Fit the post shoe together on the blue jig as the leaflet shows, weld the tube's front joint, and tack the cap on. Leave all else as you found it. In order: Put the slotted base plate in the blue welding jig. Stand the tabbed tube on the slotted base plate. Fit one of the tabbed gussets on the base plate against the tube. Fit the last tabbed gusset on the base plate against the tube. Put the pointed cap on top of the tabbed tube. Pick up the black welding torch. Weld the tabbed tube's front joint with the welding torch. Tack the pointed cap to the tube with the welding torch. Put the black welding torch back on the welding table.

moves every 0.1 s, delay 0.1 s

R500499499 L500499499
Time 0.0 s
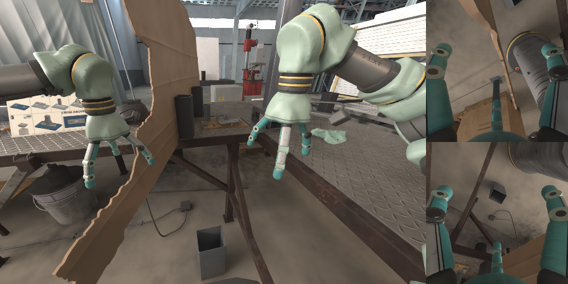C527 R541547322500600500401500483142t500418647i571541647m429541647e601519303 L435559328500600500599500517142t500582647i571459647m429459647e392513273 E491527

E509501
E532502
E565505
E599507
E626509
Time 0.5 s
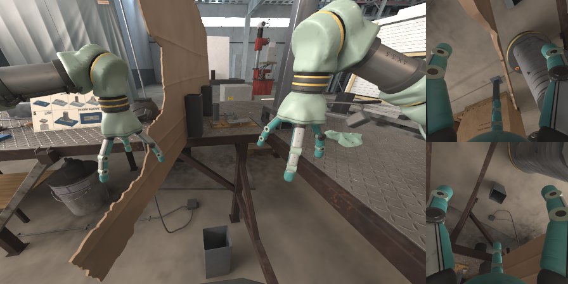C528 R556547316500600500400500497142t500418647i571541647m429541647e612519288 L451559336500600500600500503142t500582647i571459647m429459647e400512288 E499528

E642510
E643511
E630510
E604508
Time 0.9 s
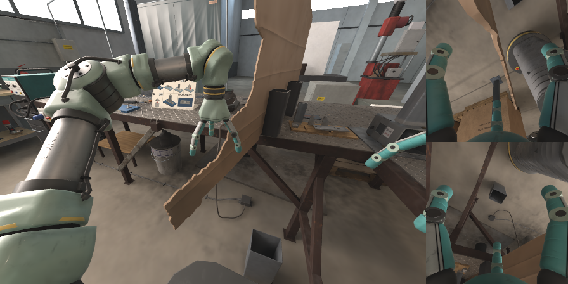C530 R597546273500600500414500551142t500418647i571541647m429541647e630518219 L520558346500600500586500449142t500582647i571459647m429459647e451511333 E531530

E567505
hold
hold
hold
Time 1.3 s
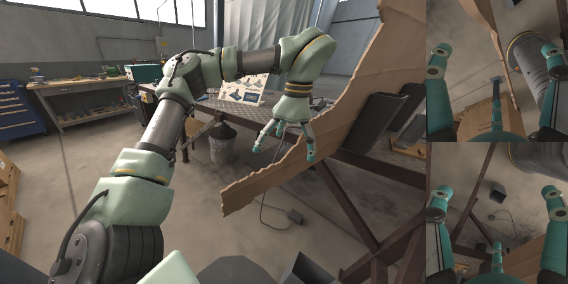C532 R607545243500600500433500574142t500418647i571541647m429541647e623517182 L555557336500600500567500426142t500582647i571459647m429459647e485511343 E548531

hold
hold
hold
R499499492500496500500t500502500i498499500m502499500
R499499484500492500500t500511500i491495500m509495500e496495483
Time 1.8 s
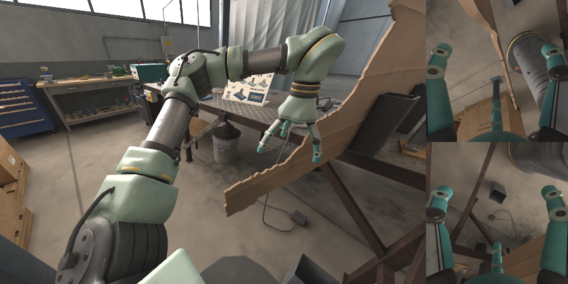C532 R608545242500600500433500574142t500419647i570541647m430541647e623517181 L556557335500600500567500425142t500582647i571459647m429459647e486511343 E549532

R500499473500486500500t500512500i490494500m510494500e493492469
R501498465500482500500t500510499i491495499m509495499e491492461
R501498459500479500500t500507499i491495499m509495499e491497458
R501499457500477500500t500506500i492495500m508495500e491501458
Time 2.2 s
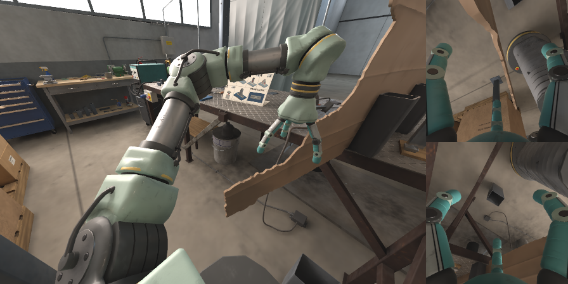C532 R608545233500600500421500561118t500432646i558533647m442533647e621515170 L556557335500600500567500426142t500582647i571459647m429459647e486511343 E549532

R501499457500477500500t500505500i496497500m505497500
R501499460500478500500t500504500i499499500m501499500
R500499466500482500500t500502501i489494500m510494500
R500499474500486500500t500499500i498499500m501499500
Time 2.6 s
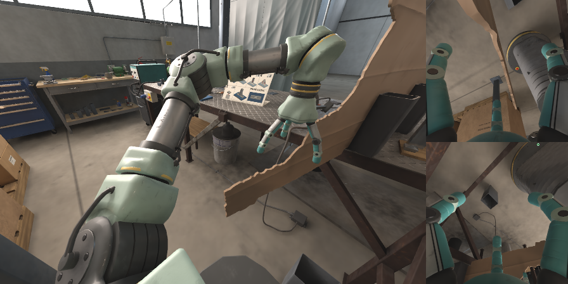C532 R609545220500600500409500541105t500438647i552530647m448530647e618516157 L556557335500600500567500425142t500582647i571459647m429459647e486511343 E549532

Rt500502500i495498500m505497500
R499499493i504502500m496502500
Ri503502500m497502500
hold
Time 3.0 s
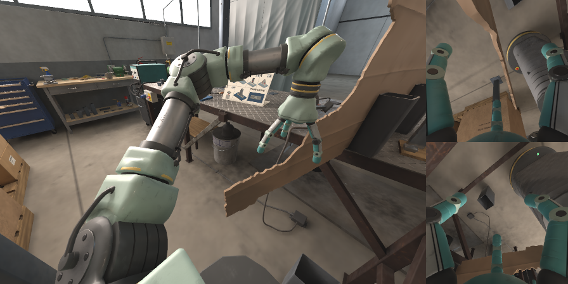C532 R609545216500600500406500534102t500440647i551529647m449529647e617517154 L556557336500600500567500425142t500582647i571459647m429459647e486511343 E549532

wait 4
R498497499
hold
R498497499
hold
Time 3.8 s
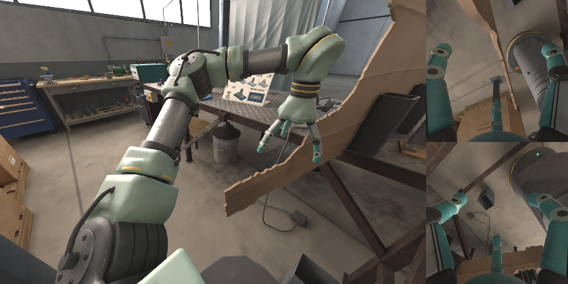C532 R609545216500600500406500534104t500440647i552530647m448530647e616517154 L556557335500600500567500425142t500582647i571459647m429459647e486511343 E549532

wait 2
R499495500e501496502 L498495500e502497500
R499489500e501491502 L498490500e502491500
R499481500e501482502 L498481499e502483500
R498474499e500475502 L499474499e502476500
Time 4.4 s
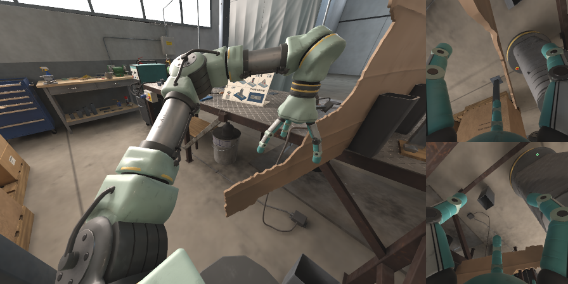C532 R609544216500600500406500534104t500440647i552530647m448530647e616516154 L555557336500600500567500425142t500582647i571459647m429459647e486510343 E549532

R498467499e499469502 L499467499e502471499
R498464499e499467502 L499464500e503468498
R499466500e500468502 L499466500e502469499
R499467500e500469502 L499467500e502469499
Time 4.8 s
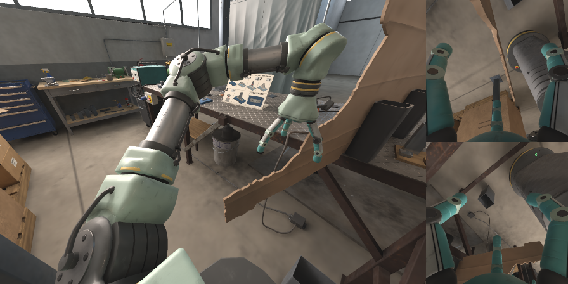C532 R609543216500600500406500534104t500440647i552530647m448530647e616514154 L556556335500600500567500425142t500582647i571459647m429459647e486509342 E549532

R499469500e501470502 L499469500e502471500
R499470500e501471502 L499470500e502471500
R498469500e501470502 L498469499e502471500
R498469499e501470502 L498469499e502471500
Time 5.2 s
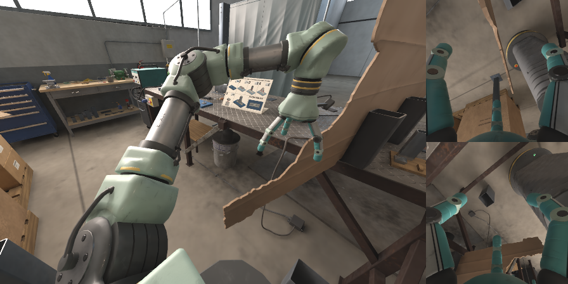C532 R609543216500600500406500534104t500440647i552530647m448530647e616514154 L556556335500600500567500425142t500582647i571459647m429459647e486509342 E549532

R498469499e501470502 L498469499e502471500
R498469499e501470502 L498469500e502471500
R499469500e501470502 L499469500e502471500
R499472500e502472502 L499472500e502473501
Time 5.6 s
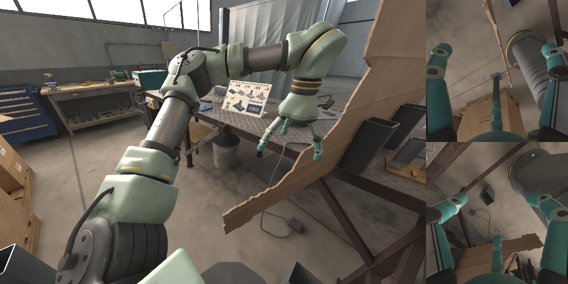C532 R609543216500600500406500534104t500440647i552530647m448530647e616514154 L555556335500600500567500425142t500582647i571459647m429459647e486509342 E549532

R499477500e503476501 L499477500e502476502
R498485500e503484501 L499485499e502484502
hold
hold
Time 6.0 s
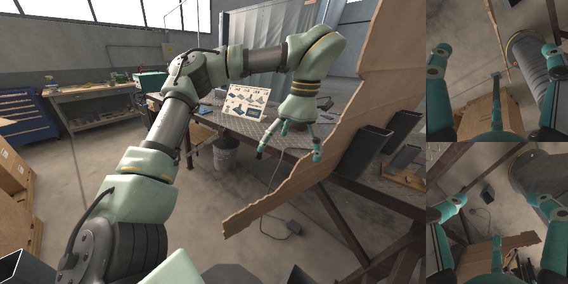C532 R609545216500600500406500534104t500440647i552530647m448530647e616517154 L556557335500600500567500426142t500582647i571459647m429459647e486511343 E549532

L498498500
L498498500
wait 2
E498500
R499498499 E484502
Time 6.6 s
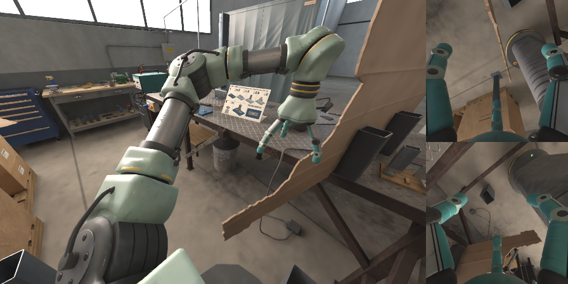C532 R609545216500600500406500534104t500440647i552530647m448530647e616517154 L555557335500600500567500426142t500582647i571459647m429459647e486511343 E549532

E458504
E425508
E392511
E365515
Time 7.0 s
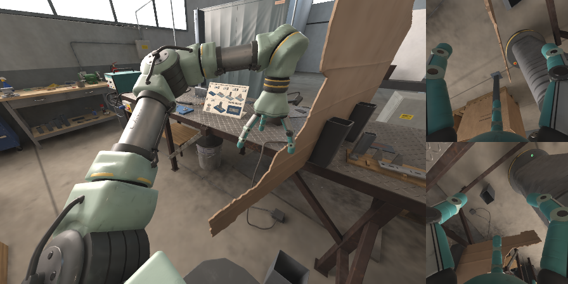C533 R608544242500600500401500511104t500440647i552530647m448530647e630516183 L527557345500600500583500444142t500582647i571459647m429459647e458510336 E535533

E346517
E337518
E339517
E351516
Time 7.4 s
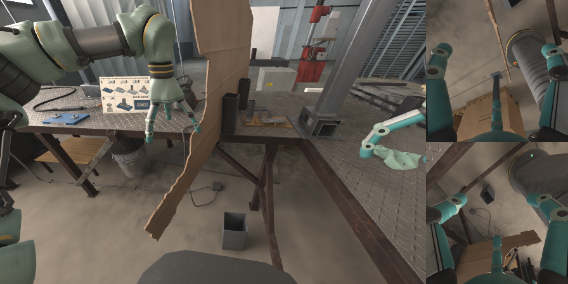C537 R575542303500600500414500449104t500440647i552530647m448530647e628514269 L448555337500600500600500505142t500582647i571459647m429459647e399508287 E498537

E372513
E402510
E438507
hold
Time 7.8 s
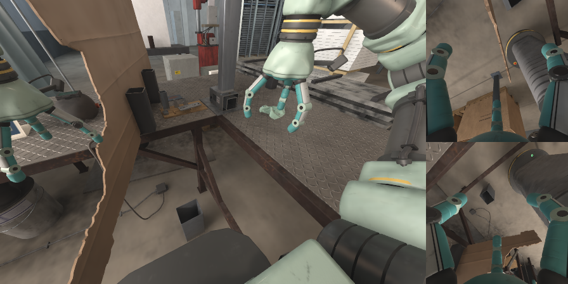C540 R532541328500600500446500416104t500440647i552530647m448530647e594513321 L403554301500600500587500549142t500582647i571459647m429459647e381507235 E471540

hold
hold
hold
hold
hold
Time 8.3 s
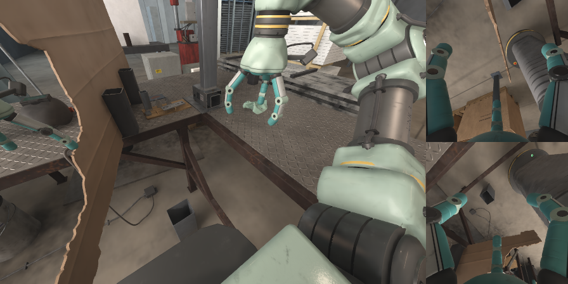C540 R527541329500600500450500413104t500440647i552530647m448530647e590513325 L400553297500600500585500553142t500582647i571459647m429459647e381507230 E469540

hold
B499499505
B498498515
B497497528
B495496541
B493494553
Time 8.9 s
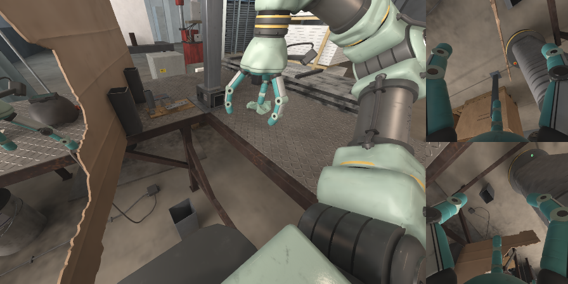C540 R527541329500600500450500413104t500440647i552530647m448530647e588513326 L400553297500600500585500553142t500582647i571459647m429459647e381507227 E469540

B492493563
B492492571
B491491577
B490490581
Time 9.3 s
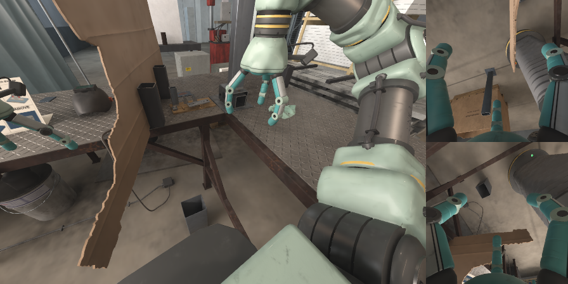C540 R527540329500600500450500413104t500440647i552530647m448530647e588513328 L400553297500600500585500553142t500582647i571459647m429459647e381507226 E469540

B490490583
B490490582
B491491578
B491492573
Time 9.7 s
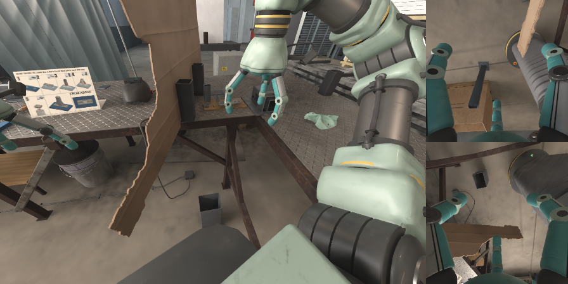C540 R527541329500600500450500413104t500440647i552530647m448530647e588513327 L400553297500600500585500553142t500582647i571459647m429459647e381507226 E469540

B492492565
B493493556
B495495545
B496497533
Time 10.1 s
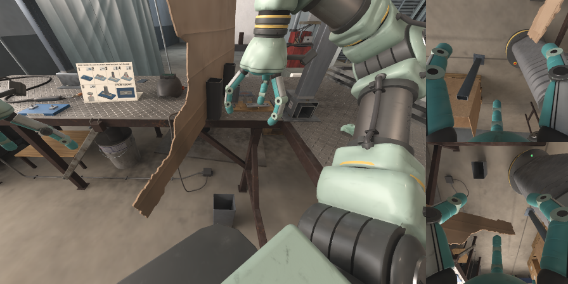C540 R527540329500600500450500413104t500440647i552530647m448530647e589513327 L400553297500600500585500553142t500582647i571459647m429459647e381507228 E469540

B497498519
hold
hold
hold
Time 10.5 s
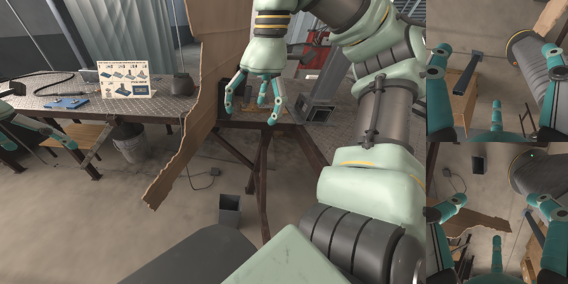C540 R527540329500600500450500413104t500440647i552530647m448530647e590513326 L400553297500600500585500553142t500582647i571459647m429459647e381507230 E469540

hold
hold
hold
B501499501
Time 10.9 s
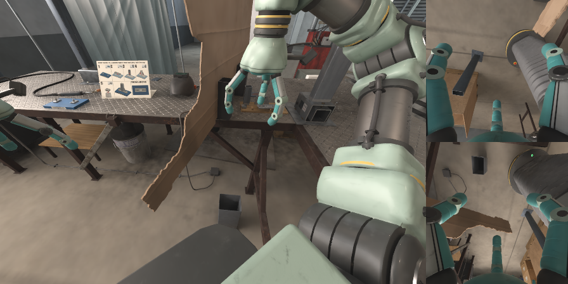C540 R527541329500600500450500413104t500440647i552530647m448530647e590513325 L400553297500600500585500553142t500582647i571459647m429459647e381507230 E469540

B506494502
B515486505
B525478509
B533470512
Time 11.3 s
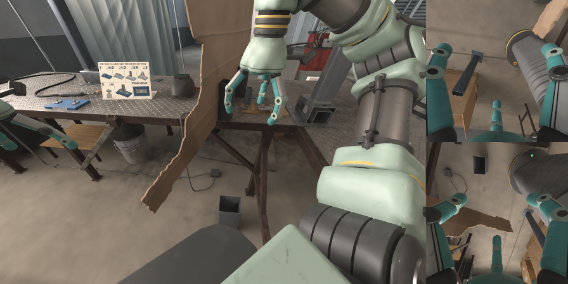C540 R527540330500600501450500413104t500440647i552530647m448530647e590513328 L400553298500600501585500553142t500582647i571459647m429459647e381507233 E469540

B540463514
B546458516
B550456517
B552454518
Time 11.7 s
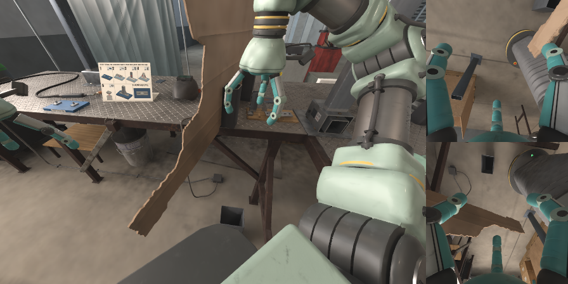C540 R527541329500600500450500413104t500440647i552530647m448530647e589513325 L400553297500600500585500553142t500582647i571459647m429459647e381507230 E469540

B552454518
B550455518
B547458516
B541463514
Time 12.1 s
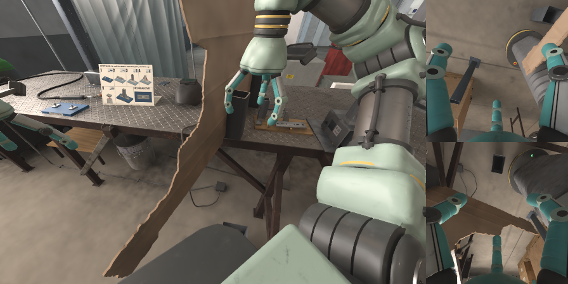C540 R527541329500600500450500413104t500440647i552530647m448530647e590513325 L400553297500600500585500553142t500582647i571459647m429459647e381507229 E469540

B535469512
B526476509
B517484506
B508493503
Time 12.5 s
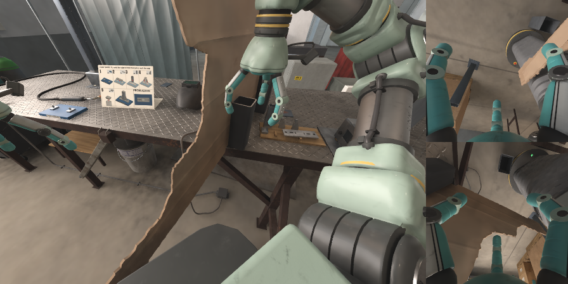C541 R527541328500600499450499413104t500440647i552530647m448530647e590512323 L400553296500600500585500553142t500582647i571459647m429459647e380506227 E469540

hold
hold
hold
hold
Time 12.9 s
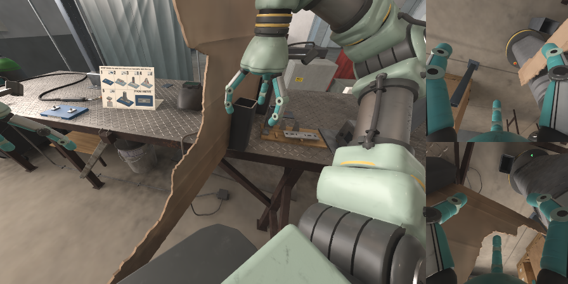C540 R527540329500600500450500413104t500440647i552530647m448530647e590513326 L400553297500600501585500553142t500582647i571459647m429459647e381507230 E469540

hold
hold
hold
hold
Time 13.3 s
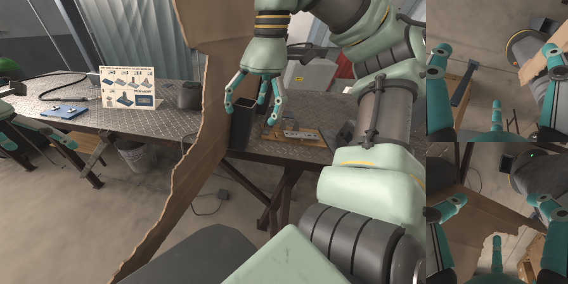C540 R527541329500600499450500413104t500440647i552530647m448530647e590513325 L400553297500600500585500553142t500582647i571459647m429459647e381507229 E469540

hold
hold
hold
hold
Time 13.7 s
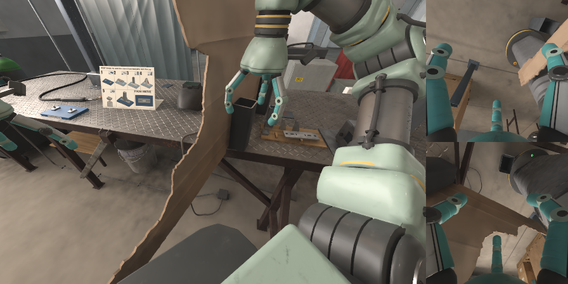C540 R527540329500600500450500413104t500440647i552530647m448530647e590513325 L400553297500600500585500553142t500582647i571459647m429459647e381507230 E469540

R507505506500501498500t500497500i503502500m497502500
R515511513501503496500t500490500i509505500m491505500
R526519523501506494500e516505492
R534525531502507492500
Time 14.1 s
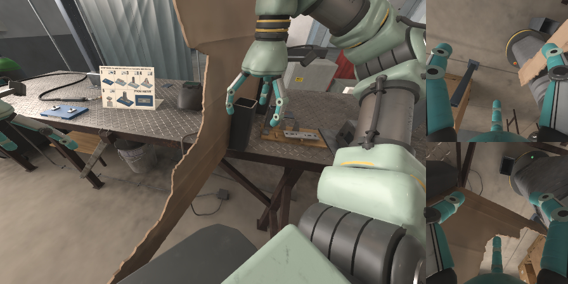C540 R531543332503600500448502415120t500432647i558534647m441534647e592514324 L400553297500600500585500553142t500582647i571459647m429459647e381507230 E469540

R540530537502508491500
R543533540503508490500
R545534541503509490500
R545534542503509490500
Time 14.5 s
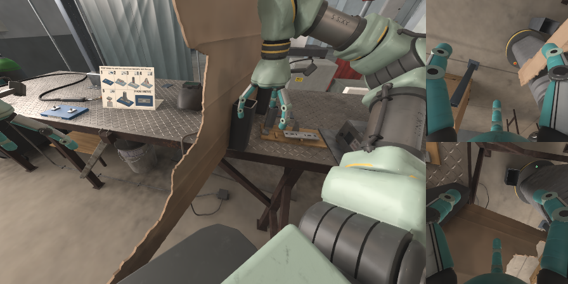C540 R543554345513599502441509420124t500430647i560535647m439535647e599518322 L400553297500600500585500553142t500582647i571459647m429459647e381507230 E469540

R545533542503509490500
R544533541503508490500
R544533541504508489500
R544534542504508489500
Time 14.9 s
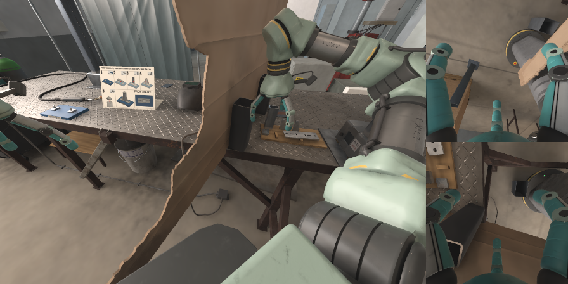C540 R558565359523597502435517426124t500430647i560535647m439535647e602523321 L400553297500600500585500553142t500582647i571459647m429459647e381507230 E469540

R545534542504508490500
R545534542504508490500
R545534541504508491500
R544534541504508490500
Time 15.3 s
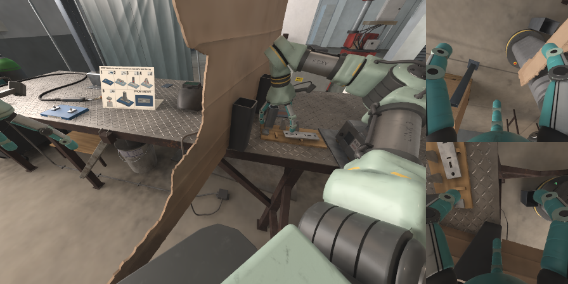C540 R572576373534594503431527433124t500430647i560535647m439535647e603528322 L400553297500600500585500553142t500582647i571459647m429459647e381507230 E469540

R544534541504507491500
R544534542505507490500
R544534542505507491500
R543533542505507491500
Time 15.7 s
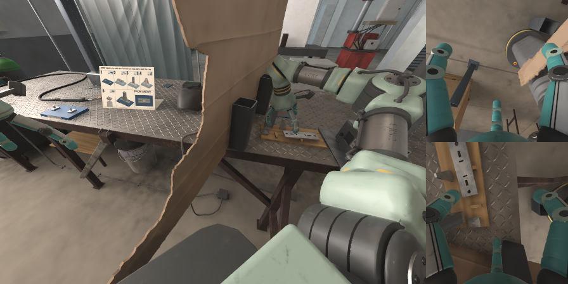C540 R586587387543590503429536440124t500430647i560535647m439535647e601533326 L400553297500600500585500553142t500582647i571459647m429459647e381507229 E469540

R539531542505506493500
R533528540504504494500
R524523535
R515517528
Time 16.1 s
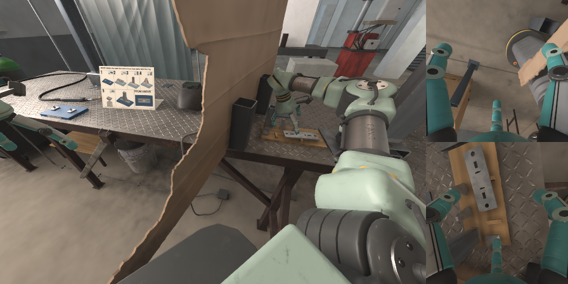C540 R598597400550587503428543445124t500430647i560535647m439535647e594538332 L400553297500600500585500553142t500582647i571459647m429459647e380507229 E469540

R507509518
hold
R500500502
R499499499501500500500
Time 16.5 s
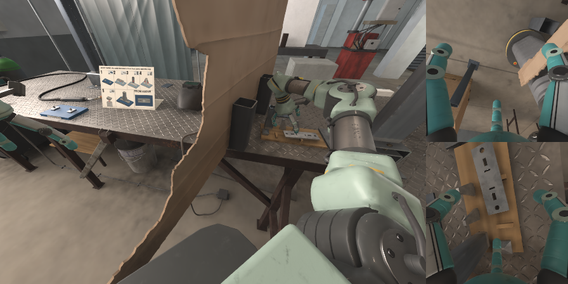C540 R600600405550586504429544446124t500430647i560535647m439535647e591540334 L400553297500600500585500553142t500582647i571459647m429459647e381507229 E469540

hold
hold
Rt500517502i487492502m502499500
Rt500524503i484491502
Rt500519503i488493503m502499500
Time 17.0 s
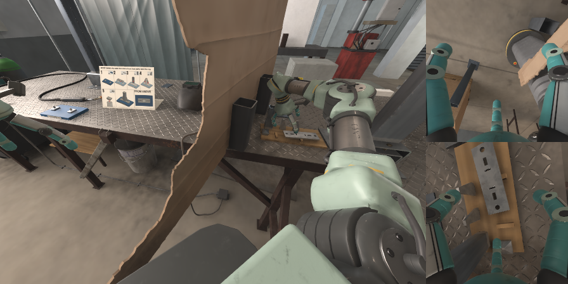C540 R600600405550586505429544446113t500439648i555531648m440534647e591540334 L400553297500600500585500553142t500582647i571459647m429459647e381507229 E469540

Rt500517502i490495503
Rt500517501i491495502
Rt500516500i489494501
Rt500516500i488493501
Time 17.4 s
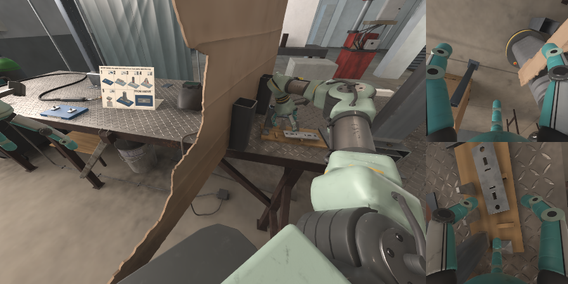C540 R600600405550586505429544446086t500463651i541524651m441534647e591540334 L400553297500600500585500553142t500582647i571459647m429459647e381507229 E469540

Rt500516499i489493500
Rt500517498i489493500
Rt500517496i488493499
Ri488493499
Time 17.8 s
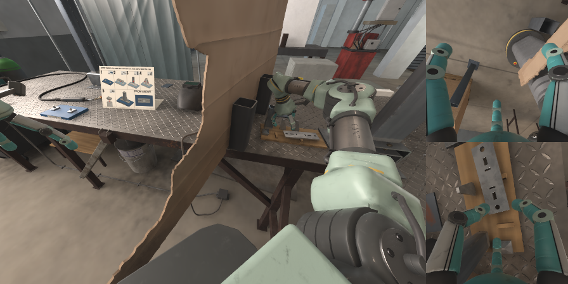C540 R600600405550586505429544446062t500483649i528516651m441534647e591540334 L400553297500600500585500553142t500582647i571459647m429459647e381507229 E469540

Ri488493498
Ri488493497
Ri488493496
hold
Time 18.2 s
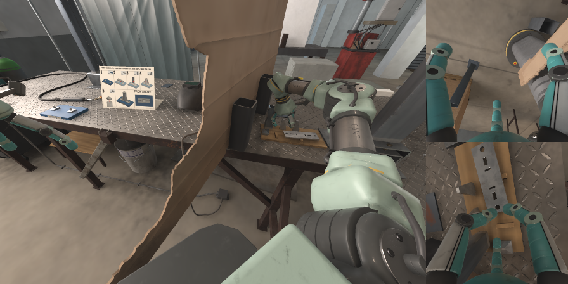C540 R600600405550586505429544446045t500492647i514508649m441534647e591540334 L400553297500600500585500553142t500582647i571459647m429459647e381507229 E469540

hold
R500497497
hold
hold
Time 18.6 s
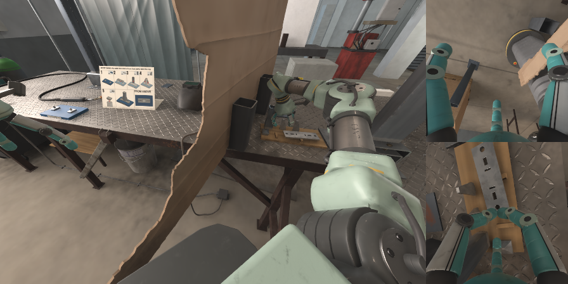C540 R600600405550586505429544446041t500492647i508504647m441534647e591540334 L400553297500600500585500553142t500582647i571459647m429459647e381507229 E469540

hold
hold
R504502503
R509506507
R513510511
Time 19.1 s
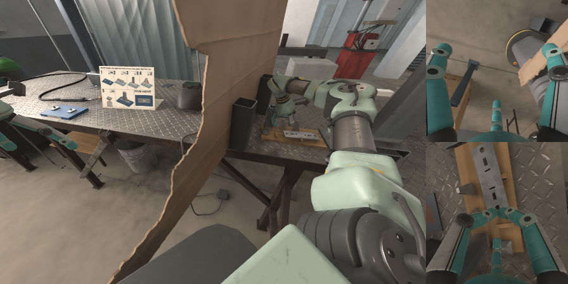C540 R600600405550586504429544446041t500492647i508504647m441534647e590540335 L400553297500600500585500553142t500582647i571459647m429459647e381507229 E469540

R515512512
R513513510
R510514507
R506515504
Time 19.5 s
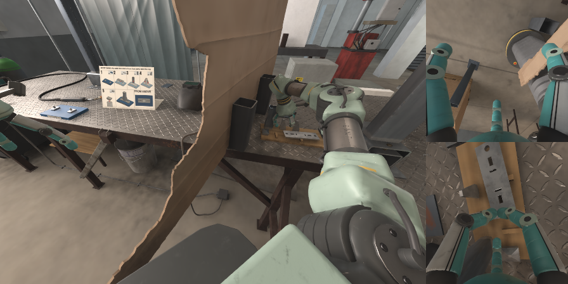C540 R605604409550586504428544446041t500492647i508504647m441534647e586544337 L400553297500600500585500553142t500582647i571459647m429459647e381507229 E469540

R503515501
R501514499
R500513497
R499510495
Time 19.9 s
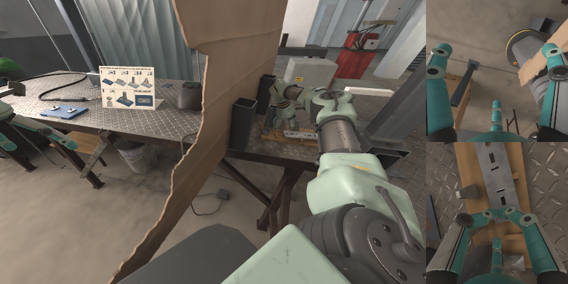C540 R606610410550586504429544446041t500492647i508504647m441534647e585547338 L400553297500600500585500553142t500582647i571459647m429459647e381507229 E469540

R498506492
hold
R499500494
hold
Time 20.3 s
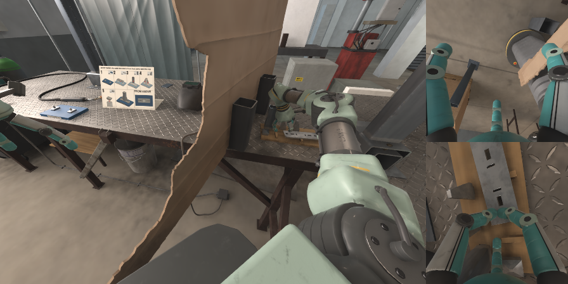C540 R606612409550586505429545446041t500492647i508504647m441534647e587547337 L400553297500600500585500553142t500582647i571459647m429459647e381507229 E469540

hold
hold
R500499499
R500500500
R500501500
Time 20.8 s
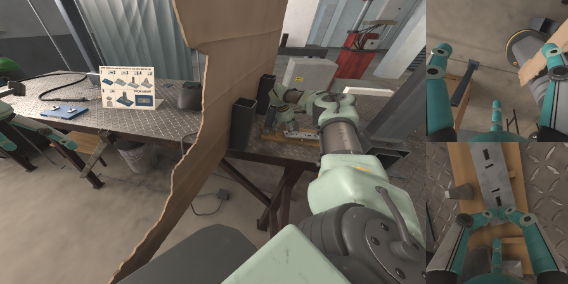C540 R606613409550586505429544446041t500492647i508504647m441534647e587548337 L400553297500600500585500553142t500582647i571459647m429459647e381507229 E469540

R500502499
hold
R499500498
hold
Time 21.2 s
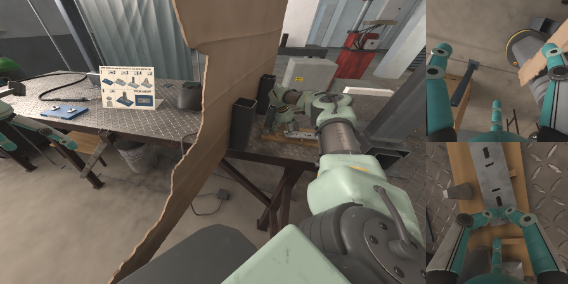C540 R606614409550586505429544446040t500492647i508504647m442533647e586548338 L400553297500600500585500553142t500582647i571459647m429459647e381507229 E469540

Rm501500500
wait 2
R497498491m500501500
R494498483500498500500m500502500
R491498476500497500500m500503499
R489499473500496500500
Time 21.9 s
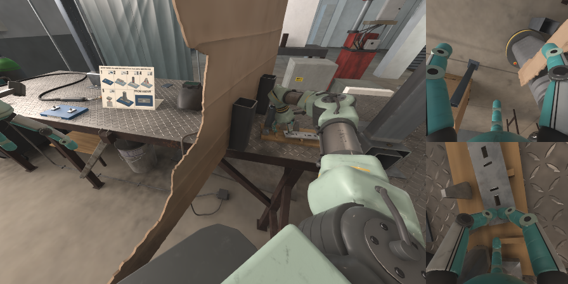C540 R605614407550586505429545446041t500492647i508504647m439530647e591547335 L400553297500600500585500553142t500582647i571459647m429459647e381507229 E469540

R488498470500495500500m506511499
R488497469499494500500m507511500
R489497469499494500500
R489498470499494501500m507510501
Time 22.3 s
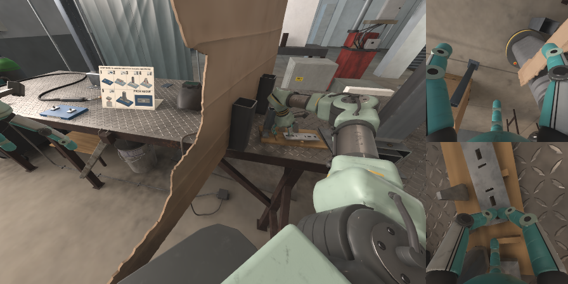C540 R602614399551586508432546443041t500492647i508504647m440531646e599546329 L400553296500600500585500553142t500582647i571459647m429459647e380507229 E469540

R491499471499495501500m507510501
R492499474498495501500
R495499480m507511500
R497499487m506511499
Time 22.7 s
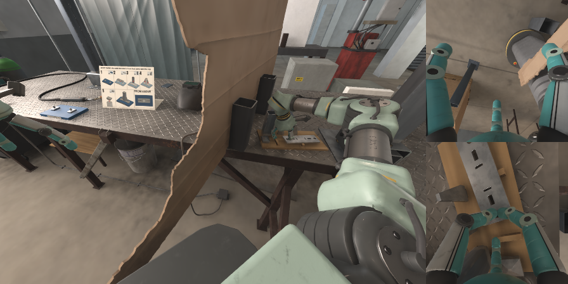C540 R599614392550586511434546440040t500492647i508504647m442532648e605547325 L400553297500600500585500553142t500582647i571459647m429459647e380507229 E469540

Rm505511498
R499499494m504510497
R499499495499499500500m504511496
Rm504510497
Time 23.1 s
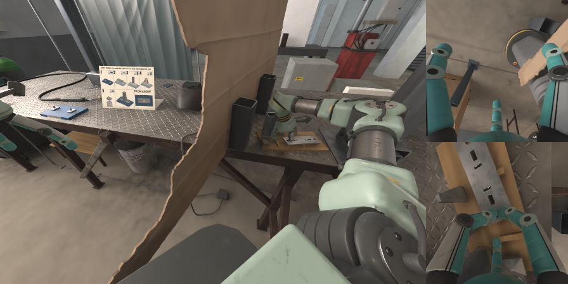C540 R599614391550586511434545440040t500492647i508504647m442534646e605547324 L400553297500600500585500553142t500582647i571459647m429459647e380507229 E469540

Rm504510498
Rm504509500
R498493496t500482500i518511500m539476501
R498483497t500469501i522513500m537477500
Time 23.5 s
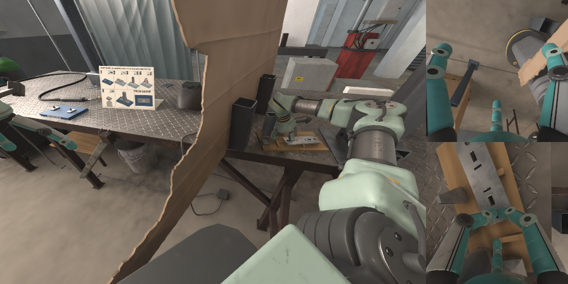C540 R599614390550586511434545440043t500488647i510506647m444532646e605547324 L400553296500600500585500553142t500582647i571459647m429459647e380507229 E469540

R500471498498498500500t500467500i530518500m531481498
R502461500498497501500t500469499i529517500m496503499
R508464501495491504500t500480499m480512501
R515475501490482509500m480512501
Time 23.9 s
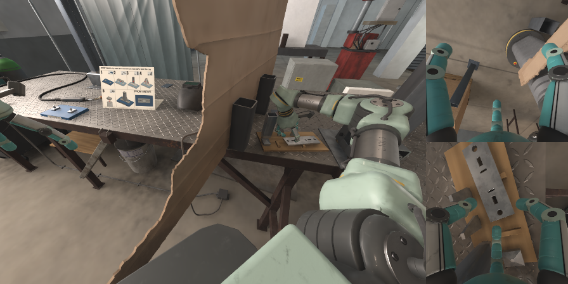C540 R599604391548587510436543436080t500448647i544526647m464520647e606544324 L400553297500600500585500553142t500582647i571459647m429459647e381507230 E469540

R523488500486474513500m487508500
R528495499485469515500
R530498498485467516500t500499500
R531498498486465516500
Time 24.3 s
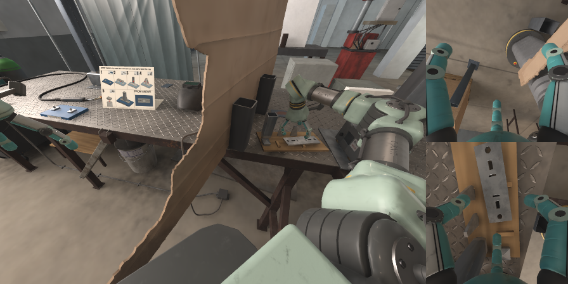C540 R607602391532594508453523415095t500444647i548528647m452528647e611546319 L400553297500600500585500553142t500582647i571459647m429459647e380507229 E469540

R531499498488464517500
R532499498489464517500 L499499498
R531502498491466517500
R529508498492468516500
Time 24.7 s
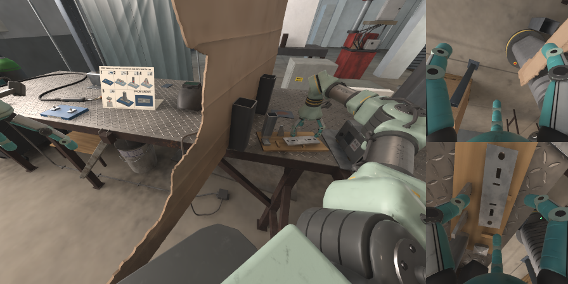C540 R616603391511599503487504401096t500444647i548528647m452528647e612546319 L400553297500600500585500553142t500582647i571459647m429459647e380507229 E469540

R523514498495474513500
R515520499497483508500
R507519499
hold
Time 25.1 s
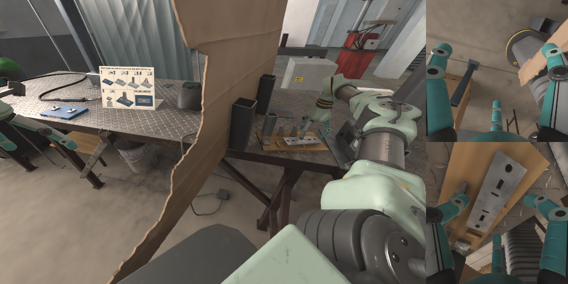C540 R622609391499600499509499400096t500444647i548528647m452528647e608547322 L400553297500600500585500553142t500582647i571459647m429459647e380507229 E469540

hold
hold
hold
hold
R500505497501500500500
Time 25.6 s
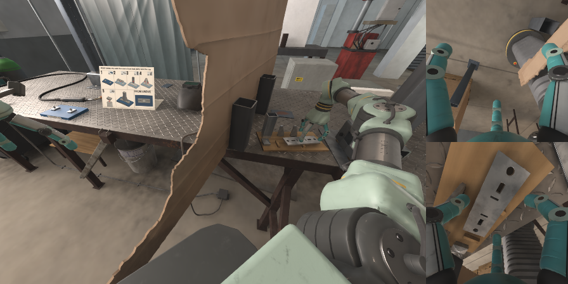C540 R622610391499600499510499400096t500444647i548528647m452528647e608547323 L400553297500600500585500553142t500582647i571459647m429459647e380507229 E469540

R501512497
R501518496
R500520497501500500500
R500519497
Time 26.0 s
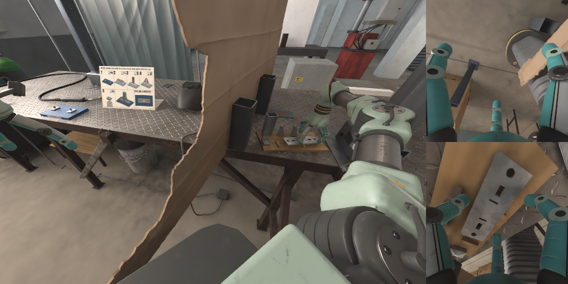C540 R622615391500600499510500400096t500444647i548528647m452528647e608549322 L400553297500600500585500553142t500582647i571459647m429459647e380507229 E469540

R500517497
R500511497
hold
R499500498
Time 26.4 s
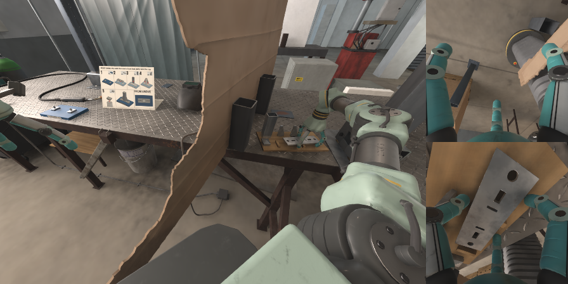C540 R622620391500600500510500400096t500444647i548528647m452528647e609551322 L400553297500600500585500553142t500582647i571459647m429459647e380507229 E469540

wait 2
Rt500509500i493496500m507496500
Rt500512500i490494500m510494500
Rt500511500i490494500m510494500
Rt500498500i491494500m510495500
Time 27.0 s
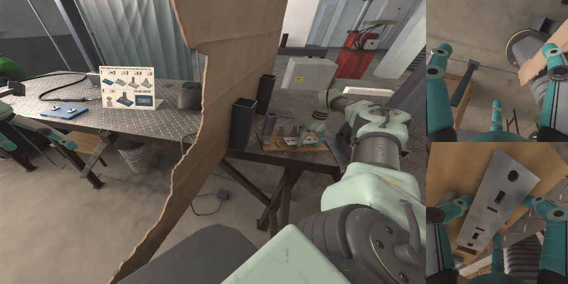C540 R622620391499600500510500400081t500451647i542524647m458524647e608551322 L400553297500600500585500553142t500582647i571459647m429459647e380507229 E469540

Rt500509498i490493498m510494498
Rt500521496i479487494m521486494
Rt500531492i472482489m527482489
Rt500531492i477482490m522482490
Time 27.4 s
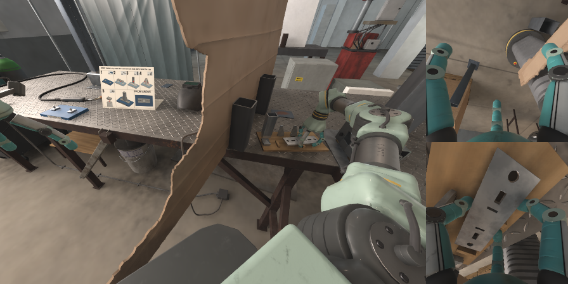C540 R622620391499600500510500400067t500451646i531522645m469522646e609551322 L400553297500600500585500553142t500582647i571459647m429459647e380507229 E469540

Rt500537489i481479490m519479490
Rt500532492i489479494m515478492
Rt500530493i492479495m512478493
Rt500529493i494479495m510479494
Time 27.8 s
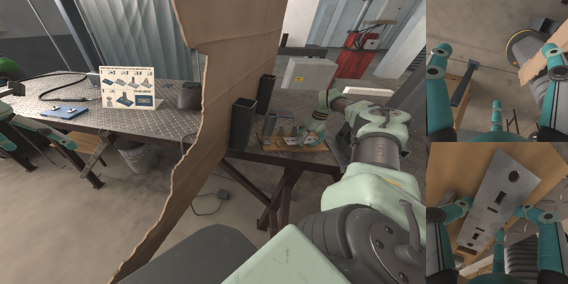C540 R622620391499600500510500400061t500452646i524521644m473521645e609551322 L400553297500600500585500553142t500582647i571459647m429459647e380507229 E469540

Rt500528494i496480496m508479495
Rt500528494i497480496m506480495
Rt500527494i498481496m505480495
R499493498i498481496m505479495
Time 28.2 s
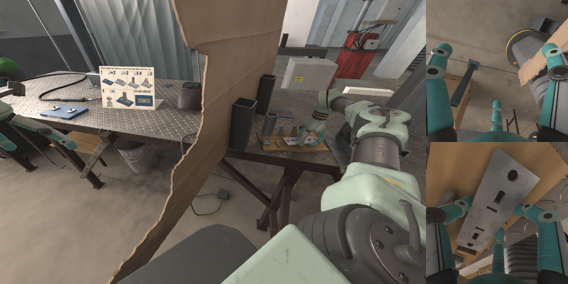C540 R622620391499600500510500400062t500451647i526520645m473521645e609551322 L400553297500600500585500553142t500582647i571459647m429459647e380507229 E469540

R499488499
R499481499t500529494i498480496m505479495
R499474498t500531493i498479495m505478494
R499471497
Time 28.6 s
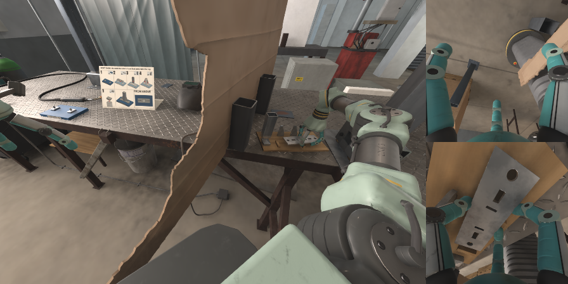C540 R622618391500600500510500401062t500449647i526519645m473519645e609550321 L400553297500600500585500553142t500582647i571459647m429459647e380507229 E469540

R499470497t500533492i497479495m506478494
R498477497i496478495m506477494
Rt500534492
hold
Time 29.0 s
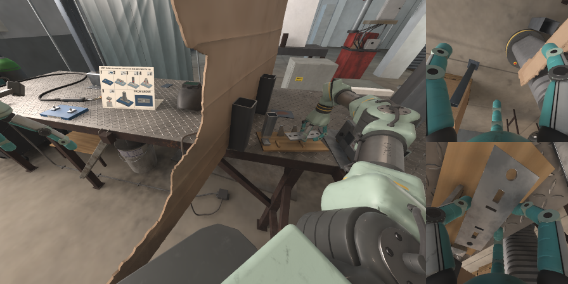C540 R622611391500600500510500400062t500449647i526518645m473519645e609548321 L400553296500600500585500553142t500582647i571459647m429459647e380507229 E469540

hold
hold
hold
Rt500533492i497479495m506478494
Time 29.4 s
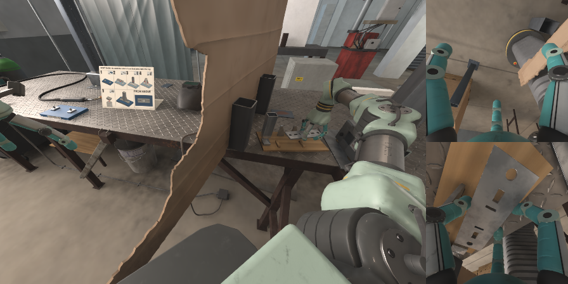C540 R622610391500600500510500400062t500449647i526518645m473519645e609548321 L400553296500600500585500553142t500582647i571459647m429459647e380507229 E469540

hold
hold
R499496497
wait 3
R492486493
R484476488
R473462481
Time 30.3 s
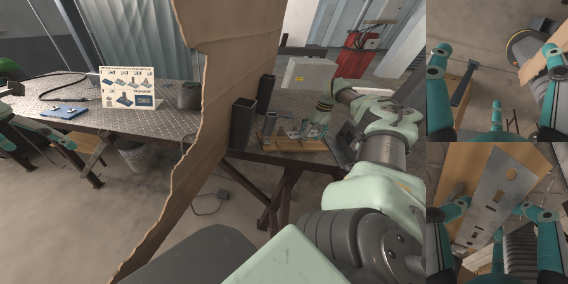C540 R621608389500600500510500400062t500449647i526518645m473519645e611548319 L400553296500600500585500553142t500582647i571459647m429459647e380507229 E469540

R465452476
R458446472
R454444470
R451447468
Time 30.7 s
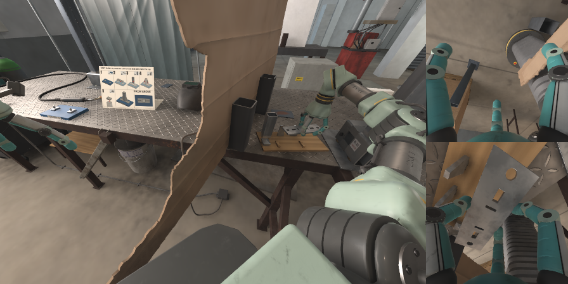C540 R609594382500600500510500401061t500449647i526518645m473519645e616549313 L400553296500600500585500553142t500582647i571459647m429459647e380507229 E469540

R449450466
R446455464
R443460462
R441465460
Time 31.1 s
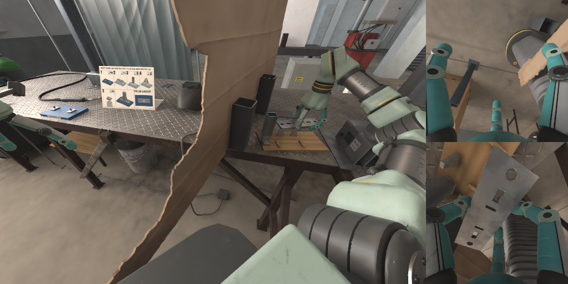C540 R593580372500600501510501400061t500449647i526518645m473519645e618548311 L400553297500600500585500553142t500582647i571459647m429459647e380507229 E469540

R439470459
R438474459
R437477458i498480495m505478494
R437479458e487480513
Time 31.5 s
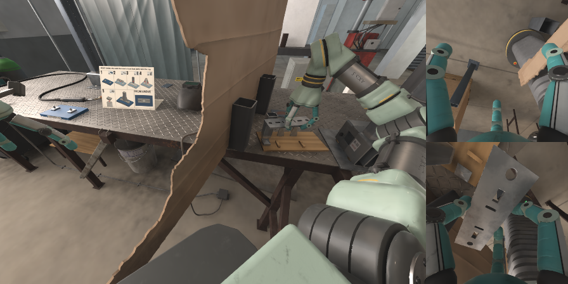C540 R574573360500600501510501400061t500449647i526518645m473519645e616545313 L400553297500600500585500553142t500582647i571459647m429459647e380507229 E469540

R436480458e484476515
R437481458
R436481458
R436481458
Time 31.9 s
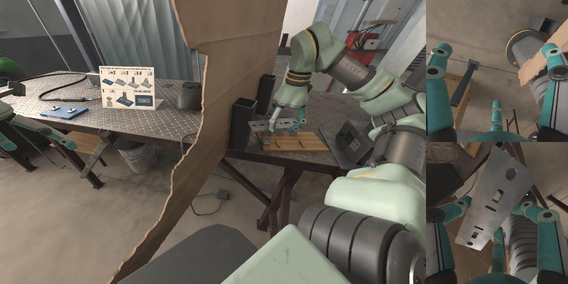C540 R555567347500600501510501400062t500449647i527518645m473519645e611538318 L400553297500600500585500553142t500582647i571459647m429459647e380507229 E469540

R436481458
R438481459
R441482461
R451485467
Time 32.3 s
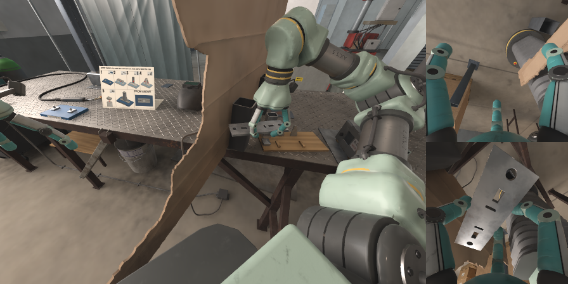C540 R536562335501600501510501400062t500449647i527518645m473519645e600530326 L400553297500600500585500553142t500582647i571459647m429459647e381507229 E469540

R462488474
R476492483
hold
hold
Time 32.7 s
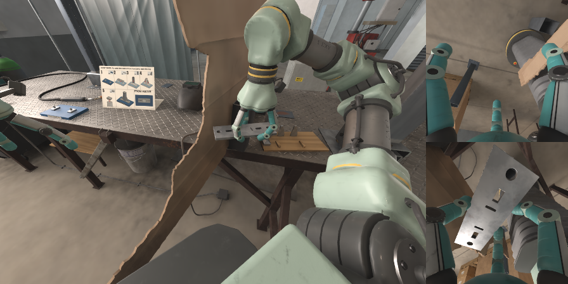C540 R527560329500600500510500400062t500449647i527518645m473519645e592527331 L400553297500600500585500553142t500582647i571459647m429459647e381507229 E469540

R499496498
hold
hold
B498502499
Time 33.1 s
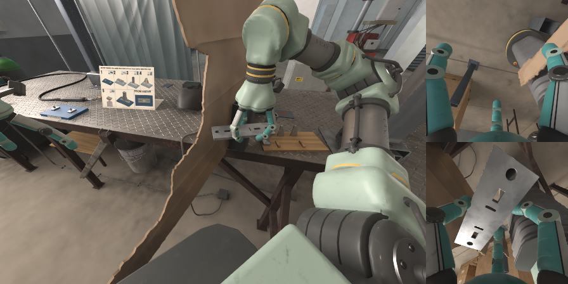C540 R526560329500600500510500400062t500449647i527518645m473519645e591527331 L400553297500600500585500553142t500582647i571459647m429459647e381507229 E469540

B492507497
B483516494
B474524491
B465532488
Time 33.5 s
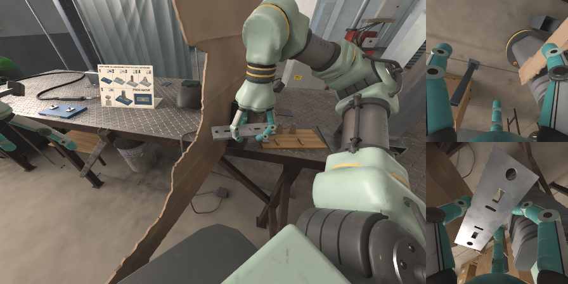C541 R526560327500600499510499400062t500449647i527518645m473519645e591526328 L400553295500600499585501553142t500582647i571459647m429459647e380506226 E469540

B458538486
R499496495 B453543484
B451546482
B450548482
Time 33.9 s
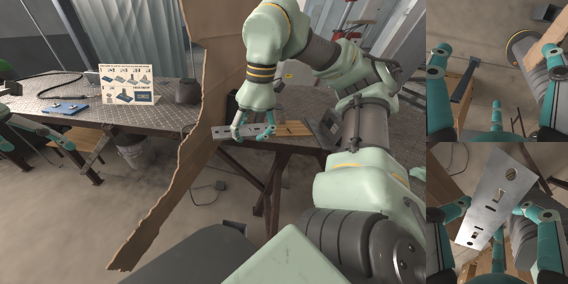C540 R526560328500600500510500401062t500449647i527518645m473519645e591527331 L400553296500600500585500553142t500582647i571459647m429459647e380507229 E469540

B450547482
B452545483
B456541484
B461536486
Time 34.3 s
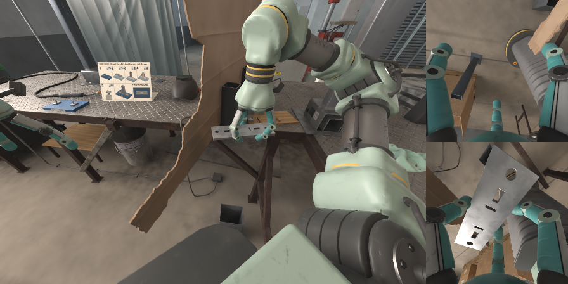C540 R526560329500600500510500400062t500449647i527518645m473519645e591527332 L400553297500600500585500553142t500582647i571459647m429459647e381507230 E469540

B468529489
B477521492
B487512495
B496506499
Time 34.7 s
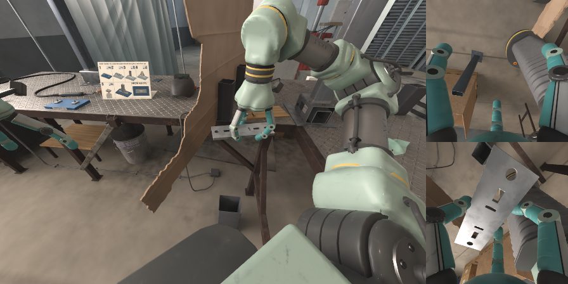C540 R526560330500600500510500401062t500449647i527518645m473519645e591527333 L400553298500600501585500553142t500582647i571459647m429459647e381507232 E469540

B506507504
B515513509
B523523514
B530532519
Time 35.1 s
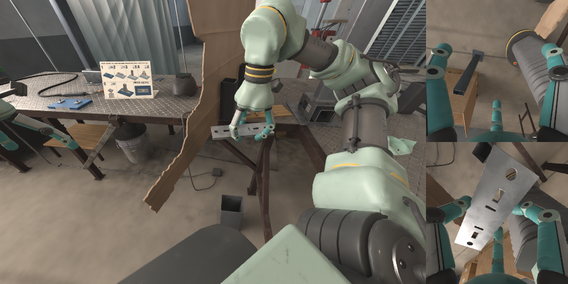C540 R525561329499600499510500400062t500449647i527518645m473519645e588527331 L399553297499600500585501553142t500582647i571459647m429459647e378507229 E468540

R492495494501499499500 B537539523
B543544526
B546548529
B548551530
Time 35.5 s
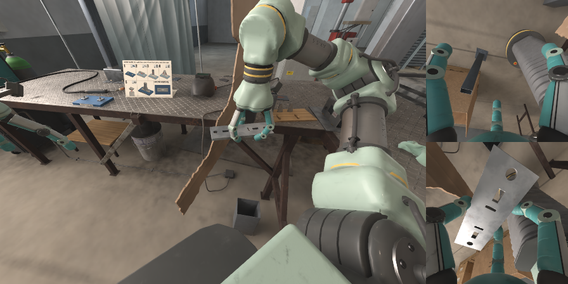C540 R525560329500600500511500401062t500449647i527518645m473519645e591527331 L399554297500600500585500553142t500582647i571459647m429459647e381507230 E469540

B548551530
B547549529
B544546528
B540541525
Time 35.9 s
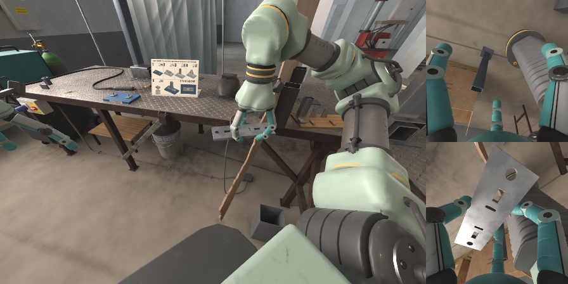C540 R526560328500600500511500401062t500449647i527518645m473519645e592527330 L400553296500600500585500553142t500582647i571459647m429459647e381506229 E469540

B534535521
B527528517
B519520512
B510510506
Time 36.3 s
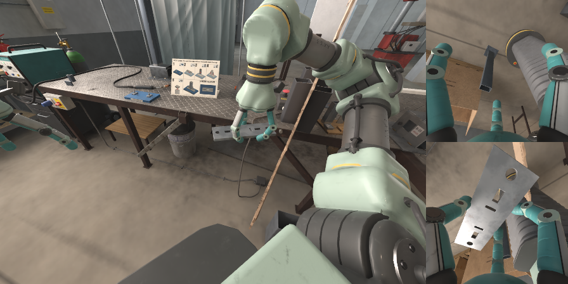C540 R527560328501600500511500401062t500449647i527518645m473519645e594527330 L401554296500600500585500553142t500582647i571459647m429459647e383506228 E469540

B504503502
B503500500
B507500500
B512500501
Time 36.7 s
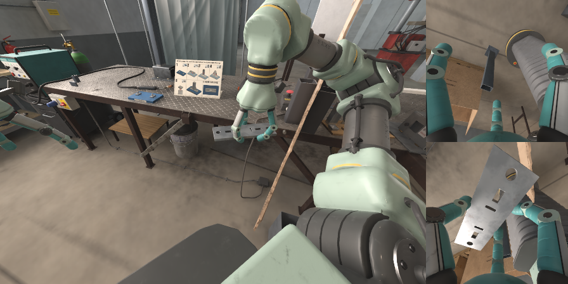C540 R526560329500600500511500401062t500449647i527518645m473519645e590527331 L400552297499600500585500553142t500582647i571459647m429459647e379507230 E469540

B516500502
B520501503
B524502503
R501496497 B527502503
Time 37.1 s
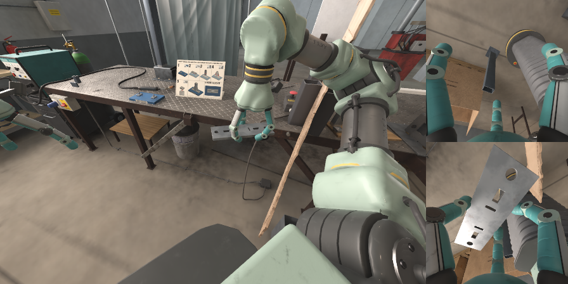C540 R526560329500600500511500401062t500449647i527518645m473519645e591527331 L400554297500600500585500553142t500582647i571459647m429459647e381507230 E469540

B530501503
B534501504
B538502505
B541503505
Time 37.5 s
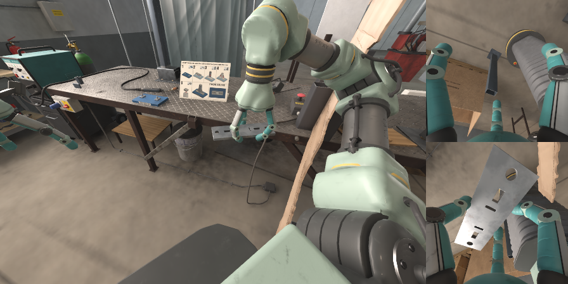C540 R526560329500600500511500401062t500449647i527518645m473519645e590527332 L400553297500600500585500553142t500582647i571459647m429459647e380507230 E469540

B543503505
B546503506
B549503506
B552503506
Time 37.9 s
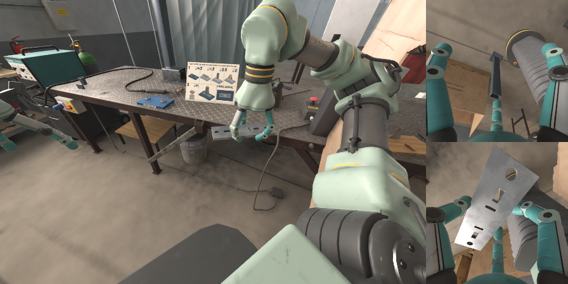C540 R526560329500600500511500401062t500449647i527518645m473519645e591527331 L400553297500600500585500553142t500582647i571459647m429459647e381507230 E469540

B553503506
B555503507
B557503507
B559503507
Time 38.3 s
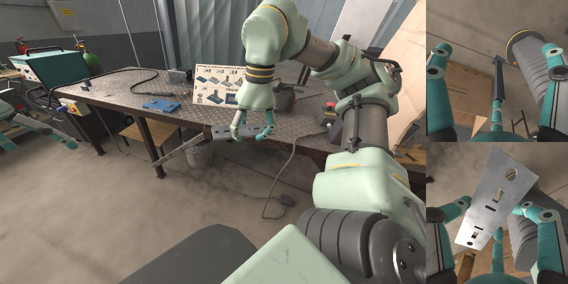C540 R526560329500600500511500401062t500449647i527518645m473519645e591527331 L400553297500600500585500553142t500582647i571459647m429459647e381507230 E469540

B560504507
B560504507
B561504508
B561503508
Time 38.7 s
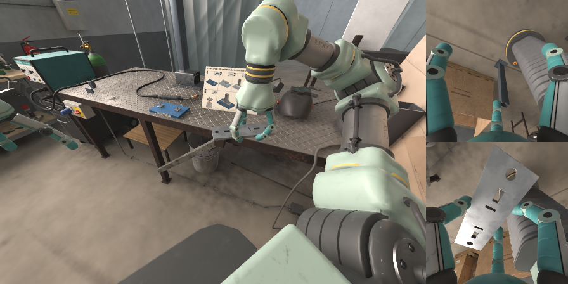C540 R526560329500600500511500401062t500449647i527518645m473519645e591527331 L400553297500600500585500553142t500582647i571459647m429459647e381507229 E469540

B562504508
B561504507
B561504507
B560503507
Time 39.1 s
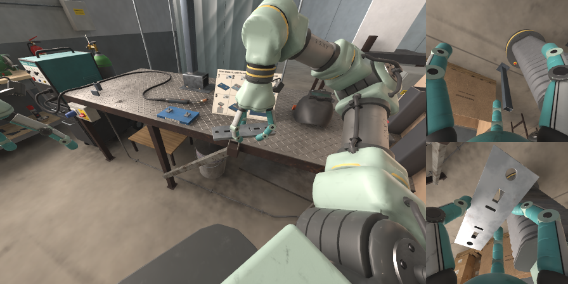C540 R526560329500600500511500401062t500449647i527518645m473519645e591527331 L400553297500600500585500553142t500582647i571459647m429459647e381507229 E469540

B560503507
B558503507
B557503507
B555503507
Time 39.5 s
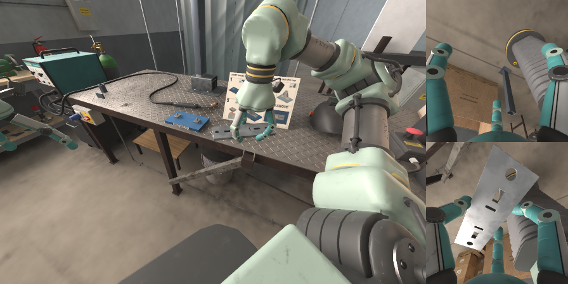C540 R526560329500600500511500401062t500449647i527518645m473519645e591527330 L400553297500600500585500553142t500582647i571459647m429459647e381507229 E469540

B553503506
B550504506
B548503506
B546503506
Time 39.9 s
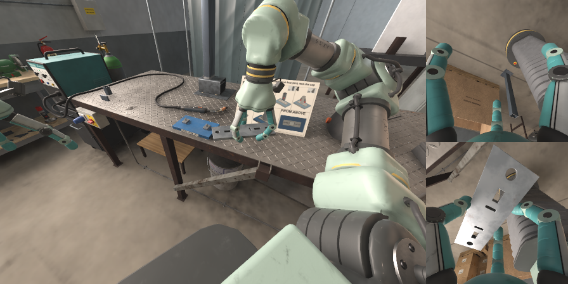C540 R526560328500600500511500401062t500449647i527518645m473519645e591527330 L400553296500600500585500553142t500582647i571459647m429459647e381507229 E469540

B543502505
B540502505
B537502504
B533502504
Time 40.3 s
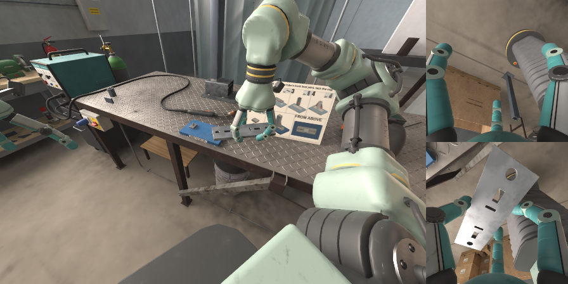C540 R526560328500600500511500401062t500449647i527518645m473519645e592527330 L400553296500600500585500553142t500582647i571459647m429459647e381506229 E469540

B530502504
B526502504
B523501503
B519501502
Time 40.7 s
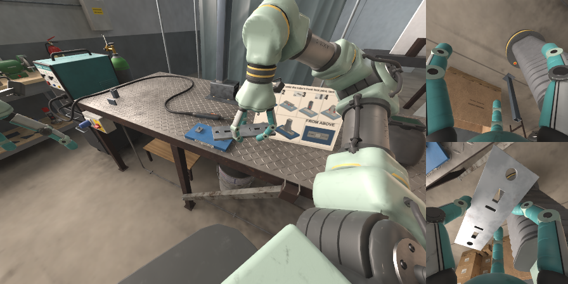C540 R526560328500600500511500401062t500449647i527518645m473519645e592527330 L400553296500600500585500553142t500582647i571459647m429459647e381506229 E469540

B515501501
B510501501
B507500501
hold
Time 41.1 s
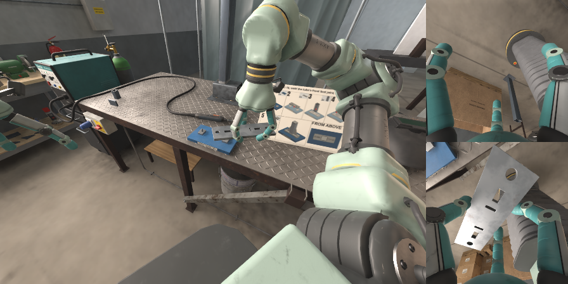C540 R526560328500600500511500401062t500449647i527518645m473519645e592527330 L400553296500600500585500553142t500582647i571459647m429459647e381506229 E469540

hold
hold
R496503507501503500500
R492510519501506500500
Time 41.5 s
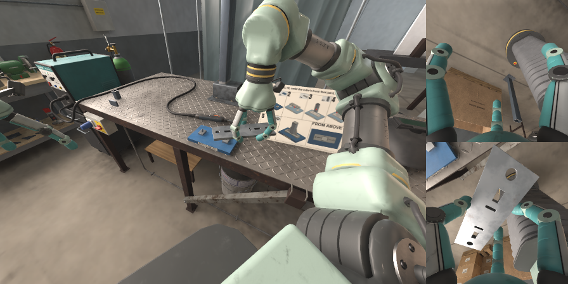C540 R526560329500600500510500401062t500449647i527518645m473519645e591527331 L400553297500600500585500553142t500582647i571459647m429459647e381507229 E469540

R486520534501510500500
R483527545501512501500
R481533551501514501500
R480535554502515501500
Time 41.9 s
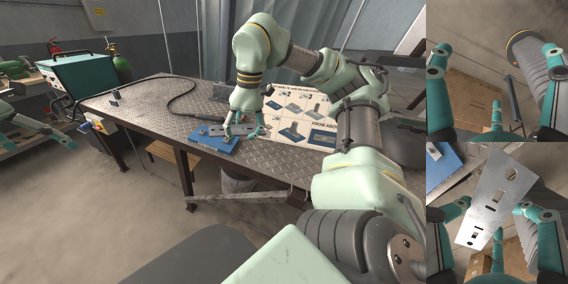C540 R521569341500600500498500400062t500449647i527518645m473519645e588531334 L400553297500600500585500553142t500582647i571459647m429459647e381507229 E469540

R479536556502516501500
R479536556502516501500
R478536557502515501500
R478536557502515500500
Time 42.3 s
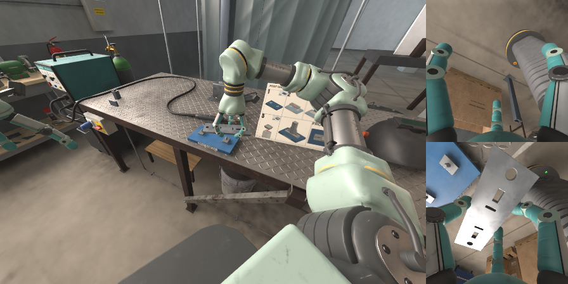C540 R515581359499600500481500402062t500449647i527518645m473519645e581537339 L400553297500600500585500553142t500582647i571459647m429459647e381507229 E469540

R478536557502515500500
R478536557502515501500
R478535557503515501500
R479535556503514501500
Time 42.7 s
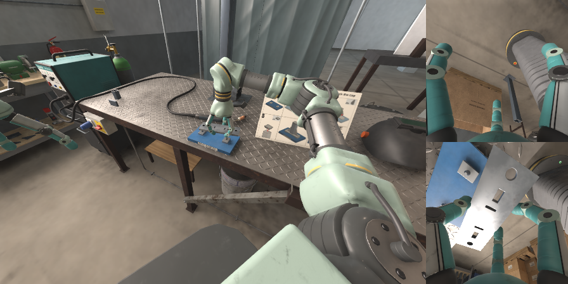C540 R508594378500600501466501406062t500449647i527518645m473519645e570543343 L400553296500600500585500553142t500582647i571459647m429459647e381506229 E469540

R481537551503513501500
R483539543502511501500
R488536529
R493530516
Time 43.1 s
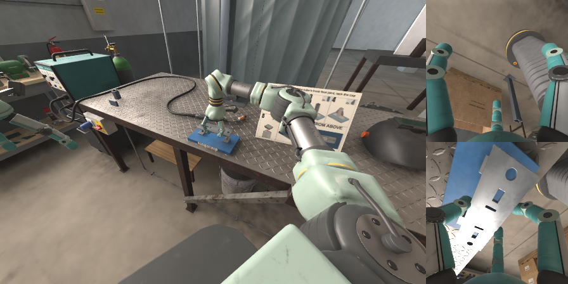C540 R502607393500600502454502411062t500449647i527518645m473519645e558550346 L400553296500600500585500553142t500582647i571459647m429459647e381506229 E469540

R497518506
hold
hold
hold
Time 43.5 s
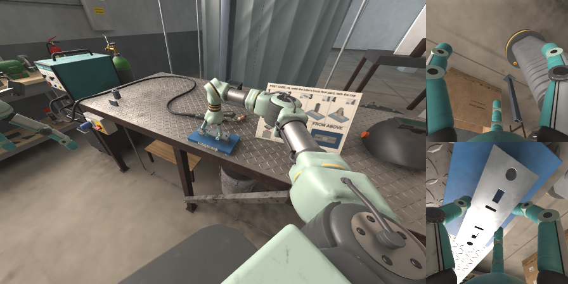C540 R502612395499600503453502412062t500449647i527518645m473519645e556553346 L400553296500600500585500553142t500582647i571459647m429459647e381506229 E469540

R499496497501501500500
hold
hold
R500496498501500500500
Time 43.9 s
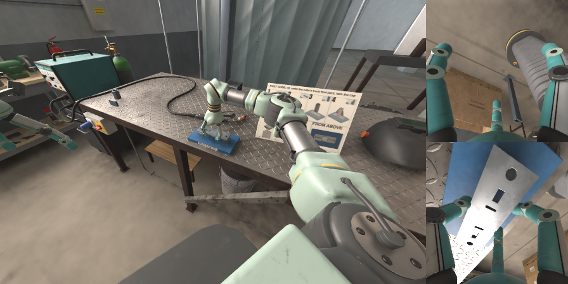C540 R502612395499600503453502412062t500449647i527518645m473519645e556553346 L400553296500600500585500553142t500582647i571459647m429459647e381506229 E469540

R501496501
R502497506502500499500
R502497508
hold
hold
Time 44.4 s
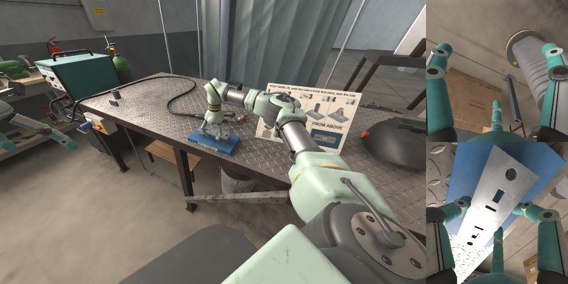C540 R502613397500600504453503412062t500449647i527518645m473519645e555553347 L400553296500600500585500553142t500582647i571459647m429459647e381506229 E469540

hold
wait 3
R501496499
hold
hold
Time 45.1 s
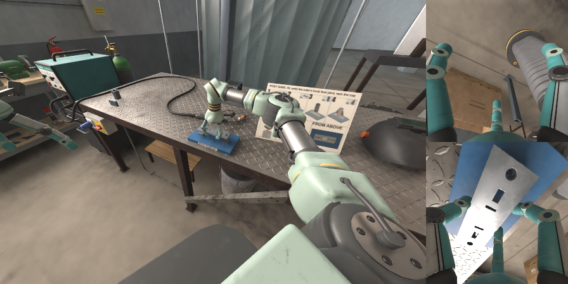C540 R502613398500600504453504412062t500449647i527518645m473519645e555553347 L400553296500600500585500553142t500582647i571459647m429459647e381506229 E469540

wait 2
R500497498500501500500
R500498497500501501500
R500499497
R500500497
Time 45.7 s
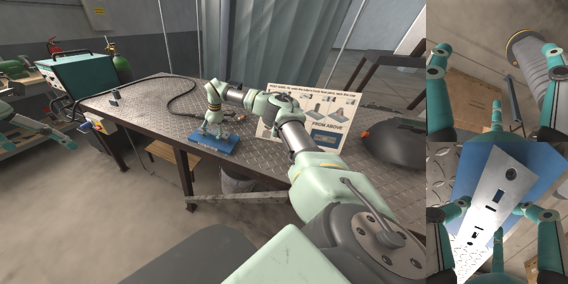C540 R502613398500600504452503412062t500449647i527518645m473519645e555553347 L400553296500600500585500553142t500582647i571459647m429459647e381506229 E469540

R500500498
R500501498
R500502498
R500503498
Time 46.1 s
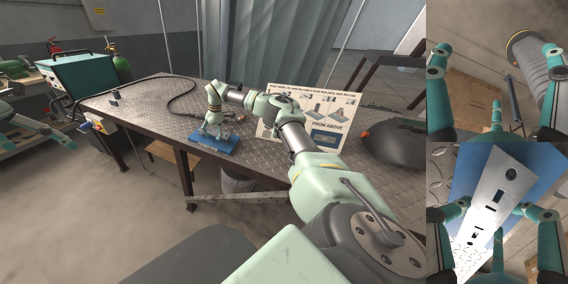C540 R502614397500600504452503412062t500449647i527518645m473519645e555554347 L400553296500600500585500553142t500582647i571459647m429459647e381506229 E469540

R500504498
R500505498
R500505498
R500504498
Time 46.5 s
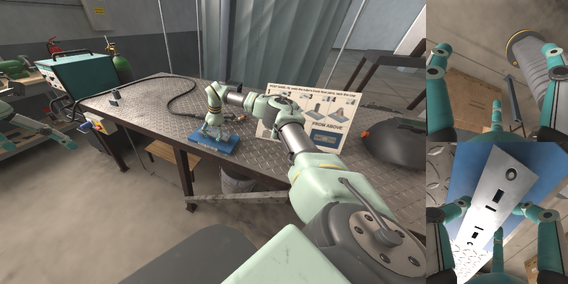C540 R502617398499600504452503412062t500449647i527518645m473519645e555555347 L400553296500600500585500553142t500582647i571459647m429459647e381506229 E469540

R500502498
hold
R500498498
hold
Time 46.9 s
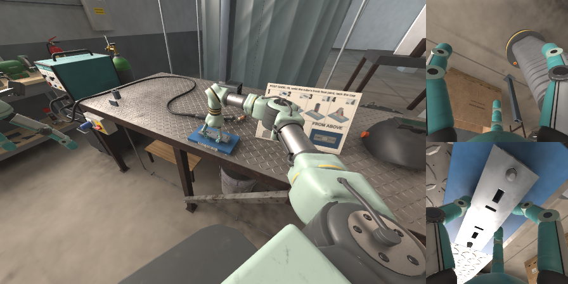C540 R502618398499600504452503412062t500449647i527518645m473519645e555556347 L400553296500600500585500553142t500582647i571459647m429459647e381506229 E469540

hold
R500500498500500500500t500518498i497491499m504490498
Rt500501500i499500500m500500501
Rt500499500i501501500m499501500
Rt500498500i503501500m497501500
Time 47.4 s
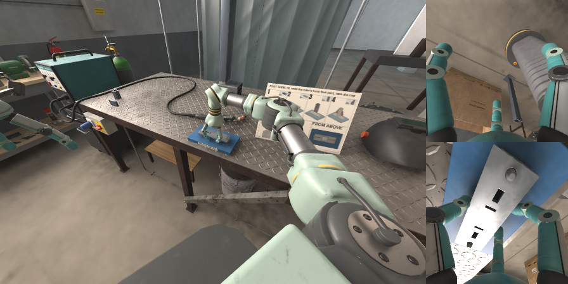C540 R502618398499600503452503412065t500446647i527519645m473520646e555556347 L400553297500600500585500553142t500582647i571459647m429459647e381507229 E469540

Rt500497500i504501500m496501500
R500499499t500493500i513505501m487505500
Rt500489499i520509501m480508500
Rt500494500m484507501
Rt500501500i510504501
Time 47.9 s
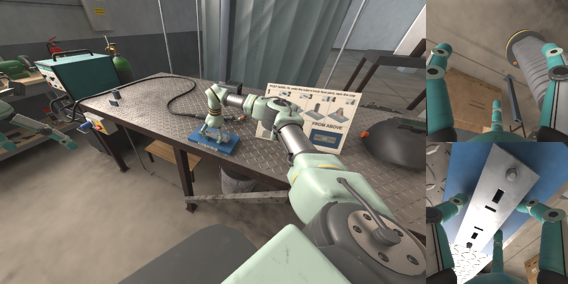C540 R502619398499600504452503412092t500437647i542525646m458526646e554556347 L400553297500600500585500553142t500582647i571459647m429459647e381507229 E469540

Rt500505500i504501500
Rt500507500m498500500
hold
hold
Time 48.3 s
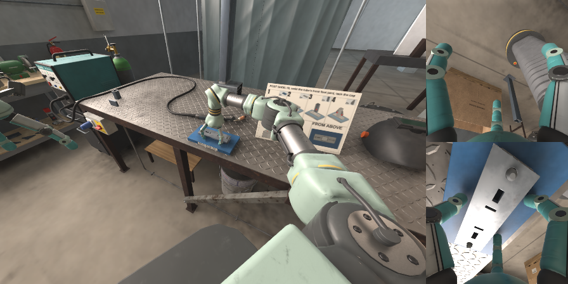C540 R502619398499600504452503412097t500442647i548528646m452528647e554556347 L400553297500600500585500553142t500582647i571459647m429459647e381507229 E469540

R500487498 L499498486
R500475497 L498496472
R501460495 L495494453
R503450489 L494492438
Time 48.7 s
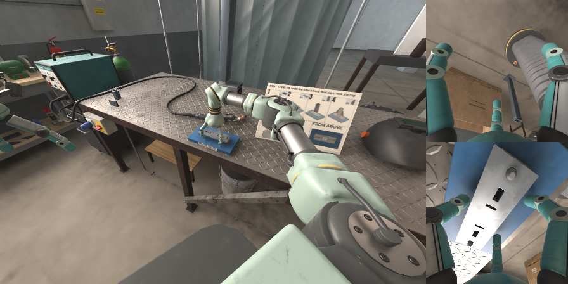C540 R502615397499600504452503412096t500444647i548528646m451528647e555553346 L400553292500600500585500553142t500582647i571459647m429459647e379506223 E469540

R506442481 L493491428
R509439471 L493491424
R513439463499500499500 L492491423
R515441456 L493492423
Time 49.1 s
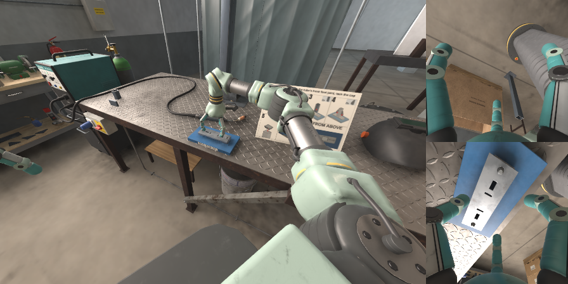C540 R504598392499600504452503412096t500444647i548528646m451528647e562543346 L398550271500600501585500553142t500582647i571459647m429459647e374508203 E469540

R517445451 L493491424
R518449446 L493492424
R520455442498500500500 L493492426
R522460439 L493492430
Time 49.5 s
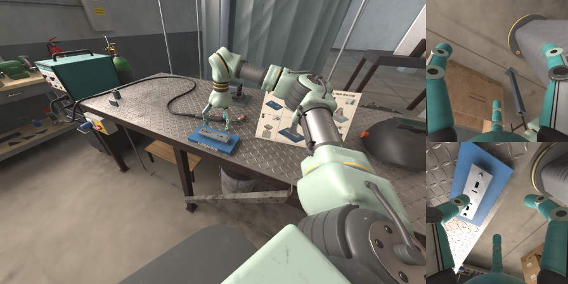C540 R509581378500600504452503412096t500444647i548528646m451528647e572535342 L395548248500600501585500553142t500582647i571459647m429459647e373514182 E469540

R523466436 L495493441
R524470434498500500500 L497494455
R524473432 L499496473
R524476432
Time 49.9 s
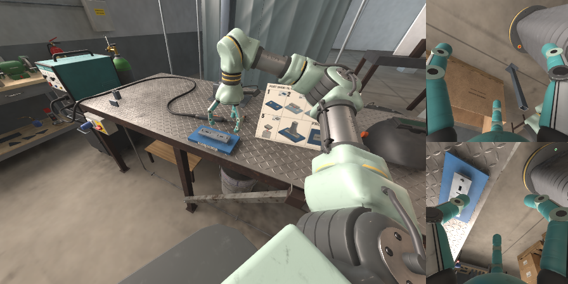C540 R516570358499600503452502412096t500444647i548528646m451528647e583531338 L394546230500600501585500553142t500582647i571459647m429459647e374519169 E469540

R523477434498500499500 L500498495
R522479437
R519482447
R515486459498500500500
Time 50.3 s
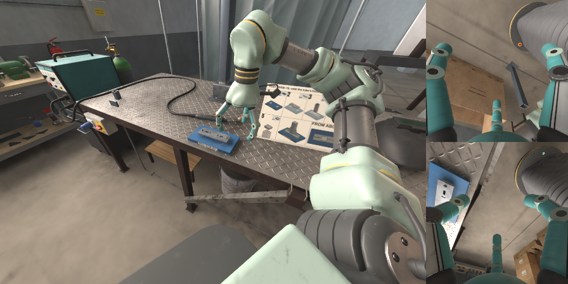C540 R523563338500600502452501412096t500444647i548528646m451528647e589529333 L393546228500600500585500553142t500582647i571459647m429459647e374519168 E469540

R509491474
hold
hold
hold
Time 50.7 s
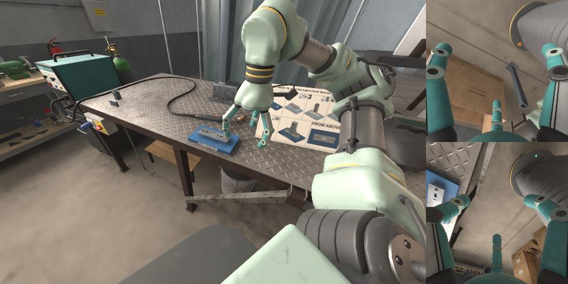C540 R526560330500600500452500412096t500444647i548528646m451528647e591529333 L393546228500600500585500553142t500582647i571459647m429459647e374519169 E469540

hold
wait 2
R501499499
L501498498
R501500500
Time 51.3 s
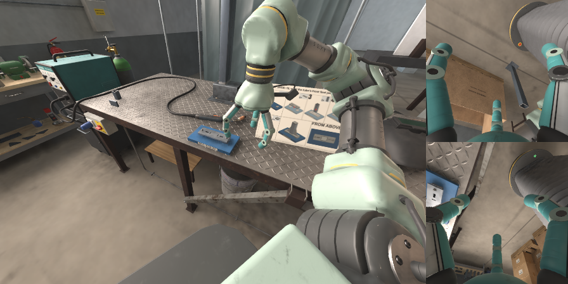C540 R526560330500600500452500412096t500444647i548528646m451528647e591529332 L393546228500600500585500553142t500582647i571459647m429459647e374519168 E469540

L501498498
hold
R501499499
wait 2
B499500500
B495500499
B489499499
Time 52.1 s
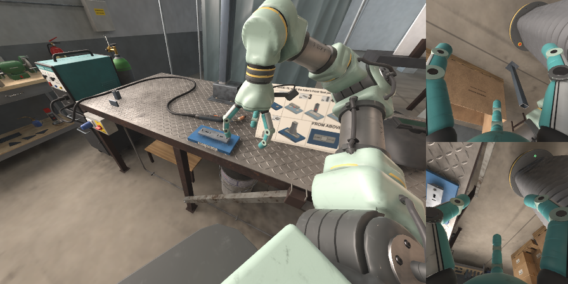C540 R526561330500600500452500412096t500444647i548528646m451528647e591529332 L394546227500600500585500553142t500582647i571459647m429459647e375519168 E469540

B482499498
B475499497
B469499496
B463499496
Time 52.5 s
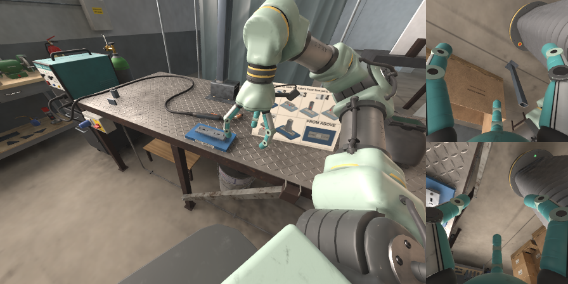C540 R527560329500600500452500412096t500444647i548528646m451528647e592529331 L394546227500600500585500553142t500582647i571459647m429459647e375519167 E469540

B457498495
B452498494
B447498493
B443498493
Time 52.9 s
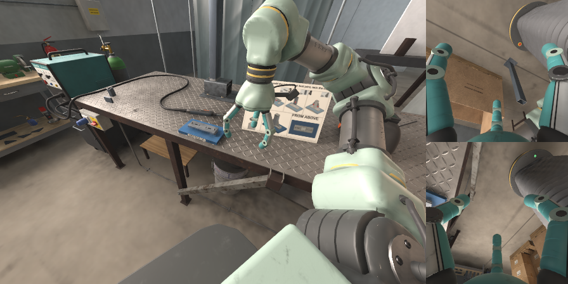C540 R527560329500600500452500412096t500444647i548528646m451528647e591529332 L394546227500600500585500553142t500582647i571459647m429459647e375519167 E469540

B438498493
B434498492
B430498491
B428497491
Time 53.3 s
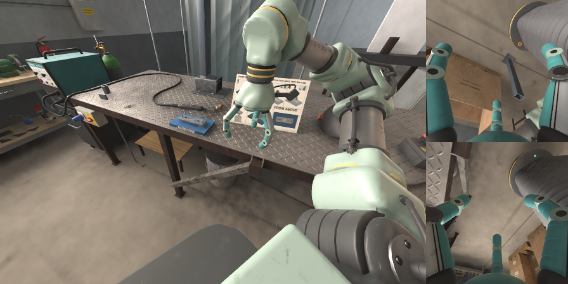C540 R527560329500600500452500412096t500444647i548528646m451528647e591529332 L394546227500600500585500553142t500582647i571459647m429459647e375519168 E469540

B426497491
B424497491
B422497491
B421497491
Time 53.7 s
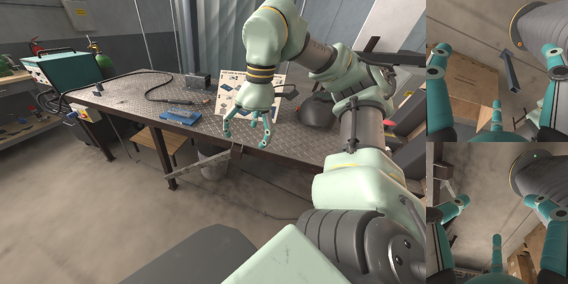C540 R526560330500600500452500412096t500444647i548528646m451528647e591529332 L394546227500600500585500553142t500582647i571459647m429459647e374519168 E469540

B421497491
B421497490
B422498490
B423498491
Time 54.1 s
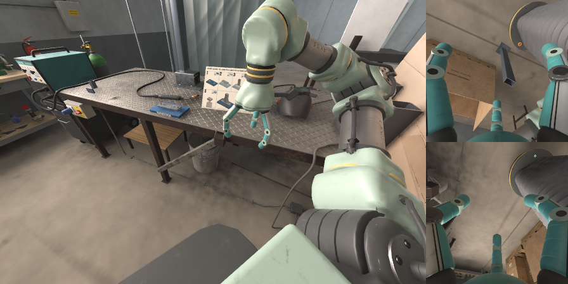C540 R526560330500600500452500412096t500444647i548528646m451528647e591529333 L393546227500600500585500553142t500582647i571459647m429459647e374519168 E469540

B425497491
B428497491
B431498491
B434498492
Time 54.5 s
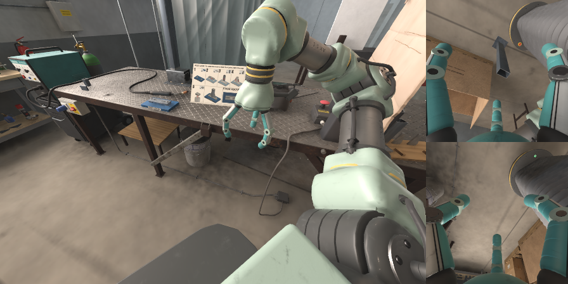C540 R526560330500600500452500412096t500444647i548528646m451528647e590529333 L393546228500600500585500553142t500582647i571459647m429459647e374519169 E469540

B437497493
B442497493
B447498494
B452499494
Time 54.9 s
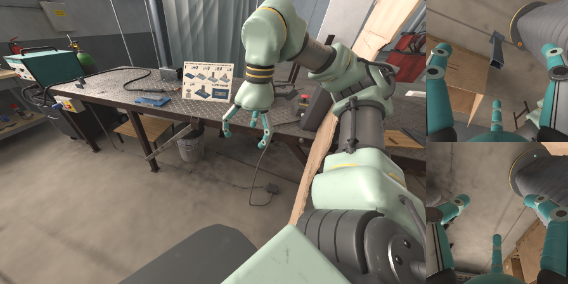C540 R526560330500600500452500412096t500444647i548528646m451528647e590529333 L393546228500600500585500553142t500582647i571459647m429459647e374519169 E469540

B457499495
B463498495
B469498496
B475499497
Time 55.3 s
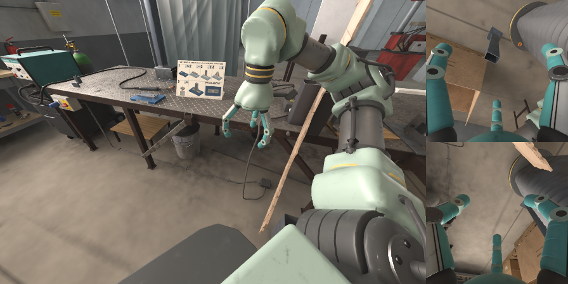C540 R526560330500600500452500412096t500444647i548528646m451528647e590529333 L393546228500600500585500553142t500582647i571459647m429459647e374519169 E469540

B481500498
B487500499
B494499499
B495496498
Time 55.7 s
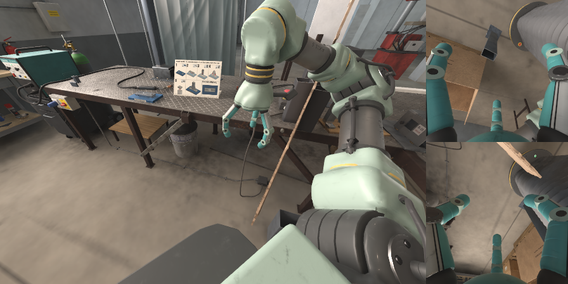C540 R526560330500600500452500412096t500444647i548528646m451528647e590529334 L393546228500600500585500553142t500582647i571459647m429459647e374519169 E469540

B490490494
B481482488
B472473482
B463466478
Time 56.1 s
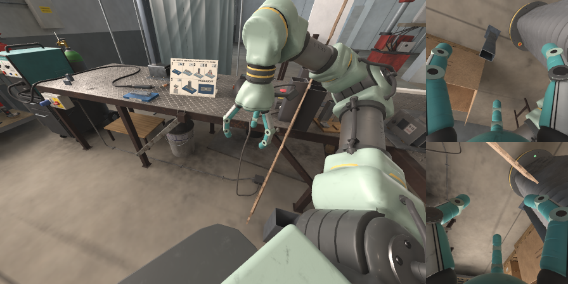C540 R528560329501600500452500412096t500444647i548528646m451528647e595529331 L395546227500600500585500553142t500582647i571459647m429459647e377519167 E469540

B456460474
B452456471
B449454469
B448453469
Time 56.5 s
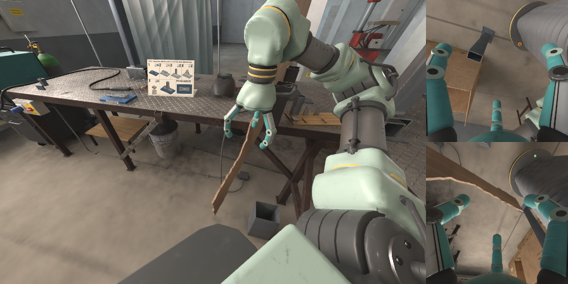C540 R527560329500600500452500412096t500444647i548528646m451528647e591529332 L394545227499600500585500553142t500582647i571459647m429459647e374519168 E469540

B449454469
B453456471
B457461474
B463466478
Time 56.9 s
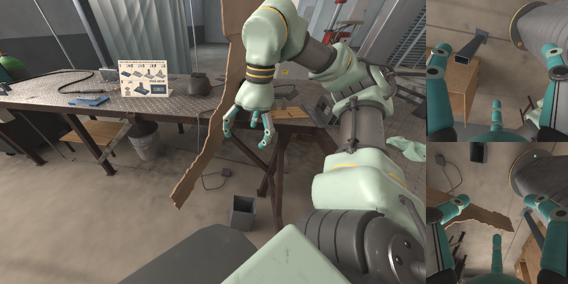C540 R526560330500600500452500412096t500444647i548528646m451528647e590529333 L393545227499600500585500553142t500582647i571459647m429459647e373519168 E468540

B470472482
B479480487
B488489492
hold
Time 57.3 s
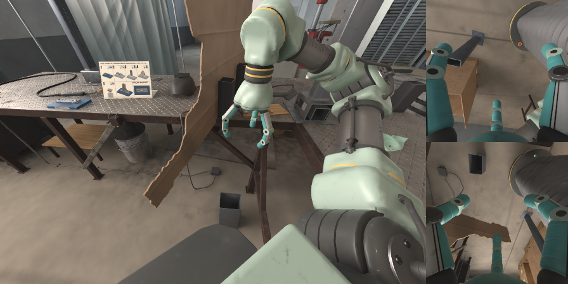C540 R525561330499600500452500412096t500444647i548528646m451528647e588529333 L393545228499600500585501553142t500582647i571459647m429459647e372519169 E468540

hold
hold
hold
hold
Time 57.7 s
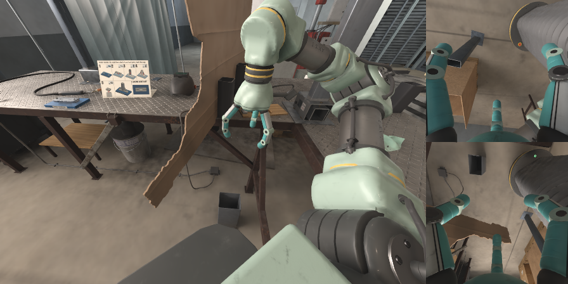C540 R526561330500600500452500412096t500444647i548528646m451528647e592529332 L394546228500600500585500553142t500582647i571459647m429459647e375519168 E469540

hold
hold
hold
hold
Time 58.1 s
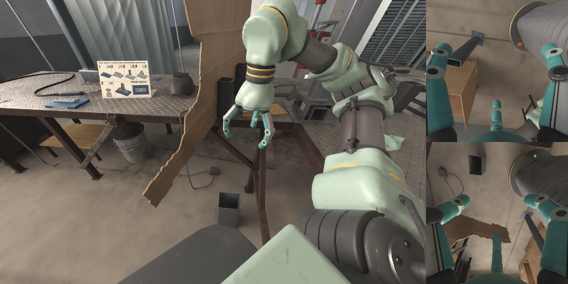C540 R526560330500600500452500412096t500444647i548528646m451528647e590529333 L393546227500600500585500553142t500582647i571459647m429459647e374519168 E469540

hold
hold
hold
hold
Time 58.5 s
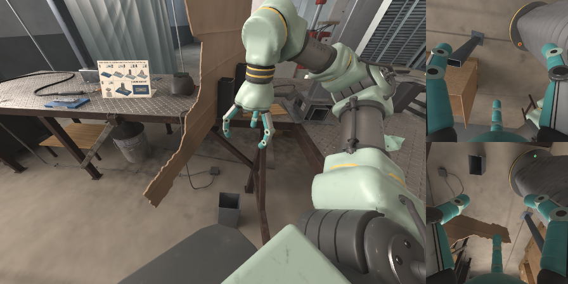C540 R526560330500600500452500412096t500444647i548528646m451528647e591529332 L394546227500600500585500553142t500582647i571459647m429459647e374519168 E469540

B502498501
B508493502
B516485505
B525477508
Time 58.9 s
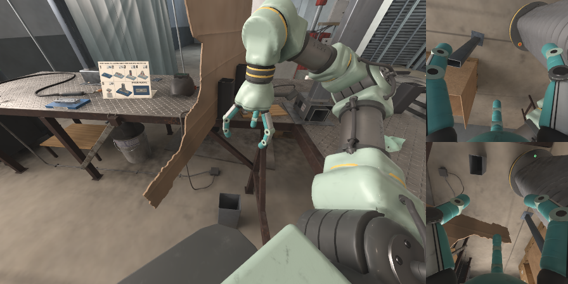C540 R526560331500600501452501412096t500444647i548528646m451528647e591529335 L393546228500600501585500553142t500582647i571459647m429459647e375519171 E469540

B534469510
B541463512
B546458514
B550455515
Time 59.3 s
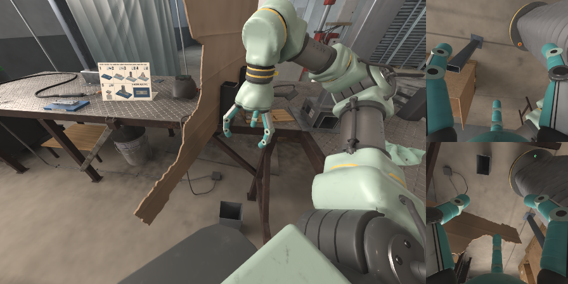C540 R526561331500600500452500412096t500444647i548528646m451528647e591529333 L394546228500600500585500553142t500582647i571459647m429459647e374519169 E469540

B552453516
B553453516
B551454515
B548457514
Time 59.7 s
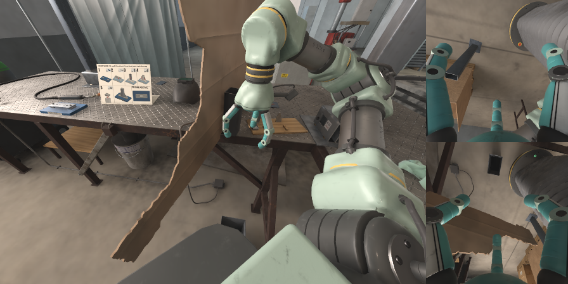C540 R526561330500600500452500412096t500444647i548528646m451528647e591529332 L393546227500600500585500553142t500582647i571459647m429459647e374519168 E469540

B543461513
B537467512
B530473509
B521480506
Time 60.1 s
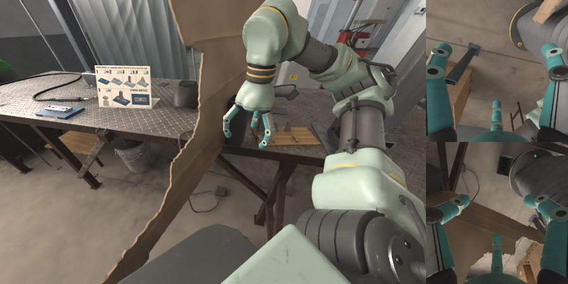C541 R526561329500600499452499412096t500444647i548528646m451528647e591529331 L394545227500600500585501553142t500582647i571459647m429459647e374519166 E469540

B512489503
hold
hold
hold
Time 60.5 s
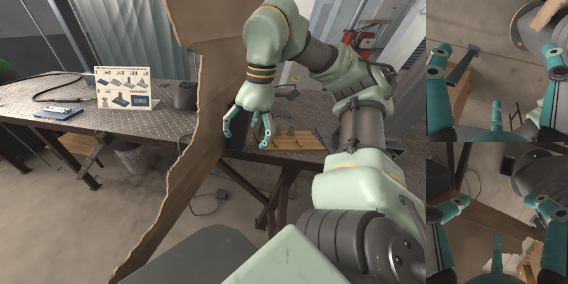C540 R526560329500600500452500412096t500444647i548528646m451528647e591529332 L394546227500600500585500553142t500582647i571459647m429459647e374520167 E469540

hold
hold
hold
hold
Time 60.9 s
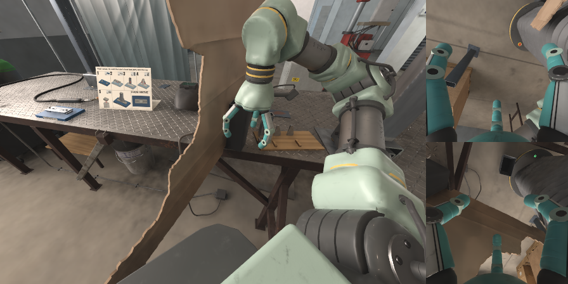C540 R526561330500600500452500412096t500444647i548528646m451528647e591529332 L393546228500600500585500553142t500582647i571459647m429459647e374519168 E469540

hold
hold
hold
hold
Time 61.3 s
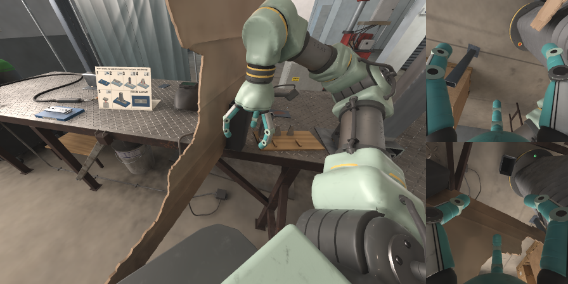C540 R526560330500600500452500412096t500444647i548528646m451528647e591529333 L394546227500600500585500553142t500582647i571459647m429459647e374519168 E469540

hold
R511504506500501499500t500502500i497498500m503498500
R522508512501502499500t500504500i495497500m504498500
R537515521502504498500m504498500
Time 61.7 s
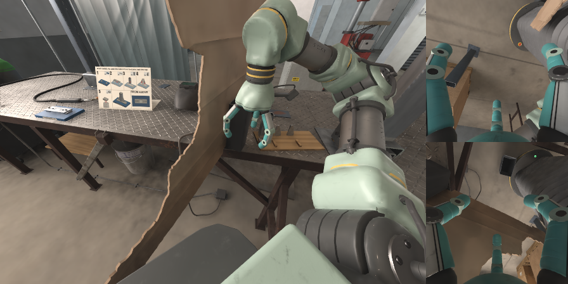C540 R529562331501600500451500413091t500446647i546526646m453527647e593530331 L394546227500600500585500553142t500582647i571459647m429459647e374519168 E469540

R548519527503504497500t500503500m503498500
R556523532503505497500t500499500m501499500
R560525534503505496500t500504500i492496500m508495500
R561526535503506496500t500502500i500500501m501499500
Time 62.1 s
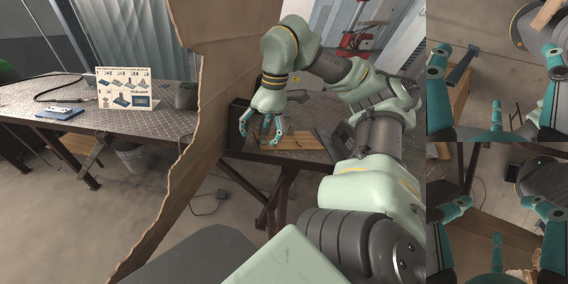C540 R544568341503600503447504415084t500448647i542524646m457525647e605536324 L394546227500600500585500553142t500582647i571459647m429459647e374519168 E469540

R561526536503505496500t500505500i496498500m505497500
R561525536504505496500t500500499i503502500m497502500
R561525536504505496500t500499500
R561525536504505496500m497502500
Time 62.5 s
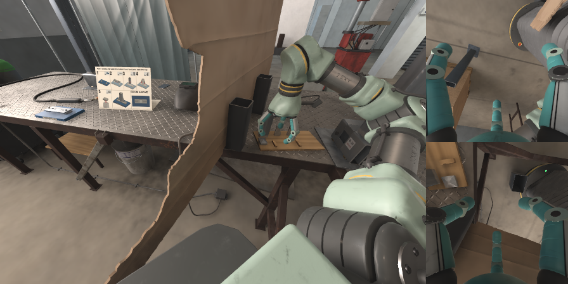C540 R563577353507600505443508419082t500451646i542524647m458524647e614544316 L393546228500600500585500553142t500582647i571459647m429459647e374519168 E469540

R561525536504505496500
R561525536504505496500i501500500
R561525536503505496500
R561525536503506496500
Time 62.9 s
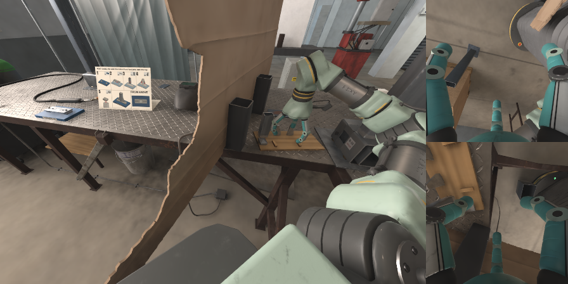C540 R582585365511599508439513422084t500450647i543525647m457525647e619551311 L393546228500600500585500553142t500582647i571459647m429459647e374519168 E469540

R561525536504505496500
R561525536504505497500
R560526536504505497500
R560526536504505497500
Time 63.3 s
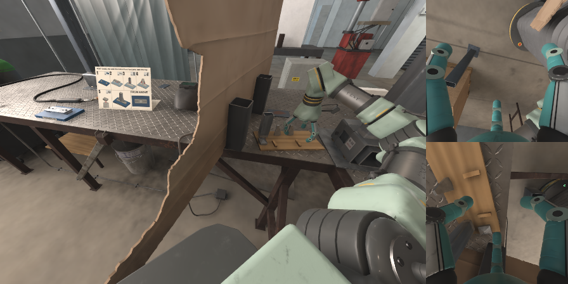C540 R601594377515598510435517426084t500450647i543525647m457525647e620553309 L393546228500600500585500553142t500582647i571459647m429459647e374519168 E469540

R558526536504505497500
R554525537504504497500
R547524537504503497500
R536520533
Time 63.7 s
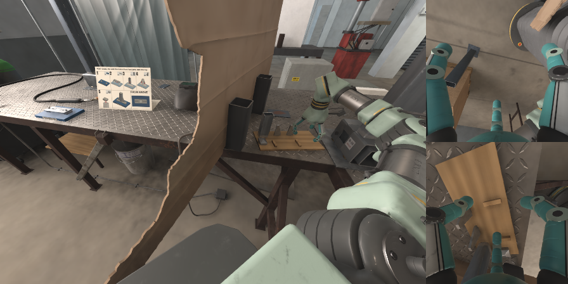C540 R619603388518598512432521430084t500450647i543525647m457525647e618552312 L393546228500600500585500553142t500582647i571459647m429459647e374519168 E469540

R524515528e482490522 Le500500500
R513508519
hold
hold
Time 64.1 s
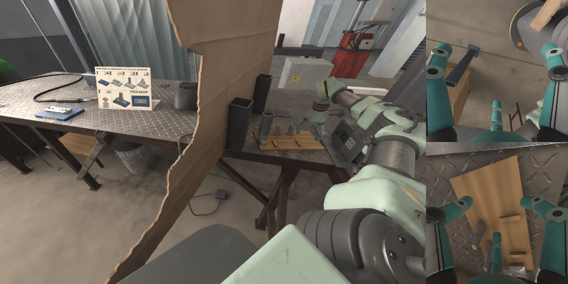C540 R625607396519597513432522431084t500450647i543525647m457525647e613549317 L393546227500600500585500553142t500582647i571459647m429459647e374519168 E469540

hold
hold
hold
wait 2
R498498498
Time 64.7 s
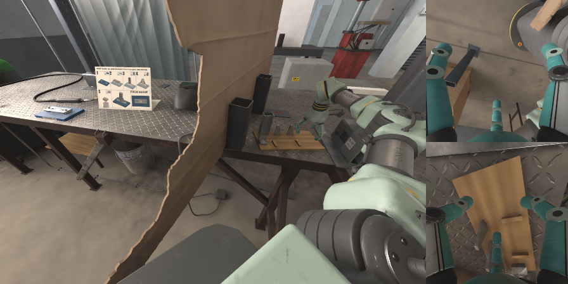C540 R625607396519597513432523431084t500450647i543525647m457525647e613549318 L393546228500600500585500553142t500582647i571459647m429459647e374519168 E469540

hold
hold
hold
hold
Rt500518500i489494500m501499500
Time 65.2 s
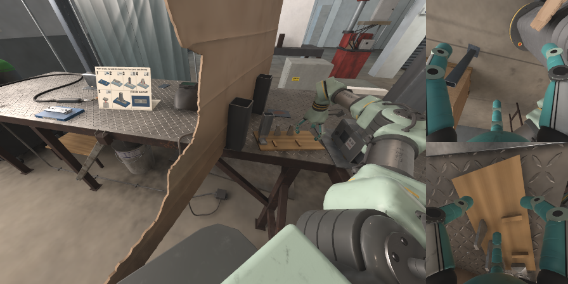C540 R625607396519597513432523431084t500450647i543525647m457525647e613549317 L393546228500600500585500553142t500582647i571459647m429459647e374519168 E469540

Rt500508504i494496503
Rt500508504i494496503
Rt500509503i494496503
Rt500514500i493496502
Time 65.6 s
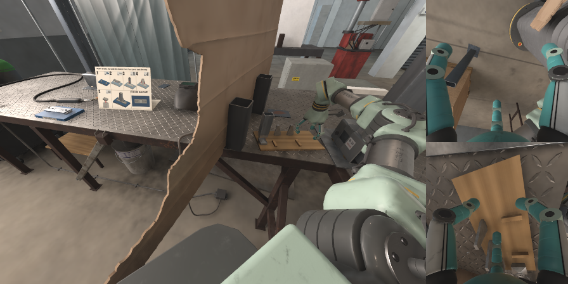C540 R625607396519597513432523431069t500462651i535520650m457524647e613549317 L393546228500600500585500553142t500582647i571459647m429459647e374519168 E469540

Rt500516499i492496501
Rt500517498i490495500
Rt500517497i490494499
Rt500514497i490494499
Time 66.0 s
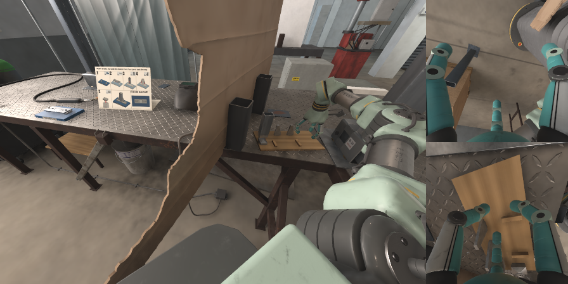C540 R625607396519597513432523431047t500484649i525514650m458524647e613549317 L393546228500600500585500553142t500582647i571459647m429459647e374519168 E469540

Ri490494499
Ri489494498
Ri489494497
Ri491495497
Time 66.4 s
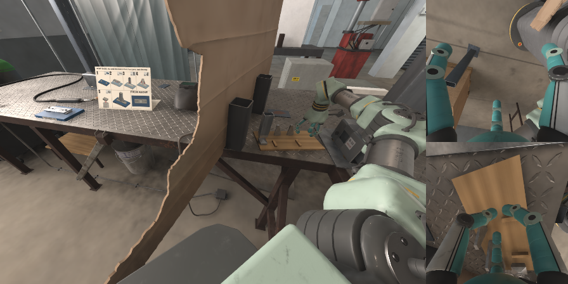C540 R625607396519597513432523431032t500492647i513507649m458524647e613549317 L393546228500600500585500553142t500582647i571459647m429459647e374519168 E469540

hold
R501502500
R502508503500501500500
R503514505
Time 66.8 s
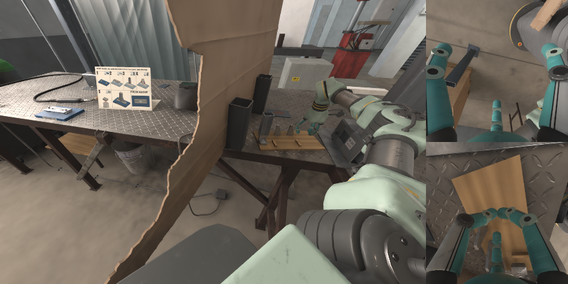C540 R625608396519597513432523431028t500492647i508505647m458524647e613549318 L393546228500600500585500553142t500582647i571459647m429459647e374519168 E469540

R503517505
R503517503501501500500
R501516501
R501515499
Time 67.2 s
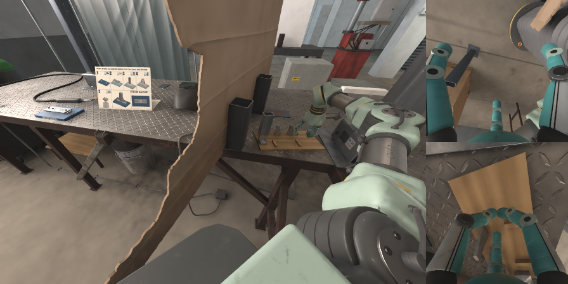C540 R626614398519597513431523432028t500492647i508505647m458524647e611550320 L393546228500600500585500553142t500582647i571459647m429459647e374519168 E469540

R500514498
R500511496
R499508494
R499504493
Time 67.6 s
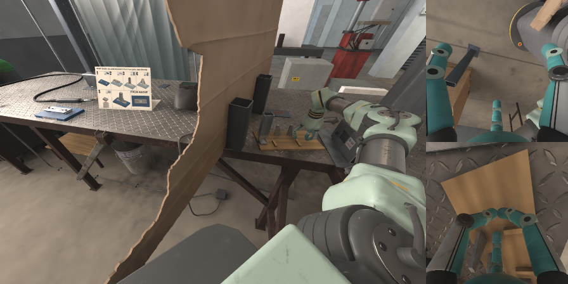C540 R626618398519597514431523432028t500492647i508505647m458524647e611551320 L393546227500600500585500553142t500582647i571459647m429459647e374519168 E469540

hold
hold
R500498498
hold
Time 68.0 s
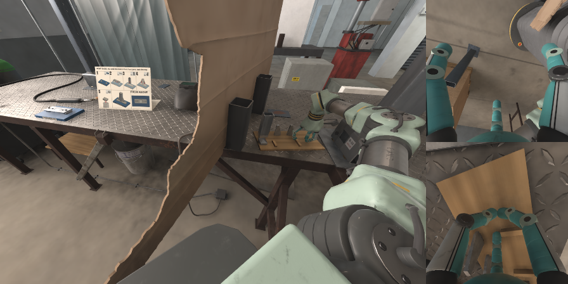C540 R626619397519597514431523432028t500492647i508505647m458524647e612551319 L393546228500600500585500553142t500582647i571459647m429459647e374519168 E469540

hold
hold
hold
R500498498
hold
R501498498
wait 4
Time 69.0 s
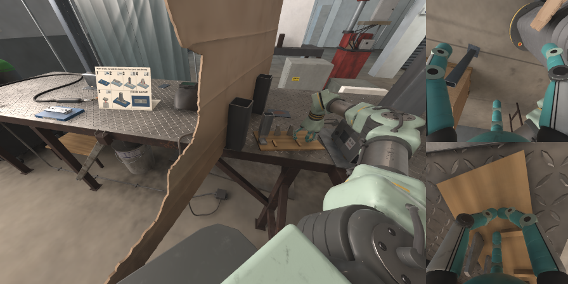C540 R626619397519597514431523432028t500492647i508505647m458524647e612552319 L393546228500600500585500553142t500582647i571459647m429459647e374519168 E469540

R498498490500501500500
R497498482500502500500
R496498474500503500500
R496497470500503500500m503504500
R495497468500504500500m507507500
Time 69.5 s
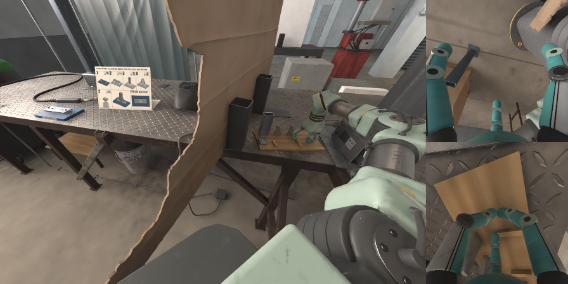C540 R626619392520597513429523433029t500492647i508505647m455521647e617553312 L393545227500600500585500553142t500582647i571459647m429459647e374519168 E469540

R494497468m510509499
R493498471500503500500m511508499
R494498474500503501500m511506498
R495498482m508502498
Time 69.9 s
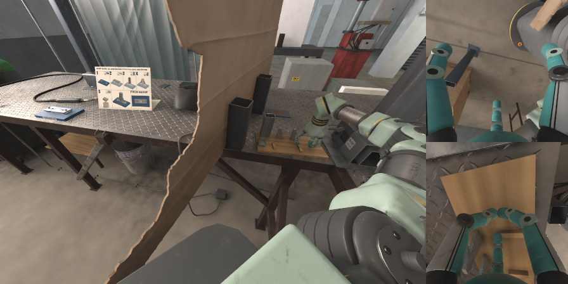C540 R624619383520597513427524436028t500492647i508505647m460528646e623556305 L393546227500600500585500553142t500582647i571459647m429459647e374519168 E469540

Rm504497499
R498498494499500500500m499493500
Rm495490501
R500498498m492491501
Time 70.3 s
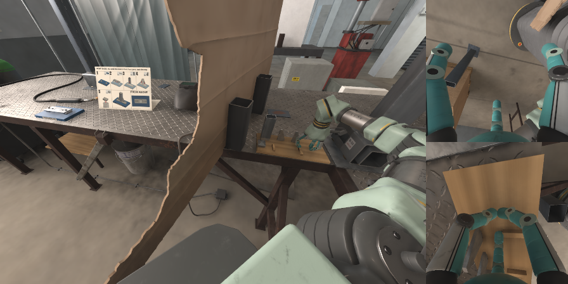C540 R623619380520597512425523438026t500492647i508505647m461524646e624557303 L393545228500600500585500553142t500582647i571459647m429459647e374519168 E469540

Rm495498501
R499498496m499504501
R497498489500501500500m502506500
R495498483500502500500
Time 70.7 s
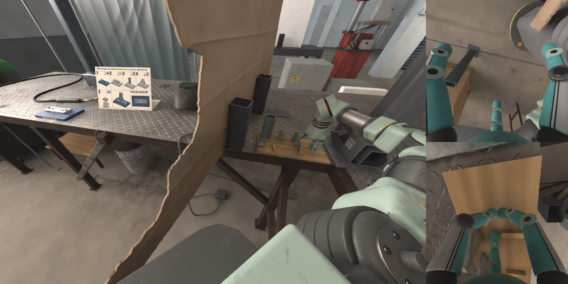C540 R623619379520597512426523437028t500492647i508505647m456521647e624557303 L393546228500600500585500553142t500582647i571459647m429459647e374519168 E469540

R494498478501503500500
R492499476500503500500m503505500
R491499474500503500500m506509499
R491498476m507510499
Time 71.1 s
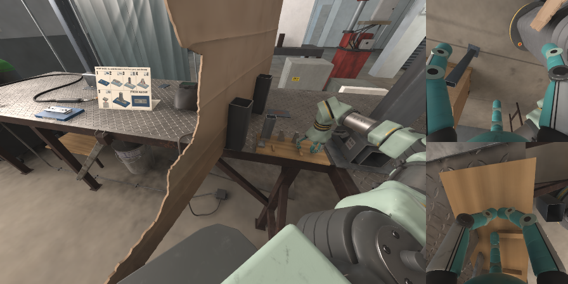C540 R621619374521597512424524440029t500492647i508505647m455521647e627559297 L393545228500600500585500553142t500582647i571459647m429459647e374519168 E469540

R491499477500502500500m508510499e506509485
R493499482m508509499e504507490
R495499488m507506499
R497499493499501500500m504502500
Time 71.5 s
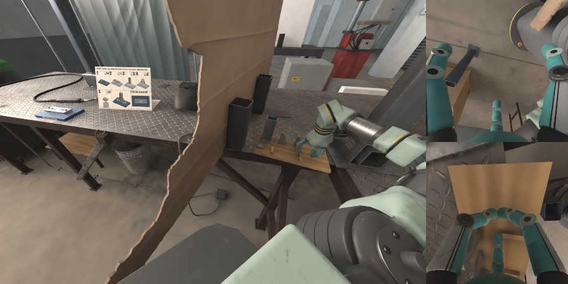C540 R619619368521597512422524442028t500492647i508505647m460528646e628561293 L393546228500600500585500553142t500582647i571459647m429459647e374519168 E469540

Rm501497501
Rm498494502
Rm496492501
Rm494492501
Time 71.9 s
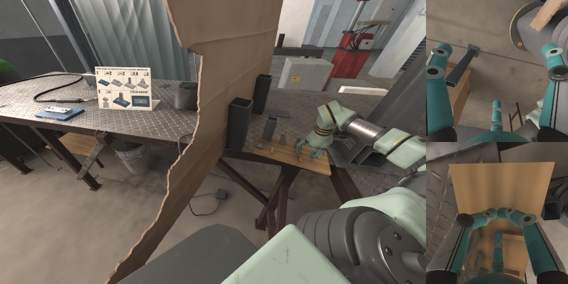C540 R619619367521597511422523443027t500492647i508505647m459524647e629561293 L393546228500600500585500553142t500582647i571459647m429459647e374519168 E469540

Rm498499500
Rm501504499
R499499500
hold
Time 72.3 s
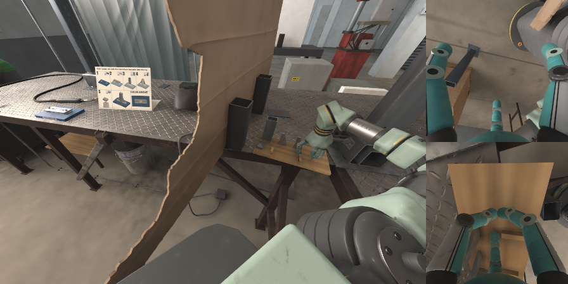C540 R619619367521597511422523442028t500492647i508505647m457522647e628561294 L393546228500600500585500553142t500582647i571459647m429459647e374519168 E469540

hold
Rm500501500
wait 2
R500487500t500487499i515509500m519489500
R500475501500499501500t500474500i522513500m512493500
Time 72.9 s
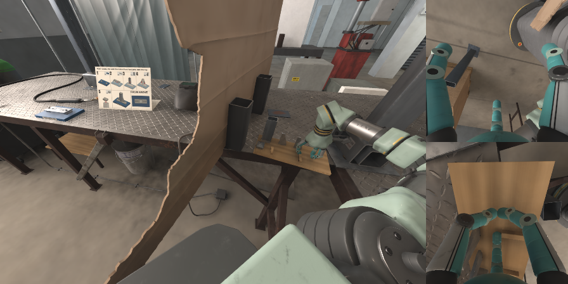C540 R618619367521597511422523442028t500492647i508505647m458524647e628561294 L393546228500600500585500553142t500582647i571459647m429459647e374519168 E469540

R498462503500498502500t500471500i528516500m502499500
R494455506501497504500t500472500i525515500m488507500
R480454514502491511500t500481500m488507500
R465455523503486517500
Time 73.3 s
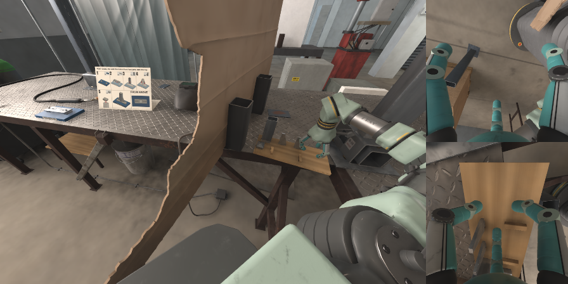C540 R618608369518598512422521441071t500457647i537522647m462522647e628558295 L393546228500600500585500553142t500582647i571459647m429459647e374519168 E469540

R453458529505481522500
R448459532506480524500
R447459533508479524500i501500500
R447459534509480524500
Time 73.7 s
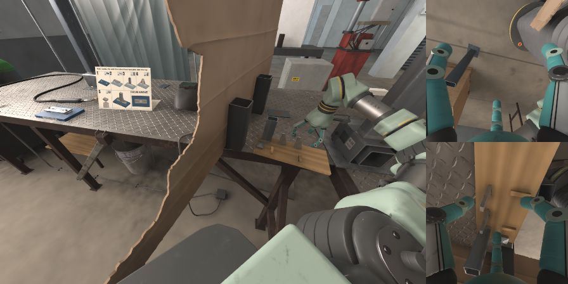C540 R603596378493598517432508427083t500450647i543525647m457525647e624555303 L393546228500600500585500553142t500582647i571459647m429459647e374519168 E469540

R447458533510480524500
R447460533510481523500
R448465532510482522500
R451473530510484520500
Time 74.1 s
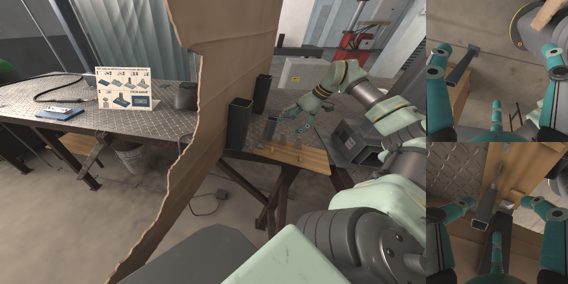C540 R585583389464591521448500414084t500450647i543525647m457525647e618550311 L393546228500600500585500553142t500582647i571459647m429459647e374519168 E469540

R464491521508489514500
R479507512506494509500
R492512504503498504500
hold
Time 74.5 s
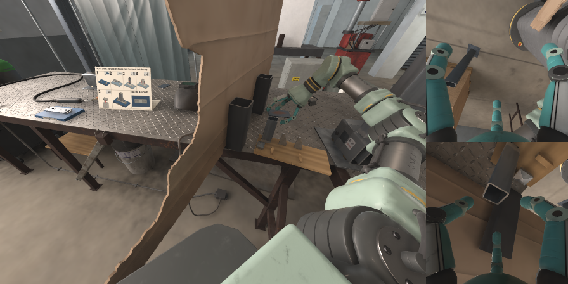C540 R574580395448583523459500409084t500450647i543525647m457525647e616549314 L393546227500600500585500553142t500582647i571459647m429459647e374519168 E469540

hold
hold
hold
R500508498
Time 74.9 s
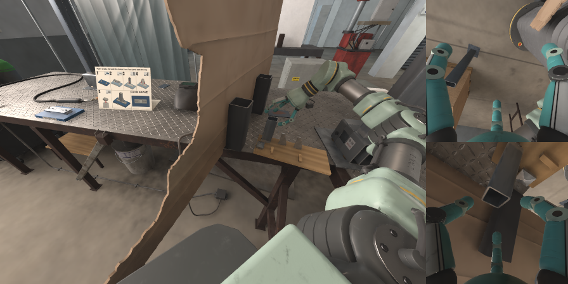C540 R573582396447582523460500409084t500450647i543525647m457525647e616550314 L393546228500600500585500553142t500582647i571459647m429459647e374519168 E469540

R500517497
R501527497
R501530497
R501532498
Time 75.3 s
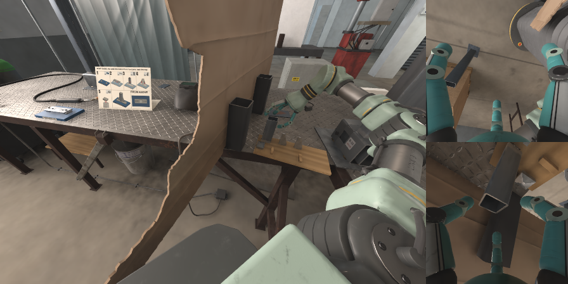C540 R574588395448582523460500409084t500450647i543525647m457525647e617551313 L393546228500600500585500553142t500582647i571459647m429459647e374519168 E469540

R500532498
R500530498
R500526498
R500516498
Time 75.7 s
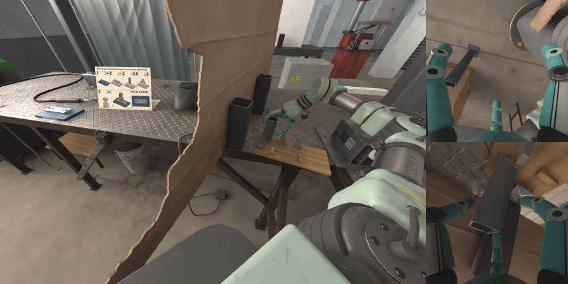C540 R574598395448582523460500409084t500450647i543525647m457525647e618552312 L393546228500600500585500553142t500582647i571459647m429459647e374519168 E469540

R500508498
hold
hold
hold
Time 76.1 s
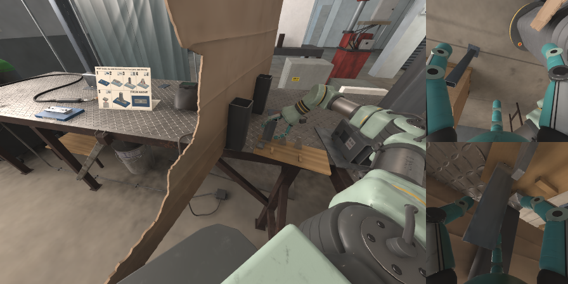C540 R574602395448582523459500409084t500450647i543525647m457525647e618553312 L393546228500600500585500553142t500582647i571459647m429459647e374519168 E469540

Rt500504500i496498500m504498500
Rt500512500i490494500m510494500
Rt500512500i490494500m510494500
Rt500512500i489494500m511494500
Rt500499500i489494500m511494500
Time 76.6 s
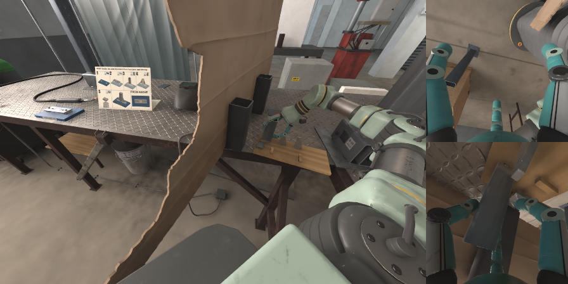C540 R574602395448582523459500409061t500461647i533519647m467519647e618553312 L393546228500600500585500553142t500582647i571459647m429459647e374519168 E469540

Ri489494500m511494500
Rt500509497i493496497m508495497
Rt500523493i484490491m516490491
Rt500531489i476486485m524486485
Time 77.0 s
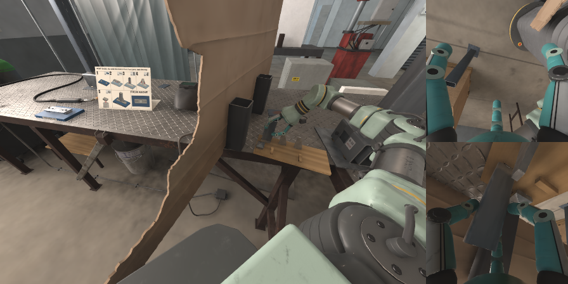C540 R574602395448582523459500409044t500463646i522514645m478515645e618553312 L393546228500600500585500553142t500582647i571459647m429459647e374519168 E469540

Ri478485487m523484486
Rt500530488i483484489m518482488
Rt500531488i490484492m510483492
Rt500530489i491483493m508483493
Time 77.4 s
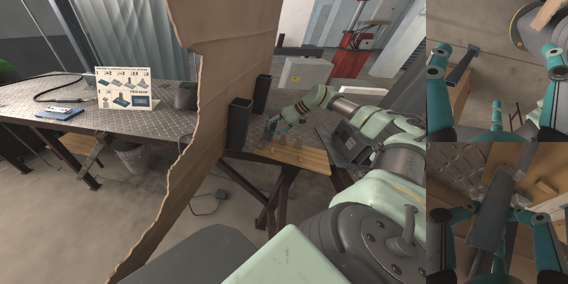C540 R574602395448582523459500409032t500464646i512514641m489514641e618553312 L393546227500600500585500553142t500582647i571459647m429459647e374519168 E469540

Rm507482493
hold
Rt500531488i492482492m507481492
hold
R499493498i493482493m506481493
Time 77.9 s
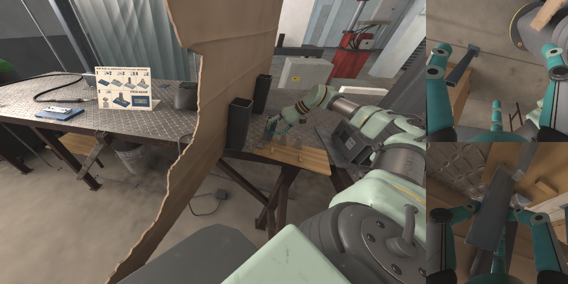C540 R574602395448582523459500409032t500464646i512513642m488513642e618553312 L393546227500600500585500553142t500582647i571459647m429459647e374519168 E469540

R499486498
R499478498i494482493m505480493
R499470498
R500471498t500532487i495481493m503480493
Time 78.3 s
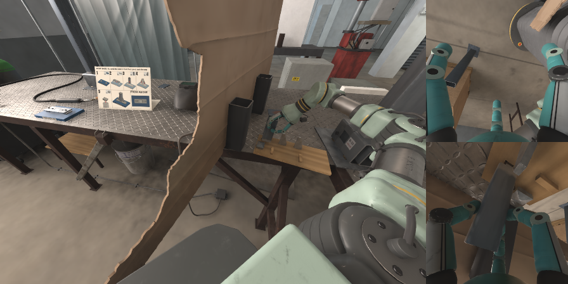C540 R573597395448582523459500409032t500463647i512513642m488513642e618552312 L393546227500600500585500553142t500582647i571459647m429459647e374519168 E469540

R500478498
hold
Ri496481494m502480494
hold
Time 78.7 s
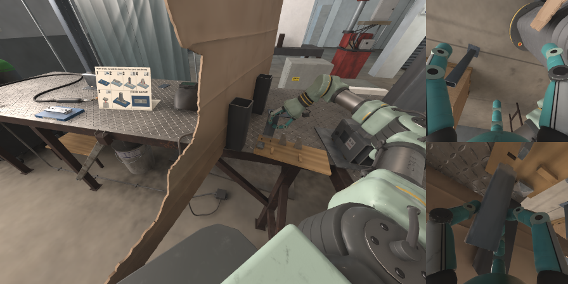C540 R574593395448582523459500409032t500463647i513513642m488513642e618552312 L393546227500600500585500553142t500582647i571459647m429459647e374519168 E469540

Ri497481494m500479494
hold
Ri498480494
Rt500533486i499480494m499479494
R500496497
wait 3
R496486493500500499500
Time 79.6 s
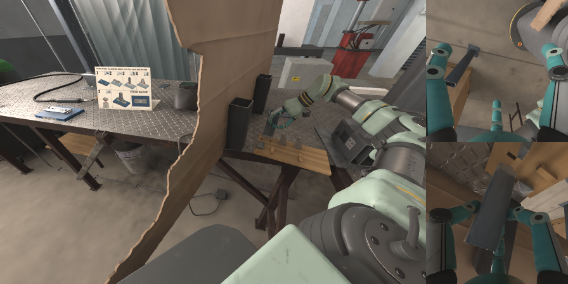C540 R574593395448582523459500409032t500463647i513512642m488513642e618552312 L393546227500600500585500553142t500582647i571459647m429459647e374519168 E469540

R492475488500500497500i500480494m499479495
R486459481499500496500
R481447475498500494500
R477440469497500493500
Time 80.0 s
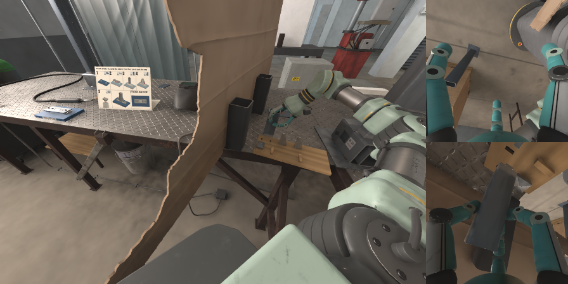C540 R571586391450584522459500409033t500463647i513512642m488513642e618551311 L393546227500600500585500553142t500582647i571459647m429459647e374519168 E469540

R474437465497500492500
R471439462496500491500
R469442458496500490500
R465448455495500489500
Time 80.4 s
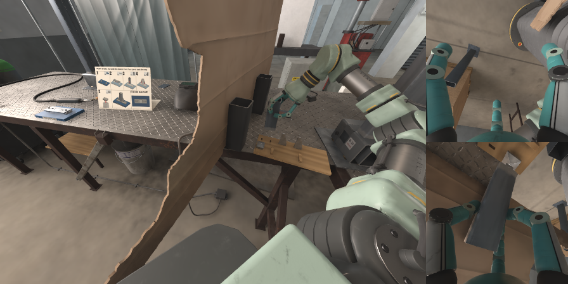C540 R564568381457588519459500409033t500463647i513512642m488513642e616547314 L393546227500600500585500553142t500582647i571459647m429459647e374519168 E469540

R463452451495500488500e482475517
R460458448494500487500e479470518
R458463445494499487500
R457467443494499486500
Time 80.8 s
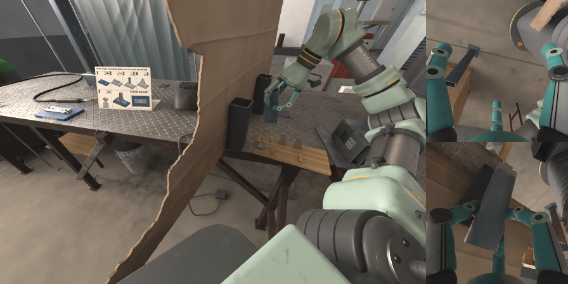C540 R553554366469594514459500409033t500463647i513512642m488513642e610539319 L393546227500600500585500553142t500582647i571459647m429459647e374519168 E469540

R457470443494499486500
R456472442493500486500e466457517
R456473443493500486500t500533485m498480495e465451512
R458474444493500486500e463447508
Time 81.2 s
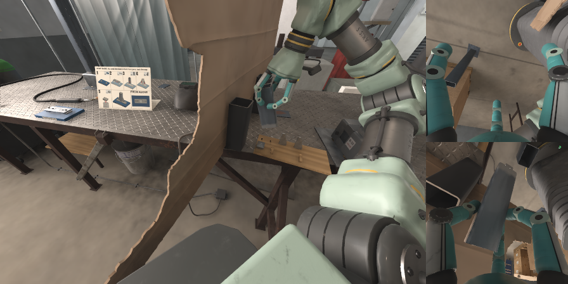C540 R540545349483598508460500408033t500463647i513512642m488513642e601527324 L393546227500600500585500553142t500582647i571459647m429459647e374519168 E469540

R461476447494500487500e463446503
R468479456495500489500e467454500
R476484466496500492500e474463497
R486489479e483477497
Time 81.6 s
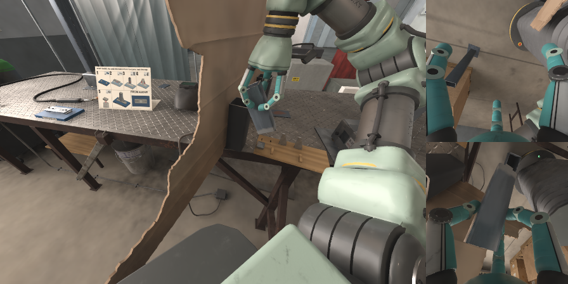C540 R529539333497600502460500408033t500463646i513512642m487513642e591512325 L394546227500600500585500553142t500582647i571459647m429459647e374519168 E469540

Re491488498
hold
hold
hold
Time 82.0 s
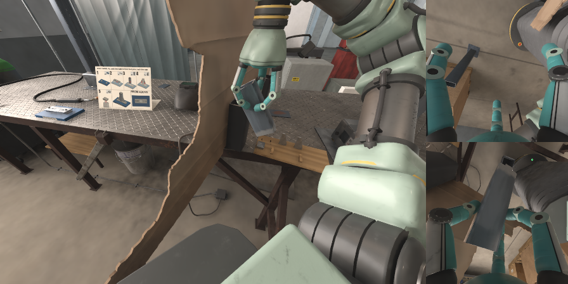C540 R526537329500600500460500408033t500463646i513512642m487513642e589509324 L394546227500600500585500553142t500582647i571459647m429459647e374519168 E469540

hold
R500497498
hold
R501498498
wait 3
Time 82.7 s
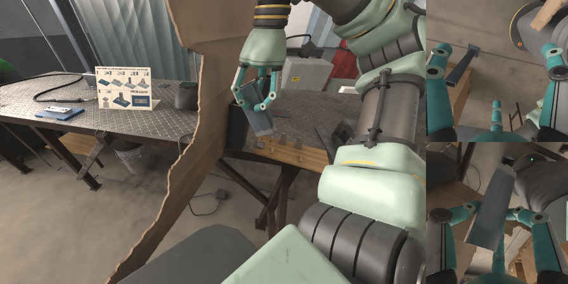C540 R526538329500600500460500408033t500463646i513512642m487513642e589510324 L394546227500600500585500553142t500582647i571459647m429459647e374519168 E469540

hold
B498502499
B492507498
B483515495
B474524492
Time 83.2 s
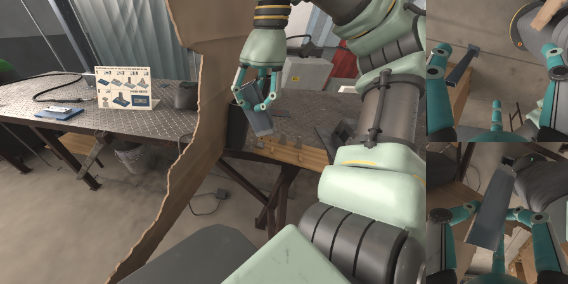C541 R526538329500600499460499408033t500463646i513512642m487513642e589509321 L394545227500600499585501553142t500582647i571459647m429459647e374519165 E469540

B466532489
B459538488
R497496495501500499500 B454543487
B451546485
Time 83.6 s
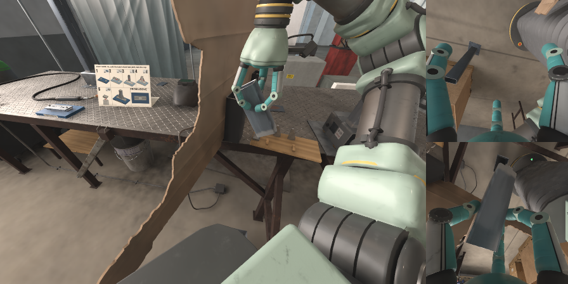C540 R526537328500600500460500408033t500463646i513512642m487513642e589509320 L394545226500600500585500553142t500582647i571459647m429459647e373520164 E469540

B449548484
B449548484
B451546486
B455542487
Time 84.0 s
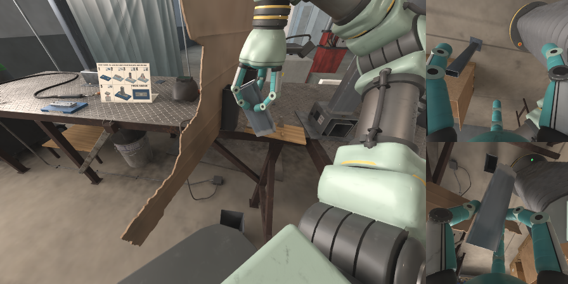C540 R526538329500600500460500408033t500463646i513512642m487513642e589509321 L394546227500600500585500553142t500582647i571459647m429459647e373519166 E469540

B460537488
B467531490
B475523492
B484515495
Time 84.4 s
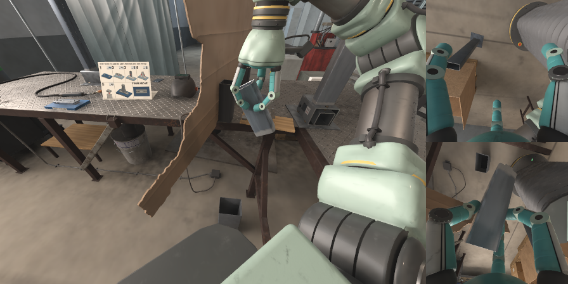C540 R526537330500600501460501408033t500463646i513512642m487513642e589510325 L393546228500600500585500553142t500582647i571459647m429459647e374519169 E469540

hold
R503499503 B503505502
B512511507
B521521513
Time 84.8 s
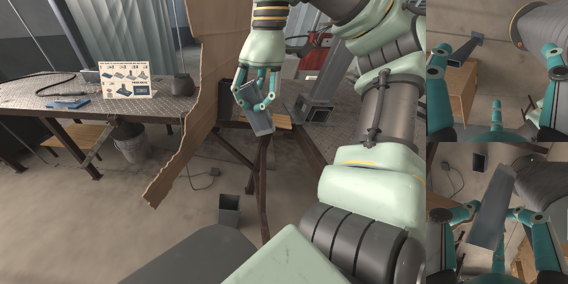C540 R526538330500600500460500409033t500463646i513512642m487513642e586510326 L393545228499600500585501553142t500582647i571459647m429459647e372519169 E469540

B529530518
B535538523
B540544526
B544548529
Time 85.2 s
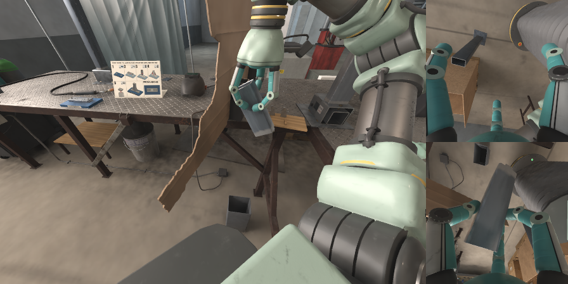C540 R525538329500600500460500408033t500463646i513512642m487513642e582509326 L392546227500600500585500553142t500582647i571459647m429459647e370520167 E468540

B547550530
B548551531
B546550530
B543547528
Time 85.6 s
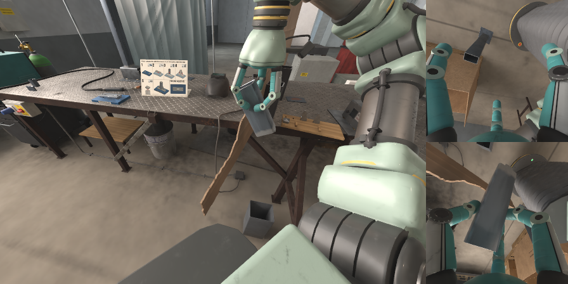C540 R526538329500600500460500409033t500463646i513512642m487513642e585509325 L394545227500600500585500553142t500582647i571459647m429459647e371519167 E469540

B539542525
B534536521
B527528517
B519519512
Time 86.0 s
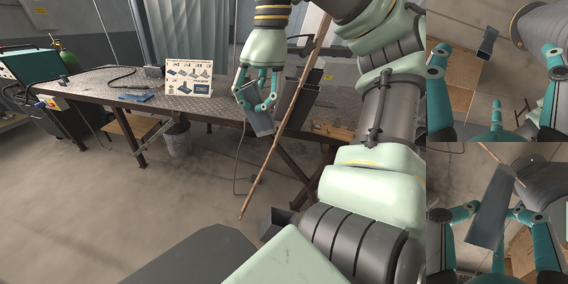C540 R527537329501600500460500409033t500463646i513512642m487513642e589509325 L394546227500600500585500553142t500582647i571459647m429459647e375519167 E469540

B510510507
B504503502
B504501500
B508501501
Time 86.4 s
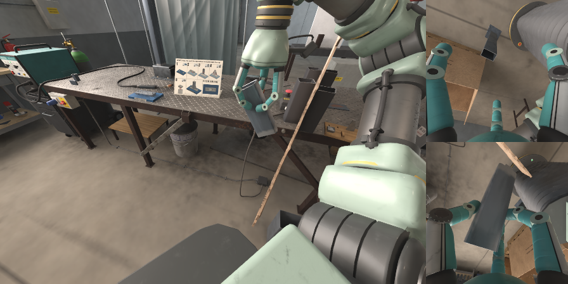C540 R527538329500600500460500409033t500463646i513512642m487513642e591510324 L395545227500600500585500553142t500582647i571459647m429459647e375519168 E469540

B513502502
B518502502
B523503503
B528504504
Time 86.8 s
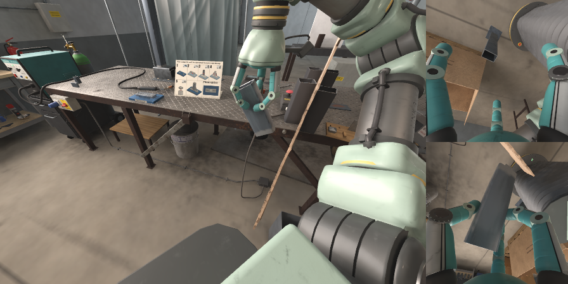C540 R526538330500600500460500408033t500463646i513512642m487513642e587509326 L393546228500600500585500553142t500582647i571459647m429459647e373519170 E468540

B532504504
B535504504
B538505505
B542506506
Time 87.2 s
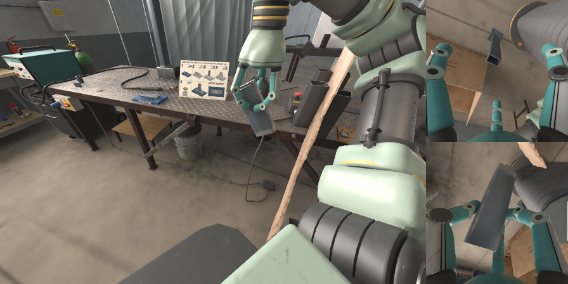C540 R526538330500600500460500409033t500463646i513512642m487513642e587509326 L393546228500600500585500553142t500582647i571459647m429459647e373519170 E469540

B546507506
B550507507
B553507507
B555507507
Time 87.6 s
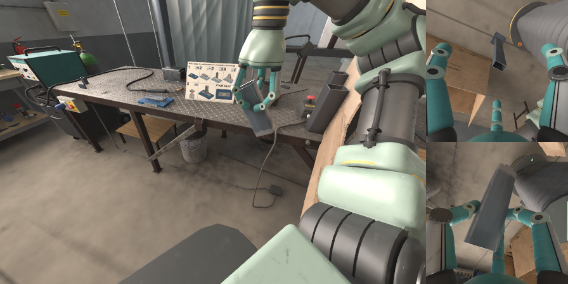C540 R526538330500600500460500409033t500463646i513512642m487513642e586509327 L393546228500600500585500553142t500582647i571459647m429459647e372519171 E469540

B557508507
B559508508
B561509508
B563509509
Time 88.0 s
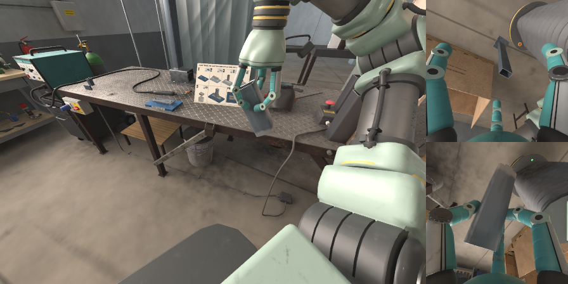C540 R526538329500600500460500409033t500463646i513512642m487513642e586509327 L393545228500600500585500553142t500582647i571459647m429459647e372519170 E469540

B564509509
B565509509
B565509508
B566509508
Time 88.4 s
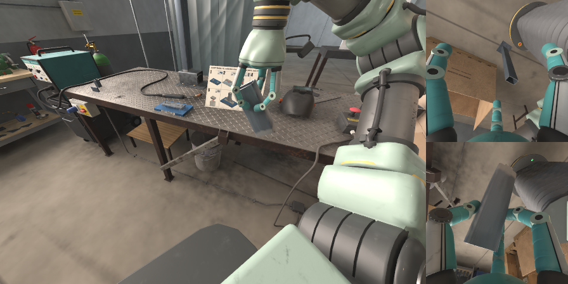C540 R526538329500600500460500409033t500463646i513512642m487513642e586509327 L393546228500600500585500553142t500582647i571459647m429459647e372519170 E469540

B565509509
B565509509
B564509509
B563509508
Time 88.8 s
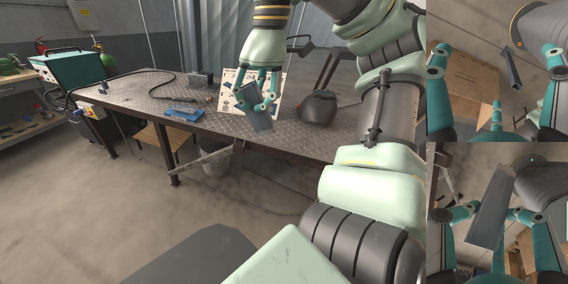C540 R526538329500600500460500409033t500463646i513512642m487513642e587509327 L394546227500600500585500553142t500582647i571459647m429459647e372519170 E469540

B561509508
B559508508
B557508508
B555507507
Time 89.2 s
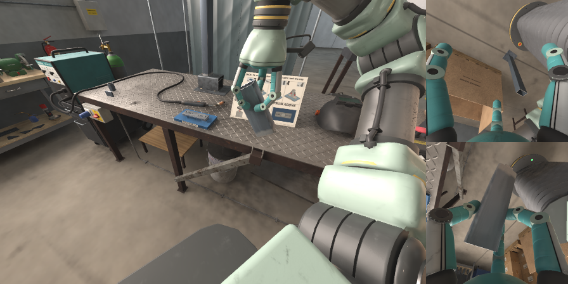C540 R526538329500600500460500409033t500463646i513512642m487513642e587509326 L394546227500600500585500553142t500582647i571459647m429459647e373519169 E469540

B552507507
B549507506
B546507506
B543506506
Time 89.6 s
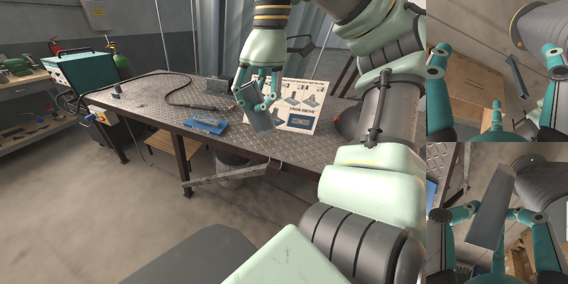C540 R526538329500600500460500409033t500463646i513512642m487513642e588509326 L394546227500600500585500553142t500582647i571459647m429459647e373519169 E469540

B539505506
B535504504
B531504504
B527504503
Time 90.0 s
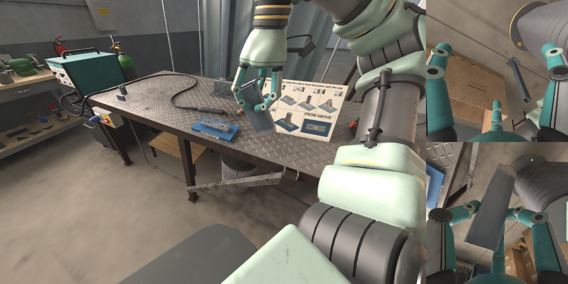C540 R526538329500600500460500409033t500463646i513512642m487513642e589509325 L394546227500600500585500553142t500582647i571459647m429459647e374519168 E469540

B522503503
B518502502
B513502502
B509501501
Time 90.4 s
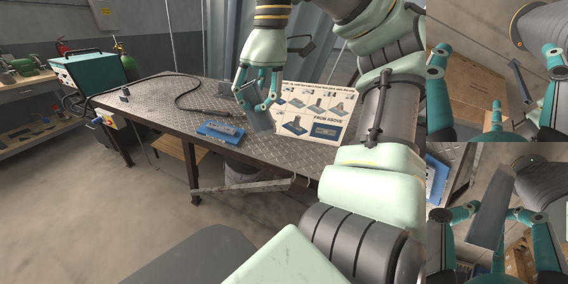C540 R526538329500600500460500409033t500463646i513512642m487513642e589509324 L394546227500600500585500553142t500582647i571459647m429459647e374519168 E469540

hold
hold
hold
hold
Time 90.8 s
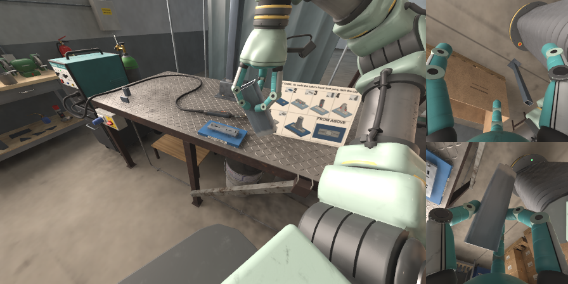C540 R526538329500600500460500409033t500463646i513512642m487513642e589509324 L394545227500600500585500553142t500582647i571459647m429459647e375519168 E469540

hold
hold
R499503510501500502500
R498510521503501504500
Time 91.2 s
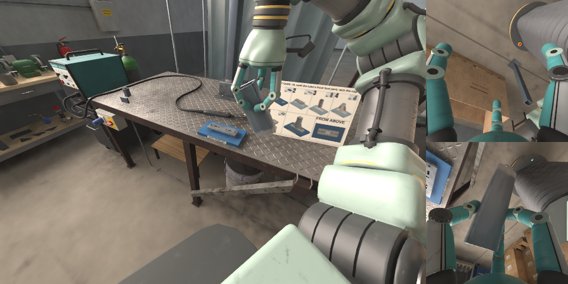C540 R526538329500600500460500408033t500463646i513512642m487513642e589510324 L393546227500600500585500553142t500582647i571459647m429459647e374519168 E469540

R497519536504501507500
R495525548505502510500
R494530557506502511500
R493532562507502512500
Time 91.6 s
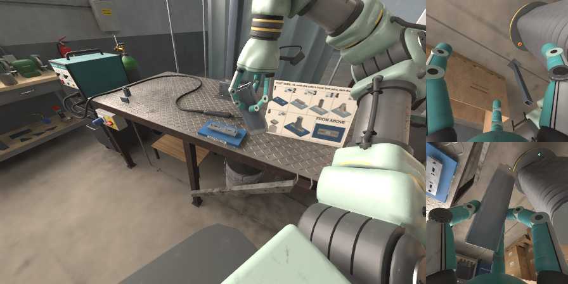C540 R524544341492600504459500409033t500463646i513512642m487513642e591517328 L394546227500600500585500553142t500582647i571459647m429459647e374519168 E469540

R492534563507502512500
R492533563507502512500
R492533562506502512500
R492533563506502512500
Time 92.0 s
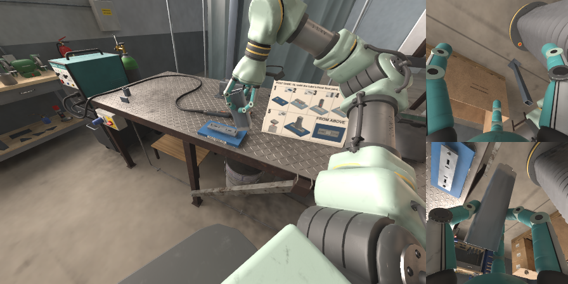C540 R521555361480597510457500410033t500463646i513512642m487513642e592528331 L394546227500600500585500553142t500582647i571459647m429459647e374519168 E469540

R492533563507502512500
R492534564507502512500
R492534563507502511500
R492534563506503511500
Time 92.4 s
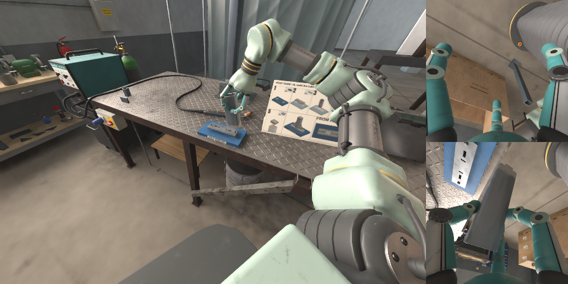C540 R518567381468593516455500411033t500463646i513512642m487513642e591536334 L394545227500600500585500553142t500582647i571459647m429459647e374519168 E469540

R492533563506502511500
R492533562506502511500
R492535557506502511500
R493537549506502509500e479522512
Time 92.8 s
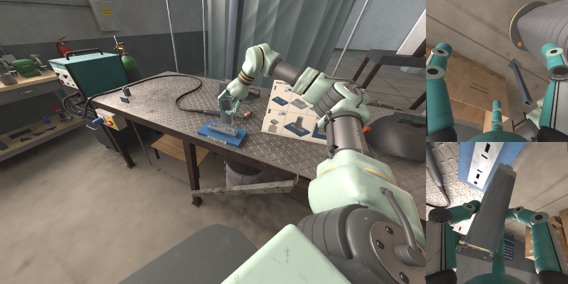C540 R515578402458588521453499412033t500463646i513512642m487513642e585543338 L394545227500600500585500553142t500582647i571459647m429459647e374519168 E469540

R495536534e483520510
R497530519503501504500e490516505
R499518507e494510504
R500508501
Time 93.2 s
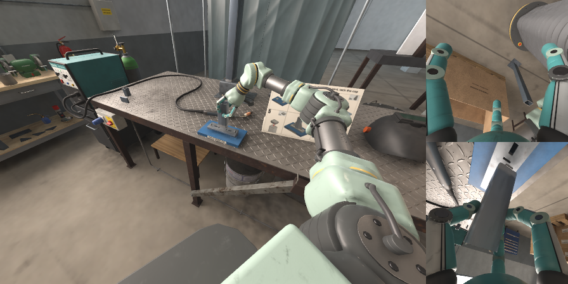C540 R513590413452584525452499412033t500463646i513512642m487513642e581549340 L394546227500600500585500553142t500582647i571459647m429459647e374519167 E469540

hold
hold
hold
hold
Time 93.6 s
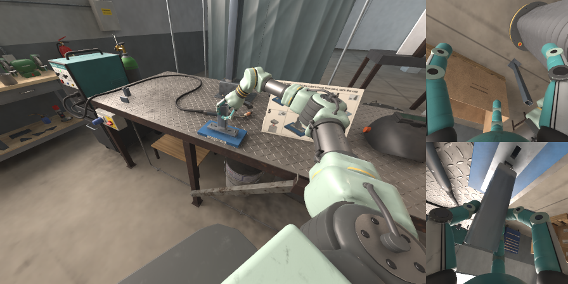C540 R513592413452584526452499413033t500463646i513512642m487513642e582549340 L394545227500600500585500553142t500582647i571459647m429459647e374519167 E469540

R501497499501500501500
R502497499502499501500
R503497499
R502498499
R501499498501500501500
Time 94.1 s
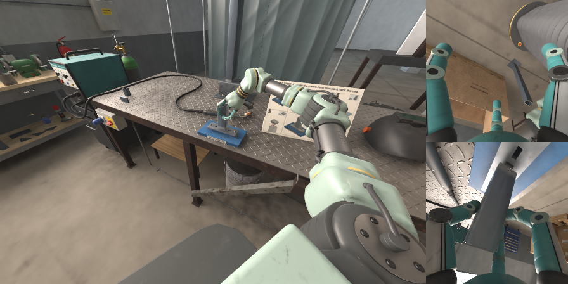C540 R513592414451583526452499412033t500463646i513512642m487513642e582550340 L394545227500600500585500553142t500582647i571459647m429459647e374519167 E469540

R501500498
R500500498
R500500498
R500499498
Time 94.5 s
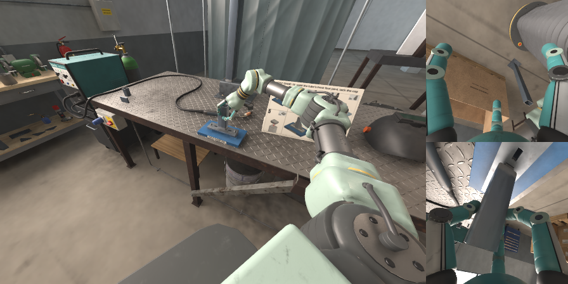C540 R513593414450582527452499412033t500463646i513512642m487513642e583550340 L394545227500600500585500553142t500582647i571459647m429459647e374519167 E469540

hold
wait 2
R501498498
R501499498
R501500498
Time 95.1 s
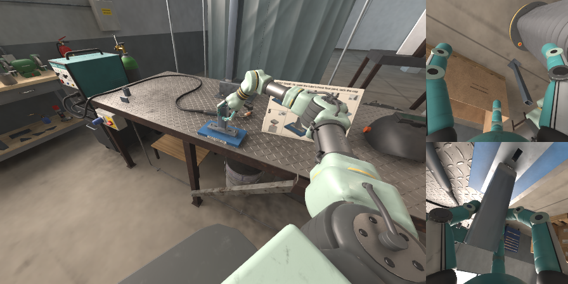C540 R513594414450582526452499412033t500463646i513512642m487513642e583551340 L394545227500600500585500553142t500582647i571459647m429459647e374519167 E469540

R501500498
hold
hold
R500498498
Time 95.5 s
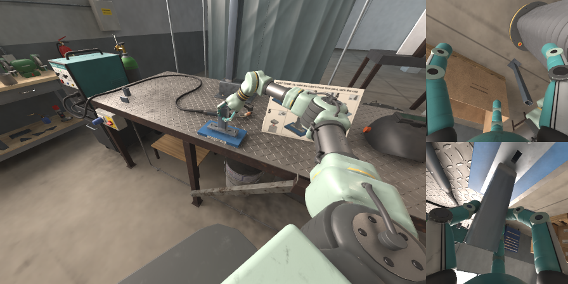C540 R514594414450582527452499412033t500463646i513512642m487513642e583551340 L394545227500600500585500553142t500582647i571459647m429459647e374519168 E469540

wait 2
R500499499t500518494i500490498m500490498
Rt500501500i500500501m501500500
Rt500499500i501501500m499501500
Rt500498500i503501500m497501500
Rt500497500i504501500m495501501
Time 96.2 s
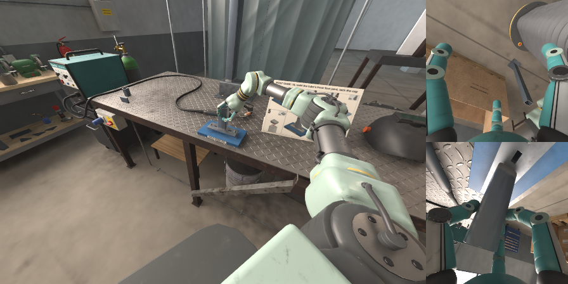C540 R513594414450582527452499412036t500460647i513514643m488514642e583551340 L394545227500600500585500553142t500582647i571459647m429459647e374519168 E469540

Rt500493500i514506502m485506502
Rt500484499i527511503m473511503
Rt500486500i526511503m474511503
Rt500493500m482507502
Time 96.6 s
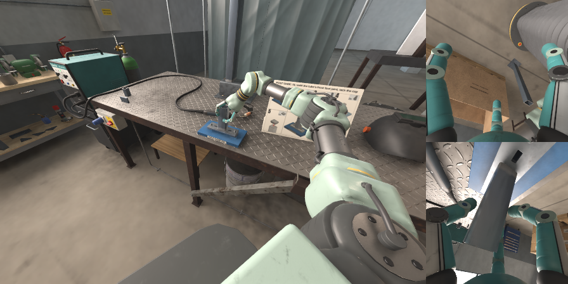C540 R513595414450582527452499412069t500449646i531521645m469521645e583551340 L394545227500600500585500553142t500582647i571459647m429459647e374519168 E469540

Rt500502500i509503501
Rm496501500
hold
hold
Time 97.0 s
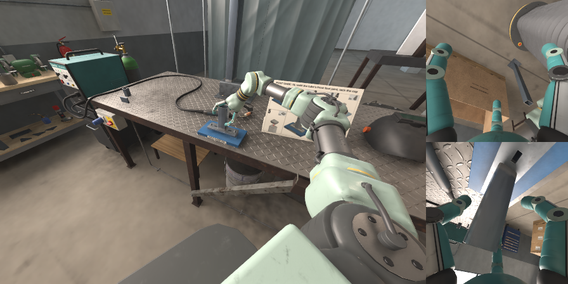C540 R513595414450582527452499412088t500448646i544526647m455526646e583551340 L394545227500600500585500553142t500582647i571459647m429459647e374519168 E469540

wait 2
R506489495
R511479492
R518468487
R520462482499500499500
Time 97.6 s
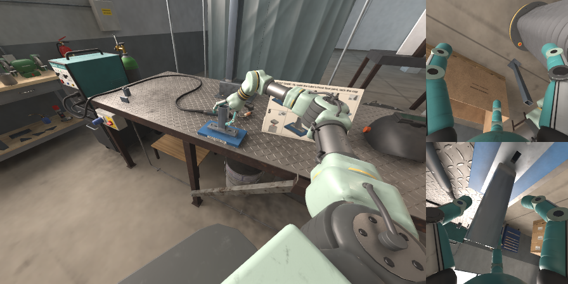C540 R515591413450582527452500412088t500448646i545526647m455526646e586549338 L394545227500600500585500553142t500582647i571459647m429459647e374519168 E469540

R518458471498500496500
R514456459496500494500
R508458447495500491500
R506462439493500489500
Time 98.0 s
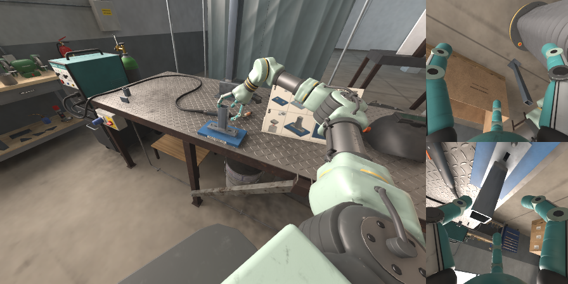C540 R521579404453585525452499412088t500448646i545526647m455526646e592544335 L394545227500600500585500553142t500582647i571459647m429459647e374519168 E469540

R503467433493500487500
R503472430492500486500
R503477427492499486500
R503480426492499486500
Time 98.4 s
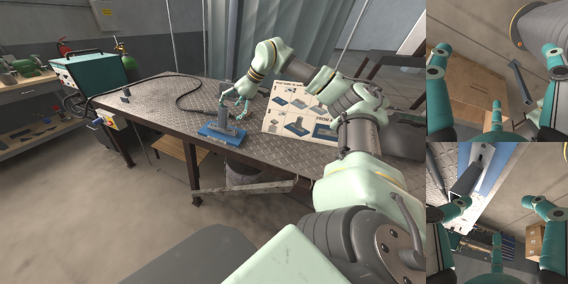C540 R522569384465592519452500412088t500448646i545526647m455526646e596538331 L394545227500600500585500553142t500582647i571459647m429459647e374519168 E469540

R503484426492500486500e502480494
R503486425492500485500
R503488425491500485500
R503489425491500485500
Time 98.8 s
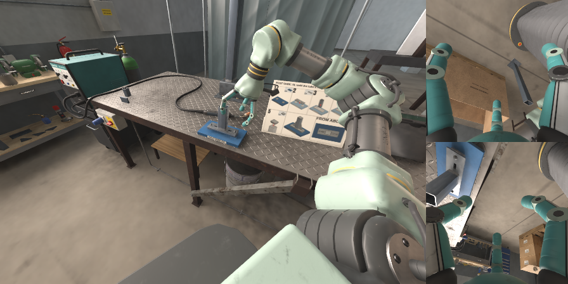C540 R524564361479597512452500412088t500448646i545526647m455526646e597532329 L394546227500600500585500553142t500582647i571459647m429459647e374519168 E469540

R503489427491500486500
R502490431492499487500
R502491442493499489500
R502493455495499491500
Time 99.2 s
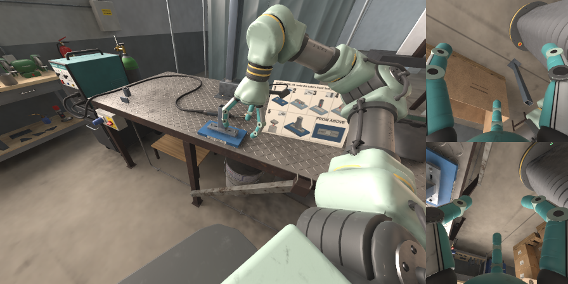C540 R525561338494600504452500412088t500448646i545526647m455526646e594527330 L394546227500600500585500553142t500582647i571459647m429459647e374519168 E469540

R502495472
R501497486498500497500
hold
R501499498
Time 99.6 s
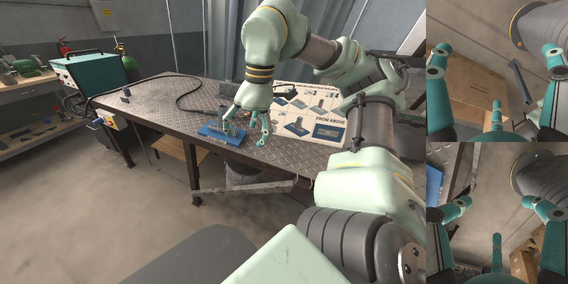C540 R526560330500600501452501412088t500448646i545526647m455526646e592525330 L394546228500600500585500553142t500582647i571459647m429459647e374519168 E469540

hold
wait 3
R501499500
hold
hold
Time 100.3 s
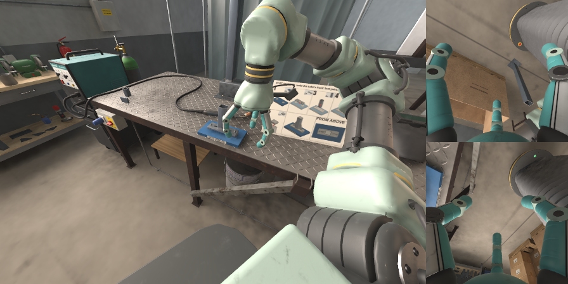C540 R526560329500600500452500412088t500448646i545526647m455526646e592525330 L394546227500600500585500553142t500582647i571459647m429459647e374519168 E469540

hold
R501499499
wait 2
B499500500
B495499499
B488499498
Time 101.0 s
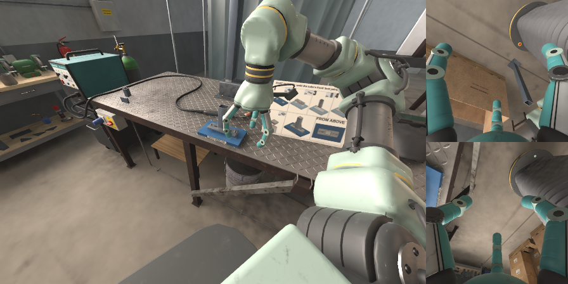C540 R526560330500600500452500412088t500448646i545526647m455526646e592525330 L394546227500600500585500553142t500582647i571459647m429459647e375519168 E469540

B481498498
B475497497
B469496496
B463495495
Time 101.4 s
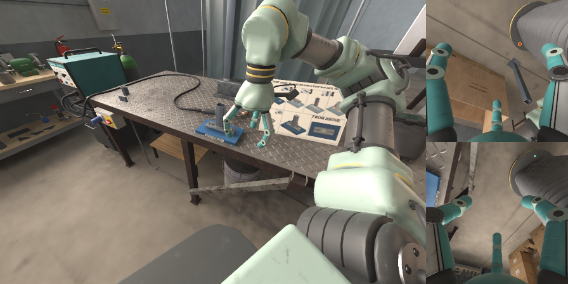C540 R526560329501600500452500412088t500448646i545526647m455526646e594525328 L394546227500600500585500553142t500582647i571459647m429459647e376519166 E469540

B457495495
B452494494
B447494493
B442493493
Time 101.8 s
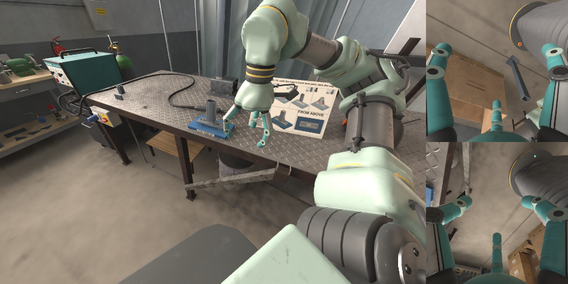C540 R526560329501600500452500412088t500448646i545526647m455526646e595525327 L394546227500600500585500553142t500582647i571459647m429459647e376519165 E469540

B438493492
B434492492
B431492491
B428492491
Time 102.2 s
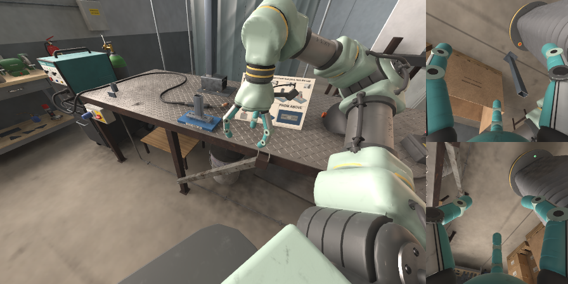C540 R526560329500600500452500412088t500448646i545526647m455526646e595525327 L394546227500600500585500553142t500582647i571459647m429459647e377519165 E469540

B425492490
B423491490
B422491490
B422491491
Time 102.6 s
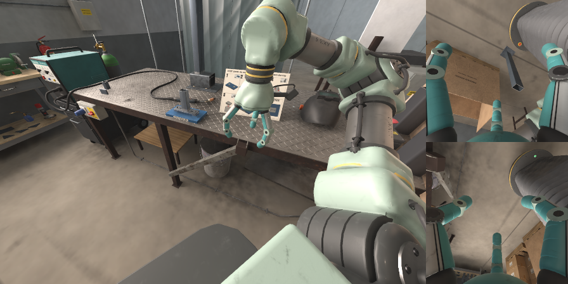C540 R526560329500600500452500412088t500448646i545526647m455526646e595525327 L394546227500600500585500553142t500582647i571459647m429459647e377519165 E469540

B422491491
B422491490
B423492490
B425492490
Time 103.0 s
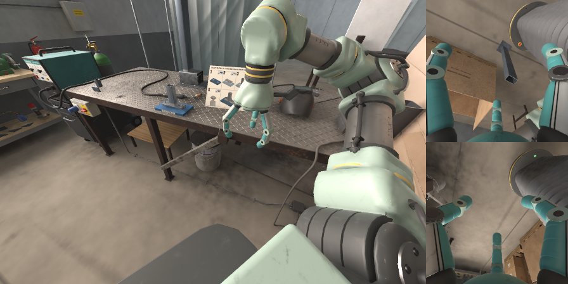C540 R526560330500600500452500412088t500448646i545526647m455526646e595525327 L393546227500600500585500553142t500582647i571459647m429459647e376519166 E469540

B427491491
B429491491
B432492492
B436493492
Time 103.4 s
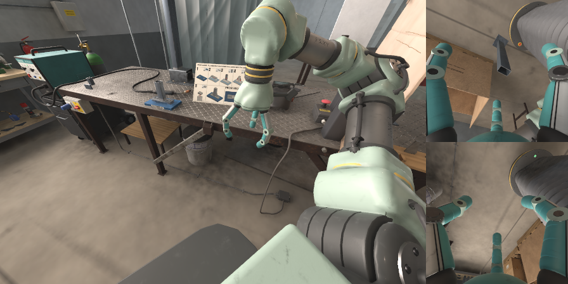C540 R526560330500600500452500412088t500448646i545526647m455526646e594525328 L393546228500600500585500553142t500582647i571459647m429459647e376519166 E469540

B440493492
B445494493
B450494494
B455495494
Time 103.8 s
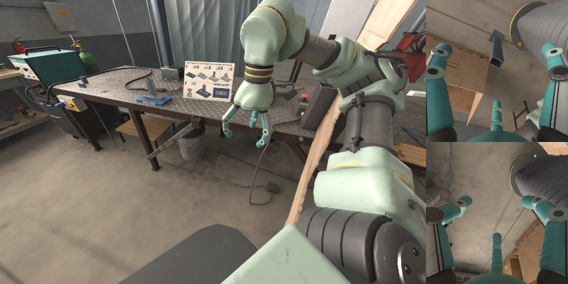C540 R526560330500600500452500412088t500448646i545526647m455526646e593525329 L393546228500600500585500553142t500582647i571459647m429459647e375519167 E469540

B460495495
B466496496
B472497497
B479498497
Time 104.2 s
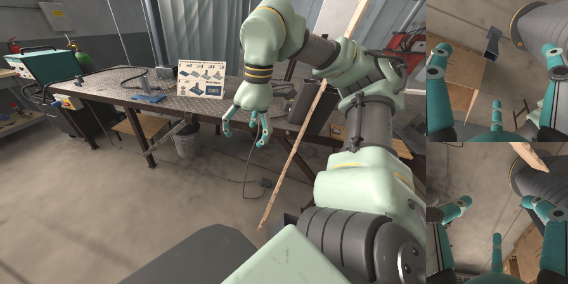C540 R526560330500600500452500412088t500448646i545526647m455526646e592525330 L393546228500600500585500553142t500582647i571459647m429459647e374519168 E469540

B485498498
B492499499
B495498499
B493493496
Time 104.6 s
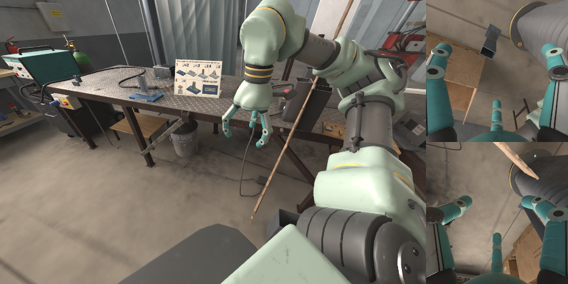C540 R526560330500600500452500412088t500448646i545526647m455526646e591525331 L393546228500600500585500553142t500582647i571459647m429459647e374519169 E469540

B485485491
B476476485
B467468480
B460462477
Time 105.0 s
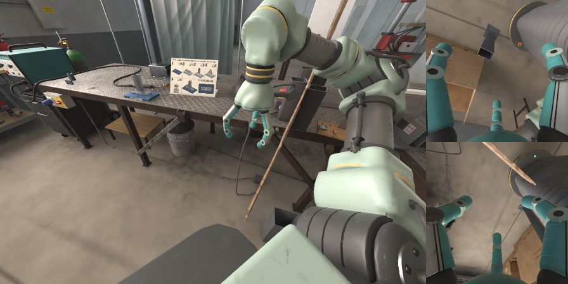C540 R527560329501600500452500412088t500448646i545526647m455526646e599525328 L395546227500600500585500553142t500582647i571459647m429459647e380519168 E469540

B454457474
B451454472
B449452471
B449453471
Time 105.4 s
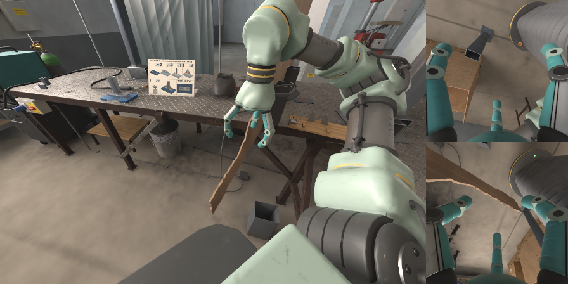C540 R526560329500600500452500412088t500448646i545526647m455526646e596525328 L394545227500600500585500553142t500582647i571459647m429459647e377519168 E469540

B451454472
B455458474
B460462477
B467469480
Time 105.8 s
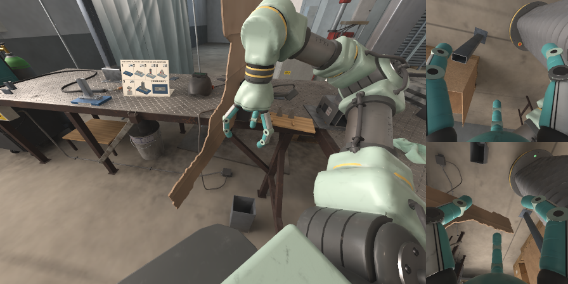C540 R526560330500600500452500412088t500448646i545526647m455526646e594525329 L393545227499600500585500553142t500582647i571459647m429459647e375519169 E468540

B475476485
B484485491
B493493496
hold
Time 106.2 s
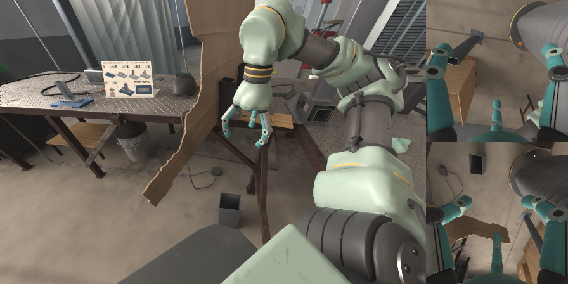C540 R525560330500600500452500412088t500448646i545526647m455526646e589525331 L393545228499600500585501553142t500582647i571459647m429459647e372519169 E468540

hold
hold
hold
hold
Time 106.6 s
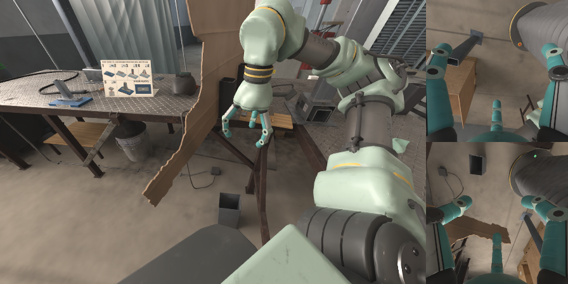C540 R526560330501600500452500412088t500448646i545526647m455526646e593525330 L394546228500600500585500553142t500582647i571459647m429459647e375519168 E469540

hold
hold
hold
hold
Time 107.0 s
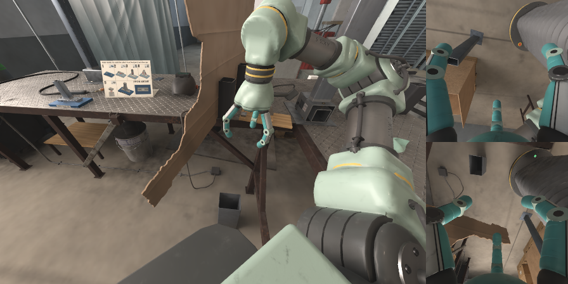C540 R526560330500600500452500412088t500448646i545526647m455526646e591525330 L393546227500600500585500553142t500582647i571459647m429459647e374519168 E469540

hold
hold
hold
B502498500
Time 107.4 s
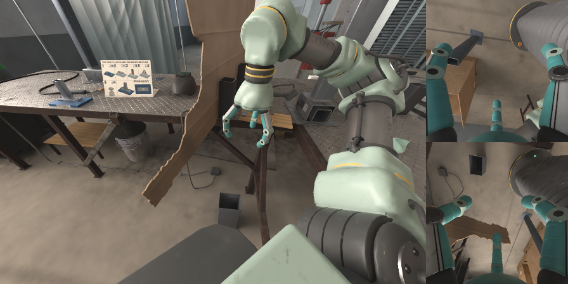C540 R526560330500600500452500412088t500448646i545526647m455526646e592525330 L394546227500600500585500553142t500582647i571459647m429459647e374519168 E469540

B508493499
B518486499
B528479498
B536472497
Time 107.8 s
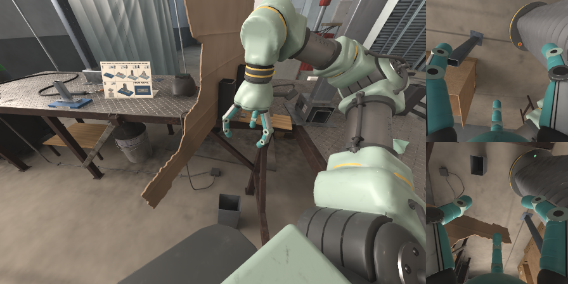C540 R526560331501600501452501412088t500448646i545526647m455526646e592525335 L393546228500600501585500553142t500582647i571459647m429459647e374519174 E469540

B543465496
B549460496
B553458496
B555457496
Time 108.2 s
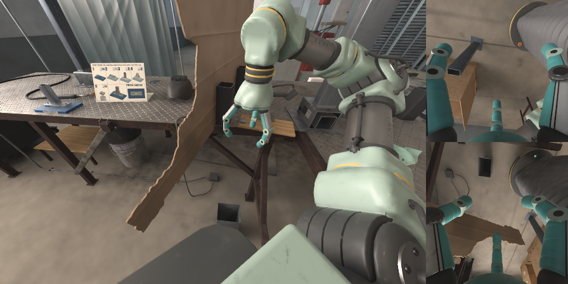C540 R526560330500600500452500412088t500448646i545526647m455526646e593525334 L393546228500600500585500553142t500582647i571459647m429459647e375519173 E469540

B555457496
B553458496
B549460496
B544464496
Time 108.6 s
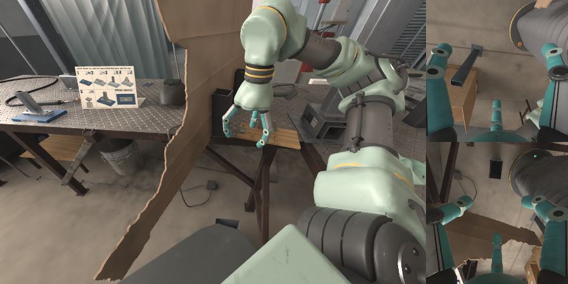C540 R526560329500600500452500412088t500448646i545526647m455526646e593525333 L394546227500600500585500553142t500582647i571459647m429459647e375519171 E469540

B538470497
B529477498
B520484499
B510492499
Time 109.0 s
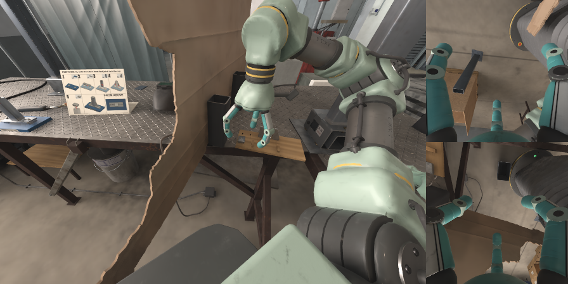C541 R526561329500600500452500412088t500448646i545526647m455526646e592525329 L394545227500600500585501553142t500582647i571459647m429459647e374519166 E469540

hold
hold
hold
hold
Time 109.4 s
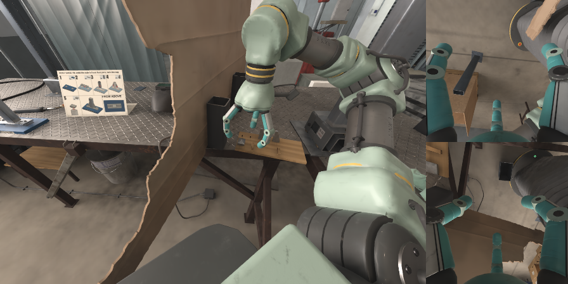C540 R526560329500600500452501412088t500448646i545526647m455526646e592525331 L394546227500600500585500553142t500582647i571459647m429459647e374519168 E469540

hold
hold
hold
hold
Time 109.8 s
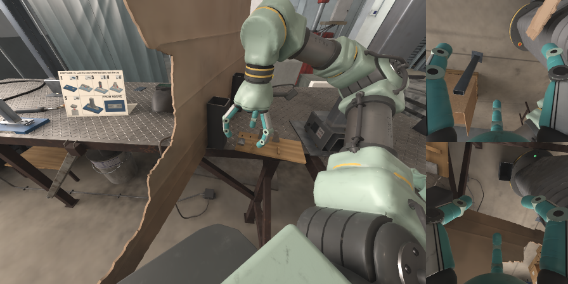C540 R526560330500600500452500412088t500448646i545526647m455526646e592525330 L393546228500600500585500553142t500582647i571459647m429459647e374519168 E469540

hold
hold
hold
hold
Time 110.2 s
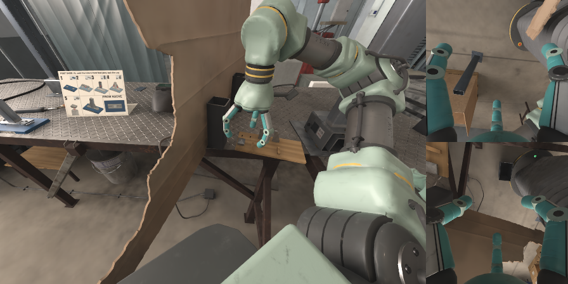C540 R526560330500600500452500412088t500448646i545526647m455526646e592525331 L394546227500600500585500553142t500582647i571459647m429459647e374519168 E469540

R510504507501499503500t500506500i495497500m505497500
R520510515502498506500t500512500i490494500m511494500
R535517526504497510500t500512500i490494500m511494500
R545523534505496513500t500512500i490494500m510494500
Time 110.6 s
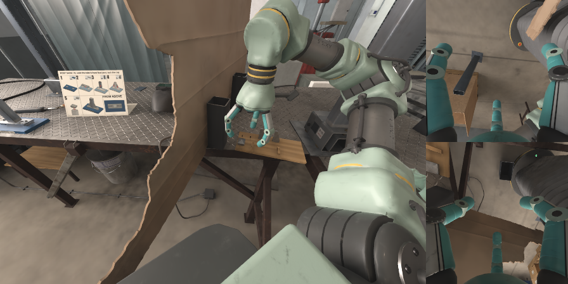C540 R529562332497600501453499412073t500456646i538522647m462522646e599529327 L394546227500600500585500553142t500582647i571459647m429459647e375519168 E469540

R552527540505495515500t500512500i489494500m510494500
R555529543506495516500t500512500i489494500m510494500
R556530544506495516500t500511500i489494500m510494500
R556530544507496515500t500502500i496498499m503498500
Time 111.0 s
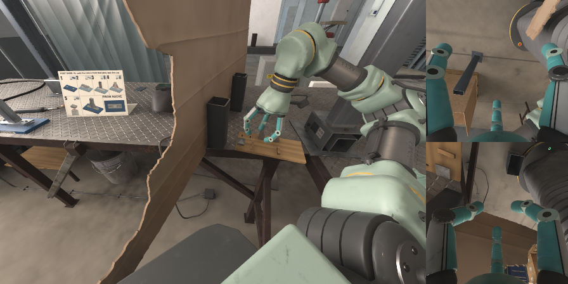C540 R543570345480598505458496409044t500471647i526515647m473516646e615545315 L393546227500600500585500553142t500582647i571459647m429459647e374519168 E469540

R556530544507496515500t500507498i491495497m508495497
R556530544507496514500t500501500i498499500m501499500
R556530544507496514500t500506499i493496498m506496498
R556530544507496514500t500499501i501501501m500500501e511518479
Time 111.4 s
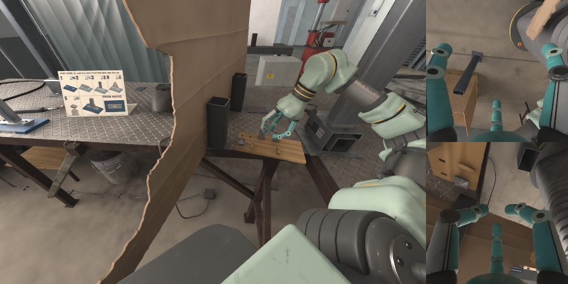C540 R560580360464593510463495407031t500476646i520511646m479512645e624554304 L393546228500600500585500553142t500582647i571459647m429459647e374519168 E469540

R555530544508496514500t500503499i496498499m503498499e507514486
R555530544508496514500t500498501i503502502m499501502e502510495
R555530545508496514500i503501501m499501501
R554531544507496514500
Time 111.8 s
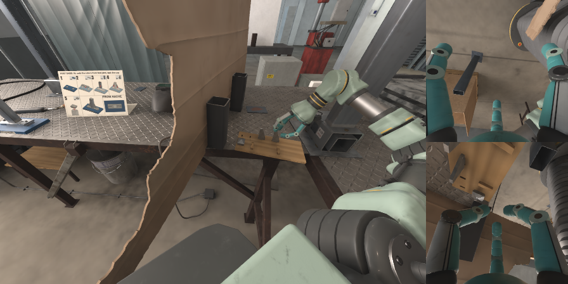C540 R577590375449585514468496405029t500477646i518511646m480511646e625558301 L393546228500600500585500553142t500582647i571459647m429459647e374519168 E469540

R550534541507497512500
R545536535506498511500
R533535525506499507500
R520530515
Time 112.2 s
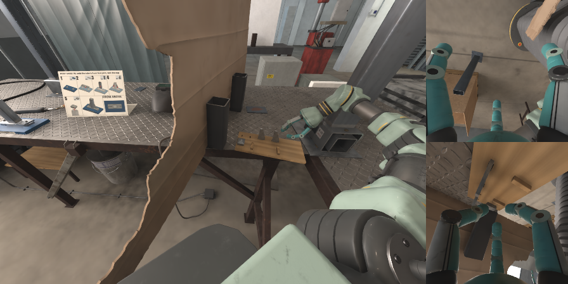C540 R591601387437576516473497404032t500476647i521512647m479512646e620555309 L393546228500600500585500553142t500582647i571459647m429459647e374519168 E469540

R510520506
hold
hold
hold
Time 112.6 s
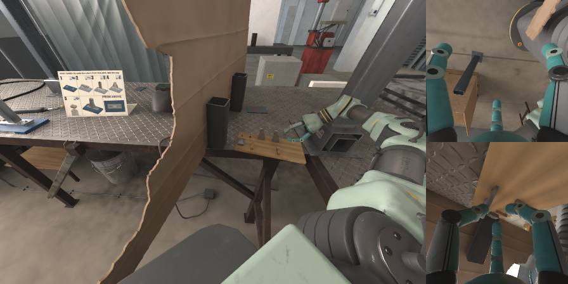C540 R595608390435574518473500404032t500476647i521512647m479512646e618554311 L393546227500600500585500553142t500582647i571459647m429459647e374519168 E469540

hold
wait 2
R499498499
R498497498
R497497498
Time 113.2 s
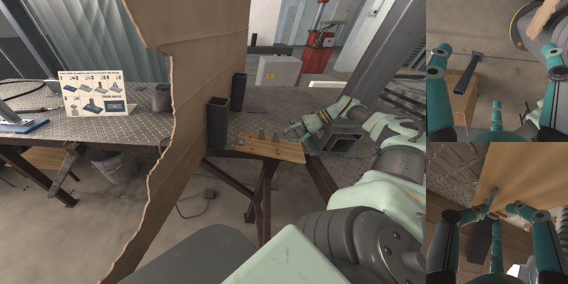C540 R595608390436574518473500404032t500476647i521512647m479512646e618554311 L393546228500600500585500553142t500582647i571459647m429459647e374519168 E469540

hold
hold
hold
hold
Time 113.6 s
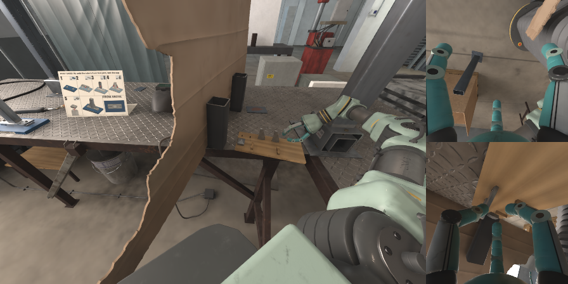C540 R595608390436574518473500404032t500476647i521512647m479512646e619554311 L393546228500600500585500553142t500582647i571459647m429459647e374519168 E469540

R497503505
R494509511
R488515513
R485519511
R483519508
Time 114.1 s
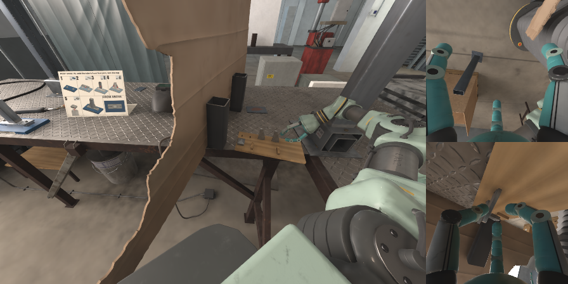C540 R593611394435574518473500404032t500476647i521512647m479512646e615554316 L393546228500600500585500553142t500582647i571459647m429459647e374519168 E469540

R484517505
R489511502
hold
hold
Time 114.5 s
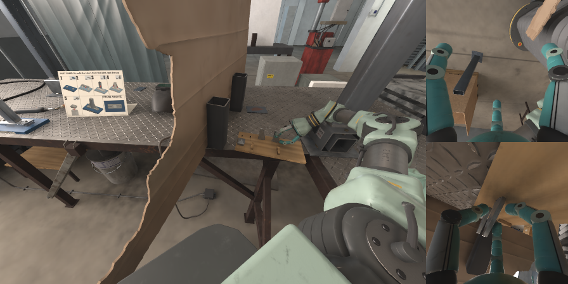C540 R588617395435574518473500404032t500476647i521512647m479512646e613554318 L393546227500600500585500553142t500582647i571459647m429459647e374519168 E469540

hold
hold
Rt500505500i496498500m504498500
hold
Rt500505500i496498500m504498500
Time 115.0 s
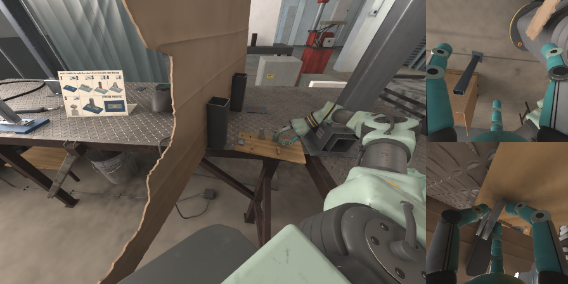C540 R588617396436574518473500404028t500478647i520511647m481511646e613554318 L393546228500600500585500553142t500582647i571459647m429459647e374519168 E469540

Rt500505500i495498500m504497500
Rt500505500i496498500m504497500
Rt500505500i496497500m504497500
Rt500505500i495497500m504498500
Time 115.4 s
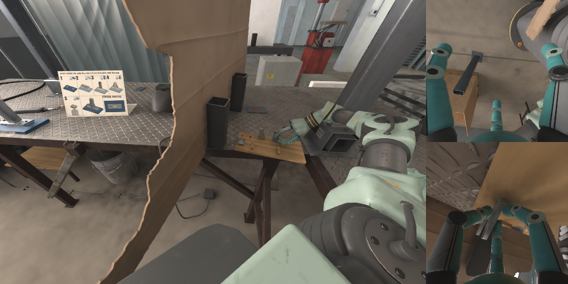C540 R588617396436574518473500404017t500485647i515509647m485508647e613554318 L393546228500600500585500553142t500582647i571459647m429459647e374519168 E469540

Rt500503500m505498500
Rt500500499i495497500m500500499
Ri494496499m499500499
Rt500500499i494496499
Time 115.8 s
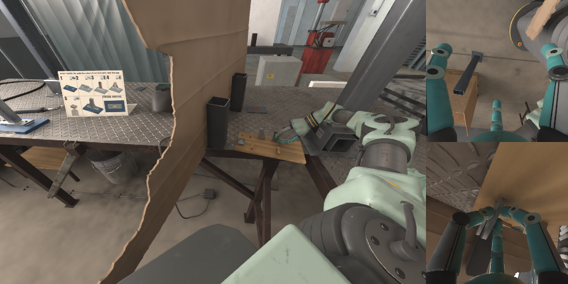C540 R588617396436574518473500404012t500486647i511507648m488508647e613554318 L393546228500600500585500553142t500582647i571459647m429459647e374519168 E469540

Rt500505498i496497497m504497498
Rt500510496i492494494m510494495
Rt500514493i487490490m516491491
Rt500514493i487489491m513491492
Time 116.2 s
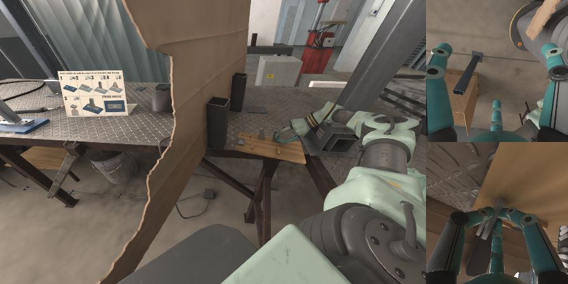C540 R588617396436574518473500404006t500487646i507506646m492507645e613554318 L393546228500600500585500553142t500582647i571459647m429459647e374519168 E469540

Rt500514493m509491494
Ri489489492m507491495
Ri490489492
hold
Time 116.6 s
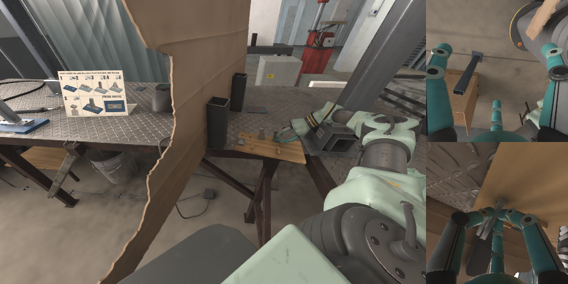C540 R588617396436574518473500404004t500487646i506506646m493506644e613554318 L393546227500600500585500553142t500582647i571459647m429459647e374519168 E469540

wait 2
Ri491488492m507490494
hold
R500498498
hold
Ri492487492m506490495
hold
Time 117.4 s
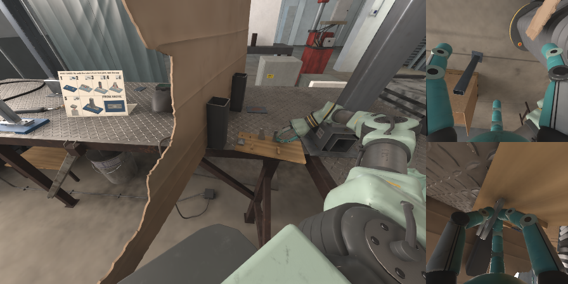C540 R588617396436574518473500404004t500487647i506505646m493505644e613554318 L393546227500600500585500553142t500582647i571459647m429459647e374519168 E469540

hold
R500490499
R500483499
R500474499i493487493m504490495
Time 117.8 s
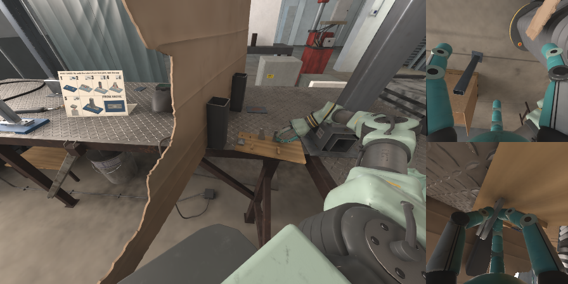C540 R588616396436574518473500404004t500486647i506505646m493505644e613554317 L393546228500600500585500553142t500582647i571459647m429459647e374519168 E469540

R500471498
R500476498
hold
R500493498
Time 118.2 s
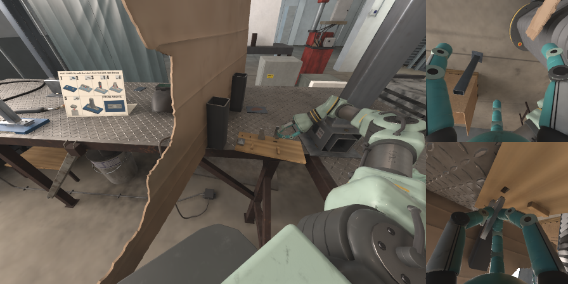C540 R588609396436574518473500404004t500486647i506504646m493505644e615553316 L393546227500600500585500553142t500582647i571459647m429459647e374519168 E469540

Rt500515492i494487493m503489496
hold
hold
R494487493500500499500
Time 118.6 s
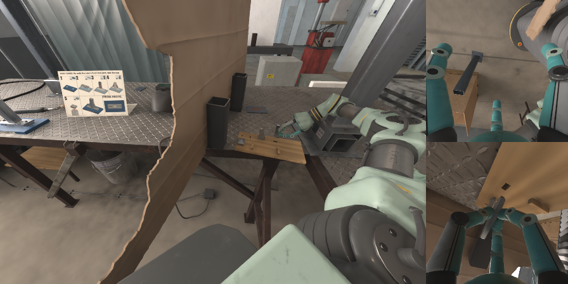C540 R588608395436574518473500404004t500486647i506504646m493505644e615553316 L393546228500600500585500553142t500582647i571459647m429459647e374519168 E469540

R488476487499500497500
R479461478498500494500
R473450472497500492500
R468444466497500490500
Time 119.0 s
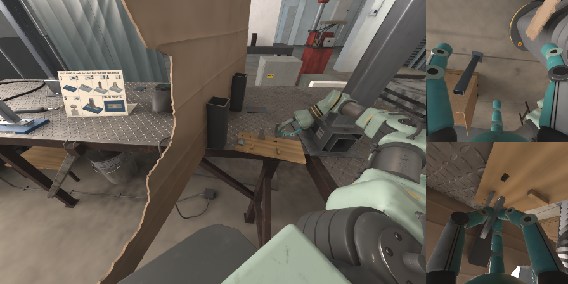C540 R584602392438577517473499404004t500486647i507504646m493504644e619554310 L393546227500600500585500553142t500582647i571459647m429459647e374519168 E469540

R464443462497500488500
R461446459497500487500t501516491i494488494m502489496
R458450456496500486500
R455456453496500486500
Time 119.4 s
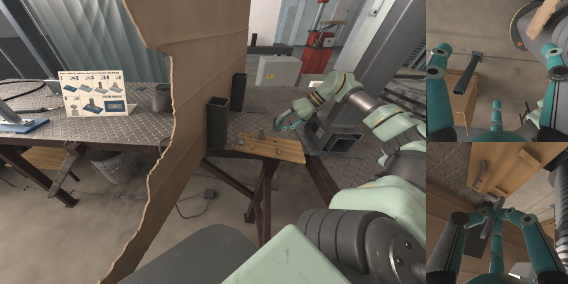C540 R573585380449584515473500404004t500486647i506504646m493504644e622554306 L393546228500600500585500553142t500582647i571459647m429459647e374519168 E469540

R452462450495500485500
R450468448495500485500t500515493i487492490m511493492
R448472447495500484500
R448476446495499484500
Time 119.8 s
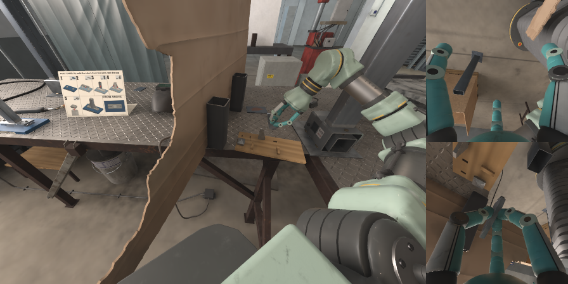C540 R559573365463592511472500404004t500486647i506505645m493505644e619550310 L393546228500600500585500553142t500582647i571459647m429459647e374519168 E469540

R447477445495499484500e472467530
R447478445494499484500e467461532
R448479445494500484500
R450479447494500484500
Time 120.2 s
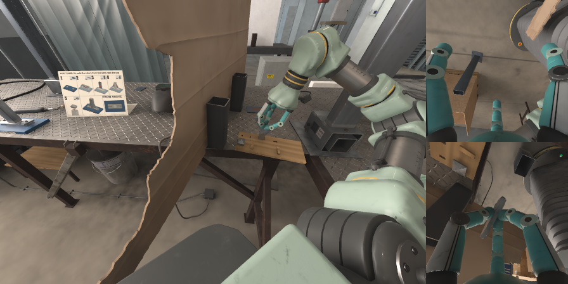C540 R543567348480598506472500404004t500487647i505506645m494506644e610539319 L393546228500600500585500553142t500582647i571459647m429459647e374519168 E469540

R452481450495500485500
R460484458496500487500
R470487467497500490500
R482492479
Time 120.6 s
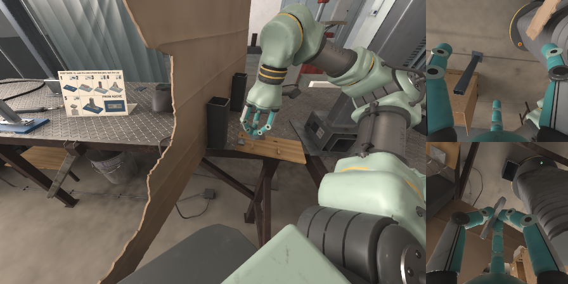C540 R530561333496600502472501404004t500487647i505506645m493506644e596526328 L393546228500600500585500553142t500582647i571459647m429459647e374519168 E469540

hold
hold
hold
hold
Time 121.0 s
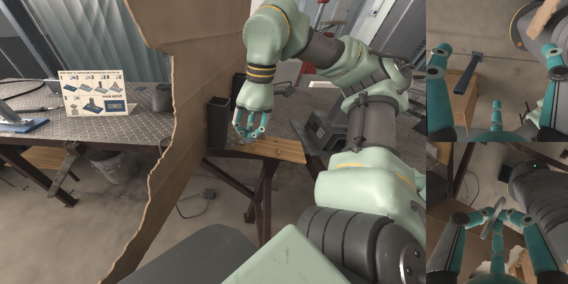C540 R526560329500600501472501404004t500487647i505506645m493506644e593524330 L394546227500600500585500553142t500582647i571459647m429459647e374519168 E469540

hold
hold
hold
R501499499
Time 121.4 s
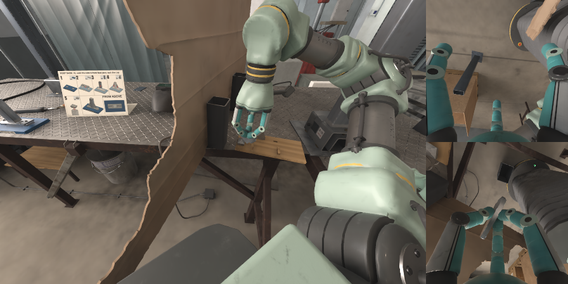C540 R526560330500600500472500404004t500487647i505506645m493506644e593524330 L394546227500600500585500553142t500582647i571459647m429459647e374519168 E469540

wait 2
B498502500
B492507500
B483515501
R500497495 B473523502
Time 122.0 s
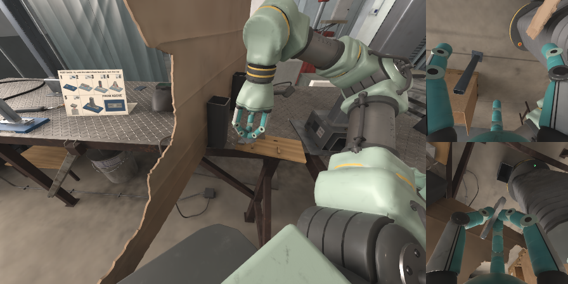C541 R527561329500600500472500404004t500487647i505506645m493506644e593524327 L394545227500600499585501553142t500582647i571459647m429459647e374519165 E469540

B464530502
B457536503
B452541503
B448544503
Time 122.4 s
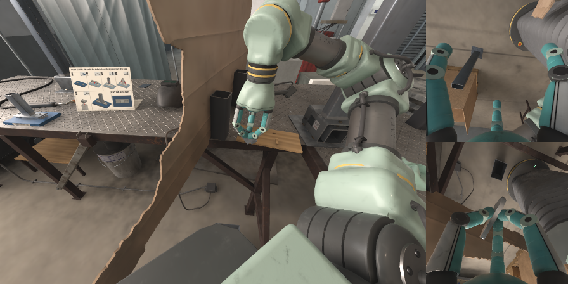C540 R527560329500600501472500404004t500487647i505506645m493506644e593524329 L394546227500600500585500553142t500582647i571459647m429459647e374520167 E469540

B447545503
B447545503
B449543503
B453540503
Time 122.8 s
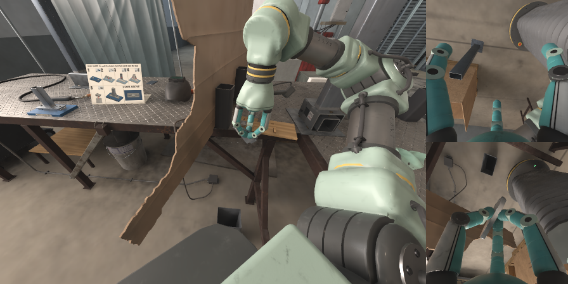C540 R527560330500600500472500404004t500487647i505506645m493506644e593525330 L394546228500600500585500553142t500582647i571459647m429459647e374519168 E469540

B459535503
B466529502
R502500503499500500500 B475522501
B484514501
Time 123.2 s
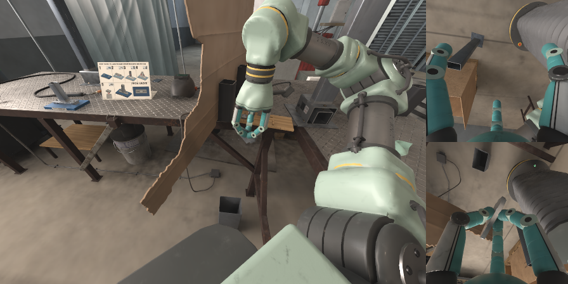C540 R526560331500600501472501404004t500487647i505506645m493506644e593525332 L393546228500600501585500553142t500582647i571459647m429459647e375519171 E469540

B494506501
B504505503
B514512508
B522522513
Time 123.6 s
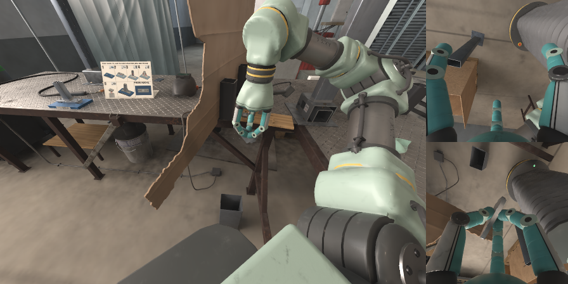C540 R526560330499600500472499404004t500487647i505506645m494506644e590525330 L393545228499600500585501553142t500582647i571459647m429459647e372519169 E468540

B530531519
B536538523
B542544527
B546548529
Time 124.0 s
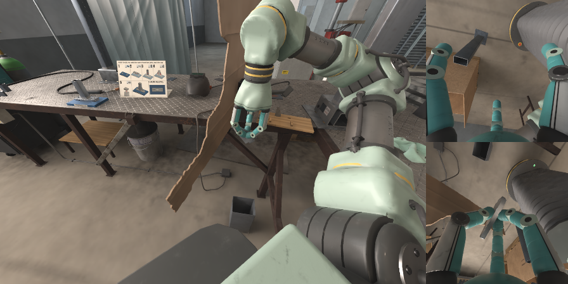C540 R526560330500600500472500404004t500487647i505506645m493506644e591524330 L393546228500600500585500553142t500582647i571459647m429459647e374520168 E469540

B548550530
B548550530
B546549530
R501498497 B544546528
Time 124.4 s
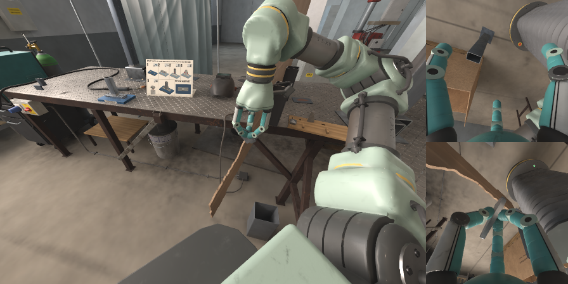C540 R527560329500600500472500404004t500487647i505506645m493506644e593525329 L394546227500600500585500553142t500582647i571459647m429459647e374519167 E469540

B539541525
B533534521
B526527517
B518518511
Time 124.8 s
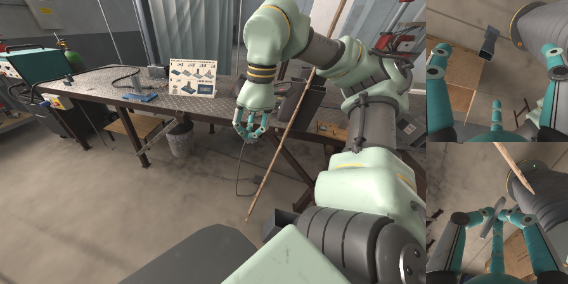C540 R527560329500600500472500404004t500487647i505506645m493506644e595525329 L394546227500600500585500553142t500582647i571459647m429459647e376519168 E469540

B509509505
B503502501
B504500501
B509500501
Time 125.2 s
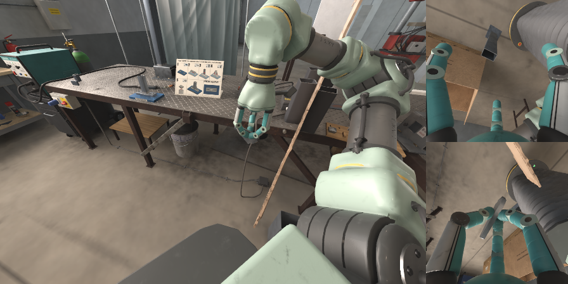C540 R527560329500600500472500404004t500487647i505506645m493506644e593525330 L394545227499600500585500553142t500582647i571459647m429459647e374519168 E469540

B515502502
B520503502
B525504503
B529504503
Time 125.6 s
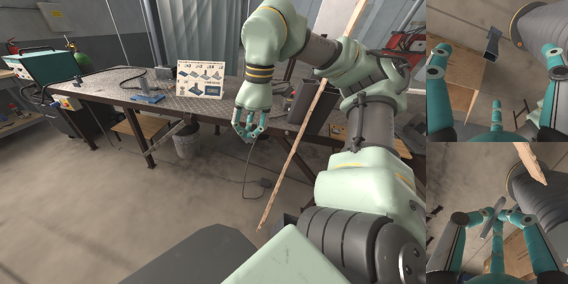C540 R526560330500600500472500404004t500487647i505506645m493506644e592525330 L393546228500600500585500553142t500582647i571459647m429459647e374519169 E469540

B533504504
B536505505
B540506505
B544506505
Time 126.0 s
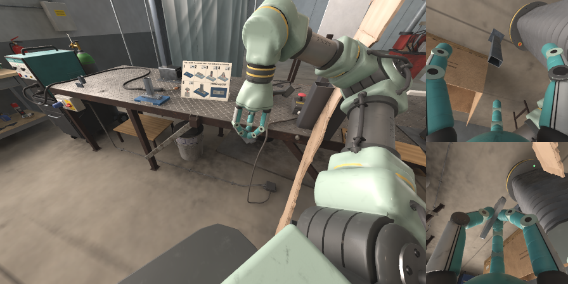C540 R526560330500600500472500404004t500487647i505506645m493506644e592525330 L393545228500600500585500553142t500582647i571459647m429459647e373519169 E469540

B548506506
B551507507
B554508507
B557508507
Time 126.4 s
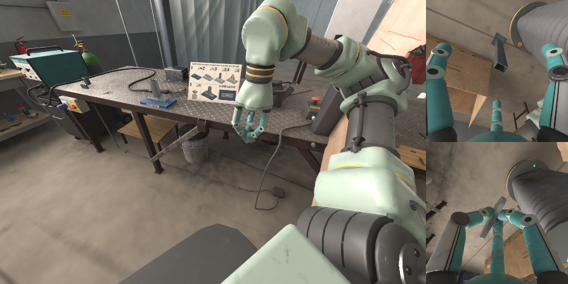C540 R526560330500600500472500404004t500487647i505506645m493506644e592525330 L393546228500600500585500553142t500582647i571459647m429459647e374519168 E469540

B559509507
B561509508
B562509508
B563509508
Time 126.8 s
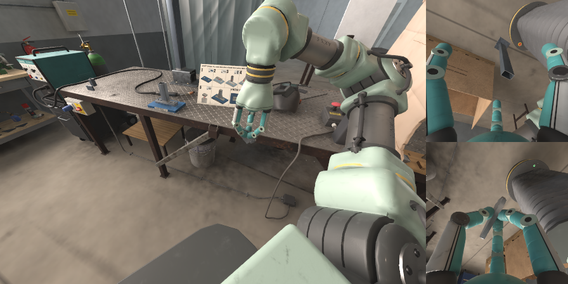C540 R526560330500600500472500404004t500487647i505506645m493506644e593525330 L393546228500600500585500553142t500582647i571459647m429459647e374519168 E469540

B564509508
B565509508
B566509508
B566510508
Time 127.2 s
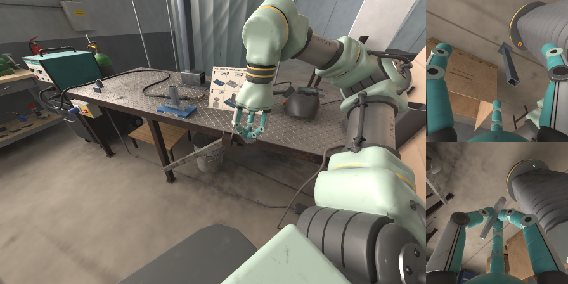C540 R526560330500600500472500404004t500487647i505506645m493506644e593525330 L393546228500600500585500553142t500582647i571459647m429459647e374519168 E469540

B565510509
B564509508
B563509508
B561509508
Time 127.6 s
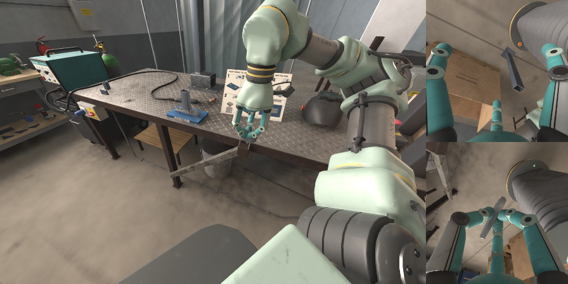C540 R527560330500600500472500404004t500487647i505506645m493506644e593525329 L394546227500600500585500553142t500582647i571459647m429459647e375519168 E469540

B559508508
B557508507
B555508507
B552508506
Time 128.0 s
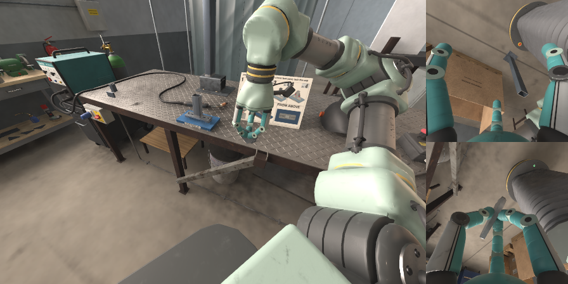C540 R527560329500600500472500404004t500487647i505506645m493506644e593525329 L394546227500600500585500553142t500582647i571459647m429459647e374519168 E469540

B549506506
B546506506
B542506506
B538506505
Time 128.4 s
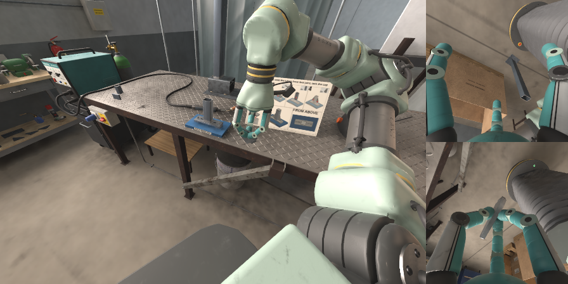C540 R527560329500600500472500404004t500487647i505506645m493506644e593525329 L394546227500600500585500553142t500582647i571459647m429459647e375519167 E469540

B534505504
B530504503
B526503503
B521503503
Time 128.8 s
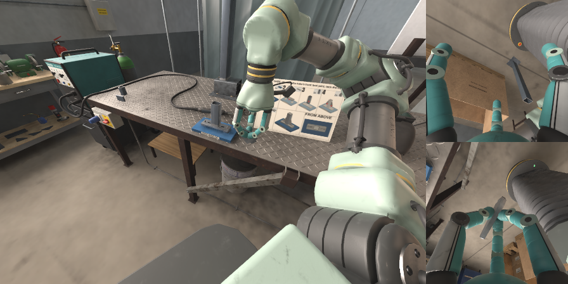C540 R527560329500600500472500404004t500487647i505506645m493506644e594525329 L394546227500600500585500553142t500582647i571459647m429459647e375519168 E469540

B517502502
B512502501
B507501501
hold
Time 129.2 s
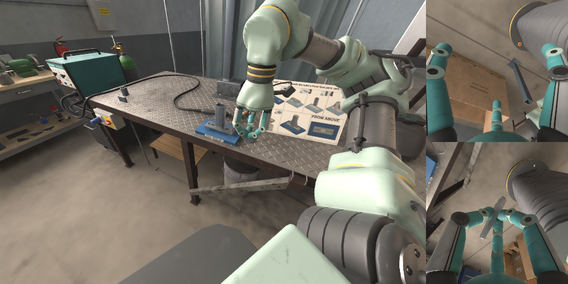C540 R527560329500600500472500404004t500487647i505506645m493506644e593525329 L394546227500600500585500553142t500582647i571459647m429459647e375519167 E469540

hold
hold
hold
hold
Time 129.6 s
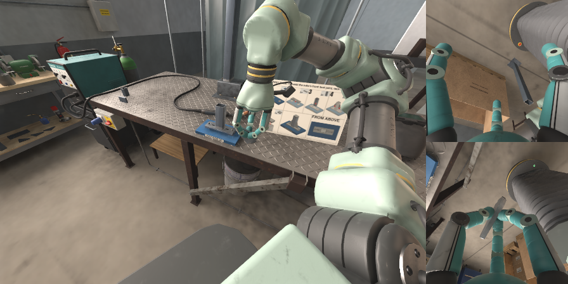C540 R526560330500600500472500404004t500487647i505506645m493506644e593525330 L394546227500600500585500553142t500582647i571459647m429459647e374519168 E469540

hold
hold
hold
hold
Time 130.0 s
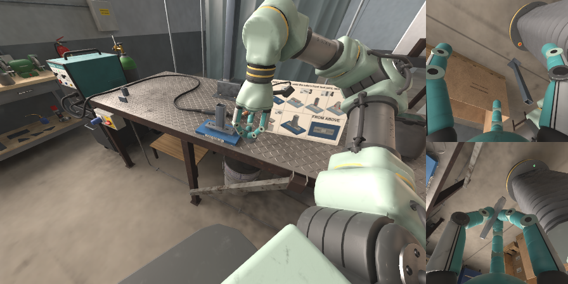C540 R526560330500600500472500404004t500487647i505506645m493506644e593525330 L394546227500600500585500553142t500582647i571459647m429459647e374519168 E469540

R503504509502501503500
R504510522504502506500
R507518540507504510500
R509524553509505513500
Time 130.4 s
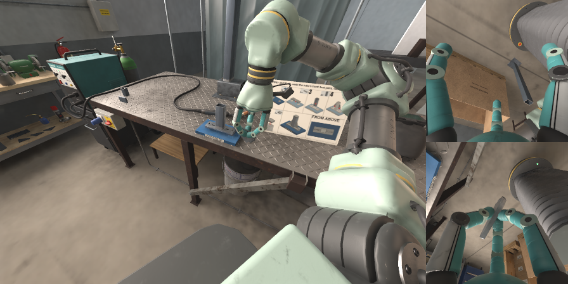C540 R527563335495600503471501404004t500487647i505506645m493506644e596528329 L394546227500600500585500553142t500582647i571459647m429459647e374519168 E469540

R511528561510505516500
R511530565511505517500
R511530566511506517500
R511530567511506516500
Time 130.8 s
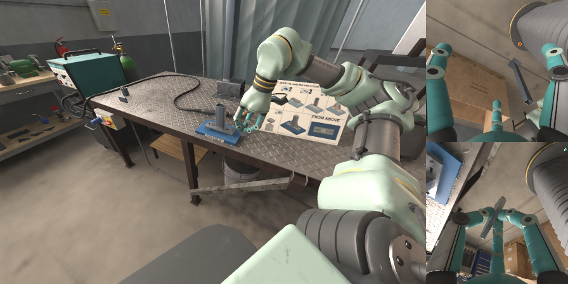C540 R529572355478597513465505407004t500487647i505506645m494506644e604539325 L393546227500600500585500553142t500582647i571459647m429459647e374519168 E469540

R511531567510506516500
R511531567510505516500
R511531567510505517500
R511531567510505517500
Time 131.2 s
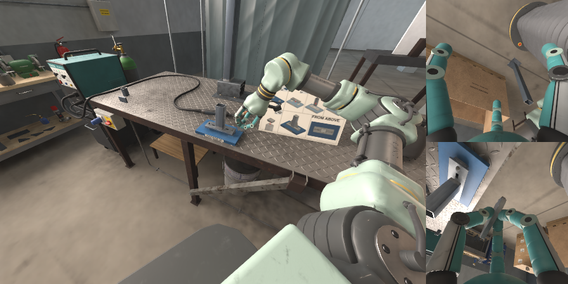C540 R531583377463590524458507409004t500487647i505506645m494506644e608546322 L393546227500600500585500553142t500582647i571459647m429459647e374519168 E469540

R511531567510506517500
R510531566510505516500
R504532562509505515500
R496532556508504512500e481510518
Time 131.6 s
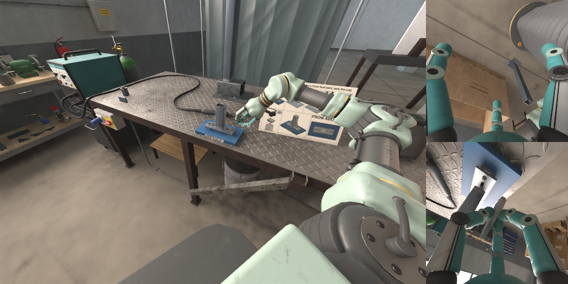C540 R534593398450580534452508412004t500487647i505506645m494506644e608551323 L393546227500600500585500553142t500582647i571459647m429459647e374519168 E469540

R485532544505503509500e476509522
R477530533e472507524
R474525521
R476520514
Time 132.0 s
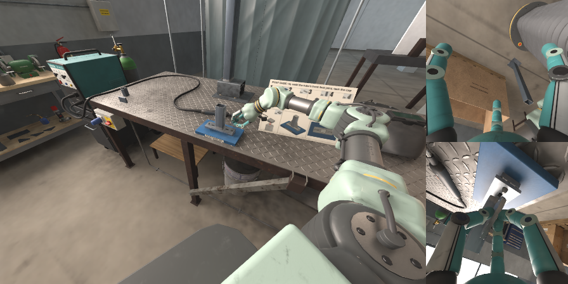C540 R528603411445574538450507414004t500487647i505506645m494506644e600554330 L394546227500600500585500553142t500582647i571459647m429459647e374519168 E469540

R483512507
R491505503
R496500500501500500500
hold
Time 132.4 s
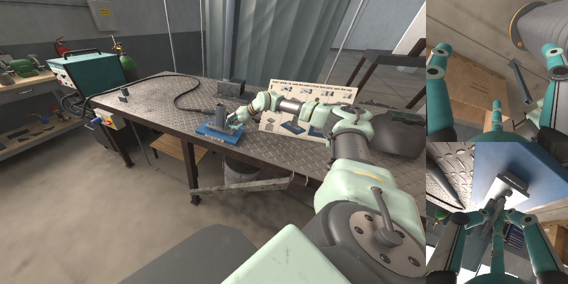C540 R524606413445574539450507414004t500487647i505506645m494506644e597555332 L394546227500600500585500553142t500582647i571459647m429459647e374519168 E469540

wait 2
R500498499
hold
R498499500
R495500500
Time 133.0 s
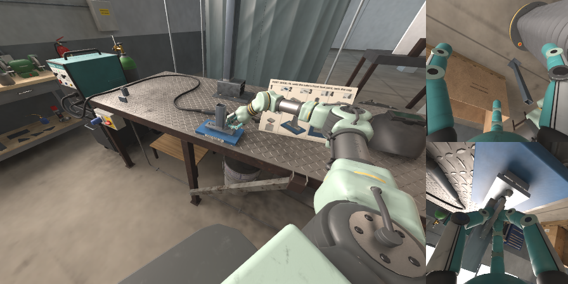C540 R524606413445574539450508414004t500487647i505506645m494506644e596555332 L394546227500600500585500553142t500582647i571459647m429459647e374519168 E469540

R492501501
R492501501500501501500
R494500501
hold
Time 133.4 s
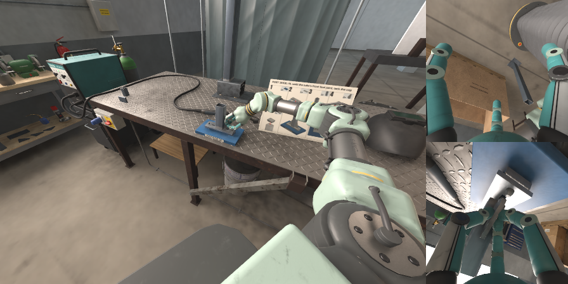C540 R522607414445574539449507414004t500487647i505506645m494506644e595555333 L394546227500600500585500553142t500582647i571459647m429459647e374519168 E469540

hold
hold
hold
hold
hold
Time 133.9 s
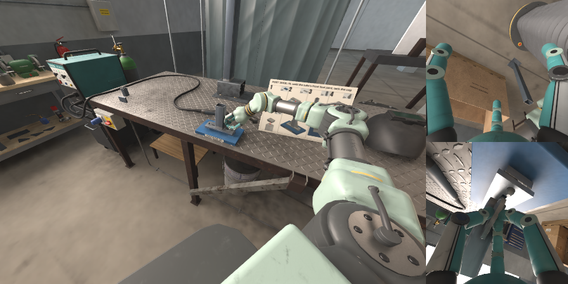C540 R521607414445573539449507414004t500487647i505506645m494506644e595555334 L394546227500600500585500553142t500582647i571459647m429459647e374519168 E469540

R499497498
hold
hold
hold
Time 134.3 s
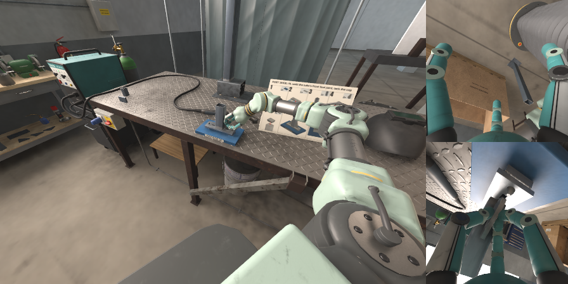C540 R521607414445573539449507414004t500487647i505506645m494506644e595555333 L394546227500600500585500553142t500582647i571459647m429459647e374519168 E469540

hold
R500498499500499499500
R501499499
R500500499
hold
R500501498
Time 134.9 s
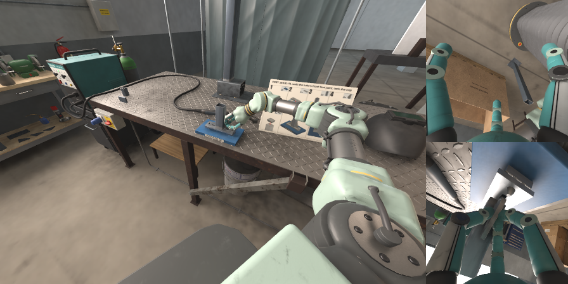C540 R521608414445574539450507414004t500487647i505506645m494506644e594555334 L394546227500600500585500553142t500582647i571459647m429459647e374519168 E469540

R500501499
R500502499
R500502499
hold
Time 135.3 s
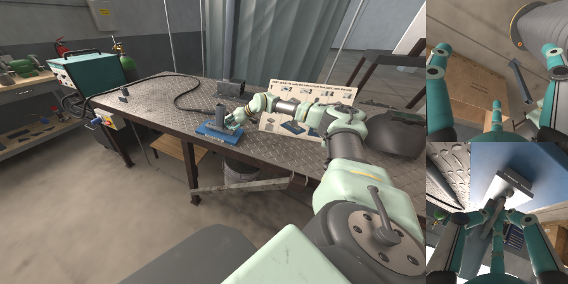C540 R521609414445574539450508414004t500487647i505506645m494506644e594555334 L394546227500600500585500553142t500582647i571459647m429459647e374519168 E469540

hold
hold
R500500498
R501501498
R501502498
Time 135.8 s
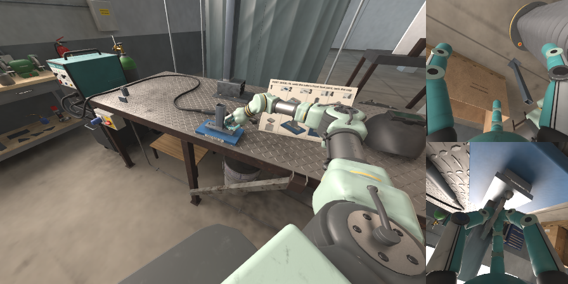C540 R521609414445574539450508414004t500487647i505506645m494506644e594556334 L394546227500600500585500553142t500582647i571459647m429459647e374519168 E469540

R501502499
R500501499
hold
hold
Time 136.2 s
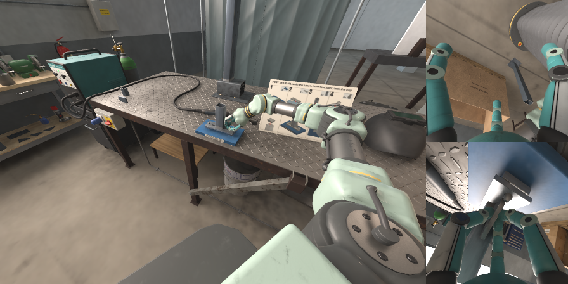C540 R521610414445574539450508414004t500487647i505506645m494506644e594556334 L394546227500600500585500553142t500582647i571459647m429459647e374519168 E469540

R500500499499500500500t500507497i494495496m505496497
Rt500501500i499500500m501500500
Rt500498500i501501500m499501500
Rt500497500i502501500m498501500
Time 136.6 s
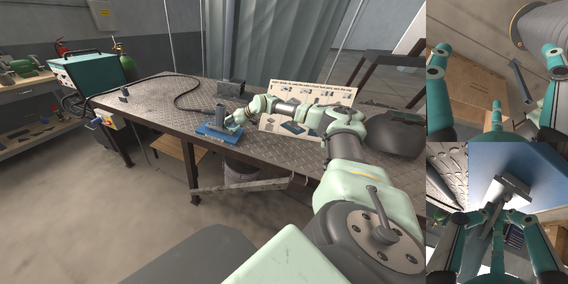C540 R521610414445574538450507414007t500485647i506507645m493507645e594556334 L394546227500600500585500553142t500582647i571459647m429459647e374519168 E469540

Rt500496500i503501500m497501500
Rt500494499i508503500m494503500
Rt500496500i509503501m493503502
R500498498t500498500i508502501m494502502
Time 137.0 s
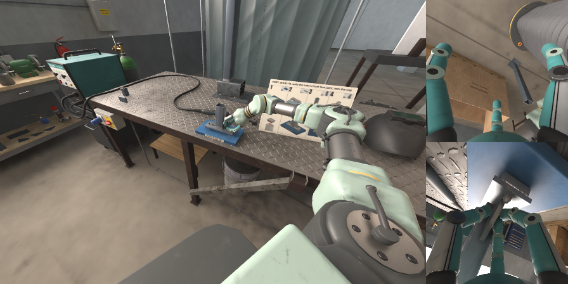C540 R521611414445574538450507414018t500479647i512509645m487509645e594556334 L394546227500600500585500553142t500582647i571459647m429459647e374519168 E469540

Rm495501502
hold
Ri501500500
Ri501500500
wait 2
R506491495
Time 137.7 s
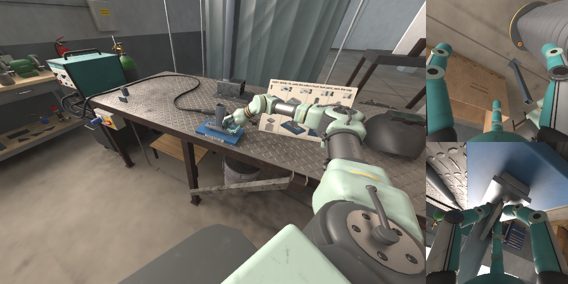C540 R521610414445574538450507414025t500479647i517510646m483510647e594556334 L394546227500600500585500553142t500582647i571459647m429459647e374519168 E469540

R512482490
R518472485
R521465480500500499500
R518458474499500497500
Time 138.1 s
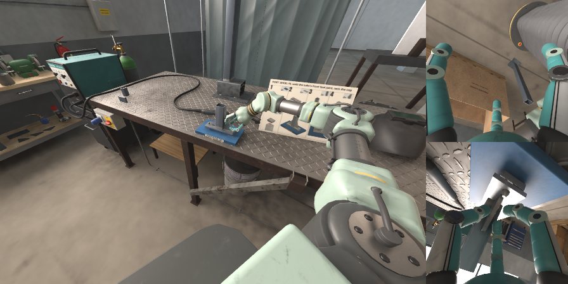C540 R526604410445574538450507414025t500479647i517510646m483510647e599554330 L394546227500600500585500553142t500582647i571459647m429459647e374519168 E469540

R513453467497500495500
R506449460495500493500
R501448454493500491500
R497449449492500489500
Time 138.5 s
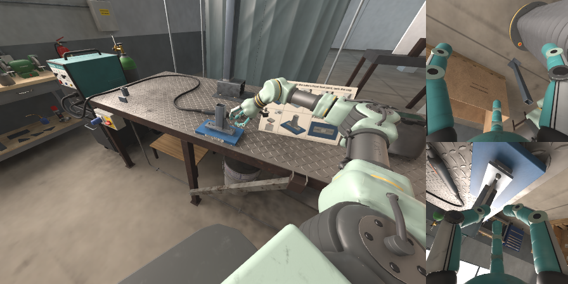C540 R529589399450579535450507414025t500479647i517510646m483510647e605549326 L394546227500600500585500553142t500582647i571459647m429459647e374519168 E469540

R496452445491500488500
R495456441491500487500
R495461438490500487500
R495466435490500486500
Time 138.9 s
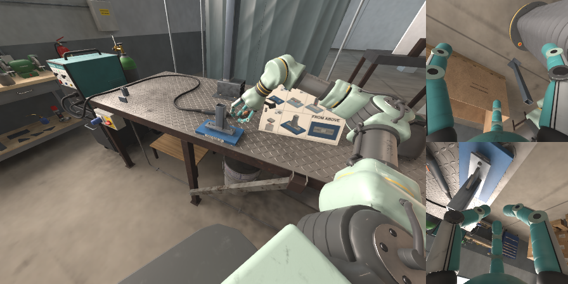C540 R528576382461588528451505413025t500479647i517510646m483510647e606544325 L393546227500600500585500553142t500582647i571459647m429459647e374519168 E469540

R495471433489500485500e489475505
R494476431489500484500
R494479430488500484500
R494480430488500484500
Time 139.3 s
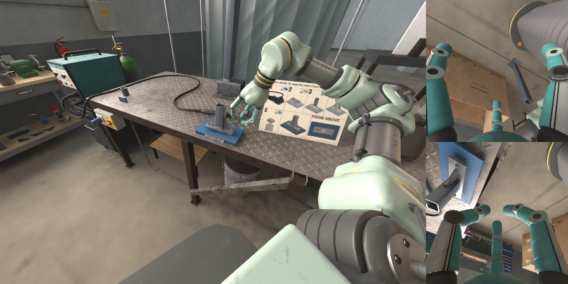C540 R527568361476595518451504413025t500479647i517510646m483510647e603537326 L393546227500600500585500553142t500582647i571459647m429459647e374519168 E469540

R494481430488500484500
R494482432488499485500
R495483436489499486500
R496486446491499488500
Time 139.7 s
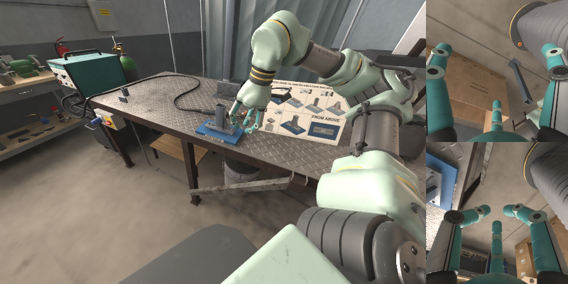C540 R526563340491599507451502413025t500479647i517510646m483510647e597528329 L394546227500600500585500553142t500582647i571459647m429459647e374519168 E469540

R497489459493500491500
R498493474495500494500
hold
hold
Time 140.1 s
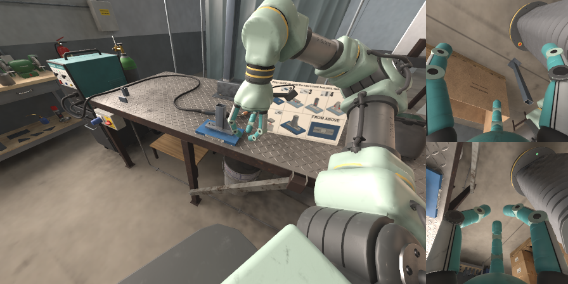C540 R525560329500600501451501413025t500479647i517510646m483510647e592524330 L394546227500600500585500553142t500582647i571459647m429459647e374519168 E469540

hold
hold
R501499499
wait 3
R502499499
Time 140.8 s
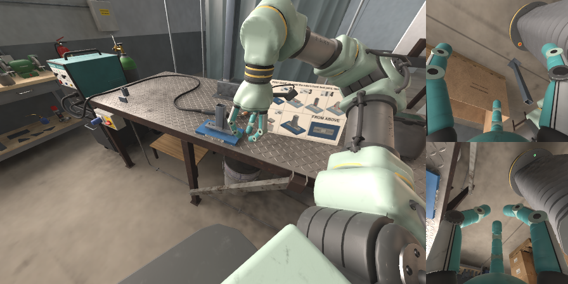C540 R525560329500600500452500413025t500479647i517510646m483510647e592524330 L394546227500600500585500553142t500582647i571459647m429459647e374519168 E469540

hold
hold
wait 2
B499500500
B494499499
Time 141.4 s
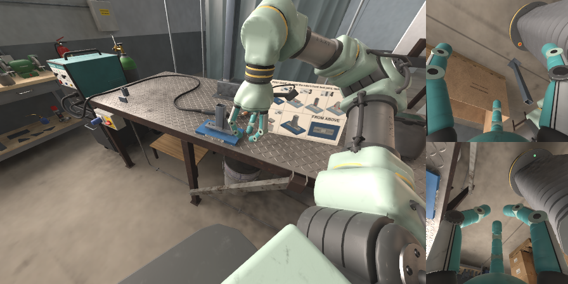C540 R526560329500600500452500413025t500479647i517510646m483510647e592524330 L394546227500600500585500553142t500582647i571459647m429459647e374519168 E469540

B488498498
B481497497
B475497497
B468496496
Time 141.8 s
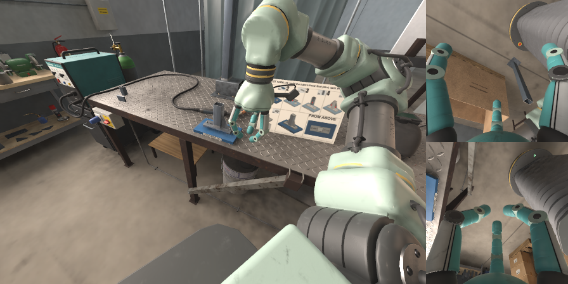C540 R526560328500600500452500413025t500479647i517510646m483510647e593524329 L394546227500600500585500553142t500582647i571459647m429459647e375519167 E469540

B462495495
B456494494
B450494493
B445493492
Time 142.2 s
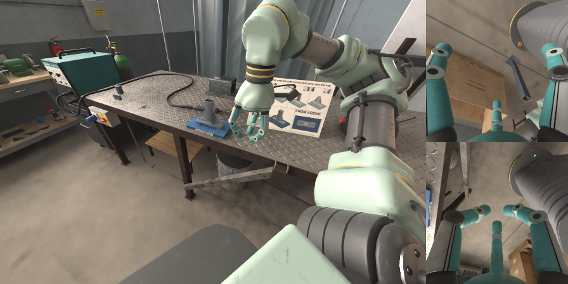C540 R526560328500600500452500413025t500479647i517510646m483510647e593524329 L394546227500600500585500553142t500582647i571459647m429459647e375519167 E469540

B441492492
R501499498 B437491491
B433491491
B429491490
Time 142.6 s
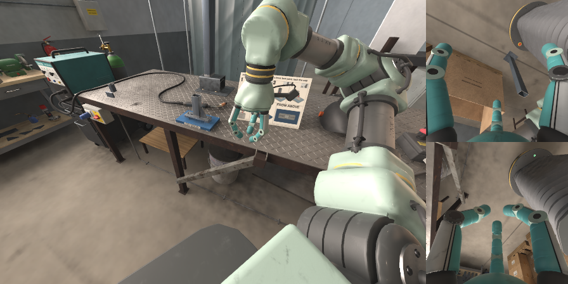C540 R526560328500600500452500413025t500479647i517510646m483510647e592524329 L394546227500600500585500553142t500582647i571459647m429459647e375519168 E469540

R501499499 B427491490
B425491489
B424490489
B422490489
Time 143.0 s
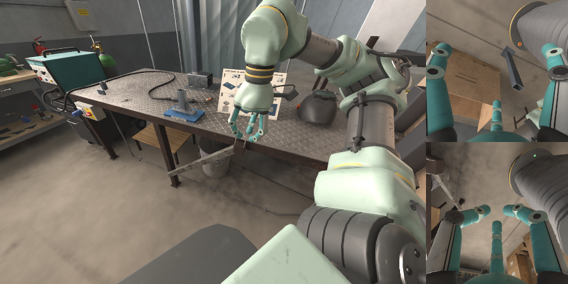C540 R526560329500600500452500413025t500479647i517510646m483510647e592524330 L394546227500600500585500553142t500582647i571459647m429459647e374519168 E469540

B422490490
B422490490
B423490489
B424490489
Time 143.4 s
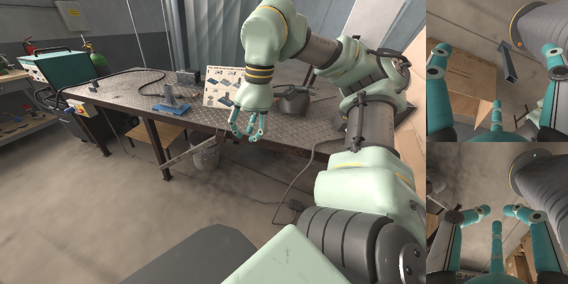C540 R526560329500600500452500413025t500479647i517510646m483510647e592524330 L393546227500600500585500553142t500582647i571459647m429459647e374519168 E469540

B427491490
B429491490
B432491490
B436492491
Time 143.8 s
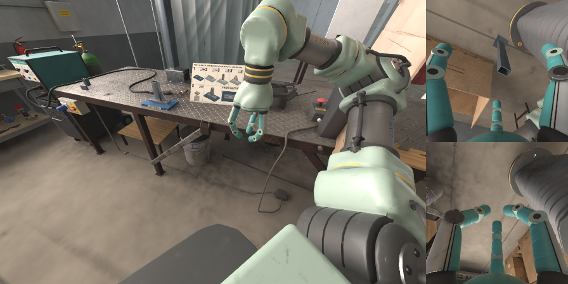C540 R525560329500600500452500413025t500479647i517510646m483510647e592524330 L393546228500600500585500553142t500582647i571459647m429459647e374519169 E469540

B441492492
B445493493
B450493493
B455494494
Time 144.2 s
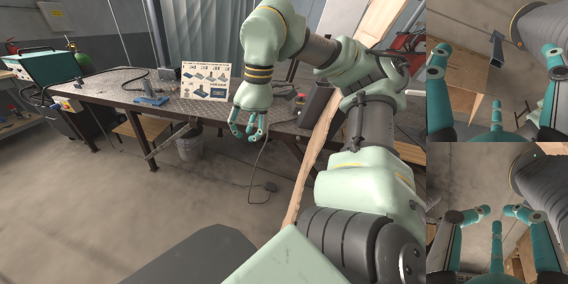C540 R525560329500600500452500413025t500479647i517510646m483510647e591524331 L393546228500600500585500553142t500582647i571459647m429459647e374519169 E469540

B461495494
B467496495
B473497496
B480497498
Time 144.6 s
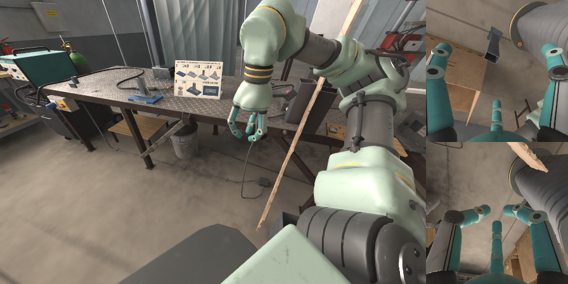C540 R525560329500600500452500413025t500479647i517510646m483510647e591524331 L393546228500600500585500553142t500582647i571459647m429459647e374519169 E469540

B487498499
B493499499
B495497497
B491491494
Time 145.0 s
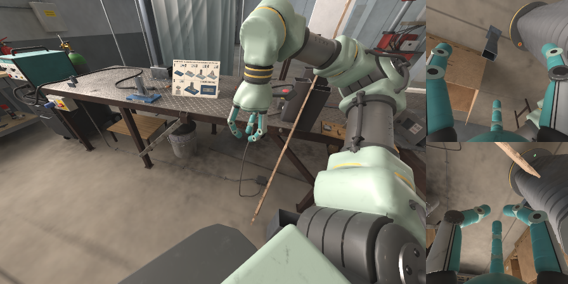C540 R525560329500600500452500413025t500479647i517510646m483510647e592524331 L393546228500600500585500553142t500582647i571459647m429459647e374519169 E469540

B482482488
B472473482
B464465477
B458460474
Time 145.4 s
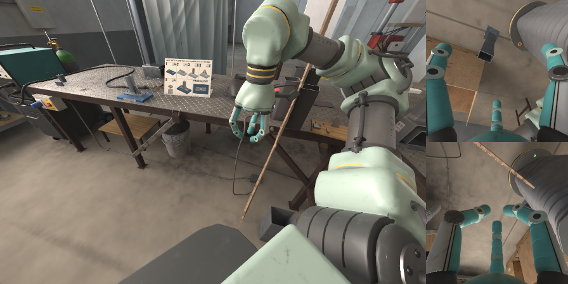C540 R527560328501600500451500413025t500479647i517510646m483510647e596524329 L395546227500600500585500553142t500582647i571459647m429459647e377519168 E469540

B453456471
B451453468
B450452467
B451453468
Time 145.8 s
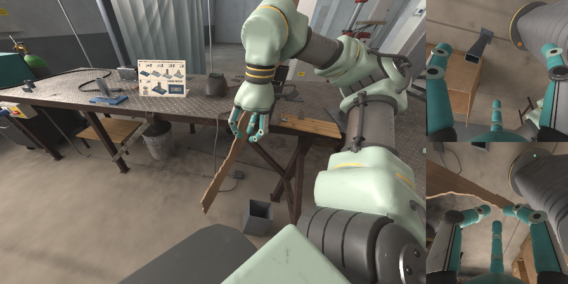C540 R526560329500600500452500412025t500479647i517510646m483510647e592524330 L394546227500600500585500553142t500582647i571459647m429459647e374519168 E469540

B453456470
B458460473
B464465477
B471472482
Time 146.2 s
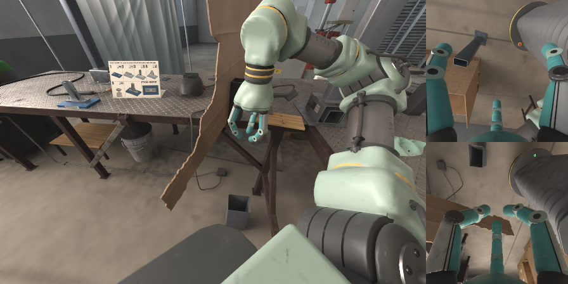C540 R525560329499600500452500412025t500479647i517510646m483510647e590524330 L393545228499600500585501553142t500582647i571459647m429459647e373519168 E468540

B480481487
B490490493
hold
hold
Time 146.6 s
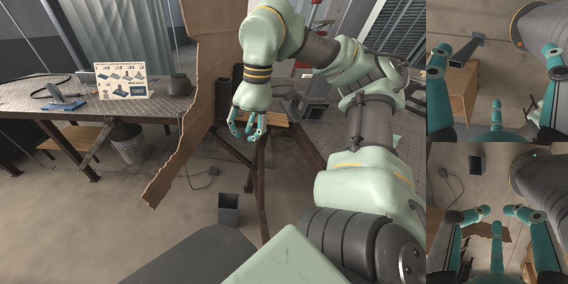C540 R525560329500600500452500412025t500479647i517510646m483510647e590524331 L393546228499600500585500553142t500582647i571459647m429459647e372520168 E468540

hold
hold
hold
hold
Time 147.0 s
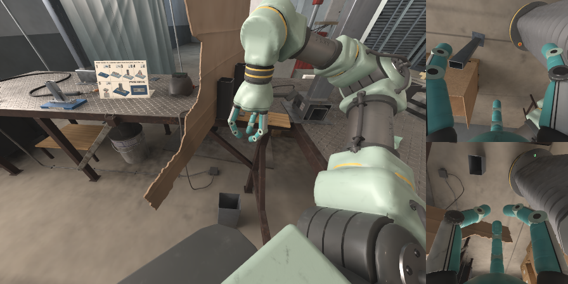C540 R526560329500600500452500413025t500479647i517510646m483510647e593524330 L394546227500600500585500553142t500582647i571459647m429459647e375519168 E469540

hold
hold
hold
hold
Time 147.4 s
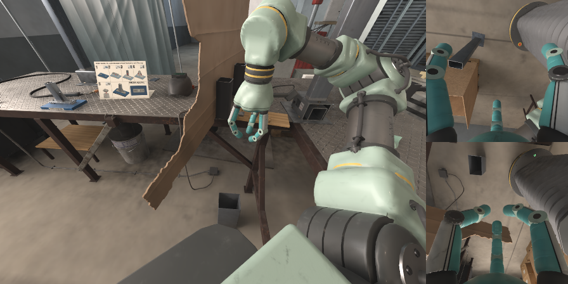C540 R526560329500600500452500413025t500479647i517510646m483510647e592524330 L393546228500600500585500553142t500582647i571459647m429459647e374519168 E469540

hold
hold
B501499500
B505496500
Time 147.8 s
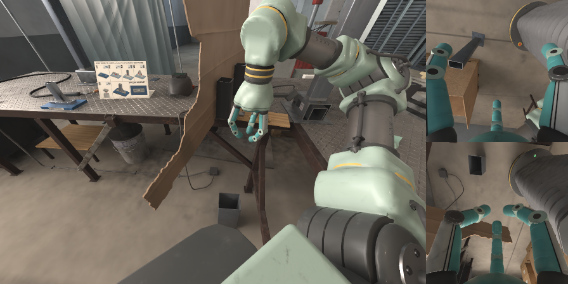C540 R526560329500600500452500413025t500479647i517510646m483510647e592524330 L394546227500600500585500553142t500582647i571459647m429459647e374519168 E469540

B513489500
B523480500
B532472499
B539466499
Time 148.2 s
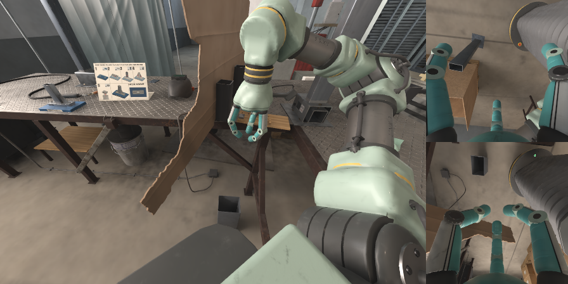C540 R526560330500600501452501412025t500479647i517510646m483510647e593525333 L394546228500600501585500553142t500582647i571459647m429459647e375519171 E469540

B545461499
B550457499
B552455499
B553455499
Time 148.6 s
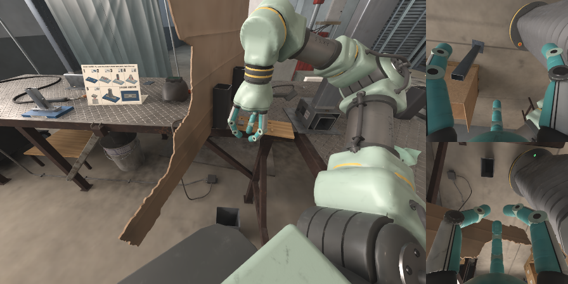C540 R525560329500600500451500413025t500479647i517510646m483510647e592524330 L393546228500600500585500553142t500582647i571459647m429459647e374519168 E469540

B552455499
B549457499
B544461499
B539467499
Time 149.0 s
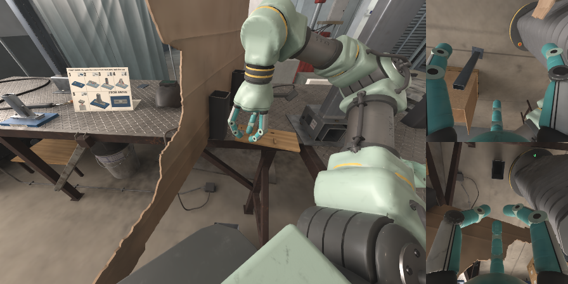C540 R526561329500600500452500413025t500479647i517510646m483510647e592524329 L394546227500600500585500553142t500582647i571459647m429459647e374519167 E469540

B532473499
B523480500
B513488500
hold
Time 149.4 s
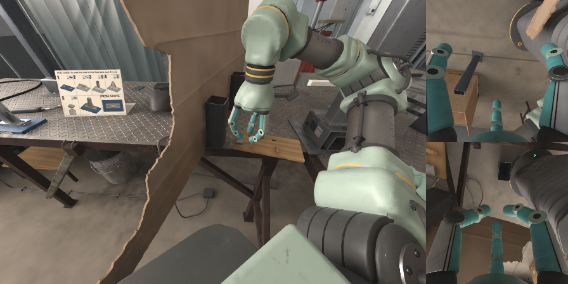C541 R526561328500600499452499413025t500479647i517510646m483510647e592524328 L394546226500600500585500553142t500582647i571459647m429459647e374519165 E469540

hold
hold
hold
hold
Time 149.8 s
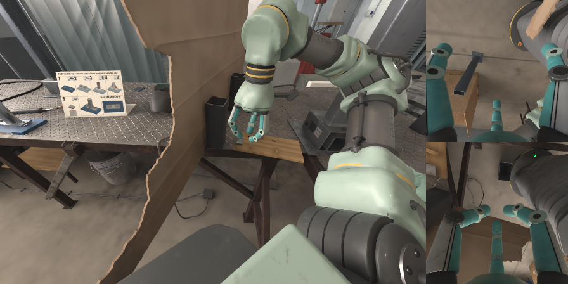C540 R526560329500600500452500413025t500479647i517510646m483510647e592524331 L394546227500600500585500553142t500582647i571459647m429459647e374519169 E469540

hold
hold
hold
hold
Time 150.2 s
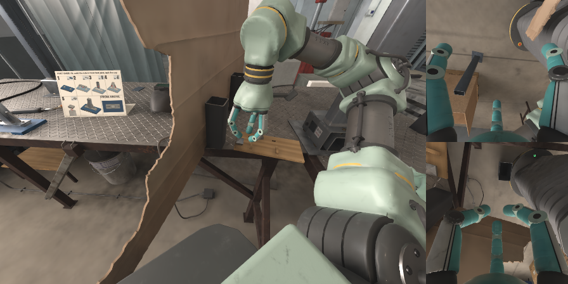C540 R526560329500600500452500413025t500479647i517510646m483510647e592524330 L394546227500600500585500553142t500582647i571459647m429459647e374519168 E469540

hold
hold
hold
R507504508501499503500t500498500i502501500m498501500
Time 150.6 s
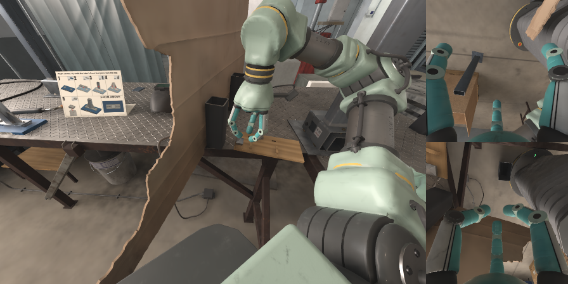C540 R526560329500600500452500413025t500479647i517510646m483510647e592524330 L393546228500600500585500553142t500582647i571459647m429459647e374519168 E469540

R515510517502498506500t500497500i503502500m497502500
R525517529503497510500m497502500
R533523539505496513500
R538527546505495515500
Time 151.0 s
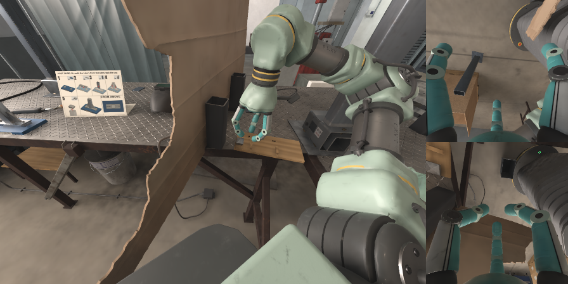C540 R531565336492600502454498411031t500476647i520512646m480512647e601531326 L394546227500600500585500553142t500582647i571459647m429459647e374519168 E469540

R541529550506494516500
R542530551506494516500
R542530552507495515500
R541530551507495515500
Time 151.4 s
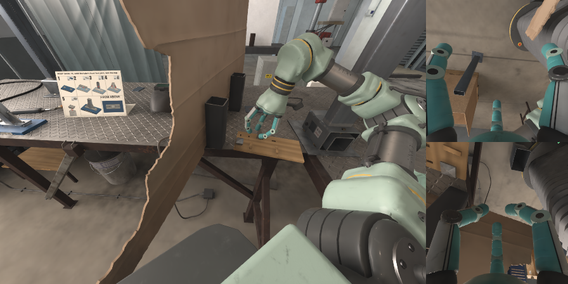C540 R542574353474596506461495408032t500476647i520512646m479512647e614545317 L393546228500600500585500553142t500582647i571459647m429459647e374519168 E469540

R541530551508496515500
R541531551508496515500
R542531552508496515500
R542531552507496514500
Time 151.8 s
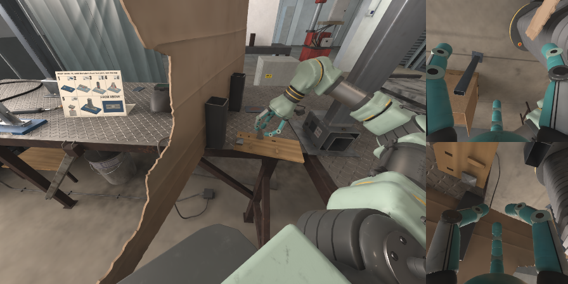C540 R554584370458590511466496406032t500476647i520512646m479512647e620552309 L393546228500600500585500553142t500582647i571459647m429459647e374519168 E469540

R541530552507496514500
R540530552507496514500
R539531551508496514500
R537534546508497513500
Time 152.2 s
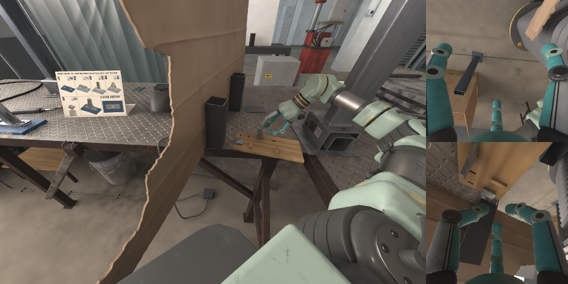C540 R566594386444581514472496404032t500476647i520512646m479512647e619552311 L393546228500600500585500553142t500582647i571459647m429459647e374519168 E469540

R532536540507498510500
R522534527505499507500
R512529515
R505519506
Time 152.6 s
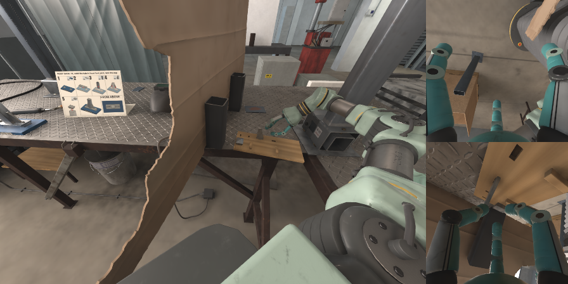C540 R575605397436575517474499403032t500476647i520512646m479512647e614553317 L393546228500600500585500553142t500582647i571459647m429459647e374519168 E469540

R502509501
R500502499501500500500
hold
hold
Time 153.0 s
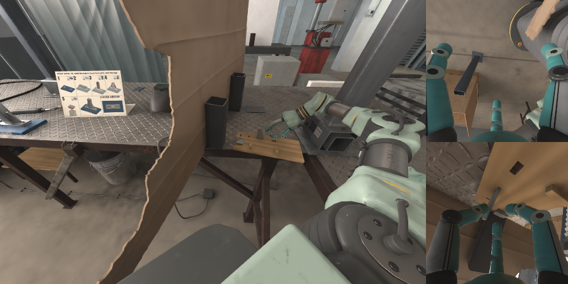C540 R575608398435574517474500403032t500476647i520512646m479512647e613553318 L393546227500600500585500553142t500582647i571459647m429459647e374519168 E469540

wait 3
R499498498
R498497498
hold
hold
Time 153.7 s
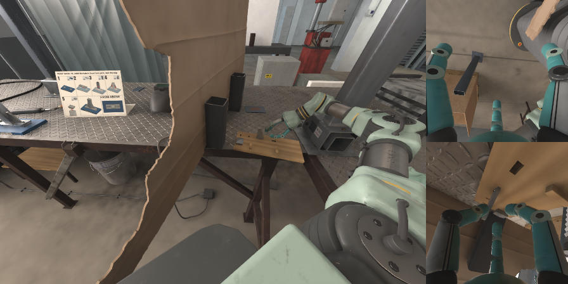C540 R575608398435574517474500403032t500476647i520512646m479512647e613553318 L393546228500600500585500553142t500582647i571459647m429459647e374519168 E469540

hold
R497504503
R493511507
R488517509
R484519508
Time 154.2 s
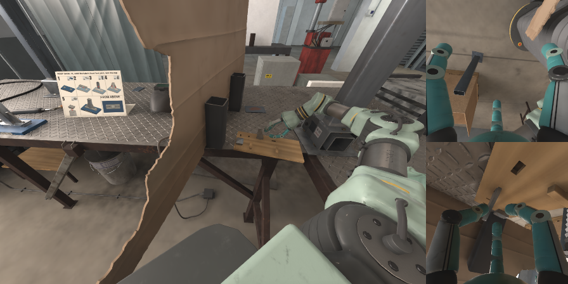C540 R573610399435574517474500403032t500476647i520512646m479512647e611554320 L393546228500600500585500553142t500582647i571459647m429459647e374519168 E469540

R484518506
R485516504
R490510502
hold
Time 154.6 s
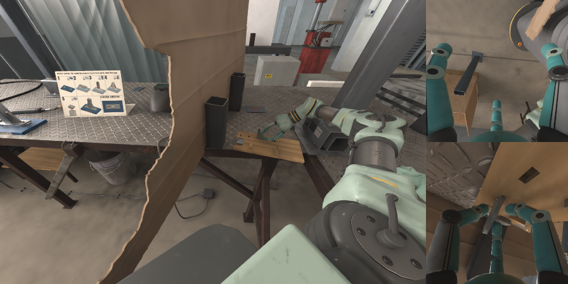C540 R569616401435574517474500403032t500476647i520512646m479512647e608555323 L393546227500600500585500553142t500582647i571459647m429459647e374519168 E469540

hold
hold
hold
Rt500506500i496498500m505497500
hold
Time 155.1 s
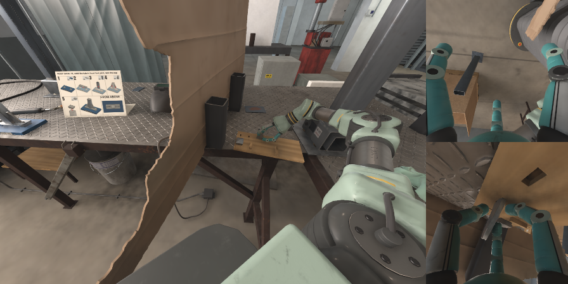C540 R568617402435574517474500403030t500477647i520512646m480512647e608556323 L393546227500600500585500553142t500582647i571459647m429459647e374519168 E469540

Rt500506500i496498500
Rt500506500i496498500m505497500
Rt500506500i496498500m505497500
Rt500506500i496498500m505497500
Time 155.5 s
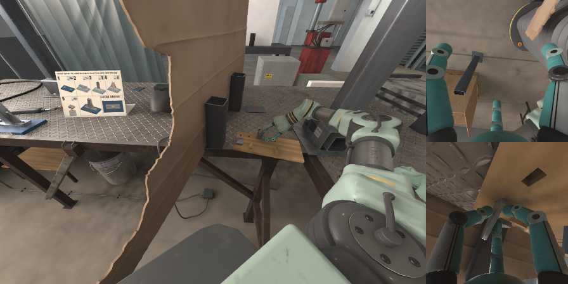C540 R568617402435574517474500403016t500486647i515509646m486508647e608556323 L393546227500600500585500553142t500582647i571459647m429459647e374519168 E469540

Ri496497500m501499499
Rt500501499i496497500
Ri495497500
Ri495496500m500499500
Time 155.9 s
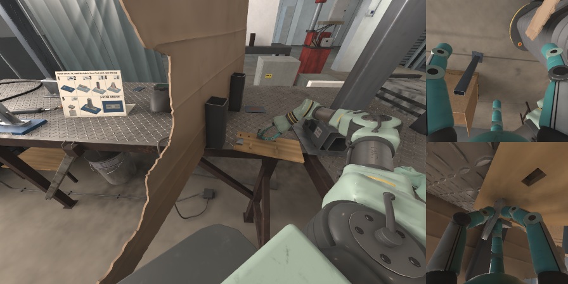C540 R568617402435574517474500403013t500486647i512508647m487508647e608556323 L393546227500600500585500553142t500582647i571459647m429459647e374519168 E469540

Rt500501499i494496499
Rt500507497i494496496m505496497
Rt500512494i489493492m511493493
Rt500516492i486490489m515491490
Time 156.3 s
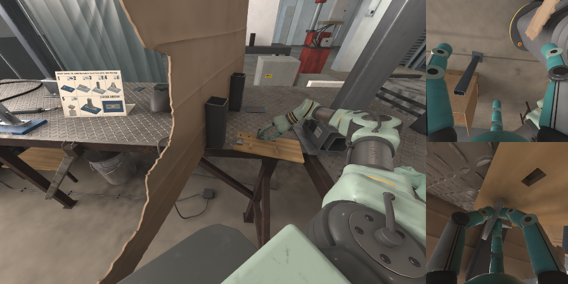C540 R568617402435574517474500403007t500487647i506507646m490507645e608556323 L393546227500600500585500553142t500582647i571459647m429459647e374519168 E469540

Rt500514493i487490490
Rt500514493i489490492m510492494
hold
Rm509492495
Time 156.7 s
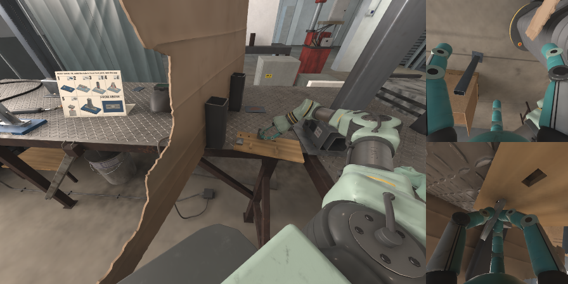C540 R568617402435574517474500403004t500488646i505506645m493506644e608556323 L393546227500600500585500553142t500582647i571459647m429459647e374519168 E469540

hold
hold
R500491498
R500483498
R500474498
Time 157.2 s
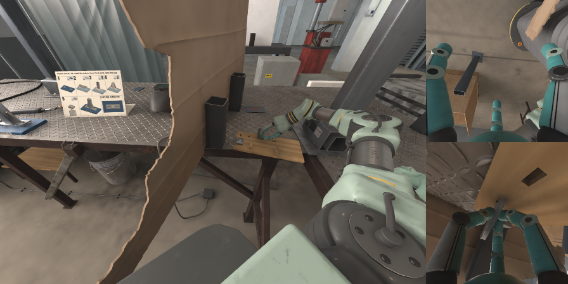C540 R568616402435574517474500403004t500488647i505506645m493506644e608555322 L393546227500600500585500553142t500582647i571459647m429459647e374519168 E469540

R500471498i490489492m508491494
R499476498
hold
hold
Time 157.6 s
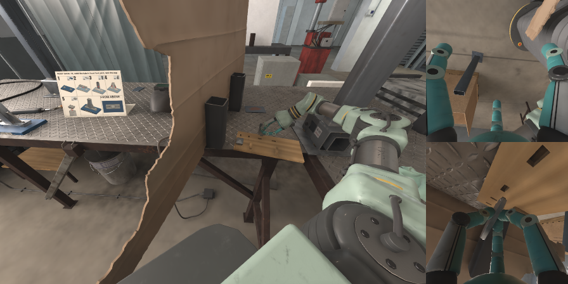C540 R568608402435574518474500403004t500487647i505506645m493506644e610553322 L393546227500600500585500553142t500582647i571459647m429459647e374519168 E469540

R500497499
hold
hold
R496488493500500499500
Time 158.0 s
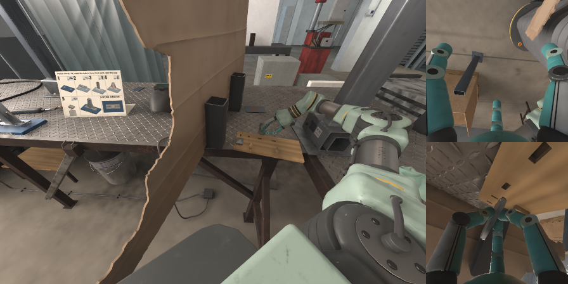C540 R568608402435574517474500403004t500487647i505506645m493506644e609553321 L393546227500600500585500553142t500582647i571459647m429459647e374519168 E469540

R492478486499500497500
R486462477499500494500
R482452470498500492500i491488492
R478445464497500490500
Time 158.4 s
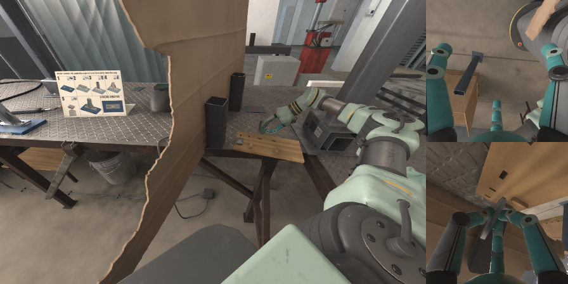C540 R565600396439578516474500403004t500487647i505506645m493506644e614552317 L393546227500600500585500553142t500582647i571459647m429459647e374519168 E469540

R476444459497500489500
R473447455497500488500m507490494
R471451452496500487500
R469456449496500486500
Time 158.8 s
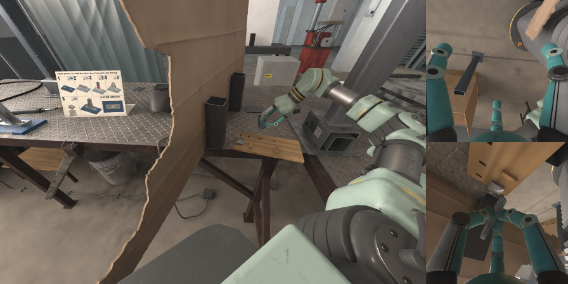C540 R557584383449585514474500403004t500487647i505506645m492506644e617550313 L393546228500600500585500553142t500582647i571459647m429459647e374519168 E469540

R467460446495500485500
R465465443495500484500
R463470441495499483500
R462474439495499483500e480475519
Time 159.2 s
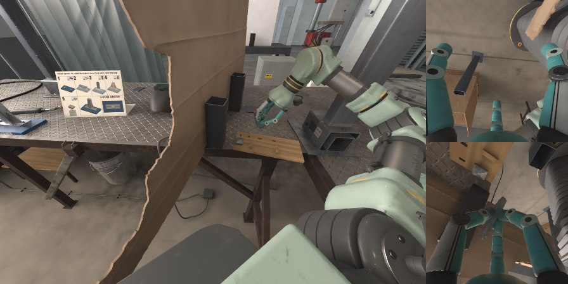C540 R547573366464593510473500404004t500487647i505506645m492506644e615547316 L393546228500600500585500553142t500582647i571459647m429459647e374519168 E469540

R462477439495499483500
R463478438495500483500t501515492i492488493
R463479438494500483500
R464479440494500483500
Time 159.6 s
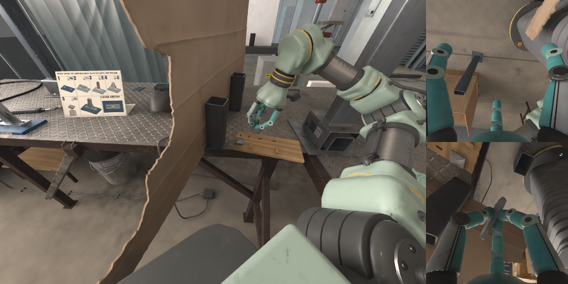C540 R536566347482598506473501404004t500487647i505506645m492506644e607537322 L393546228500600500585500553142t500582647i571459647m429459647e374519168 E469540

R466481444494499484500
R472483453495499487500
R479488464496500490500
R488492477
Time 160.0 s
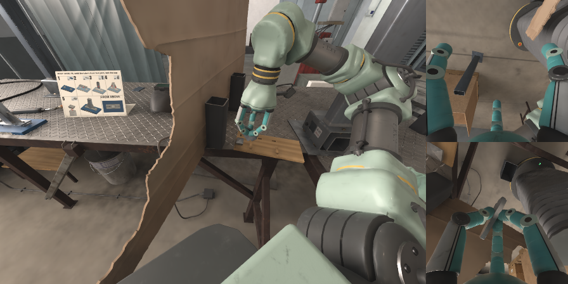C540 R527561332498600501474500403004t500487647i505506645m492506644e595527329 L394546228500600500585500553142t500582647i571459647m429459647e374519168 E469540

hold
hold
Ri493488493m506490495
hold
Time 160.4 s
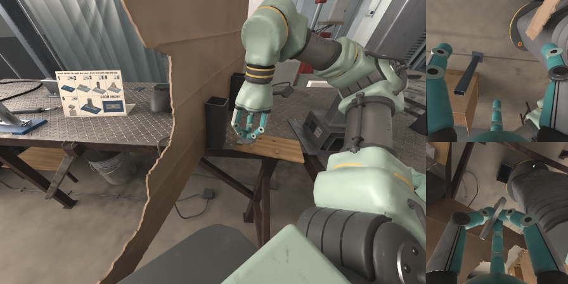C540 R526560329500600500473500404004t500487647i505506645m492506644e592525330 L394546227500600500585500553142t500582647i571459647m429459647e374519168 E469540

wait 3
R501499500
hold
hold
Rt501516491m505490495
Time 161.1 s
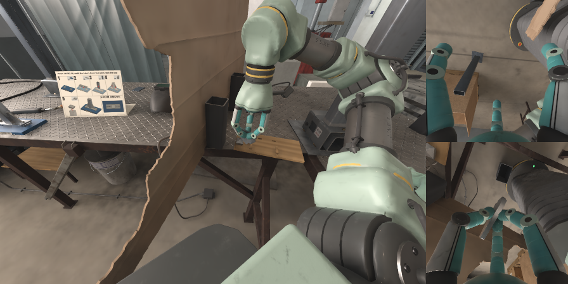C540 R526560329500600500474500404004t500487647i505506645m492505644e592525330 L394546227500600500585500553142t500582647i571459647m429459647e374519168 E469540

hold
hold
B498502500
B492507501
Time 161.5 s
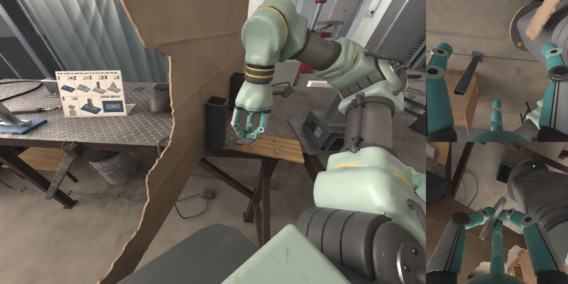C540 R526560329500600500474500404004t500487647i505506645m492505644e592525330 L394546227500600500585500553142t500582647i571459647m429459647e374519168 E469540

B482515501
B472523502
Rt501516491i494488494 B464531503
B457537504
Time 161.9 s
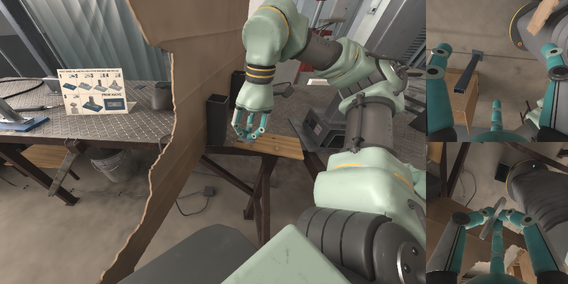C541 R526561328500600499473499404004t500487647i505506645m492505644e591525325 L394545226500600499585501553142t500582647i571459647m429459647e374520162 E469540

B452542504
B448544504
B447545504
B448544504
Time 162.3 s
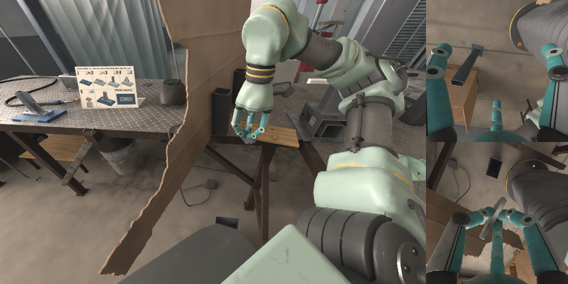C540 R526560329500600500474500404004t500487647i505506645m492505644e592525327 L394546227500600500585500553142t500582647i571459647m429459647e374519164 E469540

B451542504
R501499500 B455538503
B461533503
B469527503
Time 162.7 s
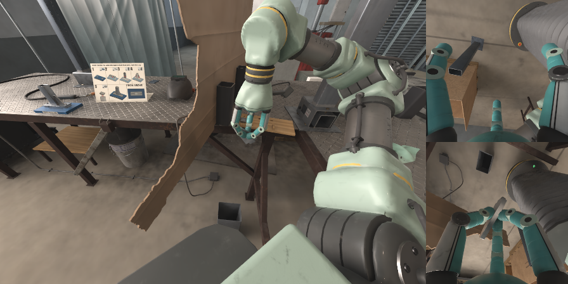C540 R526560330500600500474500404004t500487647i505506645m492505644e592525329 L393546228500600500585500553142t500582647i571459647m429459647e374519167 E469540

B478519502
Rt501517491i495487494m504490496 B488510501
B498505501
B508508505
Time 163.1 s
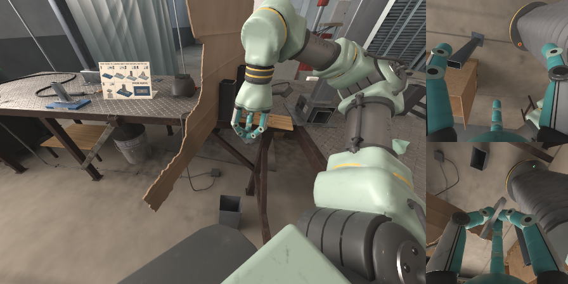C540 R526560330500600500474500404004t500487647i505506645m492505644e592526333 L394546228500600501585500553142t500582647i571459647m429459647e374519171 E469540

B517516510
B525525517
B532534522
B539541526
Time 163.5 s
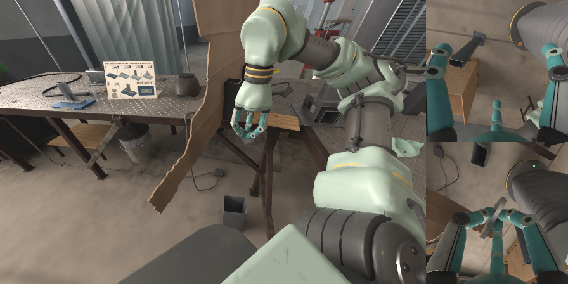C540 R525561329499600499473499404004t500487647i505506645m492505645e585525332 L392545228499600500585501553142t500582647i571459647m429459647e369520167 E468540

B544546529
B547549531
B548550532
B547549532
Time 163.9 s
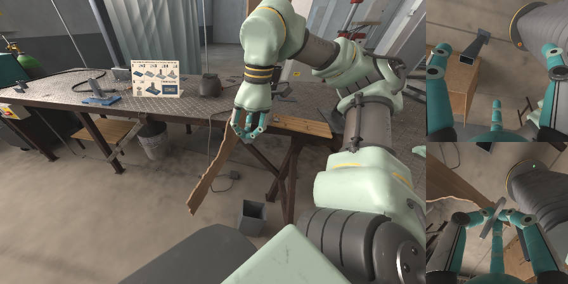C540 R526560329500600499474500404004t500487647i505506645m492505645e588525332 L393546228500600500585500553142t500582647i571459647m429459647e372519168 E469540

B545547531
B542544528
B537539524
B530532520
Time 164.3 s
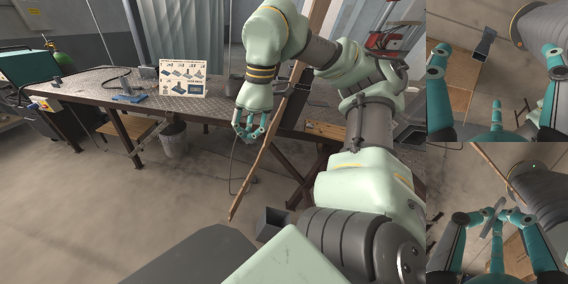C540 R526560329500600500474500404004t500487647i505506645m492505645e590525331 L394546227500600500585500553142t500582647i571459647m429459647e373519167 E469540

B522523515
B514514509
hold
B503501501
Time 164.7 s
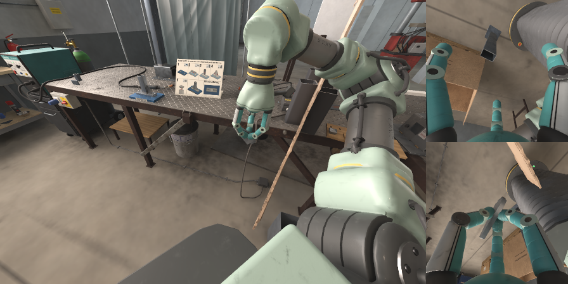C540 R527560329500600500474500404004t500487647i505506645m492505645e595526330 L395546227500600500585500553142t500582647i571459647m429459647e376519168 E469540

B504499501
B508500501
B512500501
B516501501
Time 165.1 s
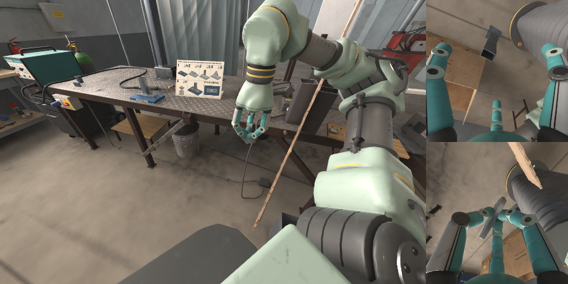C540 R526560330500600500474500404004t500487647i505506645m492505645e590525332 L393545228499600500585500553142t500582647i571459647m429459647e372519170 E468540

B519501502
B522502502
Rt501517490i495488494m503489495 B525502503
B528502503
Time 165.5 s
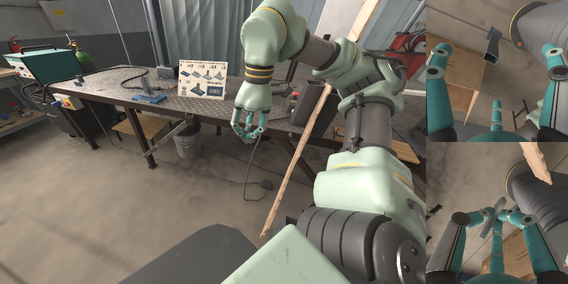C540 R526560329500600500474500404004t500487647i505506645m492505645e591525332 L393546228500600500585500553142t500582647i571459647m429459647e373519169 E469540

B531502503
B535502503
B538502504
B540502504
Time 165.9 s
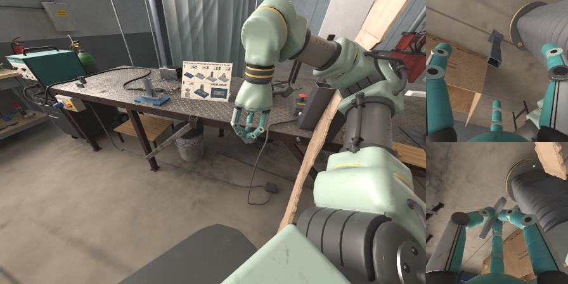C540 R526560330500600500474500404004t500487647i505506645m492505644e590525333 L393546228500600500585500553142t500582647i571459647m429459647e373519170 E469540

B543503504
B546503505
B548503505
B550503505
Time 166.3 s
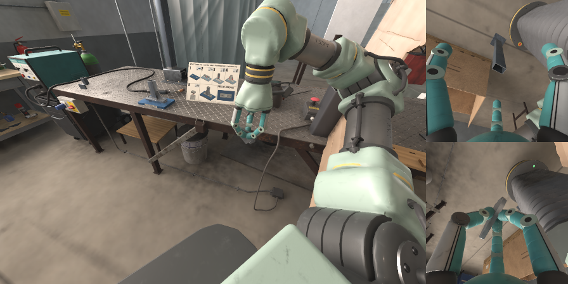C540 R526560329500600500474500404004t500487647i505506645m492505644e590525333 L393546228500600500585500553142t500582647i571459647m429459647e373519170 E469540

B552503505
B554503506
B556503506
B559504506
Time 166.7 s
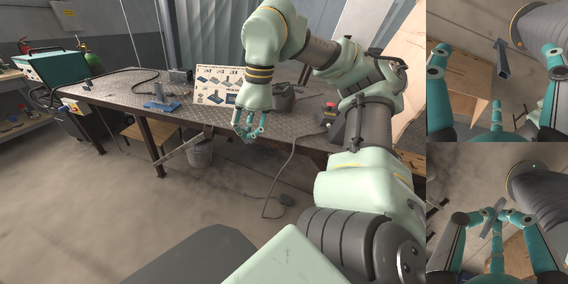C540 R526560329500600500474500404004t500487647i505506645m492505644e590525333 L393546228500600500585500553142t500582647i571459647m429459647e372519171 E469540

B560504506
B561504506
B562504506
B564504507
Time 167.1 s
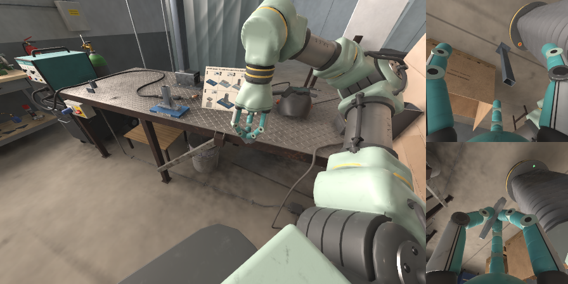C540 R526560329500600500474500404004t500487647i505506645m492505644e590525333 L393546228500600500585500553142t500582647i571459647m429459647e372519171 E469540

B565504507
B565504507
B566504506
B566505507
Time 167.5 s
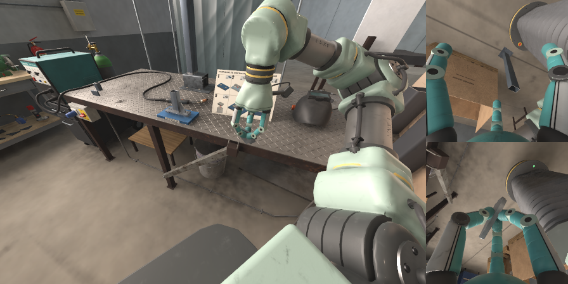C540 R526560329500600500474500404004t500487647i505506645m492505644e590525333 L393546228500600500585500553142t500582647i571459647m429459647e372519171 E469540

B567505507
B567504507
B567504506
B566504507
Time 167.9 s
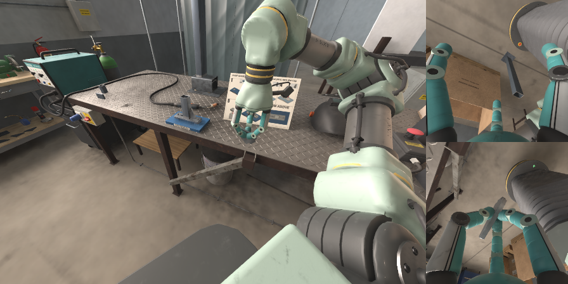C540 R526560329500600500474500404004t500487647i505506645m492505644e590525334 L394546227500600500585500553142t500582647i571459647m429459647e373519171 E469540

B566504507
B565504507
B564504506
B563504506
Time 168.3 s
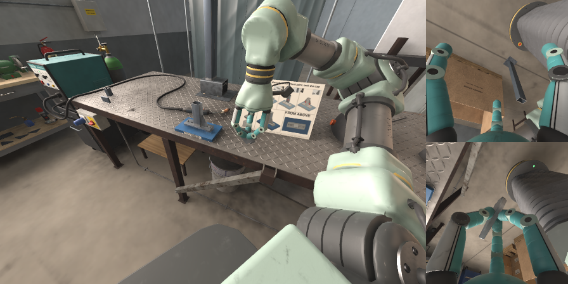C540 R526560329500600500474500404004t500487647i505506645m492505644e590525333 L394546227500600500585500553142t500582647i571459647m429459647e372519170 E469540

B563504506
B561504507
B560504506
B558504506
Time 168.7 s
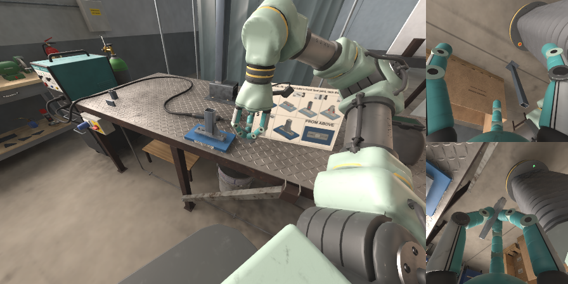C540 R526560329500600500474500404004t500487647i505506645m492505644e590525333 L394546227500600500585500553142t500582647i571459647m429459647e373519170 E469540

B556504506
B554503506
B552503505
B550503505
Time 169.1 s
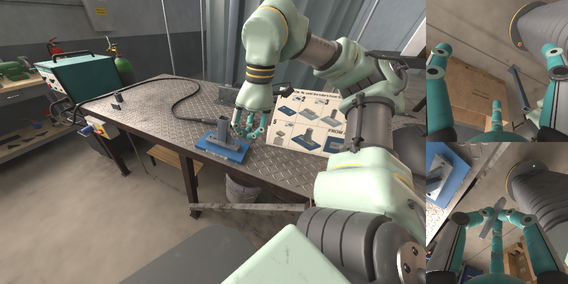C540 R526560329500600500474500404004t500487647i505506645m492505644e591525332 L394546227500600500585500553142t500582647i571459647m429459647e373519170 E469540

B547503505
B545503505
B543503504
B540503504
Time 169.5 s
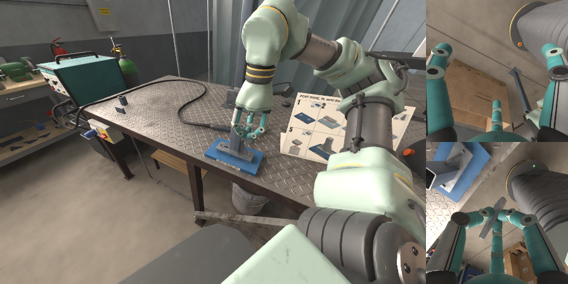C540 R526560329500600500474500404004t500487647i505506645m492505644e591525332 L394546227500600500585500553142t500582647i571459647m429459647e373519169 E469540

B537502504
B534502503
B531502503
B528502503
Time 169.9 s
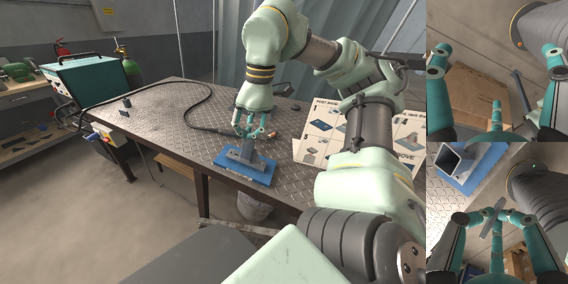C540 R526560329500600500474500404004t500487647i505506645m492505644e591525331 L394546227500600500585500553142t500582647i571459647m429459647e374519169 E469540

B525501503
B521501502
B518501502
B515501501
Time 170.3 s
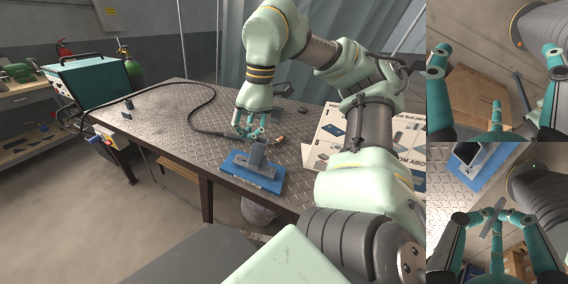C540 R526560329500600499474499404004t500487647i505506645m492505644e592525330 L394546227500600500585500553142t500582647i571459647m429459647e374519168 E469540

B512501501
B508500501
B505500501
hold
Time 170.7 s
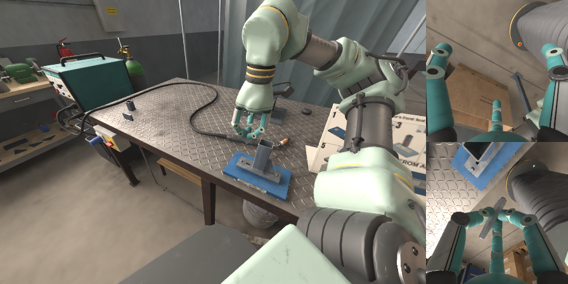C540 R526560329500600500474500404004t500487647i505506645m492505644e593525330 L394546227500600500585500553142t500582647i571459647m429459647e375519168 E469540

hold
hold
hold
hold
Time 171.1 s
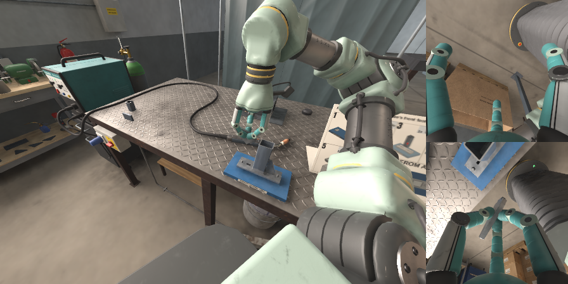C540 R526560329500600500474500404004t500487647i505506645m492505644e592525330 L394546227500600500585500553142t500582647i571459647m429459647e374519168 E469540

R500502502498493499500
R501505504497485498500
R501509507494475497500
R501511510493468497500
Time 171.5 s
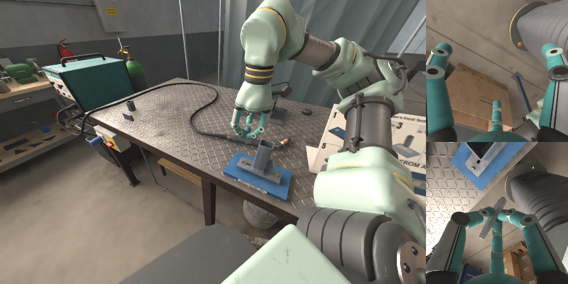C540 R526562330501600498482498402004t500487647i505506645m492505644e592526331 L393546227500600500585500553142t500582647i571459647m429459647e374519168 E469540

R501513512491462498500
R501515513490460498500
R501516513489458499500
R501517513488458499500
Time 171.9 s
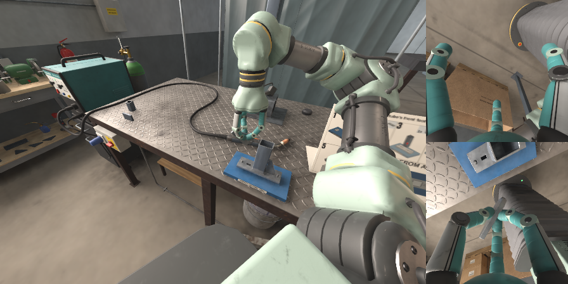C540 R526566334507599489521488403004t500487647i505506645m492505644e589526332 L394546227500600500585500553142t500582647i571459647m429459647e374519168 E469540

R501517514488458500500
R501517514487458500500
R501517514486459501500
R500517514485459502500
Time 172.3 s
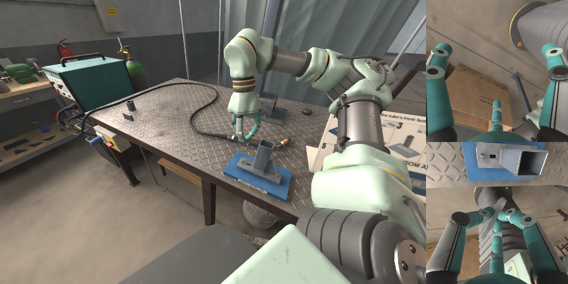C540 R527572338515597480561476425004t500487647i505506645m492505644e585525334 L394546227500600500585500553142t500582647i571459647m429459647e374519168 E469540

R500517514484459503500
R500518514484459503500
R501518514484460503500
R501518514483460503500
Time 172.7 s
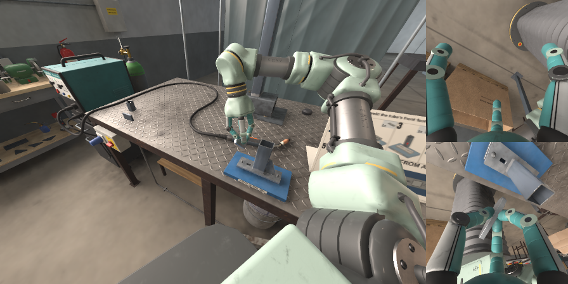C540 R527578342523593472587467463004t500487647i505506645m492505644e579524337 L394546227500600500585500553142t500582647i571459647m429459647e374519168 E469540

R501518514482460504500
R501518514482460504500
R501519515481461505500
R501519515481461505500
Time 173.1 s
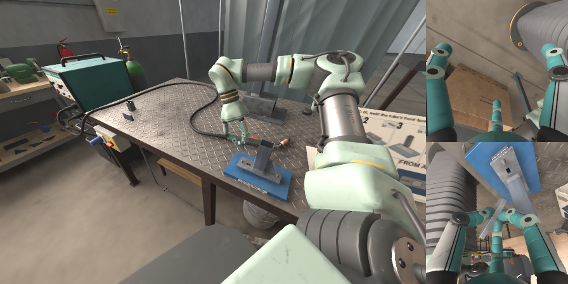C540 R527584347534588466594468510004t500487647i505506645m492505644e571523339 L394546227500600500585500553142t500582647i571459647m429459647e374519168 E469540

R501519515480462506500
R501519514479462506500
R501519514478463506500
R501519514477464506500
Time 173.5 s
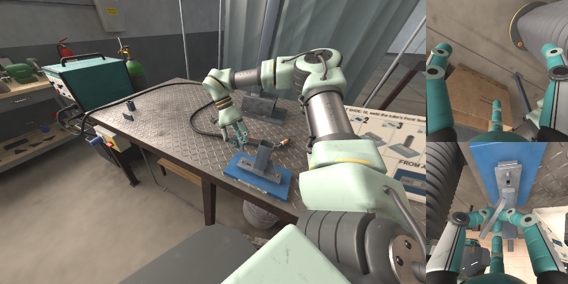C540 R527590352543582463583480553004t500487647i505506645m492505644e561523342 L394546227500600500585500553142t500582647i571459647m429459647e374519168 E469540

R505523511477466507500e472514509
R511526507478469507500t501517490m503490496e482520509
R520530499483477505500
R526530491489486503500
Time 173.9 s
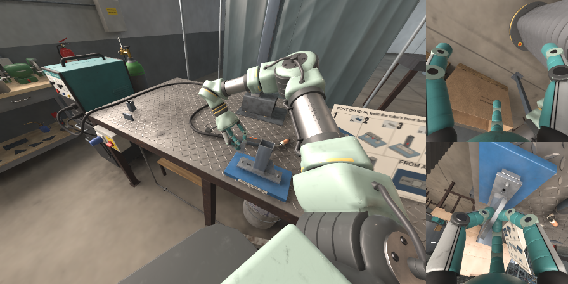C540 R529597355552576461558502581004t500487646i505506645m492505644e555528344 L394546227500600500585500553142t500582647i571459647m429459647e375519168 E469540

R528527487
R525522486e523519501
R517513490500499501500
hold
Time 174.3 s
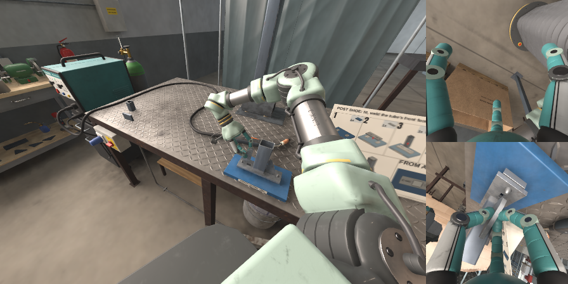C540 R537606352554574460551509586004t500487646i505506645m492505644e562533344 L394546227500600500585500553142t500582647i571459647m429459647e374519168 E469540

R503501497
hold
hold
hold
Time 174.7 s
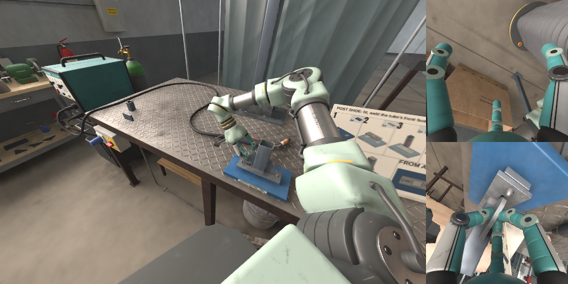C540 R538607351554574461551509586004t500487646i505506645m492505644e563534344 L394546227500600500585500553142t500582647i571459647m429459647e374519168 E469540

R503499497500500499500
R504500496
R504501497499499499500
R502501498
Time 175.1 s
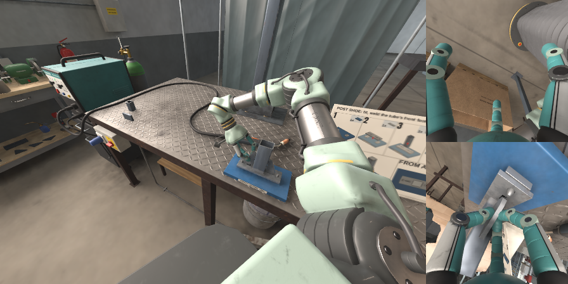C540 R539608351555574461551508586004t500487646i505506645m492505644e564534344 L394546227500600500585500553142t500582647i571459647m429459647e374519168 E469540

R501502499
R501502499500500500500
R501502499
R501501499
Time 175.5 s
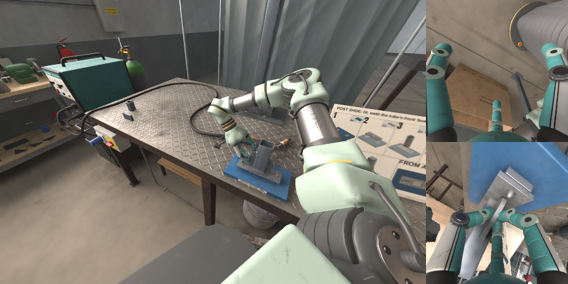C540 R539609351555574460550509586004t500487646i505506645m492505644e563534344 L394546227500600500585500553142t500582647i571459647m429459647e374519168 E469540

hold
R501500499
hold
hold
hold
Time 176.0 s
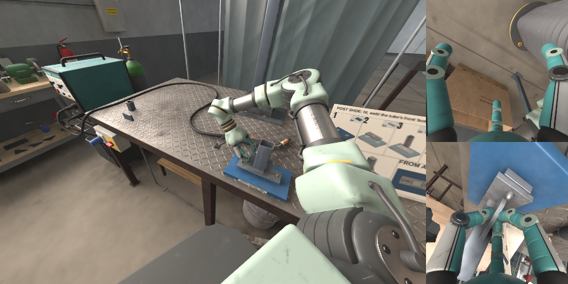C540 R539609351555574460550509586004t500487646i505506645m492505644e563535344 L394546227500600500585500553142t500582647i571459647m429459647e374519168 E469540

R501500499
R500501499
R500503498501500500500
R500503499
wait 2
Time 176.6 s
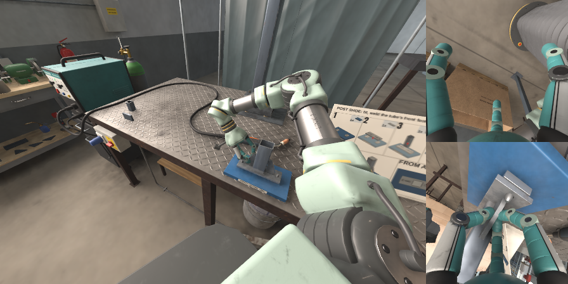C540 R539610351555574461550508586004t500487646i505506645m492505644e563536345 L394546227500600500585500553142t500582647i571459647m429459647e374519168 E469540

R501500499
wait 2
Rt500509496i497495498m502495499
Rt500500501i500500501m501500500
Rt500498500i501501500m499501500
Rt500497500i503501500m497501500
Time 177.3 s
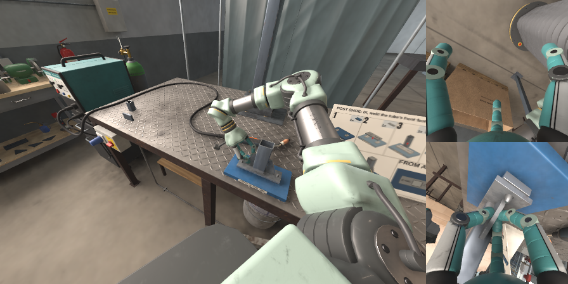C540 R539610351555574461550508586006t500486647i505507646m491506645e563536345 L394546227500600500585500553142t500582647i571459647m429459647e374519168 E469540

Rt500497499i504501500m496501500
Rt500495499i510504500m493503500
Ri510503501m494503501
hold
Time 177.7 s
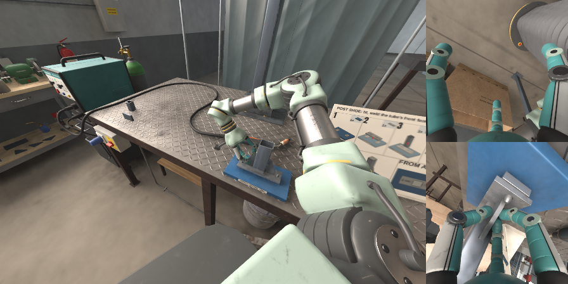C540 R539611351555574461550508586017t500481646i511509645m486508645e563536345 L394546227500600500585500553142t500582647i571459647m429459647e374519168 E469540

R501499499m498501501
Rm499501501
Rm499501501
Ri501500501
hold
Ri501500500
hold
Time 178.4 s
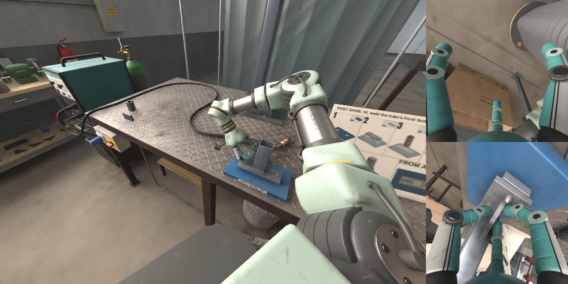C540 R539611351555574461550508586025t500479646i518510646m483510646e563536345 L394546227500600500585500553142t500582647i571459647m429459647e374519168 E469540

hold
R495491503
R489482507
R482472512
R479464513501501501500
R481454507504504503500
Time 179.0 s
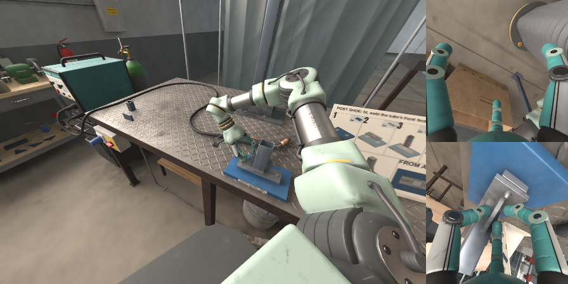C540 R536606353555574461550508586025t500479646i518510646m483510646e558531344 L394546227500600500585500553142t500582647i571459647m429459647e374519168 E469540

R485446499507508505500
R491443489510512507500
R495446483512514508500
R498452479514516509500
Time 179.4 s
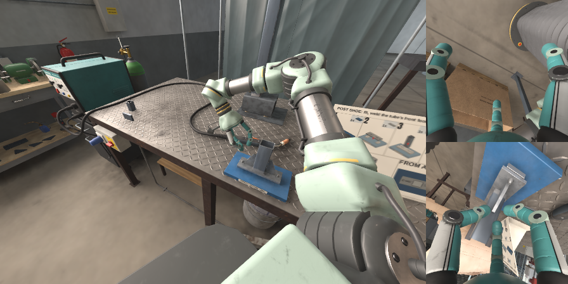C540 R531590353548580463557504582025t500479646i518510646m483510646e563522341 L394546227500600500585500553142t500582647i571459647m429459647e375519168 E469540

R499459478514516509500
R499464478514517509500e537498487
R498468478514517509500
R498471477514517509500
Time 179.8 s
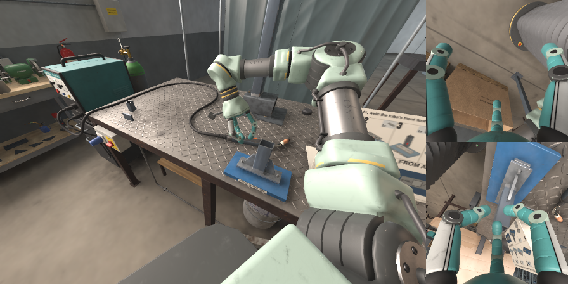C540 R529577347533589469570499571025t500479646i518510646m483510646e575519336 L394546227500600500585500553142t500582647i571459647m429459647e374519168 E469540

R498473477514517509500
R499475477514517509500
R498477477514517509500
R498479477514517509500
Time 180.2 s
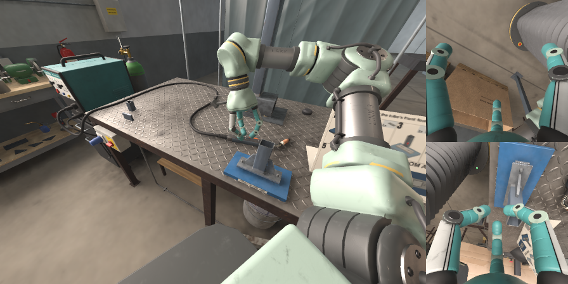C540 R528569340519596478582497557025t500479646i518510646m483510646e585520332 L394546227500600500585500553142t500582647i571459647m429459647e374519168 E469540

R498480477514516509500
R498482478513515509500
R498484480512514508500
R498487483510512507500
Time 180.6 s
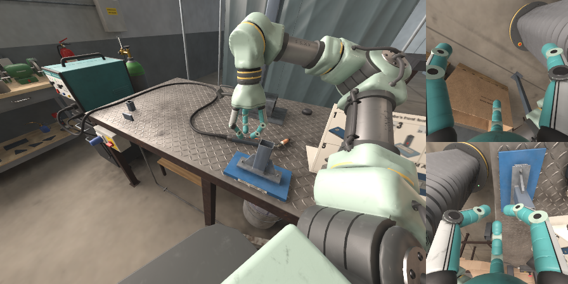C540 R527563334506599491591498541025t500479646i518510646m483510646e591522330 L394546227500600500585500553142t500582647i571459647m429459647e374519168 E469540

R499490486508510505500
R500493490505507504500
hold
hold
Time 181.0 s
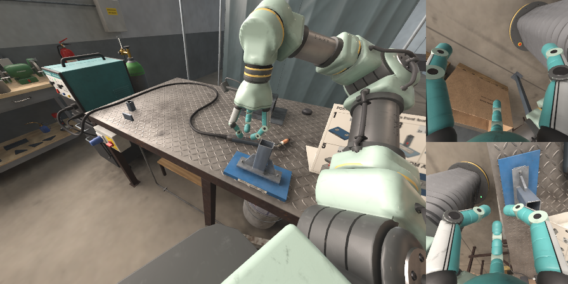C540 R526560330500600500595500531025t500479646i518510646m483510646e593522328 L393546227500600500585500553142t500582647i571459647m429459647e374519168 E469540

hold
hold
hold
B498500500
B494500499
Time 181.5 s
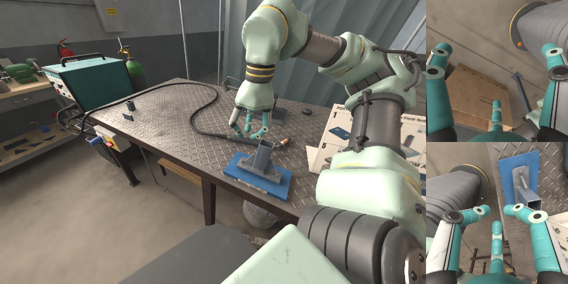C540 R526560330499600500595501530025t500479646i518510646m483510646e593522328 L394546227500600500585500553142t500582647i571459647m429459647e374519168 E469540

B488499499
B483499498
B478499498
B474499497
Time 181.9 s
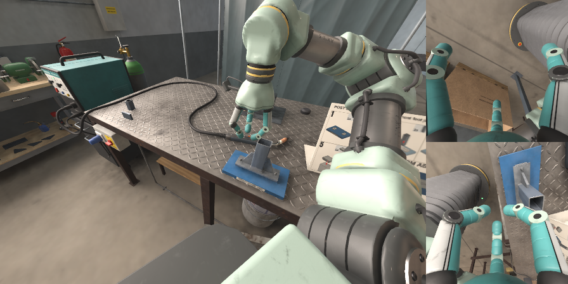C540 R526560329500600500595500530025t500479646i518510646m483510646e595522326 L394546227500600500585500553142t500582647i571459647m429459647e376519166 E469540

B469498497
B464498496
B460498496
B456498495
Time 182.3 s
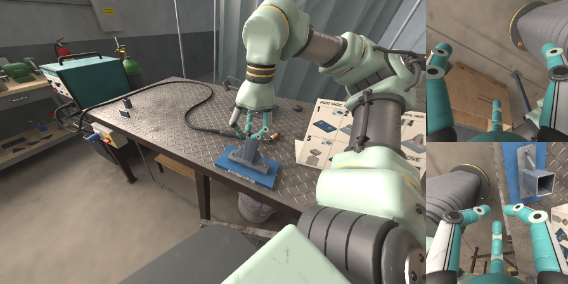C540 R526560330500600500595500530025t500479646i518510646m483510646e595522326 L394546227500600500585500553142t500582647i571459647m429459647e376519166 E469540

B452497495
B447497494
B443497494
B440497494
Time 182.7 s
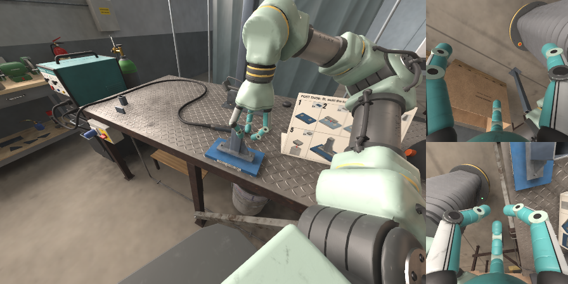C540 R526560330500600500595500530025t500479646i518510646m483510646e596522325 L394546227500600500585500553142t500582647i571459647m429459647e376519165 E469540

B437497494
B434497493
B431497492
B429497492
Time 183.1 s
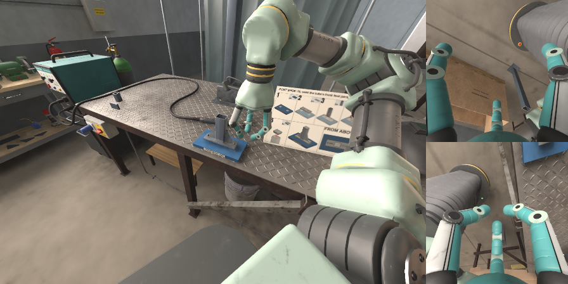C540 R526560330500600500595501530025t500479646i518510646m483510646e596522325 L394546227500600500585500553142t500582647i571459647m429459647e376519165 E469540

B427497492
B425496492
B423496492
B421496492
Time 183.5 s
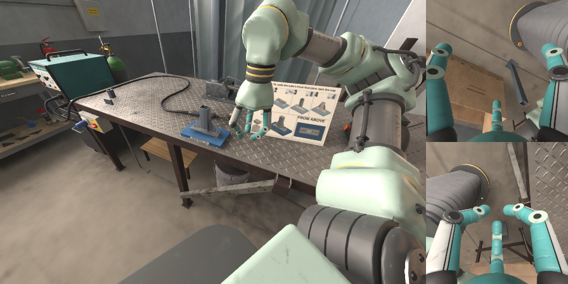C540 R526560330500600500595500530025t500479646i518510646m483510646e596522325 L394546227500600500585500553142t500582647i571459647m429459647e377519165 E469540

B420496492
B420496492
B420496491
B419497491
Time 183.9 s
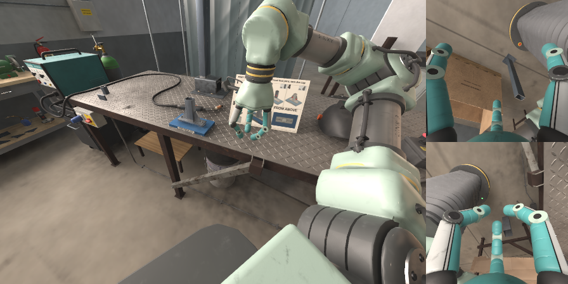C540 R526560330499600500595501530025t500479646i518510646m483510646e596522325 L394545227500600500585500553142t500582647i571459647m429459647e376519165 E469540

B419496491
B420496492
B421496492
B422497492
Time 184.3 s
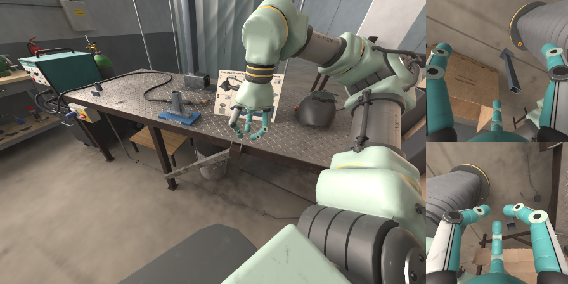C540 R526560330499600500595501530025t500479646i518510646m483510646e596522325 L393546228500600500585500553142t500582647i571459647m429459647e376519165 E469540

B424496492
B426496492
R500499500 B428497492
B430497492
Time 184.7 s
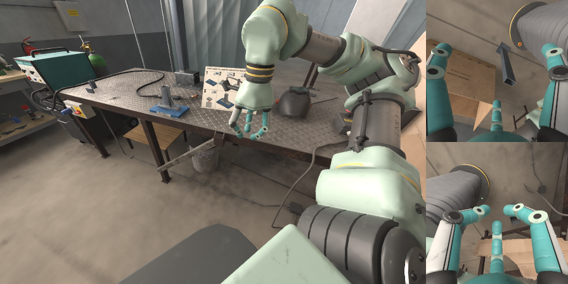C540 R526560330499600500595501530025t500479646i518510646m483510646e595522325 L393546228500600500585500553142t500582647i571459647m429459647e376519166 E469540

B432497493
B435497494
B438497494
B442497494
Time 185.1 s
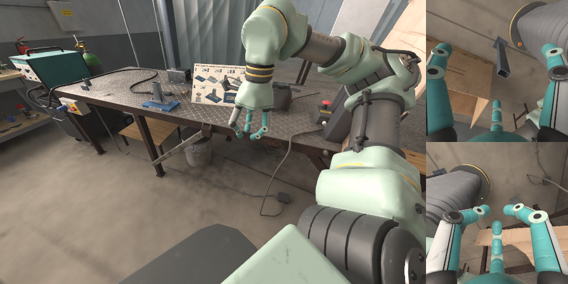C540 R526560330499600500595501530025t500479646i518510646m483510646e595522326 L393545228500600500585500553142t500582647i571459647m429459647e376519167 E469540

B445497494
B449497494
B453498495
B458498496
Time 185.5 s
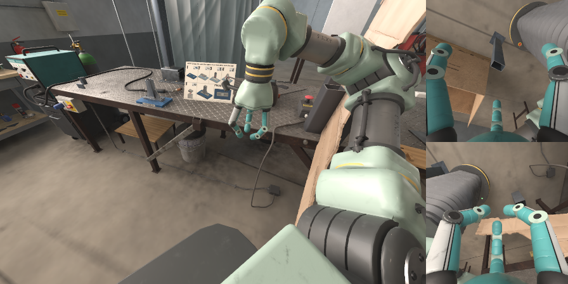C540 R526560330499600500595501530025t500479646i518510646m483510646e594522327 L393546228500600500585500553142t500582647i571459647m429459647e375519167 E469540

B462498496
B466498496
B471499497
B476499498
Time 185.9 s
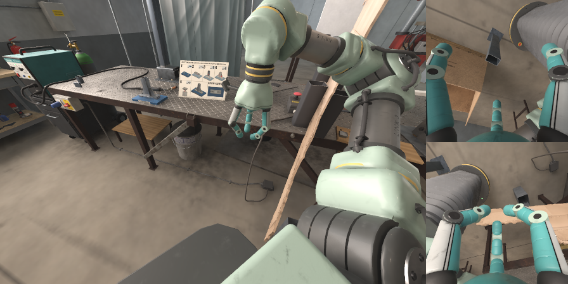C540 R526560330499600500595501530025t500479646i518510646m483510646e594522328 L393546228500600500585500553142t500582647i571459647m429459647e375519168 E469540

B481499498
B485499498
B491499499
B495499499
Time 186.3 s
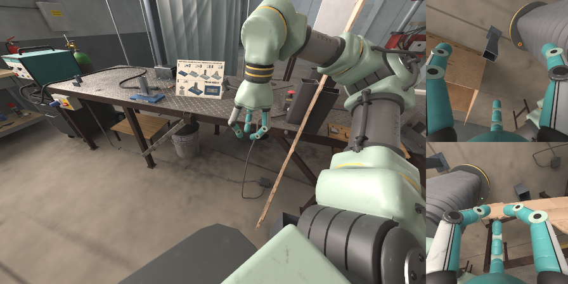C540 R526560331499600500595501530025t500479646i518510646m483510646e593522329 L393546228500600500585500553142t500582647i571459647m429459647e374519169 E469540

B496497498
B490490494
B481481489
B472473483
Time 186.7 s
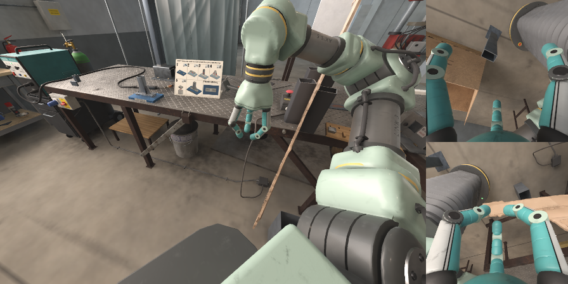C540 R526560330500600500595500530025t500479646i518510646m483510646e598522327 L394546227501600500585500553142t500582647i571459647m429459647e378519168 E469540

B464466478
B458460474
B453455472
B451453470
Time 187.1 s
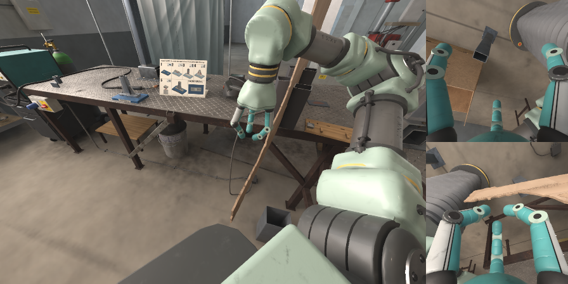C540 R527560330499600500595501530025t500479646i518510646m483510646e599522326 L394545227499600500585500553142t500582647i571459647m429459647e378519169 E469540

B449452470
B450453470
B452455471
B457459473
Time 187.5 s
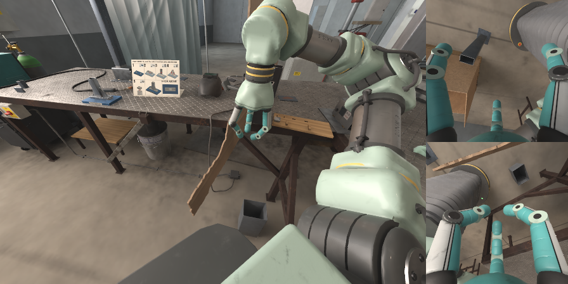C540 R526560330499600500595501530025t500479646i518510646m483510646e597522326 L394545227500600500585500553142t500582647i571459647m429459647e377519168 E469540

B462465477
B470471482
B478479487
B487487492
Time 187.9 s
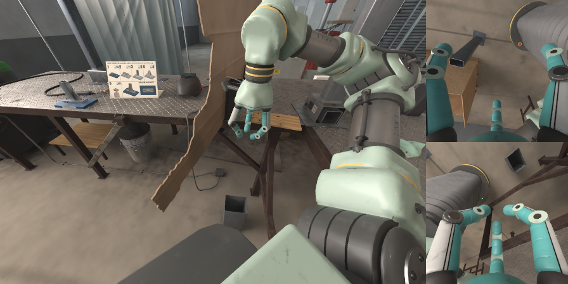C540 R525560330499600500595501530025t500479646i518510646m483510646e592522329 L393545228499600500585501553142t500582647i571459647m429459647e373519169 E468540

hold
hold
hold
hold
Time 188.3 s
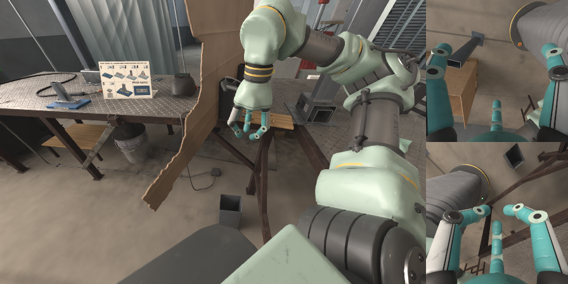C540 R525560330500600500595501530025t500479646i518510646m483510646e593522329 L393546228500600500585500553142t500582647i571459647m429459647e374519168 E468540

hold
hold
hold
hold
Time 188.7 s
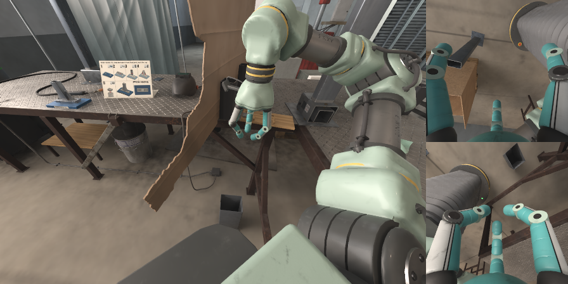C540 R526560330499600500595501530025t500479646i518510646m483510646e593522328 L394545227500600500585500553142t500582647i571459647m429459647e374519168 E469540

hold
hold
B503497501
B510490503
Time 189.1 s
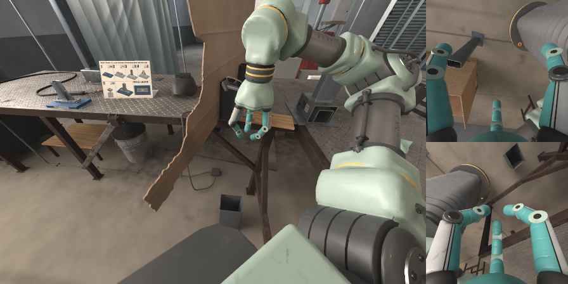C540 R526560330500600500595500530025t500479646i518510646m483510646e593522329 L393546228500600500585500553142t500582647i571459647m429459647e375519169 E469540

B519481506
B528473508
B536465510
B543459512
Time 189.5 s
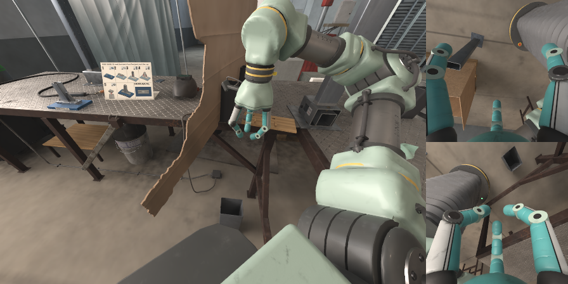C540 R526560331500600500595500530025t500479646i518510646m483510646e594523334 L394546228500600501585500553142t500582647i571459647m429459647e375519174 E469540

R501500502 B547455514
B549453515
B550451515
B550452515
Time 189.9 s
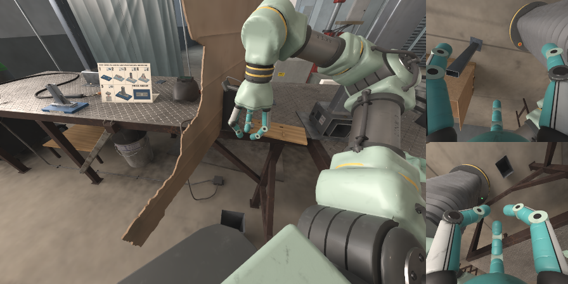C540 R526560330500600500595501530025t500479646i518510646m483510646e593522332 L393546228500600500585500553142t500582647i571459647m429459647e375519171 E469540

B547455514
B542459513
B537464511
B530471509
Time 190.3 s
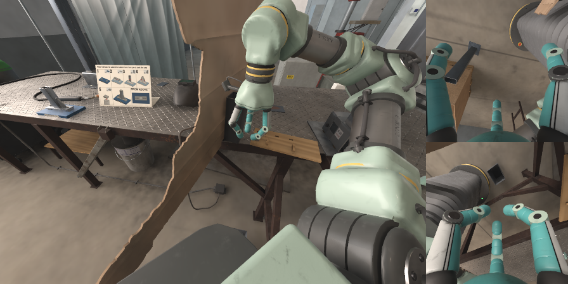C540 R526560330499600499595501530025t500479646i518510646m483510646e593522330 L394545227500600500585500553142t500582647i571459647m429459647e375519169 E469540

B521479506
B512488503
hold
hold
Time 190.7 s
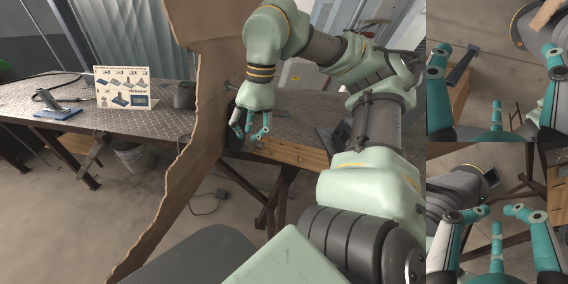C541 R526560329499600499595501530025t500479646i518510646m483510646e593522326 L394545226500600500585501553142t500582647i571459647m429459647e374519166 E469540

hold
hold
hold
hold
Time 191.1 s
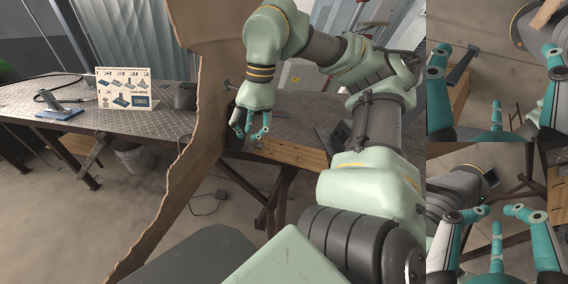C540 R526560330500600500595500530025t500479646i518510646m483510646e594522329 L394546228500600500585500553142t500582647i571459647m429459647e374519169 E469540

hold
hold
hold
hold
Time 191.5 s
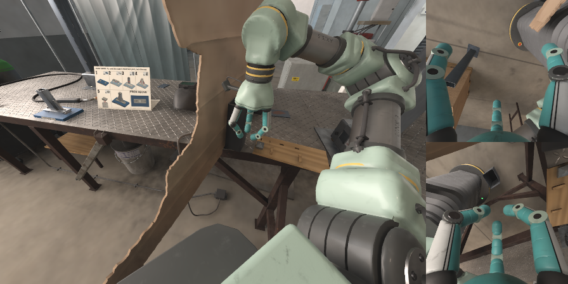C540 R526560330500600500595501530025t500479646i518510646m483510646e593522328 L394546227500600500585500553142t500582647i571459647m429459647e374519168 E469540

hold
hold
R509506504502501499500t500496500i504502500m496502500
R519513507504502498500t500487500i511506500m489506500
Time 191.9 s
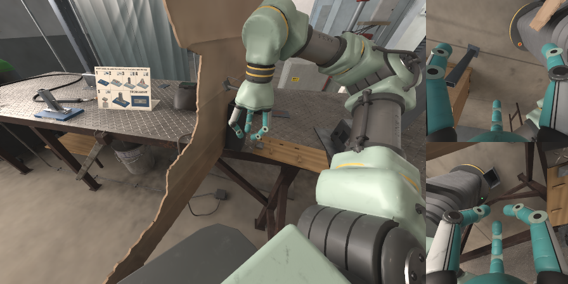C540 R526560330500600500595501530025t500479646i518511646m483510646e594522328 L393546228500600500585500553142t500582647i571459647m429459647e374519168 E469540

R533524513508503497500t500480500i518510500m482510500
R543531517510504496500t500476500i522513500m478513500
R550537521512505496500t500478500i521512500m479512500
R553540522512505496500
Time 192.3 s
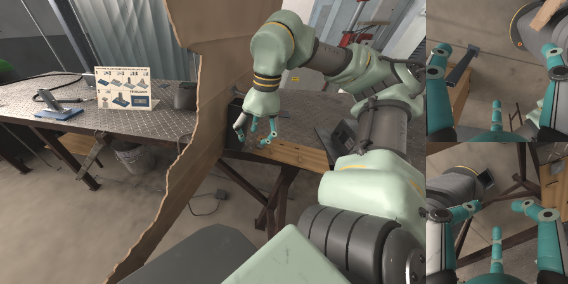C540 R536568335503600508596495527071t500456646i537521647m463521647e603530324 L394546227500600500585500553142t500582647i571459647m429459647e374519168 E469540

R554542523512505495500
R554542523512505495500
R554542523512505495500
R554541523512505496500
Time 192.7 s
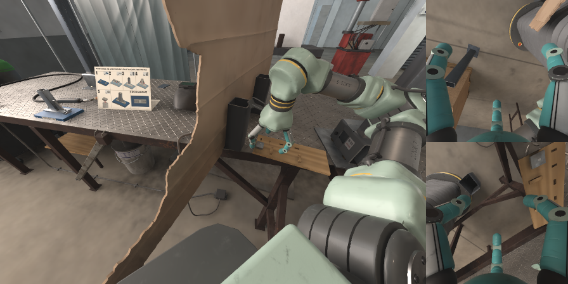C540 R552581343508598520597488520093t500446646i547527647m453527647e615544315 L393545228500600500585500553142t500582647i571459647m429459647e374519168 E469540

R554541523512504496500
R554542523512504496500
R554542523512504495500
R554542523512505495500e521529457
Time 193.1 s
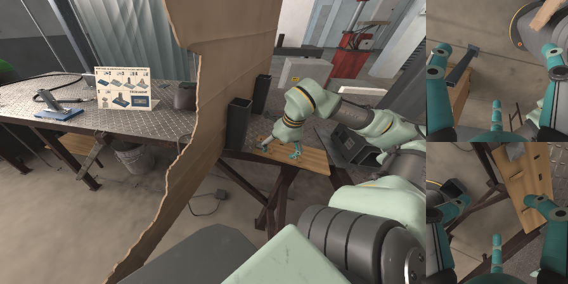C540 R569594351513594531597482514093t500445646i548527646m453527646e624559303 L393545228500600500585500553142t500582647i571459647m429459647e374519168 E469540

R549543521511504496500e518519459
R542544517509504497500e516509464
R529540511507502498500e510503475
R517534506e506498486
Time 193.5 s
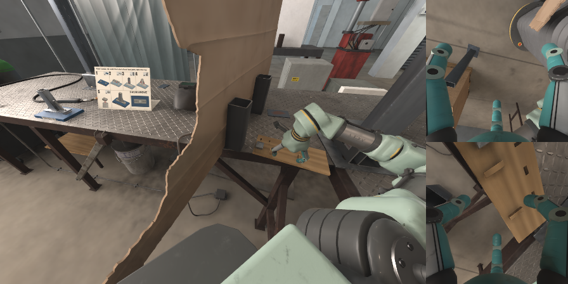C540 R584609358518590541597477507093t500445646i548527646m453527646e629564291 L393546228500600500585500553142t500582647i571459647m429459647e374519168 E469540

R507522502
hold
hold
hold
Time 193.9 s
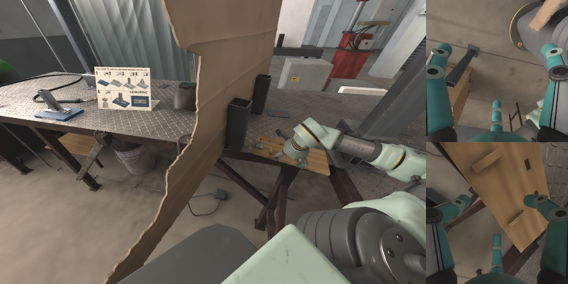C540 R587616360519588543597476506093t500445646i548527646m453527646e630564289 L393546228500600500585500553142t500582647i571459647m429459647e374519168 E469540

hold
R501505500
R501512502
R503514505e499496504
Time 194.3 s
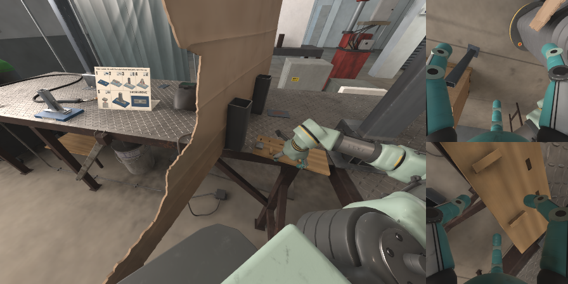C540 R587618360519588543597476506093t500445646i548527646m453527646e630564290 L393546228500600500585500553142t500582647i571459647m429459647e374519169 E469540

R504512508e499492506
R507507513500498500500e499494505
R510503517500497500500
R512499521500495500500
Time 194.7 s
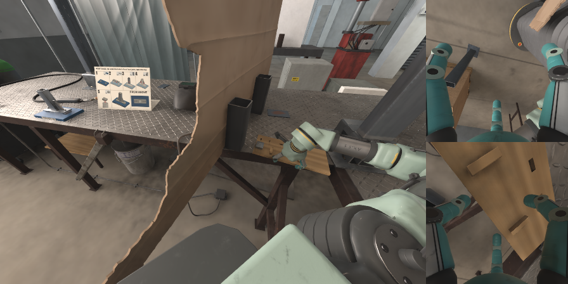C540 R589621364518588543597476507094t500445646i548527646m452527646e630562291 L393545228500600500585500553142t500582647i571459647m429459647e374519168 E469540

R514498523501493500500
R515498526501492500500m501501500
R515499526501492500500
R514498527500492500500
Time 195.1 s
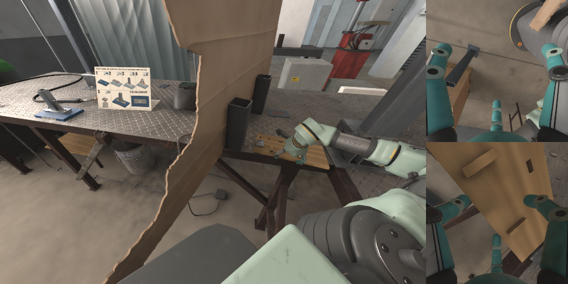C540 R593621372515588544596476515094t500445646i548527646m452527646e629561292 L393545228500600500585500553142t500582647i571459647m429459647e374519169 E469540

R513499527500492500500
R513499528501493500500t500501501
R512500528501493500500
R512499527501493500500
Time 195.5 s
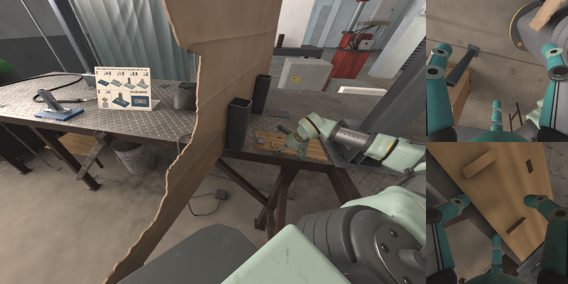C540 R597621380511588545595476523095t500444647i548527646m452527646e628560295 L393546228500600500585500553142t500582647i571459647m429459647e374519169 E469540

R512499528501493500500
R511500528501493500500m501501501
R510500527500494500500t500502500
R508500524500495500500
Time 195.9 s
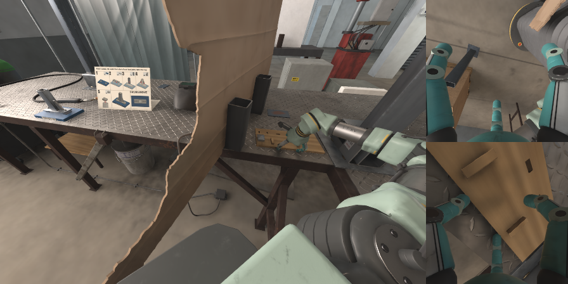C540 R600621389507588546593477530095t500444647i548527646m453528647e626559299 L393546228500600500585500553142t500582647i571459647m429459647e374519169 E469540

R507500521500495500500
R505500515
R503500508501498500500
hold
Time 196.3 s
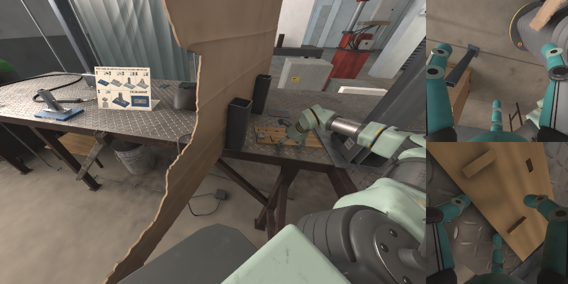C540 R601621395505589546591477534094t500445647i548527646m453528647e624557303 L393546228500600500585500553142t500582647i571459647m429459647e374519169 E469540

Rm500499500
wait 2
R500491495t500508500i493496500m506496500
R498483491t500512500i489494500m510494500
R493473490498500500500m510494500
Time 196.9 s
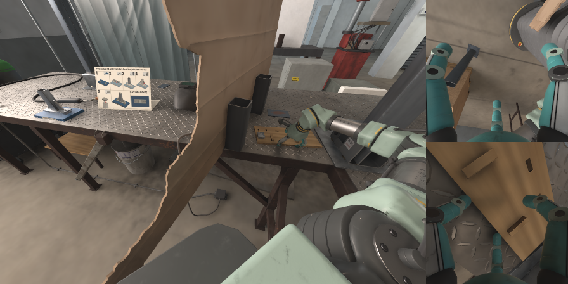C540 R601619394505588546591477534082t500451647i542524647m457525647e625558302 L393545228500600500585500553142t500582647i571459647m429459647e374519168 E469540

R486469493494500501500t500511500i491495500m510494500
R475471503489500501500t500510498i488493497m512493497
R464476515484500502500t500503500i498499500m502498500
R455480524480500502500t500506499i493496499m507496499
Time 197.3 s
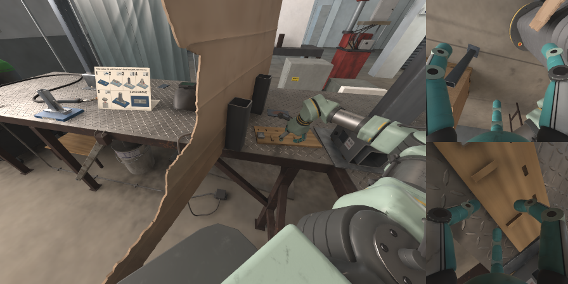C540 R595611394504592538591481536057t500463646i531518645m469518645e621555307 L393545228500600500585500553142t500582647i571459647m429459647e374519169 E469540

R451482529478500502500t500499501i502501502m498501501e443468566
R449482531478499502500
R450482531479499502500
R454488527481500502500
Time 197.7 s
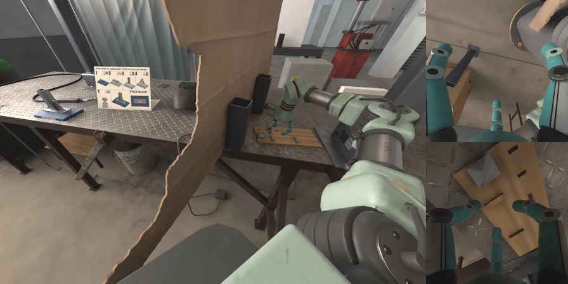C540 R580606403502599515591492540059t500462647i532519647m468519646e603545327 L393545228500600500585500553142t500582647i571459647m429459647e374519168 E469540

R459498523484500502500
R472509515489500502500
R484516508
R495514502
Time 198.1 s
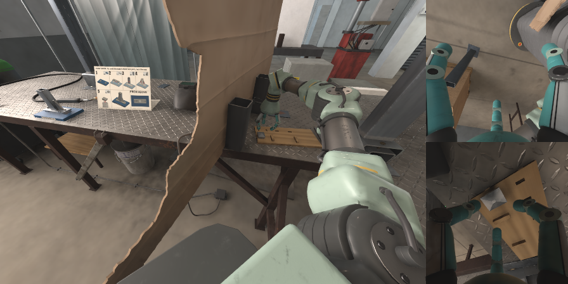C540 R570607408500600500591500541060t500462647i533519647m467519646e584544339 L394546227500600500585500553142t500582647i571459647m429459647e375519168 E469540

R499508499
hold
hold
hold
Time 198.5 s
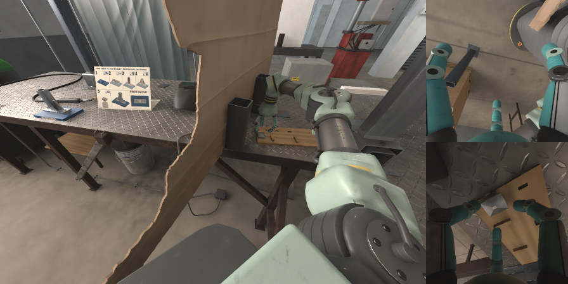C540 R569610409500600500591500541060t500462647i533519647m467519646e583545340 L394545227500600500585500553142t500582647i571459647m429459647e374519168 E469540

hold
R499508498
R499518497501499499500
R499526496
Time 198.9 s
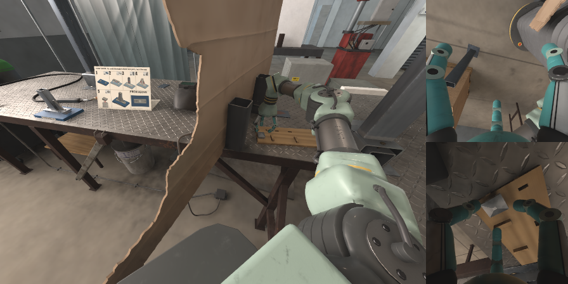C540 R569612409500600500591500541060t500462647i533519647m467519646e583546340 L394545227500600500585500553142t500582647i571459647m429459647e374519168 E469540

R500527497
R500519498
hold
R499502499
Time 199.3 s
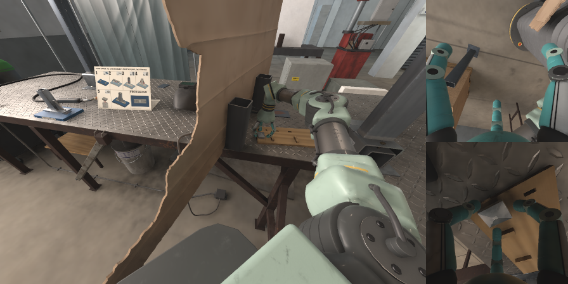C540 R569619408501600500591499542060t500462647i533519647m467519646e583549340 L394545227500600500585500553142t500582647i571459647m429459647e374519168 E469540

hold
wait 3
Rt500505500i496497500m503498500
Rt500511500i495497500m509495500
Rt500505500i495497500
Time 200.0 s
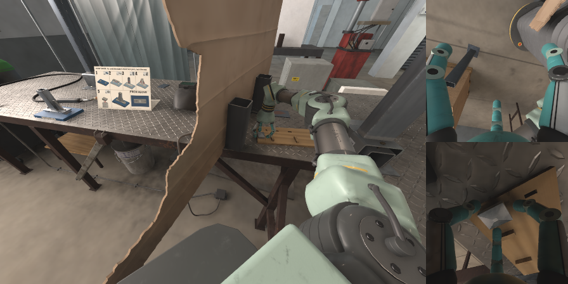C540 R569620408501600500591499542056t500465647i531518647m469518646e583550340 L394545227500600500585500553142t500582647i571459647m429459647e374519168 E469540

Rt500506500i495497500m504498500
Rt500501500i498499500
Rt500508498i491495497m509495497
Rt500514495i484491493m517490493
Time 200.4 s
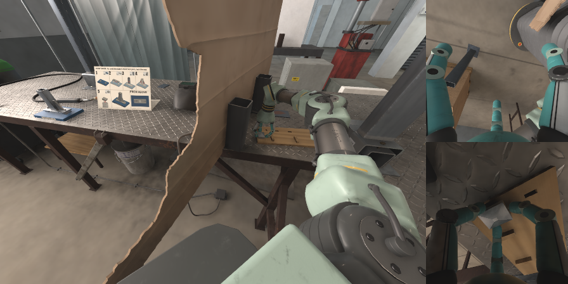C540 R569620408501600500591499542044t500471647i526515647m474515647e583549340 L394545227500600500585500553142t500582647i571459647m429459647e374519168 E469540

Rt500516493i482490491m519489491
Rt500512495i487493494m515490493
Rt500510496i490495496m512491495
Ri491495496m511491495
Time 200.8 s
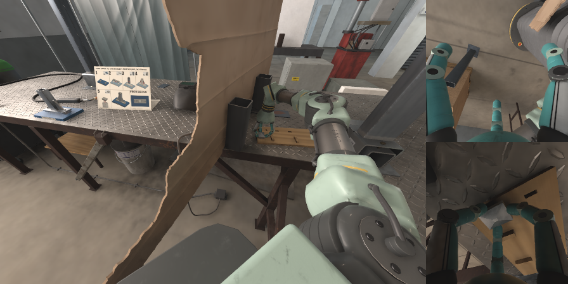C540 R569620408501600500591499542039t500473646i523513645m476515646e583550340 L394545227500600500585500553142t500582647i571459647m429459647e374519168 E469540

Rt500509497
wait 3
Ri491496497m510491496
R500497497
hold
hold
R499497498
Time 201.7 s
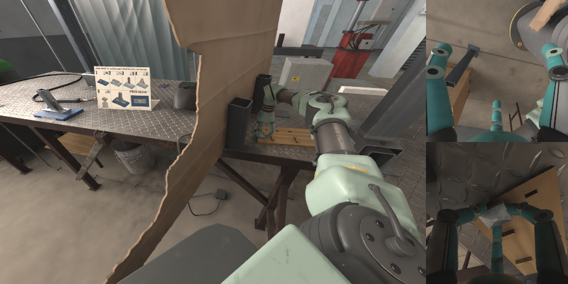C540 R569620408501600500591499542039t500473646i522513645m475515646e584549339 L394545227500600500585500553142t500582647i571459647m429459647e374519168 E469540

Rt500508497i493496497m510491495
hold
hold
R500493499t500509497
R500488498
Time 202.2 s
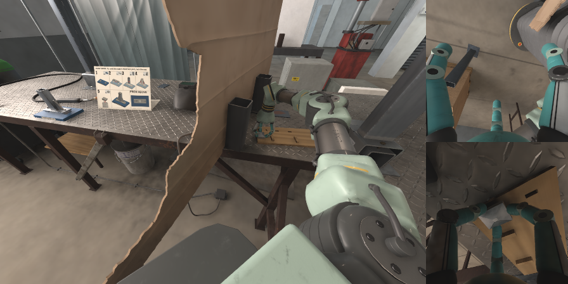C540 R568619408501600500591499542039t500472646i522513645m475514646e584549339 L394545227500600500585500553142t500582647i571459647m429459647e374519168 E469540

R500481498
R500476498
R500473498
R500474498
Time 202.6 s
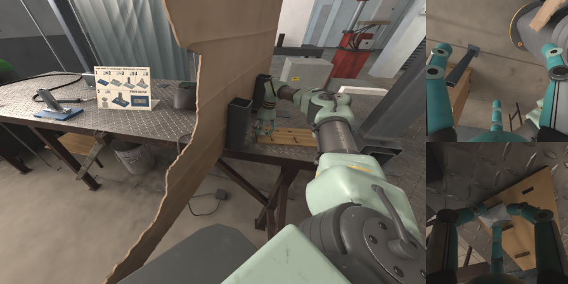C540 R568614408501600501591499542039t500472646i522513645m475514646e584546339 L394545227500600500585500553142t500582647i571459647m429459647e374519168 E469540

R500481498
hold
hold
hold
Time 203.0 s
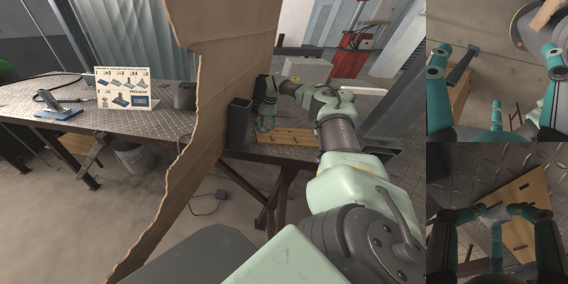C540 R569609408501600500591499542039t500472646i522513645m475514646e584544339 L394545227500600500585500553142t500582647i571459647m429459647e374519168 E469540

R500497499i492496497m511490495
hold
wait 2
R497487492500501500500
R495476486500502500500
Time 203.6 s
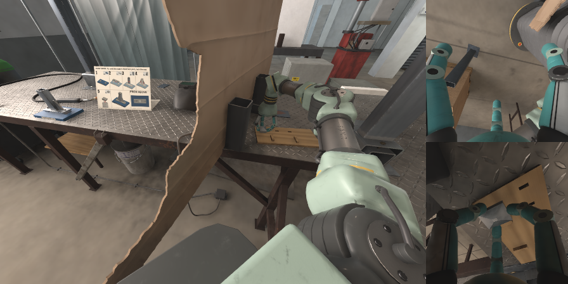C540 R569609408501600500591499542039t500472646i522513645m475514646e584544339 L394545227500600500585500553142t500582647i571459647m429459647e374519168 E469540

R491459478500504500500
R488448471500505500500
R486440466500506500500
R485436463500507500500
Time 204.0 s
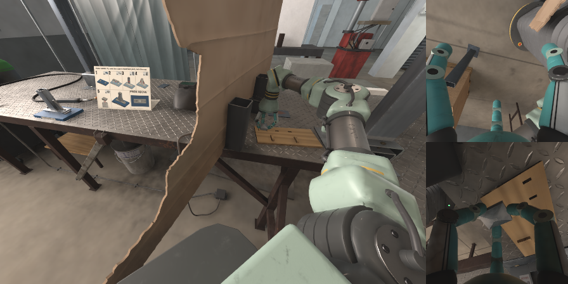C540 R566598402501600501592499538039t500472646i522513645m475514646e591538334 L394545227500600500585500553142t500582647i571459647m429459647e374519168 E469540

R484436462500507500500i494496498m511491495
R483437460499508500500
R480441456499509500500
R477445452499510500500
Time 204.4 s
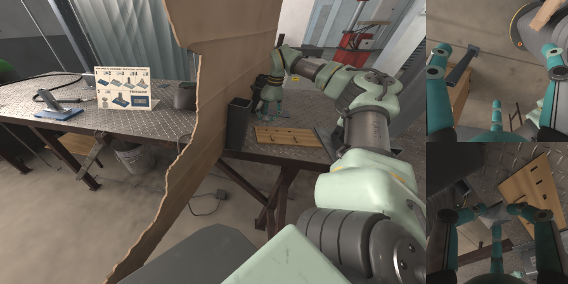C540 R561579391501600501595499531039t500472646i523513646m475514646e596530329 L394545227500600500585500553142t500582647i571459647m429459647e374519168 E469540

R474452447499512500500
R472459443499513500500
R469468439499514500500
R467477436499515500500
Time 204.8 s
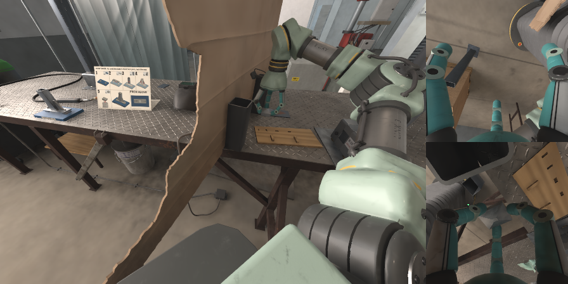C540 R553564374501600501598499519039t500472646i523513646m475514646e600526325 L394545227500600500585500553142t500582647i571459647m429459647e374519168 E469540

R465485435499516501500
R464492434499517501500
R463496434499518501500
R462498435499518500500
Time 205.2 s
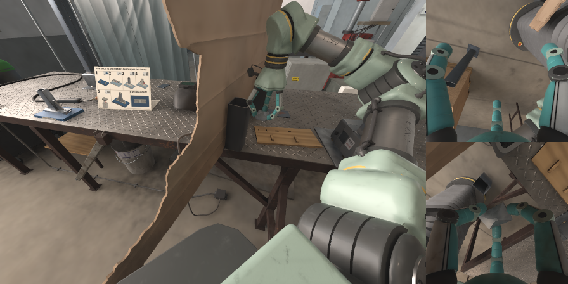C540 R542560355500600501600500501039t500472646i523513646m475514646e600526324 L394545227500600500585500553142t500582647i571459647m429459647e374519168 E469540

R461498438499519500500i495497498
R462499442499519500500
R467499454499517501500
R475499466499514501500
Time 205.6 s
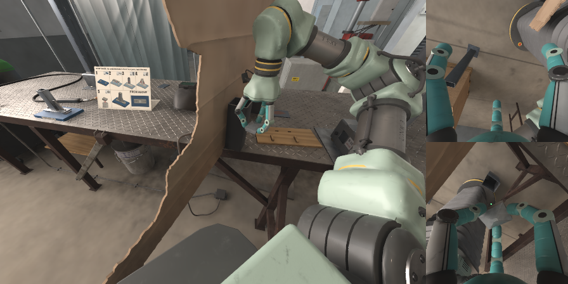C540 R530560336501600501598500481039t500472646i523513646m475514646e595524328 L393545227500600500585500553142t500582647i571459647m429459647e374519168 E469540

R484499480
hold
hold
hold
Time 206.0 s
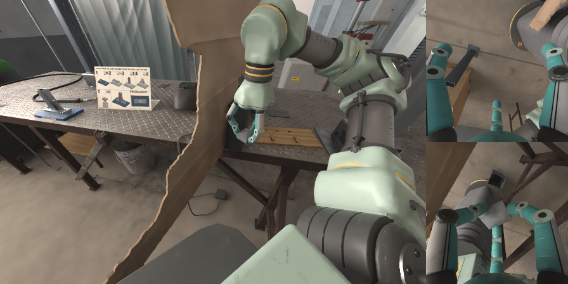C540 R525560329500600500596500472039t500472646i523513646m475514646e592524330 L394546227500600500585500553142t500582647i571459647m429459647e374519168 E469540

hold
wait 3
R501499500
hold
hold
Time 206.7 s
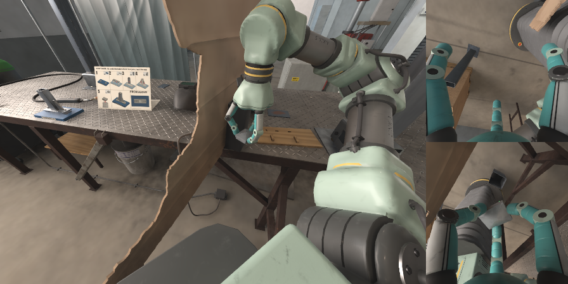C540 R525560329500600500596500472039t500472646i523513646m475514646e592524330 L394545227500600500585500553142t500582647i571459647m429459647e374519168 E469540

hold
hold
B498502499
B492507498
B483515495
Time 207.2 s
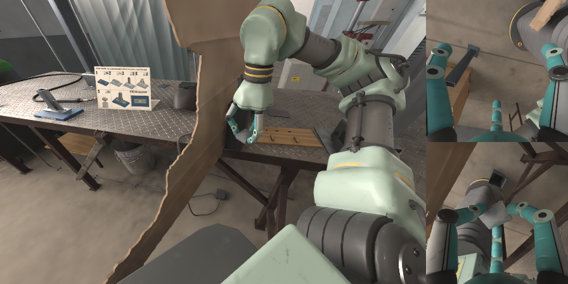C540 R525560329500600500596500472039t500472646i523513646m475514646e592524329 L394545227500600500585500553142t500582647i571459647m429459647e374519167 E469540

B474523493
B466531490
B459537489
B453542487
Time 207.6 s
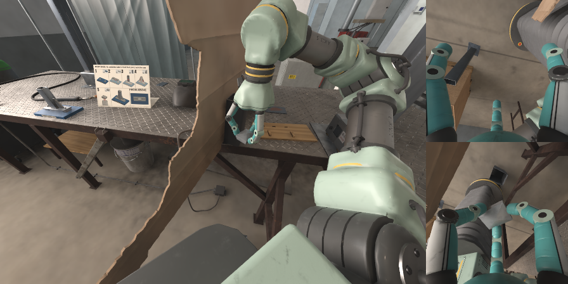C541 R525560328500600500596500472039t500472646i523513646m475514646e591524325 L394545226500600500585500553142t500582647i571459647m429459647e373519163 E469540

B450546486
B448547485
B449547485
B450545486
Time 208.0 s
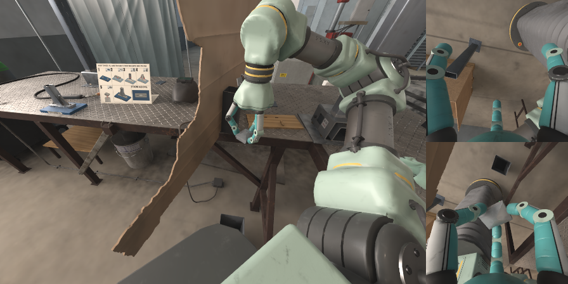C540 R525560329500600500596500472039t500472646i523513646m475514646e592524326 L394546227500600500585500553142t500582647i571459647m429459647e374519166 E469540

B454542487
B459537489
B466531490
B474523493
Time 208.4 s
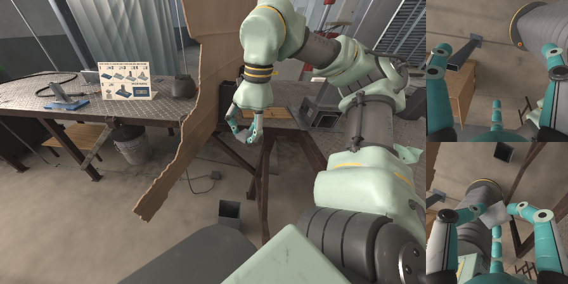C540 R525560330500600500596500472039t500472646i523513646m475514646e592524329 L393546228500600500585500553142t500582647i571459647m429459647e374519168 E469540

B483515495
B492507498
B502506501
Rt499510496i496497498m512490494 B511510507
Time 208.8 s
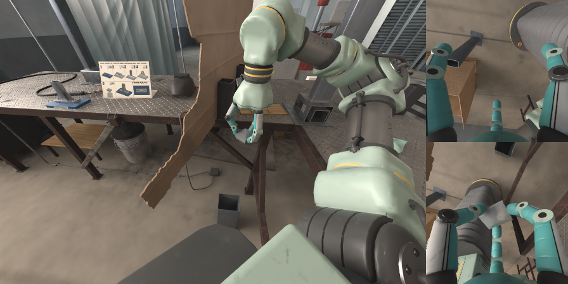C540 R525560331500600500596500472039t500472646i523513646m475514646e591525332 L394546228500600500585500553142t500582647i571459647m429459647e374519170 E469540

B520520512
B528529517
Rt499511496i494497498m512489494 B535537521
Ri492496498m513488494 B541543525
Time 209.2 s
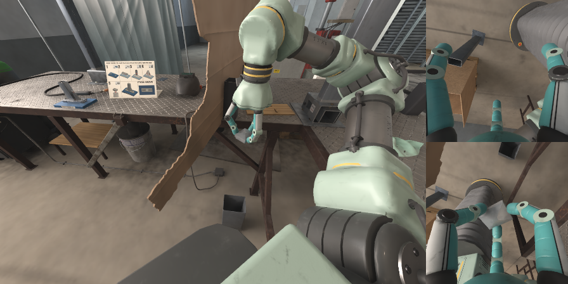C540 R524560330499600500596501472039t500473646i523513646m476514646e584524332 L392545227499600500585501553142t500582647i571459647m429459647e369520167 E468540

Rt499512495i492496497m513488493 B545547528
B547550529
Rt499511496i493496497m511489494 B548550529
B547550529
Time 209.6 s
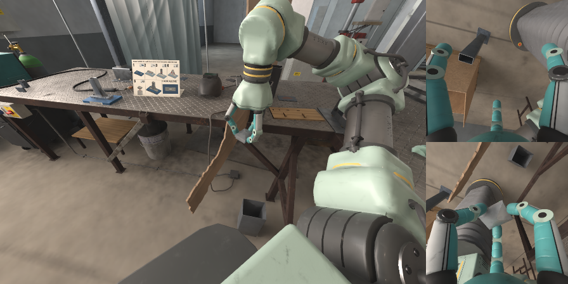C540 R525560330500600500596500472039t500473646i523513646m476514646e587524332 L393546228500600500585500553142t500582647i571459647m429459647e372519167 E469540

B545547528
Rt499511496m513488494 B541543525
B536537521
B528530518
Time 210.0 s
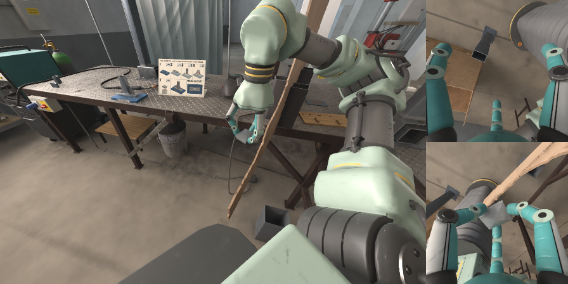C540 R526560329500600500596500472039t500473646i523513646m476514646e590524331 L394546227500600500585500553142t500582647i571459647m429459647e374519167 E469540

Rt499511496i494497498m512489494 B520521513
B512512507
hold
B505501500
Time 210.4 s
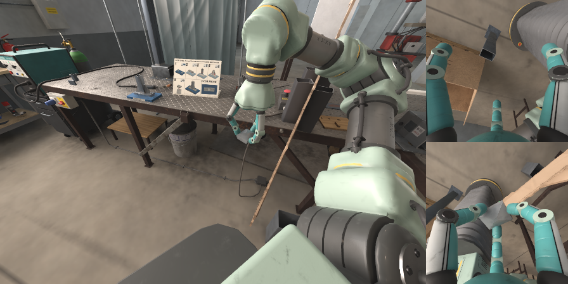C540 R527560329500600500596500472039t500473646i523513646m476514646e594524329 L395546227500600500585500553142t500582647i571459647m429459647e376519168 E469540

B510500500
B518501501
B524503501
B530504501
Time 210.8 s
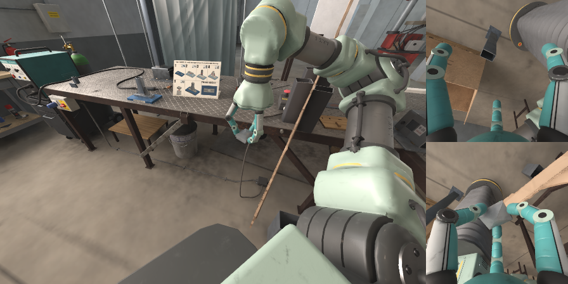C540 R525560330499600500596501472039t500473646i523513646m476514646e588524333 L393545228499600500585500553142t500582647i571459647m429459647e372519171 E468540

B535504501
B540504502
B545505502
B549506502
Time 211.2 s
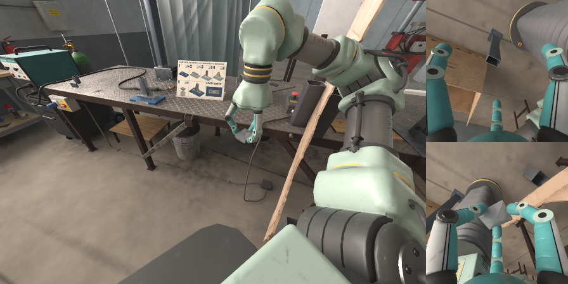C540 R525560330500600500596500472039t500473646i523513646m476514646e590524333 L393546228500600500585500553142t500582647i571459647m429459647e373519170 E469540

B553506502
B556506503
B559507503
B561507503
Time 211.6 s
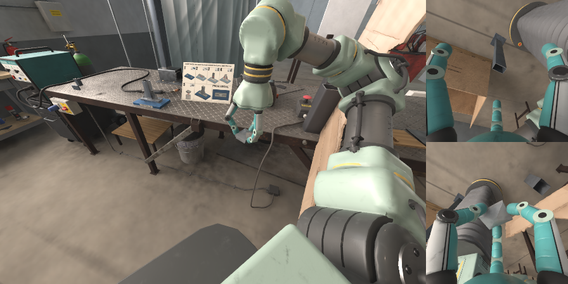C540 R525560330500600500596500472039t500473646i523513646m476514646e589524333 L393546228500600500585500553142t500582647i571459647m429459647e372519171 E469540

B563507502
B563507503
B563507503
B562507503
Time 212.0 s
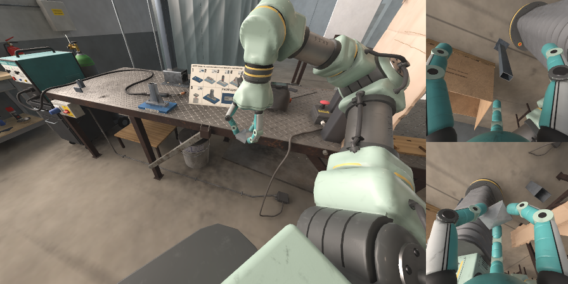C540 R525560330500600500596500472039t500473646i523513646m476514646e590524333 L393546227500600500585500553142t500582647i571459647m429459647e372519170 E469540

B561507502
B559507502
B557507502
B554506502
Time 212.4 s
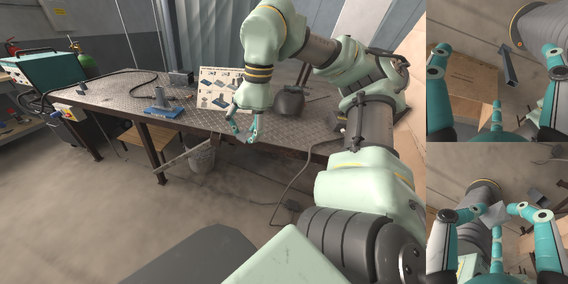C540 R525560329500600500596500472039t500473646i523513646m476514646e590524332 L394546227500600500585500553142t500582647i571459647m429459647e373519170 E469540

B550506502
B546505502
B541505502
B536504502
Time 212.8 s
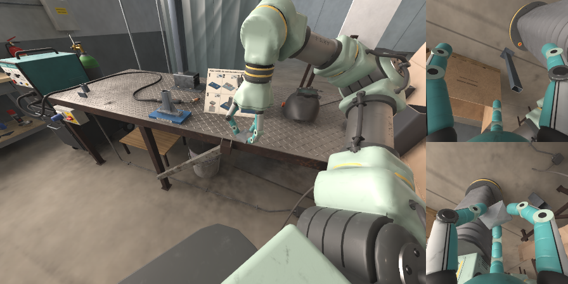C540 R526560329500600500596500472039t500473646i523513646m476514646e591524331 L394546227500600500585500553142t500582647i571459647m429459647e374519169 E469540

B530503501
B525502501
B519502501
B512502501
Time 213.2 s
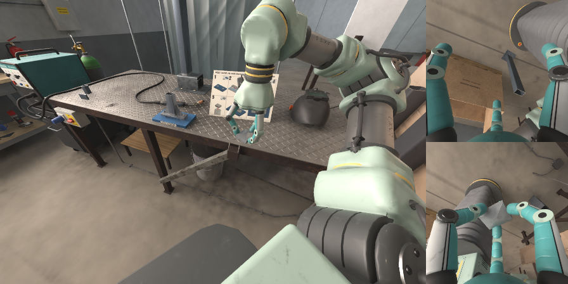C540 R526560329500600500596500472039t500473646i523513646m476514646e592524330 L394546227500600500585500553142t500582647i571459647m429459647e374519168 E469540

hold
B503501499
B506503496
B511507492
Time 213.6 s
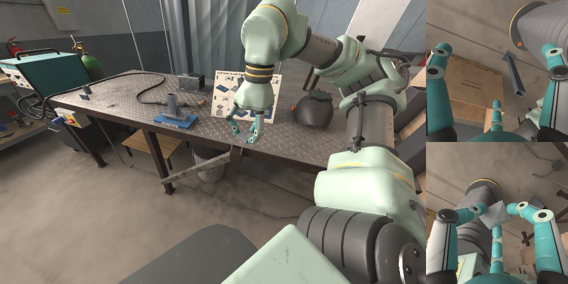C540 R526560329500600500596500472039t500473646i523513646m476514646e592524330 L394545227500600500585500553142t500582647i571459647m429459647e374519169 E469540

Rt499511496i494497498m511488494 B516511489
B522514486
B528517482
B533520478
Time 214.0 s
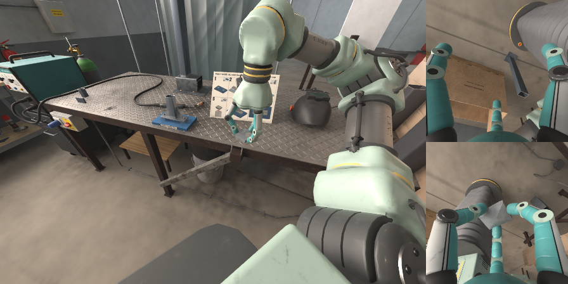C540 R525560330500600500596500472039t500473646i523513646m475514646e590524331 L393545228500600500585500553142t500582647i571459647m429459647e371519171 E468540

B537522475
B541524473
B545527470
B549530468
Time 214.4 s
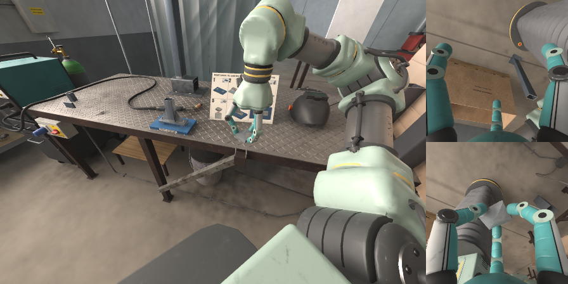C540 R525560330500600500596500472039t500473646i523513646m475514646e590524331 L393545228500600500585500553142t500582647i571459647m429459647e371519171 E469540

B553531465
B556533463
B559535461
B561536460
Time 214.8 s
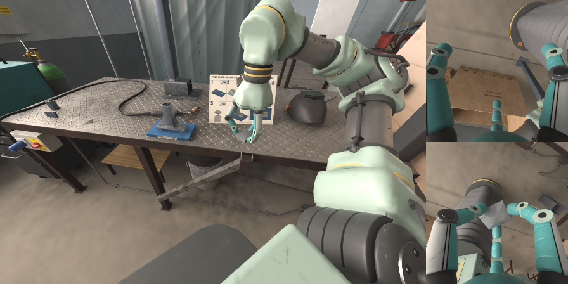C540 R525560330500600500596500472039t500473646i523513646m475514646e590524331 L393546228500600500585500553142t500582647i571459647m429459647e370519172 E469540

B563537459
B565538458
B566538457
B567538457
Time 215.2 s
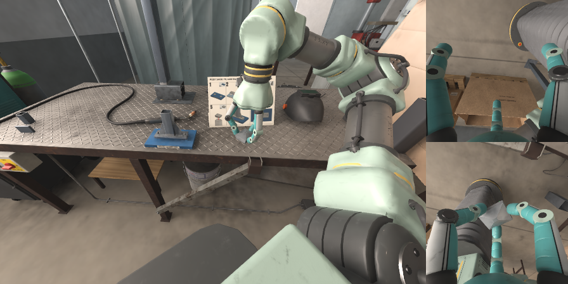C540 R525560330500600500596500472039t500473646i523513646m475514646e590524331 L393546228500600500585500553142t500582647i571459647m429459647e370519173 E469540

B566538457
B566539457
B565538457
B564537458
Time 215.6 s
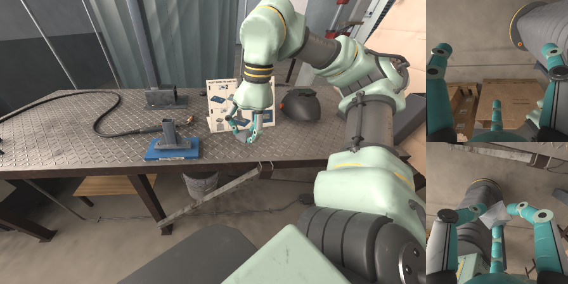C540 R525560330500600500596500472039t500473646i523513646m475514646e590524331 L394546228500600500585500553142t500582647i571459647m429459647e370519172 E469540

B562536459
B560535460
B558534462
B555532464
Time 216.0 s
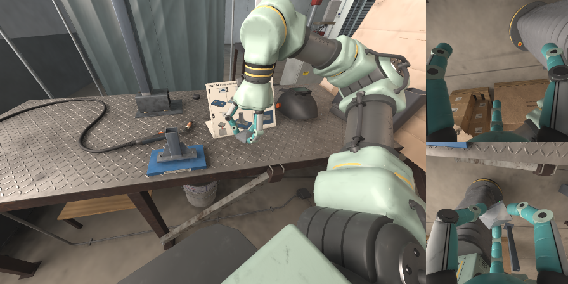C540 R525560330500600500596500472039t500473646i523513646m475514646e591524331 L394546227500600500585500553142t500582647i571459647m429459647e371519171 E469540

B551531467
B547528469
B543526472
B539523474
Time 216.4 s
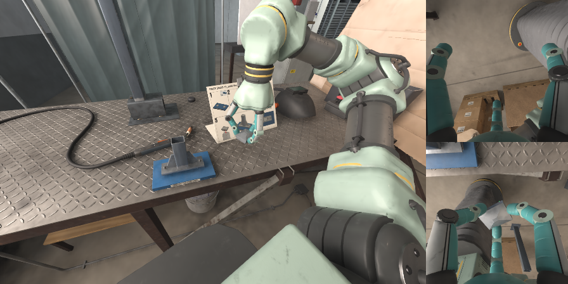C540 R526560329500600500596500472039t500473646i523513646m475514646e592524330 L394546227500600500585500553142t500582647i571459647m429459647e373519170 E469540

B534521477
Rt499510496m511489494 B530518480
B525515484
B519512487
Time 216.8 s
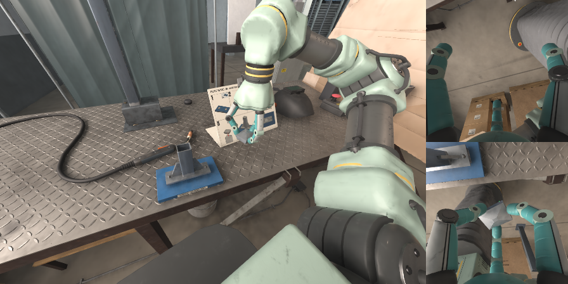C540 R526560329500600500596500472039t500473646i523513646m475514646e592524330 L394546227500600500585500553142t500582647i571459647m429459647e374519169 E469540

Rt499512496i494496497m513487493 B513509491
B508505494
hold
hold
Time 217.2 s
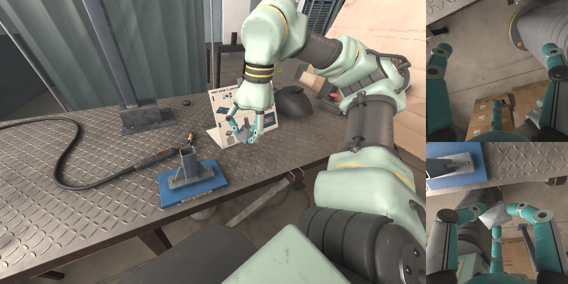C540 R526560329500600500596500472039t500472646i523513645m475514646e593524330 L394546227500600500585500553142t500582647i571459647m429459647e375519168 E469540

hold
hold
hold
hold
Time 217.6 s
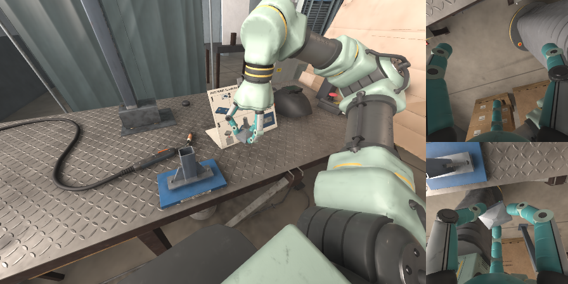C540 R525560330500600500596500472039t500472646i523513645m475514646e591524330 L393545227500600500585500553142t500582647i571459647m429459647e374519168 E469540

hold
hold
hold
R490500500500503500500
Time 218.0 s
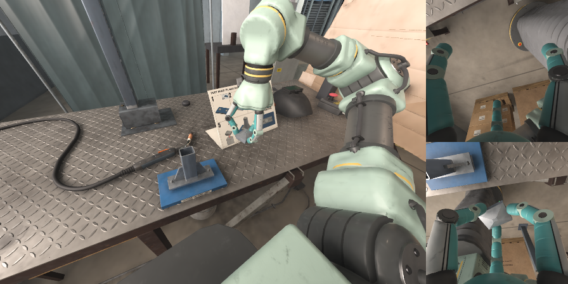C540 R525560330500600500596500472039t500472646i523513645m475514646e592524330 L394546227500600500585500553142t500582647i571459647m429459647e374519168 E469540

R477503501500506500500
R459506503500509500500t499512496i494496498m512488494
R446509504500512500500
R437511504500514500500
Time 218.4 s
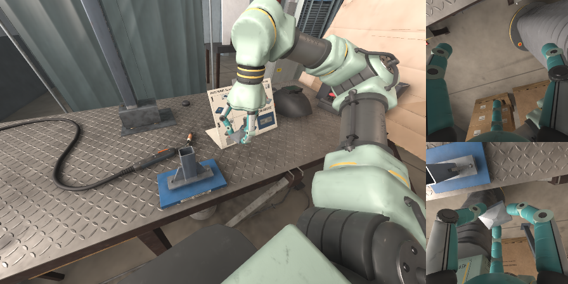C540 R517561330500600500594500466039t500472646i523513645m475514646e582523335 L393545228500600500585500553142t500582647i571459647m429459647e374519168 E469540

R433512504500515500500t499511496m512489494
R431512504500515500500
R432513504500515500500t499510496i495497498m511489494
R438517504500514500500
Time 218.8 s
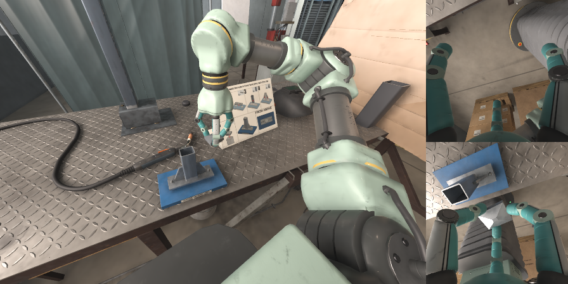C540 R497566332501600499587499451039t500472646i523513646m475514646e561523341 L394546227500600500585500553142t500582647i571459647m429459647e375519168 E469540

R447522503500512501500
R465525502500508501500t499512496m513488494
R481525501
R494517500t499513495i494496497m513488493
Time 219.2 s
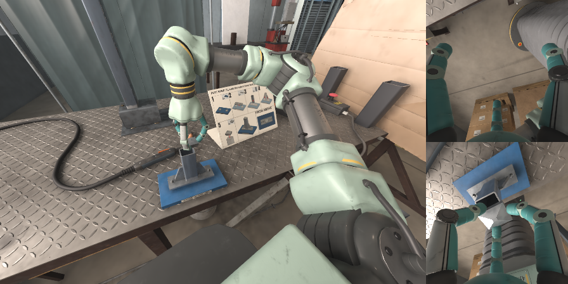C540 R481573333501600499581499441039t500472646i523513646m475514646e548527344 L394546227500600500585500553142t500582647i571459647m429459647e375519168 E469540

Rt499512496i494496498m512488494
hold
hold
Rt499511496i495497498m511489494
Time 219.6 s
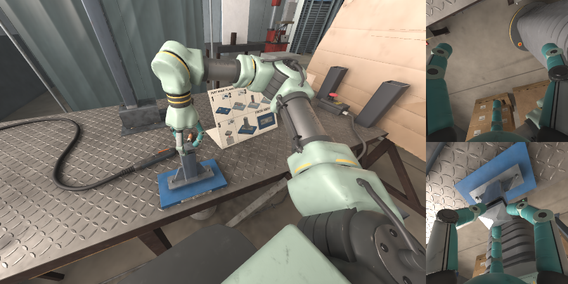C540 R479576333501600499580499440039t500472646i523513646m475514646e548529345 L394545227500600500585500553142t500582647i571459647m429459647e375519168 E469540

hold
hold
hold
R503499500
hold
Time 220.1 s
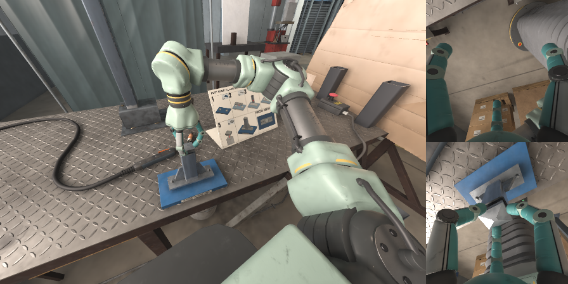C540 R479576333501600499580499440039t500472646i523513646m475514646e548529345 L394546227500600500585500553142t500582647i571459647m429459647e375519168 E469540

hold
hold
hold
R501499500501500499500t499510496i496497498m510490495
R500499500501501499500
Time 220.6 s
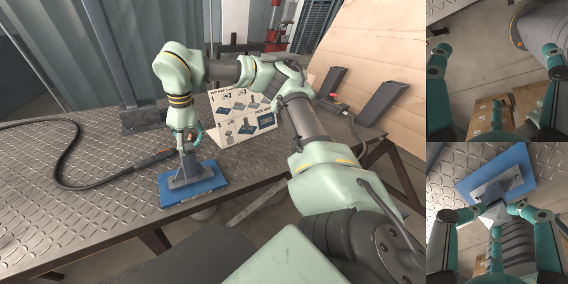C540 R480577333501600499580499440039t500472646i523513646m475514646e548529345 L394546227500600500585500553142t500582647i571459647m429459647e375519168 E469540

R500500500
R501501499t499512496i494497498m513488494
R501501499t499513495i493496497m513488493
R502502499t499513495m514488493
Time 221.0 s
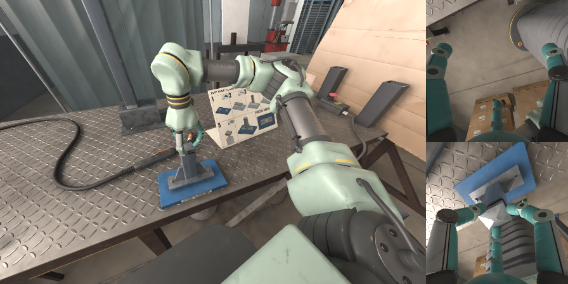C540 R479577333502600500580499440039t500472646i523513646m475514646e547529345 L394546227500600500585500553142t500582647i571459647m429459647e375519168 E469540

Rt499513495m513488493
R502501500t499513495
R501500500t499513495
R501500499
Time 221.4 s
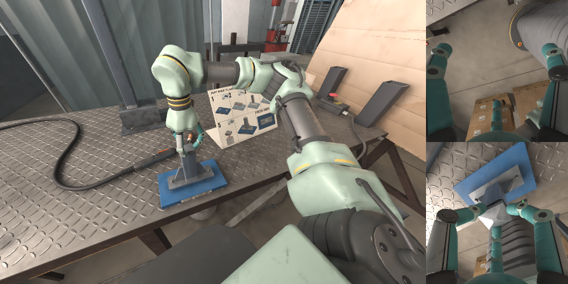C540 R479578333502600500580499440039t500472646i523513645m475514646e547529345 L394546227500600500585500553142t500582647i571459647m429459647e375519168 E469540

R501499499
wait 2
R502500499
R502501499501500500500
R502503499
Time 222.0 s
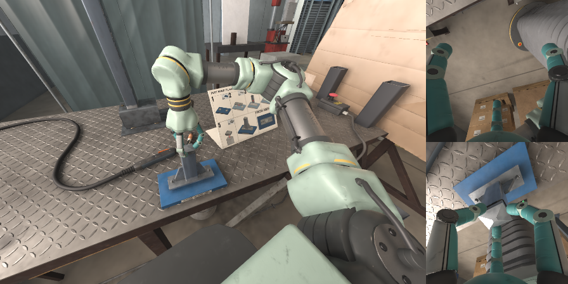C540 R479579333502600500580499440039t500472646i523513645m475514646e547530345 L394546227500600500585500553142t500582647i571459647m429459647e375519168 E469540

R502503500
hold
hold
hold
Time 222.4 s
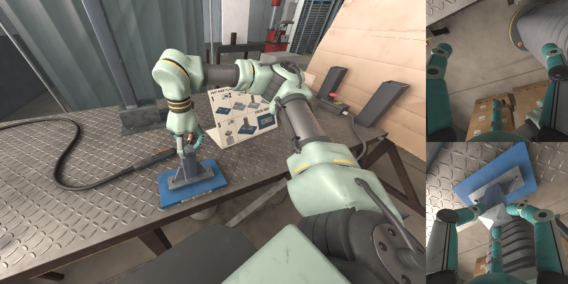C540 R480580333502600501580499440039t500472646i523513645m476514646e547530345 L394546227500600500585500553142t500582647i571459647m429459647e375519168 E469540

R501500499t500507498i497498499m507494497
Rt500501500i499500500m500500501
Rt500498500i501501500m499501500
Rt500497500i502501500m498501500
Rt500496500i503502500m497501500
Rt500494500i506504500m494503500
Rt500494500i506504500
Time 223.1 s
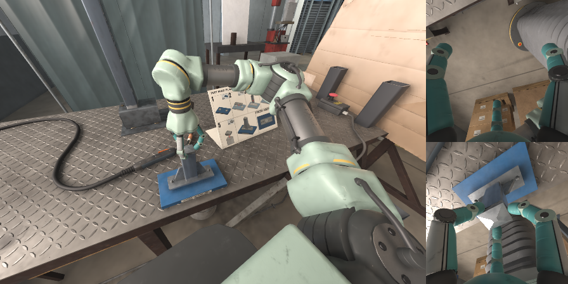C540 R479580333502600501580499440048t500467646i526515646m472516646e547530345 L394546227500600500585500553142t500582647i571459647m429459647e375519168 E469540

R502499500t500496500i505503501
hold
hold
Ri501500500
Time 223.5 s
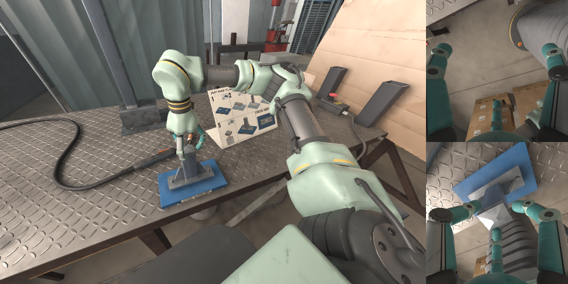C540 R480580333502600501580499440058t500463646i532518647m468518646e547530345 L394546227500600500585500553142t500582647i571459647m429459647e375519168 E469540

Ri501500500
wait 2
R501491499t500491500i508505500m492504500 L504503509500496500500t500492500i493504500m507504500
R501483499500499500500t500483500i515509500m485509500 L506507519500492500500t500488500i489506500m511506500
R500477499500498500500t500476500i521512500m479512500 L509514533500486500500t500489500i490506500m510506500
R499475500500496500500t500478500i520511500m480512500 L511519544501482500500t500491500i491505500m509505500
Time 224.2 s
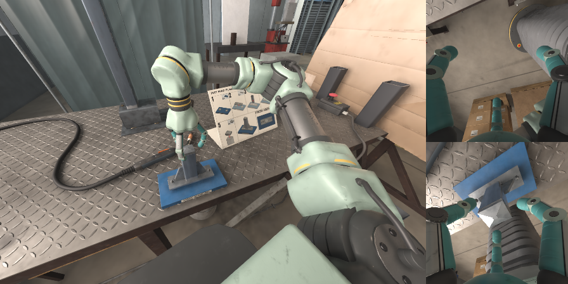C540 R479576333502600501580499440089t500447647i545526647m455526647e547528345 L395548232500600500581500559125t500571647i561465647m439465647e373518172 E469540

R496476501500493501500 L513522552501479500500t500494500i490506500m510506500
R494477502500490501500 L514524556501477500500t500495500i490506500m510506500
R490482505500487501500 L515525558501476500500t500495500i497502500m503502500
R487487508500485502500 L516526559502476500500t500493500i496502500m504502500
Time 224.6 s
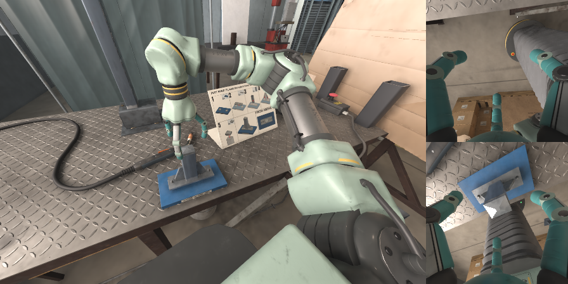C540 R477570334501600501585500448117t500433647i558533647m442533646e546523343 L398555249499600500565500576105t500563647i551471647m449471647e371516187 E469540

R484492513500484502500 L516527561502476500500i500500499m500500499
R481494517501483502500 L516527562502476500500t500498501i490506500m510506500
R479497522501483502500 L515527563502476501500t500501500i498501500m502501500
R477499526501483502500 L515528563502475501500t500499499i496502500m504502500
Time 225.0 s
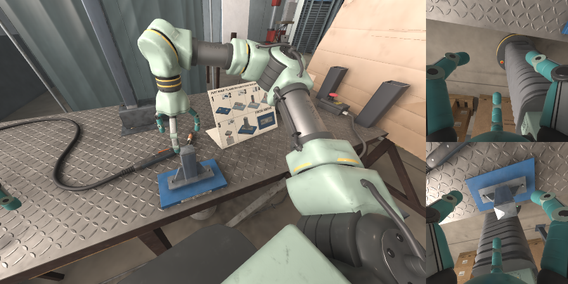C540 R471568339499600501593501464118t500433647i558533647m442534646e541521342 L402564268499600501543500590094t500559648i546474647m454474647e370517206 E469540

R475501529501483502500 L516528564502476500500t500497499i503498500m497498500
R474504531501483502500 L516528564502476500500
R474512533501483502500 L516528564502476500500
R475520534501484502500 L516528564502476500500
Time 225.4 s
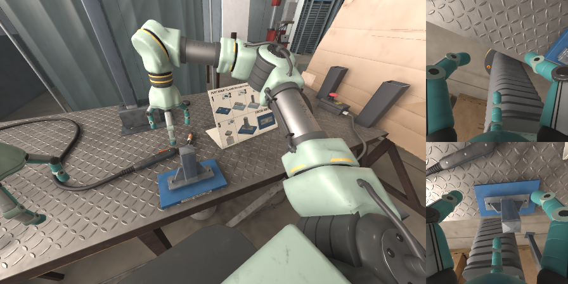C540 R463569348497600501598503482118t500433647i558533647m442534646e534521341 L407573288499600502518499598096t500556647i548472647m452472647e373520226 E469540

R476527534501486502500 L516528564502476500500
R478532532501488502500 L516528564502476500500
R479535530502490502500 L516529564502476500500
R481538529502491502500 L516529564502477501500
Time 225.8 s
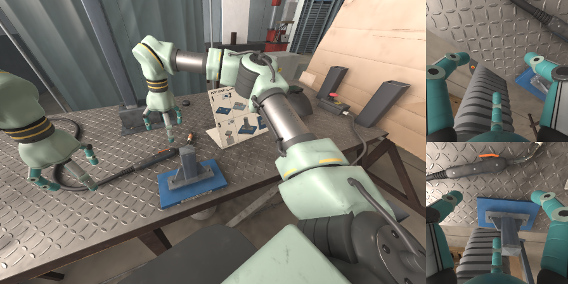C540 R455579359495600501600505496118t500433647i558533647m442534646e527527341 L411582309498600502492497600096t500556647i548472647m452472647e380525245 E469540

R482539527502492501500 L516529564502477500500
R485541525501493501500 L515528564502477500500
R487541521501494501500 L515528564502477500500
R489541518501495501500 L515528562502478500500
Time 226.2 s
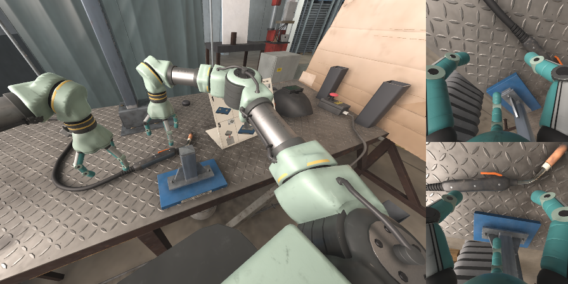C540 R449592367494600501600506505118t500433647i558533647m442534646e520535342 L416592330498600503467497594096t500556647i548472647m452472647e391532262 E469540

R491538513501496501500 L514531557502480501500
R494534510 L512534548502483501500
R496529506 L508534533502488500500
R498523503500499500500 L504530518
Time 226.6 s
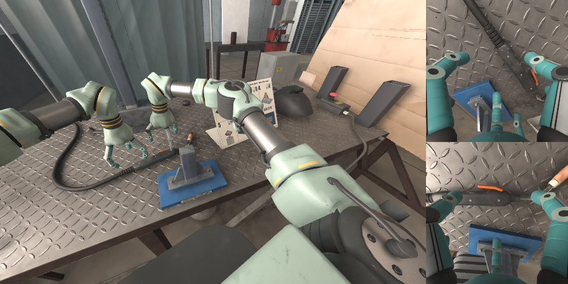C540 R447603371493600502599506508118t500433647i558533647m442534646e516542341 L420602346497600503449496586096t500556647i548472647m452472647e405541274 E469540

R499515500 L501520506501497500500
hold
hold
hold
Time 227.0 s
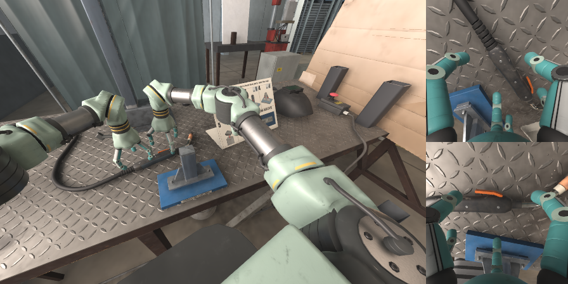C540 R446607372494600501599506509118t500433647i558533647m442534646e515545341 L420608348497600504447495585096t500556647i548472647m452472647e407545276 E469540

hold
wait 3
R499498497
hold
hold
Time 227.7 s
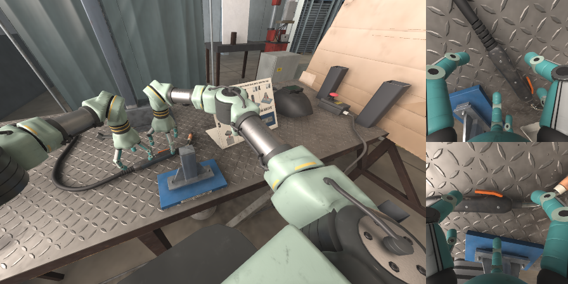C540 R446608372494600501599506509118t500433647i558533647m442534646e515545341 L420608348497600504447495585096t500556647i548472647m452472647e407545276 E469540

hold
hold
R499508499501500501500 L499508500501500501500
R498518501 L498518501
R498529501501500501500 L498528501
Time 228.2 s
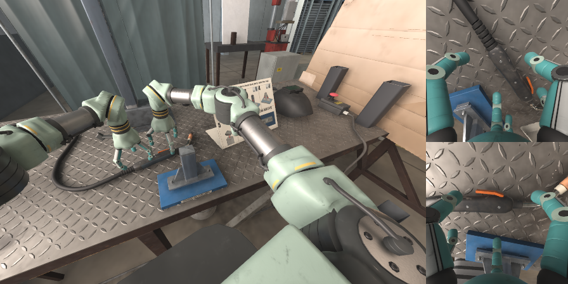C540 R446608372493600502599507509118t500433647i558533647m442534646e515546341 L420609349497600505447494585096t500556647i548472647m452472647e407546277 E469540

R498533501 L499532500
R499532499 L499532499
R500527498 L500528498
R501518498 L500518497
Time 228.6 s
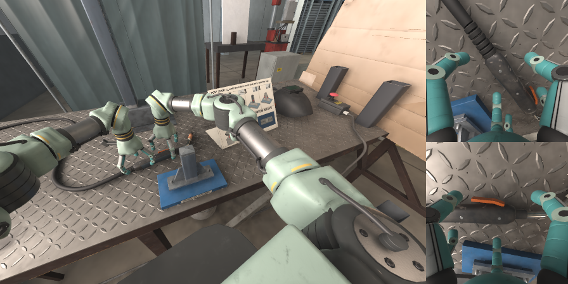C540 R445619372493600502599507509118t500433647i558533647m442534646e514553341 L419619349496600505447494585096t500556647i548472647m452472647e408552277 E469540

hold
hold
L500500498
hold
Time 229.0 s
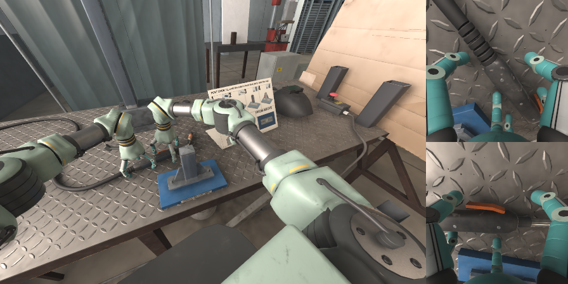C540 R445622373492600502599507509118t500433647i558533647m442534646e514554341 L419622349496600505447494585096t500556647i548472647m452472647e407554277 E469540

R500499498
Lt500480500i486508500m514508500
Lt500481501i488507501m513508500
Lt500482501i488507501m513507501
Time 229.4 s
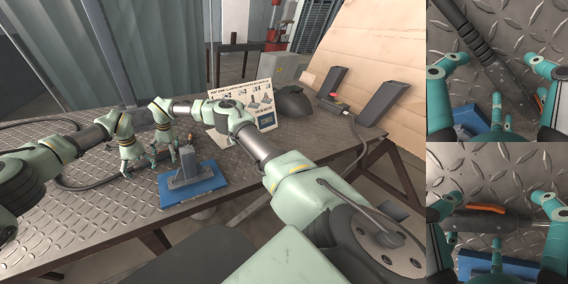C540 R445623372492600502599507509118t500433647i558533647m442534646e514554341 L419623349496600505447494585080t500546647i542475647m458475647e407554277 E469540

Lt500484499i490506500m511506500
Lt500487499i489506500m511506500
Li489506499m511507499
R501498498 Lt500492499i489506499m511507498
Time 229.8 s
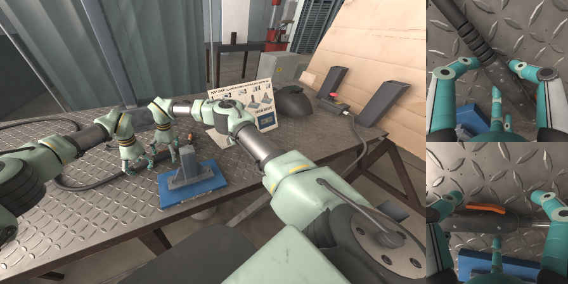C540 R445623372492600502599507509118t500433647i558533647m442534646e514554341 L419623349496600505447494585050t500529647i529483648m470482648e407554277 E469540

Lt500489498i492505499m511508498
Lt500485497i490507499m509508498
Lt500482495i489508498
Lt500480492
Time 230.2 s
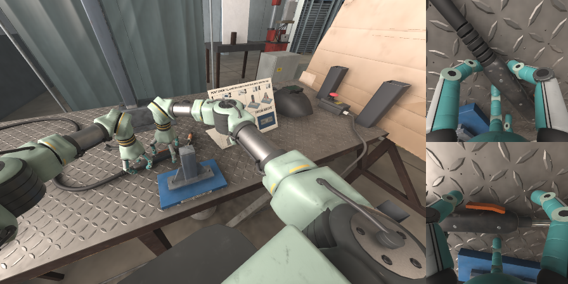C540 R445622372492600502599507509118t500433647i558533647m442534646e514554341 L419622349496600505447494585044t500527648i525484649m473481648e407554277 E469540

Lt500479490i490508497
hold
hold
hold
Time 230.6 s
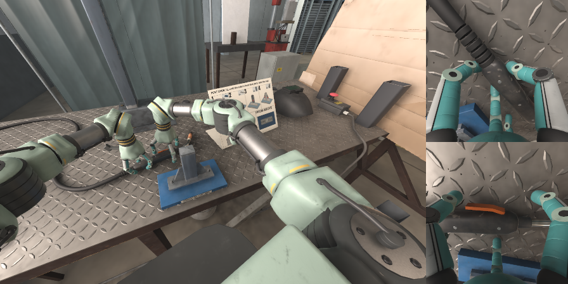C540 R445622372492600502599507509118t500433647i558533647m442534646e514554341 L419622349496600505447494585043t500525647i524482649m473480649e408554277 E469540

Ri492496500m509494500
Ri484491501m516491501
Ri484491501m516491501
Ri485492500m515491500
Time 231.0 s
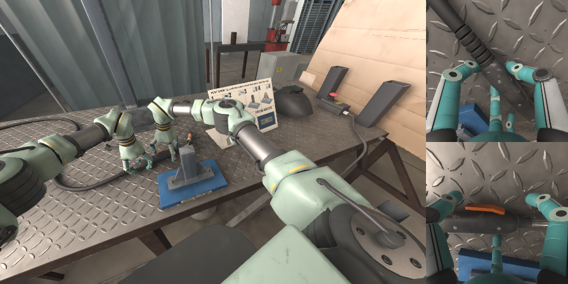C540 R445622372492600502599507509098t500433647i545526648m455526647e514554341 L419622349496600505447494585043t500525647i524482649m473480649e408554277 E469540

Ri487493500m512493500
Ri488493500
Ri489493500
Ri489493499
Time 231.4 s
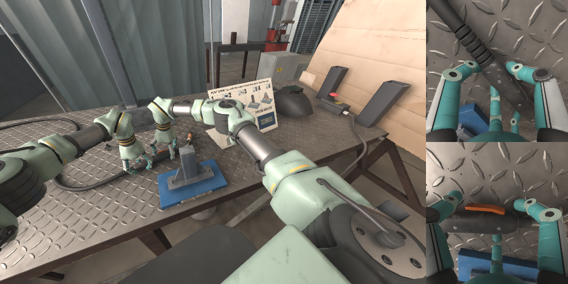C540 R445622372492600502599507509079t500433647i531518648m466519647e514554341 L419622349496600505447494585043t500525647i524482649m473480649e408554277 E469540

Ri491495499
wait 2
Ri496498499
Ri495497499
Ri493497498
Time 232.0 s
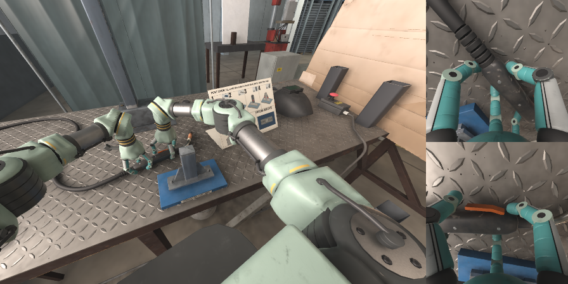C540 R445622373493600502599507509071t500433647i522513647m467519647e514554341 L419622349496600505447494585043t500525647i524482649m473480649e408554277 E469540

Ri497498499m510494500
Ri497498499
hold
Ri495499498m511494499
Ri493499498
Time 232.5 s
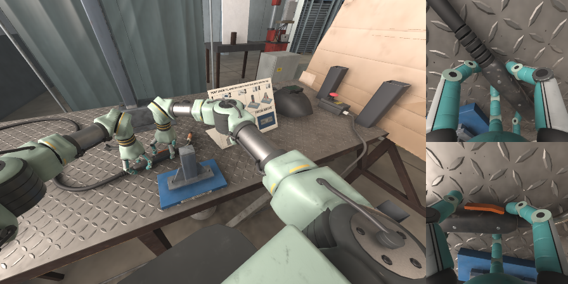C540 R445622372493600502599507509069t500433647i523512647m470517649e514554341 L419622349496600505447494585043t500525647i524482649m473480649e408554277 E469540

Ri491500497
Ri490500497m510494498
Ri488501496
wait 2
R501489495 L502490494
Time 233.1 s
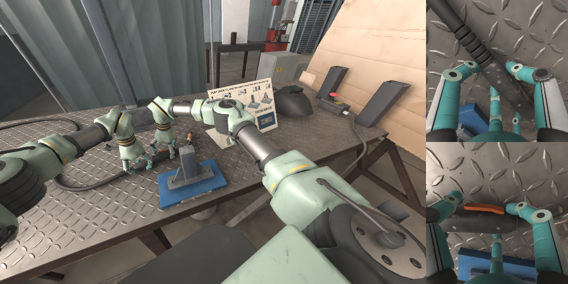C540 R445622372493600502599507509069t500433647i522512647m470517649e514554341 L419622349496600505447494585043t500524647i524482649m473480649e408554277 E469540

R503479491 L504479490
R504467486 L506467486
R506458483e510480503 L507458484
R507454481 L508453481
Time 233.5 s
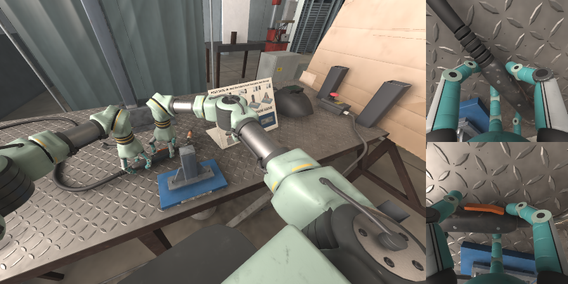C541 R447615369493600502599507509070t500433647i522513647m469518650e517549342 L420615346496600505447494585043t500524647i524482649m473479649e404549274 E469540

R506453480 L507452480500500500500
R505452480 L506451479
R503452478499500500500 L504450478499500500500
R500451476498500499500 L501449476498500499500
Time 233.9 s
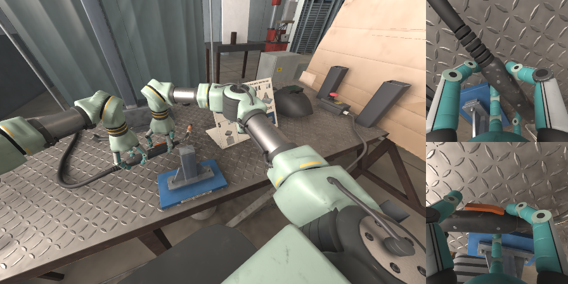C540 R448601364492600502599507509070t500433647i522513647m469518650e521541343 L422601341495600505447494585043t500524647i525482650m473479649e400539271 E469540

R498450473497501499500 L499447473497501498500
R495449470496501498500 L496446471496501498500
R494449468496501498500 L495445468495501498500
R493450466495501498500 L494445466495501498500
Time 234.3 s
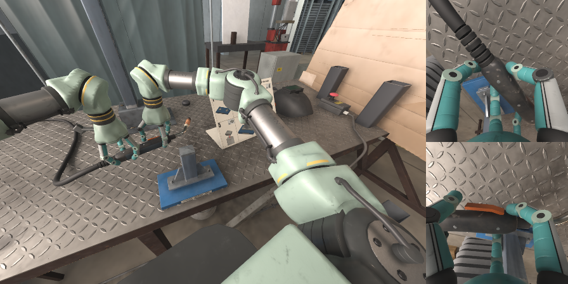C540 R447586355494600498599506509070t500433647i522513647m469518650e520531341 L421586332497600501448497585043t500524647i525482650m473479649e397528265 E469540

R493451464495501498500 L494447464495501498500
R494454460494502498500 L495450460494500498500
R496458457494501498500 L496453457494500498500
R498464452494501499500 L499457453493500498500
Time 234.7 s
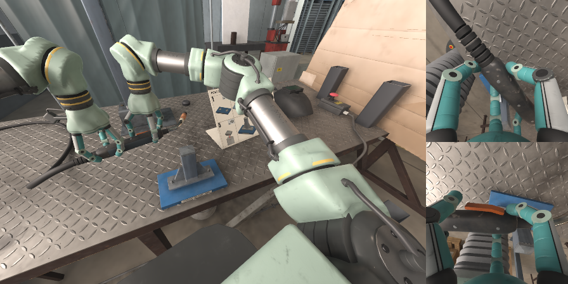C540 R446572344496600492600504507070t500433647i521513646m469518650e517523337 L419571321499600495448503585044t500524647i525482650m473479649e394518258 E469540

R500468449494501499500 L501462449493501498500
R502474445493501499500 L503468446492501498500
R503479443493501499500 L504473444492501498500
R504484442493501499500 L505477442492500498500
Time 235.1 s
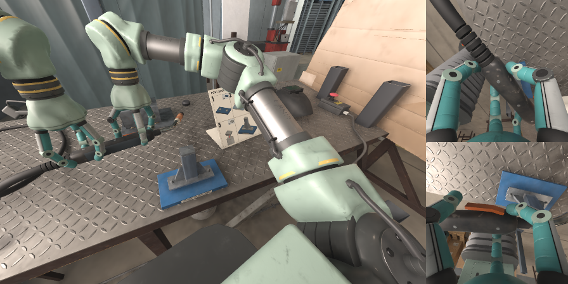C540 R446563328497599485600503506070t500433647i521513646m469518650e517518335 L419562305501599488449511586043t500524647i525482650m473479649e390511248 E469540

R505487441493501499500e493505500 L506480442492500499500
R506489441492501499500 L507481441492500499500
R507490440492501499500 L508482441492500499500
R507490441492500499500 L509482441492500499500
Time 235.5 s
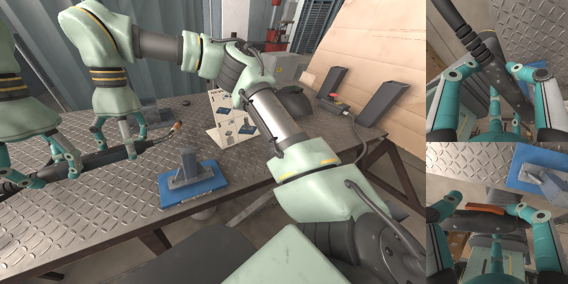C540 R447560309499597478600503505070t500433647i521513646m469518650e516520335 L420557288502598480450518584043t500524647i525482650m473479649e385508238 E469540

R507490441492500499500 L509483441492500499500
R506491441492500499500 L508483442492500499500
R506493441492501499500 L507485443491500498500
R505499448490501499500 L506490450490500498500
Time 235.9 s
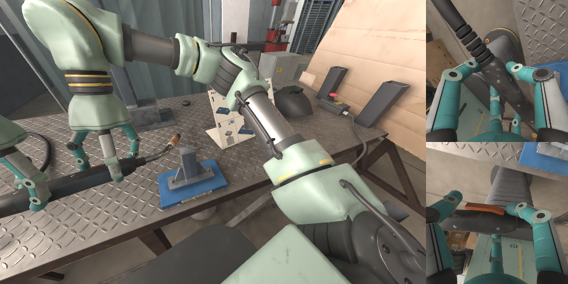C540 R449557291500595470600502505070t500433647i521513646m469517650e511522335 L422553270503596472450525583043t500524647i525482650m473479649e381506228 E469540

R504507457489501498500 L505497460488500498500
R503516471487501498500 L504506474487500498500
R501523484487501498500 L503513488486500498500
R500529496486501498500 L501519500486501498500
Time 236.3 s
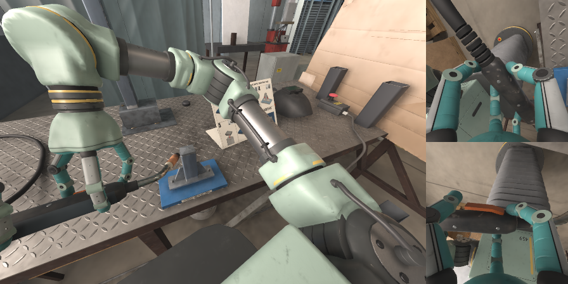C540 R450561280502591459600500505070t500433647i521513646m469517650e508530337 L423554259505592461451536579043t500525647i525482650m473479649e380507226 E469540

R499532504487501498500 L500522508487501498500
R498535509487501499500 L499525513487500498500
R498535511487501499500 L499526516487500498500
R498536513487501499500 L499527518487500498500
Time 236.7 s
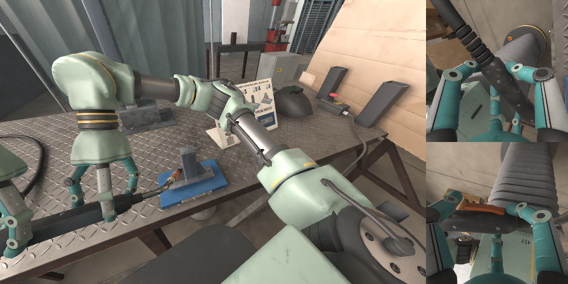C540 R450571281503584446600499504070t500433647i521513646m469517650e509543339 L422562262506585448452548573043t500525647i525482650m473479649e380511233 E469540

R498536514488501498500 L499528520488501498500
R499536517489501498500 L500528522489500499500
R500534519491501499500 L500529524490500499500
R502529519494501499500 L502525523
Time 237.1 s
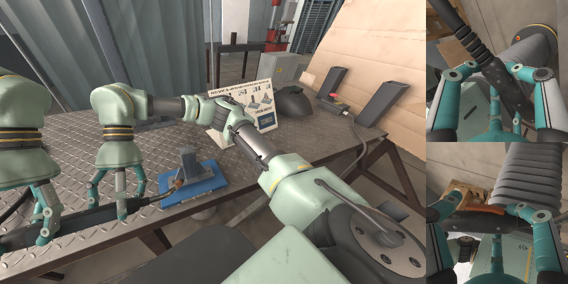C540 R449583286505576435600497504070t500433647i522513646m469518650e512555341 L421571268508578437454558567043t500524647i524482650m473480649e383516243 E469540

R503523517 L504520520
R504513512 L504510514
R503506505 L503504507500500500500
hold
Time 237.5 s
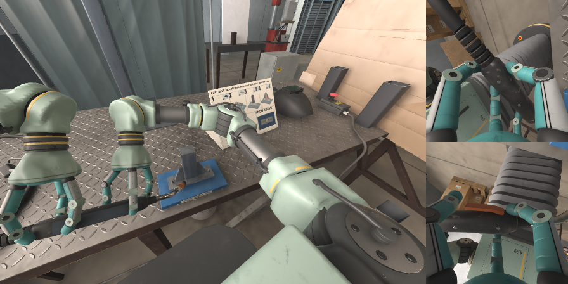C540 R449589291505574433600497504070t500433647i522513646m469518650e515558341 L421577273508575435454561565043t500524647i524482650m473480649e386519249 E469540

L502498500
hold
hold
R501501502 L502500502
R502503503 L503502504
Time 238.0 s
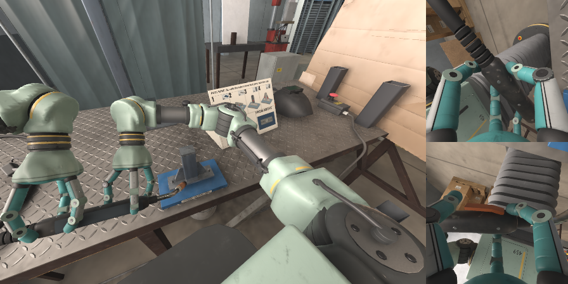C540 R449589291505574433600497504069t500433647i522513646m469518650e515558342 L421577273508575435454561565043t500524647i524482650m473480649e386519249 E469540

R502505505 L503504506
R502506506 L503505507
R502506506 L503505507
R502506505 L503505507
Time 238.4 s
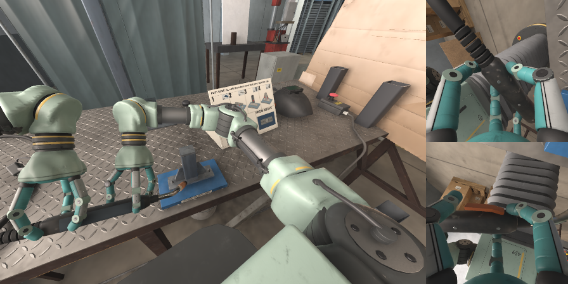C540 R449591293505574433600497504070t500433647i522513646m470518650e516559342 L421579275508575435454561565043t500524647i524482650m473480649e387521251 E469540

R502504503
hold
hold
R501499499 L502498500
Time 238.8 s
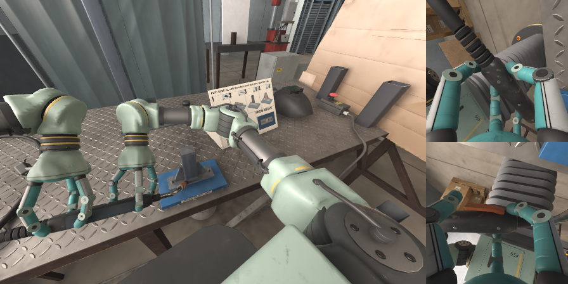C540 R450592294505574433600497504070t500433647i522513647m470518650e516559342 L422580277508575435454561565043t500524647i524482650m473480649e387522252 E469540

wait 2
Rt500520500i498499500
hold
Ri496499500
Rt500513499i492499499
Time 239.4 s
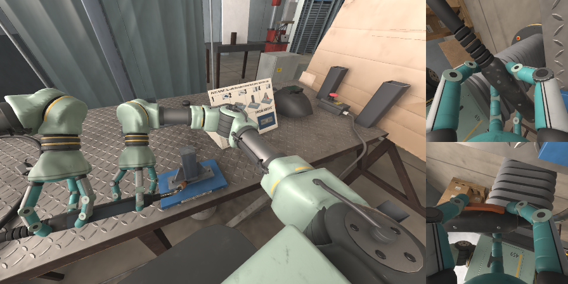C540 R450593294505574433600497504060t500448647i524512647m471518649e516559342 L422580277508575435454561565043t500524647i524482650m473480649e387522253 E469540

Rt500515498i489500497
Rt500517497i487500496
hold
hold
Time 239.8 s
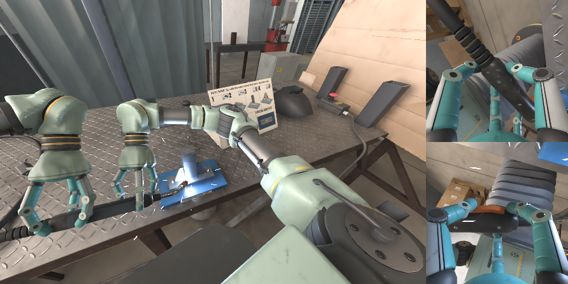C540 R450593294505574433600497503052t500459646i523513647m470518650e516559342 L422580277508575435454561565043t500524647i524481650m473480649e387522253 E469540

hold
R502498497 L502497498
R502497497
R503497497 L503496498
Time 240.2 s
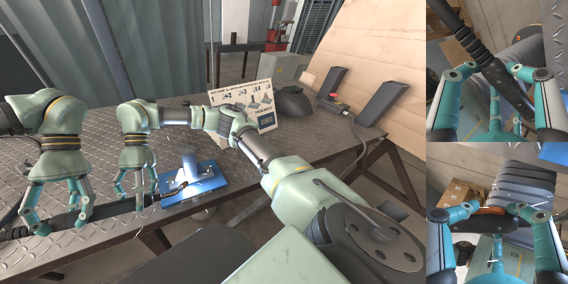C540 R450593294505574433600497503052t500461645i522514647m470519650e516559342 L422580277508575435454561565043t500524647i524482650m473480649e387522252 E469540

hold
R503498499 L503497499
hold
R503499499 L503498500
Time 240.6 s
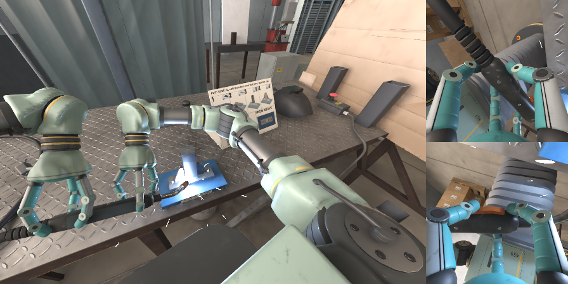C540 R450592294505574433600497503052t500461645i522514647m470519650e516559342 L422580276508575435454561565043t500524647i524482650m473480649e387522252 E469540

R503499499 L503498500
R503498499
R503498499 L503497500
R503498499 L503497500
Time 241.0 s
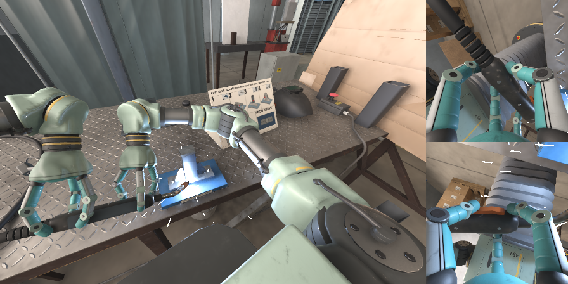C540 R451592294505574433600497503052t500461645i522514647m470519650e517559342 L423580277508575435454561565043t500524647i524482650m473479649e387522253 E469540

hold
R503499500 L503498500
L503498500
R503499500 L503498500
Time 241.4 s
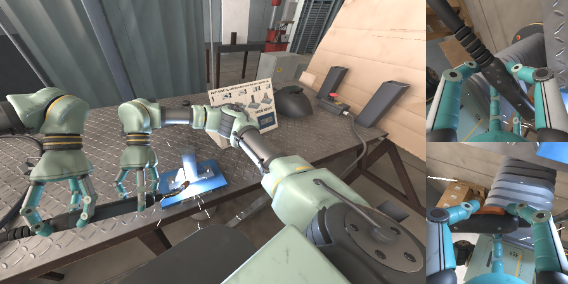C540 R451592294505574433600497503052t500461645i522514647m470519650e517559343 L423580277508575435454561565043t500524647i524482650m473479649e388522253 E469540

hold
R503498499 L503497500
hold
R503498499 L503497500
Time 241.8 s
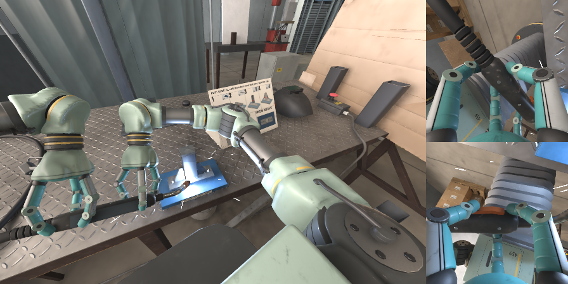C540 R452592294505574433600497503052t500461645i522513647m470519650e518559343 L424580277508575435454561565043t500524647i524482650m473480649e388522253 E469540

L503498500
R503499499 L503498500
L503498500
R502499499
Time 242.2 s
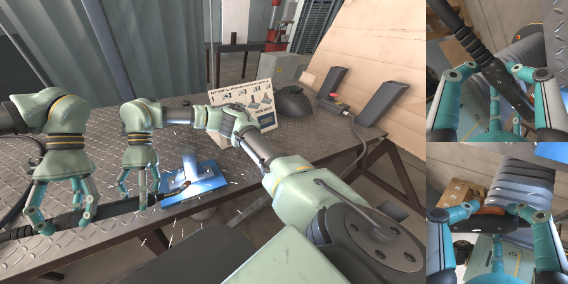C540 R452592294505574433600497503052t500461645i522514647m470519650e518559343 L424580277508575435454561565043t500524647i524482650m473479649e388522254 E469540

hold
hold
R502498499 L502497500
R502498500
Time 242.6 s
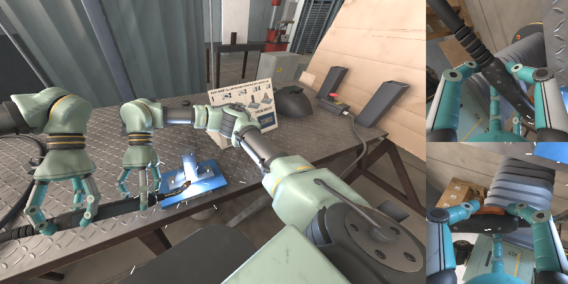C540 R452592295505574433600497503052t500461645i522514647m470519650e519560343 L424580277508575435454561565043t500524647i524482650m473479649e388522254 E469540

L502497501
R502498500 L502497501
R502498500 L503497500
R503498500 L503497500
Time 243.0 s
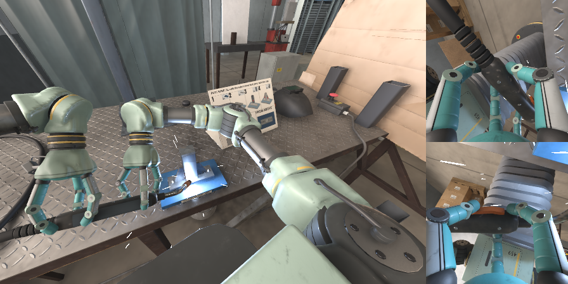C540 R453592295505574433600497503051t500461645i522514647m470519650e519559343 L425580278508575435454561565043t500524647i524482650m473479649e388522254 E469540

hold
R503498499 L503497500
hold
R503498499 L503498500
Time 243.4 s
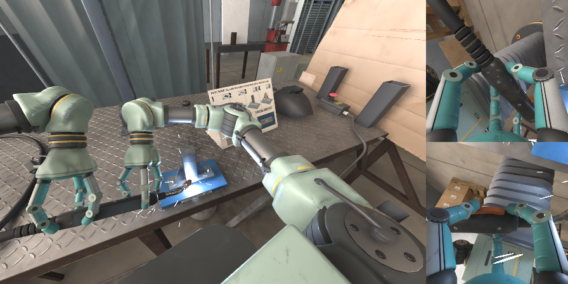C540 R453592295505574433600497503052t500461645i522513647m470519650e519559343 L425580278508575435454561565043t500524647i524482650m473479649e389522254 E469540

hold
R503499499 L503498500
hold
R502499499 L503497500
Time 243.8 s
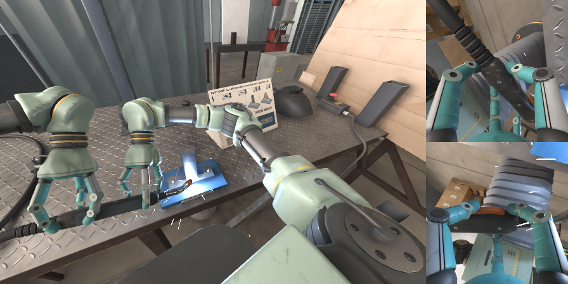C540 R454592295505574433600497503051t500461645i522514647m470519650e520559343 L426580278508575435454561565043t500524647i524482650m473479649e389522255 E469540

R502499499
R503498499 L503498500
hold
R503498499 L503498500
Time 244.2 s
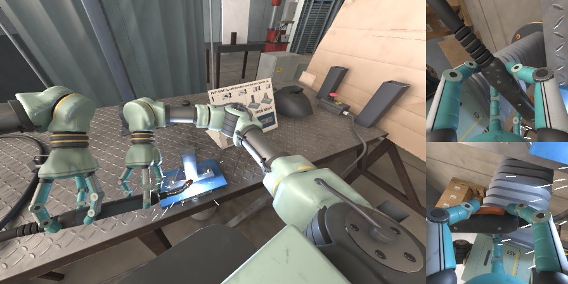C540 R454592296505574433600497503051t500461645i522514647m470519650e520559343 L426580278508575435454561565043t500524647i524482650m473479649e389522255 E469540

hold
R503499499 L503497500
hold
R503499500 L503498500
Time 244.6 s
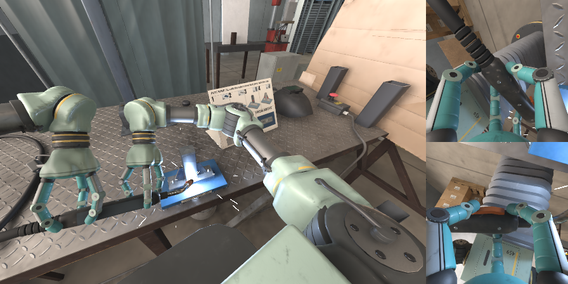C540 R454592296505574433600497503051t500461645i522514647m470519650e521559344 L426580278508575435454561565043t500524647i524482650m473479649e389522255 E469540

L503498500
hold
R502498499 L503497500
R503498499
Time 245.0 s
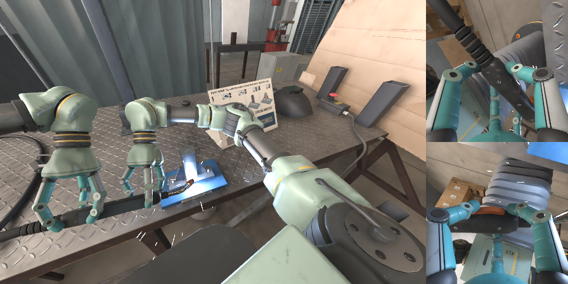C540 R455592296505574433600497503051t500461645i522514647m470519650e521559344 L427580279508575435454561565043t500524647i524482650m473479649e389522256 E469540

L503497500
hold
R502499499 L503498500
R502499499
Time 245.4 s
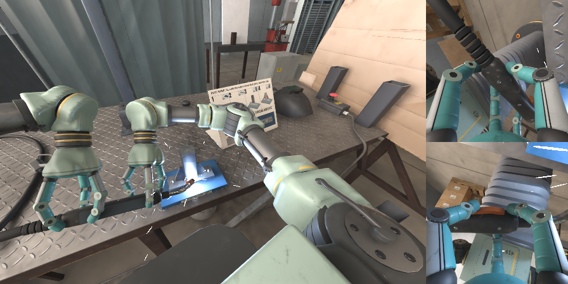C540 R455592296505574433600497503051t500461645i522514647m470519650e522559344 L427580279508575435454561565043t500524647i524482650m473479649e390522256 E469540

R503499499 L503498500
hold
R503498499 L503497500
hold
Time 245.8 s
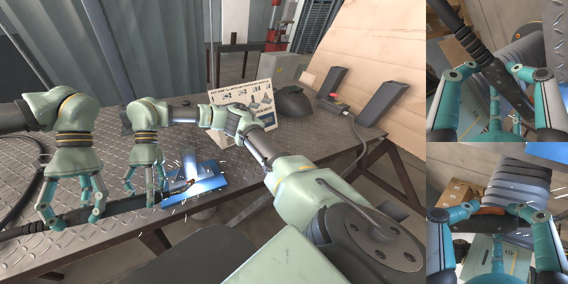C540 R456592296505574433600497503051t500461645i522514647m470519650e522559344 L428580279508575435454561565043t500524647i524482650m473479649e390523256 E469540

R502498499 L503497499
R502498499
R502499499 L503498499
R503499499 L503498500
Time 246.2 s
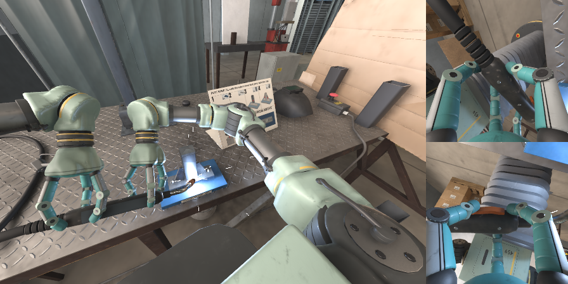C540 R456592296505574433600497503051t500461645i522514647m470519650e523559344 L428580279508575435454561565043t500524647i524482650m473479649e390523256 E469540

hold
R503499499
L502497500
R502498499 L503497500
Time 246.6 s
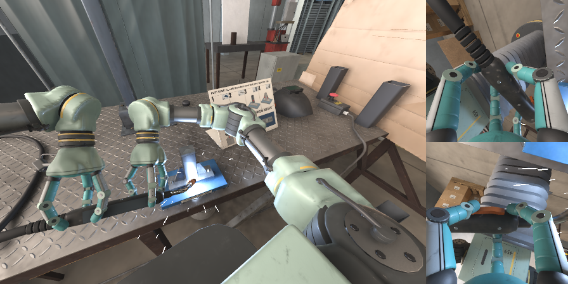C540 R457592297505574433600497503051t500461645i522514647m470519650e523559344 L429580279508575435454561565043t500524647i524482650m473479649e390523257 E469540

R502498499
R503498500
Re501503500 L503498500
hold
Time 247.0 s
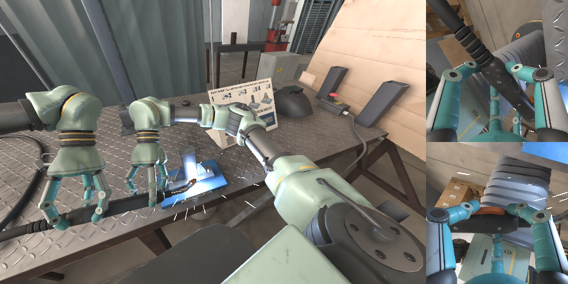C540 R457592297505574433600497503051t500461645i522514647m470519650e524559344 L429580279508575435454561565043t500524647i524482650m473479649e391523257 E469540

R503499499 L503498500
hold
L503497500
R502498499
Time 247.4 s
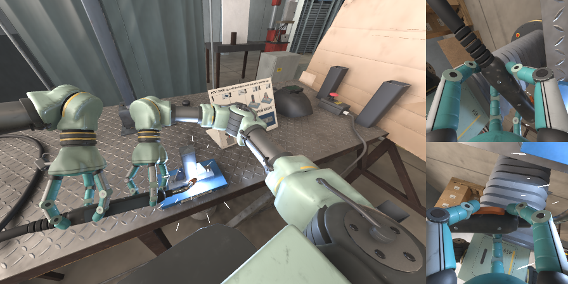C540 R458592297505574433600497503051t500461645i522514647m470519650e524560344 L430579280508575435454561565043t500524647i524482650m473479649e391523257 E469540

R502498499
R503498499 L503498500
hold
R503499499
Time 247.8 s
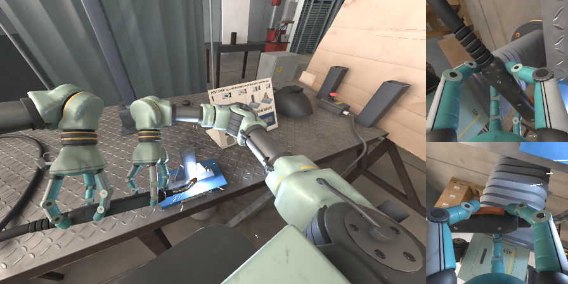C540 R458592297505574433600497503051t500461645i522514647m470519650e524560345 L430579280508575435454561565043t500524647i524482650m473479649e391523258 E469540

L502497500
R502499499 L503497500
R502499499
R502498499
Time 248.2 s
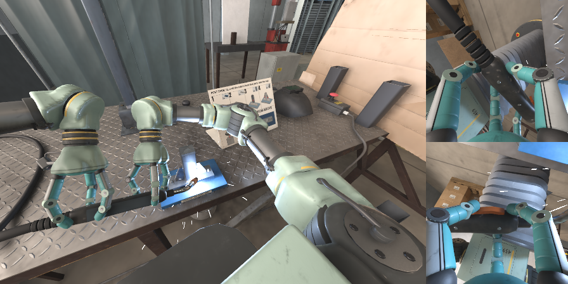C540 R459592297505574433600497503051t500461645i522514647m470519650e525560345 L431579280508575435454561565043t500524647i524482650m473479649e391523258 E469540

R502498499 L503498499
R502498499
hold
hold
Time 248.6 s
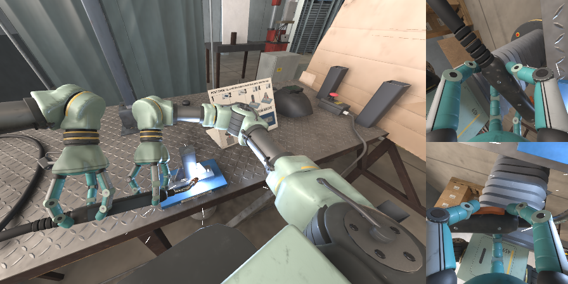C540 R459592298505574433600497503051t500461645i522514647m470519650e525560345 L431579280508575435454561565043t500524647i524482650m473479649e392523258 E469540

hold
Rt500480500i499498499
Rt500477500i498496498
Rt500477499i497496497
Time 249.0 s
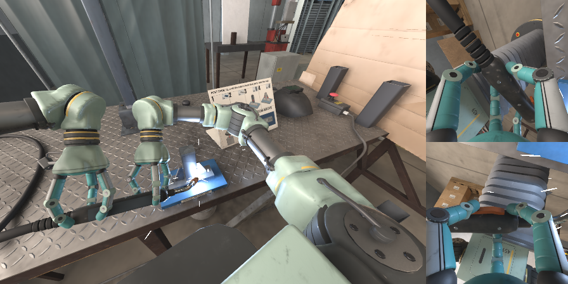C540 R459592298505574433600497503057t500452646i524512647m471518650e525560345 L431579280508575435454561565043t500524647i524481650m473480649e392523258 E469540

Rt500477496i492498497
Rt500483497i489500497
Rt500494501i485501497
Rt500506503i482503496
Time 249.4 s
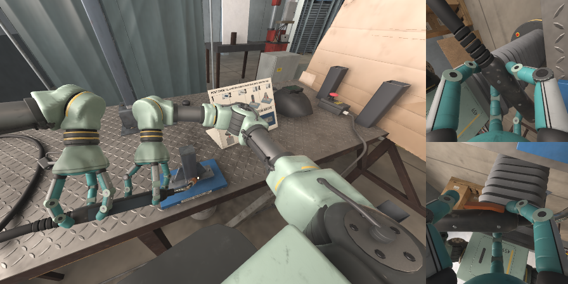C540 R459592298505574433600497504074t500425643i525511647m472517649e525560345 L431580280508575435454561565043t500524647i524481649m473480649e391523258 E469540

hold
hold
Rt500503500i499499499
Rt500502500i498498499
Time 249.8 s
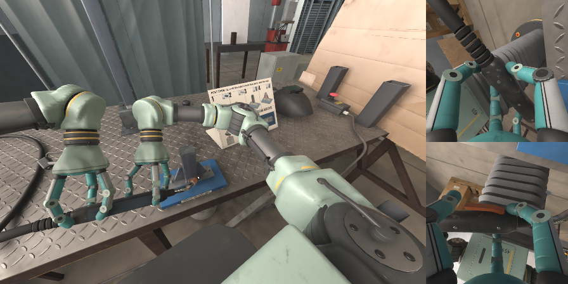C540 R459592298505574433600497504070t500432646i522513647m470518650e525560345 L431580280508575435454561565043t500524647i524482650m473480649e392523258 E469540

Ri497498498
Ri492499498
Ri488501497
Ri484501496
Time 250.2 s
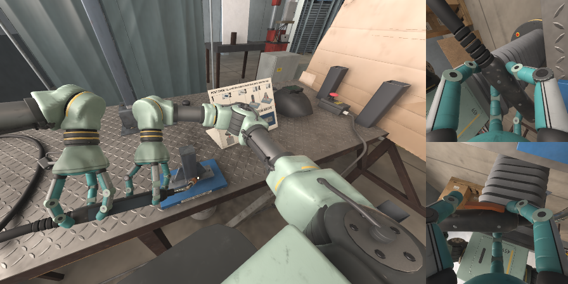C540 R459591298505574433600497504069t500434646i525511647m472517649e525560345 L431580280508575435454561565043t500524647i524481649m473480649e392523258 E469540

R500496496499501500500 L501494496
R499491490 L499489491499500499500
R497485483498500499500i497500499 L497483485
R495481478i496500499 L496479480498500499500
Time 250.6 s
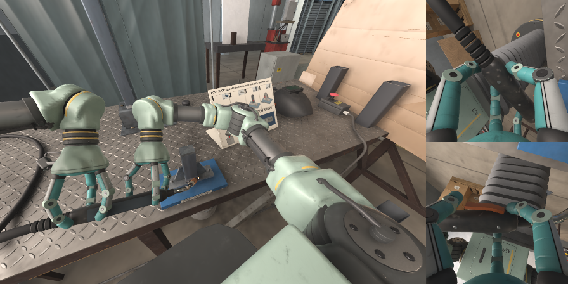C540 R459590296504574433600497503068t500434646i523512647m471517650e525560344 L431578279508575434454561564043t500524647i524482649m473480649e391522256 E469540

R494476477i494501498 L495476478499500499500
R494471477501500499500i489502498 L494472476501500498500
R493464478503500498500i486502497 L494466476504499498500e487484474
R492457480506500498500i483502496 L493461476507499498500
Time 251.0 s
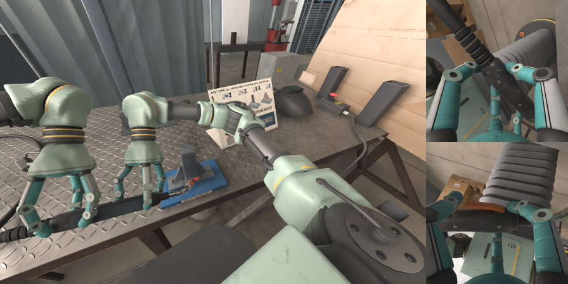C540 R457583290506573432600496504069t500434646i525512647m472517649e520556343 L429572273509574434455562564043t500525647i524482649m473480649e387517250 E469540

R492451481508500498500 L492457477509499498500
R491448482510500498500 L492455477510499498500
R493451486510500498500 L493458482510499498500
R494459494510500498500 L496465490509499498500
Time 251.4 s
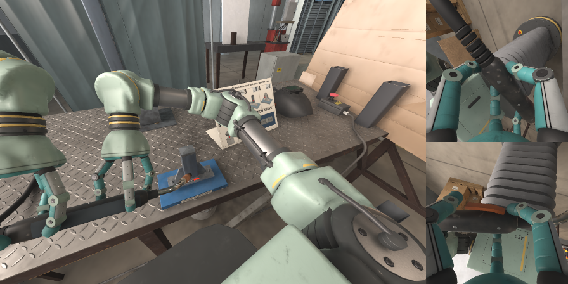C540 R455569285508579439600494504069t500434646i521514647m469518650e513543340 L426560266511580441456557569043t500525647i524482650m473479649e384510238 E469540

R498472503507500498500 L499476500507499499500
R500488511505500499500 L502489509
R503498513 L504497512
hold
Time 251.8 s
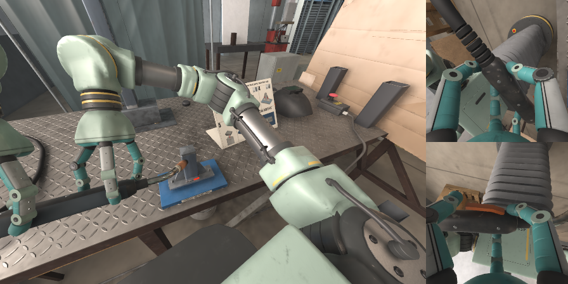C540 R453561286509583445600491504069t500434646i521514647m469518650e511534339 L425553267512584447456552573043t500525647i525482650m474479649e384508237 E469540

hold
hold
hold
hold
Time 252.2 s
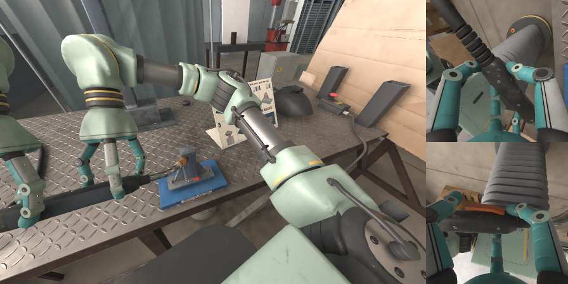C540 R454562287509583446600492504069t500434646i521514647m469518650e512534339 L425554268512584447456552573043t500525647i524482650m474479649e384508237 E469540

hold
hold
R501501504 L502499504
R501502507 L502500507
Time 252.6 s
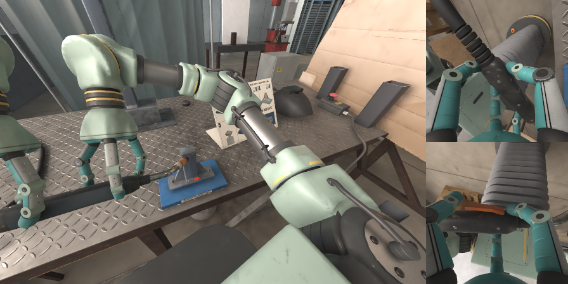C540 R454562287509583446600492504069t500434646i521514647m469518650e512534339 L425554268512584447456552573043t500525647i524482650m473479649e384508237 E469540

R501503510 L502501510
R501503512 L502502512
R501503512 L502502512
R501503511 L502502512
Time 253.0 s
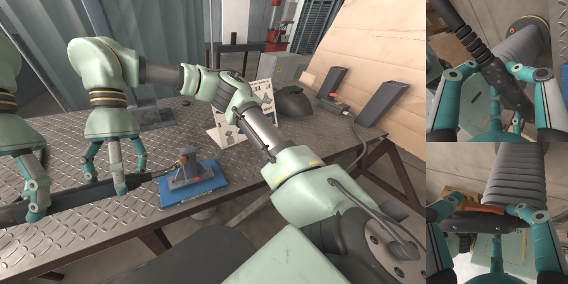C540 R453563291509583446600492504069t500434646i521514647m468518650e513535339 L425555271512584447456552573043t500525647i524482650m473479649e386508240 E469540

R501502507 L502500508
hold
hold
hold
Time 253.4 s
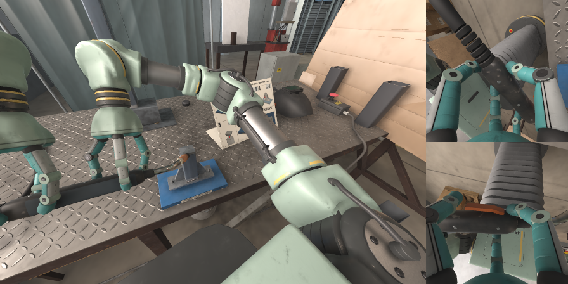C540 R453564293509583446600492504069t500434646i521514647m468518650e514535339 L425556274512584447456552573043t500525647i524482650m473479649e387508241 E469540

Rt500517501i501498499
Rt500521501i501497498
Ri501496498
Rt500516499i496497497
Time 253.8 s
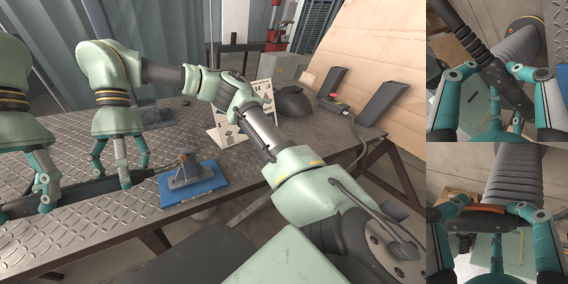C540 R453564293509583446600491504060t500448647i525512647m471517650e514535340 L425556274512584447456552573043t500525647i524482649m473480649e387508241 E469540

Rt500518498i493498497
Rt500520497i490499498
Ri487500498
hold
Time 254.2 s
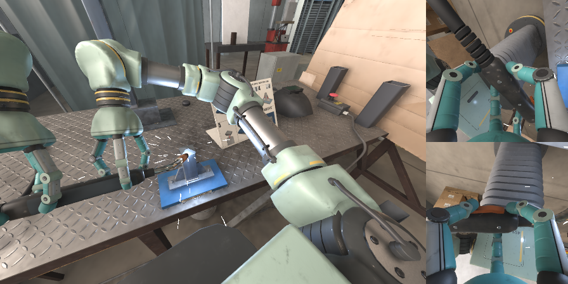C540 R453564293509584446600491503051t500461646i523512646m470518650e514535340 L425556274512584447456552573043t500525647i524482649m473480649e387508241 E469540

hold
Rt500485501i499499500
Rt500478500i499498499
Rt500477500i499497499
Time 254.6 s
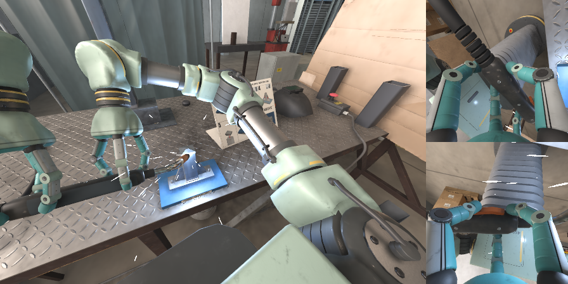C540 R453564293509584446600491504054t500457647i523512647m469518650e514535340 L425556274512584447456552573043t500525647i524482650m473480649e387508241 E469540

Rt500483498i496499498
Rt500497500i493501498
Rt500503500i490503497
Rt500513501i487504497
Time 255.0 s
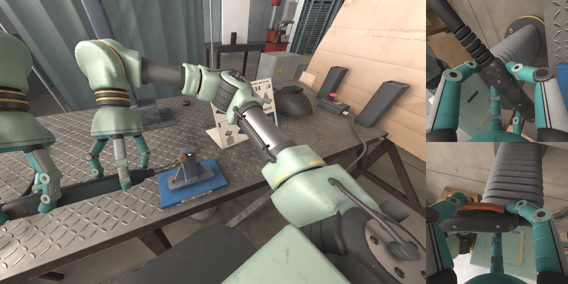C540 R453564293509584446600491504065t500439646i525511647m471517650e514535340 L425556274512584447456552573043t500525647i524482649m473480649e387508241 E469540

Rt500514500i485505496
Rt500520500i483504496
Rt500523498i484503496
Rt500522497i485501496
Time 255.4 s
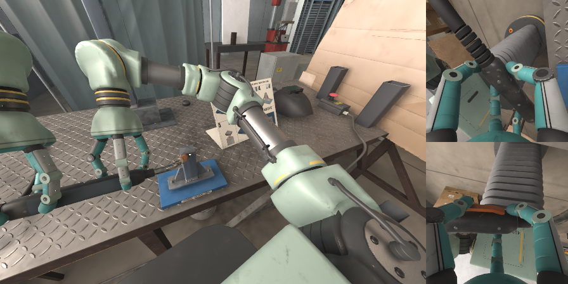C540 R453564293509584446600492504056t500455647i520515647m468519650e514535340 L425556274512584447456552573043t500525647i524482650m473479649e387508241 E469540

Rt500517497i487498496
hold
hold
hold
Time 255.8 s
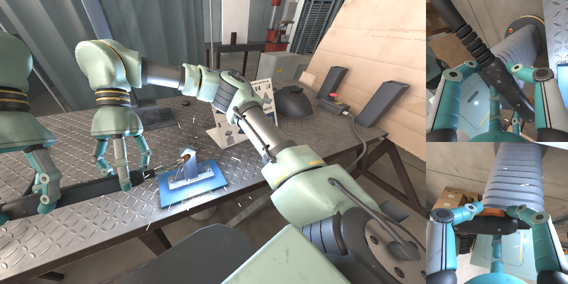C540 R453564293509583446600491504049t500467646i519516647m466520650e514535340 L425556274512584447456552573043t500525647i524482650m474479649e387508241 E469540

hold
hold
hold
R503498499
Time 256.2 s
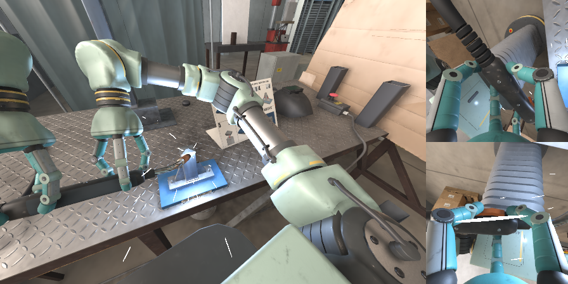C540 R453564293509583446600491504048t500467646i518516647m466520650e514535340 L425556274512584447456552573043t500525647i524482650m474479649e387508241 E469540

hold
hold
hold
R502499499
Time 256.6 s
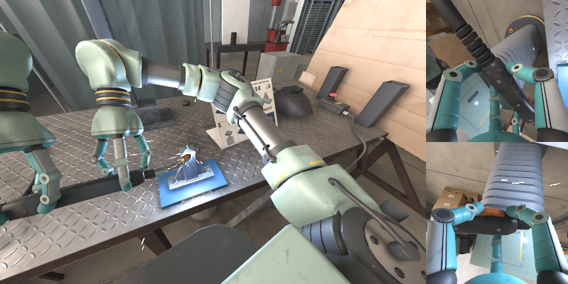C540 R453564293509583446600491504048t500467646i518515647m466519650e514535340 L425556274512584447456552573043t500525647i524482650m474479649e387508241 E469540

hold
hold
R500502499 L500501499
R499504499 L499503499
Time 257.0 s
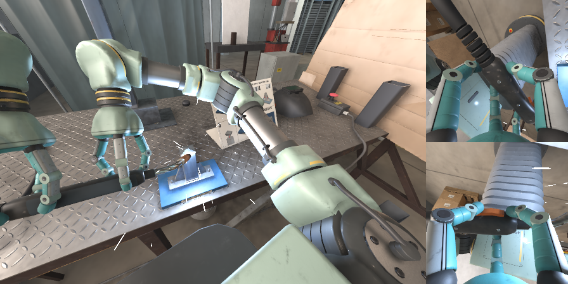C540 R453564293509583446600491504048t500467646i518515647m466519650e514535340 L425556274512584447456552573043t500525647i524482650m474479649e387508241 E469540

R499504499 L499503499
L500501499500499500500
R501500498
hold
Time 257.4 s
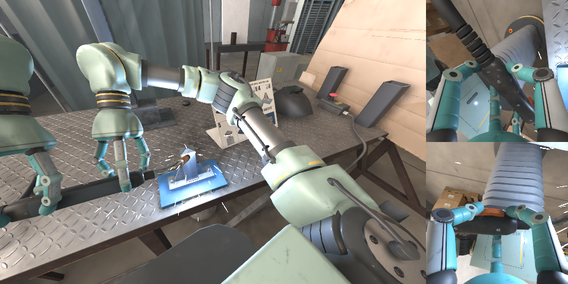C540 R453565293509583446600491504048t500467646i518515647m466519650e513535340 L424558274513584447456552573043t500525647i524482650m474479649e386509241 E469540

hold
hold
hold
hold
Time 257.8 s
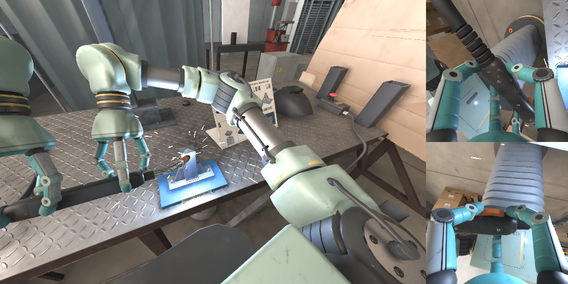C540 R453565293509583446600491504048t500467646i518515647m466519650e513536340 L424558274513584447456552573043t500525647i525482650m474479649e386510241 E469540

hold
hold
hold
hold
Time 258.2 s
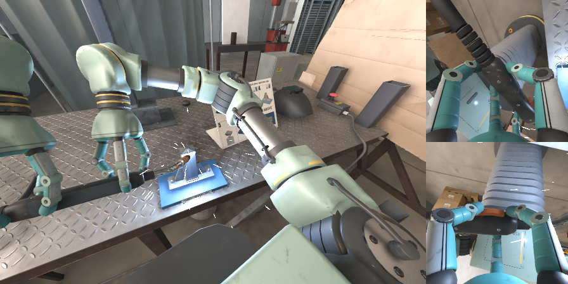C540 R453565293509583446600491504048t500467646i518515647m466519650e513536340 L424558274513584447456552573043t500525647i525482650m474479649e386509241 E469540

hold
hold
hold
hold
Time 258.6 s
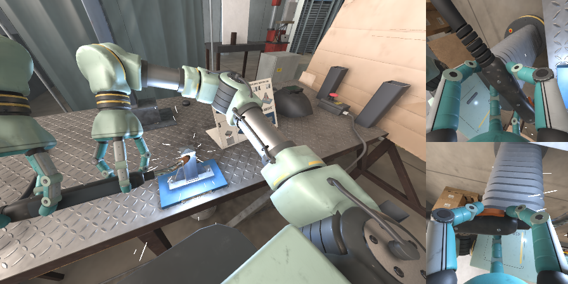C540 R453565293509583446600491504048t500467646i518515647m466519650e513536340 L424558274513584447456552573043t500525647i525482650m474479649e386509241 E469540

hold
hold
hold
hold
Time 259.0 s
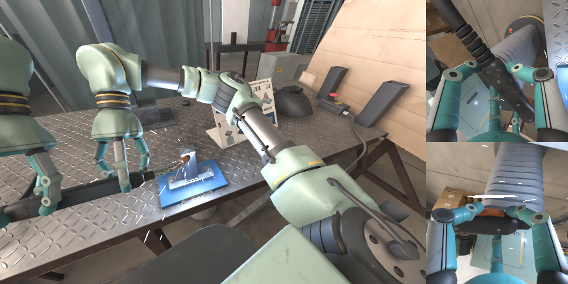C540 R453565293509583446600491504048t500467646i518515647m466519650e513536340 L424558274513584447456552573043t500524647i525482650m474479649e386509241 E469540

hold
hold
hold
hold
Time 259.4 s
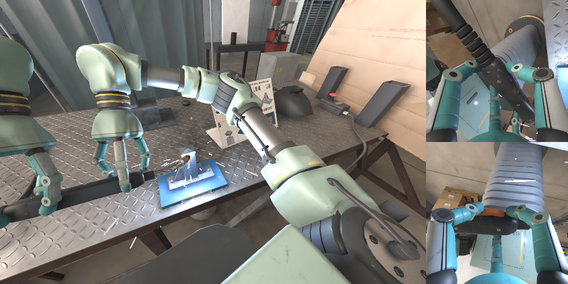C540 R453565293509583446600491504048t500467646i518515647m466519650e513536340 L424558274513584447456552573043t500525647i525482650m474479649e386509241 E469540

L503497500
hold
hold
hold
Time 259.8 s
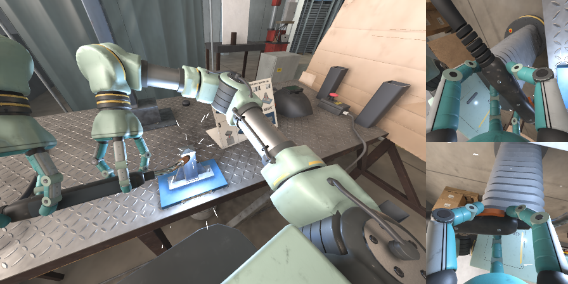C540 R453565293509583446600491504048t500468646i518515647m466520650e513536340 L424558274513584447456552573043t500524647i525482650m474479649e386509241 E469540

hold
Rt500479501i506494499
Rt500477502i509491499
Rt500477501i509491498
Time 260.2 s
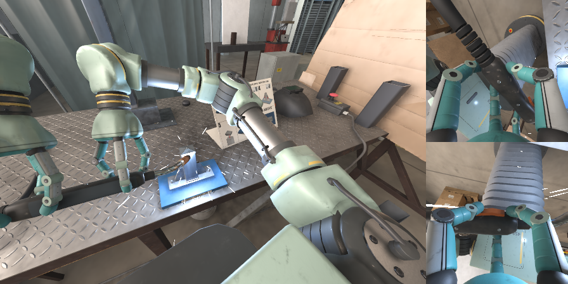C540 R453565293509583446600491504053t500458647i523512647m469518650e513535340 L425558274513584447456552573043t500525647i524482650m474479649e386509241 E469540

Rt500477497i503494497
Rt500477496i497502500
Rt500477494i495506501
Rt500494500i495506502
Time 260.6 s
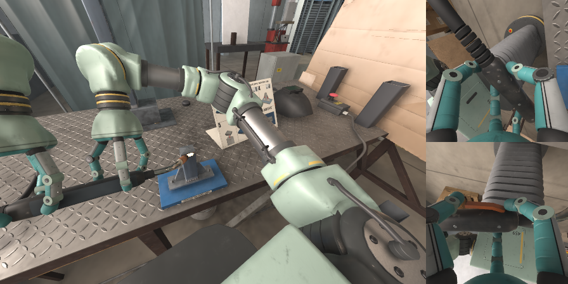C540 R453565293509583446600491504072t500428644i526507645m472517649e513535340 L424558274513584448456552573043t500525647i524482649m473480649e386509242 E469540

Rt500507503i493508502
Rt500512504i490509502
Ri489508501
Ri488508498
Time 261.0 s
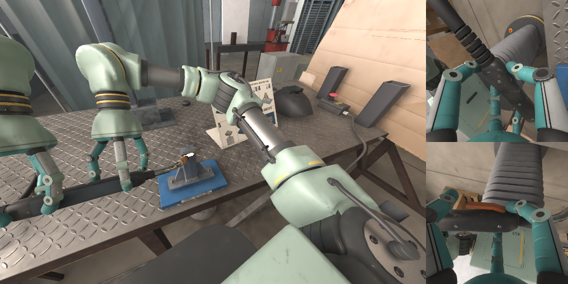C540 R453565293509584446600492504070t500431646i524511648m471518650e513535340 L425558274513584447456553573043t500525647i524482649m473480649e386509241 E469540

Rt500502500i488507496
Ri490509496
hold
hold
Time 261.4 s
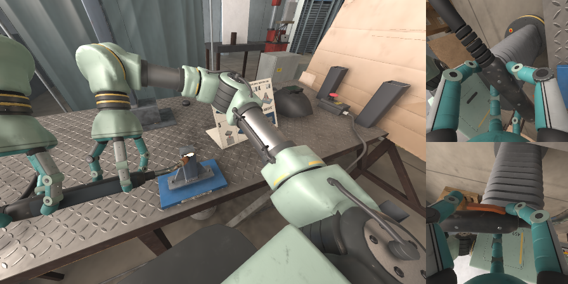C540 R453565293509584446600492504069t500434646i521513647m469519650e513535340 L425558274513584447456553573043t500525647i524482649m473480649e386509242 E469540

hold
R500495493 L500493492
R499489487 L499488486
R500478482500500500500 L500477482501499500500
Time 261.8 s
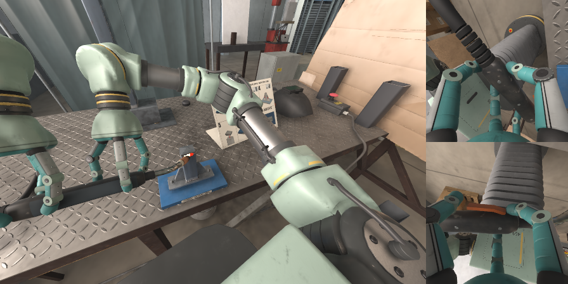C540 R452565292509583446600492504070t500434646i521515647m469519650e513535339 L424557273513584447456552573043t500525647i524482649m473480649e385509240 E469540

R501469483501499500500 L502468482
R504462489502500500500 L505462488503499500500
R507462498504501501500 L508462497504500501500e517471491
R510472511507503501500 L509474512507502501500e520475500
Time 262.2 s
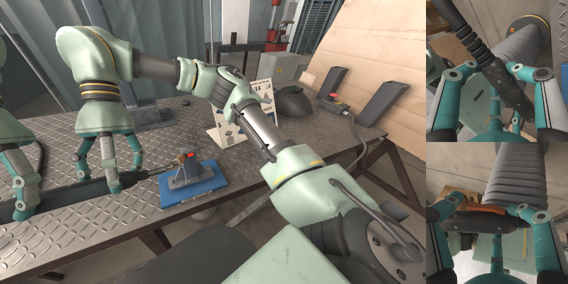C540 R453556288509584447600492505070t500434646i521516647m468519650e512528337 L425549269513585449456551574043t500525647i524483649m474480649e387503235 E469540

R512485522509505501500 L510489524509504502500e519484510
R513497530511507501500 L509502533511506502500e515496518
R512504533512507501500 L509509537512507502500e511503522
R512507533512508501500 L508511539513507501500e509507523
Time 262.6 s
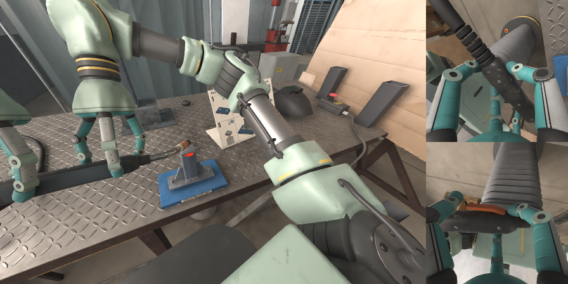C540 R455551295506589455600493499070t500434646i521516647m468519650e517522337 L426545276510589456458543580043t500525647i524482649m473480649e392499239 E469540

R511507532512508501500 L508512539513507501500
R512507532512508501500 L507512538513507501500
R512507531513507501500 L507512538513507502500
R511507532513507501500 L507512538513507502500
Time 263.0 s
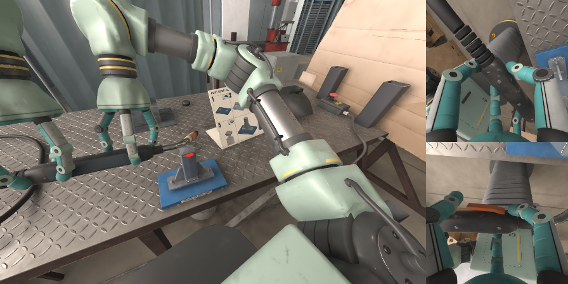C540 R458554306501594466599495490071t500434646i521516647m469519650e524520339 L428550288506594468465532588043t500525647i524482649m473480649e394502245 E469540

R511508532513507501500 L507512539513506501500
R511508531512508501500 L507512539513506501500
R511508531512508501500 L507512539513507501500
R510508531512508501500 L507512539513507502500
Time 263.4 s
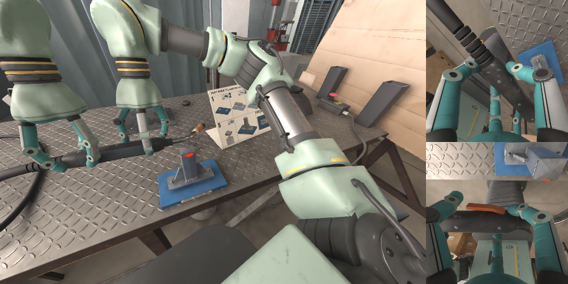C540 R461557317498598479598498482071t500434646i522516647m469519650e530519339 L430555301502598480471520594043t500524647i524482649m473479649e396505251 E469540

R510508531512507501500 L507511539513507501500
R510509532512507501500 L506512540513507501500
R509510533512508501500 L505512542513507501500
R505511538512508501500e508506503 L502514546513507501500
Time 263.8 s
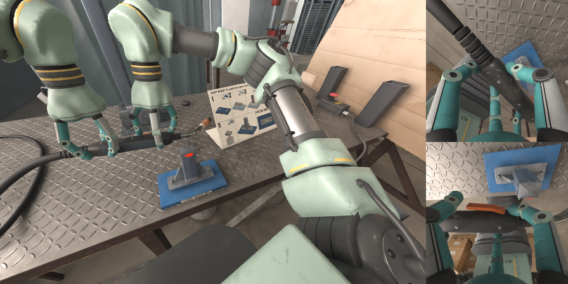C540 R464561328495600492597502475071t500434646i522516647m469519650e535518340 L432560314500600493478507597043t500524647i524481649m473479649e399509257 E469540

R501513543511507501500 L498514551512506501500
R495514547508505501500 L493515553510504501500
R490515549506504500500 L488515554507503501500
R485518549503502500500 L485518551
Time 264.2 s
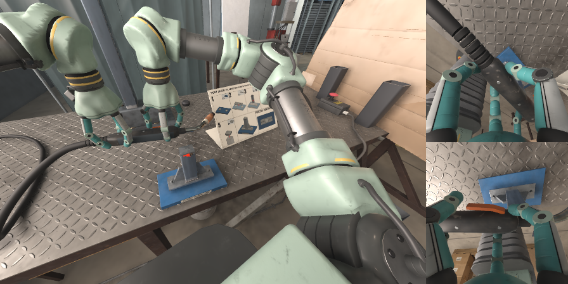C540 R464565342494600503595507469071t500434646i522516647m469519650e536520341 L431565331498600504484496599043t500523647i523480649m473479649e404514265 E469540

R483523546 L483522547503500500500
R484531539501499500500 L484530538502498500500
R486539531501498500500 L487537529502497500500
R490545521501497500500 L491544518502496500500
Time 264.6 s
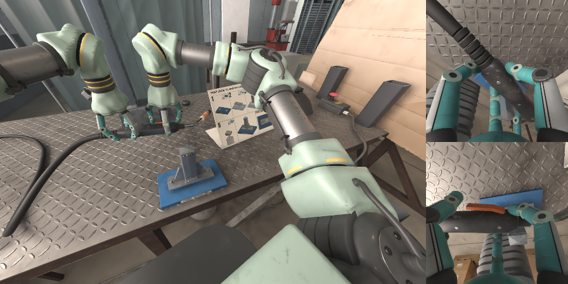C540 R459573356494600505595507469071t500434646i522516647m470519650e531525341 L426573345498600505485494599043t500523646i523480649m473479649e412522273 E469540

R493549514500497500500 L495547510502496500500
R495550508500496500500 L497549504501496500500
R496551506500496501500 L498549502501496500500
R496551505500496501500 L498550501501495500500
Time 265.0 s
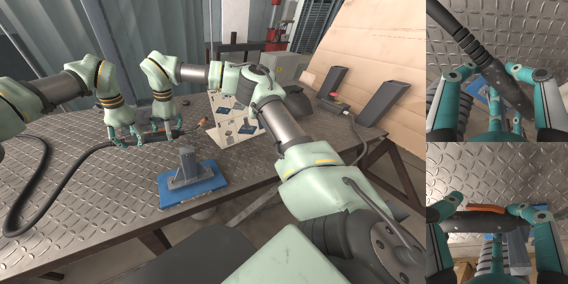C540 R457588362494600505596507473070t500434646i522516647m470519650e529535344 L424588350498600506481494598043t500523646i523480649m473479649e411532276 E469540

R496552505500496501500 L498550501501495500500
R496551505500496500500 L498550501501495500500
R496549505500495500500 L498547501501495500500
R496542506500494500500 L499540500501494500500
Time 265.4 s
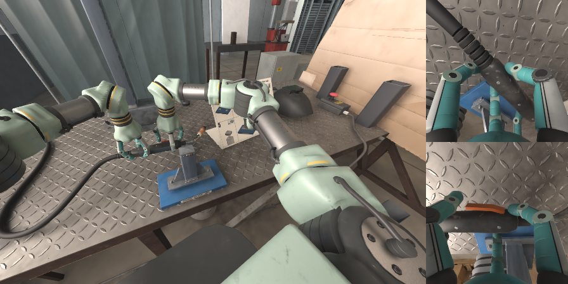C540 R456605365493600505597507478070t500434646i522516647m470519650e528545345 L423605351497600506476494597043t500523646i523480649m473478649e410542278 E469540

R495534506500494500500 L499532500501493500500
R495524506499494500500 L499522499501493500500
R495517504499494500500 L499516499501493500500
R496512504499495500500 L499510498501494500500
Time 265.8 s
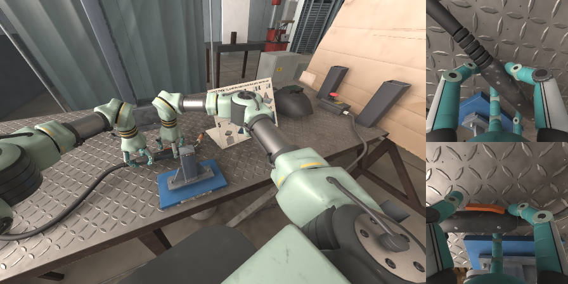C540 R454616368493600504599507485070t500434646i522516647m469518650e526551345 L423616351497600506469494595043t500523646i523480649m473478649e411548278 E469540

R497509503500495500500 L500508498501494500500
R497508502500496500500 L500506498501495500500
R496507502500496500500 L500505499501495500500
R496506502500496500500 L500505499501495500500
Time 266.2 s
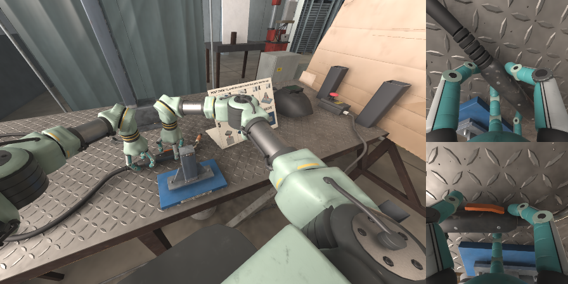C540 R453620370493600504599507491070t500434646i522516647m469518650e524553344 L423620352497600506464493593043t500523646i523480649m473478649e411550279 E469540

R497506501500497500500 L500505498
R498503500 L500503498500497500500
R499501498499499500500
hold
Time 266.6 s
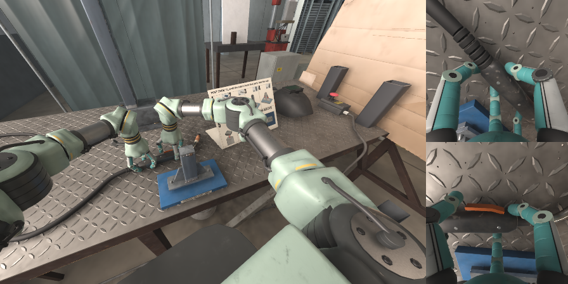C540 R453622371493600504600507494070t500434646i522516647m469518650e523554344 L423622352496600506460493592043t500523646i523480649m473478649e412552279 E469540

hold
hold
hold
R499499497500500501500i499498500m505496499 L500498498500500500500t500501500i496506499m504506499
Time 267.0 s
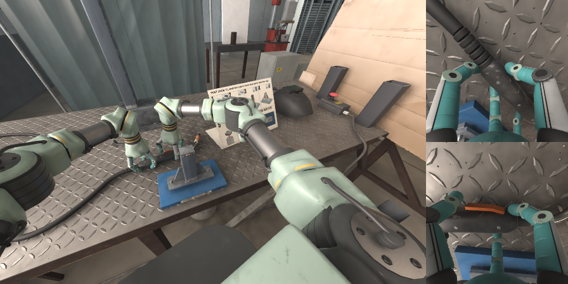C540 R452622371493600503600507495070t500434646i522516647m469518650e522554344 L423622352496600505460494591043t500523646i523480649m473478649e412552279 E469540

Ri499500500m500500501 Lt500500499i499500500m500500501
Rt500498500i501501500m498501500 Lt500501500i501499500m499499500
Rt500497500i500503500m496502500 Lt500501500i502498500m497498500
Rt500495499i501503499m496502499 Lt500503500i504499499m496499499
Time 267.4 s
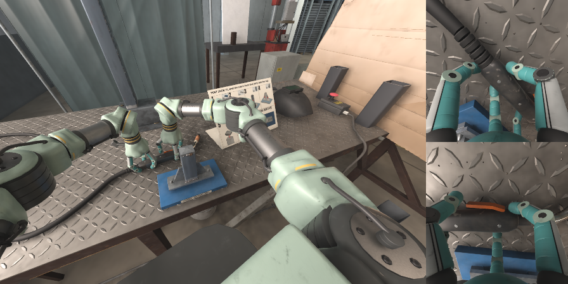C540 R452622371492600503600508495073t500433646i526516648m469519650e523554344 L423622352496600505460494591047t500525646i524477650m472476649e412552280 E469540

Rt500494500i508507499m492505498 Lt500508500i509499498m493500499
Rt500491500i526515498m481511497 Lt500516500i515497497m487498498
R501498499t500490501i538521496m475514497 Lt500522500i522493496m480494497
R501493499i529515497 L499494497t500522500i526492496m480493497
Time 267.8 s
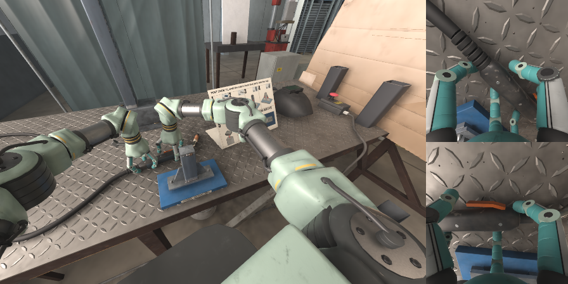C540 R452622371492600503600508495101t500424646i542525647m456526648e523554344 L423622352496600505460494591067t500537647i533473647m462475648e412552280 E469540

R501489499t500498500i519510496m490505498 L499489497t500515500i523495496m491497499
R500484498t500503500i504502499m497501499 L499484497i518499497m499501500
R500483498t500506500i497499501 L500482497i511503499
R500481498t500507500i494497502 L501482497i506506500
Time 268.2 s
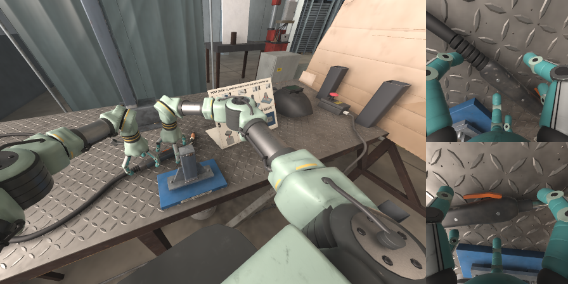C540 R452619371492600503600508495131t500422647i565537644m442534646e523552344 L423619352496600505460494591104t500555647i557465643m450471646e412549279 E469540

R501479497t500507500i494497502 L501480497i500507501
R502473494t500506499 L503474493i492504503
R504467489t500505500 L505466488i489502503
R506459484e507479500 L506459483i490500502
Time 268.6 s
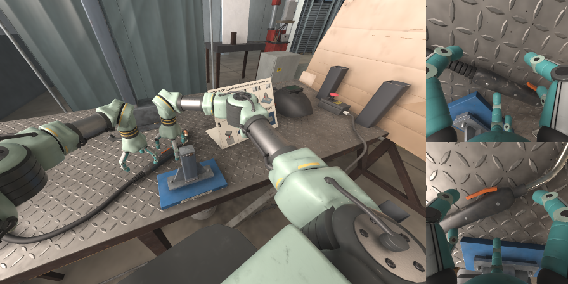C540 R453613370492600503600508495121t500431647i559534646m442533646e524547344 L423613351496600505460494591102t500556647i557472645m451472646e411544278 E469540

R507457481e507479500 L507457480
R506461482t500501500 L506461481
R505469486 L505469485
R503480491 L503481490
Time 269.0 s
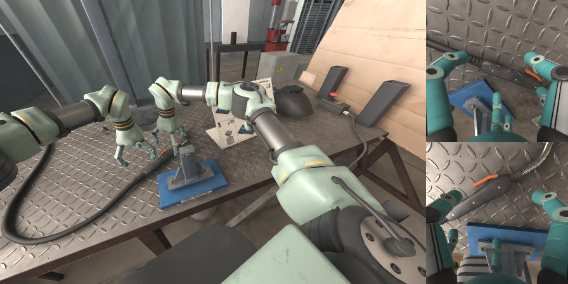C540 R455600366492600504600508495119t500433647i558534646m442533646e528541345 L425600346496600506460493591097t500556647i549471646m451472646e407536275 E469540

hold
hold
L500498498
hold
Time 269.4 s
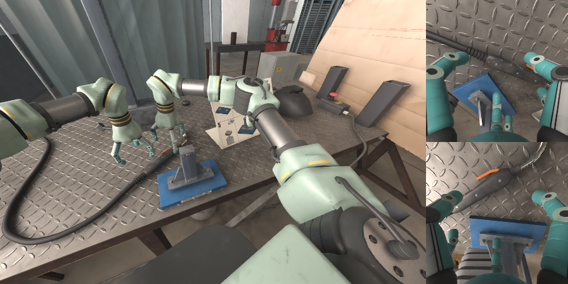C540 R455597364492600503600508495119t500433647i558534646m442533646e528539344 L426597345496600505460494591097t500556647i549471646m451472646e406534274 E469540

hold
hold
hold
R499499498 L499499497
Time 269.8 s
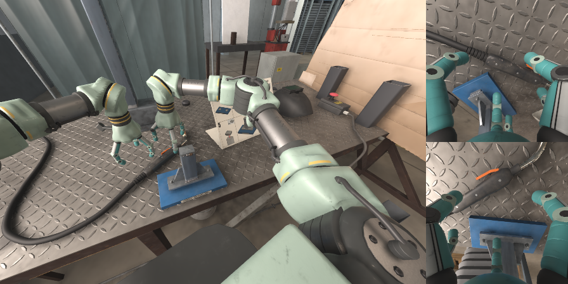C540 R455597364492600503600508495119t500433647i558534646m442533646e528539344 L426597345496600505460494591097t500556647i549471646m451472646e406534274 E469540

hold
hold
hold
hold
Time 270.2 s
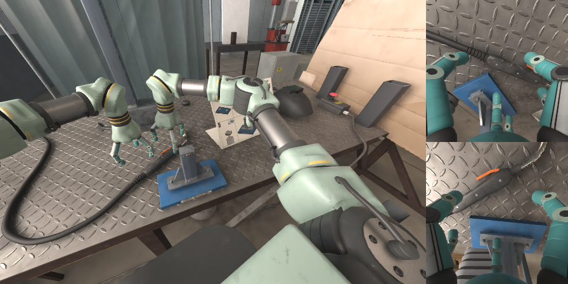C540 R455597364492600503600508495119t500433647i558534646m442533646e528539344 L426597345496600505460494591097t500556647i549471646m451472646e406534274 E469540

L500498498 E502500
E517500
E546500
E581500
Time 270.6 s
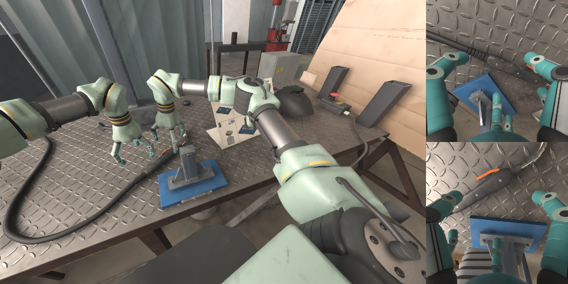C540 R459597365492600504599508492119t500433647i558534646m442533646e531539344 L429597347496600505463494593097t500556647i549471646m451472646e407534277 E470540

E613500
E633500
E638500
R499498498 L499499498 E626500
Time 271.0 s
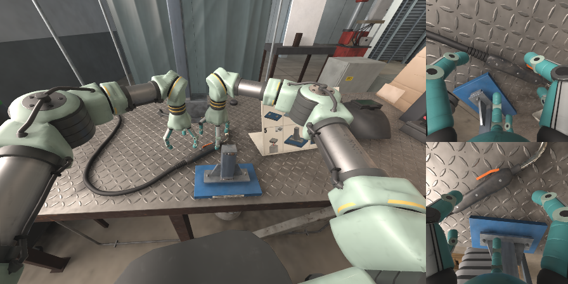C540 R524597370495600506586508450119t500433647i558534646m442533646e580539319 L489597366499600506506494600097t500556647i549471646m451472646e439534312 E496540

E599500
E562500
hold
hold
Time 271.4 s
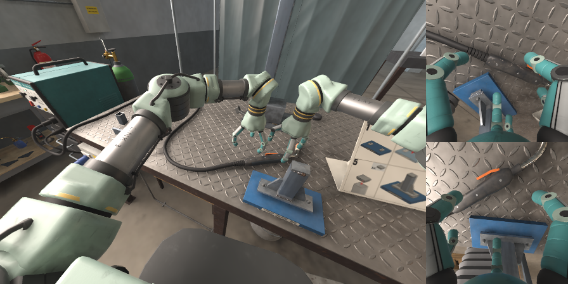C540 R579597350498600508560508420119t500433647i558534646m442533646e611539281 L545597360502600506545494589097t500556647i549471646m451472646e478534330 E519540

hold
hold
hold
hold
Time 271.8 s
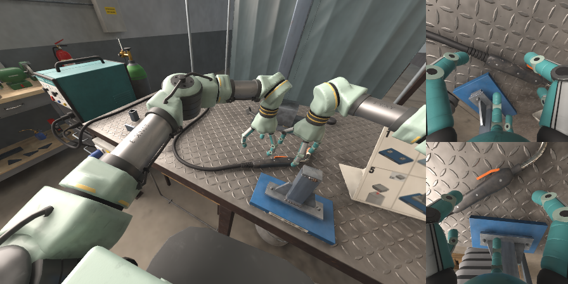C540 R582597348498600508558508419119t500433647i558534646m442533646e612539278 L549597359502600506547494588097t500556647i549471646m451472646e481534330 E520540

hold
hold
hold
hold
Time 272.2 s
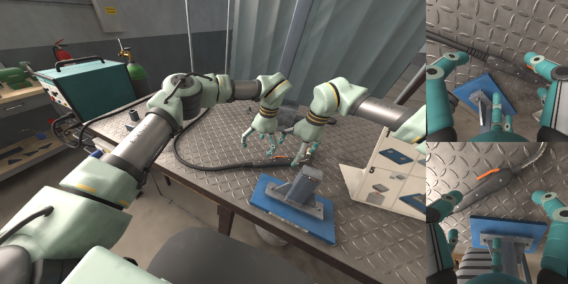C540 R582597348498600508558508419119t500433647i558534646m442533646e612539278 L549597359502600506547494588097t500556647i549471646m451472646e481534330 E520540

hold
hold
hold
hold
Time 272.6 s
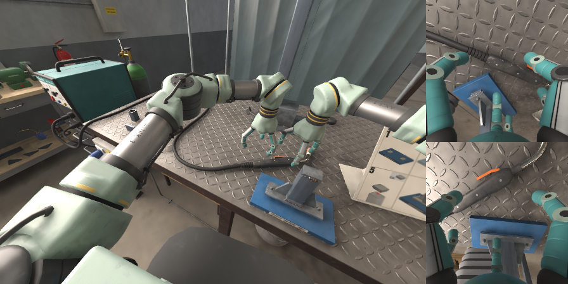C540 R582597348498600508558508419119t500433647i558534646m442533646e612539278 L549597359502600506547494588097t500556647i549471646m451472646e481534330 E520540

done
